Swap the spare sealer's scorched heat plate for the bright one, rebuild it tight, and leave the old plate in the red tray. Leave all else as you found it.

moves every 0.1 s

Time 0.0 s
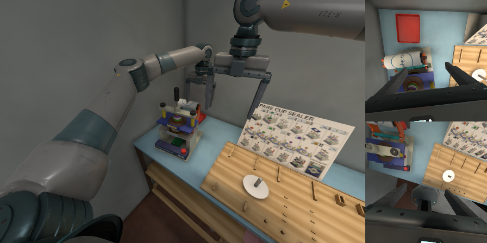C537 R540557337500600500589500455128e604502282 L526589409500600500589500455128e456533361 E526537

R500499498 L500499498
R500497498 L500496498
R501491498e500494502 L500490498e505493500
R501482499e500485501 L501482498e505484500
R501473499e500478501 L501473498e505477500
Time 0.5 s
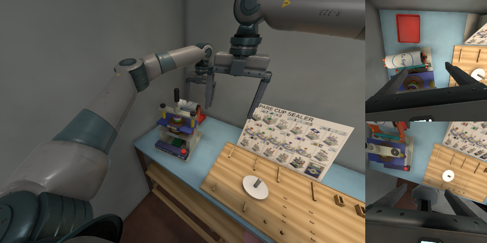C537 R540557337500600500589500455128e604502282 L526588409500600500589500455128e456533361 E526537

R500469498e499475501 L500469498e506474500
R500469498e499475501 L500468498e505474500
R500471498e499475501 L500470498e505475500
R501474499e500477502 L501473498e505476500
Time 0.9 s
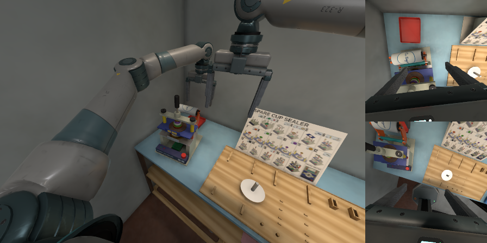C537 R540555337500600500589500455128e604501282 L526587409500600500589500455128e456532361 E526537

R501474498e500477502 L501474499e505476500
R501474498e500477502 L501473499e505476500
R500475498e500477502 L500474498e504477500
R500480498e501479502 L500479498e503479501
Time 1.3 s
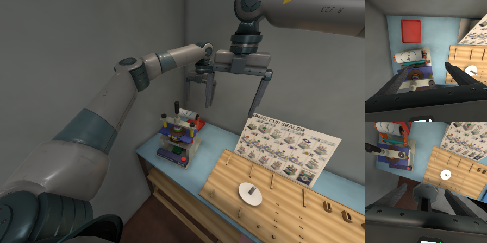C537 R540556337500600500589500455128e604501282 L526587409500600500589500455128e456532361 E526537

R500488498 L500488498
hold
hold
R501498499
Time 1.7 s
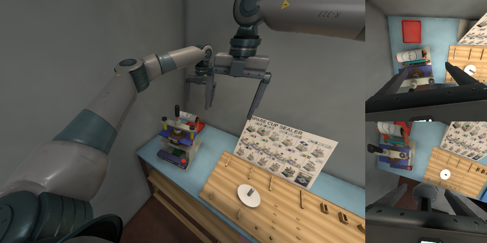C537 R540557337500600500589500455128e604502282 L526589409500600500589500455128e456533361 E526537

hold
hold
L504500500502501497500
L509503503504503493500
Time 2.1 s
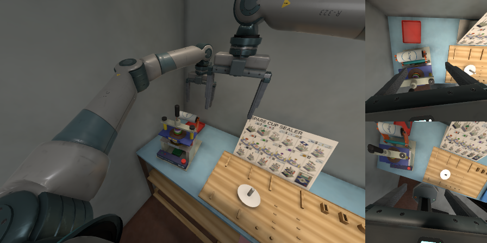C537 R540557337500600500589500455128e604501282 L526588409501600500589499455128e456533361 E526537

L517507505507506488500
L524510505509509484500
L534516499511513480500
L543521489512517477500
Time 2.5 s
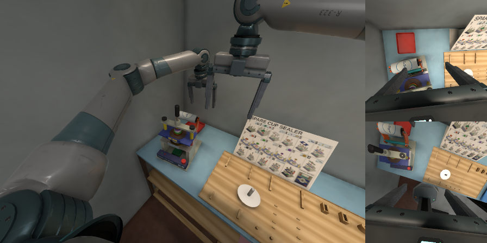C537 R540557337500600500589500455128e604501282 L534592411518598509583489446128e449538362 E526537

L550527474512519475500e471536503
L553530459511521475500
L551532445508521476500
L548531436505520477500
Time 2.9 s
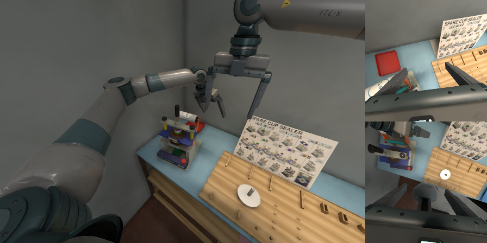C537 R540557337500600500589500455128e604501282 L552603400548587513563477426128e439551363 E526537

L542529429502519479500e487543498
L537525424500518479500
L532522420498516480500
L527519417496515480500
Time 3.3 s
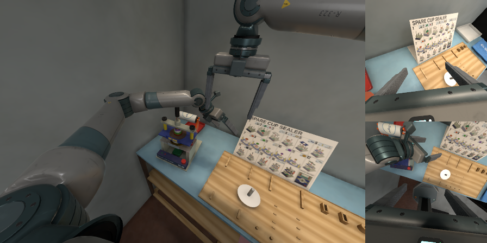C537 R540557337500600500589500455128e604502282 L565613375569572502538465414128e434566362 E526537

L522514415494513480500
L517510413492512479500e490544490
L512504412489510478500
L507499411486509477500
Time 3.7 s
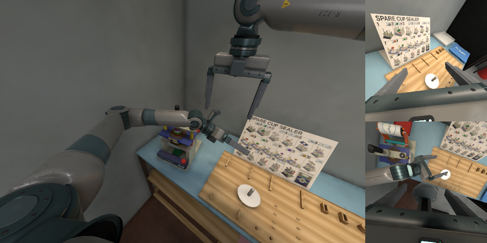C537 R540557337500600500589500455128e604502282 L572617345584552485515452414128e430581359 E526537

L501492414483506476500
L495486419480503475500
L489483432478499476500
L485482447478496478500
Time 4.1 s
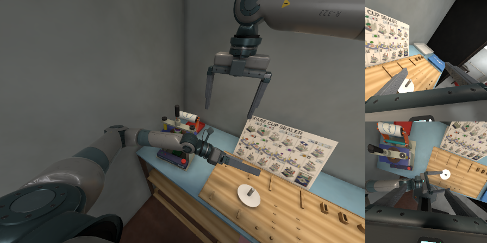C537 R540557337500600500589500455128e604502282 L571614318594522473495432427128e424603349 E526537

L482484464478494481500
L480486477478492483500
L477491490478490486500
L475496499478488488500
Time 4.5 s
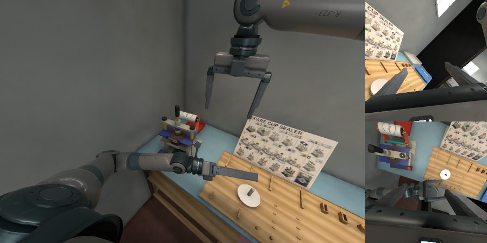C537 R540557337500600500589500455128e604502283 L563609309598495480485417446128e414626330 E526537

L472502508477486490500
L469509514477484491500
L464516520477482493500
L459524525476481494500
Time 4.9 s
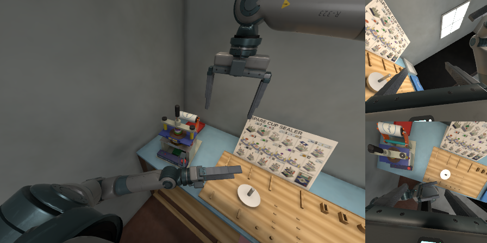C537 R540557337500600500589500455128e604502283 L553611313598482500483407468128e404641304 E526537

L453533529476479496500
L448540531476479497500
L449542527478480499500
L453539523482483500500
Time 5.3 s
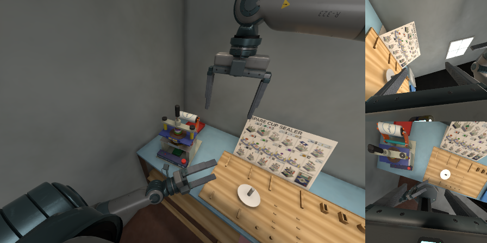C537 R540557337500600500589500455128e605502283 L535623324594483528484402491128e393645275 E526537

L463532516486486501500
L472524511490490501500
L484515506
L493507503498497500500
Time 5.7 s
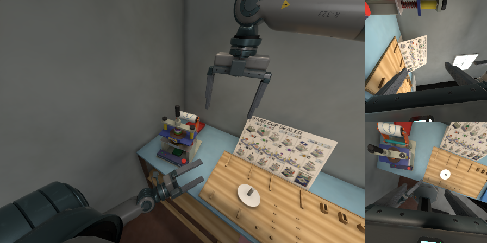C537 R540557337500600500589500455128e605502283 L524633329590488542486401503128e389644260 E526537

hold
hold
hold
L501499498
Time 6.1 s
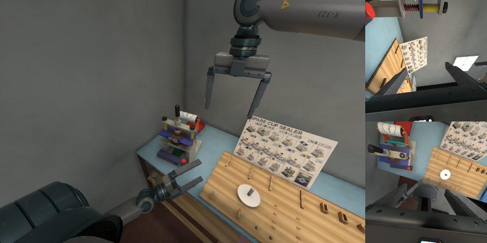C537 R540557337500600500589500455128e604502283 L524633329589488543485401503128e389644259 E526537

hold
B501504504
B502515517
B504529535
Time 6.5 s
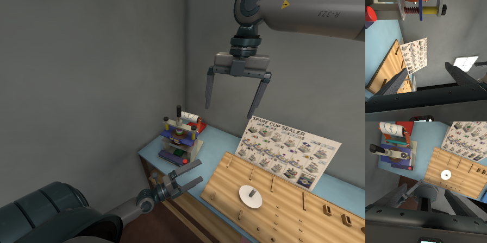C537 R540557338499600500589501455128e603502284 L523633330589489544486401503128e388645260 E526537

B505543550
B506552559
B507555563
L499499498500500500500 B506551560
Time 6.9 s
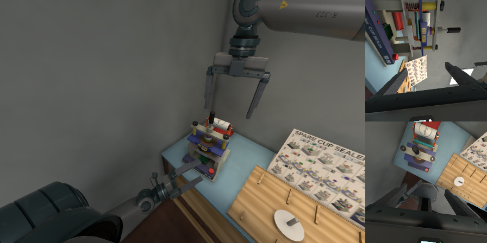C537 R540557337500600499589500455128e605502283 L524633329589488544485401503128e390644258 E526537

B505543551
B504530536
B502515519
hold
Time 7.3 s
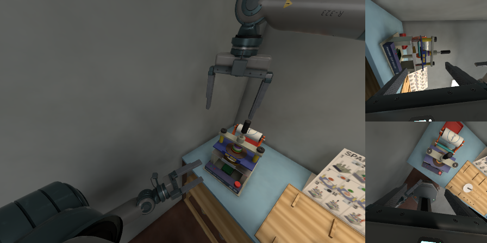C537 R541557336501600500589499455128e607502281 L525633328589488543485401503128e392645257 E526537

hold
hold
hold
hold
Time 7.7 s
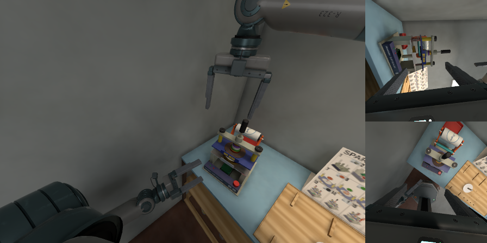C537 R540557337500600500589500455128e604502284 L524633329589489544486401503128e389645259 E526537

hold
hold
hold
R501499498 E496501
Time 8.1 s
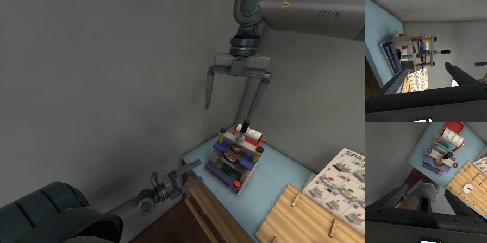C537 R540557337500600500589500455128e605502283 L524633329589489544486401503128e390645258 E526537

E477503
E446507
E412512
E387516
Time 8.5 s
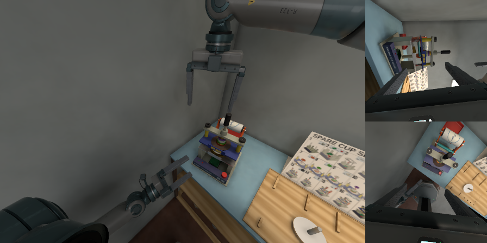C539 R519556343500600500596500472128e592501302 L505633332580488559485401501128e386644237 E516538

E376518
E384517
E408513
E443508
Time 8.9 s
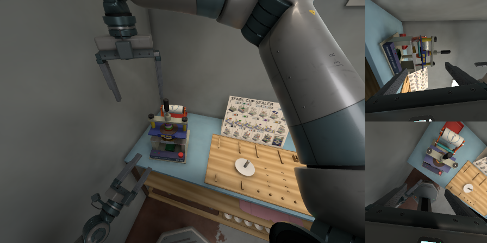C543 R461555338500600500598500522128e545500337 L454631321541488590487401493128e395642181 E487542

hold
hold
hold
hold
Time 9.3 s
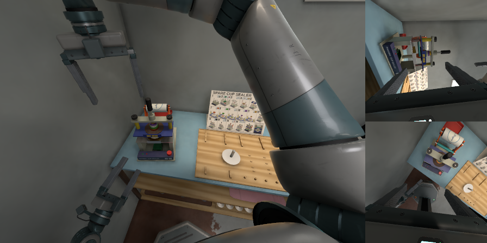C544 R451554333500600500595500531128e534499341 L445631316532488594487401492128e400642171 E482543

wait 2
R506503505500501500500
R512507512500505500460
R521514523500517500460
R528519531500530500460
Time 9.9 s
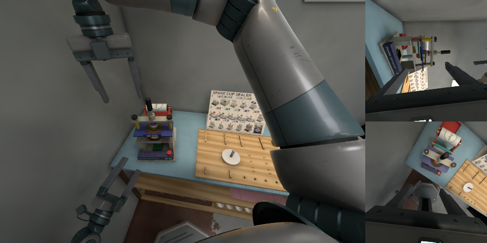C544 R454557337500600500597500524088e538501342 L445631316532488594487401492128e400642172 E482543

R531522535500545500460
R530522534500554500461e530501505
R527521530500559500500e526497502
R524521526501561500500e523496500
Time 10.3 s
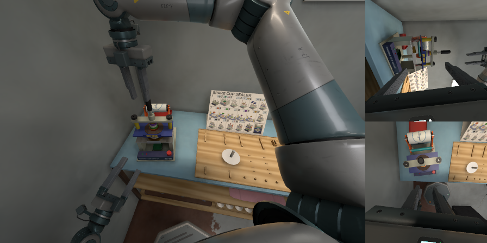C544 R463565349500600499594500465044e548502344 L445631316532489594488401492128e400642171 E482543

R521521524501562500500e519498500
R520522522501562500500e515498499
R519523521500561500500e513498499
R518525520500561500500e511498499
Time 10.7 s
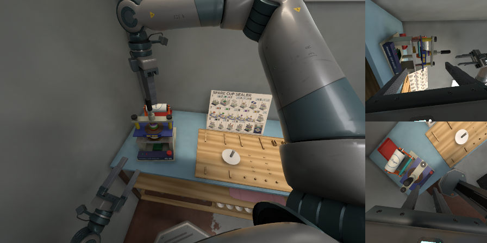C544 R470573358500600500544500410044e554501344 L445631316532489594488401492128e400642171 E482543

R517527519500561500500e509499500
R517529519501562500500e507500500
R518534520501562500500e506502501
R519537521501560500500e505504502
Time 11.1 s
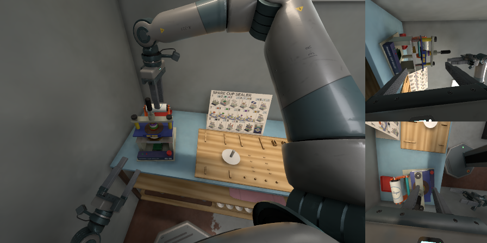C544 R476584365500600500471500404044e557500344 L445631316532489594488401492128e400642171 E482543

R519540521500551500500e504508505
R518539520500540500500
R513534514501525500500
R508527508501512500500
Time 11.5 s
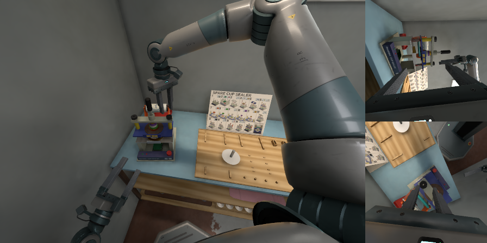C544 R482598372500600499426500432044e558504346 L445631316532489594488401492128e400642171 E482543

R504520503501504500500
R503514501
R502508500
hold
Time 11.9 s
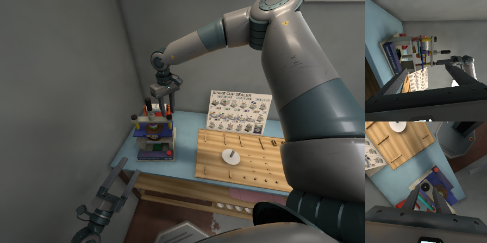C544 R483604373500600500424500435044e558506347 L445631316532489594488401492128e400642171 E482543

hold
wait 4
R501498498
hold
hold
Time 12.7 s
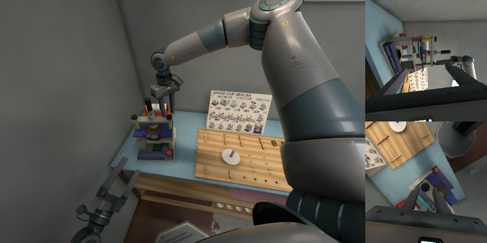C544 R483604373500600500424500435044e558506347 L445631316532489594488401492128e400642171 E482543

hold
hold
R502503500500500501500
R503507500
R503512500
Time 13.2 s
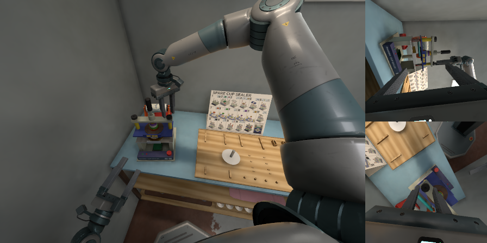C544 R483605373500600500424500435044e559507347 L445631316532488594488401492128e400642171 E482543

R503513500
R502512499
R501510499
hold
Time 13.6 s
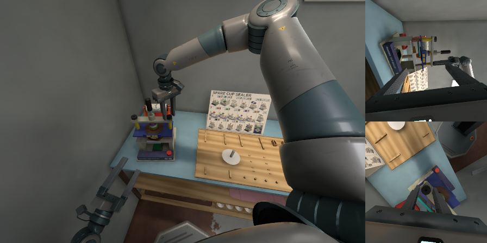C544 R484609373500600500424500435044e559509348 L445631316532489594488401492128e400642171 E482543

hold
hold
R501499499500500500460
R501499499500500500460
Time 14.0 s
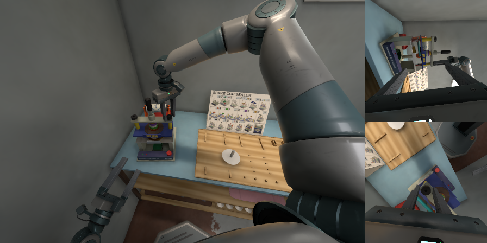C544 R484610373500600500424500435032e559510349 L445631316532489594488401492128e400642171 E482543

R501499499500500500460
R500499499500500500490
R500499499500500500490
R500499499500500500490
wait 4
R501499499500476500500
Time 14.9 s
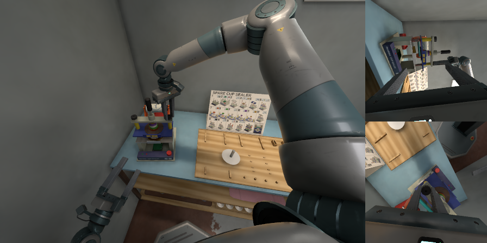C544 R484610373500600500424500435030e558510349 L445631316532489594488401492128e399642171 E482543

R501499499500451500500e506513505
R501499499500432501500
R500499499500427501500
R500499499500428501500e507519507
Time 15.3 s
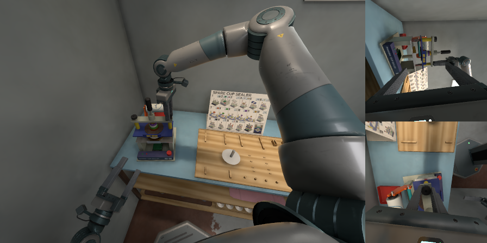C544 R484610373500600500483500402030e561515350 L445631316532489594488401492128e400642171 E482543

R500499499500429501500
R500499499500430500500
R500499499500430500500e504515505
R500499499500430500500
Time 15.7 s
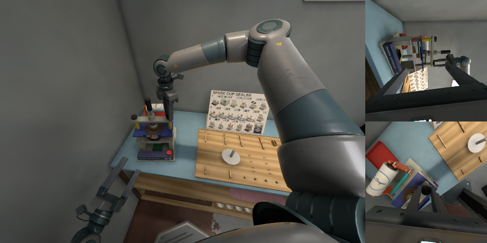C544 R484610373500600500564500423030e563520352 L445631316532489594488401492128e400642171 E482543

R500499498500430501500
R501499498500430501500e504512503
R501499498500430501500
R501499498500430500500
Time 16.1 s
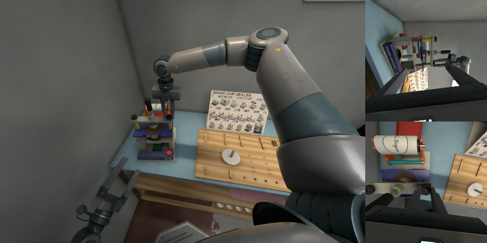C544 R484610373500600500600500497030e565524353 L445631316532489594488401492128e400642171 E482543

R501499498500430500500
R501499498500430501500e502512503
R501499498500430501500
R501499498500441501514e505521504
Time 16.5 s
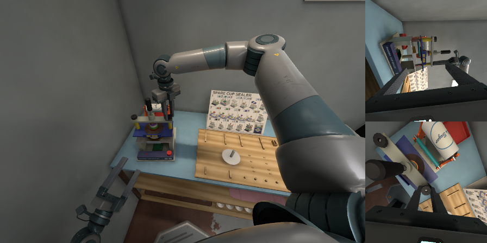C544 R484610373500600500568500574030e566528354 L445631316532489594488401492128e400642171 E482543

R501499499500463501500
R501499499500495501500
R501499499500529500500
R501500499500554500500
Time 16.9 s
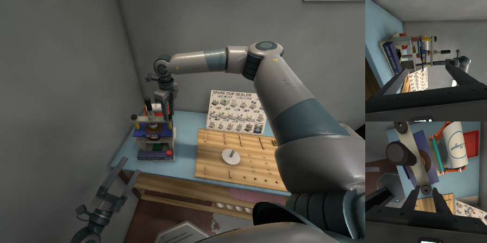C544 R484610373499600500553500585044e567532355 L445630316532489594488401492128e400642171 E482543

R500499499500566500500
R501499499500569500500
R501499499500569500500e498490498
R501499499500569500500
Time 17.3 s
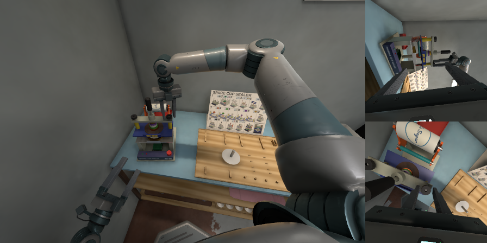C544 R484610373500600500598500519044e566530355 L445631316532489594488401492128e400642171 E482543

R500499499499569500500
R500499499499570501500e497490498
R501499499500570501500
R501499499500569500500
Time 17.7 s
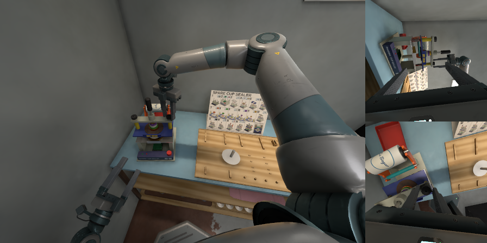C544 R484610373500600500579500439044e566526354 L445631316532488594488401492128e400642171 E482543

R501499499500569500500
R501499499500569500500e495488497
R501499499500570500500
R500499499500570500500
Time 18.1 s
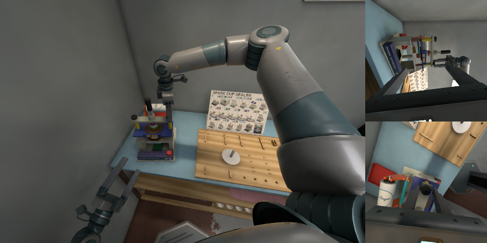C544 R484610373500600500507500400044e564522353 L445631316532489594488401492128e400642171 E482543

R500499499500569500500e494487496
R501499499500569500500
R501498499500570500500
R501499499500571500500e492485495
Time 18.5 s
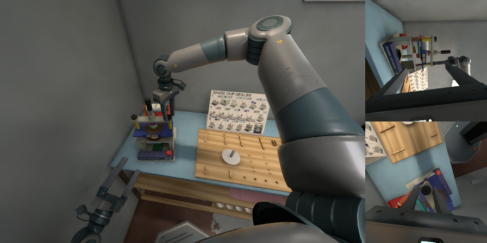C544 R484610373500600500430500429044e563517352 L445631316532489594488401492128e400642171 E482543

R501499499500572500500
R501499499500573500500
R500499499500573500500e490482493
R501499499500573500500
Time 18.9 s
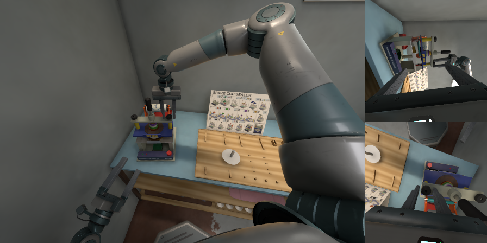C544 R484610373500600500400500509044e560512349 L445631316532488594488401492128e400642171 E482543

R501498499500573500500
R501499499500573500500
R501499499500573500500e483479489
R500499499500572500474
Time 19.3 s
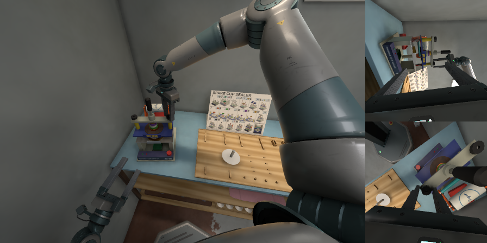C544 R484610373499600500445500583044e555504346 L445631316532489594488401492128e400642171 E482543

R501498499500558500500 L500499499
R500498499500534500500
R501498498500499500500
R501499498500464500500e518528515
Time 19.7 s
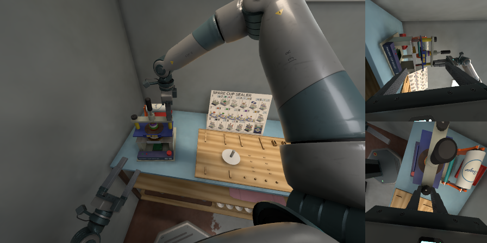C544 R484610373499600500490499599031e552500343 L445631316532489594488401492128e400642171 E482543

R501498499500440500500e526540521
R501498499500430500500
R501498499500427500500
R501498499500427500500
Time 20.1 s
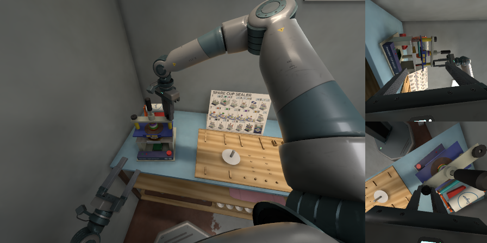C544 R484610373500600500423500564031e559511349 L445631316532489594488401492128e400642171 E482543

R501498499500427500500
R501498499500429500500
R501498499500429500500
R501498499500430500500e505516505
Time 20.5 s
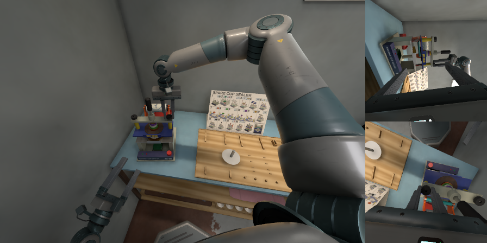C544 R484610373500600500402500482031e563518352 L445631316532489594488401492128e400642171 E482543

R501498499500430500500
R501498499500430500500
R501498499500430500500e503513504
R501498499500430500500
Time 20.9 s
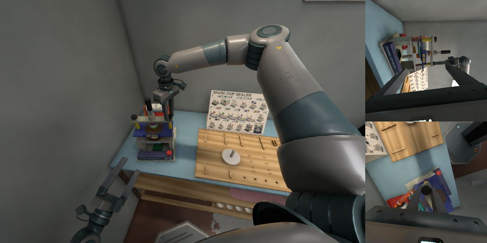C544 R484610373500600500449500414031e565523353 L445631316532489594488401492128e400642171 E482543

R501498499500431500500
R501498499500431500500
R501498499501430500500e501512503
R501498499501430500500
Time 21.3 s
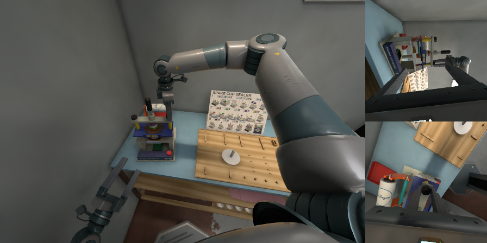C544 R484610373500600500531500405031e566528354 L445631316532489594488401492128e399642171 E482543

R501498499501430500500e501509502
R501498499501430500500
R501498499501430501500
R501498499500430501500e500509502
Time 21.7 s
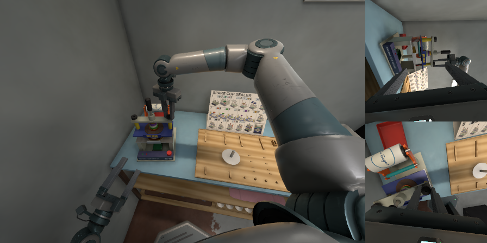C544 R484610373500600500592500461031e566531355 L445631316532489594488401492128e400642171 E482543

R501498499500430501500
R501498499500430501500
R501498499500431501500
R501498499500431501500e501507501
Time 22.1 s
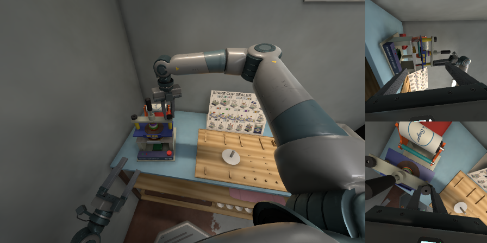C544 R484610373500600500590500543031e567535356 L445631316532489594488401492128e400642171 E482543

R501498499500431501500
R501498499500445501500
R501498499500468501500
R501498499500487501500
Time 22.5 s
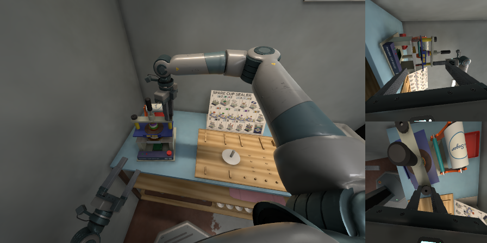C544 R484610373500600500543500590031e567536356 L445631316532489594488401492128e400642171 E482543

hold
hold
R501498499500500500513
hold
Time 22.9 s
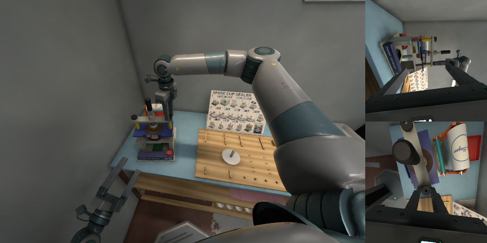C544 R484610373500600500540500592044e567536356 L445631316532489594488401492128e400642171 E482543

R501499499500505500500
R500500499500525501500
R500500499500547501500e499494499
R501499499500562500500
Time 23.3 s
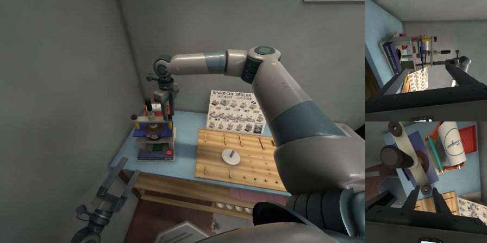C544 R484610373499600500562500578044e567536356 L445631316532489594488401492128e399642171 E482543

R501499499499568500500
R500498499499569500500
R500499499500569500500e497493499
R501499499500569500500
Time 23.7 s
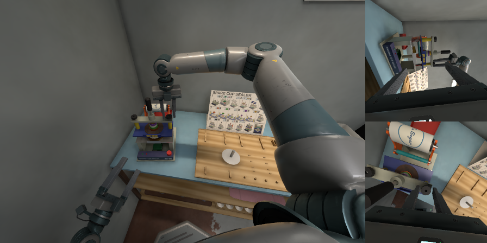C544 R484610373500600500600500507044e567533355 L445631316532489594488401492128e400642171 E482543

R501499499500569500500e498490498
R501499499500570500500
R500499499500570500500
R500499499500570500500e497490498
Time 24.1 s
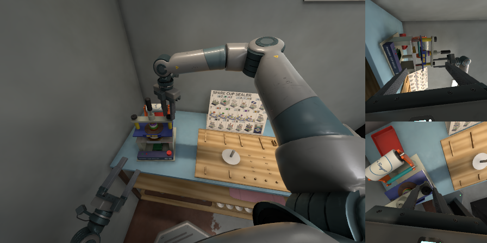C544 R484610373500600500571500430044e566529355 L445631316532489594488401492128e400642171 E482543

R500499499500569501500
R501498499500569501500
R501499499500569500500e497489497
R501499499500569500500
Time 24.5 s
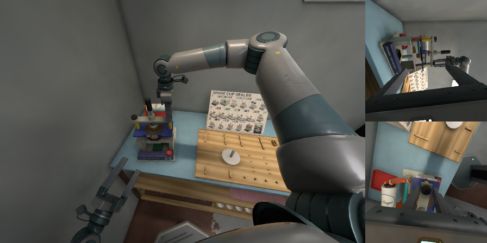C544 R484610373500600500494500400044e565526354 L445631316532489594488401492128e399642171 E482543

R501499499500569500500
R501499499500570500500e496488497
R501499499500570500500
R501499499500570500500
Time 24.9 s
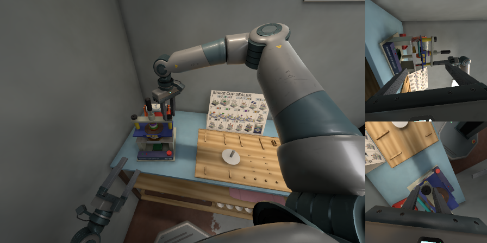C544 R484610373500600500421500438044e564521353 L445631316532488594488401492128e399642171 E482543

R500499499500570500500e493485495
R500498499500571500500
R500499499500573500500
R501499499500573500500
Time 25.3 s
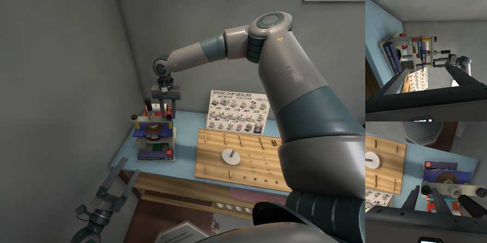C544 R484609373500600500402500520044e562516351 L445631316532489594488401492128e400642171 E482543

R501499499500573500500e491482493
R501499500500573500500
R501499499500573500500
R501499499500567500474
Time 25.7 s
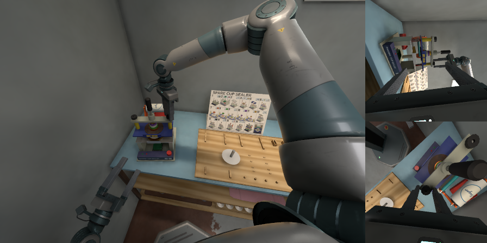C544 R484610373500600500454500589044e559509348 L445631316532488594488401492128e400642171 E482543

R501499499500546500500
R501498499500518500500
R501498499500481500500
R501498499500452500500
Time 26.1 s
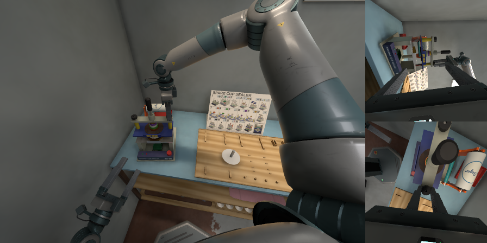C544 R484610373500600500484500599030e557507347 L445631316532489594488401492128e400642171 E482543

R501498499500434500500e509518508
R501498499500428500500
R501498499500427500500
R501498499500427500500
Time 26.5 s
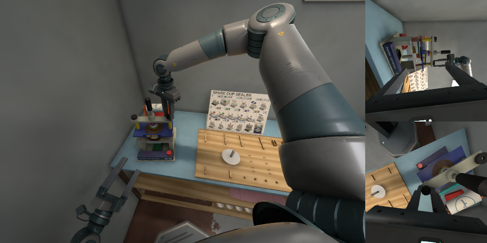C544 R484610373500600500416500555030e561513350 L445631316532489594488401492128e400642171 E482543

R501498499500428500500e506517506
R501498499500429501500
R501498499500430501500
R501498499500430501500e504514505
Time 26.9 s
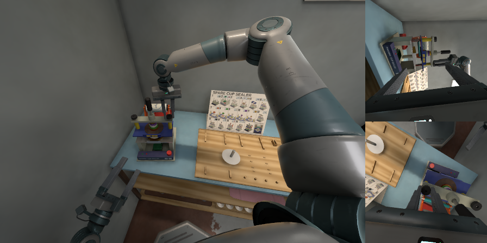C544 R484609373500600500404500471030e563519352 L445631316532489594488401492128e400642171 E482543

R500498499500430501500
R500498499500431501500
R500498499500431501500
R500498499500430501500
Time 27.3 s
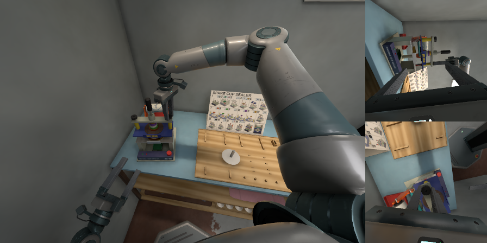C544 R484610373500600500458500409030e565524353 L445631316532489594488401492128e399642171 E482543

R500498499500430501500e502512503
R500498499500430501500
R500498499500430501500
R500498499500430501500
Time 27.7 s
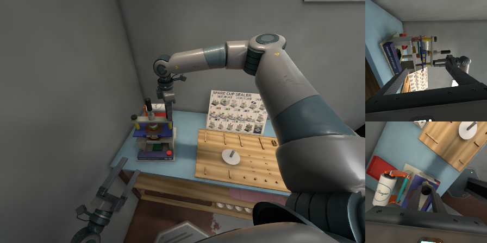C544 R484610373500600500541500409030e566528354 L445631316532489594488401492128e399642171 E482543

R501498499500430500500e501510502
R501498499500431500500
R501498499500431500500
R501498499500430500500e500509502
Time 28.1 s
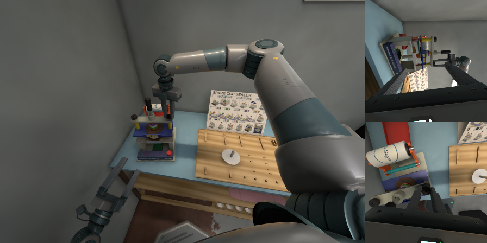C544 R484609373500600500596500470030e567532355 L445631316532489594488401492128e400642171 E482543

R501498499500430500500
R501498499500430500500
R501498499500430500500e500507501
R501498499500430500500
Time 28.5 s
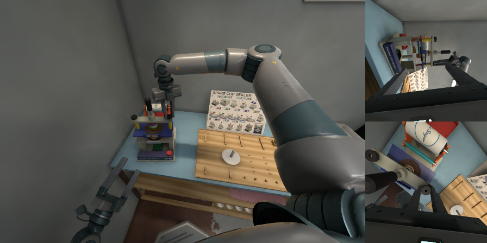C544 R484610373500600500585500553030e567535356 L445631316532489594488401492128e399642171 E482543

R501498499500436500500
R501498499500456500500
hold
hold
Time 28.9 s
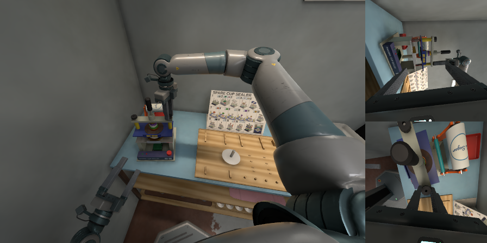C544 R484609373500600500541500591030e567537356 L445631316532489594488401492128e400642171 E482543

hold
hold
R501498499500500500514
R501498499500505500500
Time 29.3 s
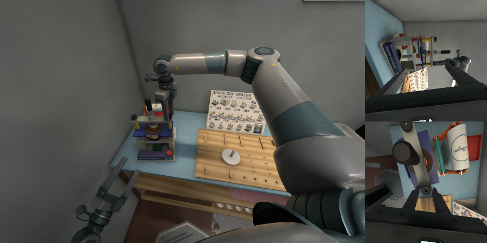C544 R484609373500600500541500591044e567537356 L445631316532489594488401492128e400642171 E482543

R501499499500524500500
R501500499500547500500e499494499
R500500499500562500500
R500499499500568500500
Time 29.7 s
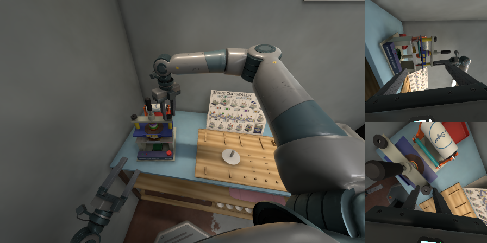C544 R484609373500600500583500556044e567535356 L445631316532489594488401492128e400642171 E482543

R500499499500569500500
R501498499500569500500e497492499
R501499499500569500500
R501499499500569500500e498489498
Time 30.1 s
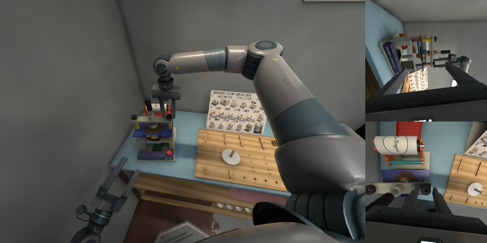C544 R484609373500600500597500475044e566532355 L445631316532488594488401492128e400642171 E482543

R500499499500570500500
R500499499500570500500
R500499499500570501500e498491498
R501499499500569501500
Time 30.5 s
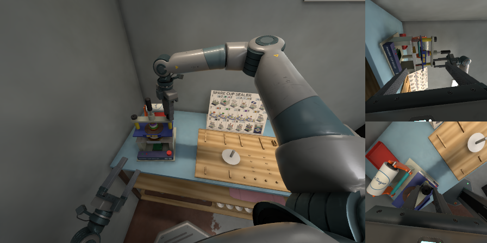C544 R484609373500600500545500411044e566529355 L445631316532489594488401492128e400642171 E482543

R501498499500569500500
R501499499500569500500e497488497
R501499499500569500500
R501499499500569500500
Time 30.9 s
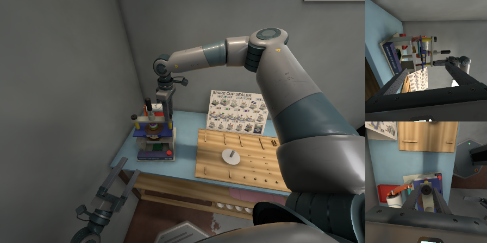C544 R484609373500600500464500407044e565524354 L445631316532488594488401492128e400642171 E482543

R501499499500570500500
R500499499500570500500e495487496
R501499499500570500500
R500499499500570500500
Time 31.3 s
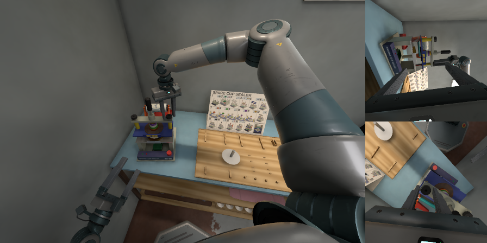C544 R484609373500600500406500466044e563520352 L445631316532489594488401492128e400642171 E482543

R501499499500571500500e494485495
R501499499500573500500
R501499499500573500500
R500499499500573500500
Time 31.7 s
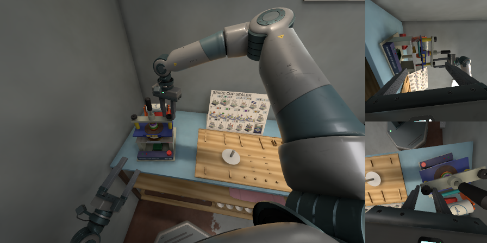C544 R484609373500600500414500551044e561514351 L445631316532488594488401492128e400642171 E482543

R500499499500573500500e489482493
R501499499500573500500
R501498499500567500474
R501498499500546500500
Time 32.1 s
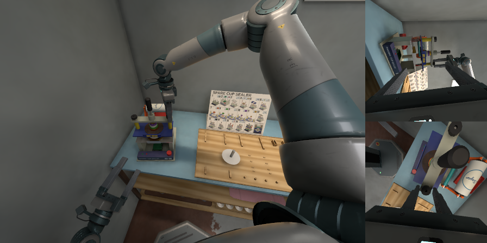C544 R484609373500600500482500598032e558508348 L445631316532488594488401492128e400642171 E482543

R501499499500518500500
R501499499500481500500
R501499499500452500500
R501499499500434500500
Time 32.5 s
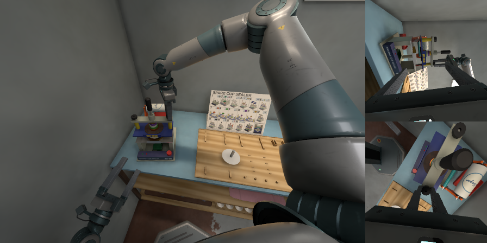C544 R484609373500600500458500591030e558509348 L445631316532489594488401492128e400642171 E482543

R501499500500428500500e509519508
R501499500500427500500
R501499500500427500500
R501499500500428500500
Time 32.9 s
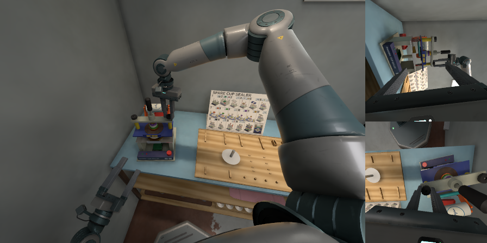C544 R484609373500600500403500524030e562515351 L445631316532489594488401492128e400642171 E482543

R501499500501429500500e506515505
R500499500501430501500
R500499500501430501500
R500499500500430501500
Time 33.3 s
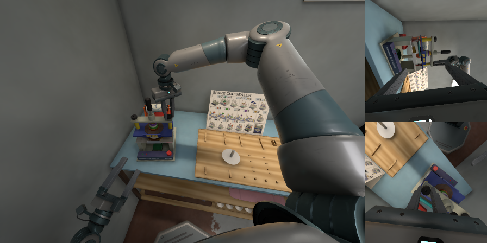C544 R484609373500600500418500443030e564521353 L445631316532489594488401492128e399642171 E482543

R500499500500430501500e503513504
R500499500501430501500
R500499500501430501500
R499499500500431501500
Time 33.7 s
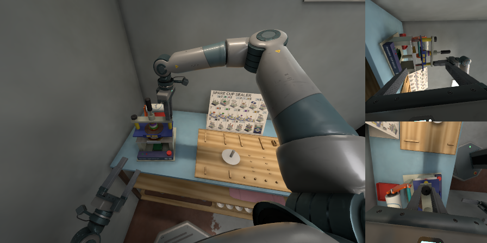C544 R484609373500600500489500401030e565525354 L445631316532489594488401492128e399642171 E482543

R499499500500431501500
R499499499500430501500e501510502
R499499499500430501500
R499499499500430501500
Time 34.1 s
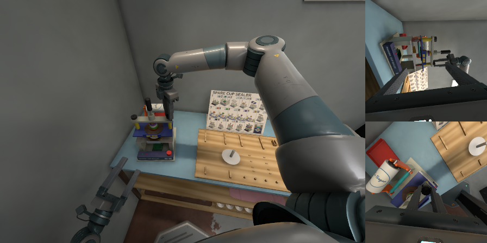C544 R484609373500600500567500426030e566529355 L445631316532489594488401492128e399642171 E482543

R500499499500430501500
R500499499500430501500e502510502
R500499499500430501500
R500499499500430501500
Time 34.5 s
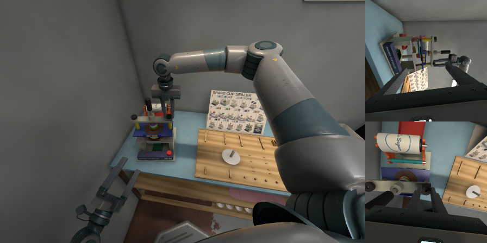C544 R484609373500600500600500502030e566532355 L445631316532489594488401492128e400642171 E482543

R500499498500430501500e500510502
R500499498500430501500
R501499499500430501500
R501499499500436501500e501506501
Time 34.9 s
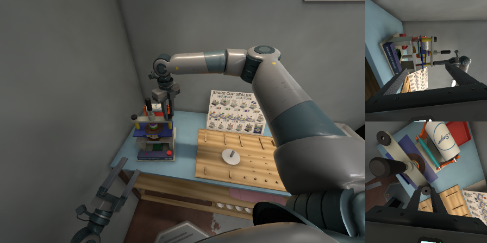C544 R484609373500600500564500577030e567536356 L445631316532489594488401492128e400642171 E482543

R501499499500457501500
R501499499500479500500
R501499499500493500500
hold
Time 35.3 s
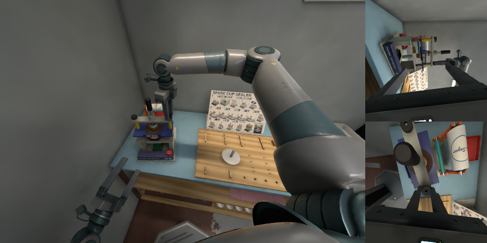C544 R484609373500600500540500592030e567536356 L445631316532489594488401492128e400642171 E482543

hold
R501499499500501500514
R501499499500505500500
R501499499500525500500
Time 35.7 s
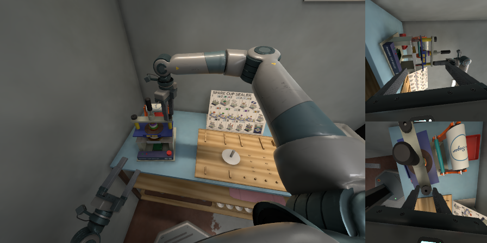C544 R484609373500600500544500590044e567536356 L445631316532489594488401492128e400642171 E482543

R501499499500547500500
R500499499500562500500
R500499499500567501500e498493499
R500499499500569501500
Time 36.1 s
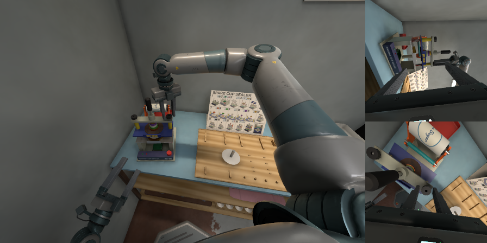C544 R483609373500600500593500538044e567535356 L445631316532489594488401492128e400642171 E482543

R501499499500570500500
R501499499499570500500e497493499
R500499499499569500500
R500499499500569501500
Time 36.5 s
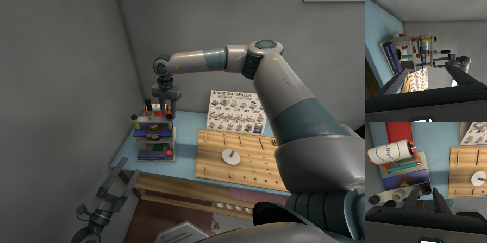C544 R483609373500600500589500455044e566532355 L445631316532488594488401492128e400642171 E482543

R501499499500569500500e498490498
R501499499500569500500
R501498499500570500500
R500499499500570500500e497488497
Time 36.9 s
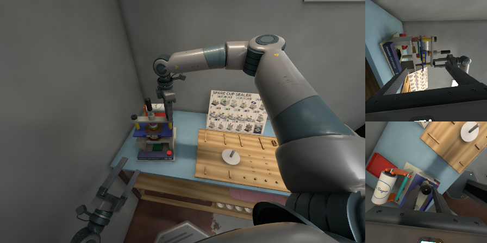C544 R483609373500600500526500403044e566528355 L445631316532489594488401492128e399642171 E482543

R501499499500569500500
R501499499500569500500
R501499499500569500500
R501499499500570500500
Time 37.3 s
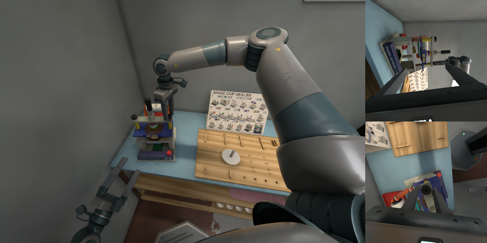C544 R484609373500600500445500417044e565524354 L445631316532489594488401492128e400642171 E482543

R501499499500570500500e495486496
R500498499500569500500
R500499499500569500500
R500499499500569500500
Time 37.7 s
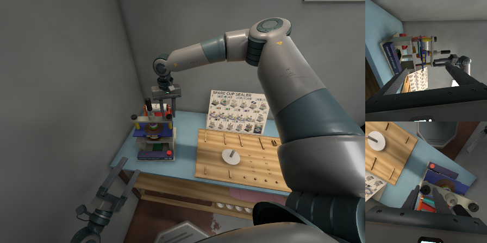C544 R483609373500600500401500486044e563519352 L445631316532488594488401492128e400642171 E482543

R501499499500571500500
R501499499500572500500e492483494
R501499499500573500500
R501499499500573500500
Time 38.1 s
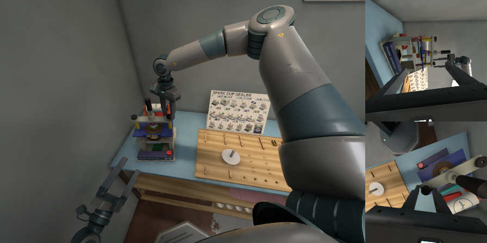C544 R483609373499600500426500568044e561513350 L445631316532488594488401492128e400642171 E482543

R501499499500573500500
R501499500500569500474
R501499499500548500500
R501498499500521500500
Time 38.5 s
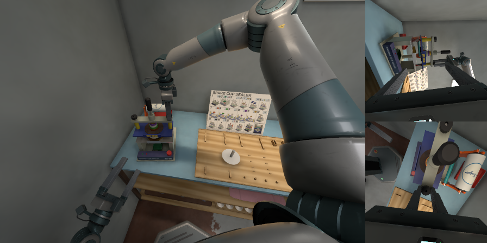C544 R483609373499600500490500599031e558508348 L445631316532488594488401492128e400642171 E482543

R501498499500484500500e500504502
R501498499500454500500
R501498499500435500500
R501498500500429500500
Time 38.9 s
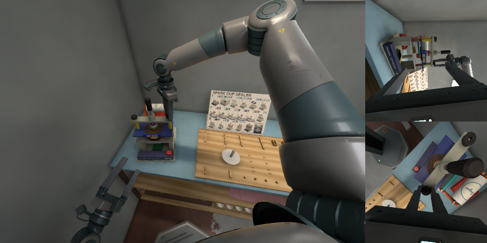C544 R484609373500600500441500580031e560511349 L445631316532489594488401492128e400642171 E482543

R501498500500427500500e507518507
R501498500501427500500
R500498500501428500500
R500498500501429500500
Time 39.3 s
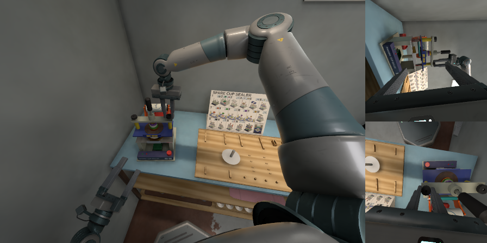C544 R484609373500600500400500505031e562517351 L445631316532489594488401492128e400642171 E482543

R500498500501430500500
R500498500501430501500e505513504
R500498500500430501500
R499498500501430501500
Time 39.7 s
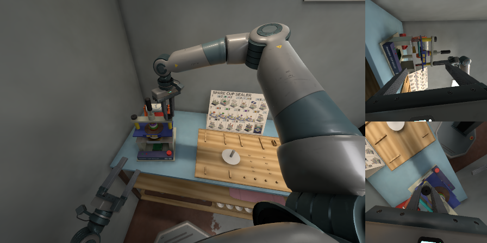C544 R484609373500600500430500428031e564522353 L445631316532489594488401492128e400642171 E482543

R499498500501430501500
R499498500500430501500
R499498500500431501500e501511503
R499498500500431501500
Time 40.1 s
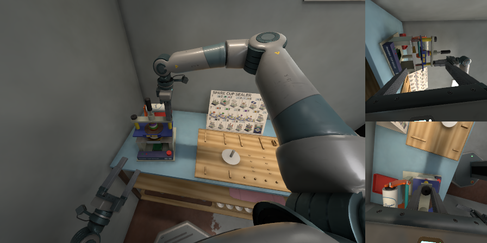C544 R484609373500600500508500400031e565527354 L445631316532489594488401492128e399642171 E482543

R499498500500430501500
R499498499500430501500
R499498499500430501500e501510502
R499498499500430501500
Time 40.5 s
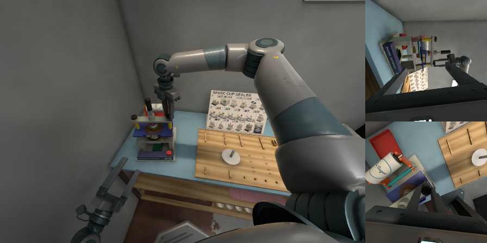C544 R484609373500600500580500440031e566530355 L445631316532489594488401492128e399642171 E482543

R499498499500430501500
R499498499500430501500
R499498499500430501500e499508502
R500497499500430501500
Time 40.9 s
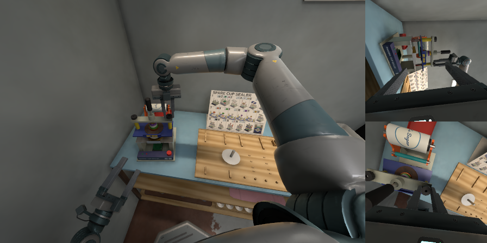C544 R484609373500600500598500521031e566534356 L445631316532489594488401492128e400642171 E482543

R500497499500430501500
R500496499500430501500
R500494499500434501500
R501497498500454500500
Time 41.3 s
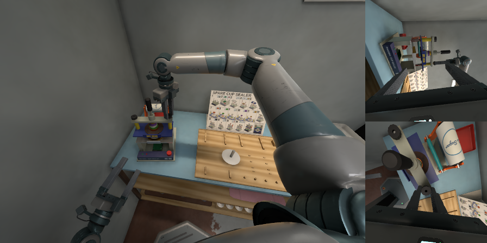C544 R483608373499600500551501586031e567537356 L445631316532489594488401492128e399642171 E482543

hold
R501499499
hold
hold
R501491499
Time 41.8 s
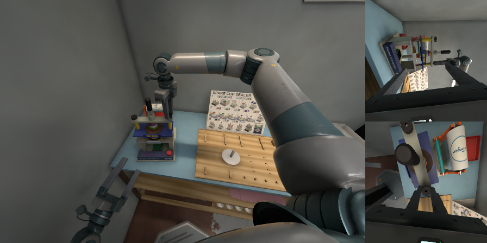C544 R484608373500600500541500591031e567537356 L445631316532489594488401492128e399642171 E482543

R501482498
R504473497
R509472495501501500500
R519485491500505500500
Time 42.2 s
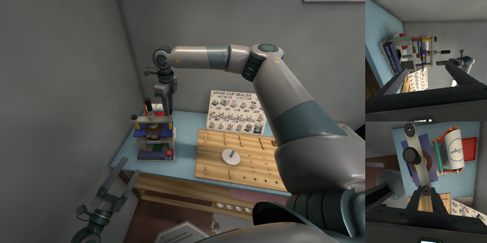C544 R485601373500600500541500591031e568534355 L445631316532488594488401492128e399642171 E482543

R529503487500510500500
R539525482499520500500
R546540480499530500500
R548549479499540500500
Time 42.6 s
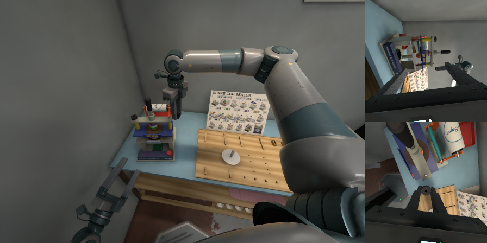C544 R496607368500600500559500581031e581536354 L445631316532489594488401492128e399642171 E482543

R547553478499547500500
R545555478500552500500
R544555479500554500500e539528488
R544555479499555500500e539527486
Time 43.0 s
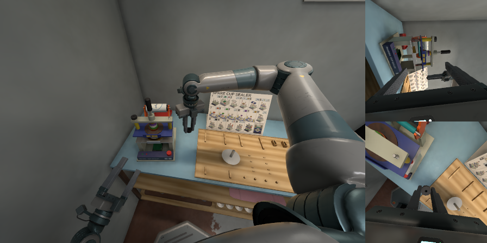C544 R512626361500600501595500533031e596546350 L445631316532489594488401492128e399642171 E482543

R544555480499554500500e538528485
R544556479499551500500
R544556479500547500500
R544556480500539500500
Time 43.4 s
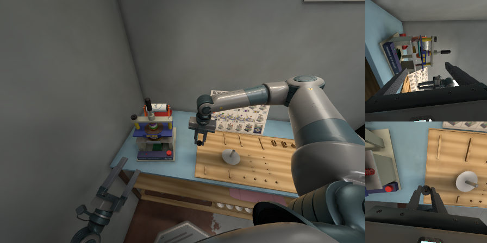C544 R528646354500600500596500470031e609557344 L445631316532489594488401492128e399642171 E482543

R541555481500531500500
R532552485500520500500
R522547489500511500500e511520490
R511537494e502516496
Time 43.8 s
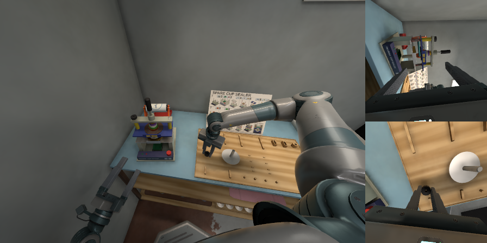C544 R540665348499600499583500444031e618567338 L445631316532489594488401492128e399642171 E482543

R504527497e499512499
R501518499501500500500e496509501
R500512499501500500513e497506501
R500506499
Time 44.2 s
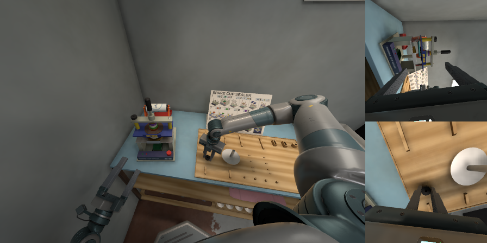C544 R541673348500600500582500443042e618570337 L445631316532489594488401492128e399642171 E482543

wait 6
R499499499
hold
hold
hold
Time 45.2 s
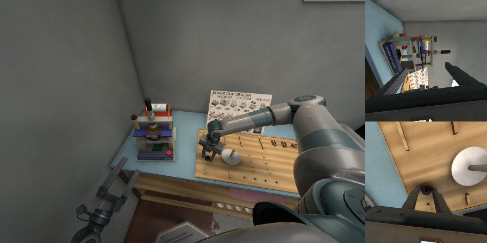C544 R541674348499600500582501443044e617571338 L445631316532489594488401492128e399642171 E482543

R499491499
R498482498
R490470494500501500500
R481462489500502500500
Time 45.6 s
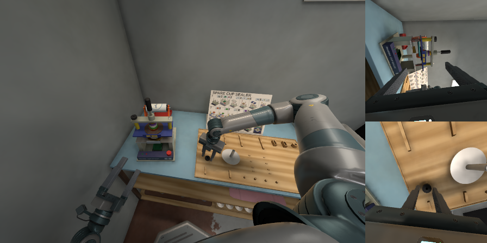C544 R540669347499600500582501443044e618569338 L445631316532489594488401492128e399642171 E482543

R467456484500505500500
R456454480500509500500
R449454478500513499500e455484528
R446454479499517499500
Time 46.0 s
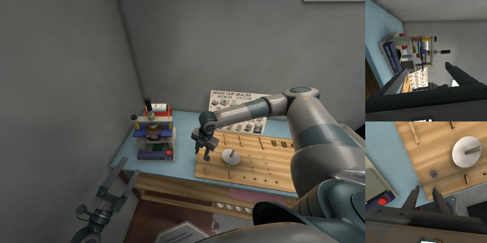C544 R526653341499600501576501435044e608564344 L445631316532489594488401492128e399642171 E482543

R445453481499520500500
R445452484499523500500
R446451488500526500500
R446451492500529500500e444473517
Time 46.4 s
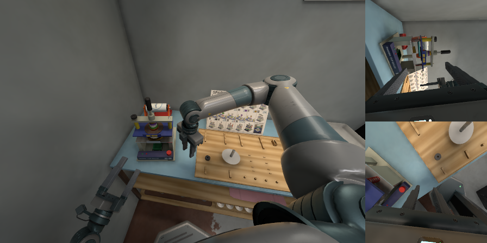C544 R507636336500600500556500417044e589557353 L445630316532489594488401492128e400642171 E482543

R446450496500531500500
R446450500500532501500
R447450504500533501500
R448449508500534501500
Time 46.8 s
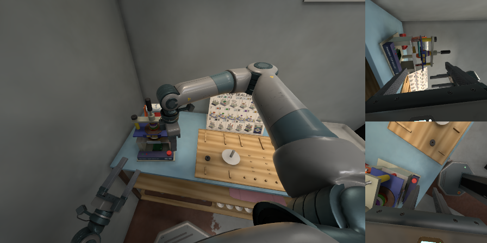C544 R488620336500600500520500402044e570547357 L445631316532488594488401492128e399642171 E482543

R449449513500534500500
R449449517500534500500e453464496
R451450521500533500500e456466494
R452450524500532501500e458469492
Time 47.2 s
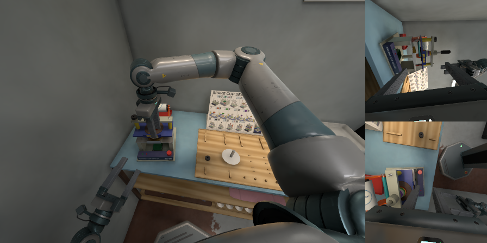C544 R470602342500600500479500402044e553535356 L445631316532489594488401492128e400642171 E482543

R454451529501531501500e459472490
R455455533501530501500e457474488
R455463539501528500500
R455475544501526501500
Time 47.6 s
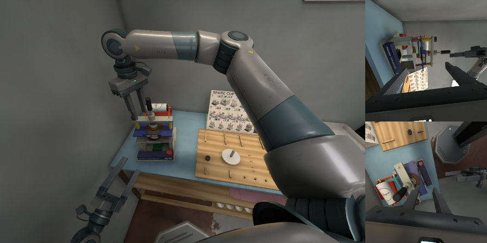C544 R453586353500600499444499417044e538525352 L445631316532489594488401492128e400642171 E482543

R458497546501522501500
R463517544501519501500
R472535536501513500500
R481543527502509500500
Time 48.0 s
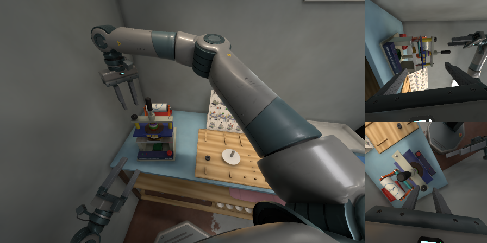C544 R439588368500600498426499433044e522528349 L445631316532489594487401492128e400642171 E482543

R490541516
R497533508
R500524504501500501500
R502517501
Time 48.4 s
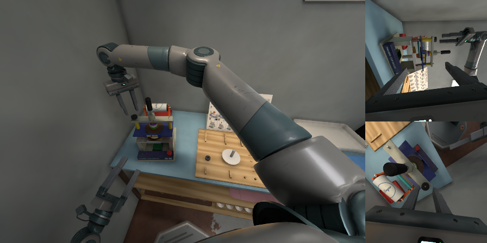C544 R436601373500600500423500436044e518535349 L445631316532489594488401492128e400642171 E482543

R501509500
hold
hold
hold
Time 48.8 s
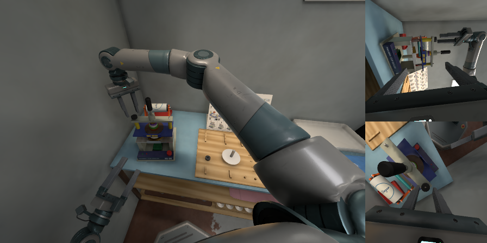C544 R436603373500600500423500436044e518537349 L445631316532488594487401492128e400642171 E482543

hold
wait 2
R503499499
hold
hold
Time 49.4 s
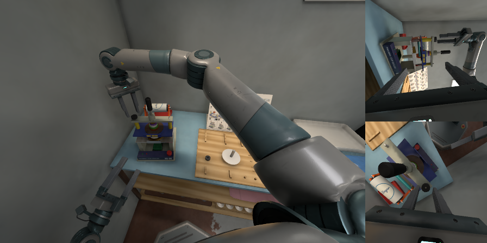C544 R436603373500600500423500436044e519537349 L445631316532488594487401492128e400642171 E482543

R502499499
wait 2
R502503500
R502508500
R502512500
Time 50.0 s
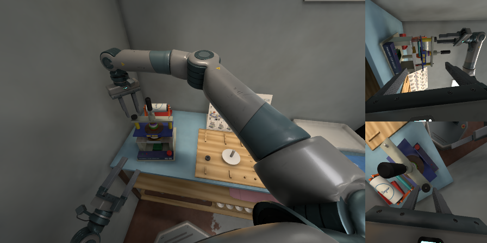C544 R437605373500600500423500436044e519538350 L445631316532488594487401492128e400642171 E482543

R501513500
R501511500
R501509499
hold
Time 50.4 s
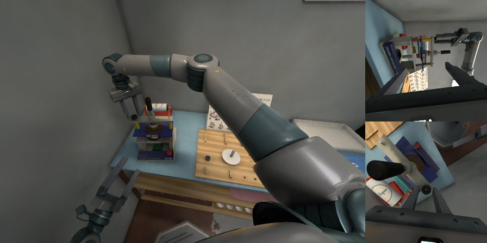C544 R437609373500600500423500436044e519540350 L445631316532488594487401492128e400642171 E482543

R502502499
hold
R502500499500500500460
R501499499500500500460
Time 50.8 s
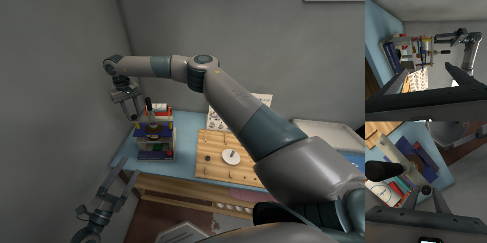C544 R437610373500600500423500436032e519541350 L445631316532488594487401492128e400642171 E482543

R501499499500500500467
hold
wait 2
R502499499500476500500
R502499499500453500500
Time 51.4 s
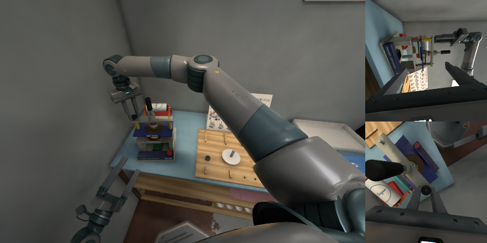C544 R437610373500600500428500431030e519541350 L445631316532488594487401492128e400642171 E482543

R502499499500436500500
R502499499500431500500
R502499499501430500500
R501499499501430500500
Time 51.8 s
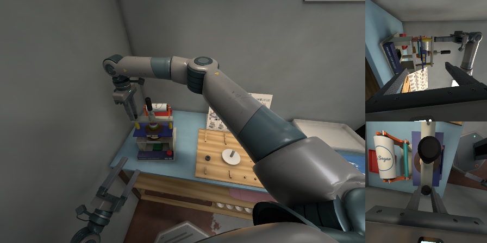C544 R437610373500600500500500400030e519542350 L445631316532488594487401492128e400642171 E482543

R501499499500430500500
R501499499500430500500
R502499499500430500500
R502499499500430500500
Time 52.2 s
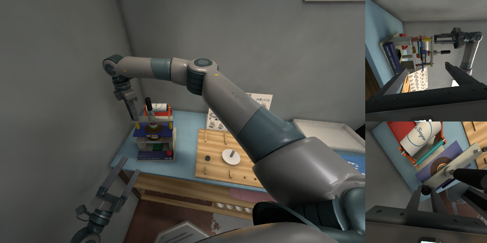C544 R437610373500600500575500434030e519544350 L445631316532488594487401492128e400642171 E482543

R502499499500430501500
R502499499500430501500
R502499499500430501500
R502499498500429500500
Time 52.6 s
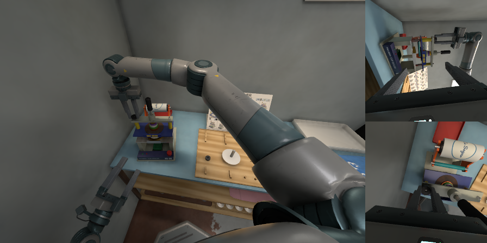C544 R437610373500600500599500513030e519545350 L445631316532489594487401492128e400642171 E482543

R502499498500429500500
R502499498500430501500
R502499499500437501514
R502499499500459500500
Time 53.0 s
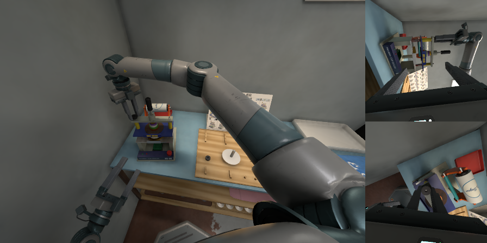C544 R437610373500600500556500583035e519545350 L445631316532488594487401492128e400642171 E482543

R502499499500488500500
R501499499500524500500
R501499499500549500500
R501499499500564500500
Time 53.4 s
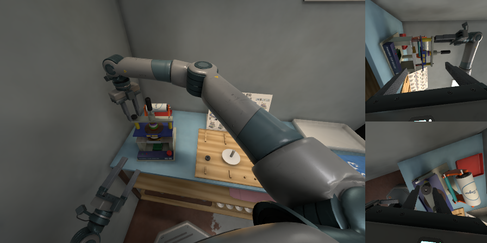C544 R437610373500600500566500575044e519545350 L445631316532488594487401492128e400642171 E482543

R501499499500568500500
R501499499500569500500
R502498499500570500500e501494499
R502498499500570500500
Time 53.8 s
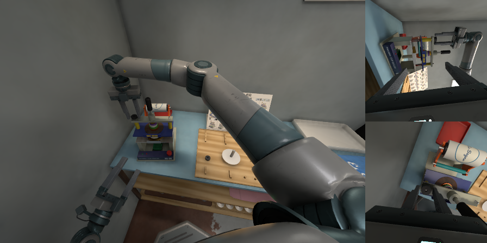C544 R436610373500600500600500502044e519545350 L445631316532488594488401492128e400642171 E482543

R502498500500570500500
R501499499500569500500
R501500499500569500500
R501499499500569500500
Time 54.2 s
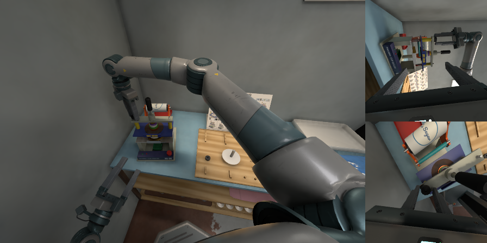C544 R437610373500600500567500426044e519543350 L445631316532488594487401492128e400642171 E482543

R502499499500570500500
R502499499501570500500
R502499499501569500500
R501499500500569500500
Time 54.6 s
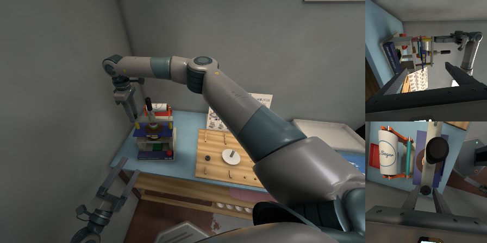C544 R437610373500600500489500401044e519542350 L445631316532488594488401492128e400642171 E482543

R501498500500569501500
R501498500500570501500
R502499499500570500500
R502499499500569500500
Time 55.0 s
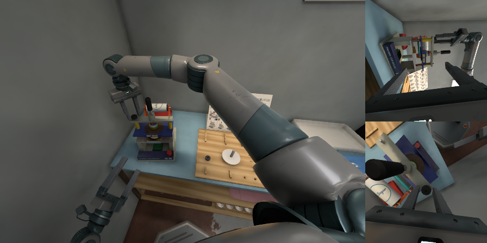C544 R437610373500600500418500443044e519540350 L445631316532488594487401492128e400642171 E482543

R501499499500569500500
R501499499500569500500
R501499499500570500500
R502499499500570500500
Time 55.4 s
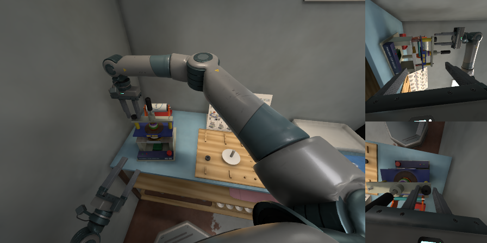C544 R437610373500600500403500523044e519539350 L445631316532488594487401492128e400642171 E482543

R502499499500569500500
R502499499500569500500
R501499499500569500500
R501499499500567500474
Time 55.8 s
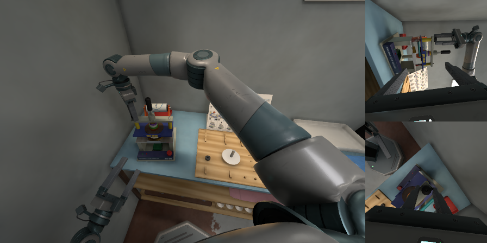C544 R437610373500600500453500588044e519537349 L445631316532488594487401492128e400642171 E482543

R501498499500549500500
R502498500500524500500
R502498499499488500500
R502498499499459500500
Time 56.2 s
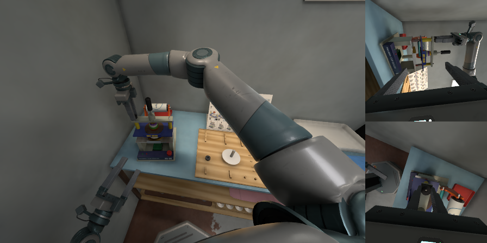C544 R437610373500600500488500599031e519536349 L445631316532489594487401492128e400642171 E482543

R502498499500440500500
R502498499500432500500
R502498499500430500500
R502498499500430500500
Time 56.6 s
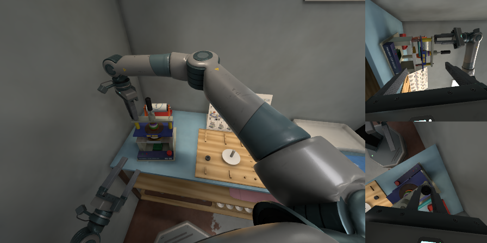C544 R437610373500600500422500563031e519538349 L445631316532489594487401492128e400642171 E482543

R502498499500430500500
R502498499500431500500
R502498499500430500500
R502498499500430500500
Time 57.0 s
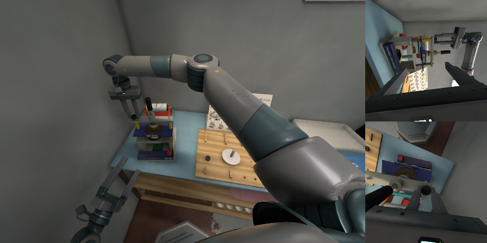C544 R437610373500600500401500483031e519540350 L445631316532489594487401492128e400642171 E482543

R502498499500430500500
R502498499500430500500
R502498499500430500500
R502498499500430500500
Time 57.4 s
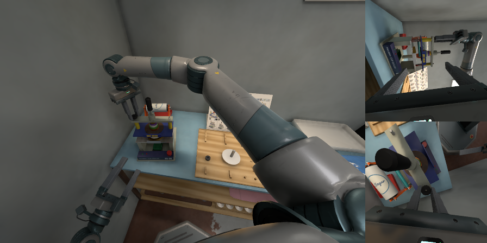C544 R437610373500600500448500414031e519542350 L445631316532489594487401492128e400642171 E482543

R502498499500431500500
R502498499500431500500
R502498499500430500500
R502498499500430501500
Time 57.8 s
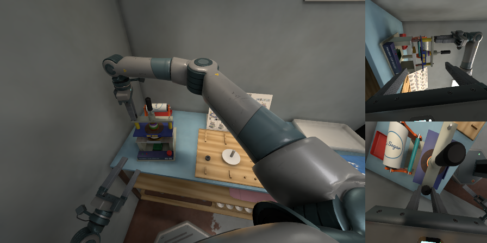C544 R437610373500600500530500405031e519543350 L445631316532489594487401492128e400642171 E482543

R502498499500430501500
R502498499500430500500
R502498499500430500500
R502498499500430500500
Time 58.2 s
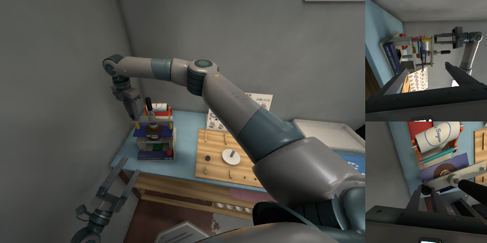C544 R437610373500600500592500460031e519544350 L445631316532489594487401492128e400642171 E482543

R502498499500430500500
R502498499500430501500
R502498499500430501500
R502498499500430501500
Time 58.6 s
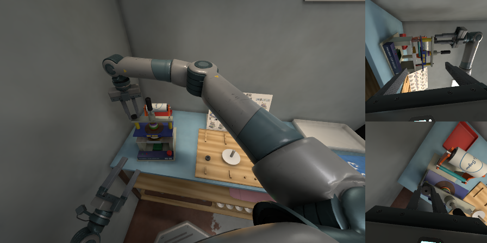C544 R437610373500600500590500543031e519545350 L445631316532488594487401492128e400642171 E482543

R502498499500431501500
R502498499500445501500
R502498499500468501500
hold
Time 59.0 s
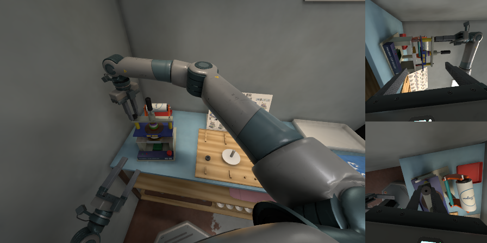C544 R437610373500600500543500590031e519546350 L445631316532489594487401492128e400642171 E482543

hold
hold
R502498499500500500513
R502498499500501500500
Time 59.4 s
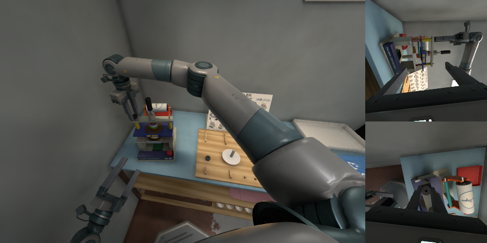C544 R437609373500600500541500591039e519546350 L445631316532488594487401492128e400642171 E482543

R502498499500506500500
R501499499500525500500
R501500499500547500500e498498499
R500499499500562501500
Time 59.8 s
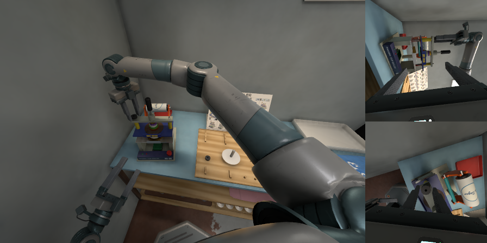C544 R437609373500600500563500578044e519545350 L445631316532488594487401492128e400642171 E482543

R501499499500568501500
R502499499500569501500
R502499499499569500500
R501499499499569500500
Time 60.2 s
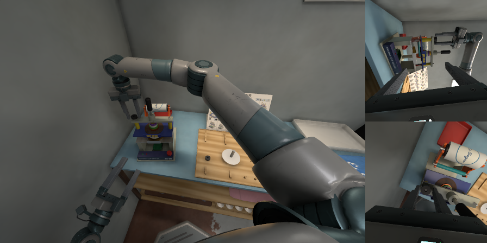C544 R437610373500600500600500506044e519545351 L445631316532488594488401492128e400642171 E482543

R501499499500570500500
R501499499500570500500
R501498499500569500500
R502498499500569500500e498496499
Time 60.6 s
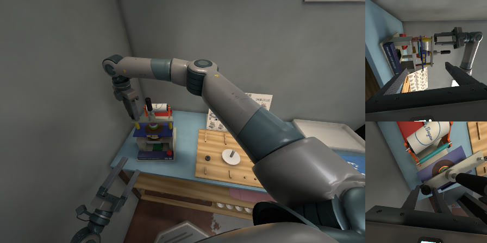C544 R437610373500600500570500429044e519544350 L445631316532488594487401492128e400642171 E482543

R502499499500569500500
R501499499500570500500
R501499500500570501500
R501499500500569501500
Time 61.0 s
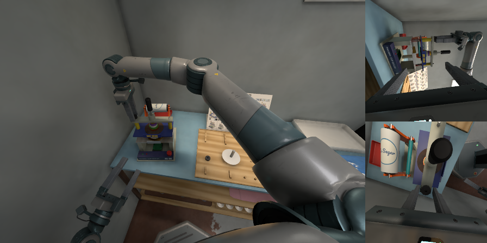C544 R436610373500600500493500400044e519543350 L445631316532488594487401492128e400642171 E482543

R502499499500569500500
R502499499500569500500
R501499499500570500500
R501499499500570500500e498492498
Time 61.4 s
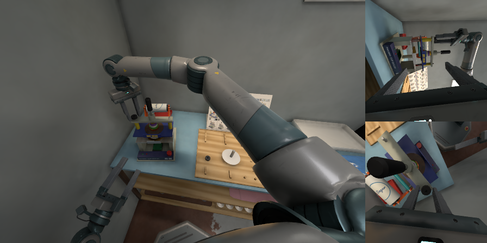C544 R437610373500600500421500439044e519541350 L445631316532488594487401492128e400642171 E482543

R501499499500569500500
R502498499500569500500
R502499499500569500500
R502498499500570500500
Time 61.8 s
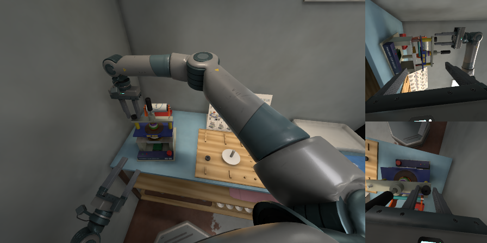C544 R437610373500600500402500519044e519538350 L445631316532488594487401492128e400642171 E482543

R501499499500570500500
R501499499500569500500
R501499499500569500500
R502499500500569500474
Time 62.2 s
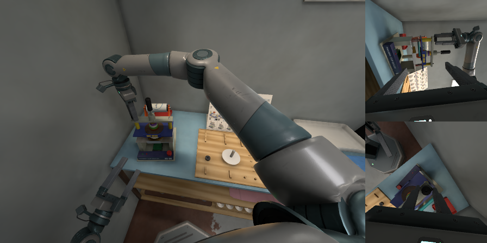C544 R436610373500600500449500586044e519536349 L445631316532488594487401492128e400642171 E482543

R502498500500553500500
R502499500500530500500
R502499499500495500500
R502498499500464500500
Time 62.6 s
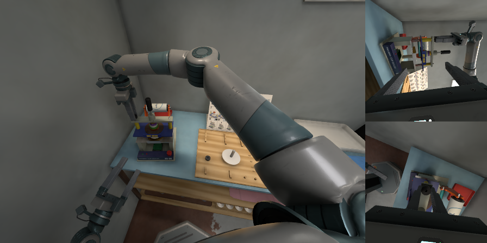C544 R437610373500600501490499599030e518535349 L445631316532488594487401492128e400642171 E482543

R502498499500442500500
R502498499500433500500
R502498499500431500500
R502498499500430500500
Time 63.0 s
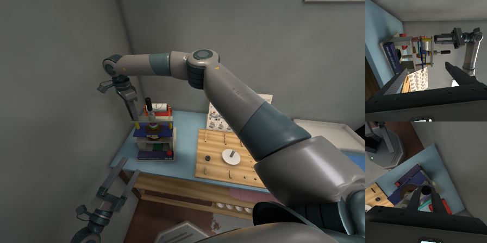C544 R437610373500600500425499566030e519537349 L445631316532489594487401492128e400642171 E482543

R502498499500430500500
R502498499500430500500
R502498499500430500500
R502498499500430500500
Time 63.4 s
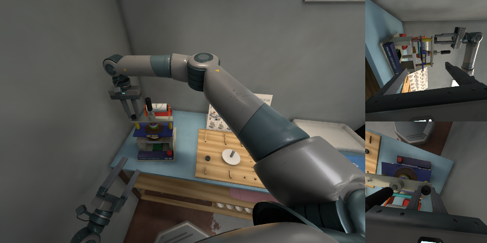C544 R437610373499600500401499487030e519539350 L445631316532489594487401492128e400642171 E482543

R502498499500430500500
R502498499500431500500
R501498499501431500500
R501498499501430500500
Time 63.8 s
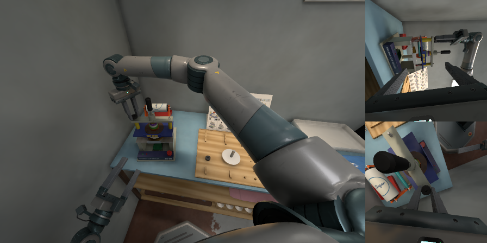C544 R437610373500600500444500417030e519541350 L445631316532488594487401492128e400642171 E482543

R501498499501430500500
R501498499501430500500
R501498499501430500500
R501498499501430500500
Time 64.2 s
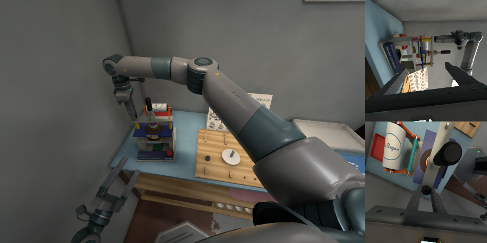C544 R437609373500600500526500403030e519543350 L445631316532489594487401492128e400642171 E482543

R502498499501430500500
R502498499501430501500
R502498499500430501500
R501498499500430501500
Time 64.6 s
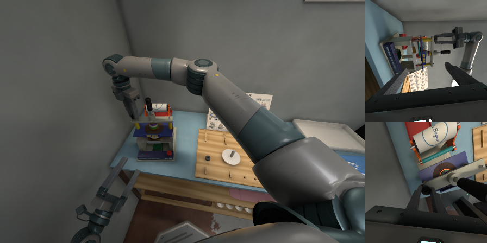C544 R437609373500600500590500456030e519544350 L445631316532488594487401492128e400642171 E482543

R501498499500430500500
R501498499500430501500
R501498499500430501500
R502498499500430501500
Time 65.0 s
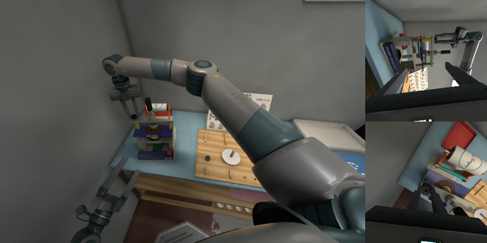C544 R437609373500600500592500539030e519545350 L445631316532489594487401492128e400642171 E482543

R502498499500431501500
R502498499500441501500
R502498499500463501500
hold
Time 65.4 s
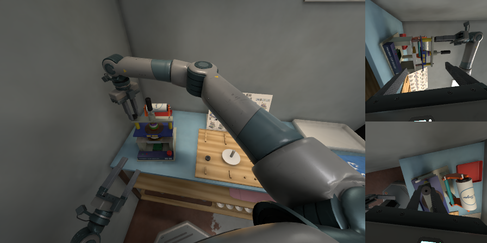C544 R437609373500600500544500590030e519545350 L445631316532489594487401492128e400642171 E482543

hold
hold
hold
R502499499500501500514
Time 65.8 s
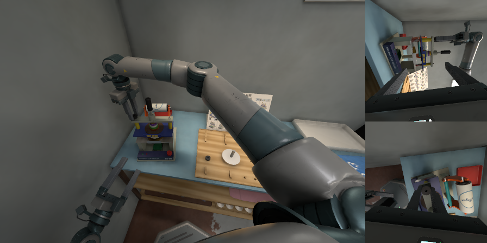C544 R437609373500600500541500591030e519545350 L445631316532488594487401492128e400642171 E482543

R502499499500505500500
R501499499500525501500
R501499499500547501500
R501499499500562500500
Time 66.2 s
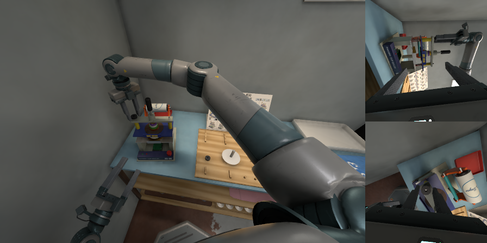C544 R437609373500600500570500571044e519545351 L445631316532488594487401492128e400642171 E482543

R501499499500568500500
R501499499500569500500
R501499499500569501500
R502498499500569501500e499496500
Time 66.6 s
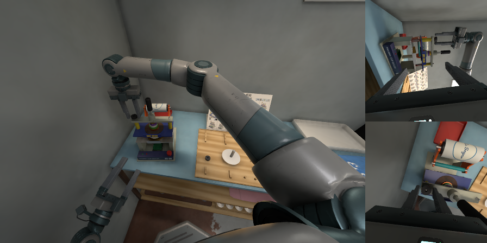C544 R436609373500600500600500496044e519545350 L445631316532488594487401492128e400642171 E482543

R502498499499570500500
R502498499499570500500
R501499499500570500500
R501499499500569500500
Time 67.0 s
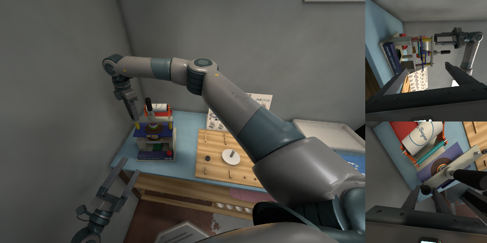C544 R437609373500600500562500422044e519543350 L445631316532488594487401492128e400642171 E482543

R501499499500569500500
R502499499500569500500
R502499499500569500500
R501499500500569500500
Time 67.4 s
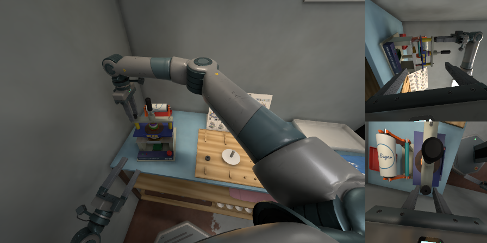C544 R437609373500600500483500401044e519543350 L445631316532488594488401492128e400642171 E482543

R501499500500570500500
R501499499501570500500
R502499499501570500500e499493499
R502499499500569500500
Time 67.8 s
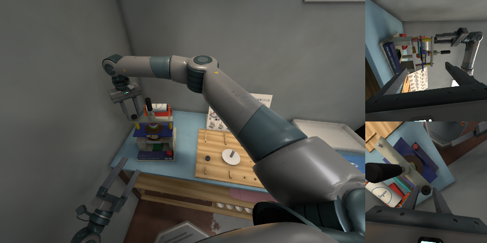C544 R437610373500600500415500448044e519541350 L445631316532488594487401492128e400642171 E482543

R502498500500569500500
R501499499500569500500
R501499499500569500500
R501499499500570500500
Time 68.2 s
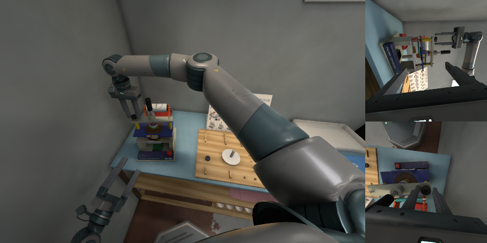C544 R436610373500600500404500529044e519539350 L445631316532488594487401492128e400642171 E482543

R502499499500570500500
R502499499500570500500
R501499499500569500500
R501499499500568500474
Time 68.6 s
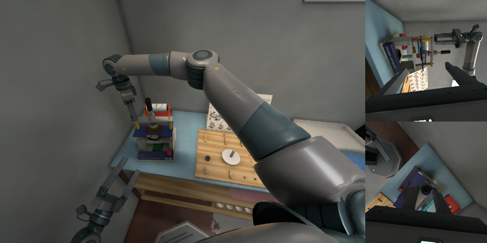C544 R436610373500600500459500591039e519537349 L445631316532488594488401492128e400642171 E482543

R501499499500553500500
R502498499500530500500
R502498499500495500500
R502498499500463500500
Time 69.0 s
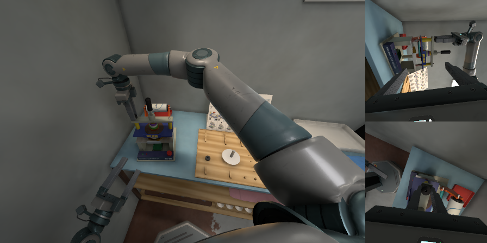C544 R436610373500600500484500599031e518536349 L445631316532489594487401492128e400642171 E482543

R502498499500442500500
R502498499500433500500
R502498499500431500500
R502498499500431500500
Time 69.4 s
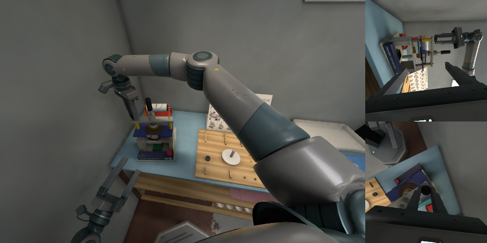C544 R437610373500600500418500557031e519538349 L445631316532488594487401492128e400642171 E482543

R502498499500431500500
R501498499500430501500
R501498499500430501500
R501498499500430500500
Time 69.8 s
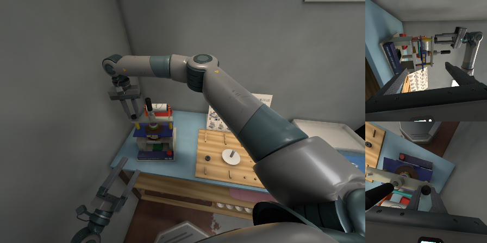C544 R437610373500600500403500476031e519540350 L445631316532489594487401492128e400642171 E482543

R501498499500430501500
R501498499500430501500
R501498499500430501500
R501498499500430500500
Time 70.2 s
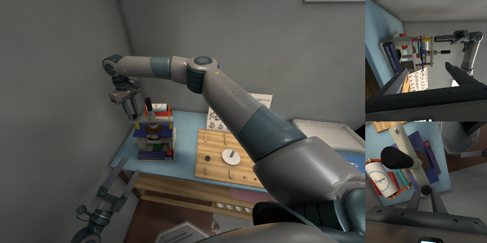C544 R437609373500600500454500411031e519542350 L445631316532489594487401492128e400642171 E482543

R501498499500430500500
R501498499500430500500
R501498499500430501500
R501498499500431500500
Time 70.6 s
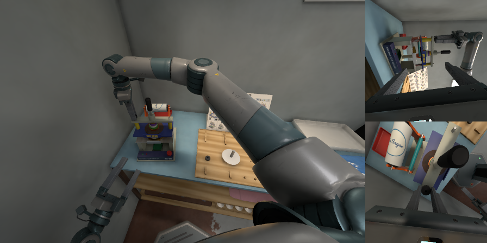C544 R437609373500600500536500407031e519543350 L445631316532489594487401492128e400642171 E482543

R501498499500431500500
R501498499500430500500
R501498499500430500500
R501498499500430500500
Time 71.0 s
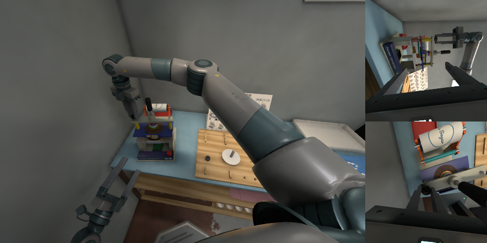C544 R436609373500600500594500466031e519544350 L445631316532489594487401492128e400642171 E482543

R501498499500430500500
R501498499500430500500
R501498499500430500500
R502498499500430500500
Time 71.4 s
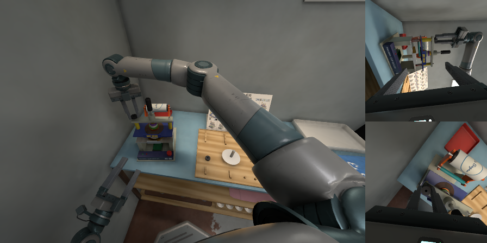C544 R436609373500600500588500548031e519545350 L445631316532488594487401492128e400642171 E482543

R502498499500430500500
R502498499500441500500
R502498499500463500500
hold
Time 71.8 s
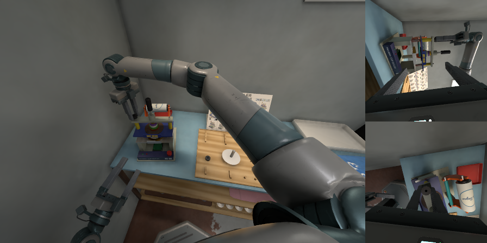C544 R437609373500600500542500591031e519546350 L445631316532488594487401492128e400642171 E482543

hold
hold
hold
R502498499500501500513
R502498499500505500500
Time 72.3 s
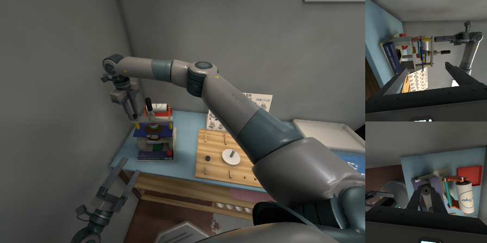C544 R437609373500600500541500591042e519546350 L445631316532488594487401492128e400642171 E482543

R501498499500525500500
R501499499500547500500
R501500499500562500500
R501499499500567500500
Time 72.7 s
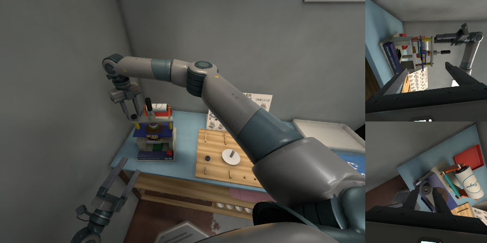C544 R436609373500600500577500564044e519545350 L445631316532488594487401492128e400642171 E482543

R501499499500569500500
R501499499500570500500
R502499499500570500500
R502499499500569500500e499495499
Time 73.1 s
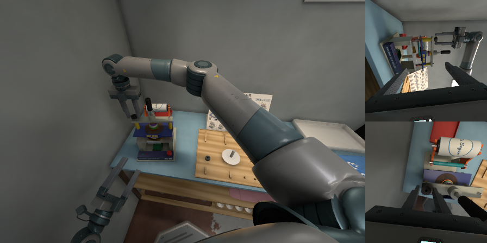C544 R436609373500600500599500484044e519545350 L445631316532488594488401492128e400642171 E482543

R502499499500569501500
R502498500500569501500
R501499499500570500500
R501499499500570500500
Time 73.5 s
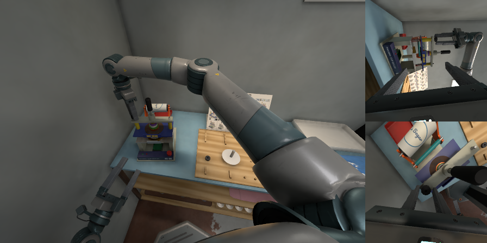C544 R437609373500600500554500416044e519543350 L445631316532488594488401492128e400642171 E482543

R501499499500569500500
R501499499500569500500
R502499500500569500500
R502499499500569500500
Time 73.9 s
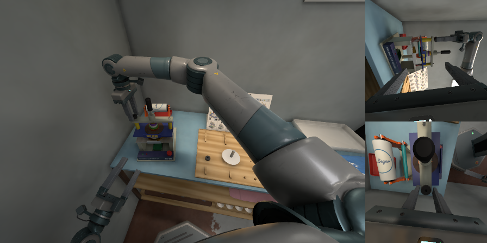C544 R436609373500600500473500404044e518542350 L445631316532488594488401492128e400642171 E482543

R502498499500570500500
R502498499500570500500
R501499499500570500500
R501499499501569500500
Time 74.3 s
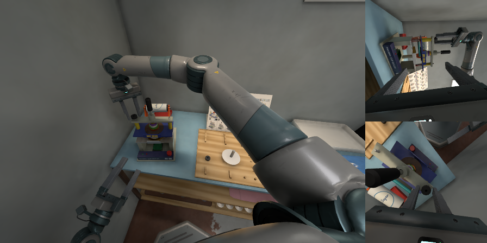C544 R437609373500600500410500457044e519541350 L445631316532488594487401492128e400642171 E482543

R501499499500569500500
R501499499500569500500
R502499499500569500500
R502499500500569500500e498492498
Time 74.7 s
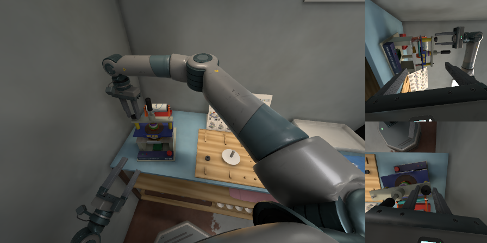C544 R436609373500600500408500539044e519539350 L445631316532488594487401492128e400642171 E482543

R502499499500570500500
R501498499500570500500
R501499499500569500474
R501499500500553500500
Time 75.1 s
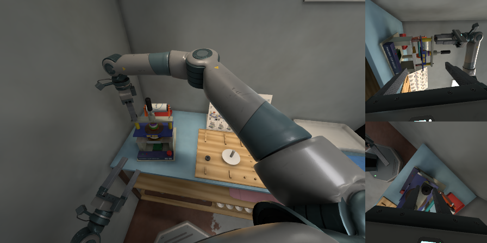C544 R436609373500600500469500595039e518536349 L445631316532488594488401492128e400642171 E482543

R502499500500530500500
R502499499500495500500
R502499499500463500500
R502499499500442500500
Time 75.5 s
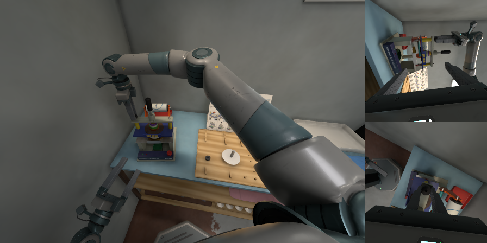C544 R436609373500600500477500597030e518536349 L445631316532488594487401492128e400642171 E482543

R502498499500433500500
R502498499500431500500
R502498499500430500500
R502498499500430500500
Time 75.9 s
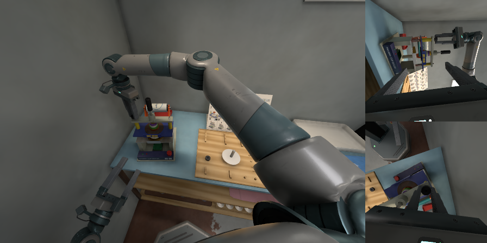C544 R437609373500600500413500548030e519538349 L445631316532489594487401492128e400642171 E482543

R502498500500430500500
R501498500500431500500
R501498500500431501500
R501499500500430501500
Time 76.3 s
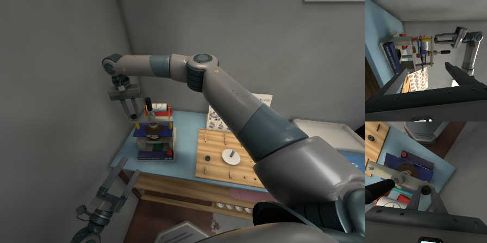C544 R437609373500600500406500467030e519540350 L445631316532488594487401492128e400642171 E482543

R501499500500430500500
R501499500500430500500
R501499499500430501500
R501499499500430501500
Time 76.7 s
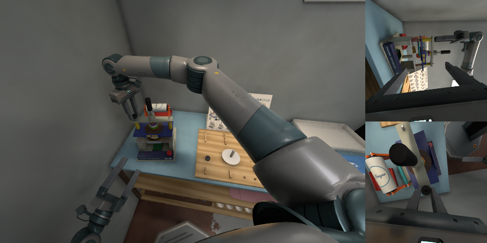C544 R437609373500600500463500407030e519542350 L445631316532488594487401492128e400642171 E482543

R501498499500430501500
R501498499500430500500
R501498499500430500500
R501498499500430501500
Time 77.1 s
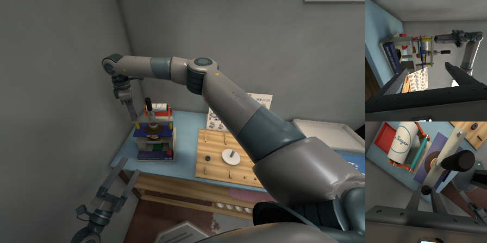C544 R437609373500600500546500411030e519543350 L445631316532489594487401492128e400642171 E482543

R501498499500430501500
R501498499500430500500
R501498499500431500500
R501498499500431500500
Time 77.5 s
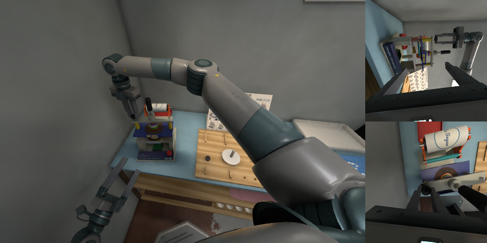C544 R437609373500600500597500476030e519544350 L445631316532489594488401492128e400642171 E482543

R501498499500430500500
R501498499500430500500
R502497499500430500500
R502495499500430500500
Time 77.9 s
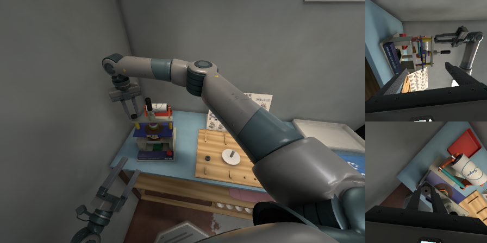C544 R436609373500600500582500557030e519545350 L445631316532488594487401492128e400642171 E482543

R502495499500441500500
R502495499500463500500
hold
R501499499
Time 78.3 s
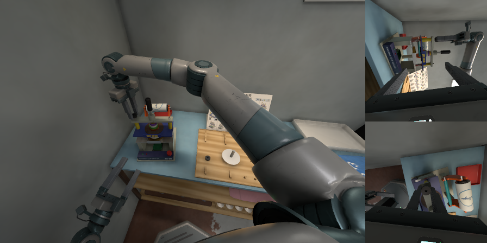C544 R437608373500600500542500591030e519545350 L445631316532488594488401492128e400642171 E482543

hold
hold
R502491499500501500500
R502481499500502500500
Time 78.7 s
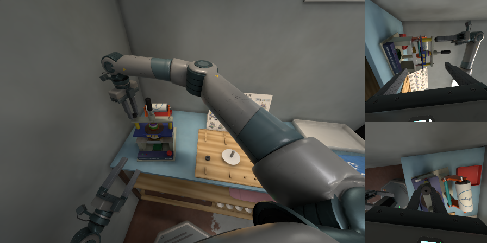C544 R436607373500600500541500591030e519544350 L445631316532488594487401492128e400642171 E482543

R505464496
R509451491500500500500
R519443483500501500500
R528443474500505500500
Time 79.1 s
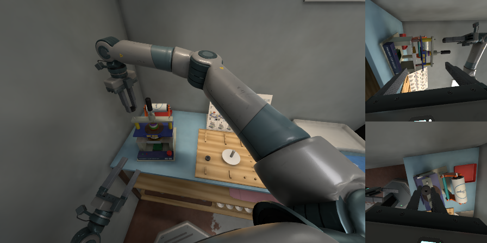C544 R439593370500600500543500591030e521536350 L445631316532488594487401492128e400642171 E482543

R537454468500509500500
R543468465499513500500e543479507
R548493465499517500500
R552514465498520500500
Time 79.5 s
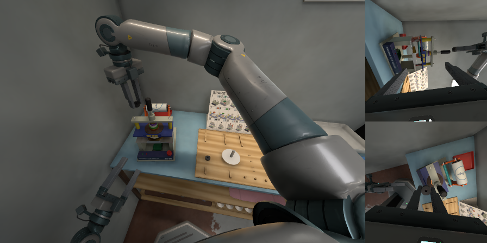C544 R452580359499600502555499584030e536528353 L445631316532488594488401492128e400642171 E482543

R553533467498521500500
R553543471498522499500
R553548476498524499500
R553550480499525500500
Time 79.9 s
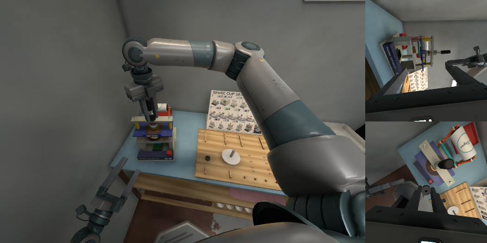C544 R470593349500600501575500566030e554534356 L445631316532489594488401492128e400642171 E482543

R554550484499525500500
R554550488499525500500
R554550492499526500500e552526496
R554551496499526499500 Le500500501
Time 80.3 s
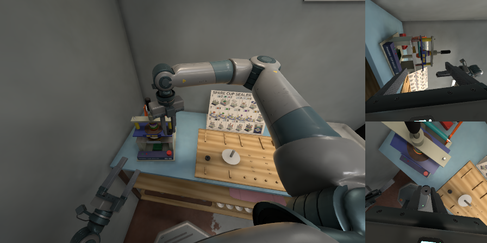C544 R489611345499600500592500540030e573544356 L445630316532489594488401492128e400642171 E482543

R554550501499525499500
R554548505500524500500
R554549509500523500500
R554548512500522500500
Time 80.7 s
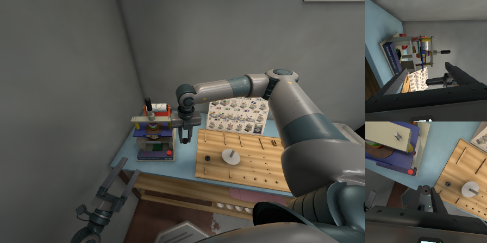C544 R507629347500600500599500511030e592554352 L445631316532489594488401492128e399642171 E482543

R553547516500521500500
R552546520501519500500
R551546524501516500500
R550545526501514500500
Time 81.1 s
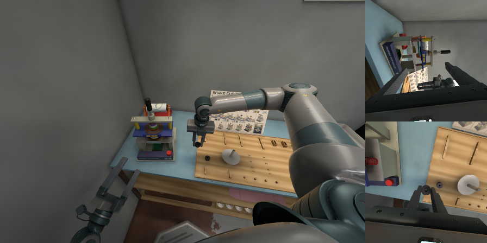C544 R526646353499600500599501487030e609563344 L445631316532489594488401492128e399642171 E482543

R548544528500511499500
R544542528501508499500
R534541522501505500500e513512489
R522539515
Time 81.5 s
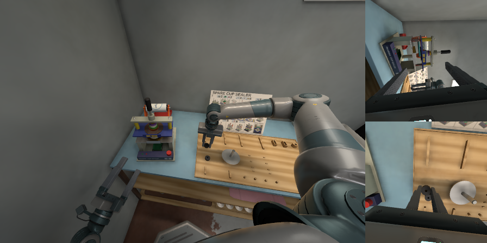C544 R541662363500600499597500476030e618569338 L445631316532489594488401492128e399642171 E482543

R511532507501501500500
R504524502
R500516500
R500512499500500500513
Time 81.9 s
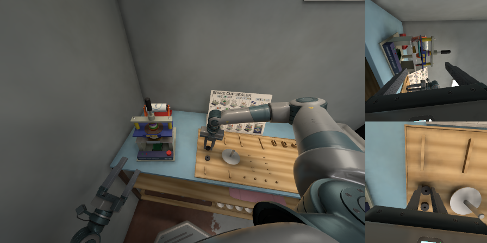C544 R544672365500600500597500475030e618572337 L445631316532489594488401492128e399642171 E482543

hold
R500503499
hold
hold
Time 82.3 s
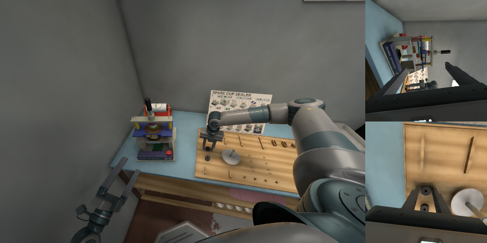C544 R544674365500600500597500475043e617573337 L445631316532489594488401492128e399642171 E482543

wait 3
R499498499
R498498499
hold
hold
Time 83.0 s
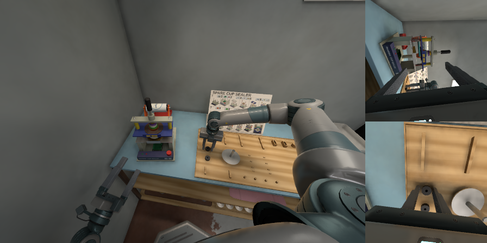C544 R543674365500600500597500475043e617573337 L445631316532489594488401492128e399642171 E482543

hold
R499491499
R498481498500500500516
R490468494
R481458488500499500500
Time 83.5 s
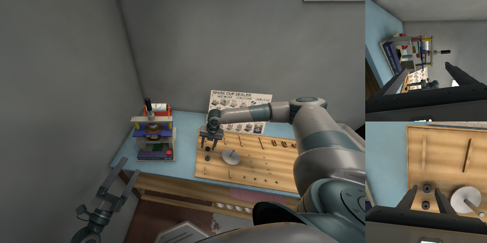C544 R542669364500600500597500475059e617571337 L445631316532489594488401492128e399642171 E482543

R468452482500498500500
R458450478500497500500e476482518
R451449478500496500500e466479523
R449449479500496500500
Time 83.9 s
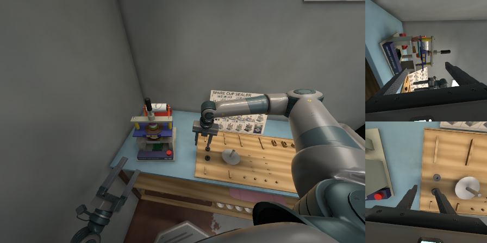C544 R529651358499600500598501478059e611565343 L445631316532489594488401492128e399642171 E482543

R448449481500495500500
R448449484500494500500
R447449488500493500500
R446449491499493500500
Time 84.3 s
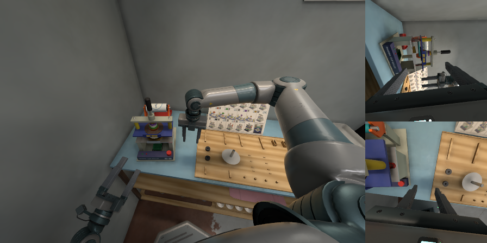C544 R511634353499600501599501485059e596557351 L445631316532489594488401492128e399642171 E482543

R445450495499493500500
R444450499499494500500
R443452503500494500500e442471511
R443453507500494500500e441470507 Le499500501
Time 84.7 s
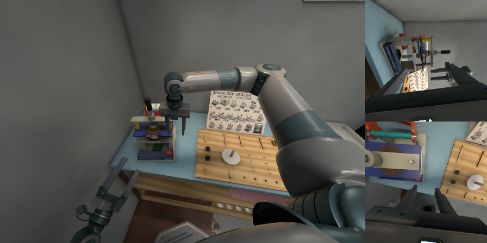C544 R491616352500600500600500493059e576548356 L445631316532488594488401492128e400642171 E482543

R441455511501494500500
R442459515500495500500
R446465516
R453474517500498501500
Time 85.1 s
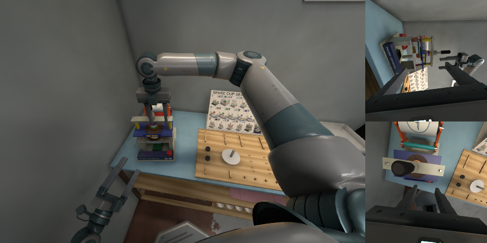C544 R471602357501600499600499499059e556539357 L445631316532489594488401492128e400642171 E482543

R465488514501498501500
R477499511
R488508506
R495510503
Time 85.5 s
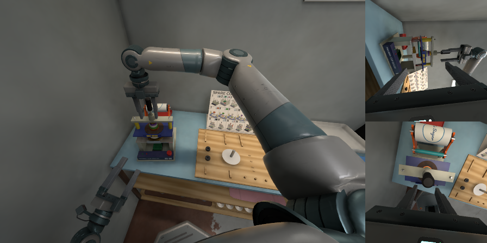C544 R461600362500600499600500501059e545538356 L445631316532488594488401492128e400642171 E482543

R499507501
hold
hold
R501500499
hold
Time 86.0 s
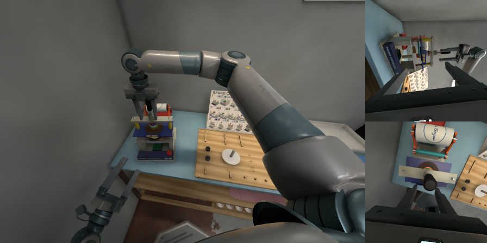C544 R460602362500600500600500501059e545539356 L445631316532488594488401492128e400642171 E482543

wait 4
R502499499
hold
hold
R502499499
hold
hold
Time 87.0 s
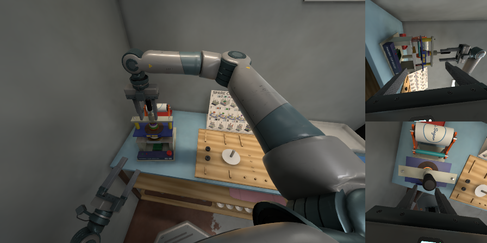C544 R460602362500600500600500501059e545539356 L445631316532488594488401492128e400642171 E482543

hold
R501502505
R501504511
R501508518
R501511523
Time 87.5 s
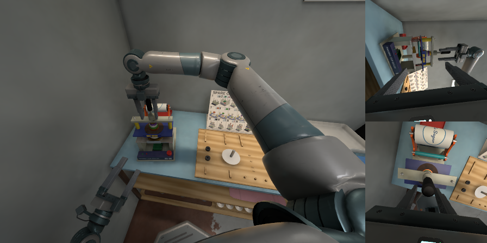C544 R460603365500600500600500501059e545541356 L445631316532489594488401492128e400642171 E482543

R501513523
R500514520
R500513513
R501511506
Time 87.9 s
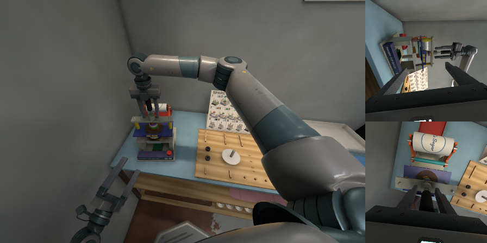C544 R460609372500600499600500501059e544544357 L445631316532489594488401492128e400642171 E482543

hold
R502502500
hold
R501499499500500500460
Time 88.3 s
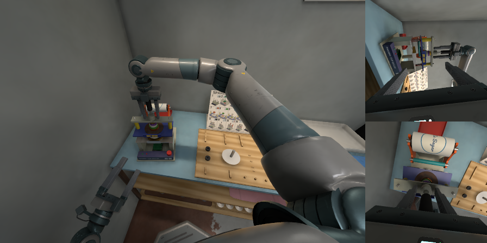C544 R460610373500600500600500501059e544545357 L445631316532488594488401492128e400642171 E482543

R501499499500500500460
R501499499500500500460
R501499499500500500490
R501499499500500500490
R501499499500500500490
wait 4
R501491499
R501482499
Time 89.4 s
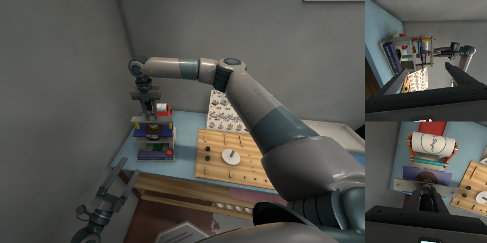C544 R460610373500600500600500501035e544545357 L445631316532489594488401492128e400642171 E482543

R501468500
R502459499
R506455499
R512458501
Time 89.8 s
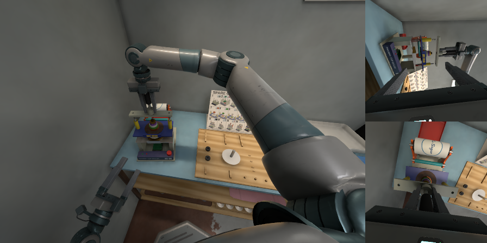C544 R461598373500600500600500501035e544538356 L445631316532488594487401492128e400642171 E482543

R528472503500501500500
R544487506
R559498508500501500500e555500502
R569502510500502500500e563503500
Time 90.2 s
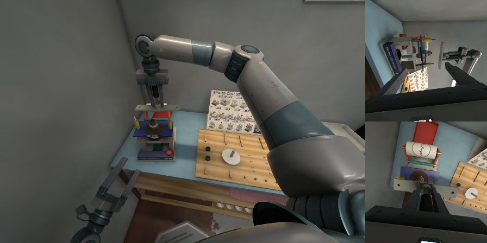C544 R473592375500600500600500500035e556535356 L445631316532489594487401492128e400642171 E482543

R573504510500502500500e565505497
R573507510500503500500e565510494
R572512510500503500500e562512491
R570519510499503500500e560514488
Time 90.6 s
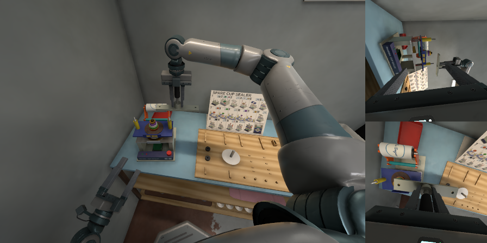C544 R498595379499600501600501497035e580538354 L445631316532489594488401492128e399642171 E482543

R565529509499503499500
R560539508500504499500
R554547507500504499500
R550551506500504500500
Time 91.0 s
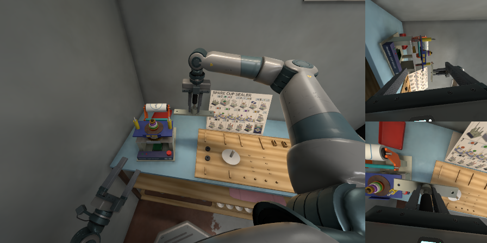C544 R520608383500600500600500492035e598546349 L445631316532489594488401492128e399642171 E482543

R548553506500504500500
R547554506
R547554506500503500500
R547554506500503500500e528520483
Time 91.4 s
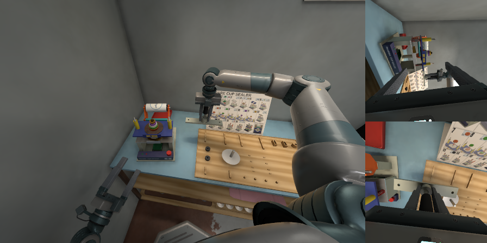C544 R537628385499600500599501489035e611556343 L445631316532489594488401492128e399642171 E482543

R546554506
R545553505501502499500
R542550505
R537546504
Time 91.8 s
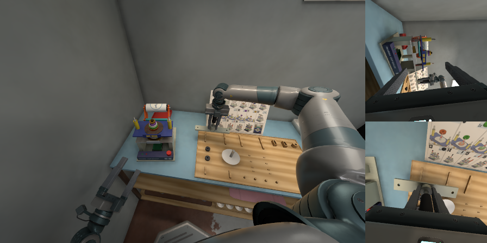C544 R553648388500600500599500486035e619563337 L445631316532489594488401492128e399642171 E482543

R526537503500501500500
R515528501
R506519499
R502513499
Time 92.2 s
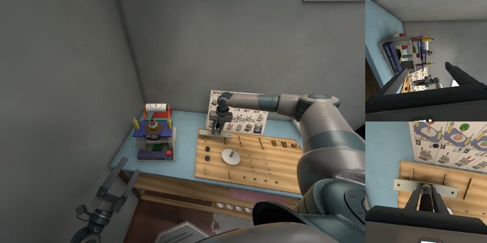C544 R560660389499600500599500485035e621568335 L445631316532489594488401492128e399642171 E482543

hold
hold
R499498499
hold
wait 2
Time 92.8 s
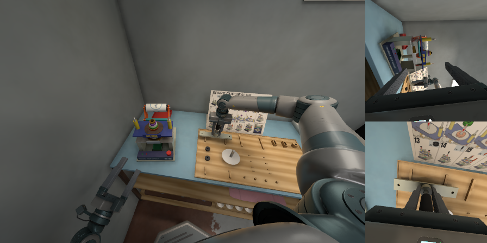C544 R560663389500600500599500485035e621569335 L445631316532489594488401492128e399642171 E482543

R499497499
R498496499
hold
R498496499
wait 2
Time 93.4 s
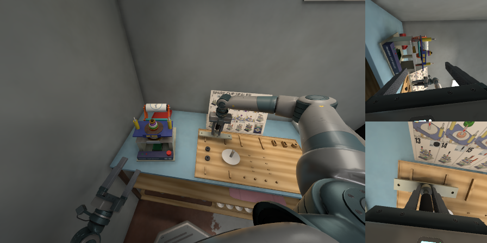C544 R560663389500600500599500485035e621569335 L445631316532489594488401492128e399642171 E482543

hold
R500502498
R500506498
R500509498
R500509499
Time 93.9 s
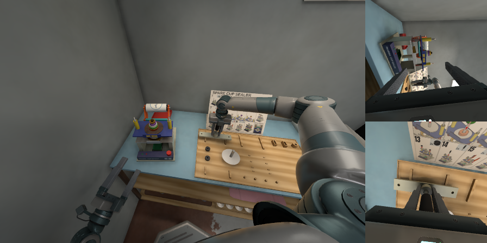C544 R560665388500600500599500485035e620570335 L445631316532489594488401492128e399642171 E482543

R500508498
R500507498500500500524
R500504499
hold
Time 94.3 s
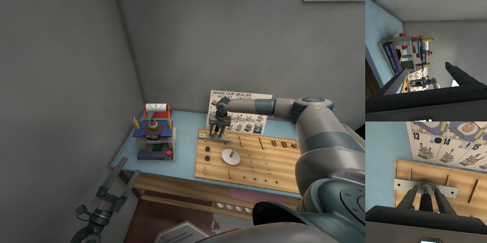C544 R560668388500600500599500485059e620571336 L445631316532489594488401492128e399642171 E482543

hold
hold
hold
hold
R500490498
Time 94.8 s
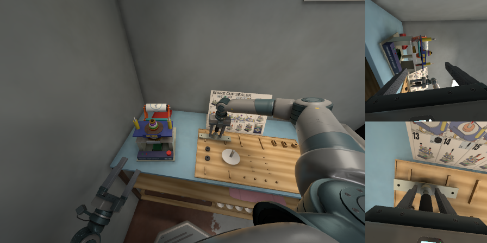C544 R560668388500600500599500485059e620571336 L445631316532489594488401492128e399642171 E482543

R500479499
R500460499
R500444499e508475498
R499432499e508470498
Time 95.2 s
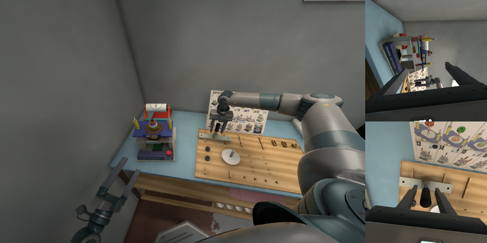C544 R560654389499600500599501485059e622566335 L445631316532489594488401492128e399642171 E482543

R498428499
R494434498
R486443496500500499514
R469454494
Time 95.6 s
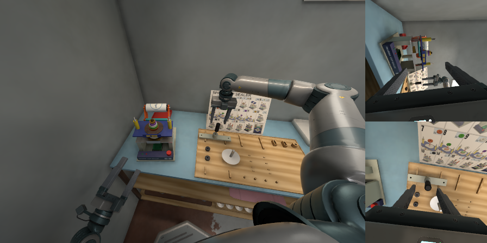C544 R557632388500600501599500485073e624557334 L445631316532489594488401492128e399642171 E482543

R452461492500499500500
R439465490499498500500e463485525
R434467488499497500500
R433467488500497500500
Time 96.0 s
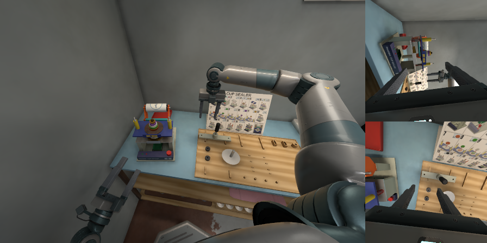C544 R536620385500600500599500487073e613552342 L445631316532489594488401492128e399642171 E482543

R433467488500496500500
R433467488500496500500
R432468488500496500500
R431470488500496500500e441482519
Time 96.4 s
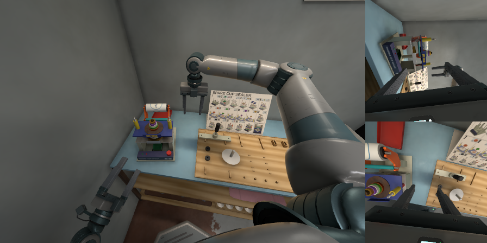C544 R513609381500600500600500492073e595547351 L445631316532489594488401492128e399642171 E482543

R430472488500496501500e439481516
R430476488500496501500
R429482487500496501500
R427490487500496500500
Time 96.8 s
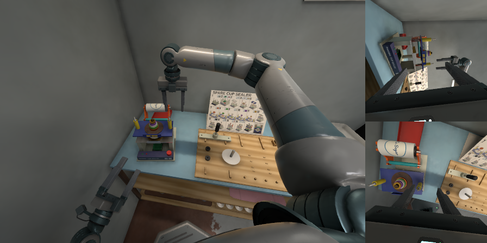C544 R488601378500600500600500497073e573541356 L445631316532489594488401492128e400642171 E482543

R427497487500496500500
R432506488
R441514489
R459520492501499501500
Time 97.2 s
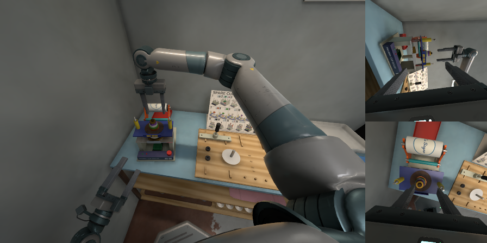C544 R465603374501600499600499500073e550541357 L445631316532488594487401492128e400642171 E482543

R476522496
R490519498
R496515499
R499508499
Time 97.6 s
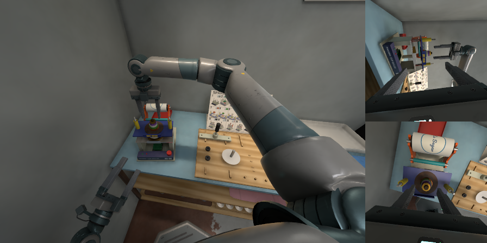C544 R460610373500600500600500500073e543545357 L445631316532489594488401492128e400642171 E482543

hold
hold
hold
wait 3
R503500500
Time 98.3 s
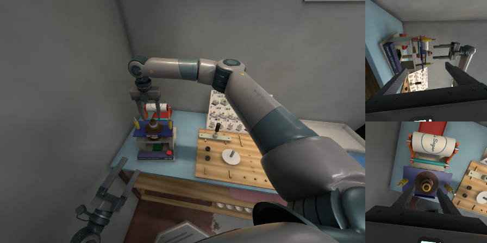C544 R460611373500600500600500500073e543546357 L445631316532489594488401492128e400642171 E482543

hold
hold
R502499499
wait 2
R501505499
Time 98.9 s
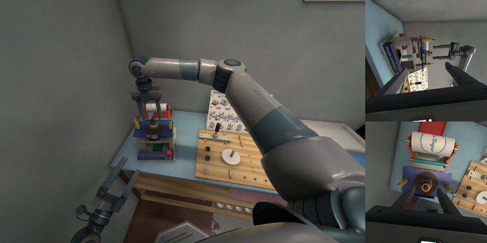C544 R460611373500600500600500500073e544546357 L445631316532488594488401492128e400642171 E482543

R501513499
R501526499
R501535499
R501536499
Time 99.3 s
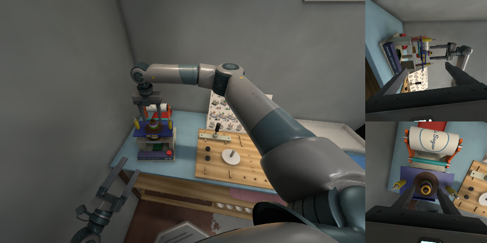C544 R460619373500600500600500500073e544550357 L445631316532489594488401492128e400642171 E482543

R501531499
R501521499
R501515499
hold
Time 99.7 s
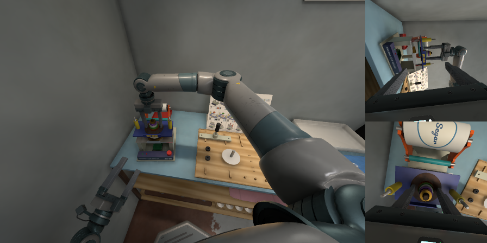C544 R460628373500600500600500500073e544556357 L445631316532489594488401492128e400642171 E482543

R501503500
hold
R501500499500500500460
R501499499500500500460
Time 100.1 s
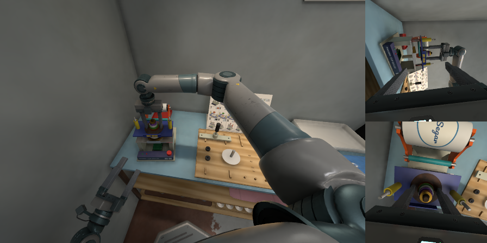C544 R460629373500600500600500500059e544556357 L445631316532489594488401492128e400642171 E482543

R501499499500500500460
R501499499500500500490
R501499499500500500490
R501499499500500500490
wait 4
R501491499
R501483499
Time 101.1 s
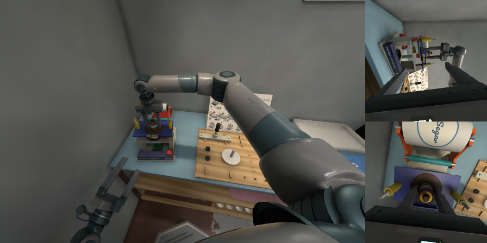C544 R460629373500600500600500500055e544556357 L445631316532489594488401492128e400642171 E482543

R501472499
R502465499
R502461499e501475499
R501459499e498476499
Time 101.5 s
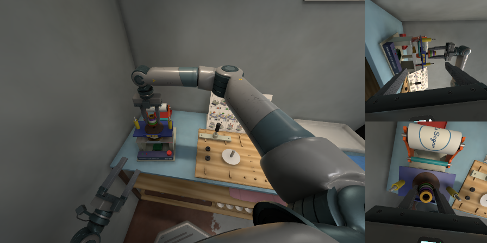C544 R460618373500600500600500500055e544550357 L445631316532489594488401492128e400642171 E482543

R501455499e498474498
R503452499
R511458498
R520467496
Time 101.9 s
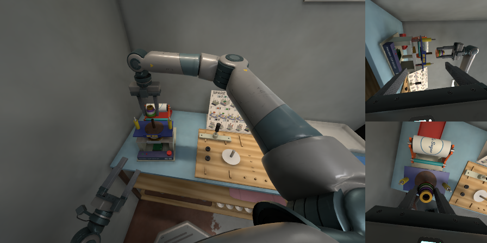C544 R461603373500600500600500500055e545541356 L445631316532488594487401492128e400642171 E482543

R537481492
R553492489
R565500487
R570505486
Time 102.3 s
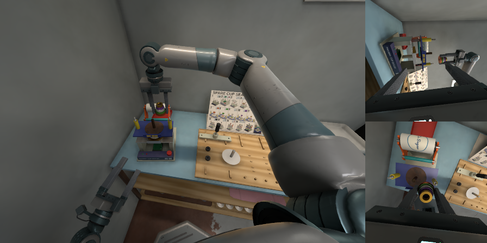C544 R477599370500600501600500500055e561539357 L445631316532488594487401492128e399642171 E482543

R570512485
R569519485
R567525486e567514486
R566529486 Le501502501
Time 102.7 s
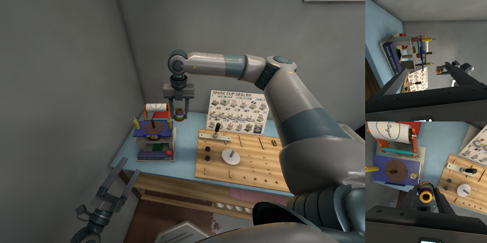C544 R501605365500600500600500500055e585543354 L445631316532489594488401492128e399642171 E482543

R565531486
R564532486
R563533486
R563532487
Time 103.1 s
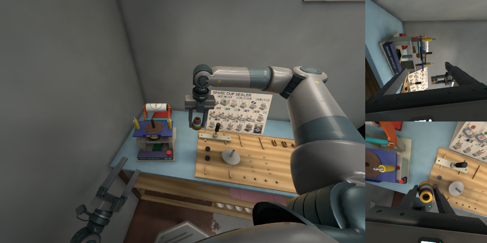C544 R523616361500600500600500500055e607549345 L445631316532489594488401492128e399642171 E482543

R563532487
R563531487
R563531486
R563532486
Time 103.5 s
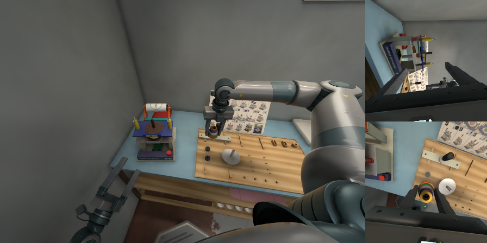C544 R545628357500600500600500500055e626556332 L445631316532489594488401492128e399642171 E482543

R562533486
R561532487
R557530488
R550528489
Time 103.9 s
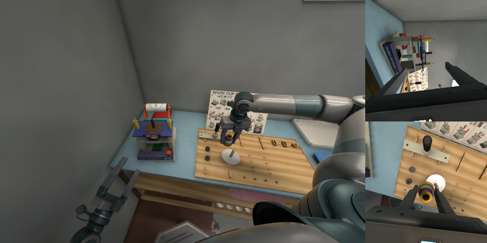C544 R567640352500600500600500501055e642559316 L445631316532489594488401492128e399642171 E482543

R535526492
R521523494
R509518497
R503512498e501498500
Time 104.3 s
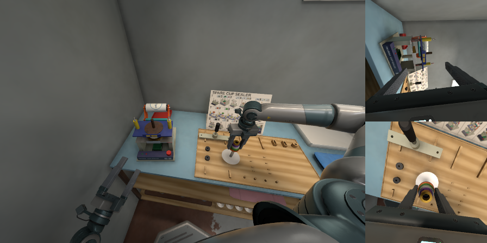C544 R576649351500600500600500500055e647560309 L445631317532489594488401492128e399642172 E482543

R501506498e500497501
R500501499e500497501
Re500501500
hold
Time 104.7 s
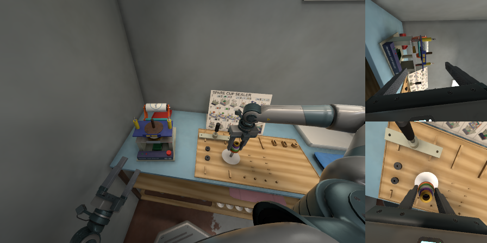C544 R577651350500600500600500500055e647559309 L445630316532489594488401492128e399642172 E482543

hold
hold
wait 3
R497498498
hold
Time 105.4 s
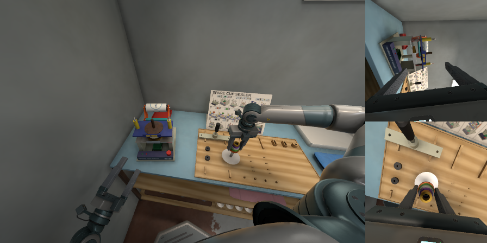C544 R577651350500600500600500500055e647560309 L445631316532489594488401492128e399642172 E482543

hold
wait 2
R500499498
R501500498
R502501497
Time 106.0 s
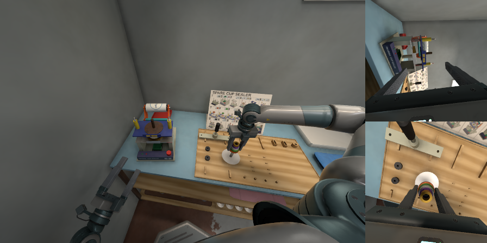C544 R577652350500600500600500500055e646560309 L445631316532489594488401492128e399642172 E482543

R502501497
R501502497
R500504498
R499505499
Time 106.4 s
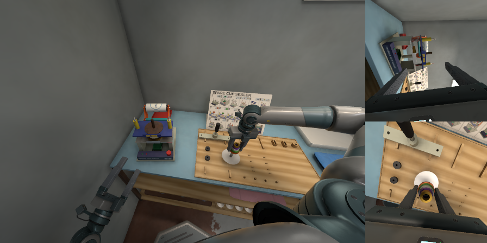C544 R577653349500600500600500500055e647560308 L445631316532489594488401492128e399642172 E482543

R499505499
hold
hold
hold
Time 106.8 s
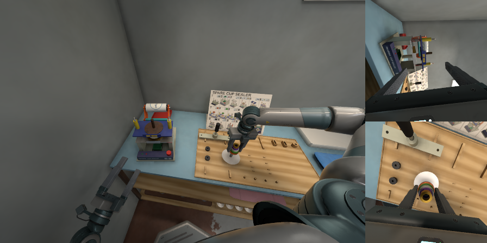C544 R577655350500600500600500500055e646561309 L445631316532489594488401492128e399642172 E482543

R499506498
R499514498
R499523498
R499527499
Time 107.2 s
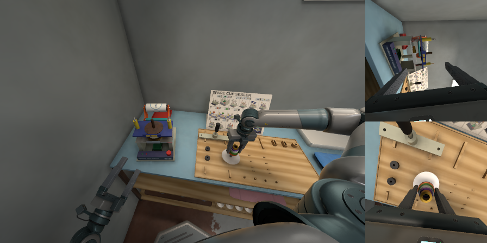C544 R577659350500600500600500501055e646562310 L445631316532489594488401492128e399642171 E482543

R499527498
R499524499
R499519498
R499513499
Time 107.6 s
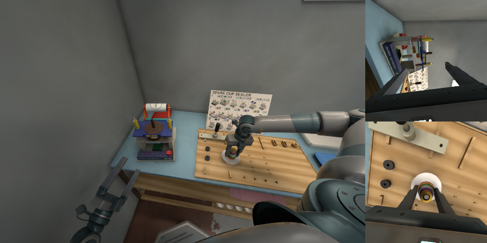C544 R577668350500600500600500501055e644565312 L445631316532489594488401492128e399642171 E482543

hold
hold
hold
hold
R499499498500500501519
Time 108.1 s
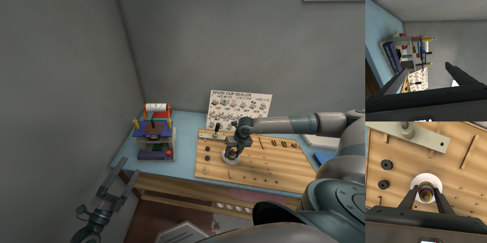C544 R577670350500600500600500500055e644566312 L445631316532489594488401492128e399642171 E482543

hold
hold
hold
R500495500
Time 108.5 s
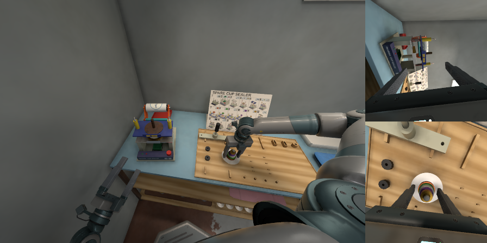C544 R577670349499600500600501501074e644566312 L445631316532489594488401492128e399642172 E482543

R500488500
R499473500
R499456499
R494446500500501499466
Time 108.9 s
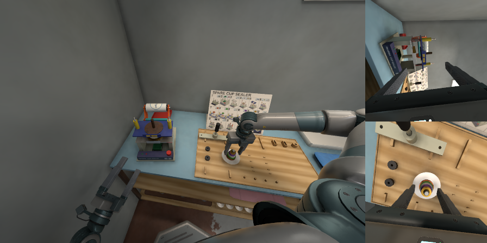C544 R577660350499600500600501500069e646563310 L445631316532489594488401492128e399642172 E482543

R485446501500503499500e499486504
R471452503499508500500e488490518
R455458507498515500500e476491534
R444463509497524500500
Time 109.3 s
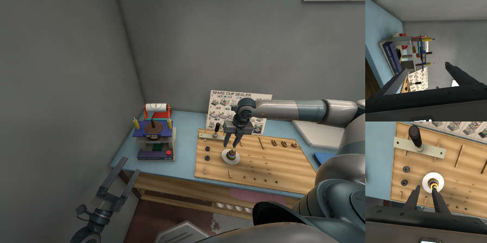C544 R566644352499600499599501488040e643559314 L445631317532489594488401492128e399642172 E482543

R437465510497533500500
R435466510496541501500
R434466510496547502500
R434467509496552504500
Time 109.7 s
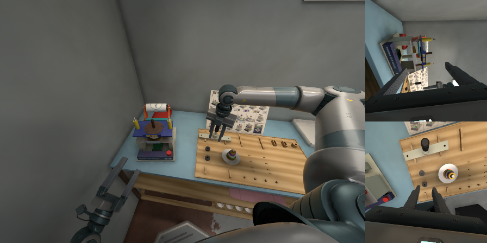C544 R544632356497600495581500441040e628558331 L445631316532489594488401492128e399642171 E482543

R434468510497557504500e457490534
R435468511497559505500
R437469511498559505500
R439470511499559506500
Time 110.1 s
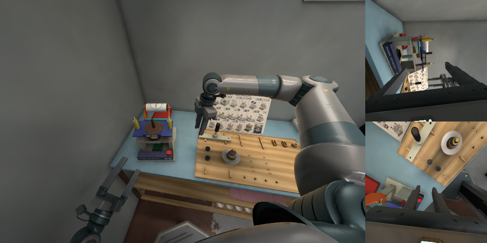C544 R521621360489599497523500403040e613554342 L445631316532489594488401492128e399642171 E482543

R440470511500559506500e459487522
R440469513501559506500e454485522
R439469513502558506500e448483522
R438470514503556505500e442481521 Le500500501
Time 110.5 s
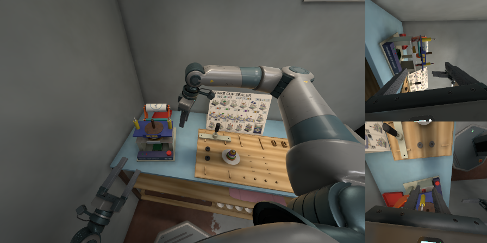C544 R500611365484598508454500411040e597550350 L445631316532489594488401492128e399642171 E482543

R437470514503553505500e435479519
R437472514504550504500e428479516
R435476514504545503500e424480512
R436485513504538502500
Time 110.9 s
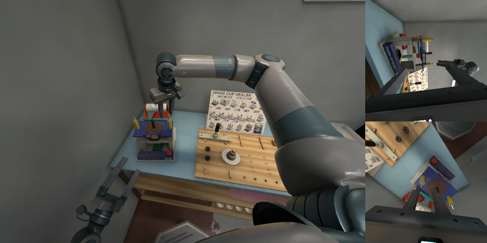C544 R477602370489597520412500452040e573542356 L445631316532489594488401492128e399642171 E482543

R440497512503529502500
R450509509502519501500
R466517506502511501500
R482520503
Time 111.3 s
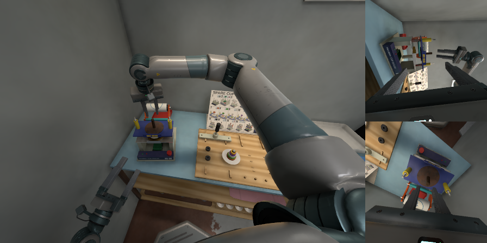C544 R461605374494597524404501473040e551541357 L445631316532489594487401492128e400642171 E482543

R493517501
R499513501
R500507500
hold
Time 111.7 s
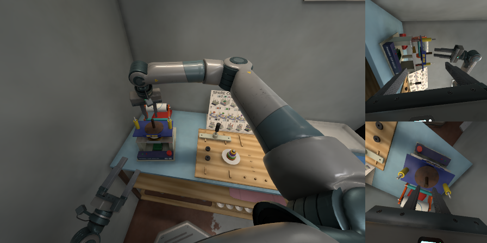C544 R459609374494597525403500474040e549544357 L445631316532489594488401492128e400642171 E482543

hold
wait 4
R502499499
R503499499
hold
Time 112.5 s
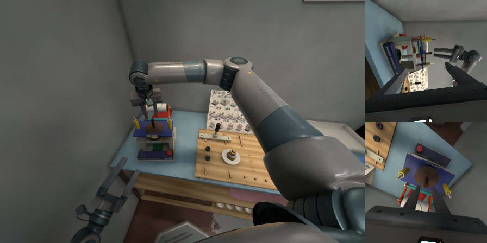C544 R460609374493597525404500474040e549544357 L445631316532489594488401492128e400642171 E482543

hold
hold
R502506500
R502513500
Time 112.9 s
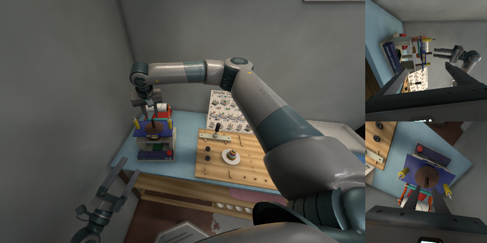C544 R460610374493597525404500474040e550545357 L445631316532488594488401492128e400642171 E482543

R502520499
R501523499
R501521499
R501515499
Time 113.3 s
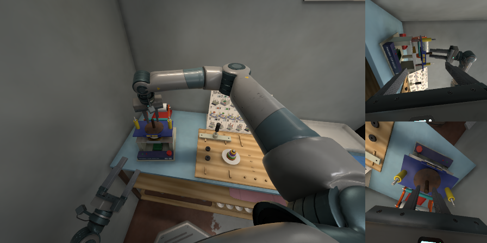C544 R460618374494597525404500474040e550549358 L445631316532489594488401492128e400642171 E482543

R501508499
hold
hold
R501499499500500500460
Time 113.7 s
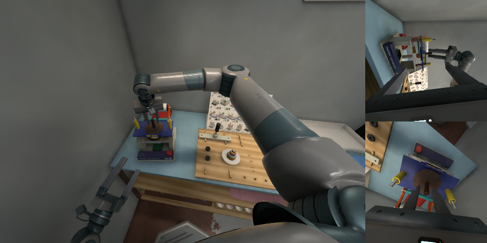C544 R460620374493597525404500474040e550551358 L445631316532488594488401492128e400642171 E482543

hold
hold
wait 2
R501499500500500500500
hold
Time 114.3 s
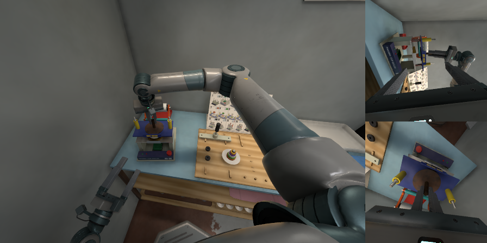C544 R460620374493597525404500474015e550551358 L445631316532489594488401492128e400642171 E482543

hold
R501491499
R501481499
R501468499
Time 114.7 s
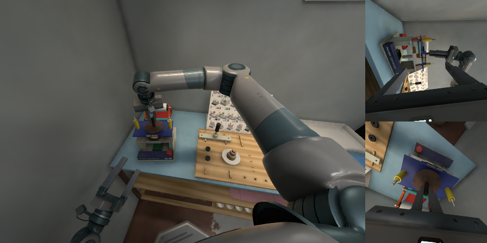C544 R460616374493597525404500474015e550549357 L445631316532489594488401492128e400642171 E482543

R502458499
R504445501e502467497
R508437504
R521438514
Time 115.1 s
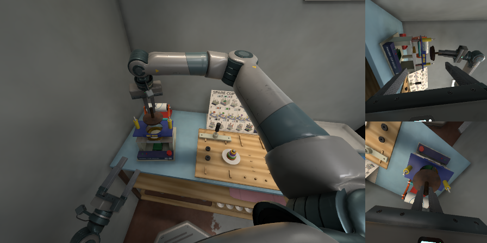C544 R462598375493597525404500474015e551539357 L445630316532488594487401492128e400642171 E482543

R535447523
R548462533
R557474539
R561485542
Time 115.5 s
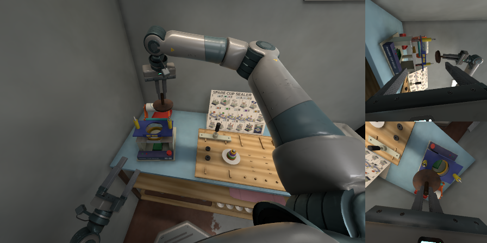C544 R478585387493597524404500474015e563532356 L445630316532489594488401492128e400642171 E482543

R562491543
R562495543
R561497543
R561497543e537505493
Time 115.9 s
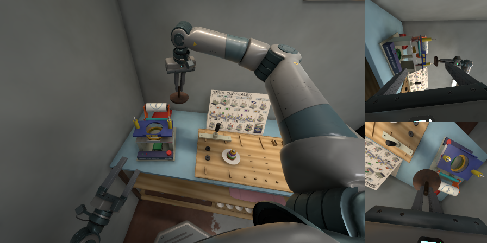C544 R500584403493597524404500474015e580534354 L445630316532489594488401492128e400642171 E482543

R561498543e534503492
R562498543
R561498542
R555497538
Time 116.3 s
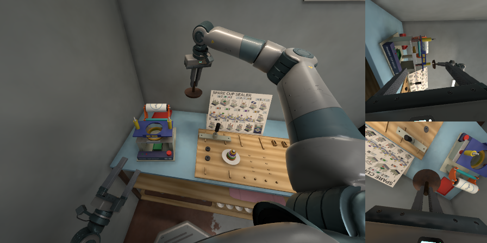C544 R521585418493597524404500474015e591536351 L445631316532489594488401492128e399642171 E482543

R547497532
R534497523
R522497514
R511497506
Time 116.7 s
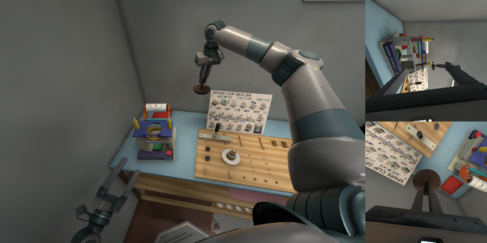C544 R533585426493597524404500474015e595537349 L445631316532489594488401492128e399642171 E482543

hold
R501497499
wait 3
R499497498
R498496498
R497496498
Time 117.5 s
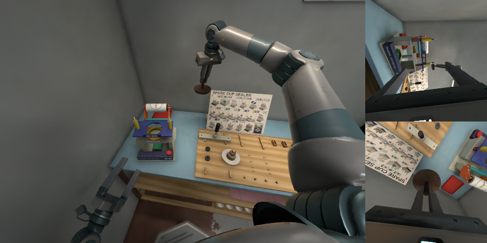C544 R533585427493597525404500474015e595538349 L445631316532489594488401492128e399642171 E482543

hold
hold
hold
B500500501
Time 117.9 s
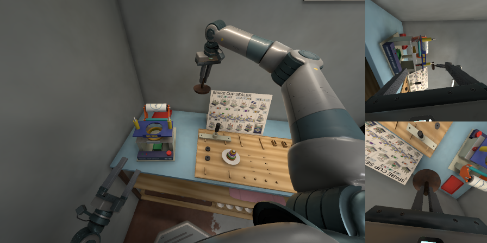C544 R533584427493597525404500474015e595537349 L445631316532489594488401492128e399642171 E482543

B502500508
B506500522
B510499538
B513499551
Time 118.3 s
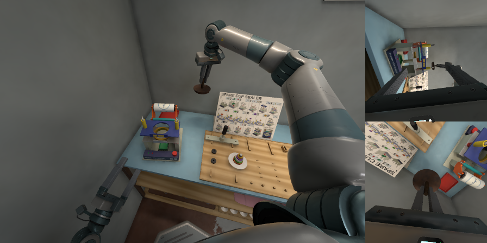C544 R533584427493597525404500474015e597538347 L445631316532489594488401492128e398642173 E481543

B516499561
B518499567
B518499568
B516499565
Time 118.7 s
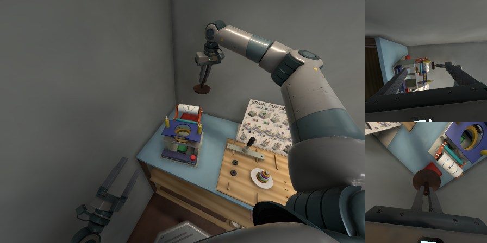C544 R533585427493597524404500474015e598537346 L445631316532489594488401492128e398642172 E482543

B514499557
B512499546
B508500531
B504500515
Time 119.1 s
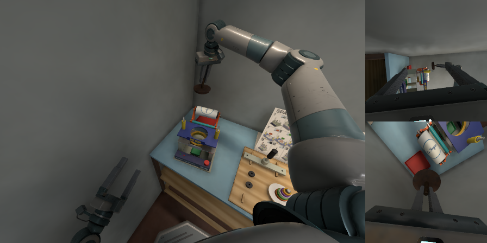C544 R533585426494597525404500474015e596537348 L445631316532489594488401492128e399642170 E482543

hold
hold
hold
hold
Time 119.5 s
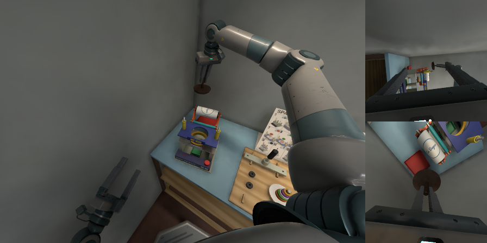C544 R533584427493597525404500474015e595537350 L445631316532489594488401492128e399642171 E482543

hold
hold
hold
hold
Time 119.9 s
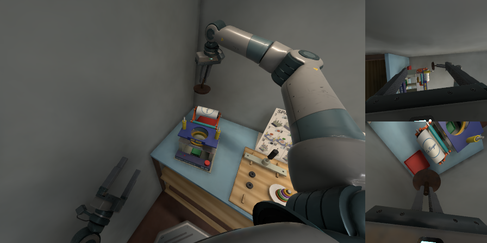C544 R533585427493597525404500474015e595537349 L445631316532489594488401492128e399642171 E482543

R503505501
R506515504500501500500
R512533510500503500500
R517546515500506500500
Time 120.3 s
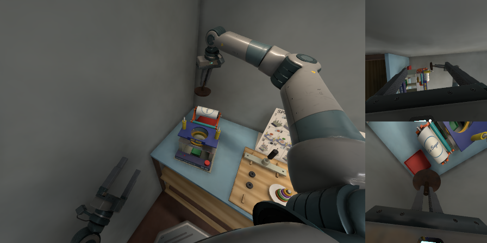C544 R535592430494597525403500476015e595540350 L445631316532489594488401492128e399642171 E482543

R522558519500510500500
R524562521501513500500
R525564521501516500500
R525564521501517500500
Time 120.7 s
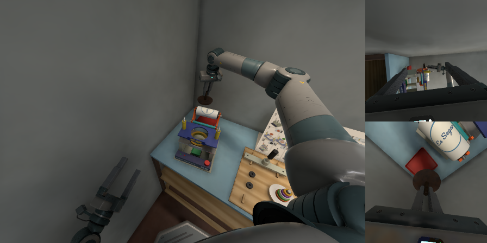C544 R544615437498597525400500492015e595551350 L445631316532489594488401492128e399642171 E482543

R524565521500517500500
R524565521500516500500
R522561519501513499500
R519554516501509499500
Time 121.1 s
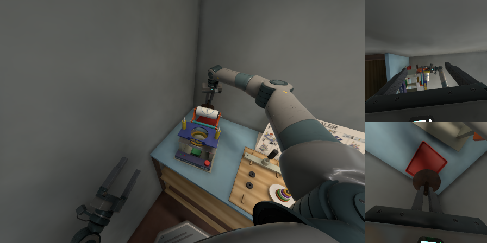C544 R552638445502597525400500510015e590562352 L445631316532489594488401492128e399642171 E482543

R513542510501505499500
R507531505
R503520502501501500500
R501513500
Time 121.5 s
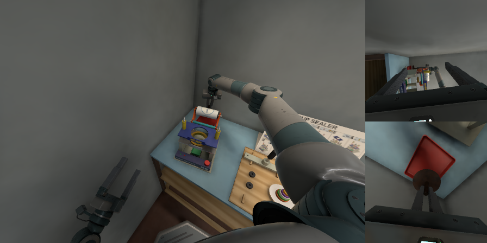C544 R555650447503597526401500513015e586569352 L445631316532489594488401492128e399642171 E482543

R500506499
hold
hold
hold
hold
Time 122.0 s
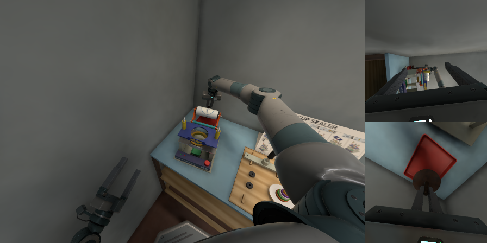C544 R555652447503597526401500513015e585571352 L445631316532489594488401492128e399642171 E482543

R499497490
R500497482
R501497476
R502497475
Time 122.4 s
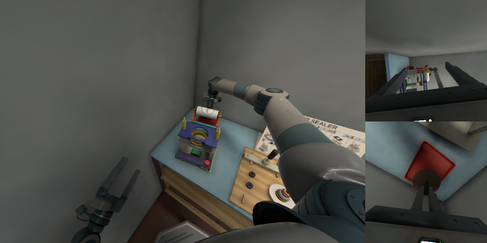C544 R555652442504596526401500513015e591570351 L445631316532489594488401492128e399642171 E482543

R501497478
R500497482e513497496
R499497489e506497498
Re501498500
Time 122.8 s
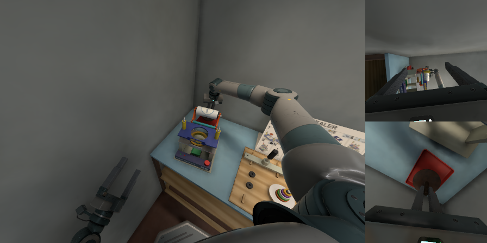C544 R555652437503597526401500513015e597569348 L445631316532489594488401492128e399642171 E482543

hold
hold
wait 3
R500506500
R501514501
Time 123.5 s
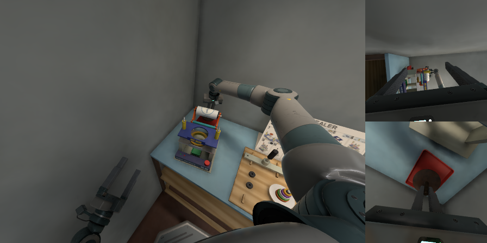C544 R555652437503597526401500513015e597569348 L445631316532489594488401492128e399642171 E482543

R501521501
R500521501
R500517499
R499513499500500500525
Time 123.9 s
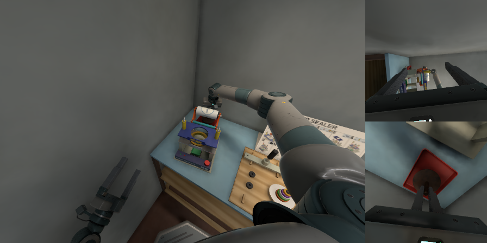C544 R555661437503597525401500513015e595574348 L445631316532489594488401492128e399642171 E482543

R500506499
R500503498
hold
hold
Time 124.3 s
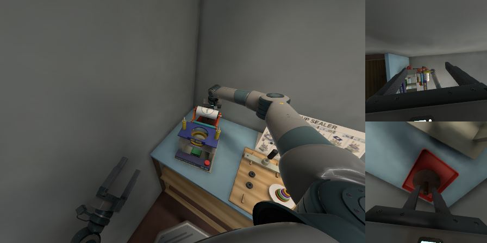C544 R555662438503597525401500513040e594575349 L445631316532489594488401492128e399642171 E482543

hold
hold
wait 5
R501490499
R501480498
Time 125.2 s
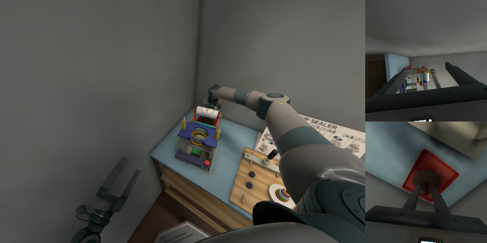C544 R556662438503597525401500513040e594574349 L445631316532489594488401492128e399642171 E482543

R501461496
R501446493
R503434487
R505430481e525464493
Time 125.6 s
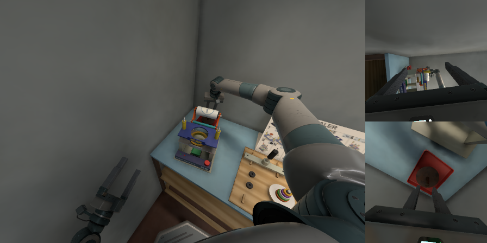C544 R556646436503597526401500513040e600566348 L445631316532489594488401492128e399642171 E482543

R505429477 Le501501502
R506429476
R505429475
R505431476
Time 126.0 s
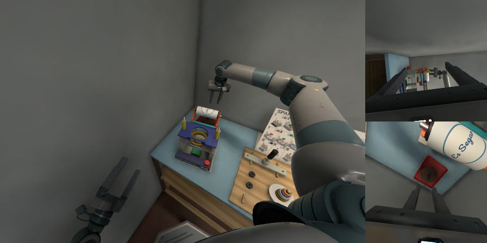C544 R558621428503596526401500513040e609554344 L445631316532488594488401492128e399642171 E482543

R505437478
R505446481
R503460485
R502473489
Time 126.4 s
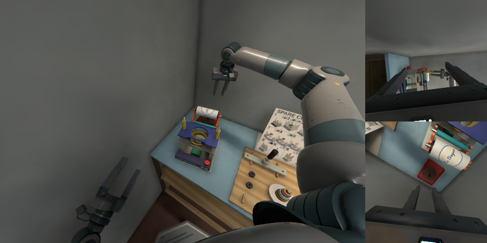C544 R560602422503597526401500513040e614546341 L445631316532489594488401492128e399642171 E482543

R501485494
hold
hold
hold
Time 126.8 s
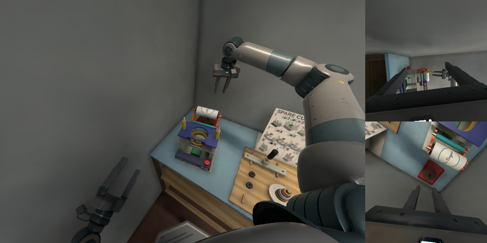C544 R560598420503597525401500513040e615545341 L445631316532489594488401492128e399642171 E482543

B500500499
B498500491
B494501477
B489502461
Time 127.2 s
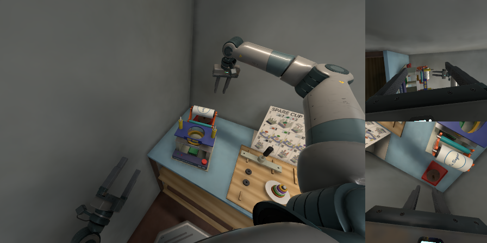C544 R560599420503597525401500513040e613545342 L445631316532489594488401492128e400642169 E482543

B486502448
B484502439
B483503434
B483503433
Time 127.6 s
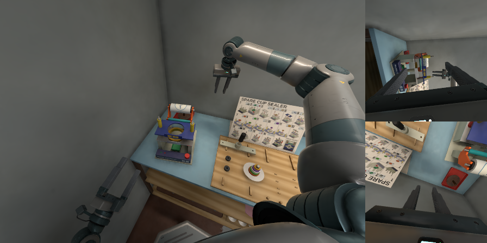C544 R560598420503597525401500513040e611545344 L445631316532489594488401492128e400642169 E481543

B484503437
B486503445
B489502458
B493501473
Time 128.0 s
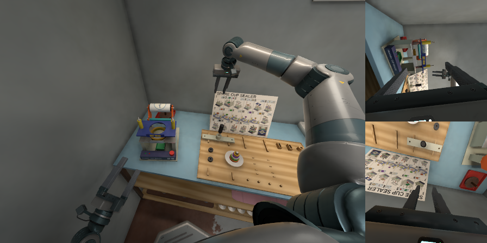C543 R560598421503597526401499513040e613545343 L445631317532488594488401492128e399642171 E481543

hold
hold
hold
hold
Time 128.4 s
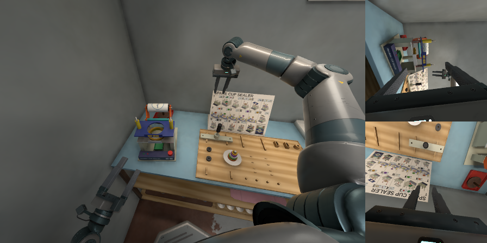C544 R560599421503597525401500513040e615545340 L445631316532489594488401492128e399642171 E482543

hold
hold
hold
hold
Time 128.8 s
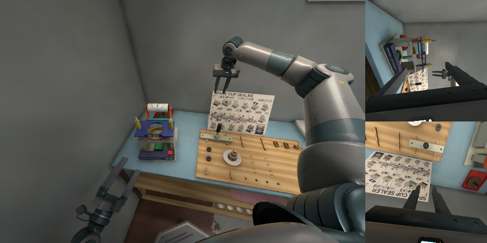C544 R560598421503597525401500513040e614545341 L445631316532489594488401492128e399642171 E482543

R501503492500499500500
R504509483500496500500
R508519468499484500500
R510526456498470500500
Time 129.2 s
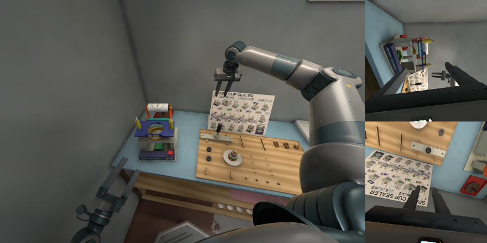C544 R562603414501597525400500502040e619547338 L445631316532489594488401492128e399642171 E482543

R511531449496455499500
R510530449495444498500
R508529452495438498500
R508526456495436497500e521509480
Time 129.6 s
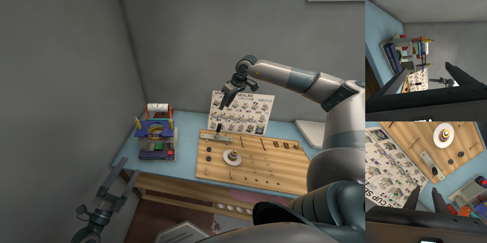C544 R565614397489598516420501440040e632552327 L445631316532489594488401492128e399642171 E482543

R508524458496436497500e516505485
R508522460496435496500
R509521461497435495500
R509521462498435495500
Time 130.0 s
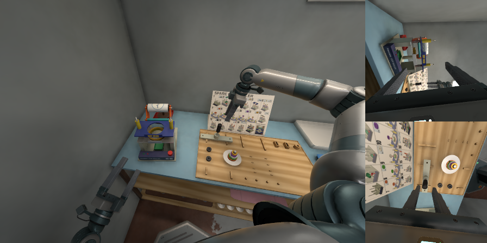C544 R568622383487599502487501401040e637554322 L445631316532489594488401492128e399642172 E482543

R511522463500436495500
R511521464501436495500
R512522463502436495500e508504490
R512523462502436495500e510502488
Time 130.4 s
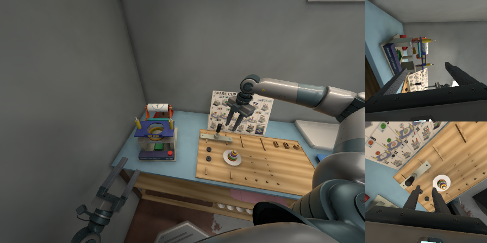C544 R573630371494600497561501420040e640557318 L445631316532489594488401492128e399642171 E482543

R512526459503436496500
R512528456503438497500
R513530455503446498500
R512531457503457499500
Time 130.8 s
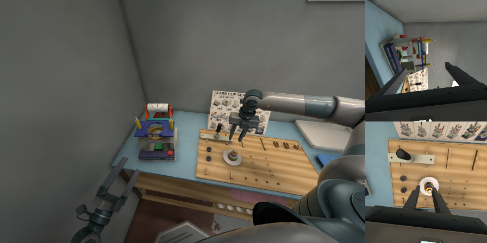C544 R577641356500600499598500480040e645558311 L445631316532489594488401492128e399642172 E482543

R509529467502472500500
R505526478501485500500
R502520489
R500515494
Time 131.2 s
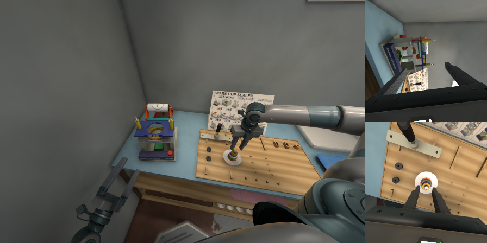C544 R579650349500600500600500499040e649559306 L445631317532489594488401492128e399642172 E482543

R500508497
hold
hold
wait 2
R500505499
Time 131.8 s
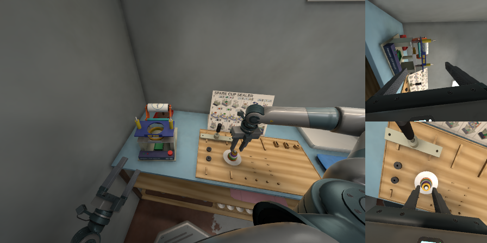C544 R579651349500600500600500499040e648560306 L445631317532489594488401492128e399642172 E482543

R500511499
R500515499
R499513499
R499508499
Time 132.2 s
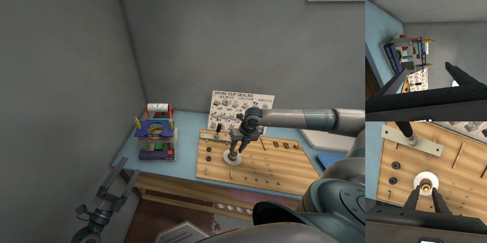C544 R579656349500600500600500499040e648561307 L445631317532489594488401492128e399642172 E482543

hold
hold
R500499499500500500460
hold
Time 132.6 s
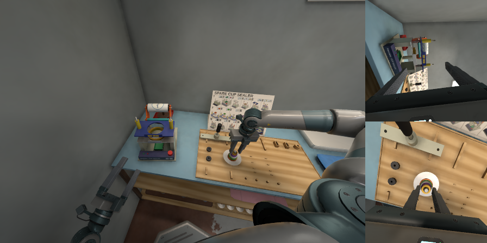C544 R579657349500600500600500499026e648562307 L445631317532489594488401492128e399642172 E482543

hold
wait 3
R499491499
R498482499
R491466501
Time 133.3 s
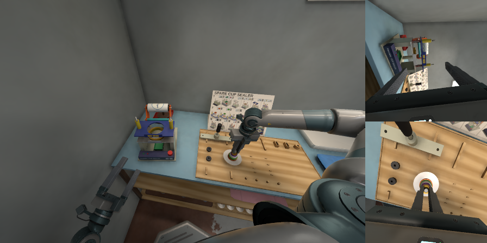C544 R579655348500600500600500499015e648561306 L445631316532489594488401492128e399642171 E482543

R483455502
R468447505e487489521
R457447508
R449447510
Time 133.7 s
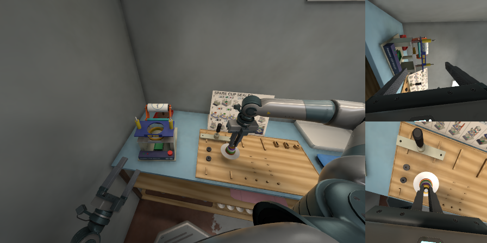C544 R570639350500600500600500499015e644558312 L444631316532489594488401492128e398642172 E482543

R446449510
R445449510
R446449510
R446449510e455481541
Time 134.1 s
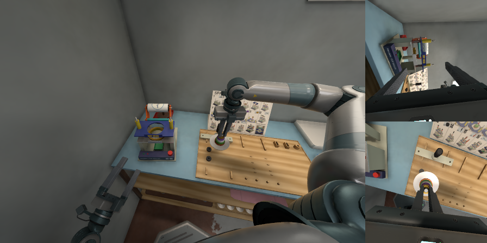C544 R552622354500600499600500499015e632554327 L445631316532489594488401492128e399642171 E482543

R445450510e453478539
R445450510e451474536
R445450510e449474533
R445449510e449472529
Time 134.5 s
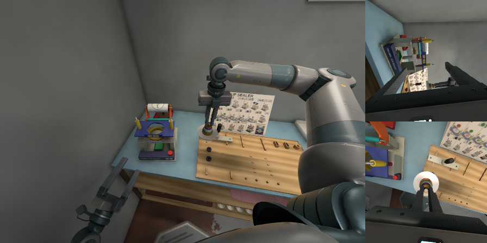C544 R533606358500600499600500499015e615546340 L445631316532489594488401492128e399642171 E482543

R446450510
R445450510
R444452510
R441457511
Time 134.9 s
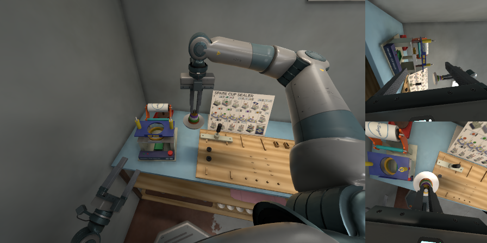C544 R514589362501600499600499499015e595536349 L445631316532489594488401492128e399642171 E482543

R438463511
R435472512e434480512
R432482513e432485509
R431495513e431494507
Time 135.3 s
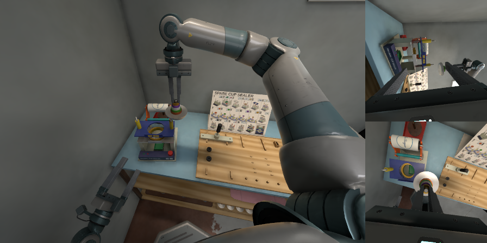C544 R491579367501600499600499499015e573529354 L445631316532489594488401492128e399642171 E482543

R432506513e433500504
R438522512
R447536511
R463547508
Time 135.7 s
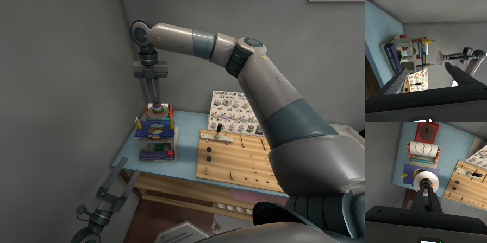C544 R469585372501600500600499499015e551531355 L445631316532489594487401492128e400642171 E482543

R478549504
R490542502
R498531500
R500520499
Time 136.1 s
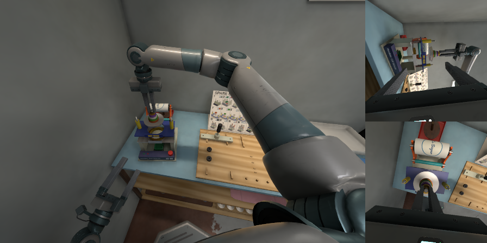C544 R462601373500600500600500499015e545540356 L445631316532489594488401492128e400642171 E482543

R501513499
R501506499
hold
hold
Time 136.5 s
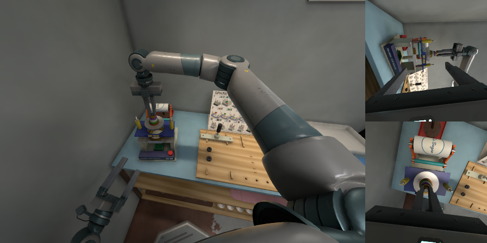C544 R462605373500600500600500499015e545543356 L445631316532489594488401492128e400642171 E482543

hold
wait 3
R503498499
hold
hold
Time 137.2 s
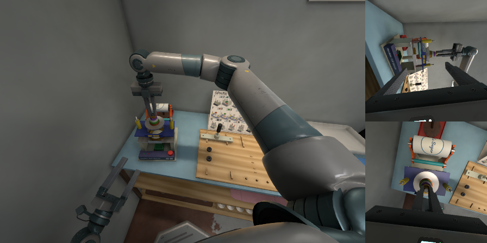C544 R463605373500600500600500499015e546543357 L445631316532489594488401492128e400642171 E482543

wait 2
R501499499
R502502498
R502504498
R502504499
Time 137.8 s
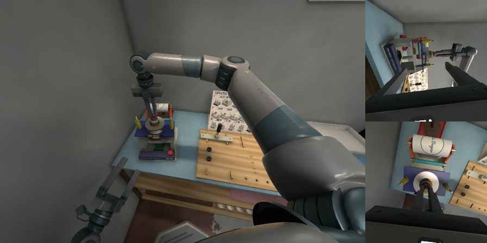C544 R463607373500600500600500499015e546544357 L445631316532489594488401492128e400642171 E482543

R501504499
R501504499
R501506499
R501509499
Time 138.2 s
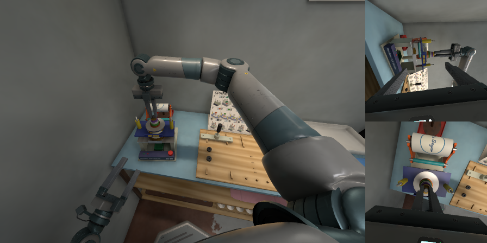C544 R463609373500600500600500499015e546545357 L445631316532489594488401492128e400642171 E482543

R501512499
R501513498
R502510499
R502507499
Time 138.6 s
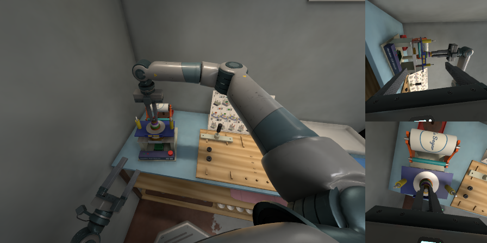C544 R463615373500600500600500499015e546548357 L445631316532489594488401492128e400642171 E482543

R502503500
hold
R502500499
hold
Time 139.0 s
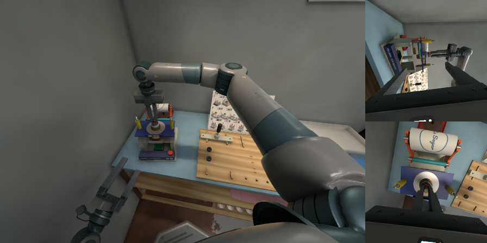C544 R463615373500600500600500499015e546549357 L445631316532488594487401492128e400642171 E482543

hold
R502502499500500500525
hold
hold
hold
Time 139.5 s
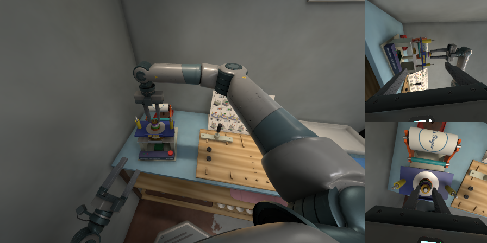C544 R463616373500600500600500499040e546549357 L445631316532489594488401492128e400642171 E482543

R500495499
R501487499
R505476500
R513466501
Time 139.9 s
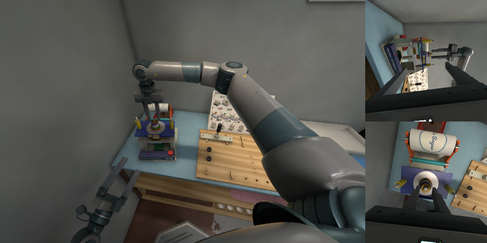C544 R463613373500600500600500499040e547547357 L445631316532488594487401492128e400642171 E482543

R528464503500500500520
R546469506500501500500
R561478508500502500500
R570488509e562494497
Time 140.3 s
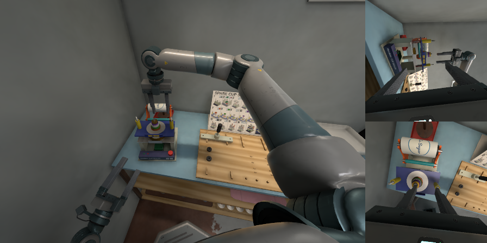C544 R477602375500600500600500498060e560542357 L445631316532488594487401492128e400642171 E482543

R572497509500503500500e564499494
R572505509500504500500e564505491
R571513509499504499500e562509488
R570519509499504499500
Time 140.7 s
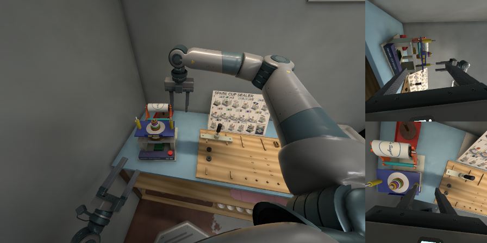C544 R501603379499600501600501494060e583543354 L445631316532489594488401492128e399642171 E482543

R569523509499504499500
R568526508500505500500
R568527508500505500500
R568527508500504500500
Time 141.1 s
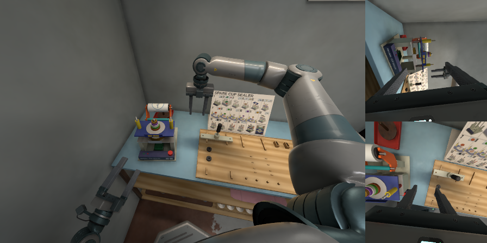C544 R525612382499600500599501488060e603548347 L445631316532489594488401492128e399642171 E482543

R567527508500503499500
R567527509500503499500e543511474
R564527508500503499500e539509474
R559525508
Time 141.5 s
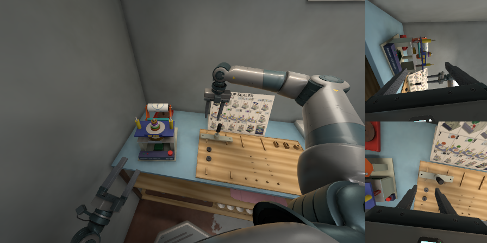C544 R549622386500600500599500485060e619553338 L445631316532489594488401492128e399642171 E482543

R547524505
R531523503
R517520502
R508516500
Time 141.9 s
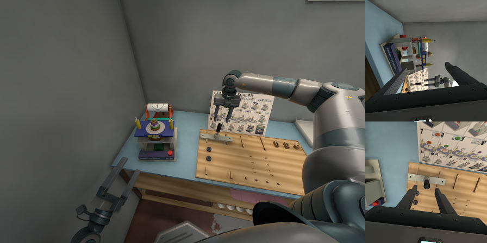C544 R562631387500600500599500484060e626556332 L445631316532489594488401492128e399642171 E482543

R503511499
R500505499501501500500
hold
hold
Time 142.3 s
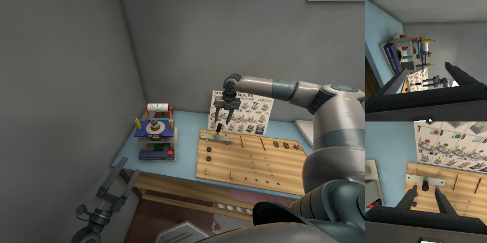C544 R563634387500600500599500483060e627557332 L445631316532489594488401492128e399642171 E482543

R500498499500500500500
hold
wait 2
R499499498
R499500498
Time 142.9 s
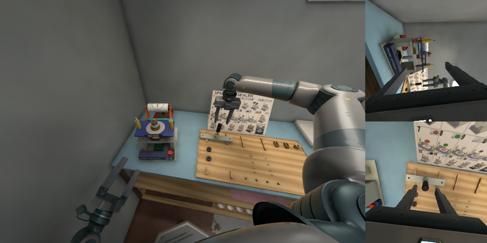C544 R563634388500600500599500483060e627557332 L445631316532489594488401492128e399642171 E482543

R499507499
R499517499
R499534499
R498548499
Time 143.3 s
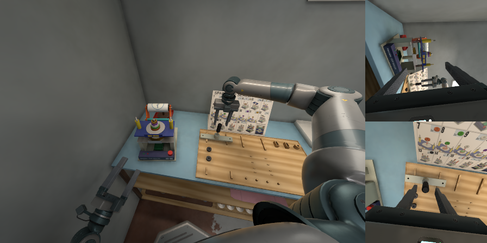C544 R563639388500600500599500483060e626559332 L445631316532489594488401492128e399642171 E482543

R498557498e491521505
R499558499e490522505
R500551498e491520504
R500541499e493517503
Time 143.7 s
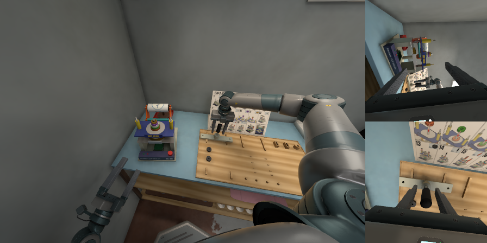C544 R562660387500600499599500483060e623567334 L445631316532489594488401492128e399642171 E482543

R500528499e495512502
R500518499e496507502
R499509498e497505501
Re498502501
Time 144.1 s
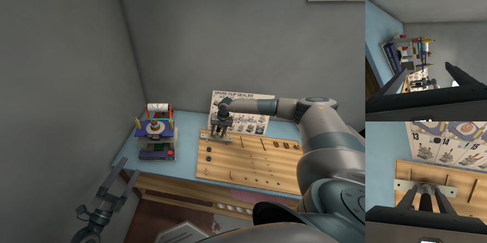C544 R562668387500600500599500483060e622570334 L445631316532489594488401492128e399642171 E482543

hold
R500499499500500500460
R500498499500500500460
R500499499500500500460
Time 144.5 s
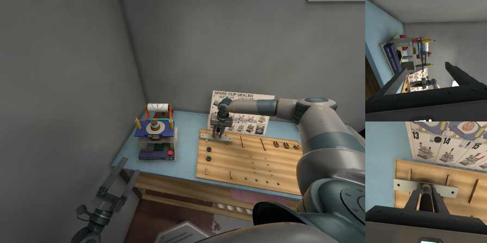C544 R562668387500600500599500483035e622570334 L445631316532489594488401492128e399642171 E482543

R500498499500500500490
R500498499500500500490
R500498499500500500490
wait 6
R498498499
hold
hold
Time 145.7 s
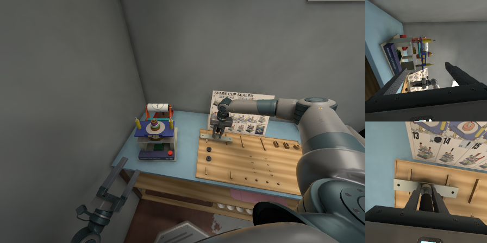C544 R562668387500600500599500483035e621570334 L445631316532489594488401492128e399642171 E482543

hold
hold
R499489499
R497478499
R489461498
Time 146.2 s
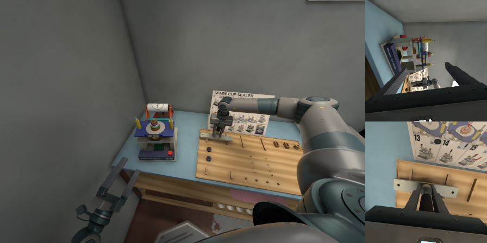C544 R561664387500600500599500483035e622569334 L445631316532489594488401492128e399642171 E482543

R479448496500499500500
R468439495
R459437493500498500500
R454437492500498500500
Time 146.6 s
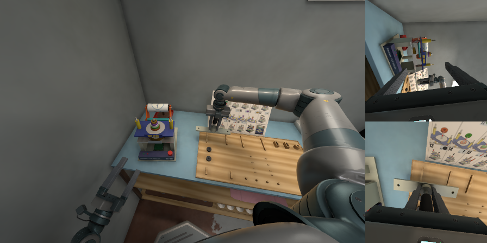C544 R550645386500600500599500485035e620563337 L445631316532489594488401492128e399642171 E482543

R453437492500497500500e475474519
R453437492500497500500
R453437492500497500500
R453437492500497500500
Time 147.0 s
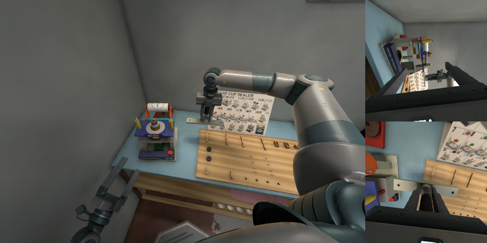C544 R534623383500600500599500488035e611554343 L445630316532489594488401492128e400642171 E482543

R452438492500497500500
R450441492500496500500
R448444492500496500500
R442452490500496500500
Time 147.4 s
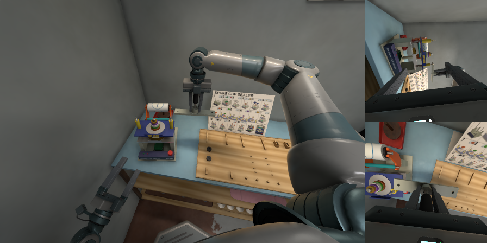C544 R516603381500600500600500492035e597544350 L445630316532489594488401492128e400642171 E482543

R436461489500496501500e443476516
R430474488
R427485488501497501500
R426493488501497500500
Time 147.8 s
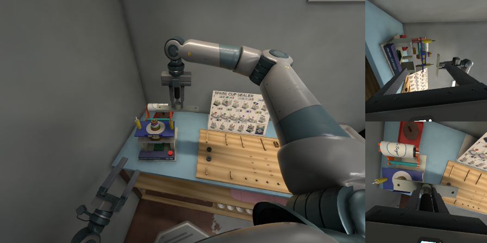C544 R492595377500600499600500496035e576538355 L445631316532488594488401492128e399642171 E482543

R426498488
R431500488500498501500
R438502489
R454506492501499501500
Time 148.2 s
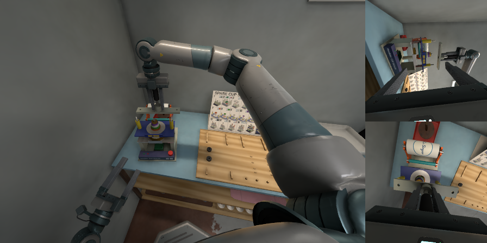C544 R468596374500600499600500498035e553538357 L445631316532488594487401492128e400642171 E482543

R470511495
R485514497
R494512498
R499507499
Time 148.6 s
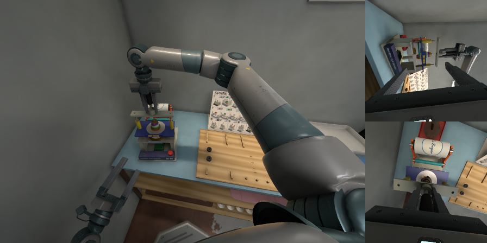C544 R462601373500600500600500499035e545540356 L445631316532489594488401492128e400642171 E482543

R501502499
hold
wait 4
R503498500
hold
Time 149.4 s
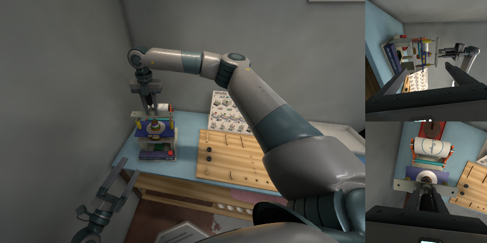C544 R462602373500600500600500499035e546541356 L445631316532489594488401492128e400642171 E482543

hold
hold
hold
R501500499
R501502499
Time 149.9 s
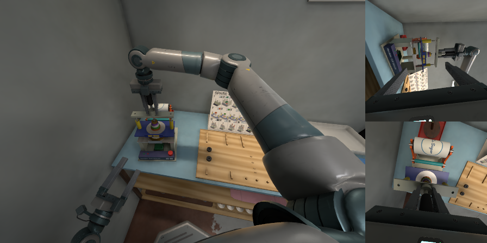C544 R462602373500600500600500499035e546541356 L445631316532489594488401492128e400642171 E482543

R502504499
R502504499
R501505499
R501505499
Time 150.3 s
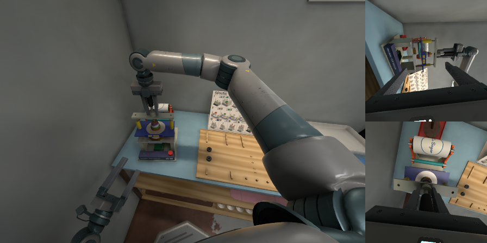C544 R462605373500600500600500499035e546542357 L445631316532489594488401492128e400642171 E482543

hold
hold
hold
hold
R501502499
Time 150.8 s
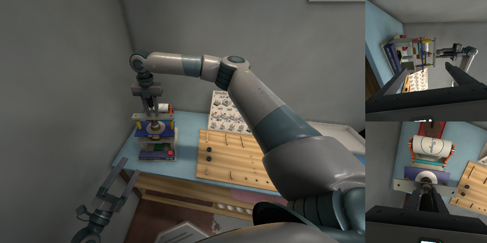C544 R463606373500600500600500499035e546543357 L445631316532489594488401492128e400642171 E482543

R501506499
R501509499
R501509499e501504500
R501508499e500503500
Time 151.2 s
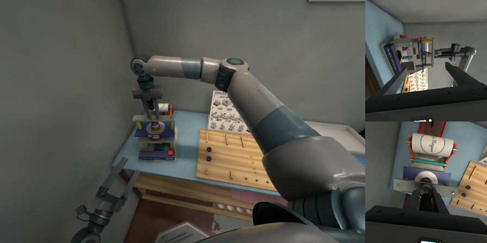C544 R463609373500600500600500499035e546545357 L445631316532489594488401492128e400642171 E482543

R501505499e499502500
R501502499
hold
hold
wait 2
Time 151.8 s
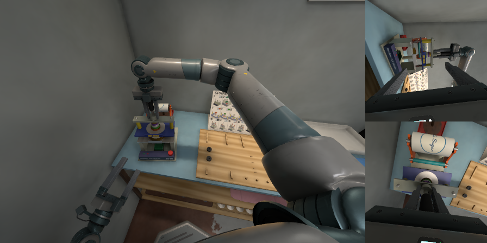C544 R462611373500600500600500499035e546545357 L445631316532489594488401492128e400642171 E482543

R502500499500500500524
hold
hold
hold
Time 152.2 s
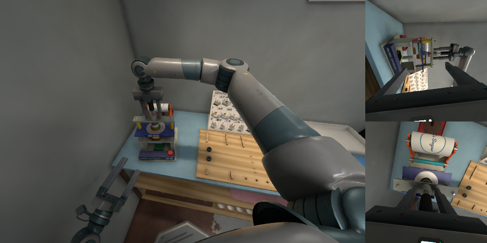C544 R463611373500600500600500499059e546545357 L445631316532488594488401492128e400642171 E482543

R501498498
R501493495
R501486489
R502479476
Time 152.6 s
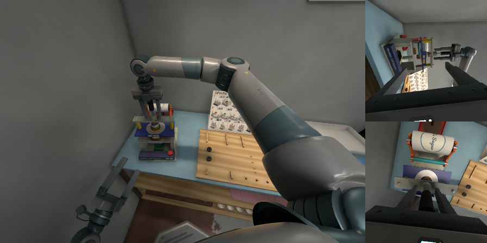C544 R463608371500600500600500499059e546544357 L445631316532489594488401492128e400642171 E482543

R506477464500500500484
R517483461500502500500
R531493464500505500500
R546506471499510500500
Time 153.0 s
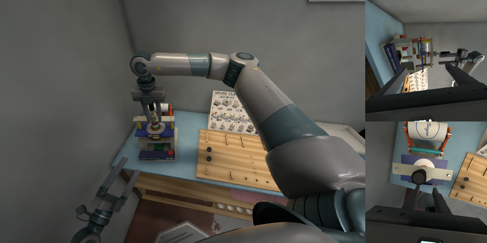C544 R469603359500600501600500495043e552541357 L445631316532488594487401492128e400642171 E482543

R556517475499515500500
R561527479499521500500
R562534483499526500500e559516495
R561539487499530500500 Le500500501
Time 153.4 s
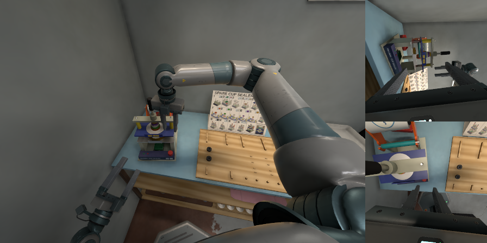C544 R489613352499600501595501469043e572545357 L445631316532489594488401492128e399642171 E482543

R559541492499533500500
R557542496499534500500
R556545500499535500500
R555545504499535500500
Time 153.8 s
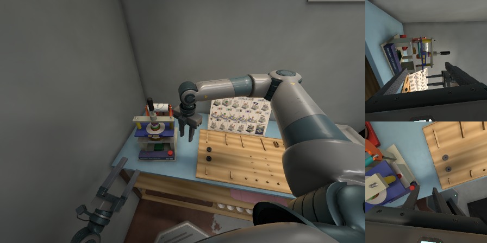C544 R509629351499600500574501433043e592553352 L445631316532489594488401492128e399642171 E482543

R554546507499535499500
R553545510500533499500
R553546514500530499500
R551545517500526500500
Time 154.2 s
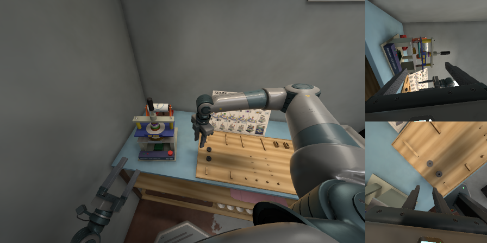C544 R528645355500600499543499410043e609562344 L445631316532489594488401492128e399642171 E482543

R550545519500523500500
R545542520501517500500e528512480
R538538519501512500500
R526531513
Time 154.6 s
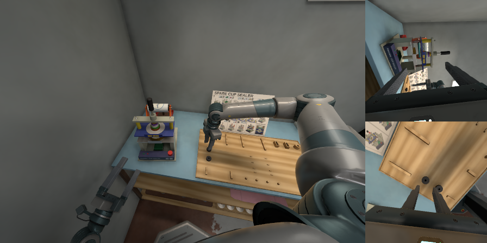C544 R543660362500600499524499403043e619567337 L445631316532489594488401492128e399642171 E482543

R515525508
R507519503
R503513501
R501507500
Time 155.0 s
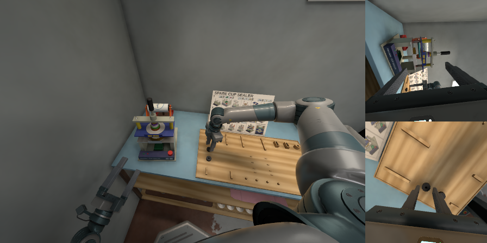C544 R546667364500600500523500403043e621571335 L445631316532489594488401492128e399642171 E482543

hold
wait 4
R499499499
R498499499
hold
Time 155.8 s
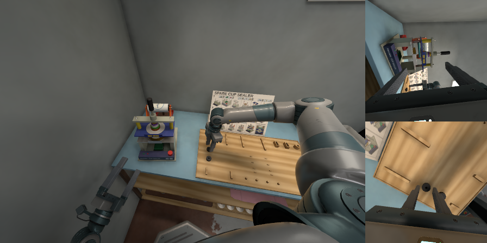C544 R545668364500600500523500403043e620571335 L445631316532489594488401492128e399642171 E482543

hold
hold
R500503499
R500507499
R500512499
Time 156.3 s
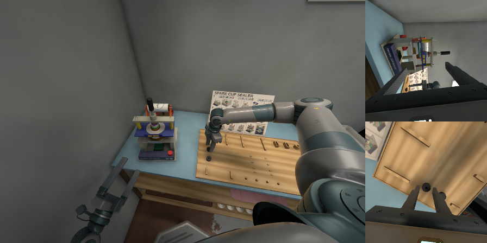C544 R545669364500600500523500403043e620572335 L445631316532489594488401492128e399642171 E482543

R500513499
R500512499
R500509499
hold
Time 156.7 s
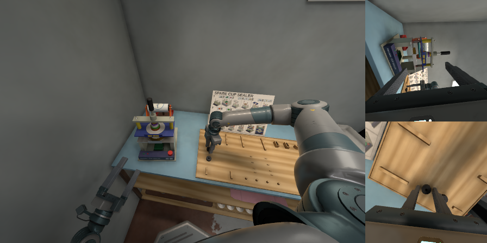C544 R545673364500600500523500403043e619574335 L445631316532489594488401492128e399642171 E482543

hold
R499500499
R499500499500501499460
R500499499500501499460
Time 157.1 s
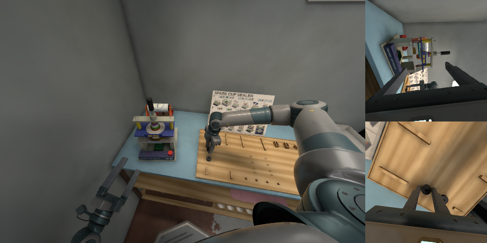C544 R545674364500600500523500403031e619574336 L445631316532489594488401492128e399642171 E482543

R500499500500500500469
hold
R500499499
hold
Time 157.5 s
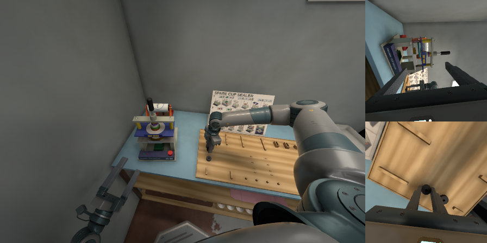C544 R545674364500600499523500403031e619574336 L445631316532489594488401492128e399642171 E482543

hold
R500490499
R498481497
R490468492
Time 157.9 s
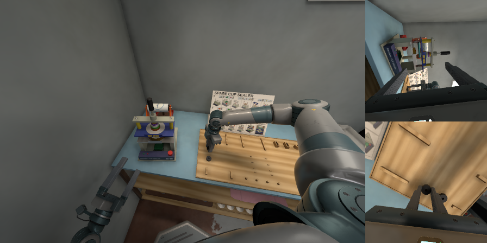C544 R545670363500600500523500403031e619573335 L445631316532489594488401492128e399642171 E482543

R480460485500498500500
R468454478500495499500e485483514
R458453473500492499500e477484519
R451452471500488500500e467484523
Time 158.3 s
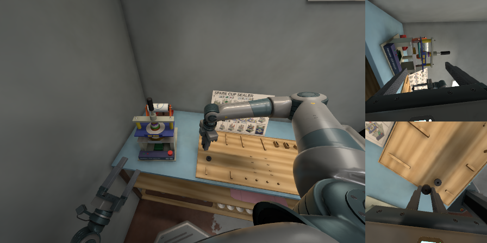C544 R533655356500600500529500404031e616568339 L445631316532489594488401492128e399642171 E482543

R449452471500485500500e461481525
R448451474499482500500e455479526
R447451477499479500500
R446450481499477500500
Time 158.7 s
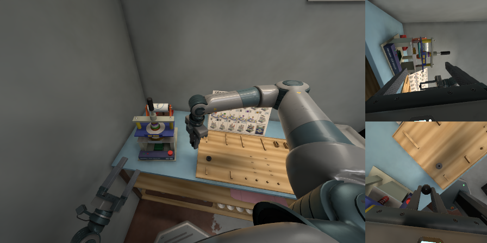C544 R515638348500600500550500413031e601561348 L445631316532489594488401492128e399642171 E482543

R446450484500475500500
R446449488500473500500
R446448493500472500500
R446448497500471500500
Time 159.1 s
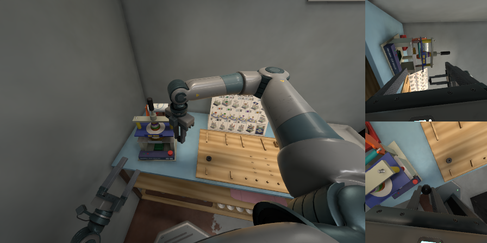C544 R496620344500600500575500434031e582552355 L445631316532489594488401492128e400642171 E482543

R446447501500470500500e446469508
R446448506500470500500e445467504
R447448510500470501500
R448448515500471501500
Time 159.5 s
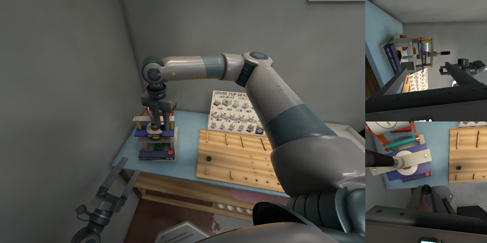C544 R477601347500600500594499466031e563540357 L445631316532489594488401492128e400642171 E482543

R449449519500472501500
R450450523501473500500
R450454527501473500500
R451464531501475501500
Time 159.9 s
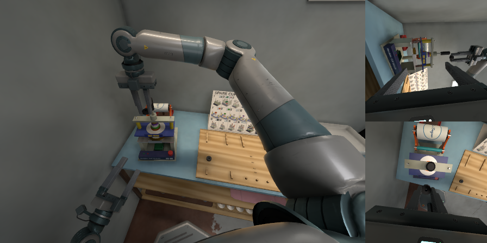C544 R459584356501600499600499499031e545532355 L445631316532488594488401492128e400642171 E482543

R453480533501477501500
R458505534501480501500
R463528533502483501500
R471545529502488501500
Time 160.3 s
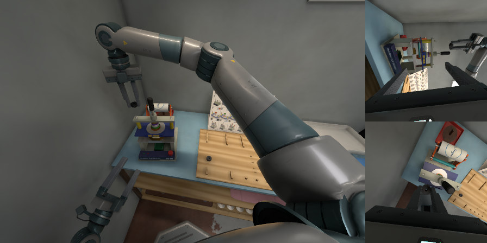C544 R444587367501600498597500523031e527532352 L445631316532489594487401492128e400642171 E482543

R478550525502492501500
R487544517
R493535510
R498525504
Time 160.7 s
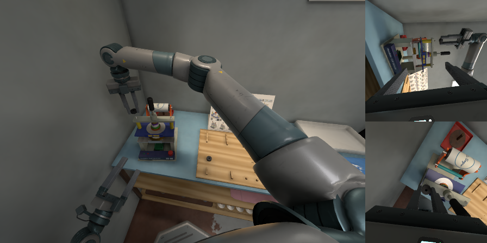C544 R439601373500600500596500528031e521541351 L445631316532489594487401492128e400642171 E482543

R500517502
R502510500500500500500
hold
hold
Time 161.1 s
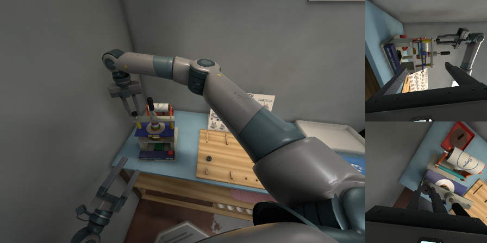C544 R438605373500600500596500528031e520544351 L445631316532488594487401492128e400642171 E482543

hold
hold
hold
hold
R503499499
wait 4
R502501499
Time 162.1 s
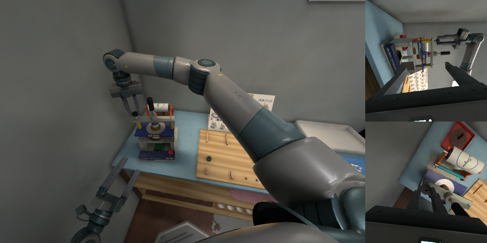C544 R439605373500600500596500527031e521544351 L445631316532488594488401492128e400642171 E482543

R503503499
R503506499
R502507499
R501508499
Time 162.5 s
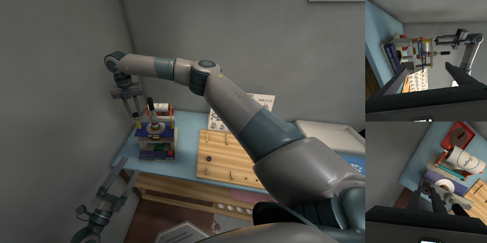C544 R439607373500600500596500527031e521545351 L445631316532489594488401492128e400642171 E482543

R501508499500504500500
R502508499500524500500
R501503500500546500500
R501501499500562500500
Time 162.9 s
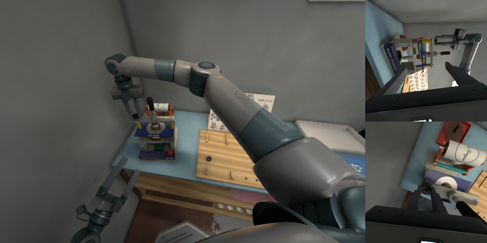C544 R439609373500600500600500504031e521546351 L445631316532488594487401492128e400642171 E482543

R501501500500569500500
R501501500500571500500
R501501500500571500500
R501501500500571499500
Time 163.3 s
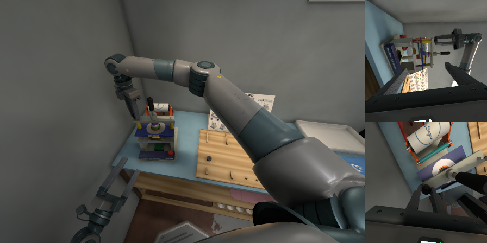C544 R438609373500600500569500428031e521546351 L445631316532488594487401492128e400642171 E482543

R502501500500570499500
R502501501500570500500
R502501501500571500500
R502501501500571500500
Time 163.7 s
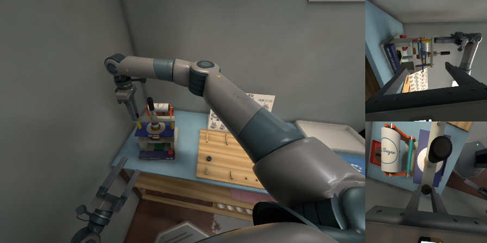C544 R438609374500600500492500400031e521545351 L445631316532488594487401492128e400642171 E482543

R503501501500571500500
R503501501500571500500
R503501500500571500500e499497500
R503501500500571500500 Le499499501
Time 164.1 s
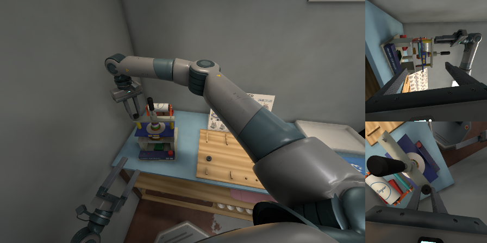C544 R438609374500600500419500441031e521545351 L445631316532488594487401492128e400642171 E482543

R503501500500571500500
R503501500500571500500
R503501500500571500500
R503501499500570500500e500494499
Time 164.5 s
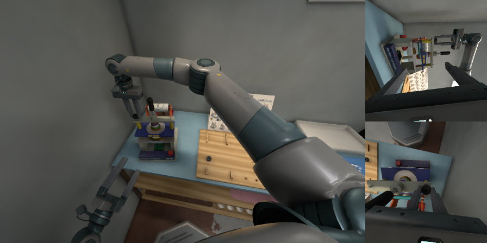C544 R439609374500600500403500523031e521544351 L445631316532488594488401492128e400642171 E482543

R503501499500570500500
R503501499500571500500
R503501499500571500500
R503500499500568500500
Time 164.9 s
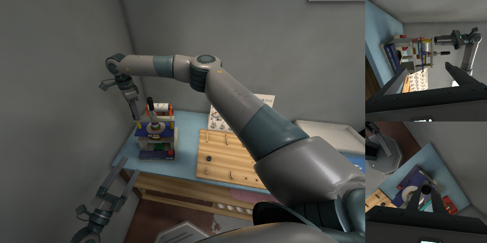C544 R439609374500600500453500588031e521541351 L445630316532488594487401492128e400642171 E482543

R503500499500549500500
R502500499500527500500
hold
hold
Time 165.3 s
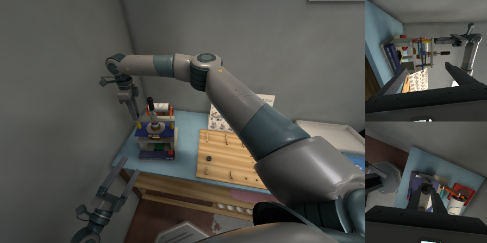C544 R439609374500600500495500600031e522540351 L445630316532488594487401492128e400642171 E482543

hold
R502500500500499500513
R502500500500495500500
R502500499500475500500
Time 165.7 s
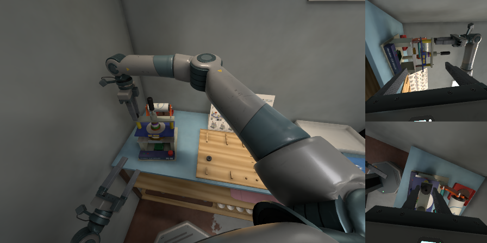C544 R439609374500600500493500600044e522540351 L445630316532488594487401492128e400642171 E482543

R501499499500453500500
R500499498500438500500
R499498499500433501500
R499498499500431501500
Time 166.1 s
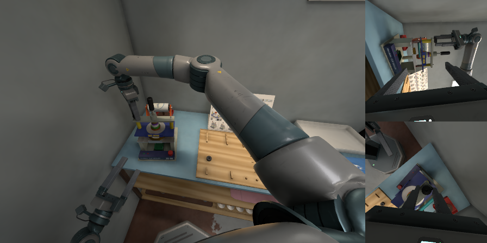C544 R439609374500600500434500576044e521541351 L445630316532488594487401492128e400642171 E482543

R500498499500430500500
R501499499500430500500
R501499499500431500500
R501499499500431501500
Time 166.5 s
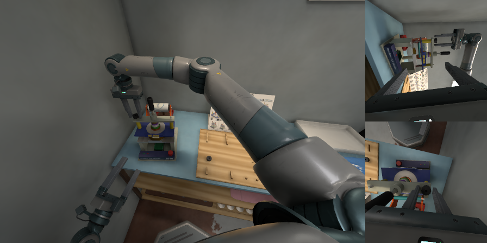C544 R439609374501600500400501501044e521543351 L445630316532488594487401492128e400642171 E482543

R501499499500431501500
R502499499500430501500
R502499499500430500500
R501499499500431500500
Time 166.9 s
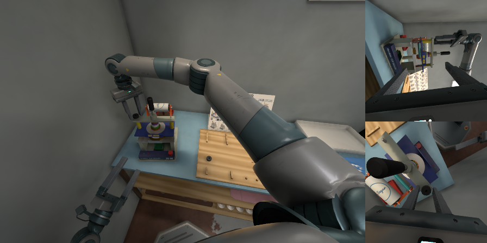C544 R439609374500600500434500425044e521544351 L445630316532489594488401492128e400642171 E482543

R501499499500431500500
R501499499500431500500
R502499500500430501500
R502499500500430501500
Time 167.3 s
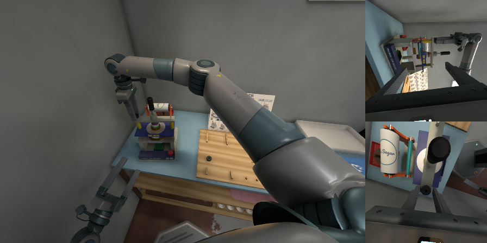C544 R439609374500600500512500401044e521545351 L445630316532488594487401492128e400642171 E482543

R502499500500431500500
R501499499500431500500
R500499498500431500500
R501499499500430500500
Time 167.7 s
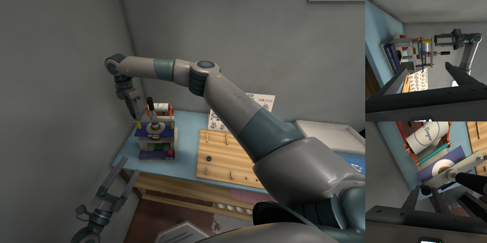C544 R439609374500600500582500443044e521545351 L445630316532488594487401492128e400642171 E482543

R502499499500430500500
R502499499500431500500
R502499499500431500500
R501499499500431500500
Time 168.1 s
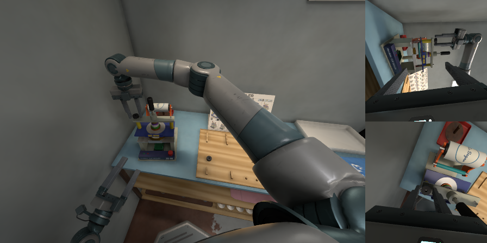C544 R439609374500600500597500524044e521546351 L445630316532489594488401492128e400642171 E482543

R501499500500430500500
R501499500500431500474
R502499499500447500500
R502499499500470500500
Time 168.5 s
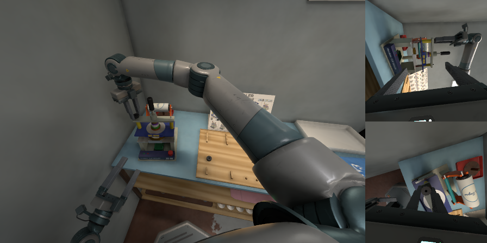C544 R439609374500600500550500586031e521546351 L445630316532488594487401492128e400642171 E482543

R502499499500505500500
R502499499500537500500
R502499499500558500500
R502499499500567500500
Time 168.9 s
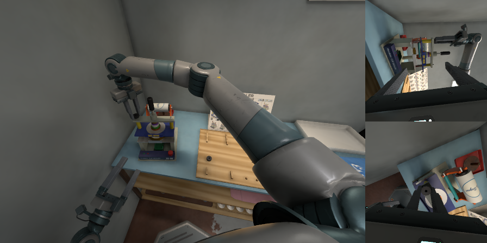C544 R439609374500600500572500569031e521546351 L445630316532488594487401492128e400642171 E482543

R502499499500569500500
R502499499500570500500
R502499499500570500500
R501499499500570500500
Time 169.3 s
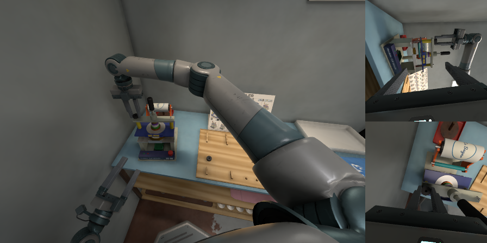C544 R439609374500600500600500492031e521546351 L445630316532488594487401492128e400642171 E482543

R501499499500570500500
R501499499500570500500
R501499499500569500500
R501499499500569500500
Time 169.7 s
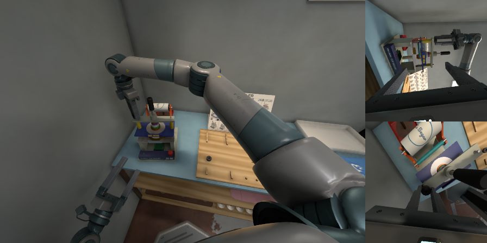C544 R439609374500600500560500420031e521546351 L445630316532488594488401492128e400642171 E482543

R501499499500570500500
R501499499500570500500
R501499499500570500500
R501499499500570500500
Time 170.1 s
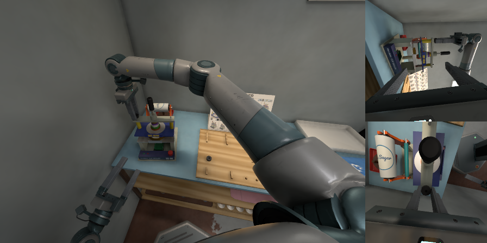C544 R439609374500600500479500402031e521545351 L445630316532488594488401492128e400642171 E482543

R501499499500570500500
R501499499500570500500
R501499499500570500500
R501499499500570500500
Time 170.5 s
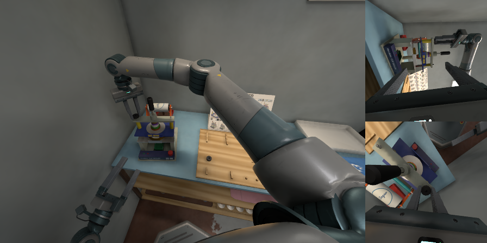C544 R439609374500600500413500451031e521544351 L445630316532488594488401492128e400642171 E482543

R501499499500570500500
R501499499500569500500
R501499500500569500500e497496499
R501499500500570500500
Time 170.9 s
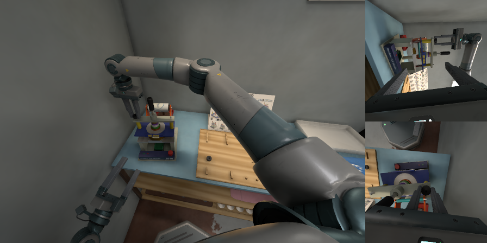C544 R439609374500600500406500533031e521543351 L445631316532488594487401492128e400642171 E482543

R502499499500570500500
R502499499500570500500
R502499499500570500500
R502499499500559500500
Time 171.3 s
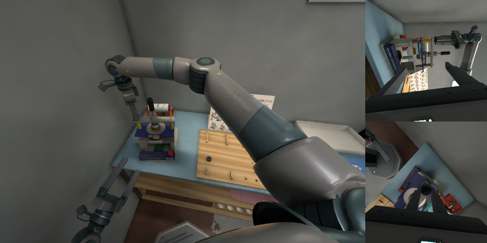C544 R439610374500600500463500593031e521543351 L445631316532488594487401492128e399642171 E482543

R502499499500537500500
hold
hold
hold
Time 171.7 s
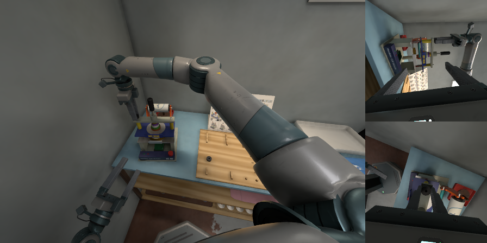C544 R439610374500600500495500600031e521542351 L445631316532488594487401492128e400642171 E482543

hold
R502499499500499500513
R502499499500495500500
R501499499500476500500
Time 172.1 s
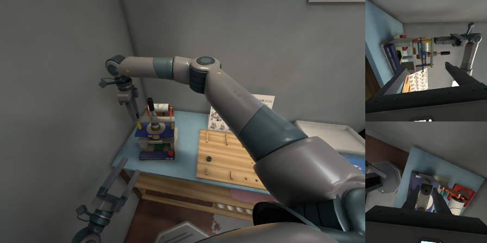C544 R439610374500600500491500600044e521542351 L445631316532488594488401492128e399642171 E482543

R501499499500454500500
R501499499500438500500
R501499499500432500500
R501499500500431501500
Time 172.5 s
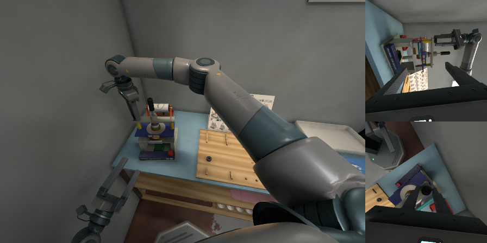C544 R439610374501600500427500568044e521543351 L445631316532488594487401492128e399642171 E482543

R501499500500430501500
R501499500500430501500
R501499499500430500500
R501499499500431500500
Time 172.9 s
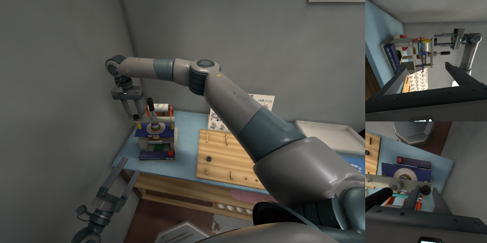C544 R438610374500600500401500490044e521544351 L445631316532488594488401492128e399642171 E482543

R501499499500431500500
R502499499500431501500
R502499499500431501500
R502499499500431500500
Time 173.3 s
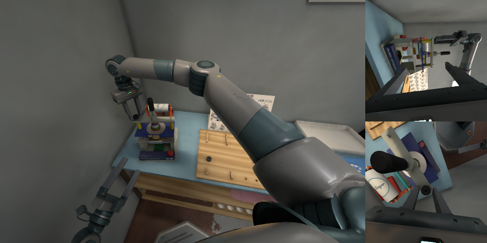C544 R439610374500600500441500419044e521545351 L445631316532488594488401492128e399642171 E482543

R501499499500430500500
R501499499500430500500
R501499499500431501500
R502499499500431501500
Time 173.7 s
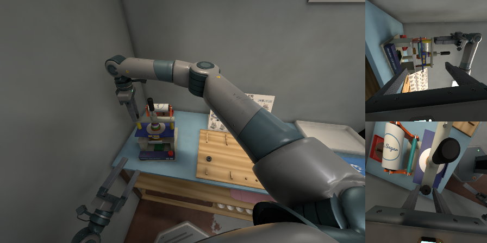C544 R439610374500600500522500402044e521546351 L445631316532488594487401492128e399642171 E482543

R502499500500431500500
R502499500500430500500
R501499499500430500500
R501499499500431500500
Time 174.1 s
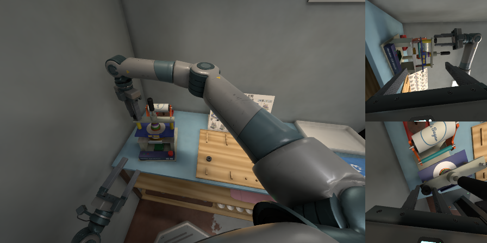C544 R439610374500600500588500452044e521547351 L445631316532488594487401492128e399642171 E482543

R501499499500431500500
R501499499500431500500
R501499499500430500500
R502499499500430500500
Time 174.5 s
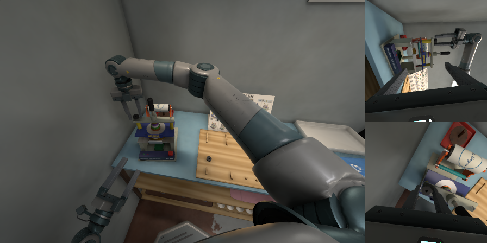C544 R438610374500600500594500534044e521547351 L445631316532488594488401492128e399642171 E482543

R502499499500430500500
R502499499500432500474
R501499500500447500500
R501498500500470500500
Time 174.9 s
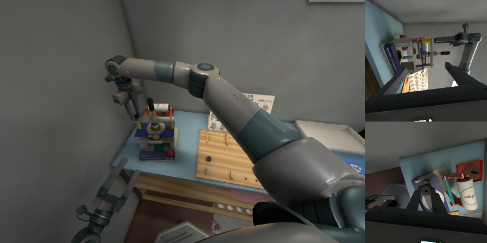C544 R439610374500600500546500589030e521547351 L445631316532488594488401492128e399642171 E482543

R501499499500505500500
R501499499500537500500
R501499499500558500500
R501499499500567500500
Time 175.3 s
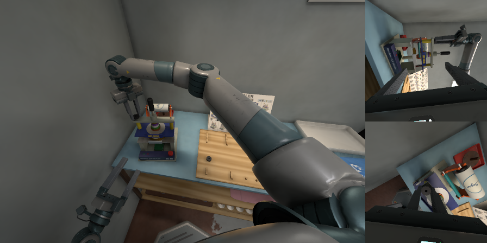C544 R439610374500600500579500562030e521547351 L445631316532488594488401492128e399642171 E482543

R501499499500569500500
R501499499500570500500
R501499499500570500500
R501499499500570500500
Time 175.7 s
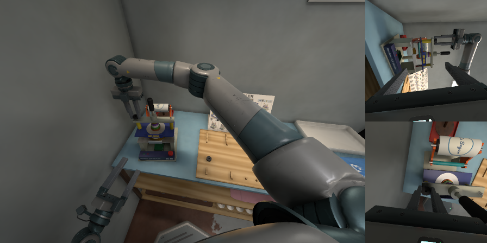C544 R439611374500600500598500482030e521547351 L445631316532488594488401492128e399642171 E482543

R501499499500570500500
R501499499500570500500
R501499499500570500500
R501499499500569500500
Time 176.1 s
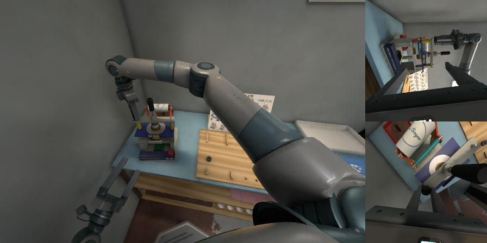C544 R439611374500600500551500414030e521547351 L445631316532488594488401492128e399642171 E482543

R501499499500569500500
R501499499500570500500
R501499499500570500500
R501499499500570500500
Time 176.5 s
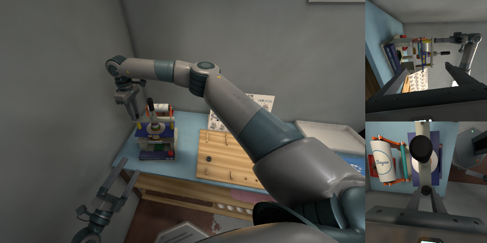C544 R439611374500600500469500405030e521546351 L445631316532488594488401492128e399642171 E482543

R501499499500570500500
R501499499500570500500
R501499499500570500500
R501499499500570500500
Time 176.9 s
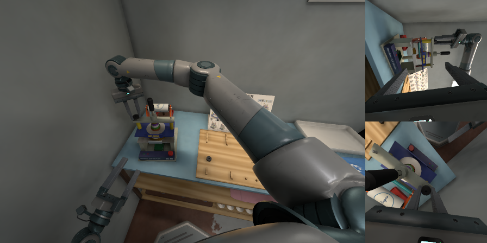C544 R439611374500600500408500461030e521546351 L445631316532488594488401492128e399642171 E482543

R501499499500570500500e497496499
R501499499500570500500 Le502503501
R501499499500569500500
R501499499500569500500
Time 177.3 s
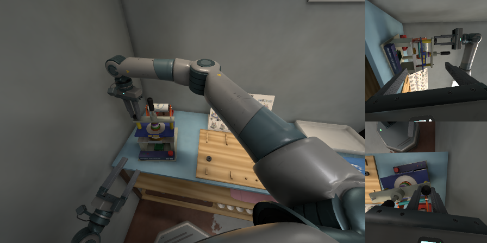C544 R439610374500600500410500543030e521544351 L445631316532488594488401492128e399642171 E482543

R501499499500570500500
R501499499500570500500
R501499499500570500500
R501499499500559500500
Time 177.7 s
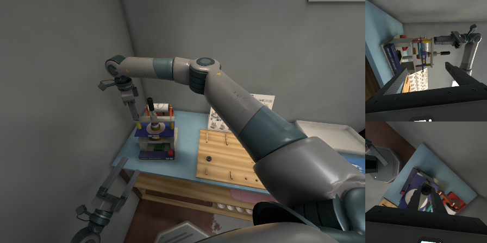C544 R439610374500600500473500596030e521543351 L445631316532488594488401492128e400642171 E482543

R501499499500537500500
hold
hold
hold
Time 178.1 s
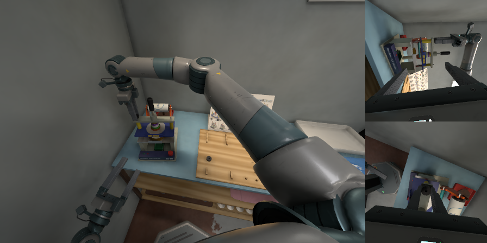C544 R439610374500600500495500600030e521542351 L445631316532488594488401492128e400642171 E482543

hold
R501499499500499500514
R501499499500495500500
R501499499500476500500
R502499499500454500500
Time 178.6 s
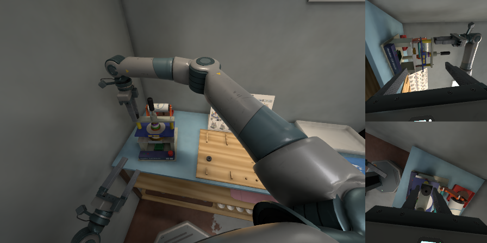C544 R438610374500600500486500599044e521543351 L445631316532488594487401492128e400642171 E482543

R502499500500438500500
R502499500500432500500
R501499500500431500500
R501499499500431500500
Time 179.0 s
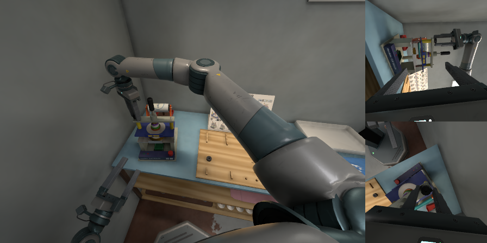C544 R439610374500600500420500560044e521544351 L445631316532488594488401492128e400642171 E482543

R501499499500430501500
R502499499500430501500
R502498499500430500500
R502498499500431500500
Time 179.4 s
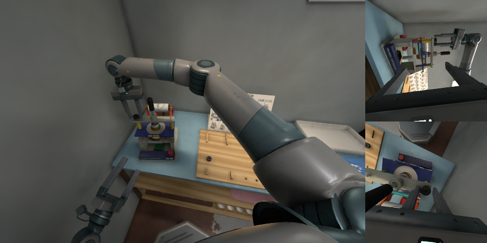C544 R439610374500600500402500479044e521545351 L445631316532489594488401492128e400642171 E482543

R501499499500431500500
R501499499500431500500
R501499500500431500500
R502499499500431500500
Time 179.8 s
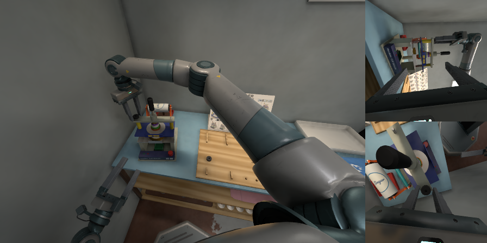C544 R439610374500600500450500413044e521545351 L445631316532488594487401492128e400642171 E482543

R502499499500430500500
R502499499500430500500
R501499499499430500500
R501499499499431500500
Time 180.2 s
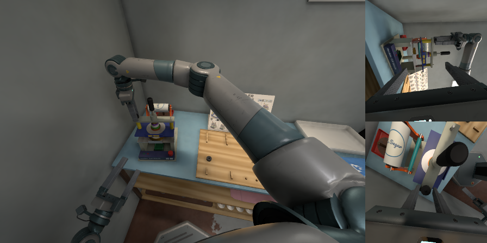C544 R439610374501600500533500405044e521546351 L445631316532488594488401492128e400642171 E482543

R501499499500431501500
R501499500500431501500
R502499500500431500500
R502499499500431500500
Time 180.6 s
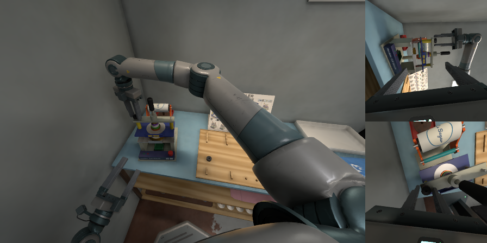C544 R439610374500600500592500462044e521547351 L445631316532488594488401492128e400642171 E482543

R501499499500430500500
R501499499500430500500
R501499499500430500500
R502499499500431500500
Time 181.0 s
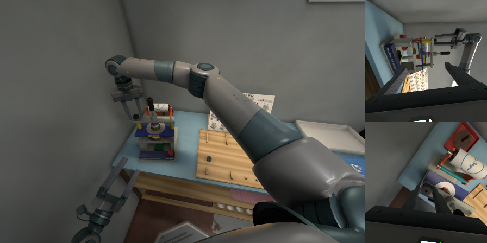C544 R439610374500600500590500544044e521547351 L445631316532488594487401492128e400642171 E482543

R502499499500432500474
R502499499500447500500
R501499499500470500500
R501499499500504500500
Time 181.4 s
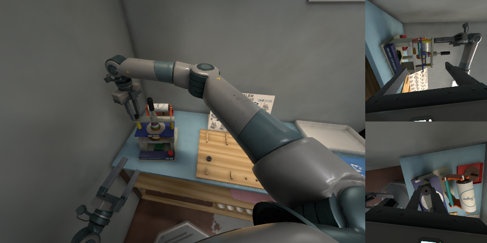C544 R439610374500600500544500590031e521547351 L445631316532488594488401492128e400642171 E482543

R501499499500536500500
R501499499500558500500
R501499499500567500500
R501499499500569500500
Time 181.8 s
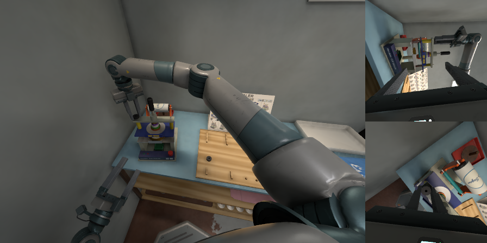C544 R439610374500600500585500553031e521547351 L445631316532488594488401492128e400642171 E482543

R501499499500570500500
R501499499500570500500
R501499499500570500500
R501499499500570500500
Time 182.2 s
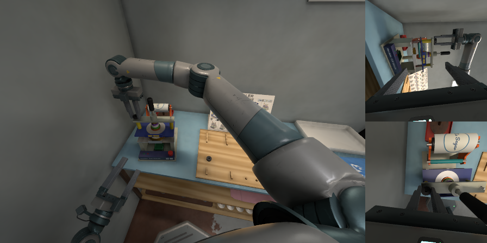C544 R439610374500600500596500471031e521547351 L445631316532488594488401492128e400642171 E482543

R501499499500570500500
R501499499500570500500
R501499499500570500500
R501499499500570500500
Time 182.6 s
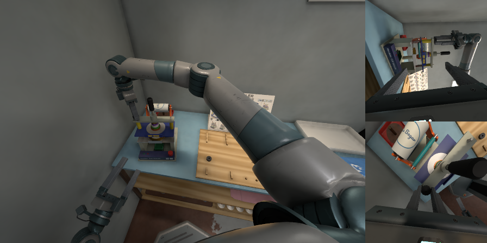C544 R439610374500600500541500409031e521547351 L445631316532488594488401492128e400642171 E482543

R501499499500570500500
R501499499500570500500
R501499499500570500500
R501499499500569500500
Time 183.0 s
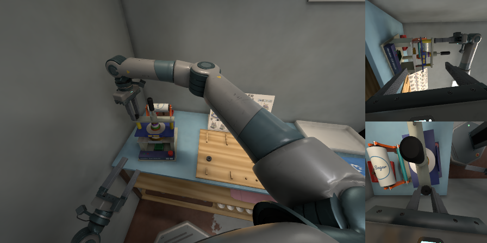C544 R439610374500600500459500409031e521546351 L445631316532488594488401492128e400642171 E482543

R501499499500569500500
R501499499500570500500e497496499
R501499499499570500500
R501499499499570500500
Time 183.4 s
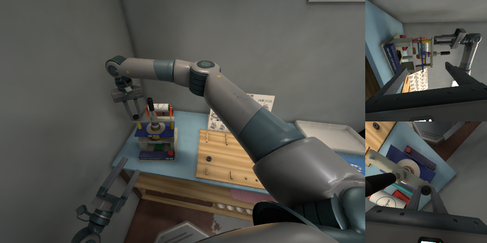C544 R439611374500600500404500471031e521545351 L445631316532488594487401492128e399642171 E482543

R501499499500570500500
R501499499500570500500
R501499499500570500500
R501499499500570500500
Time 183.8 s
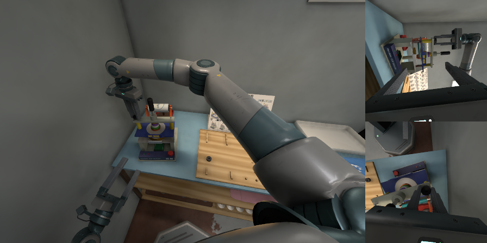C544 R439611374500600500415500553031e521544351 L445631316532489594488401492128e399642171 E482543

R501499499500570500500
R501499499500570500500
R501499499500559500500
R501499499500536500500
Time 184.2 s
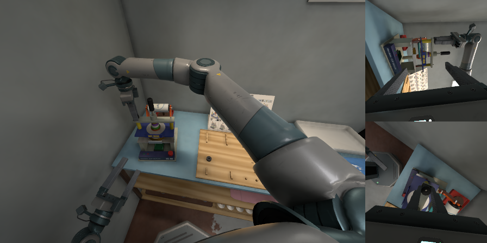C544 R439611374500600500481500598031e521543351 L445631316532488594488401492128e399642171 E482543

R501499499500516500500
hold
hold
hold
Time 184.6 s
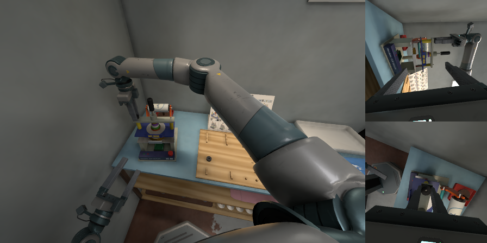C544 R439611374500600500495500600031e521543351 L445631316532488594488401492128e399642171 E482543

R501499499500499500513
R501499499500495500500
R501499499500475500500
R502499500500453500500
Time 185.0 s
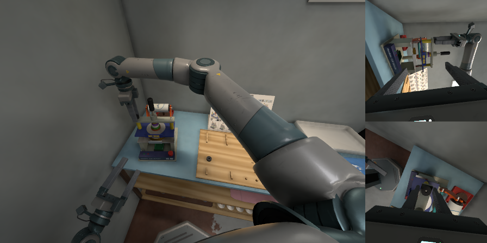C544 R438611374500600500478500598044e521543351 L445631316532488594487401492128e399642171 E482543

R502499500500438500500
R502499499500433500500
R502499499500431500500
R501499499500430500500
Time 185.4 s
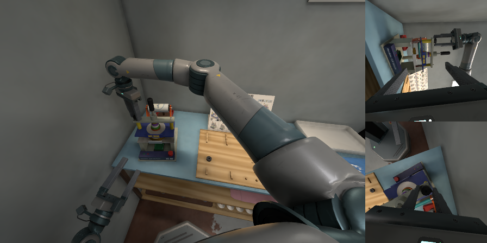C544 R439611374500600500414500551044e521544351 L445631316532488594487401492128e399642171 E482543

R501499499500430501500
R501499499500431501500
R502498500500431501500
R502498500500431500500
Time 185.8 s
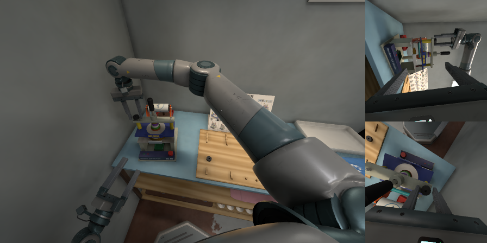C544 R439611374500600500405500469044e521545351 L445631316532489594488401492128e399642171 E482543

R502499499500431500500
R501499499500430500500
R501499499500430500500
R501499499500430500500
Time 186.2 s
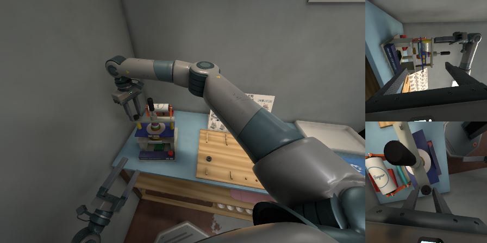C544 R439611374501600500460500408044e521546351 L445631316532488594487401492128e399642171 E482543

R502499499500431501500
R502499499500431501500
R502499500500431501500
R501499499500431500500
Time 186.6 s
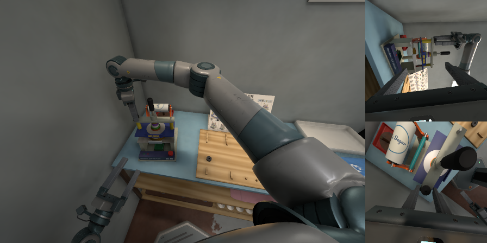C544 R439611374500600500542500409044e521547351 L445631316532489594488401492128e399642171 E482543

R501499499500431500500
R501499499500430500500
R501499499500430500500
R502499500500430500500
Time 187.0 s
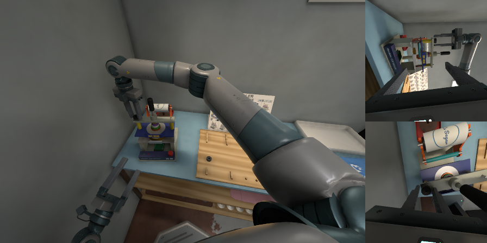C544 R439611374500600500596500472044e521547351 L445631316532488594487401492128e399642171 E482543

R501499499500431500500
R501499499500431500500
R501499499500431500500
R502499499500431500500
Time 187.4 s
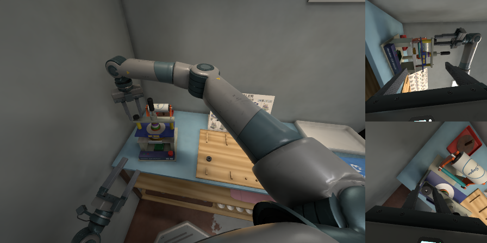C544 R439611374500600500585500553044e521548351 L445631316532488594487401492128e399642171 E482543

R502499499500431500474
R502499499500447500500
R501499499500470500500
R501499499500505500500
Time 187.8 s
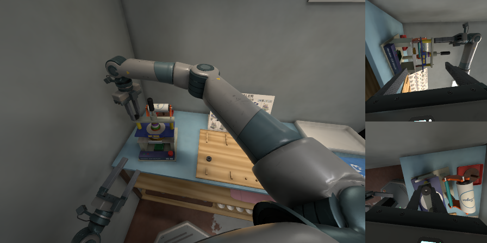C544 R439611374500600500543500590030e521548351 L445631316532488594488401492128e399642171 E482543

R501499499500537500500
R501499499500559500500
R501499499500568500500
R501499499500570500500
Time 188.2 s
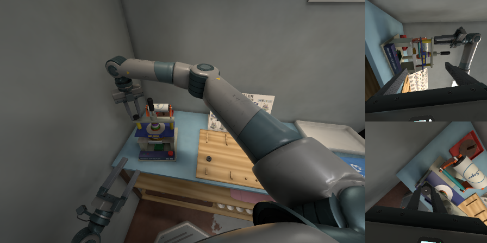C544 R439611374500600500590500543030e521548351 L445631316532488594488401492128e399642171 E482543

R501499499500570500500
R501499499500571500500
R501499499500571500500
R501499499500571500500
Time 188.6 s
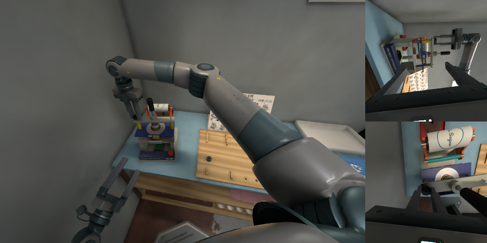C544 R439611374500600500591500459030e521547351 L445631316532488594488401492128e399642171 E482543

R501499499500571500500
R501499499500571500500
R501499499500570500500
R501499499500570499500
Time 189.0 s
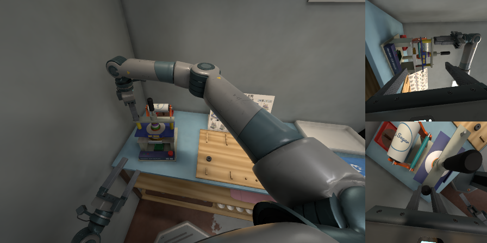C544 R439611374500600500529500404030e521547351 L445631316532488594488401492128e399642171 E482543

R501499499500571499500
R501499499500571500500
R501499499500571500500
R501499499500571500500
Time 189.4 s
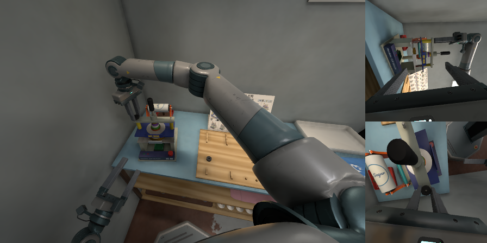C544 R439611374500600500446500416030e521546351 L445631316532488594488401492128e399642171 E482543

R501499499500571500500
R501499499500571500500
R501499499500571500500
R501499499500571500500
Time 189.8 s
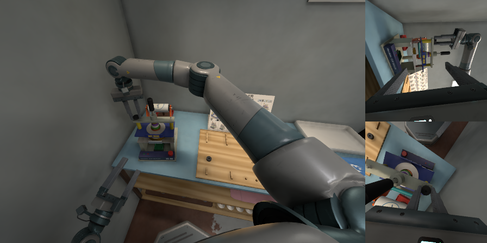C544 R439611374500600500401500486030e521546351 L445631316532488594488401492128e399642171 E482543

R501499499500571500500e498495499
R501499499500571500500
R501499499500572500500
R501499500500573500500
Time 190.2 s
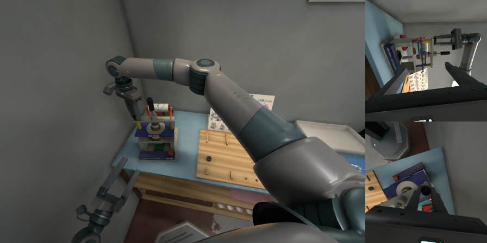C544 R438611374500600500424500565031e521544351 L445631316532488594488401492128e399642171 E482543

R501499500500572500500
R501499500500555500500
R502499499500533500500
hold
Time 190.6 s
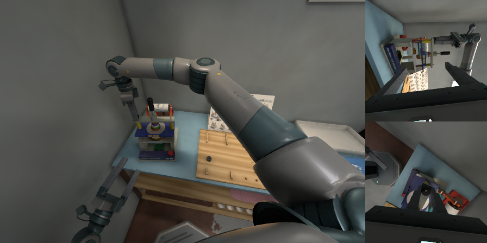C544 R439611374500600500473500596030e521543351 L445631316532488594487401492128e400642171 E482543

R502499499
hold
R502499499500501500514
hold
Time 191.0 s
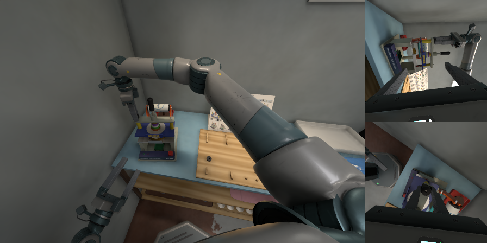C544 R439611374500600500474500597044e521543351 L445631316532488594487401492128e400642171 E482543

hold
hold
hold
R501493499
R502485499
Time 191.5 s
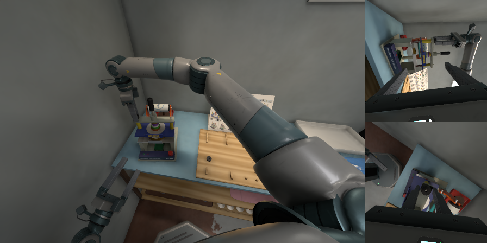C544 R439610374500600500475500597044e521543351 L445631316532488594487401492128e400642171 E482543

R505476496500498500500
R511470492500494500500
R521473485500481500500
R532483478500466500500
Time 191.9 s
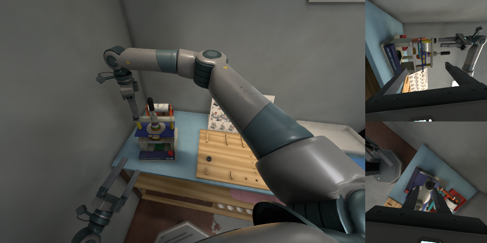C544 R443601370500600500462500593044e525538352 L445631316532488594487401492128e400642171 E482543

R538495475500452500500
R538503476500444500500
R535507478499440500500
R532508481499438499500
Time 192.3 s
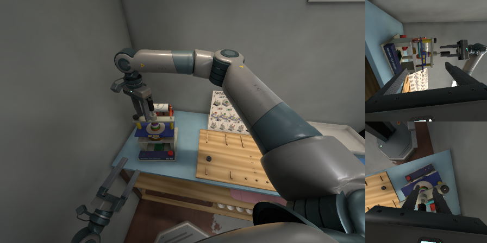C544 R455602362500600501413499549044e539538355 L445631316532488594488401492128e399642171 E482543

R530509482499438499500
R528510484500438500500
R528511485500438500500
R528512486500438500500
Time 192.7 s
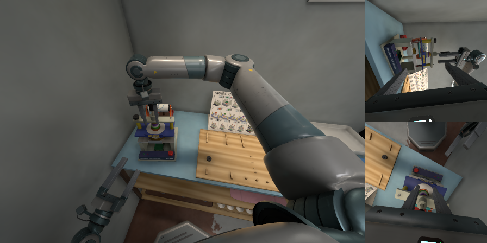C544 R465606357500600501403500475044e549542357 L445631316532488594488401492128e399642171 E482543

R528513487499438499500
R528514487499438499500
R528514488499439500500
R529515488500439500500
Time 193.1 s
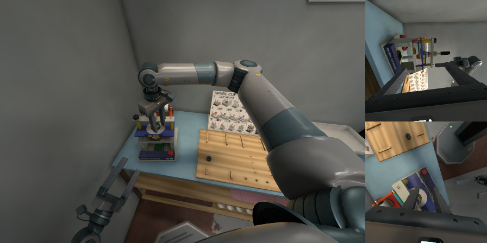C544 R474611353500600500446500416044e558547358 L445631316532488594488401492128e399642171 E482543

R531517488500439500500e528511499
R533519488500438500500 Le501502501
R539523488500440500500
R546528488499444500500
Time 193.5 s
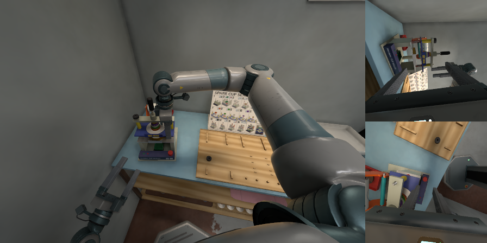C544 R486618349500600501518501402044e569550357 L445631316532488594488401492128e400642171 E482543

R552535487499458500500
R556539489500475499500
R558541491
R558543493
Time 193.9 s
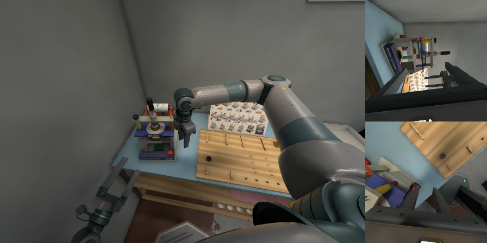C544 R506632346500600501546501411044e587559353 L445631316532489594488401492128e399642171 E482543

R558544495499499500500
R557544497
R557544500
R556544502
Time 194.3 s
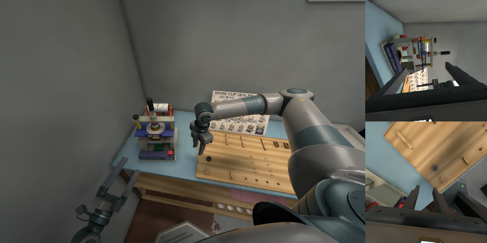C544 R526648345500600499547500412044e607567344 L445631316532489594488401492128e399642171 E482543

R553542503e544511471
R548539503
R535533503
R522528502
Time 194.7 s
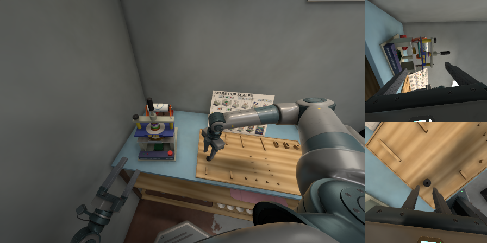C544 R541662346500600499547500412044e621571335 L445631316532489594488401492128e399642172 E482543

R511521501
R505516500
R501509500
hold
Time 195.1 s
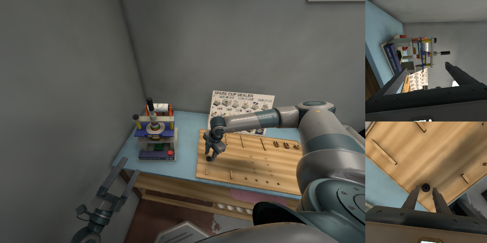C544 R543668347500600499547500412044e622573333 L445631316532489594488401492128e399642171 E482543

hold
R500499499
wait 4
R498499499
hold
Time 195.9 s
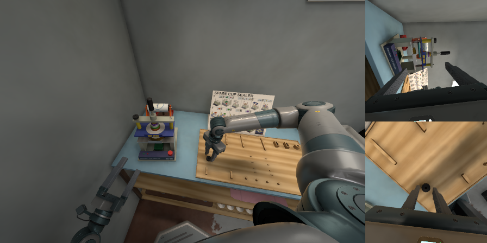C544 R543668347500600500547500412044e622574333 L445631316532489594488401492128e399642171 E482543

hold
hold
R499503499
R499507499
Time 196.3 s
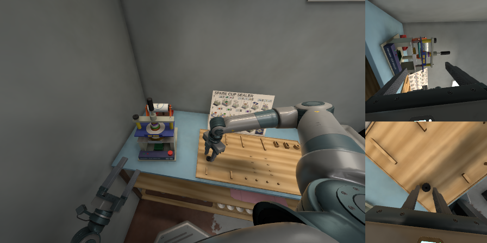C544 R542668347500600499547500412044e622574333 L445631316532489594488401492128e399642171 E482543

R499512499
R499513500
R500512499
R500509499
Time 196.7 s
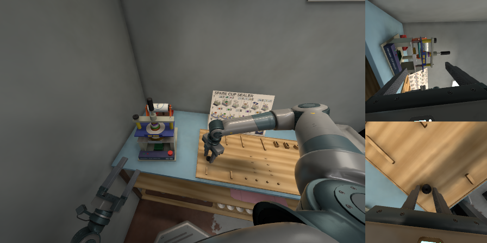C544 R542673347500600499547499412044e621576334 L445631316532489594488401492128e399642171 E482543

R500505499
hold
hold
R500499499501500500460
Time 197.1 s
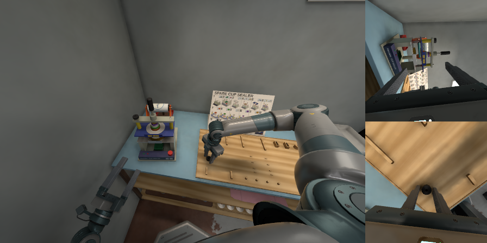C544 R542674347500600500547500412042e621577334 L445631316532489594488401492128e399642171 E482543

R500499499501500500460
R500499499500500500469
hold
hold
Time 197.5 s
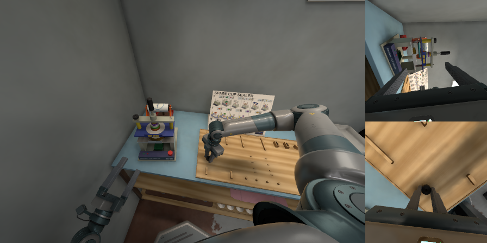C544 R542674347500600500547500412031e621577334 L445631316532489594488401492128e399642171 E482543

hold
R500491499
R498481500
R492466503500498500500e497482507
R484454507500495500500
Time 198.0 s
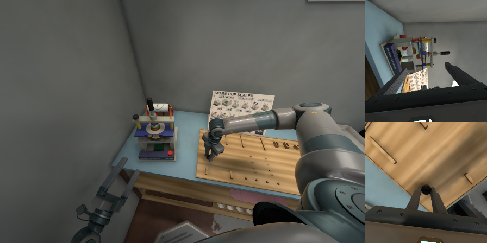C544 R541669347500600500547500412031e621574334 L445631316532489594488401492128e399642171 E482543

R475445511500489499500
R467442514500482499500
R462441516500474500500
R461441517500468500500
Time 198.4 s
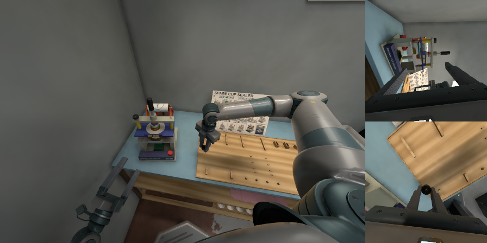C544 R531649352500600500564500423031e614566341 L445631316532489594488401492128e399642171 E482543

R461441517500462500500
R461441517500459500500e464468521
R461442517500457500500e462467518
R460442517500457500500
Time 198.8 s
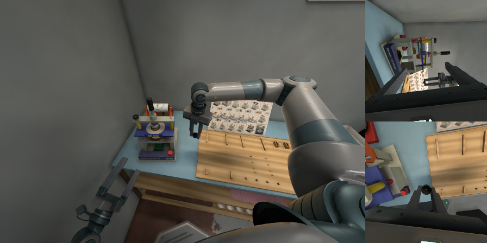C544 R517629359500600500592500461031e601555348 L445631316532489594488401492128e399642171 E482543

R459443517500457500500
R458444518500459500500
R456448519500463500500
R454454520501468500500
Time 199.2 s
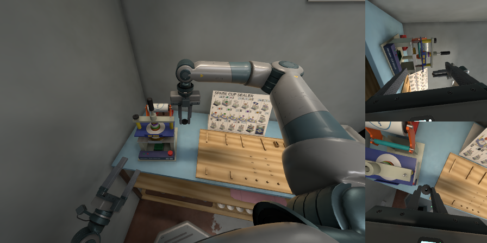C544 R503609365500600499599500510031e587545353 L445631316532489594488401492128e399642171 E482543

R456466519501476500500
R460480517501483500500
R471496513
R481509508501495501500
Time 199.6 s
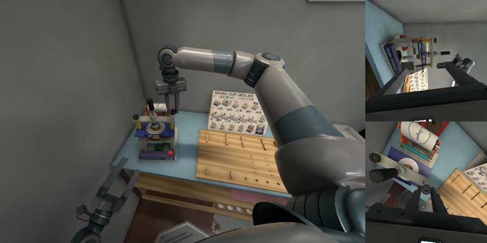C544 R489601372501600499594499534031e571541356 L445631316532489594488401492128e400642171 E482543

R491514504
R497513501
R499507500
R500503499
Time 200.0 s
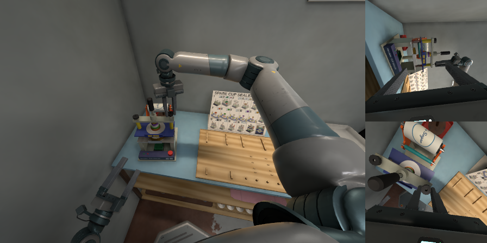C544 R486605373500600500593500536031e569543357 L445631316532489594488401492128e399642171 E482543

hold
hold
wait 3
R502499499
hold
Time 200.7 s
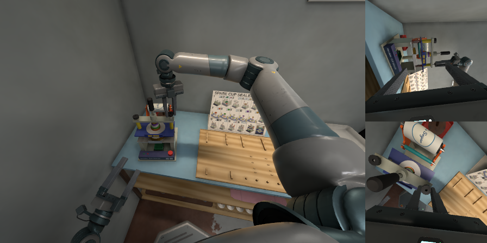C544 R486605373500600500593500536031e569544357 L445631316532489594488401492128e399642171 E482543

hold
hold
R501501498
R501504498
R501506498
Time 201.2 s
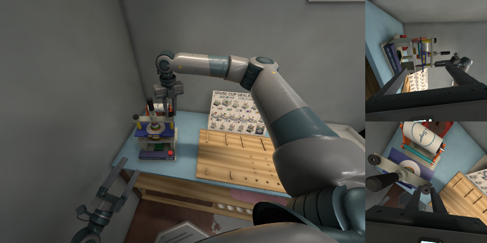C544 R486606373500600500593500536031e570544357 L445631316532489594488401492128e399642171 E482543

R501507499e500500500
R501508499e500500500
R501508499500504500500e500502500
R501506499500524500500
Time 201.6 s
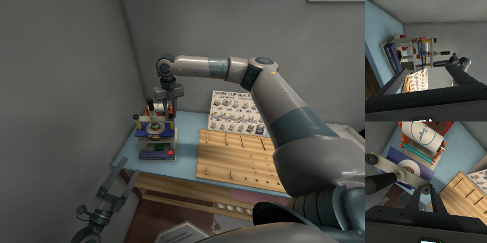C544 R486609373500600500594500535031e570544357 L445631316532489594488401492128e400642171 E482543

R500502499500547500500
R500501499500563500500
R500501500500569500500
R500501500500570500500
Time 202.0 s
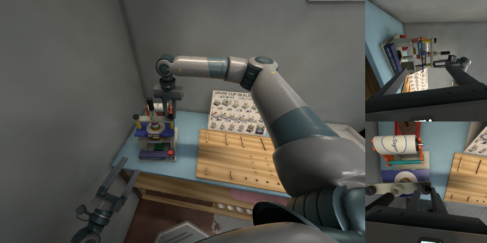C544 R486609373500600500596500471031e569544357 L445631316532489594488401492128e400642171 E482543

R500501500500570500500
R501501500500570500500e498495500
R501501500500571500500
R501501500500571500500
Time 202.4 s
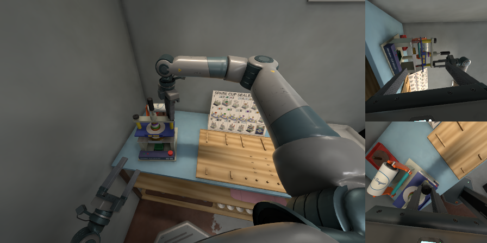C544 R485609373500600500541500409031e569543357 L445631316532488594487401492128e399642171 E482543

R501501501500571500500
R501501501500571500500
R502501501500571500500e498496500
R502501500500571500500
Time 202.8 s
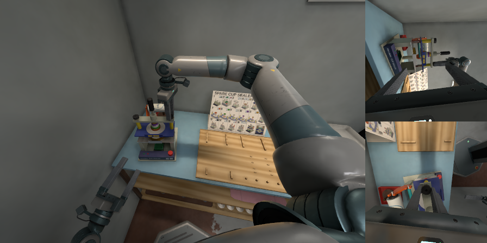C544 R485610374500600500458500409031e569542357 L445631316532488594488401492128e399642171 E482543

R502501500500570500500
R502501500500570500500e500494499
R502501500500570500500
R503501500500571500500
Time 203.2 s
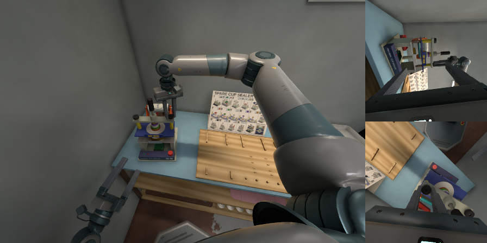C544 R486610374500600500404500472031e569539356 L445631316532488594488401492128e399642171 E482543

R503501500500571500500
R503501499500571500500
R503501499500571500500e500493499
R502501499500571500500
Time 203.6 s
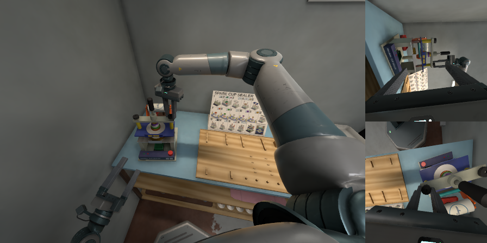C544 R486610374500600500416500554031e569537356 L445631316532488594488401492128e399642171 E482543

R502501499500570500500
R502501498500568500500e496477496
R502501499500549500500e496473495
R502501499500527500500
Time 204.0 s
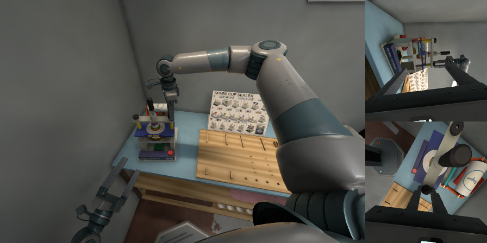C544 R486610374500600500479500598031e569531355 L445631316532488594488401492128e399642171 E482543

hold
hold
hold
R501500500500499500513
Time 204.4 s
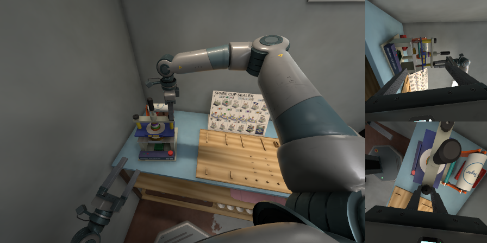C544 R487610373500600500487500599031e569529355 L445631316532488594488401492128e399642171 E482543

R501500500500495500500
R500500499500475500500
R500499498500453500500
R500499498500438500500
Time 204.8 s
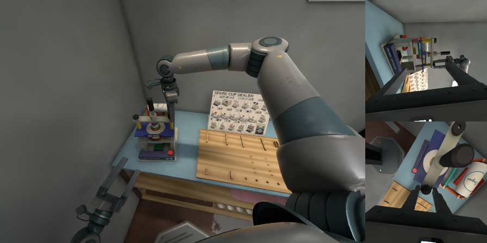C544 R486610373500600500462500592044e569530355 L445631316532489594488401492128e399642171 E482543

R499498498500432500500
R499499499500431500500
R499498499500431501500e500506501
R500499499500431501500
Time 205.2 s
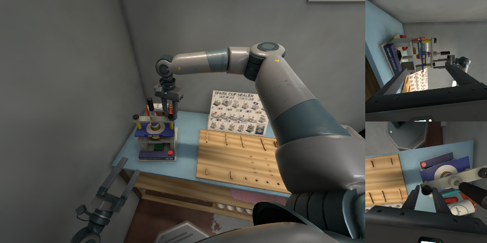C544 R486610373500600499406501534044e569533355 L445631316532489594488401492128e399642171 E482543

R500499499500430501500
R500499499501430500500
R501500499501431500500
R501499499500431500500
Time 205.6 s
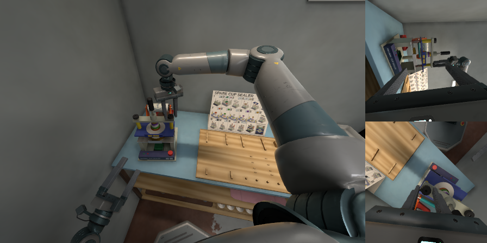C544 R486609373500600500412500452044e569536356 L445631316532489594488401492128e400642171 E482543

R501500498500431500500e500506501
R500499499500430500500
R500499499500430500500
R501499499500431500500
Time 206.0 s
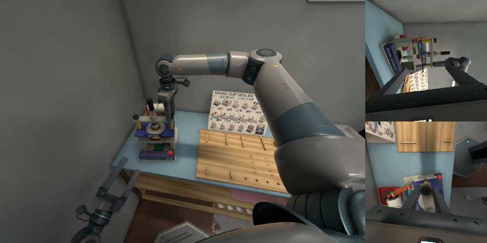C544 R486610373500600500478500402044e569538356 L445631316532489594488401492128e399642171 E482543

R501499499500431500500
R501499499500431500500e499506501
R501499499500430500500
R500499499500430500500
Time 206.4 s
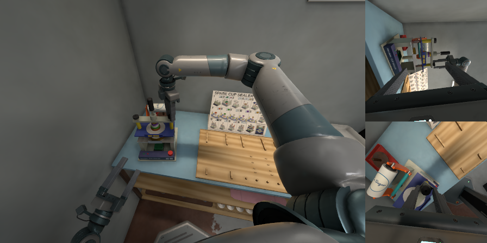C544 R486610373500600500558500419044e569540356 L445631316532489594488401492128e399642171 E482543

R500499499500431500500
R501500499500431500500e497505501
R501500499500431500500
R501499499500430500500
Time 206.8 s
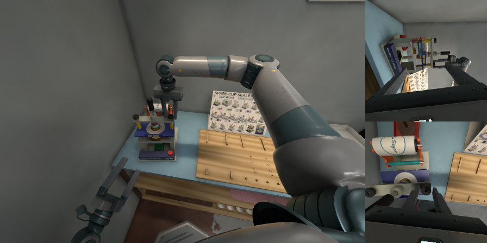C544 R486610373500600500600500490044e570542357 L445631316532489594488401492128e399642171 E482543

R501499499500430500500
R501499499500431500500e499502500
R501499499500431500500
R500499499500431500474
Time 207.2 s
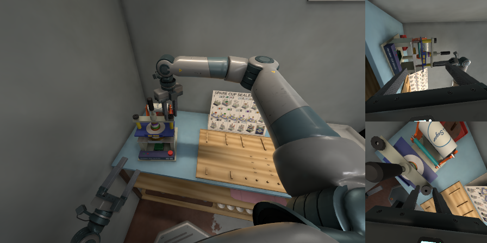C544 R486609373500600500573500568044e570543357 L445631316532489594488401492128e400642171 E482543

R500499499500447500500
R500499499500470500500
R500499499500505500500
R500499499500536500500
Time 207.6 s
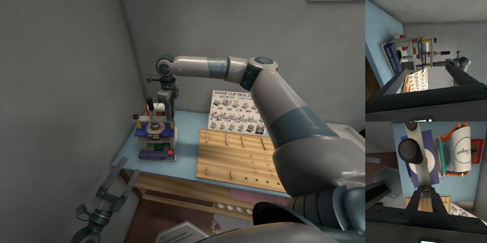C544 R486609373500600500538500592030e569544357 L445630316532489594488401492128e400642171 E482543

R500499499500558500500
R500499499500567500500e498495500
R500499499500569500500
R500499499500570500500
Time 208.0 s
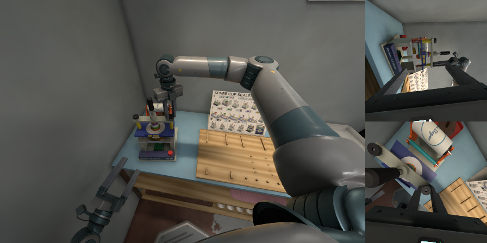C544 R486610373500600500591500542030e569543357 L445631316532488594488401492128e399642171 E482543

R501499500500570500500
R501499500500570500500e497495500
R501499500500570500500
R501499500500570500500
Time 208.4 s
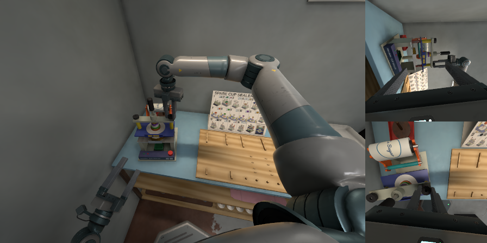C544 R486610373500600500591500459030e570542357 L445631316532488594488401492128e399642171 E482543

R501499499500570500500
R501499499500570500500e498492499
R501499499499570500500
R501499499499569500500
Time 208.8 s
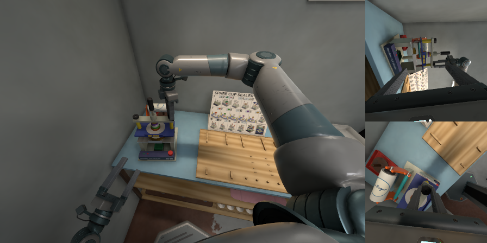C544 R486609373500600500529500404030e569539356 L445631316532489594488401492128e400642171 E482543

R501499499499569500500
R501499499499570500500
R501499499499570500500
R501499499499570500500e499492499
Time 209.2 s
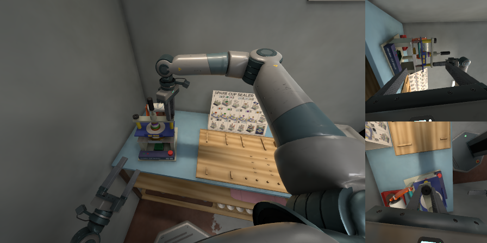C544 R486609373500600500447500415030e569537356 L445631316532489594488401492128e400642171 E482543

R501499499499570500500
R501499498500570500500
R501499498500570500500
R501499498500570500500
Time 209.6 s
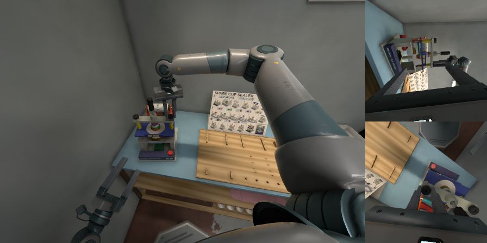C544 R486610373500600500401500484030e569535356 L445631316532489594488401492128e399642171 E482543

R501499498500570500500
R501499498500569500500e498493499
R501499498500569500500
R500499498500570500500
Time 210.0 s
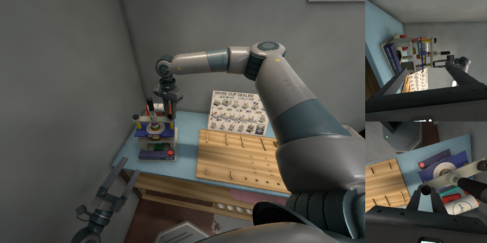C544 R486610373500600500422500563030e568532355 L445631316532489594488401492128e399642171 E482543

R500499498500570500500e497490498
R500499499500559500500
R500499499500537500500
hold
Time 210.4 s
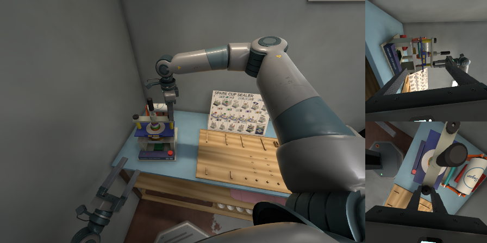C544 R486610373500600500483500599030e568529355 L445631316532489594488401492128e399642171 E482543

hold
hold
hold
R500499499500499500514
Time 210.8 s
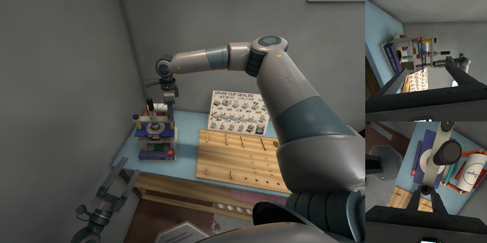C544 R486610373500600500487500599030e568529355 L445631316532489594488401492128e399642171 E482543

R500499499500495500500
R501500499500475500500
R501499499500454500500
R501499499500438500500
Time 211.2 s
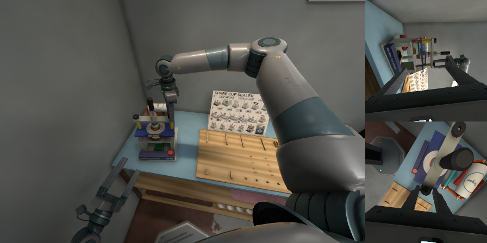C544 R486610373500600500462501592044e568530355 L445631316532489594488401492128e400642171 E482543

R501499499500432501500
R501500499500431501500e501509502
R501499499500431501500
R501499499501431500500
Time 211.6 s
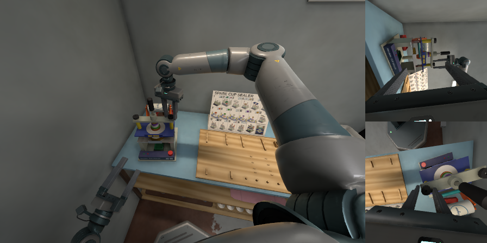C544 R486610373500600499406500534044e569534355 L445631316532489594488401492128e399642171 E482543

R501499499501430500500
R501499499500430500500
R500499499500431500500e499506501
R500500499500431500500
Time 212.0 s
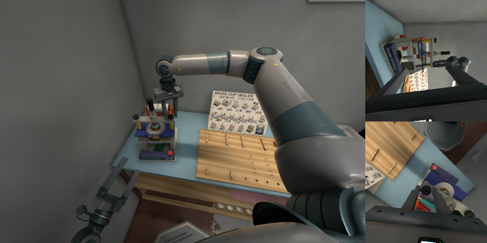C544 R486610373500600500412500452044e569537356 L445631316532489594488401492128e399642171 E482543

R500499499500431501500
R501499499500430500500
R501499500500430500500
R501500499500430500500e498506501
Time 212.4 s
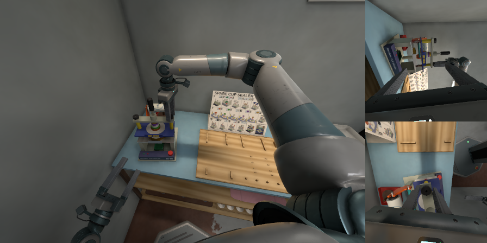C544 R486610373500600500478500402044e569539356 L445631316532489594488401492128e399642171 E482543

R500499499500431500500
R501499499500431500500
R501499499500431500500
R501499499500431500500e498505501
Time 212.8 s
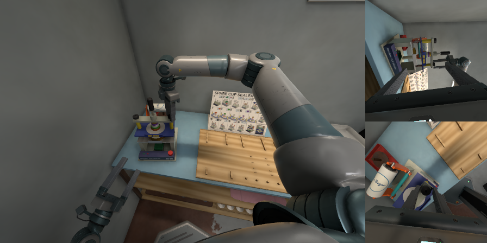C544 R486610373500600500558500419044e569541356 L445631316532489594488401492128e400642171 E482543

R500499499500431500500
R501499499500430500500
R501500499500430500500
R501499499500431500500e500503500
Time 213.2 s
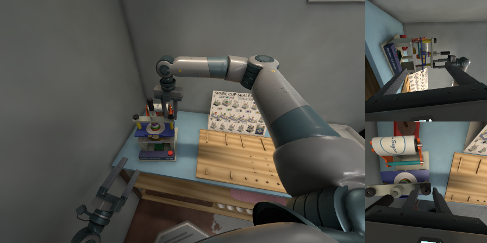C544 R486610373500600500600500490044e570543357 L445631316532489594488401492128e399642171 E482543

R501499499500431500500
R501499499500431500500
R500499499500430500500
R500499499500431500474
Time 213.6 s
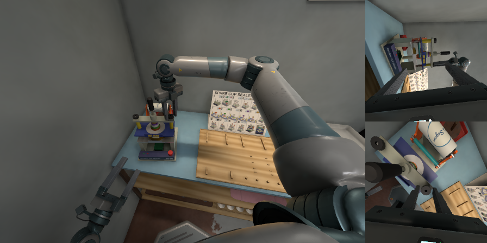C544 R486609373500600500573500568044e570544357 L445630316532489594488401492128e400642171 E482543

R500499499500447500500
R501499499500470500500
R501499499500505500500e499497500
R501499499500536500500
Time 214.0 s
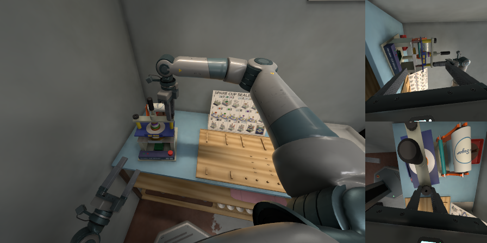C544 R486610373500600500538500592031e569545357 L445631316532489594488401492128e400642171 E482543

R501499499500558500500
R501499499500567500500
R501499499500569500500
R501499499500570500500e497495500
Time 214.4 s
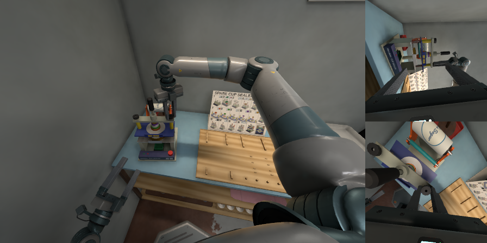C544 R486610373500600500591500542031e570544357 L445631316532489594488401492128e400642171 E482543

R501499499500570500500
R501499499500570500500
R501499499500570500500
R501499499500570500500e497495500
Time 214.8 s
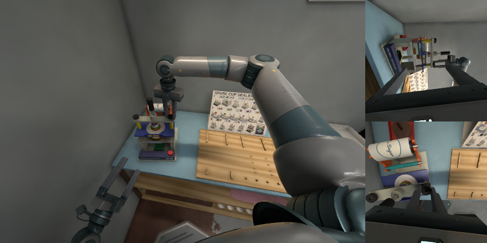C544 R486610373500600500591500459031e570542357 L445631316532489594488401492128e400642171 E482543

R501499499500570500500
R501499499500570500500
R501499499500570500500e499493499
R501499499500570500500
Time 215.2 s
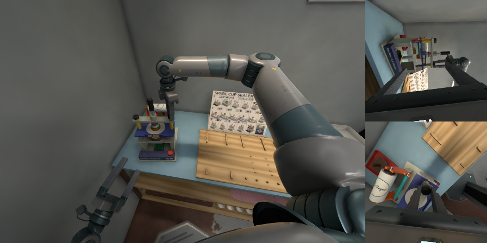C544 R486610373500600500529500404031e570540356 L445631316532489594488401492128e399642171 E482543

R501499499500569500500
R501499499499569500500
R501499499500570500500
R501499499500570500500e499492499
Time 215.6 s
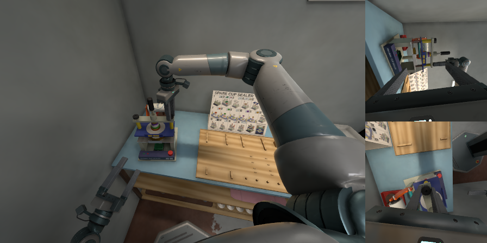C544 R486610373500600500448500415031e569538356 L445631316532489594488401492128e400642171 E482543

R501499499500570500500
R501499499500570500500
R501499499500570500500
R501499499500570500500
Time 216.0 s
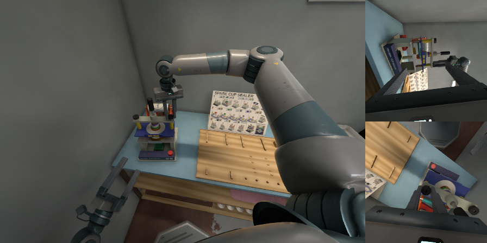C544 R486610373500600500401500484031e569535356 L445631316532488594488401492128e399642171 E482543

R501499499500570500500e498493499
R501499499500570500500
R501499499500570500500
R501499499500569500500
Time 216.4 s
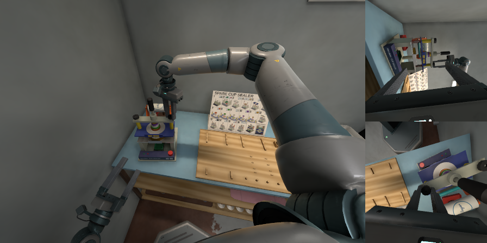C544 R486610373500600500423500564031e568533355 L445631316532488594488401492128e399642171 E482543

R501499499500569500500e497490498
R501499499500559500500
R501499499500537500500
hold
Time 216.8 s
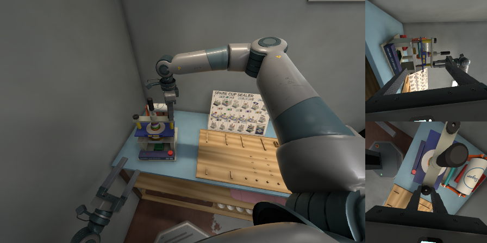C544 R486610373500600500483500598031e568530355 L445631316532489594488401492128e400642171 E482543

hold
R501499499500501500500
hold
hold
R501499499500499500513
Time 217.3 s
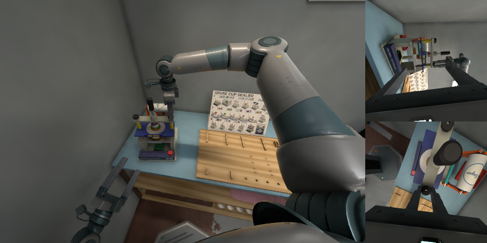C544 R486610373500600500487500599031e568529355 L445631316532489594488401492128e400642171 E482543

R501499499500495500500
R501499499500476500500
R500499499500454500500
R500500499500438500500
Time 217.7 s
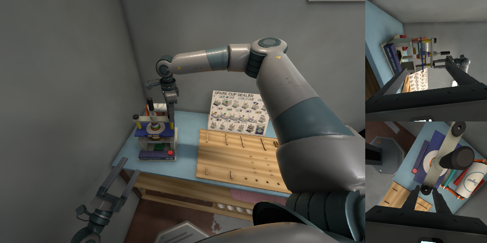C544 R486610373500600500462500593044e568531355 L445631316532489594488401492128e400642171 E482543

R501500499500432500500
R501499500500431501500e500509502
R501499499500430501500
R500499499500430501500
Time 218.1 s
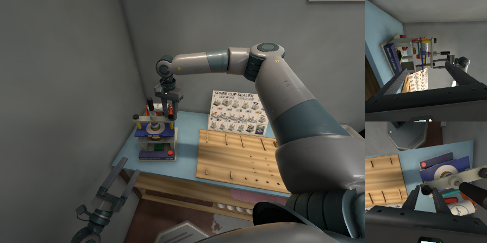C544 R486610373500600499406500534044e569534355 L445631316532489594488401492128e399642171 E482543

R500499499501430500500
R500499499501431500500e499506501
R501499499500431500500
R501500499500431500500
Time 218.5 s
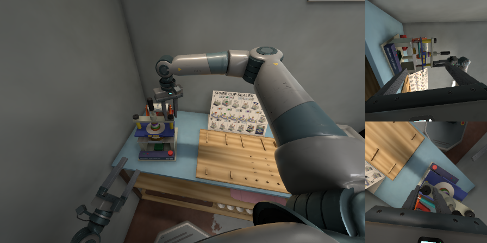C544 R486610373500600500412500452044e569536356 L445631316532489594488401492128e400642171 E482543

R501499499500431500500
R500499499500430500500
R500499499500430500500e498505501
R500500499500431500500
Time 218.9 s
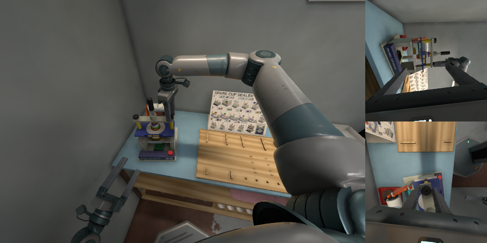C544 R486610373500600500478500402044e569539356 L445631316532489594488401492128e400642171 E482543

R501499499500431500500
R501499499500431500500
R501499499500430500500
R501499499500430500500e498505501
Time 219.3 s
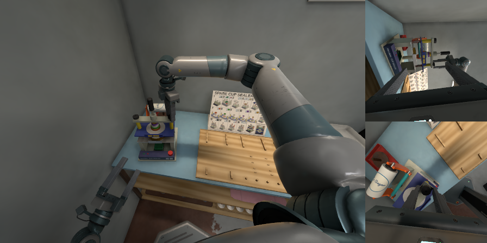C544 R486610373500600500558500419044e569541357 L445631316532489594488401492128e399642171 E482543

R501499499499431500500
R501499499500431500500
R501499499500431500500
R500499499500430500500e500503500
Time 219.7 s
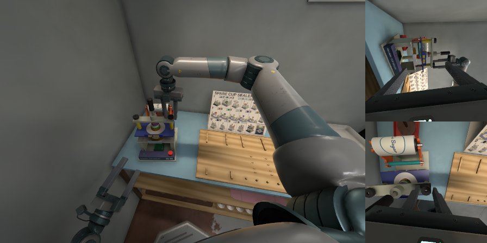C544 R486611373500600500600500490044e570543357 L445631316532489594488401492128e399642171 E482543

R501499499500430500500
R500500499500431500500
R501499499500431500500
R501499499500431500474
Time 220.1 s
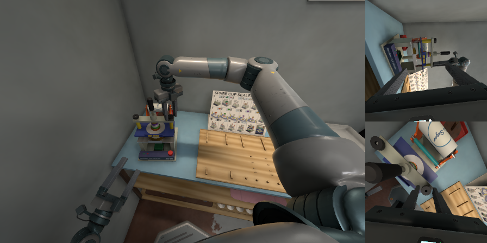C544 R486610373500600500573500568044e569544357 L445631316532489594488401492128e400642171 E482543

R501499499500447500500
R501499499500470500500
R500499499501505500500e498497500
R500499499501536500500
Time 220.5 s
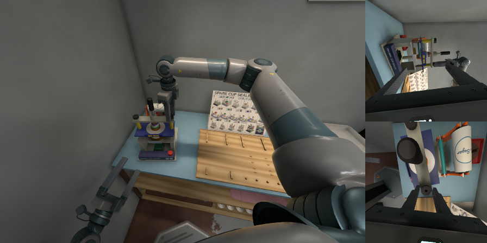C544 R486610373500600500538500592044e569545357 L445631316532489594488401492128e400642171 E482543

R500499499500558500500
R501499499500567500500
R501499499500569500500e498496500
R501499499500570500500
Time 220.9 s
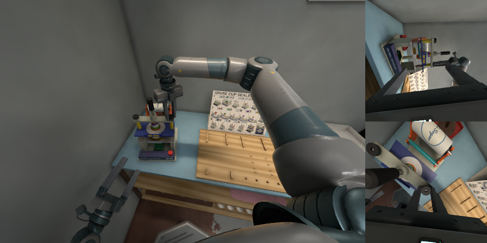C544 R486610373500600500591500542030e569544357 L445631316532489594488401492128e400642171 E482543

R501499499500570500500
R501499499500570500500e498496500
R501499499500570500500
R501499499500570500500
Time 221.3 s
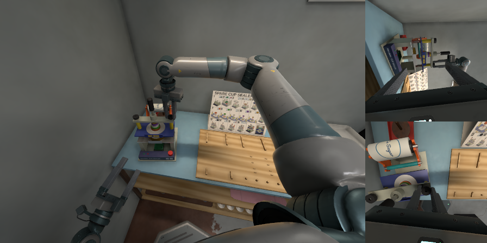C544 R486611373500600500591500459030e569542357 L445631316532488594488401492128e399642171 E482543

R501499499500570500500e500493499
R501499499500569500500
R501499499500569500500
R501499499500570500500
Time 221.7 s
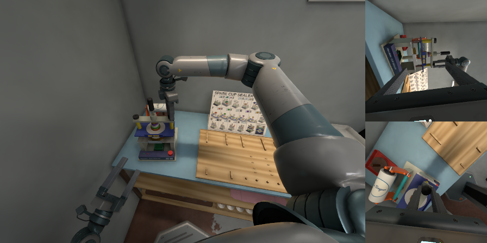C544 R486610373500600500530500405030e569540356 L445631316532489594488401492128e399642171 E482543

R501499499500570500500
R501499499500570500500
R501499499500570500500e499492499
R501499499500570500500
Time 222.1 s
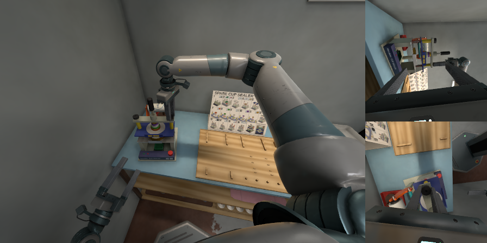C544 R486610373500600500447500415030e569538356 L445631316532489594488401492128e400642171 E482543

R501499499500570500500
R501499499500570500500
R501499499500570500500
R501499499500570500500
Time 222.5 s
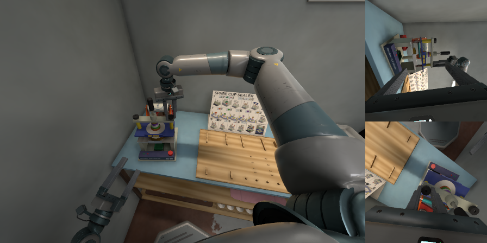C544 R486611373500600500401500484030e569536356 L445631316532489594488401492128e399642171 E482543

R501499499500569500500e496491499
R501499499500569500500
R501499499500570500500
R501499499500570500500
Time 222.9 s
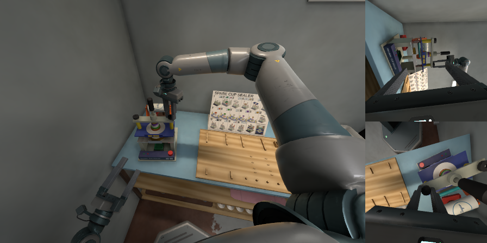C544 R486611373500600500422500563030e569533355 L445631316532488594488401492128e399642171 E482543

R501499499500570500500
R501499499500559500500
R501499499500537500500e497494499
hold
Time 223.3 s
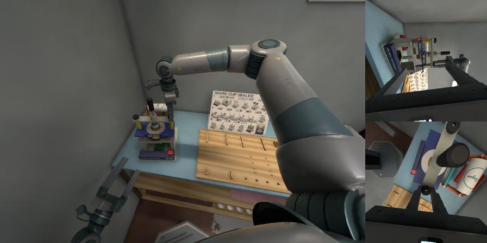C544 R486611373500600500483500598030e568531355 L445631316532489594488401492128e399642171 E482543

hold
hold
hold
R501499499500500500514
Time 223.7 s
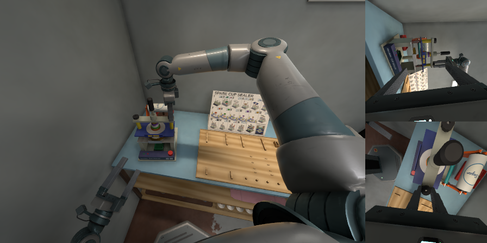C544 R486611373500600500486500599030e568530355 L445631316532489594488401492128e399642171 E482543

R501499499500495500500
R501499499500475500500
R500499499500453500500
R500500499500438500500
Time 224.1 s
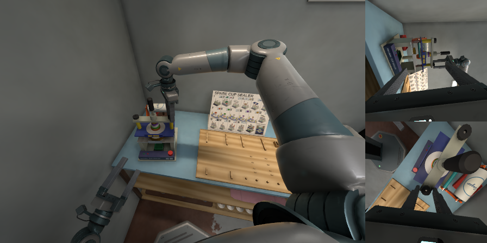C544 R486611373500600500453500588044e568531355 L445631316532489594488401492128e399642171 E482543

R501500499500433500500
R501499499500431500500
R501499499500431500500e499505501
R500499499500430500500
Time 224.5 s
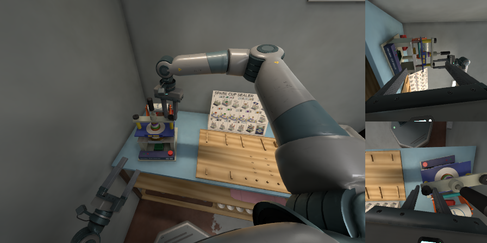C544 R486611373500600500403500524044e569535356 L445631316532489594488401492128e399642171 E482543

R500499499500430500500
R500499499500430500500
R501499499500431500500
R501499499500431501500
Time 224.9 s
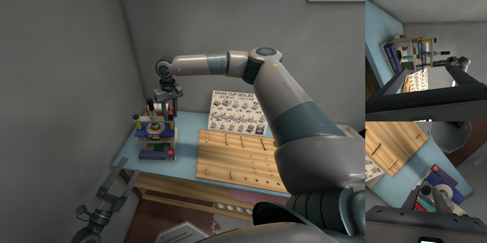C544 R486611373500600500418500443044e569537356 L445631316532489594488401492128e400642171 E482543

R501499499500431501500
R501499499500431500500e499506501
R501500499500431500500
R500499499500430500500
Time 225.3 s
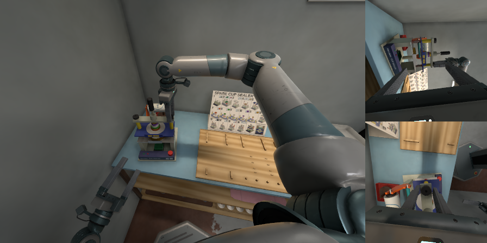C544 R486611373500600500488500401044e569539356 L445631316532489594488401492128e399642171 E482543

R500499499500430500500
R501499499500430500500e498505501
R501499499500431500500
R501499499500431500500
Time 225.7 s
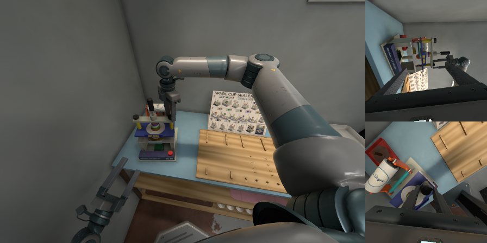C544 R486611373500600500567500426044e569542357 L445631316532489594488401492128e399642171 E482543

R500500499500431500500
R500500499500431500500e500502500
R500499499500430500500
R501498499500430500500
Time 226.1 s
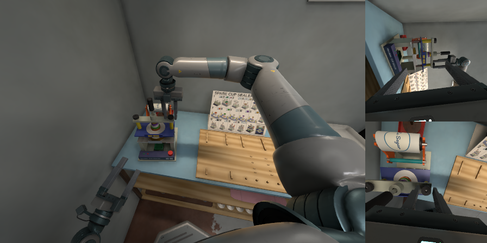C544 R486611373500600500600500501044e569543357 L445631316532489594488401492128e399642171 E482543

R501498499500430500500
R501499499500431500500
R501500499500431500500
R501500499500432500474
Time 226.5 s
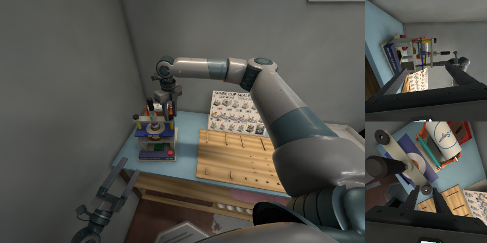C544 R486611373500600500566500576040e569545357 L445631316532489594488401492128e399642171 E482543

R500499500500447500500
R500499499500470500500
R500499499500505500500e498497500
R500499499500537500500e498496500
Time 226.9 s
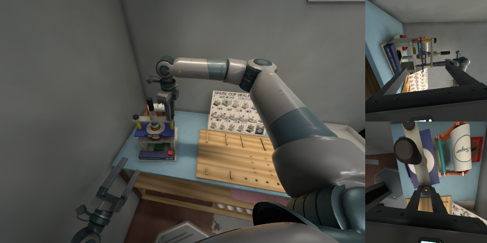C544 R486611373500600500544500590030e569546357 L445631316532489594488401492128e399642171 E482543

R500499499500559500500
R500499499500568500500
R500499499500570500500
R500499499500570500500e497495500
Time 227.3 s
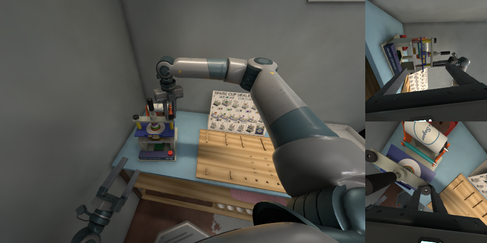C544 R486611373500600500595500531030e569545357 L445631316532489594488401492128e399642171 E482543

R500499500500571500500
R500499500500571500500
R501499500500571500500
R501499500500571500500e497494500
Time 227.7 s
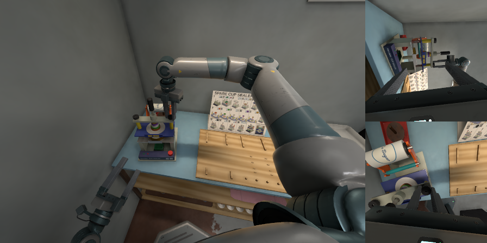C544 R486611373500600500585500448030e569543357 L445631316532489594488401492128e399642171 E482543

R501499499500571500500
R501499499500571500500
R501499499500570500500
R501499499500570500500e499493499
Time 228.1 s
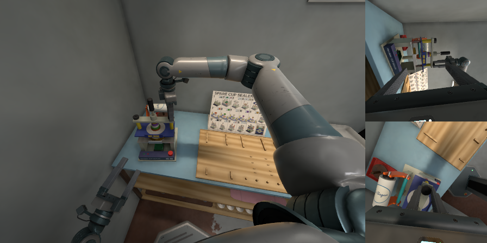C544 R486611373500600500516500401030e570541356 L445631316532489594488401492128e399642171 E482543

R501499499500571500500
R501499499500571500500
R501499499499571500500
R501499499499571500500
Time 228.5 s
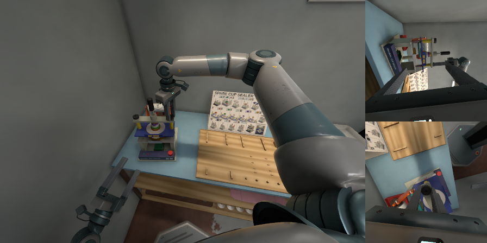C544 R486611373500600500435500424030e569539356 L445631316532489594488401492128e399642171 E482543

R501499499500571500500e498493499
R501499499500571500500
R501499499500571500500
R501499499500571500500
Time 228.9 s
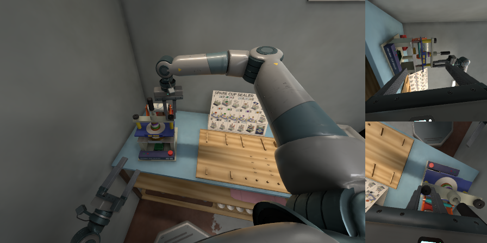C544 R486611373500600500400500499030e569536356 L445631316532489594488401492128e400642171 E482543

R501499498500571500500e498492499
R500499499500572500500
R500499499500572500500
R500499499500572500500
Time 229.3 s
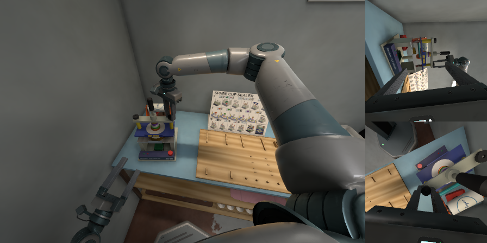C544 R486611373500600500434500575032e568533356 L445631316532488594488401492128e399642171 E482543

R501499499500556500500
R501499499500532500500
hold
hold
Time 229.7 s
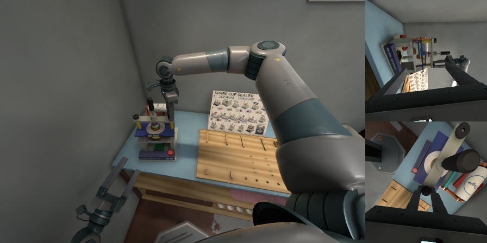C544 R486611373500600500465500594030e568532355 L445631316532489594488401492128e400642171 E482543

hold
R501499499500502500514
hold
hold
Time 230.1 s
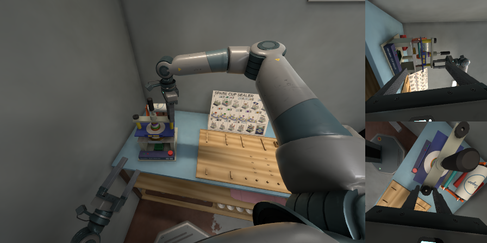C544 R486611373500600500467500594044e568532355 L445631316532489594488401492128e399642171 E482543

R501493499
R501485499
R506476500
R514471501500500500540e511483495
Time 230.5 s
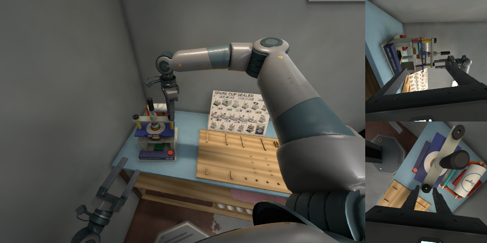C544 R487606373500600500467500594047e569530355 L445631316532488594487401492128e400642171 E482543

R531474504500500500540
R547480507500500500538
R562486509
R569488509
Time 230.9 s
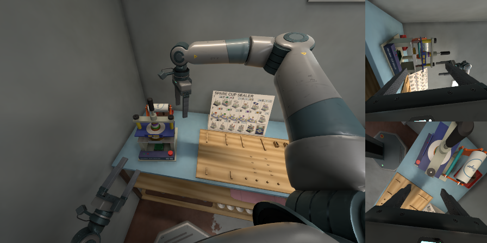C544 R503599376500600500467500594100e582527351 L445631316532488594488401492128e399642171 E482543

R566490509
R558492507
R544494505
R530495504
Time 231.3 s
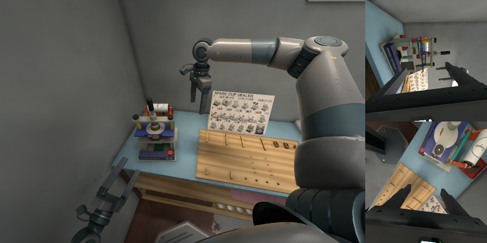C544 R522597379499600500467500594100e600528346 L445631316532489594488401492128e399642171 E482543

R517497502
hold
hold
hold
hold
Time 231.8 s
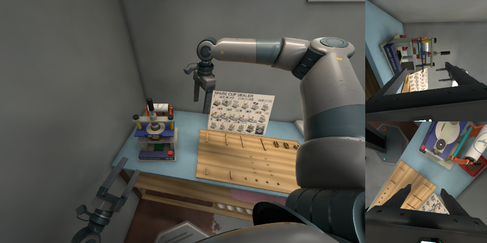C544 R525596379500600500467500594100e603528344 L445631316532489594488401492128e399642171 E482543

hold
hold
R499499499
hold
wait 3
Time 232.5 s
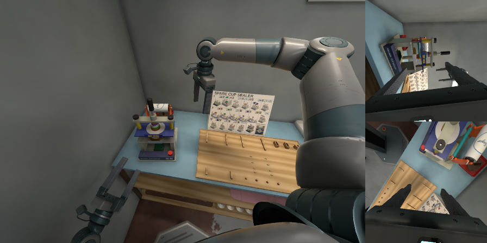C544 R525596379500600500467500594100e603528344 L445631316532489594488401492128e399642171 E482543

hold
hold
hold
hold
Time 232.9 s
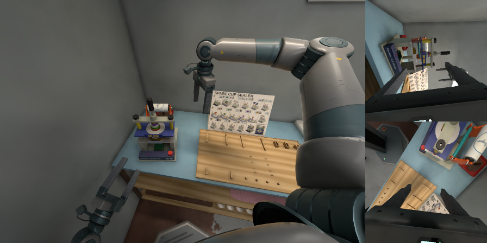C544 R525596379500600500467500594100e603528344 L445631316532489594488401492128e399642171 E482543

hold
hold
hold
hold
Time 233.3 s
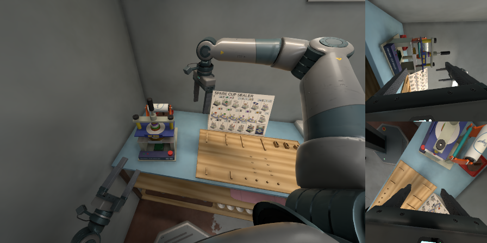C544 R525596379500600500467500594100e603528344 L445631316532489594488401492128e399642171 E482543

done
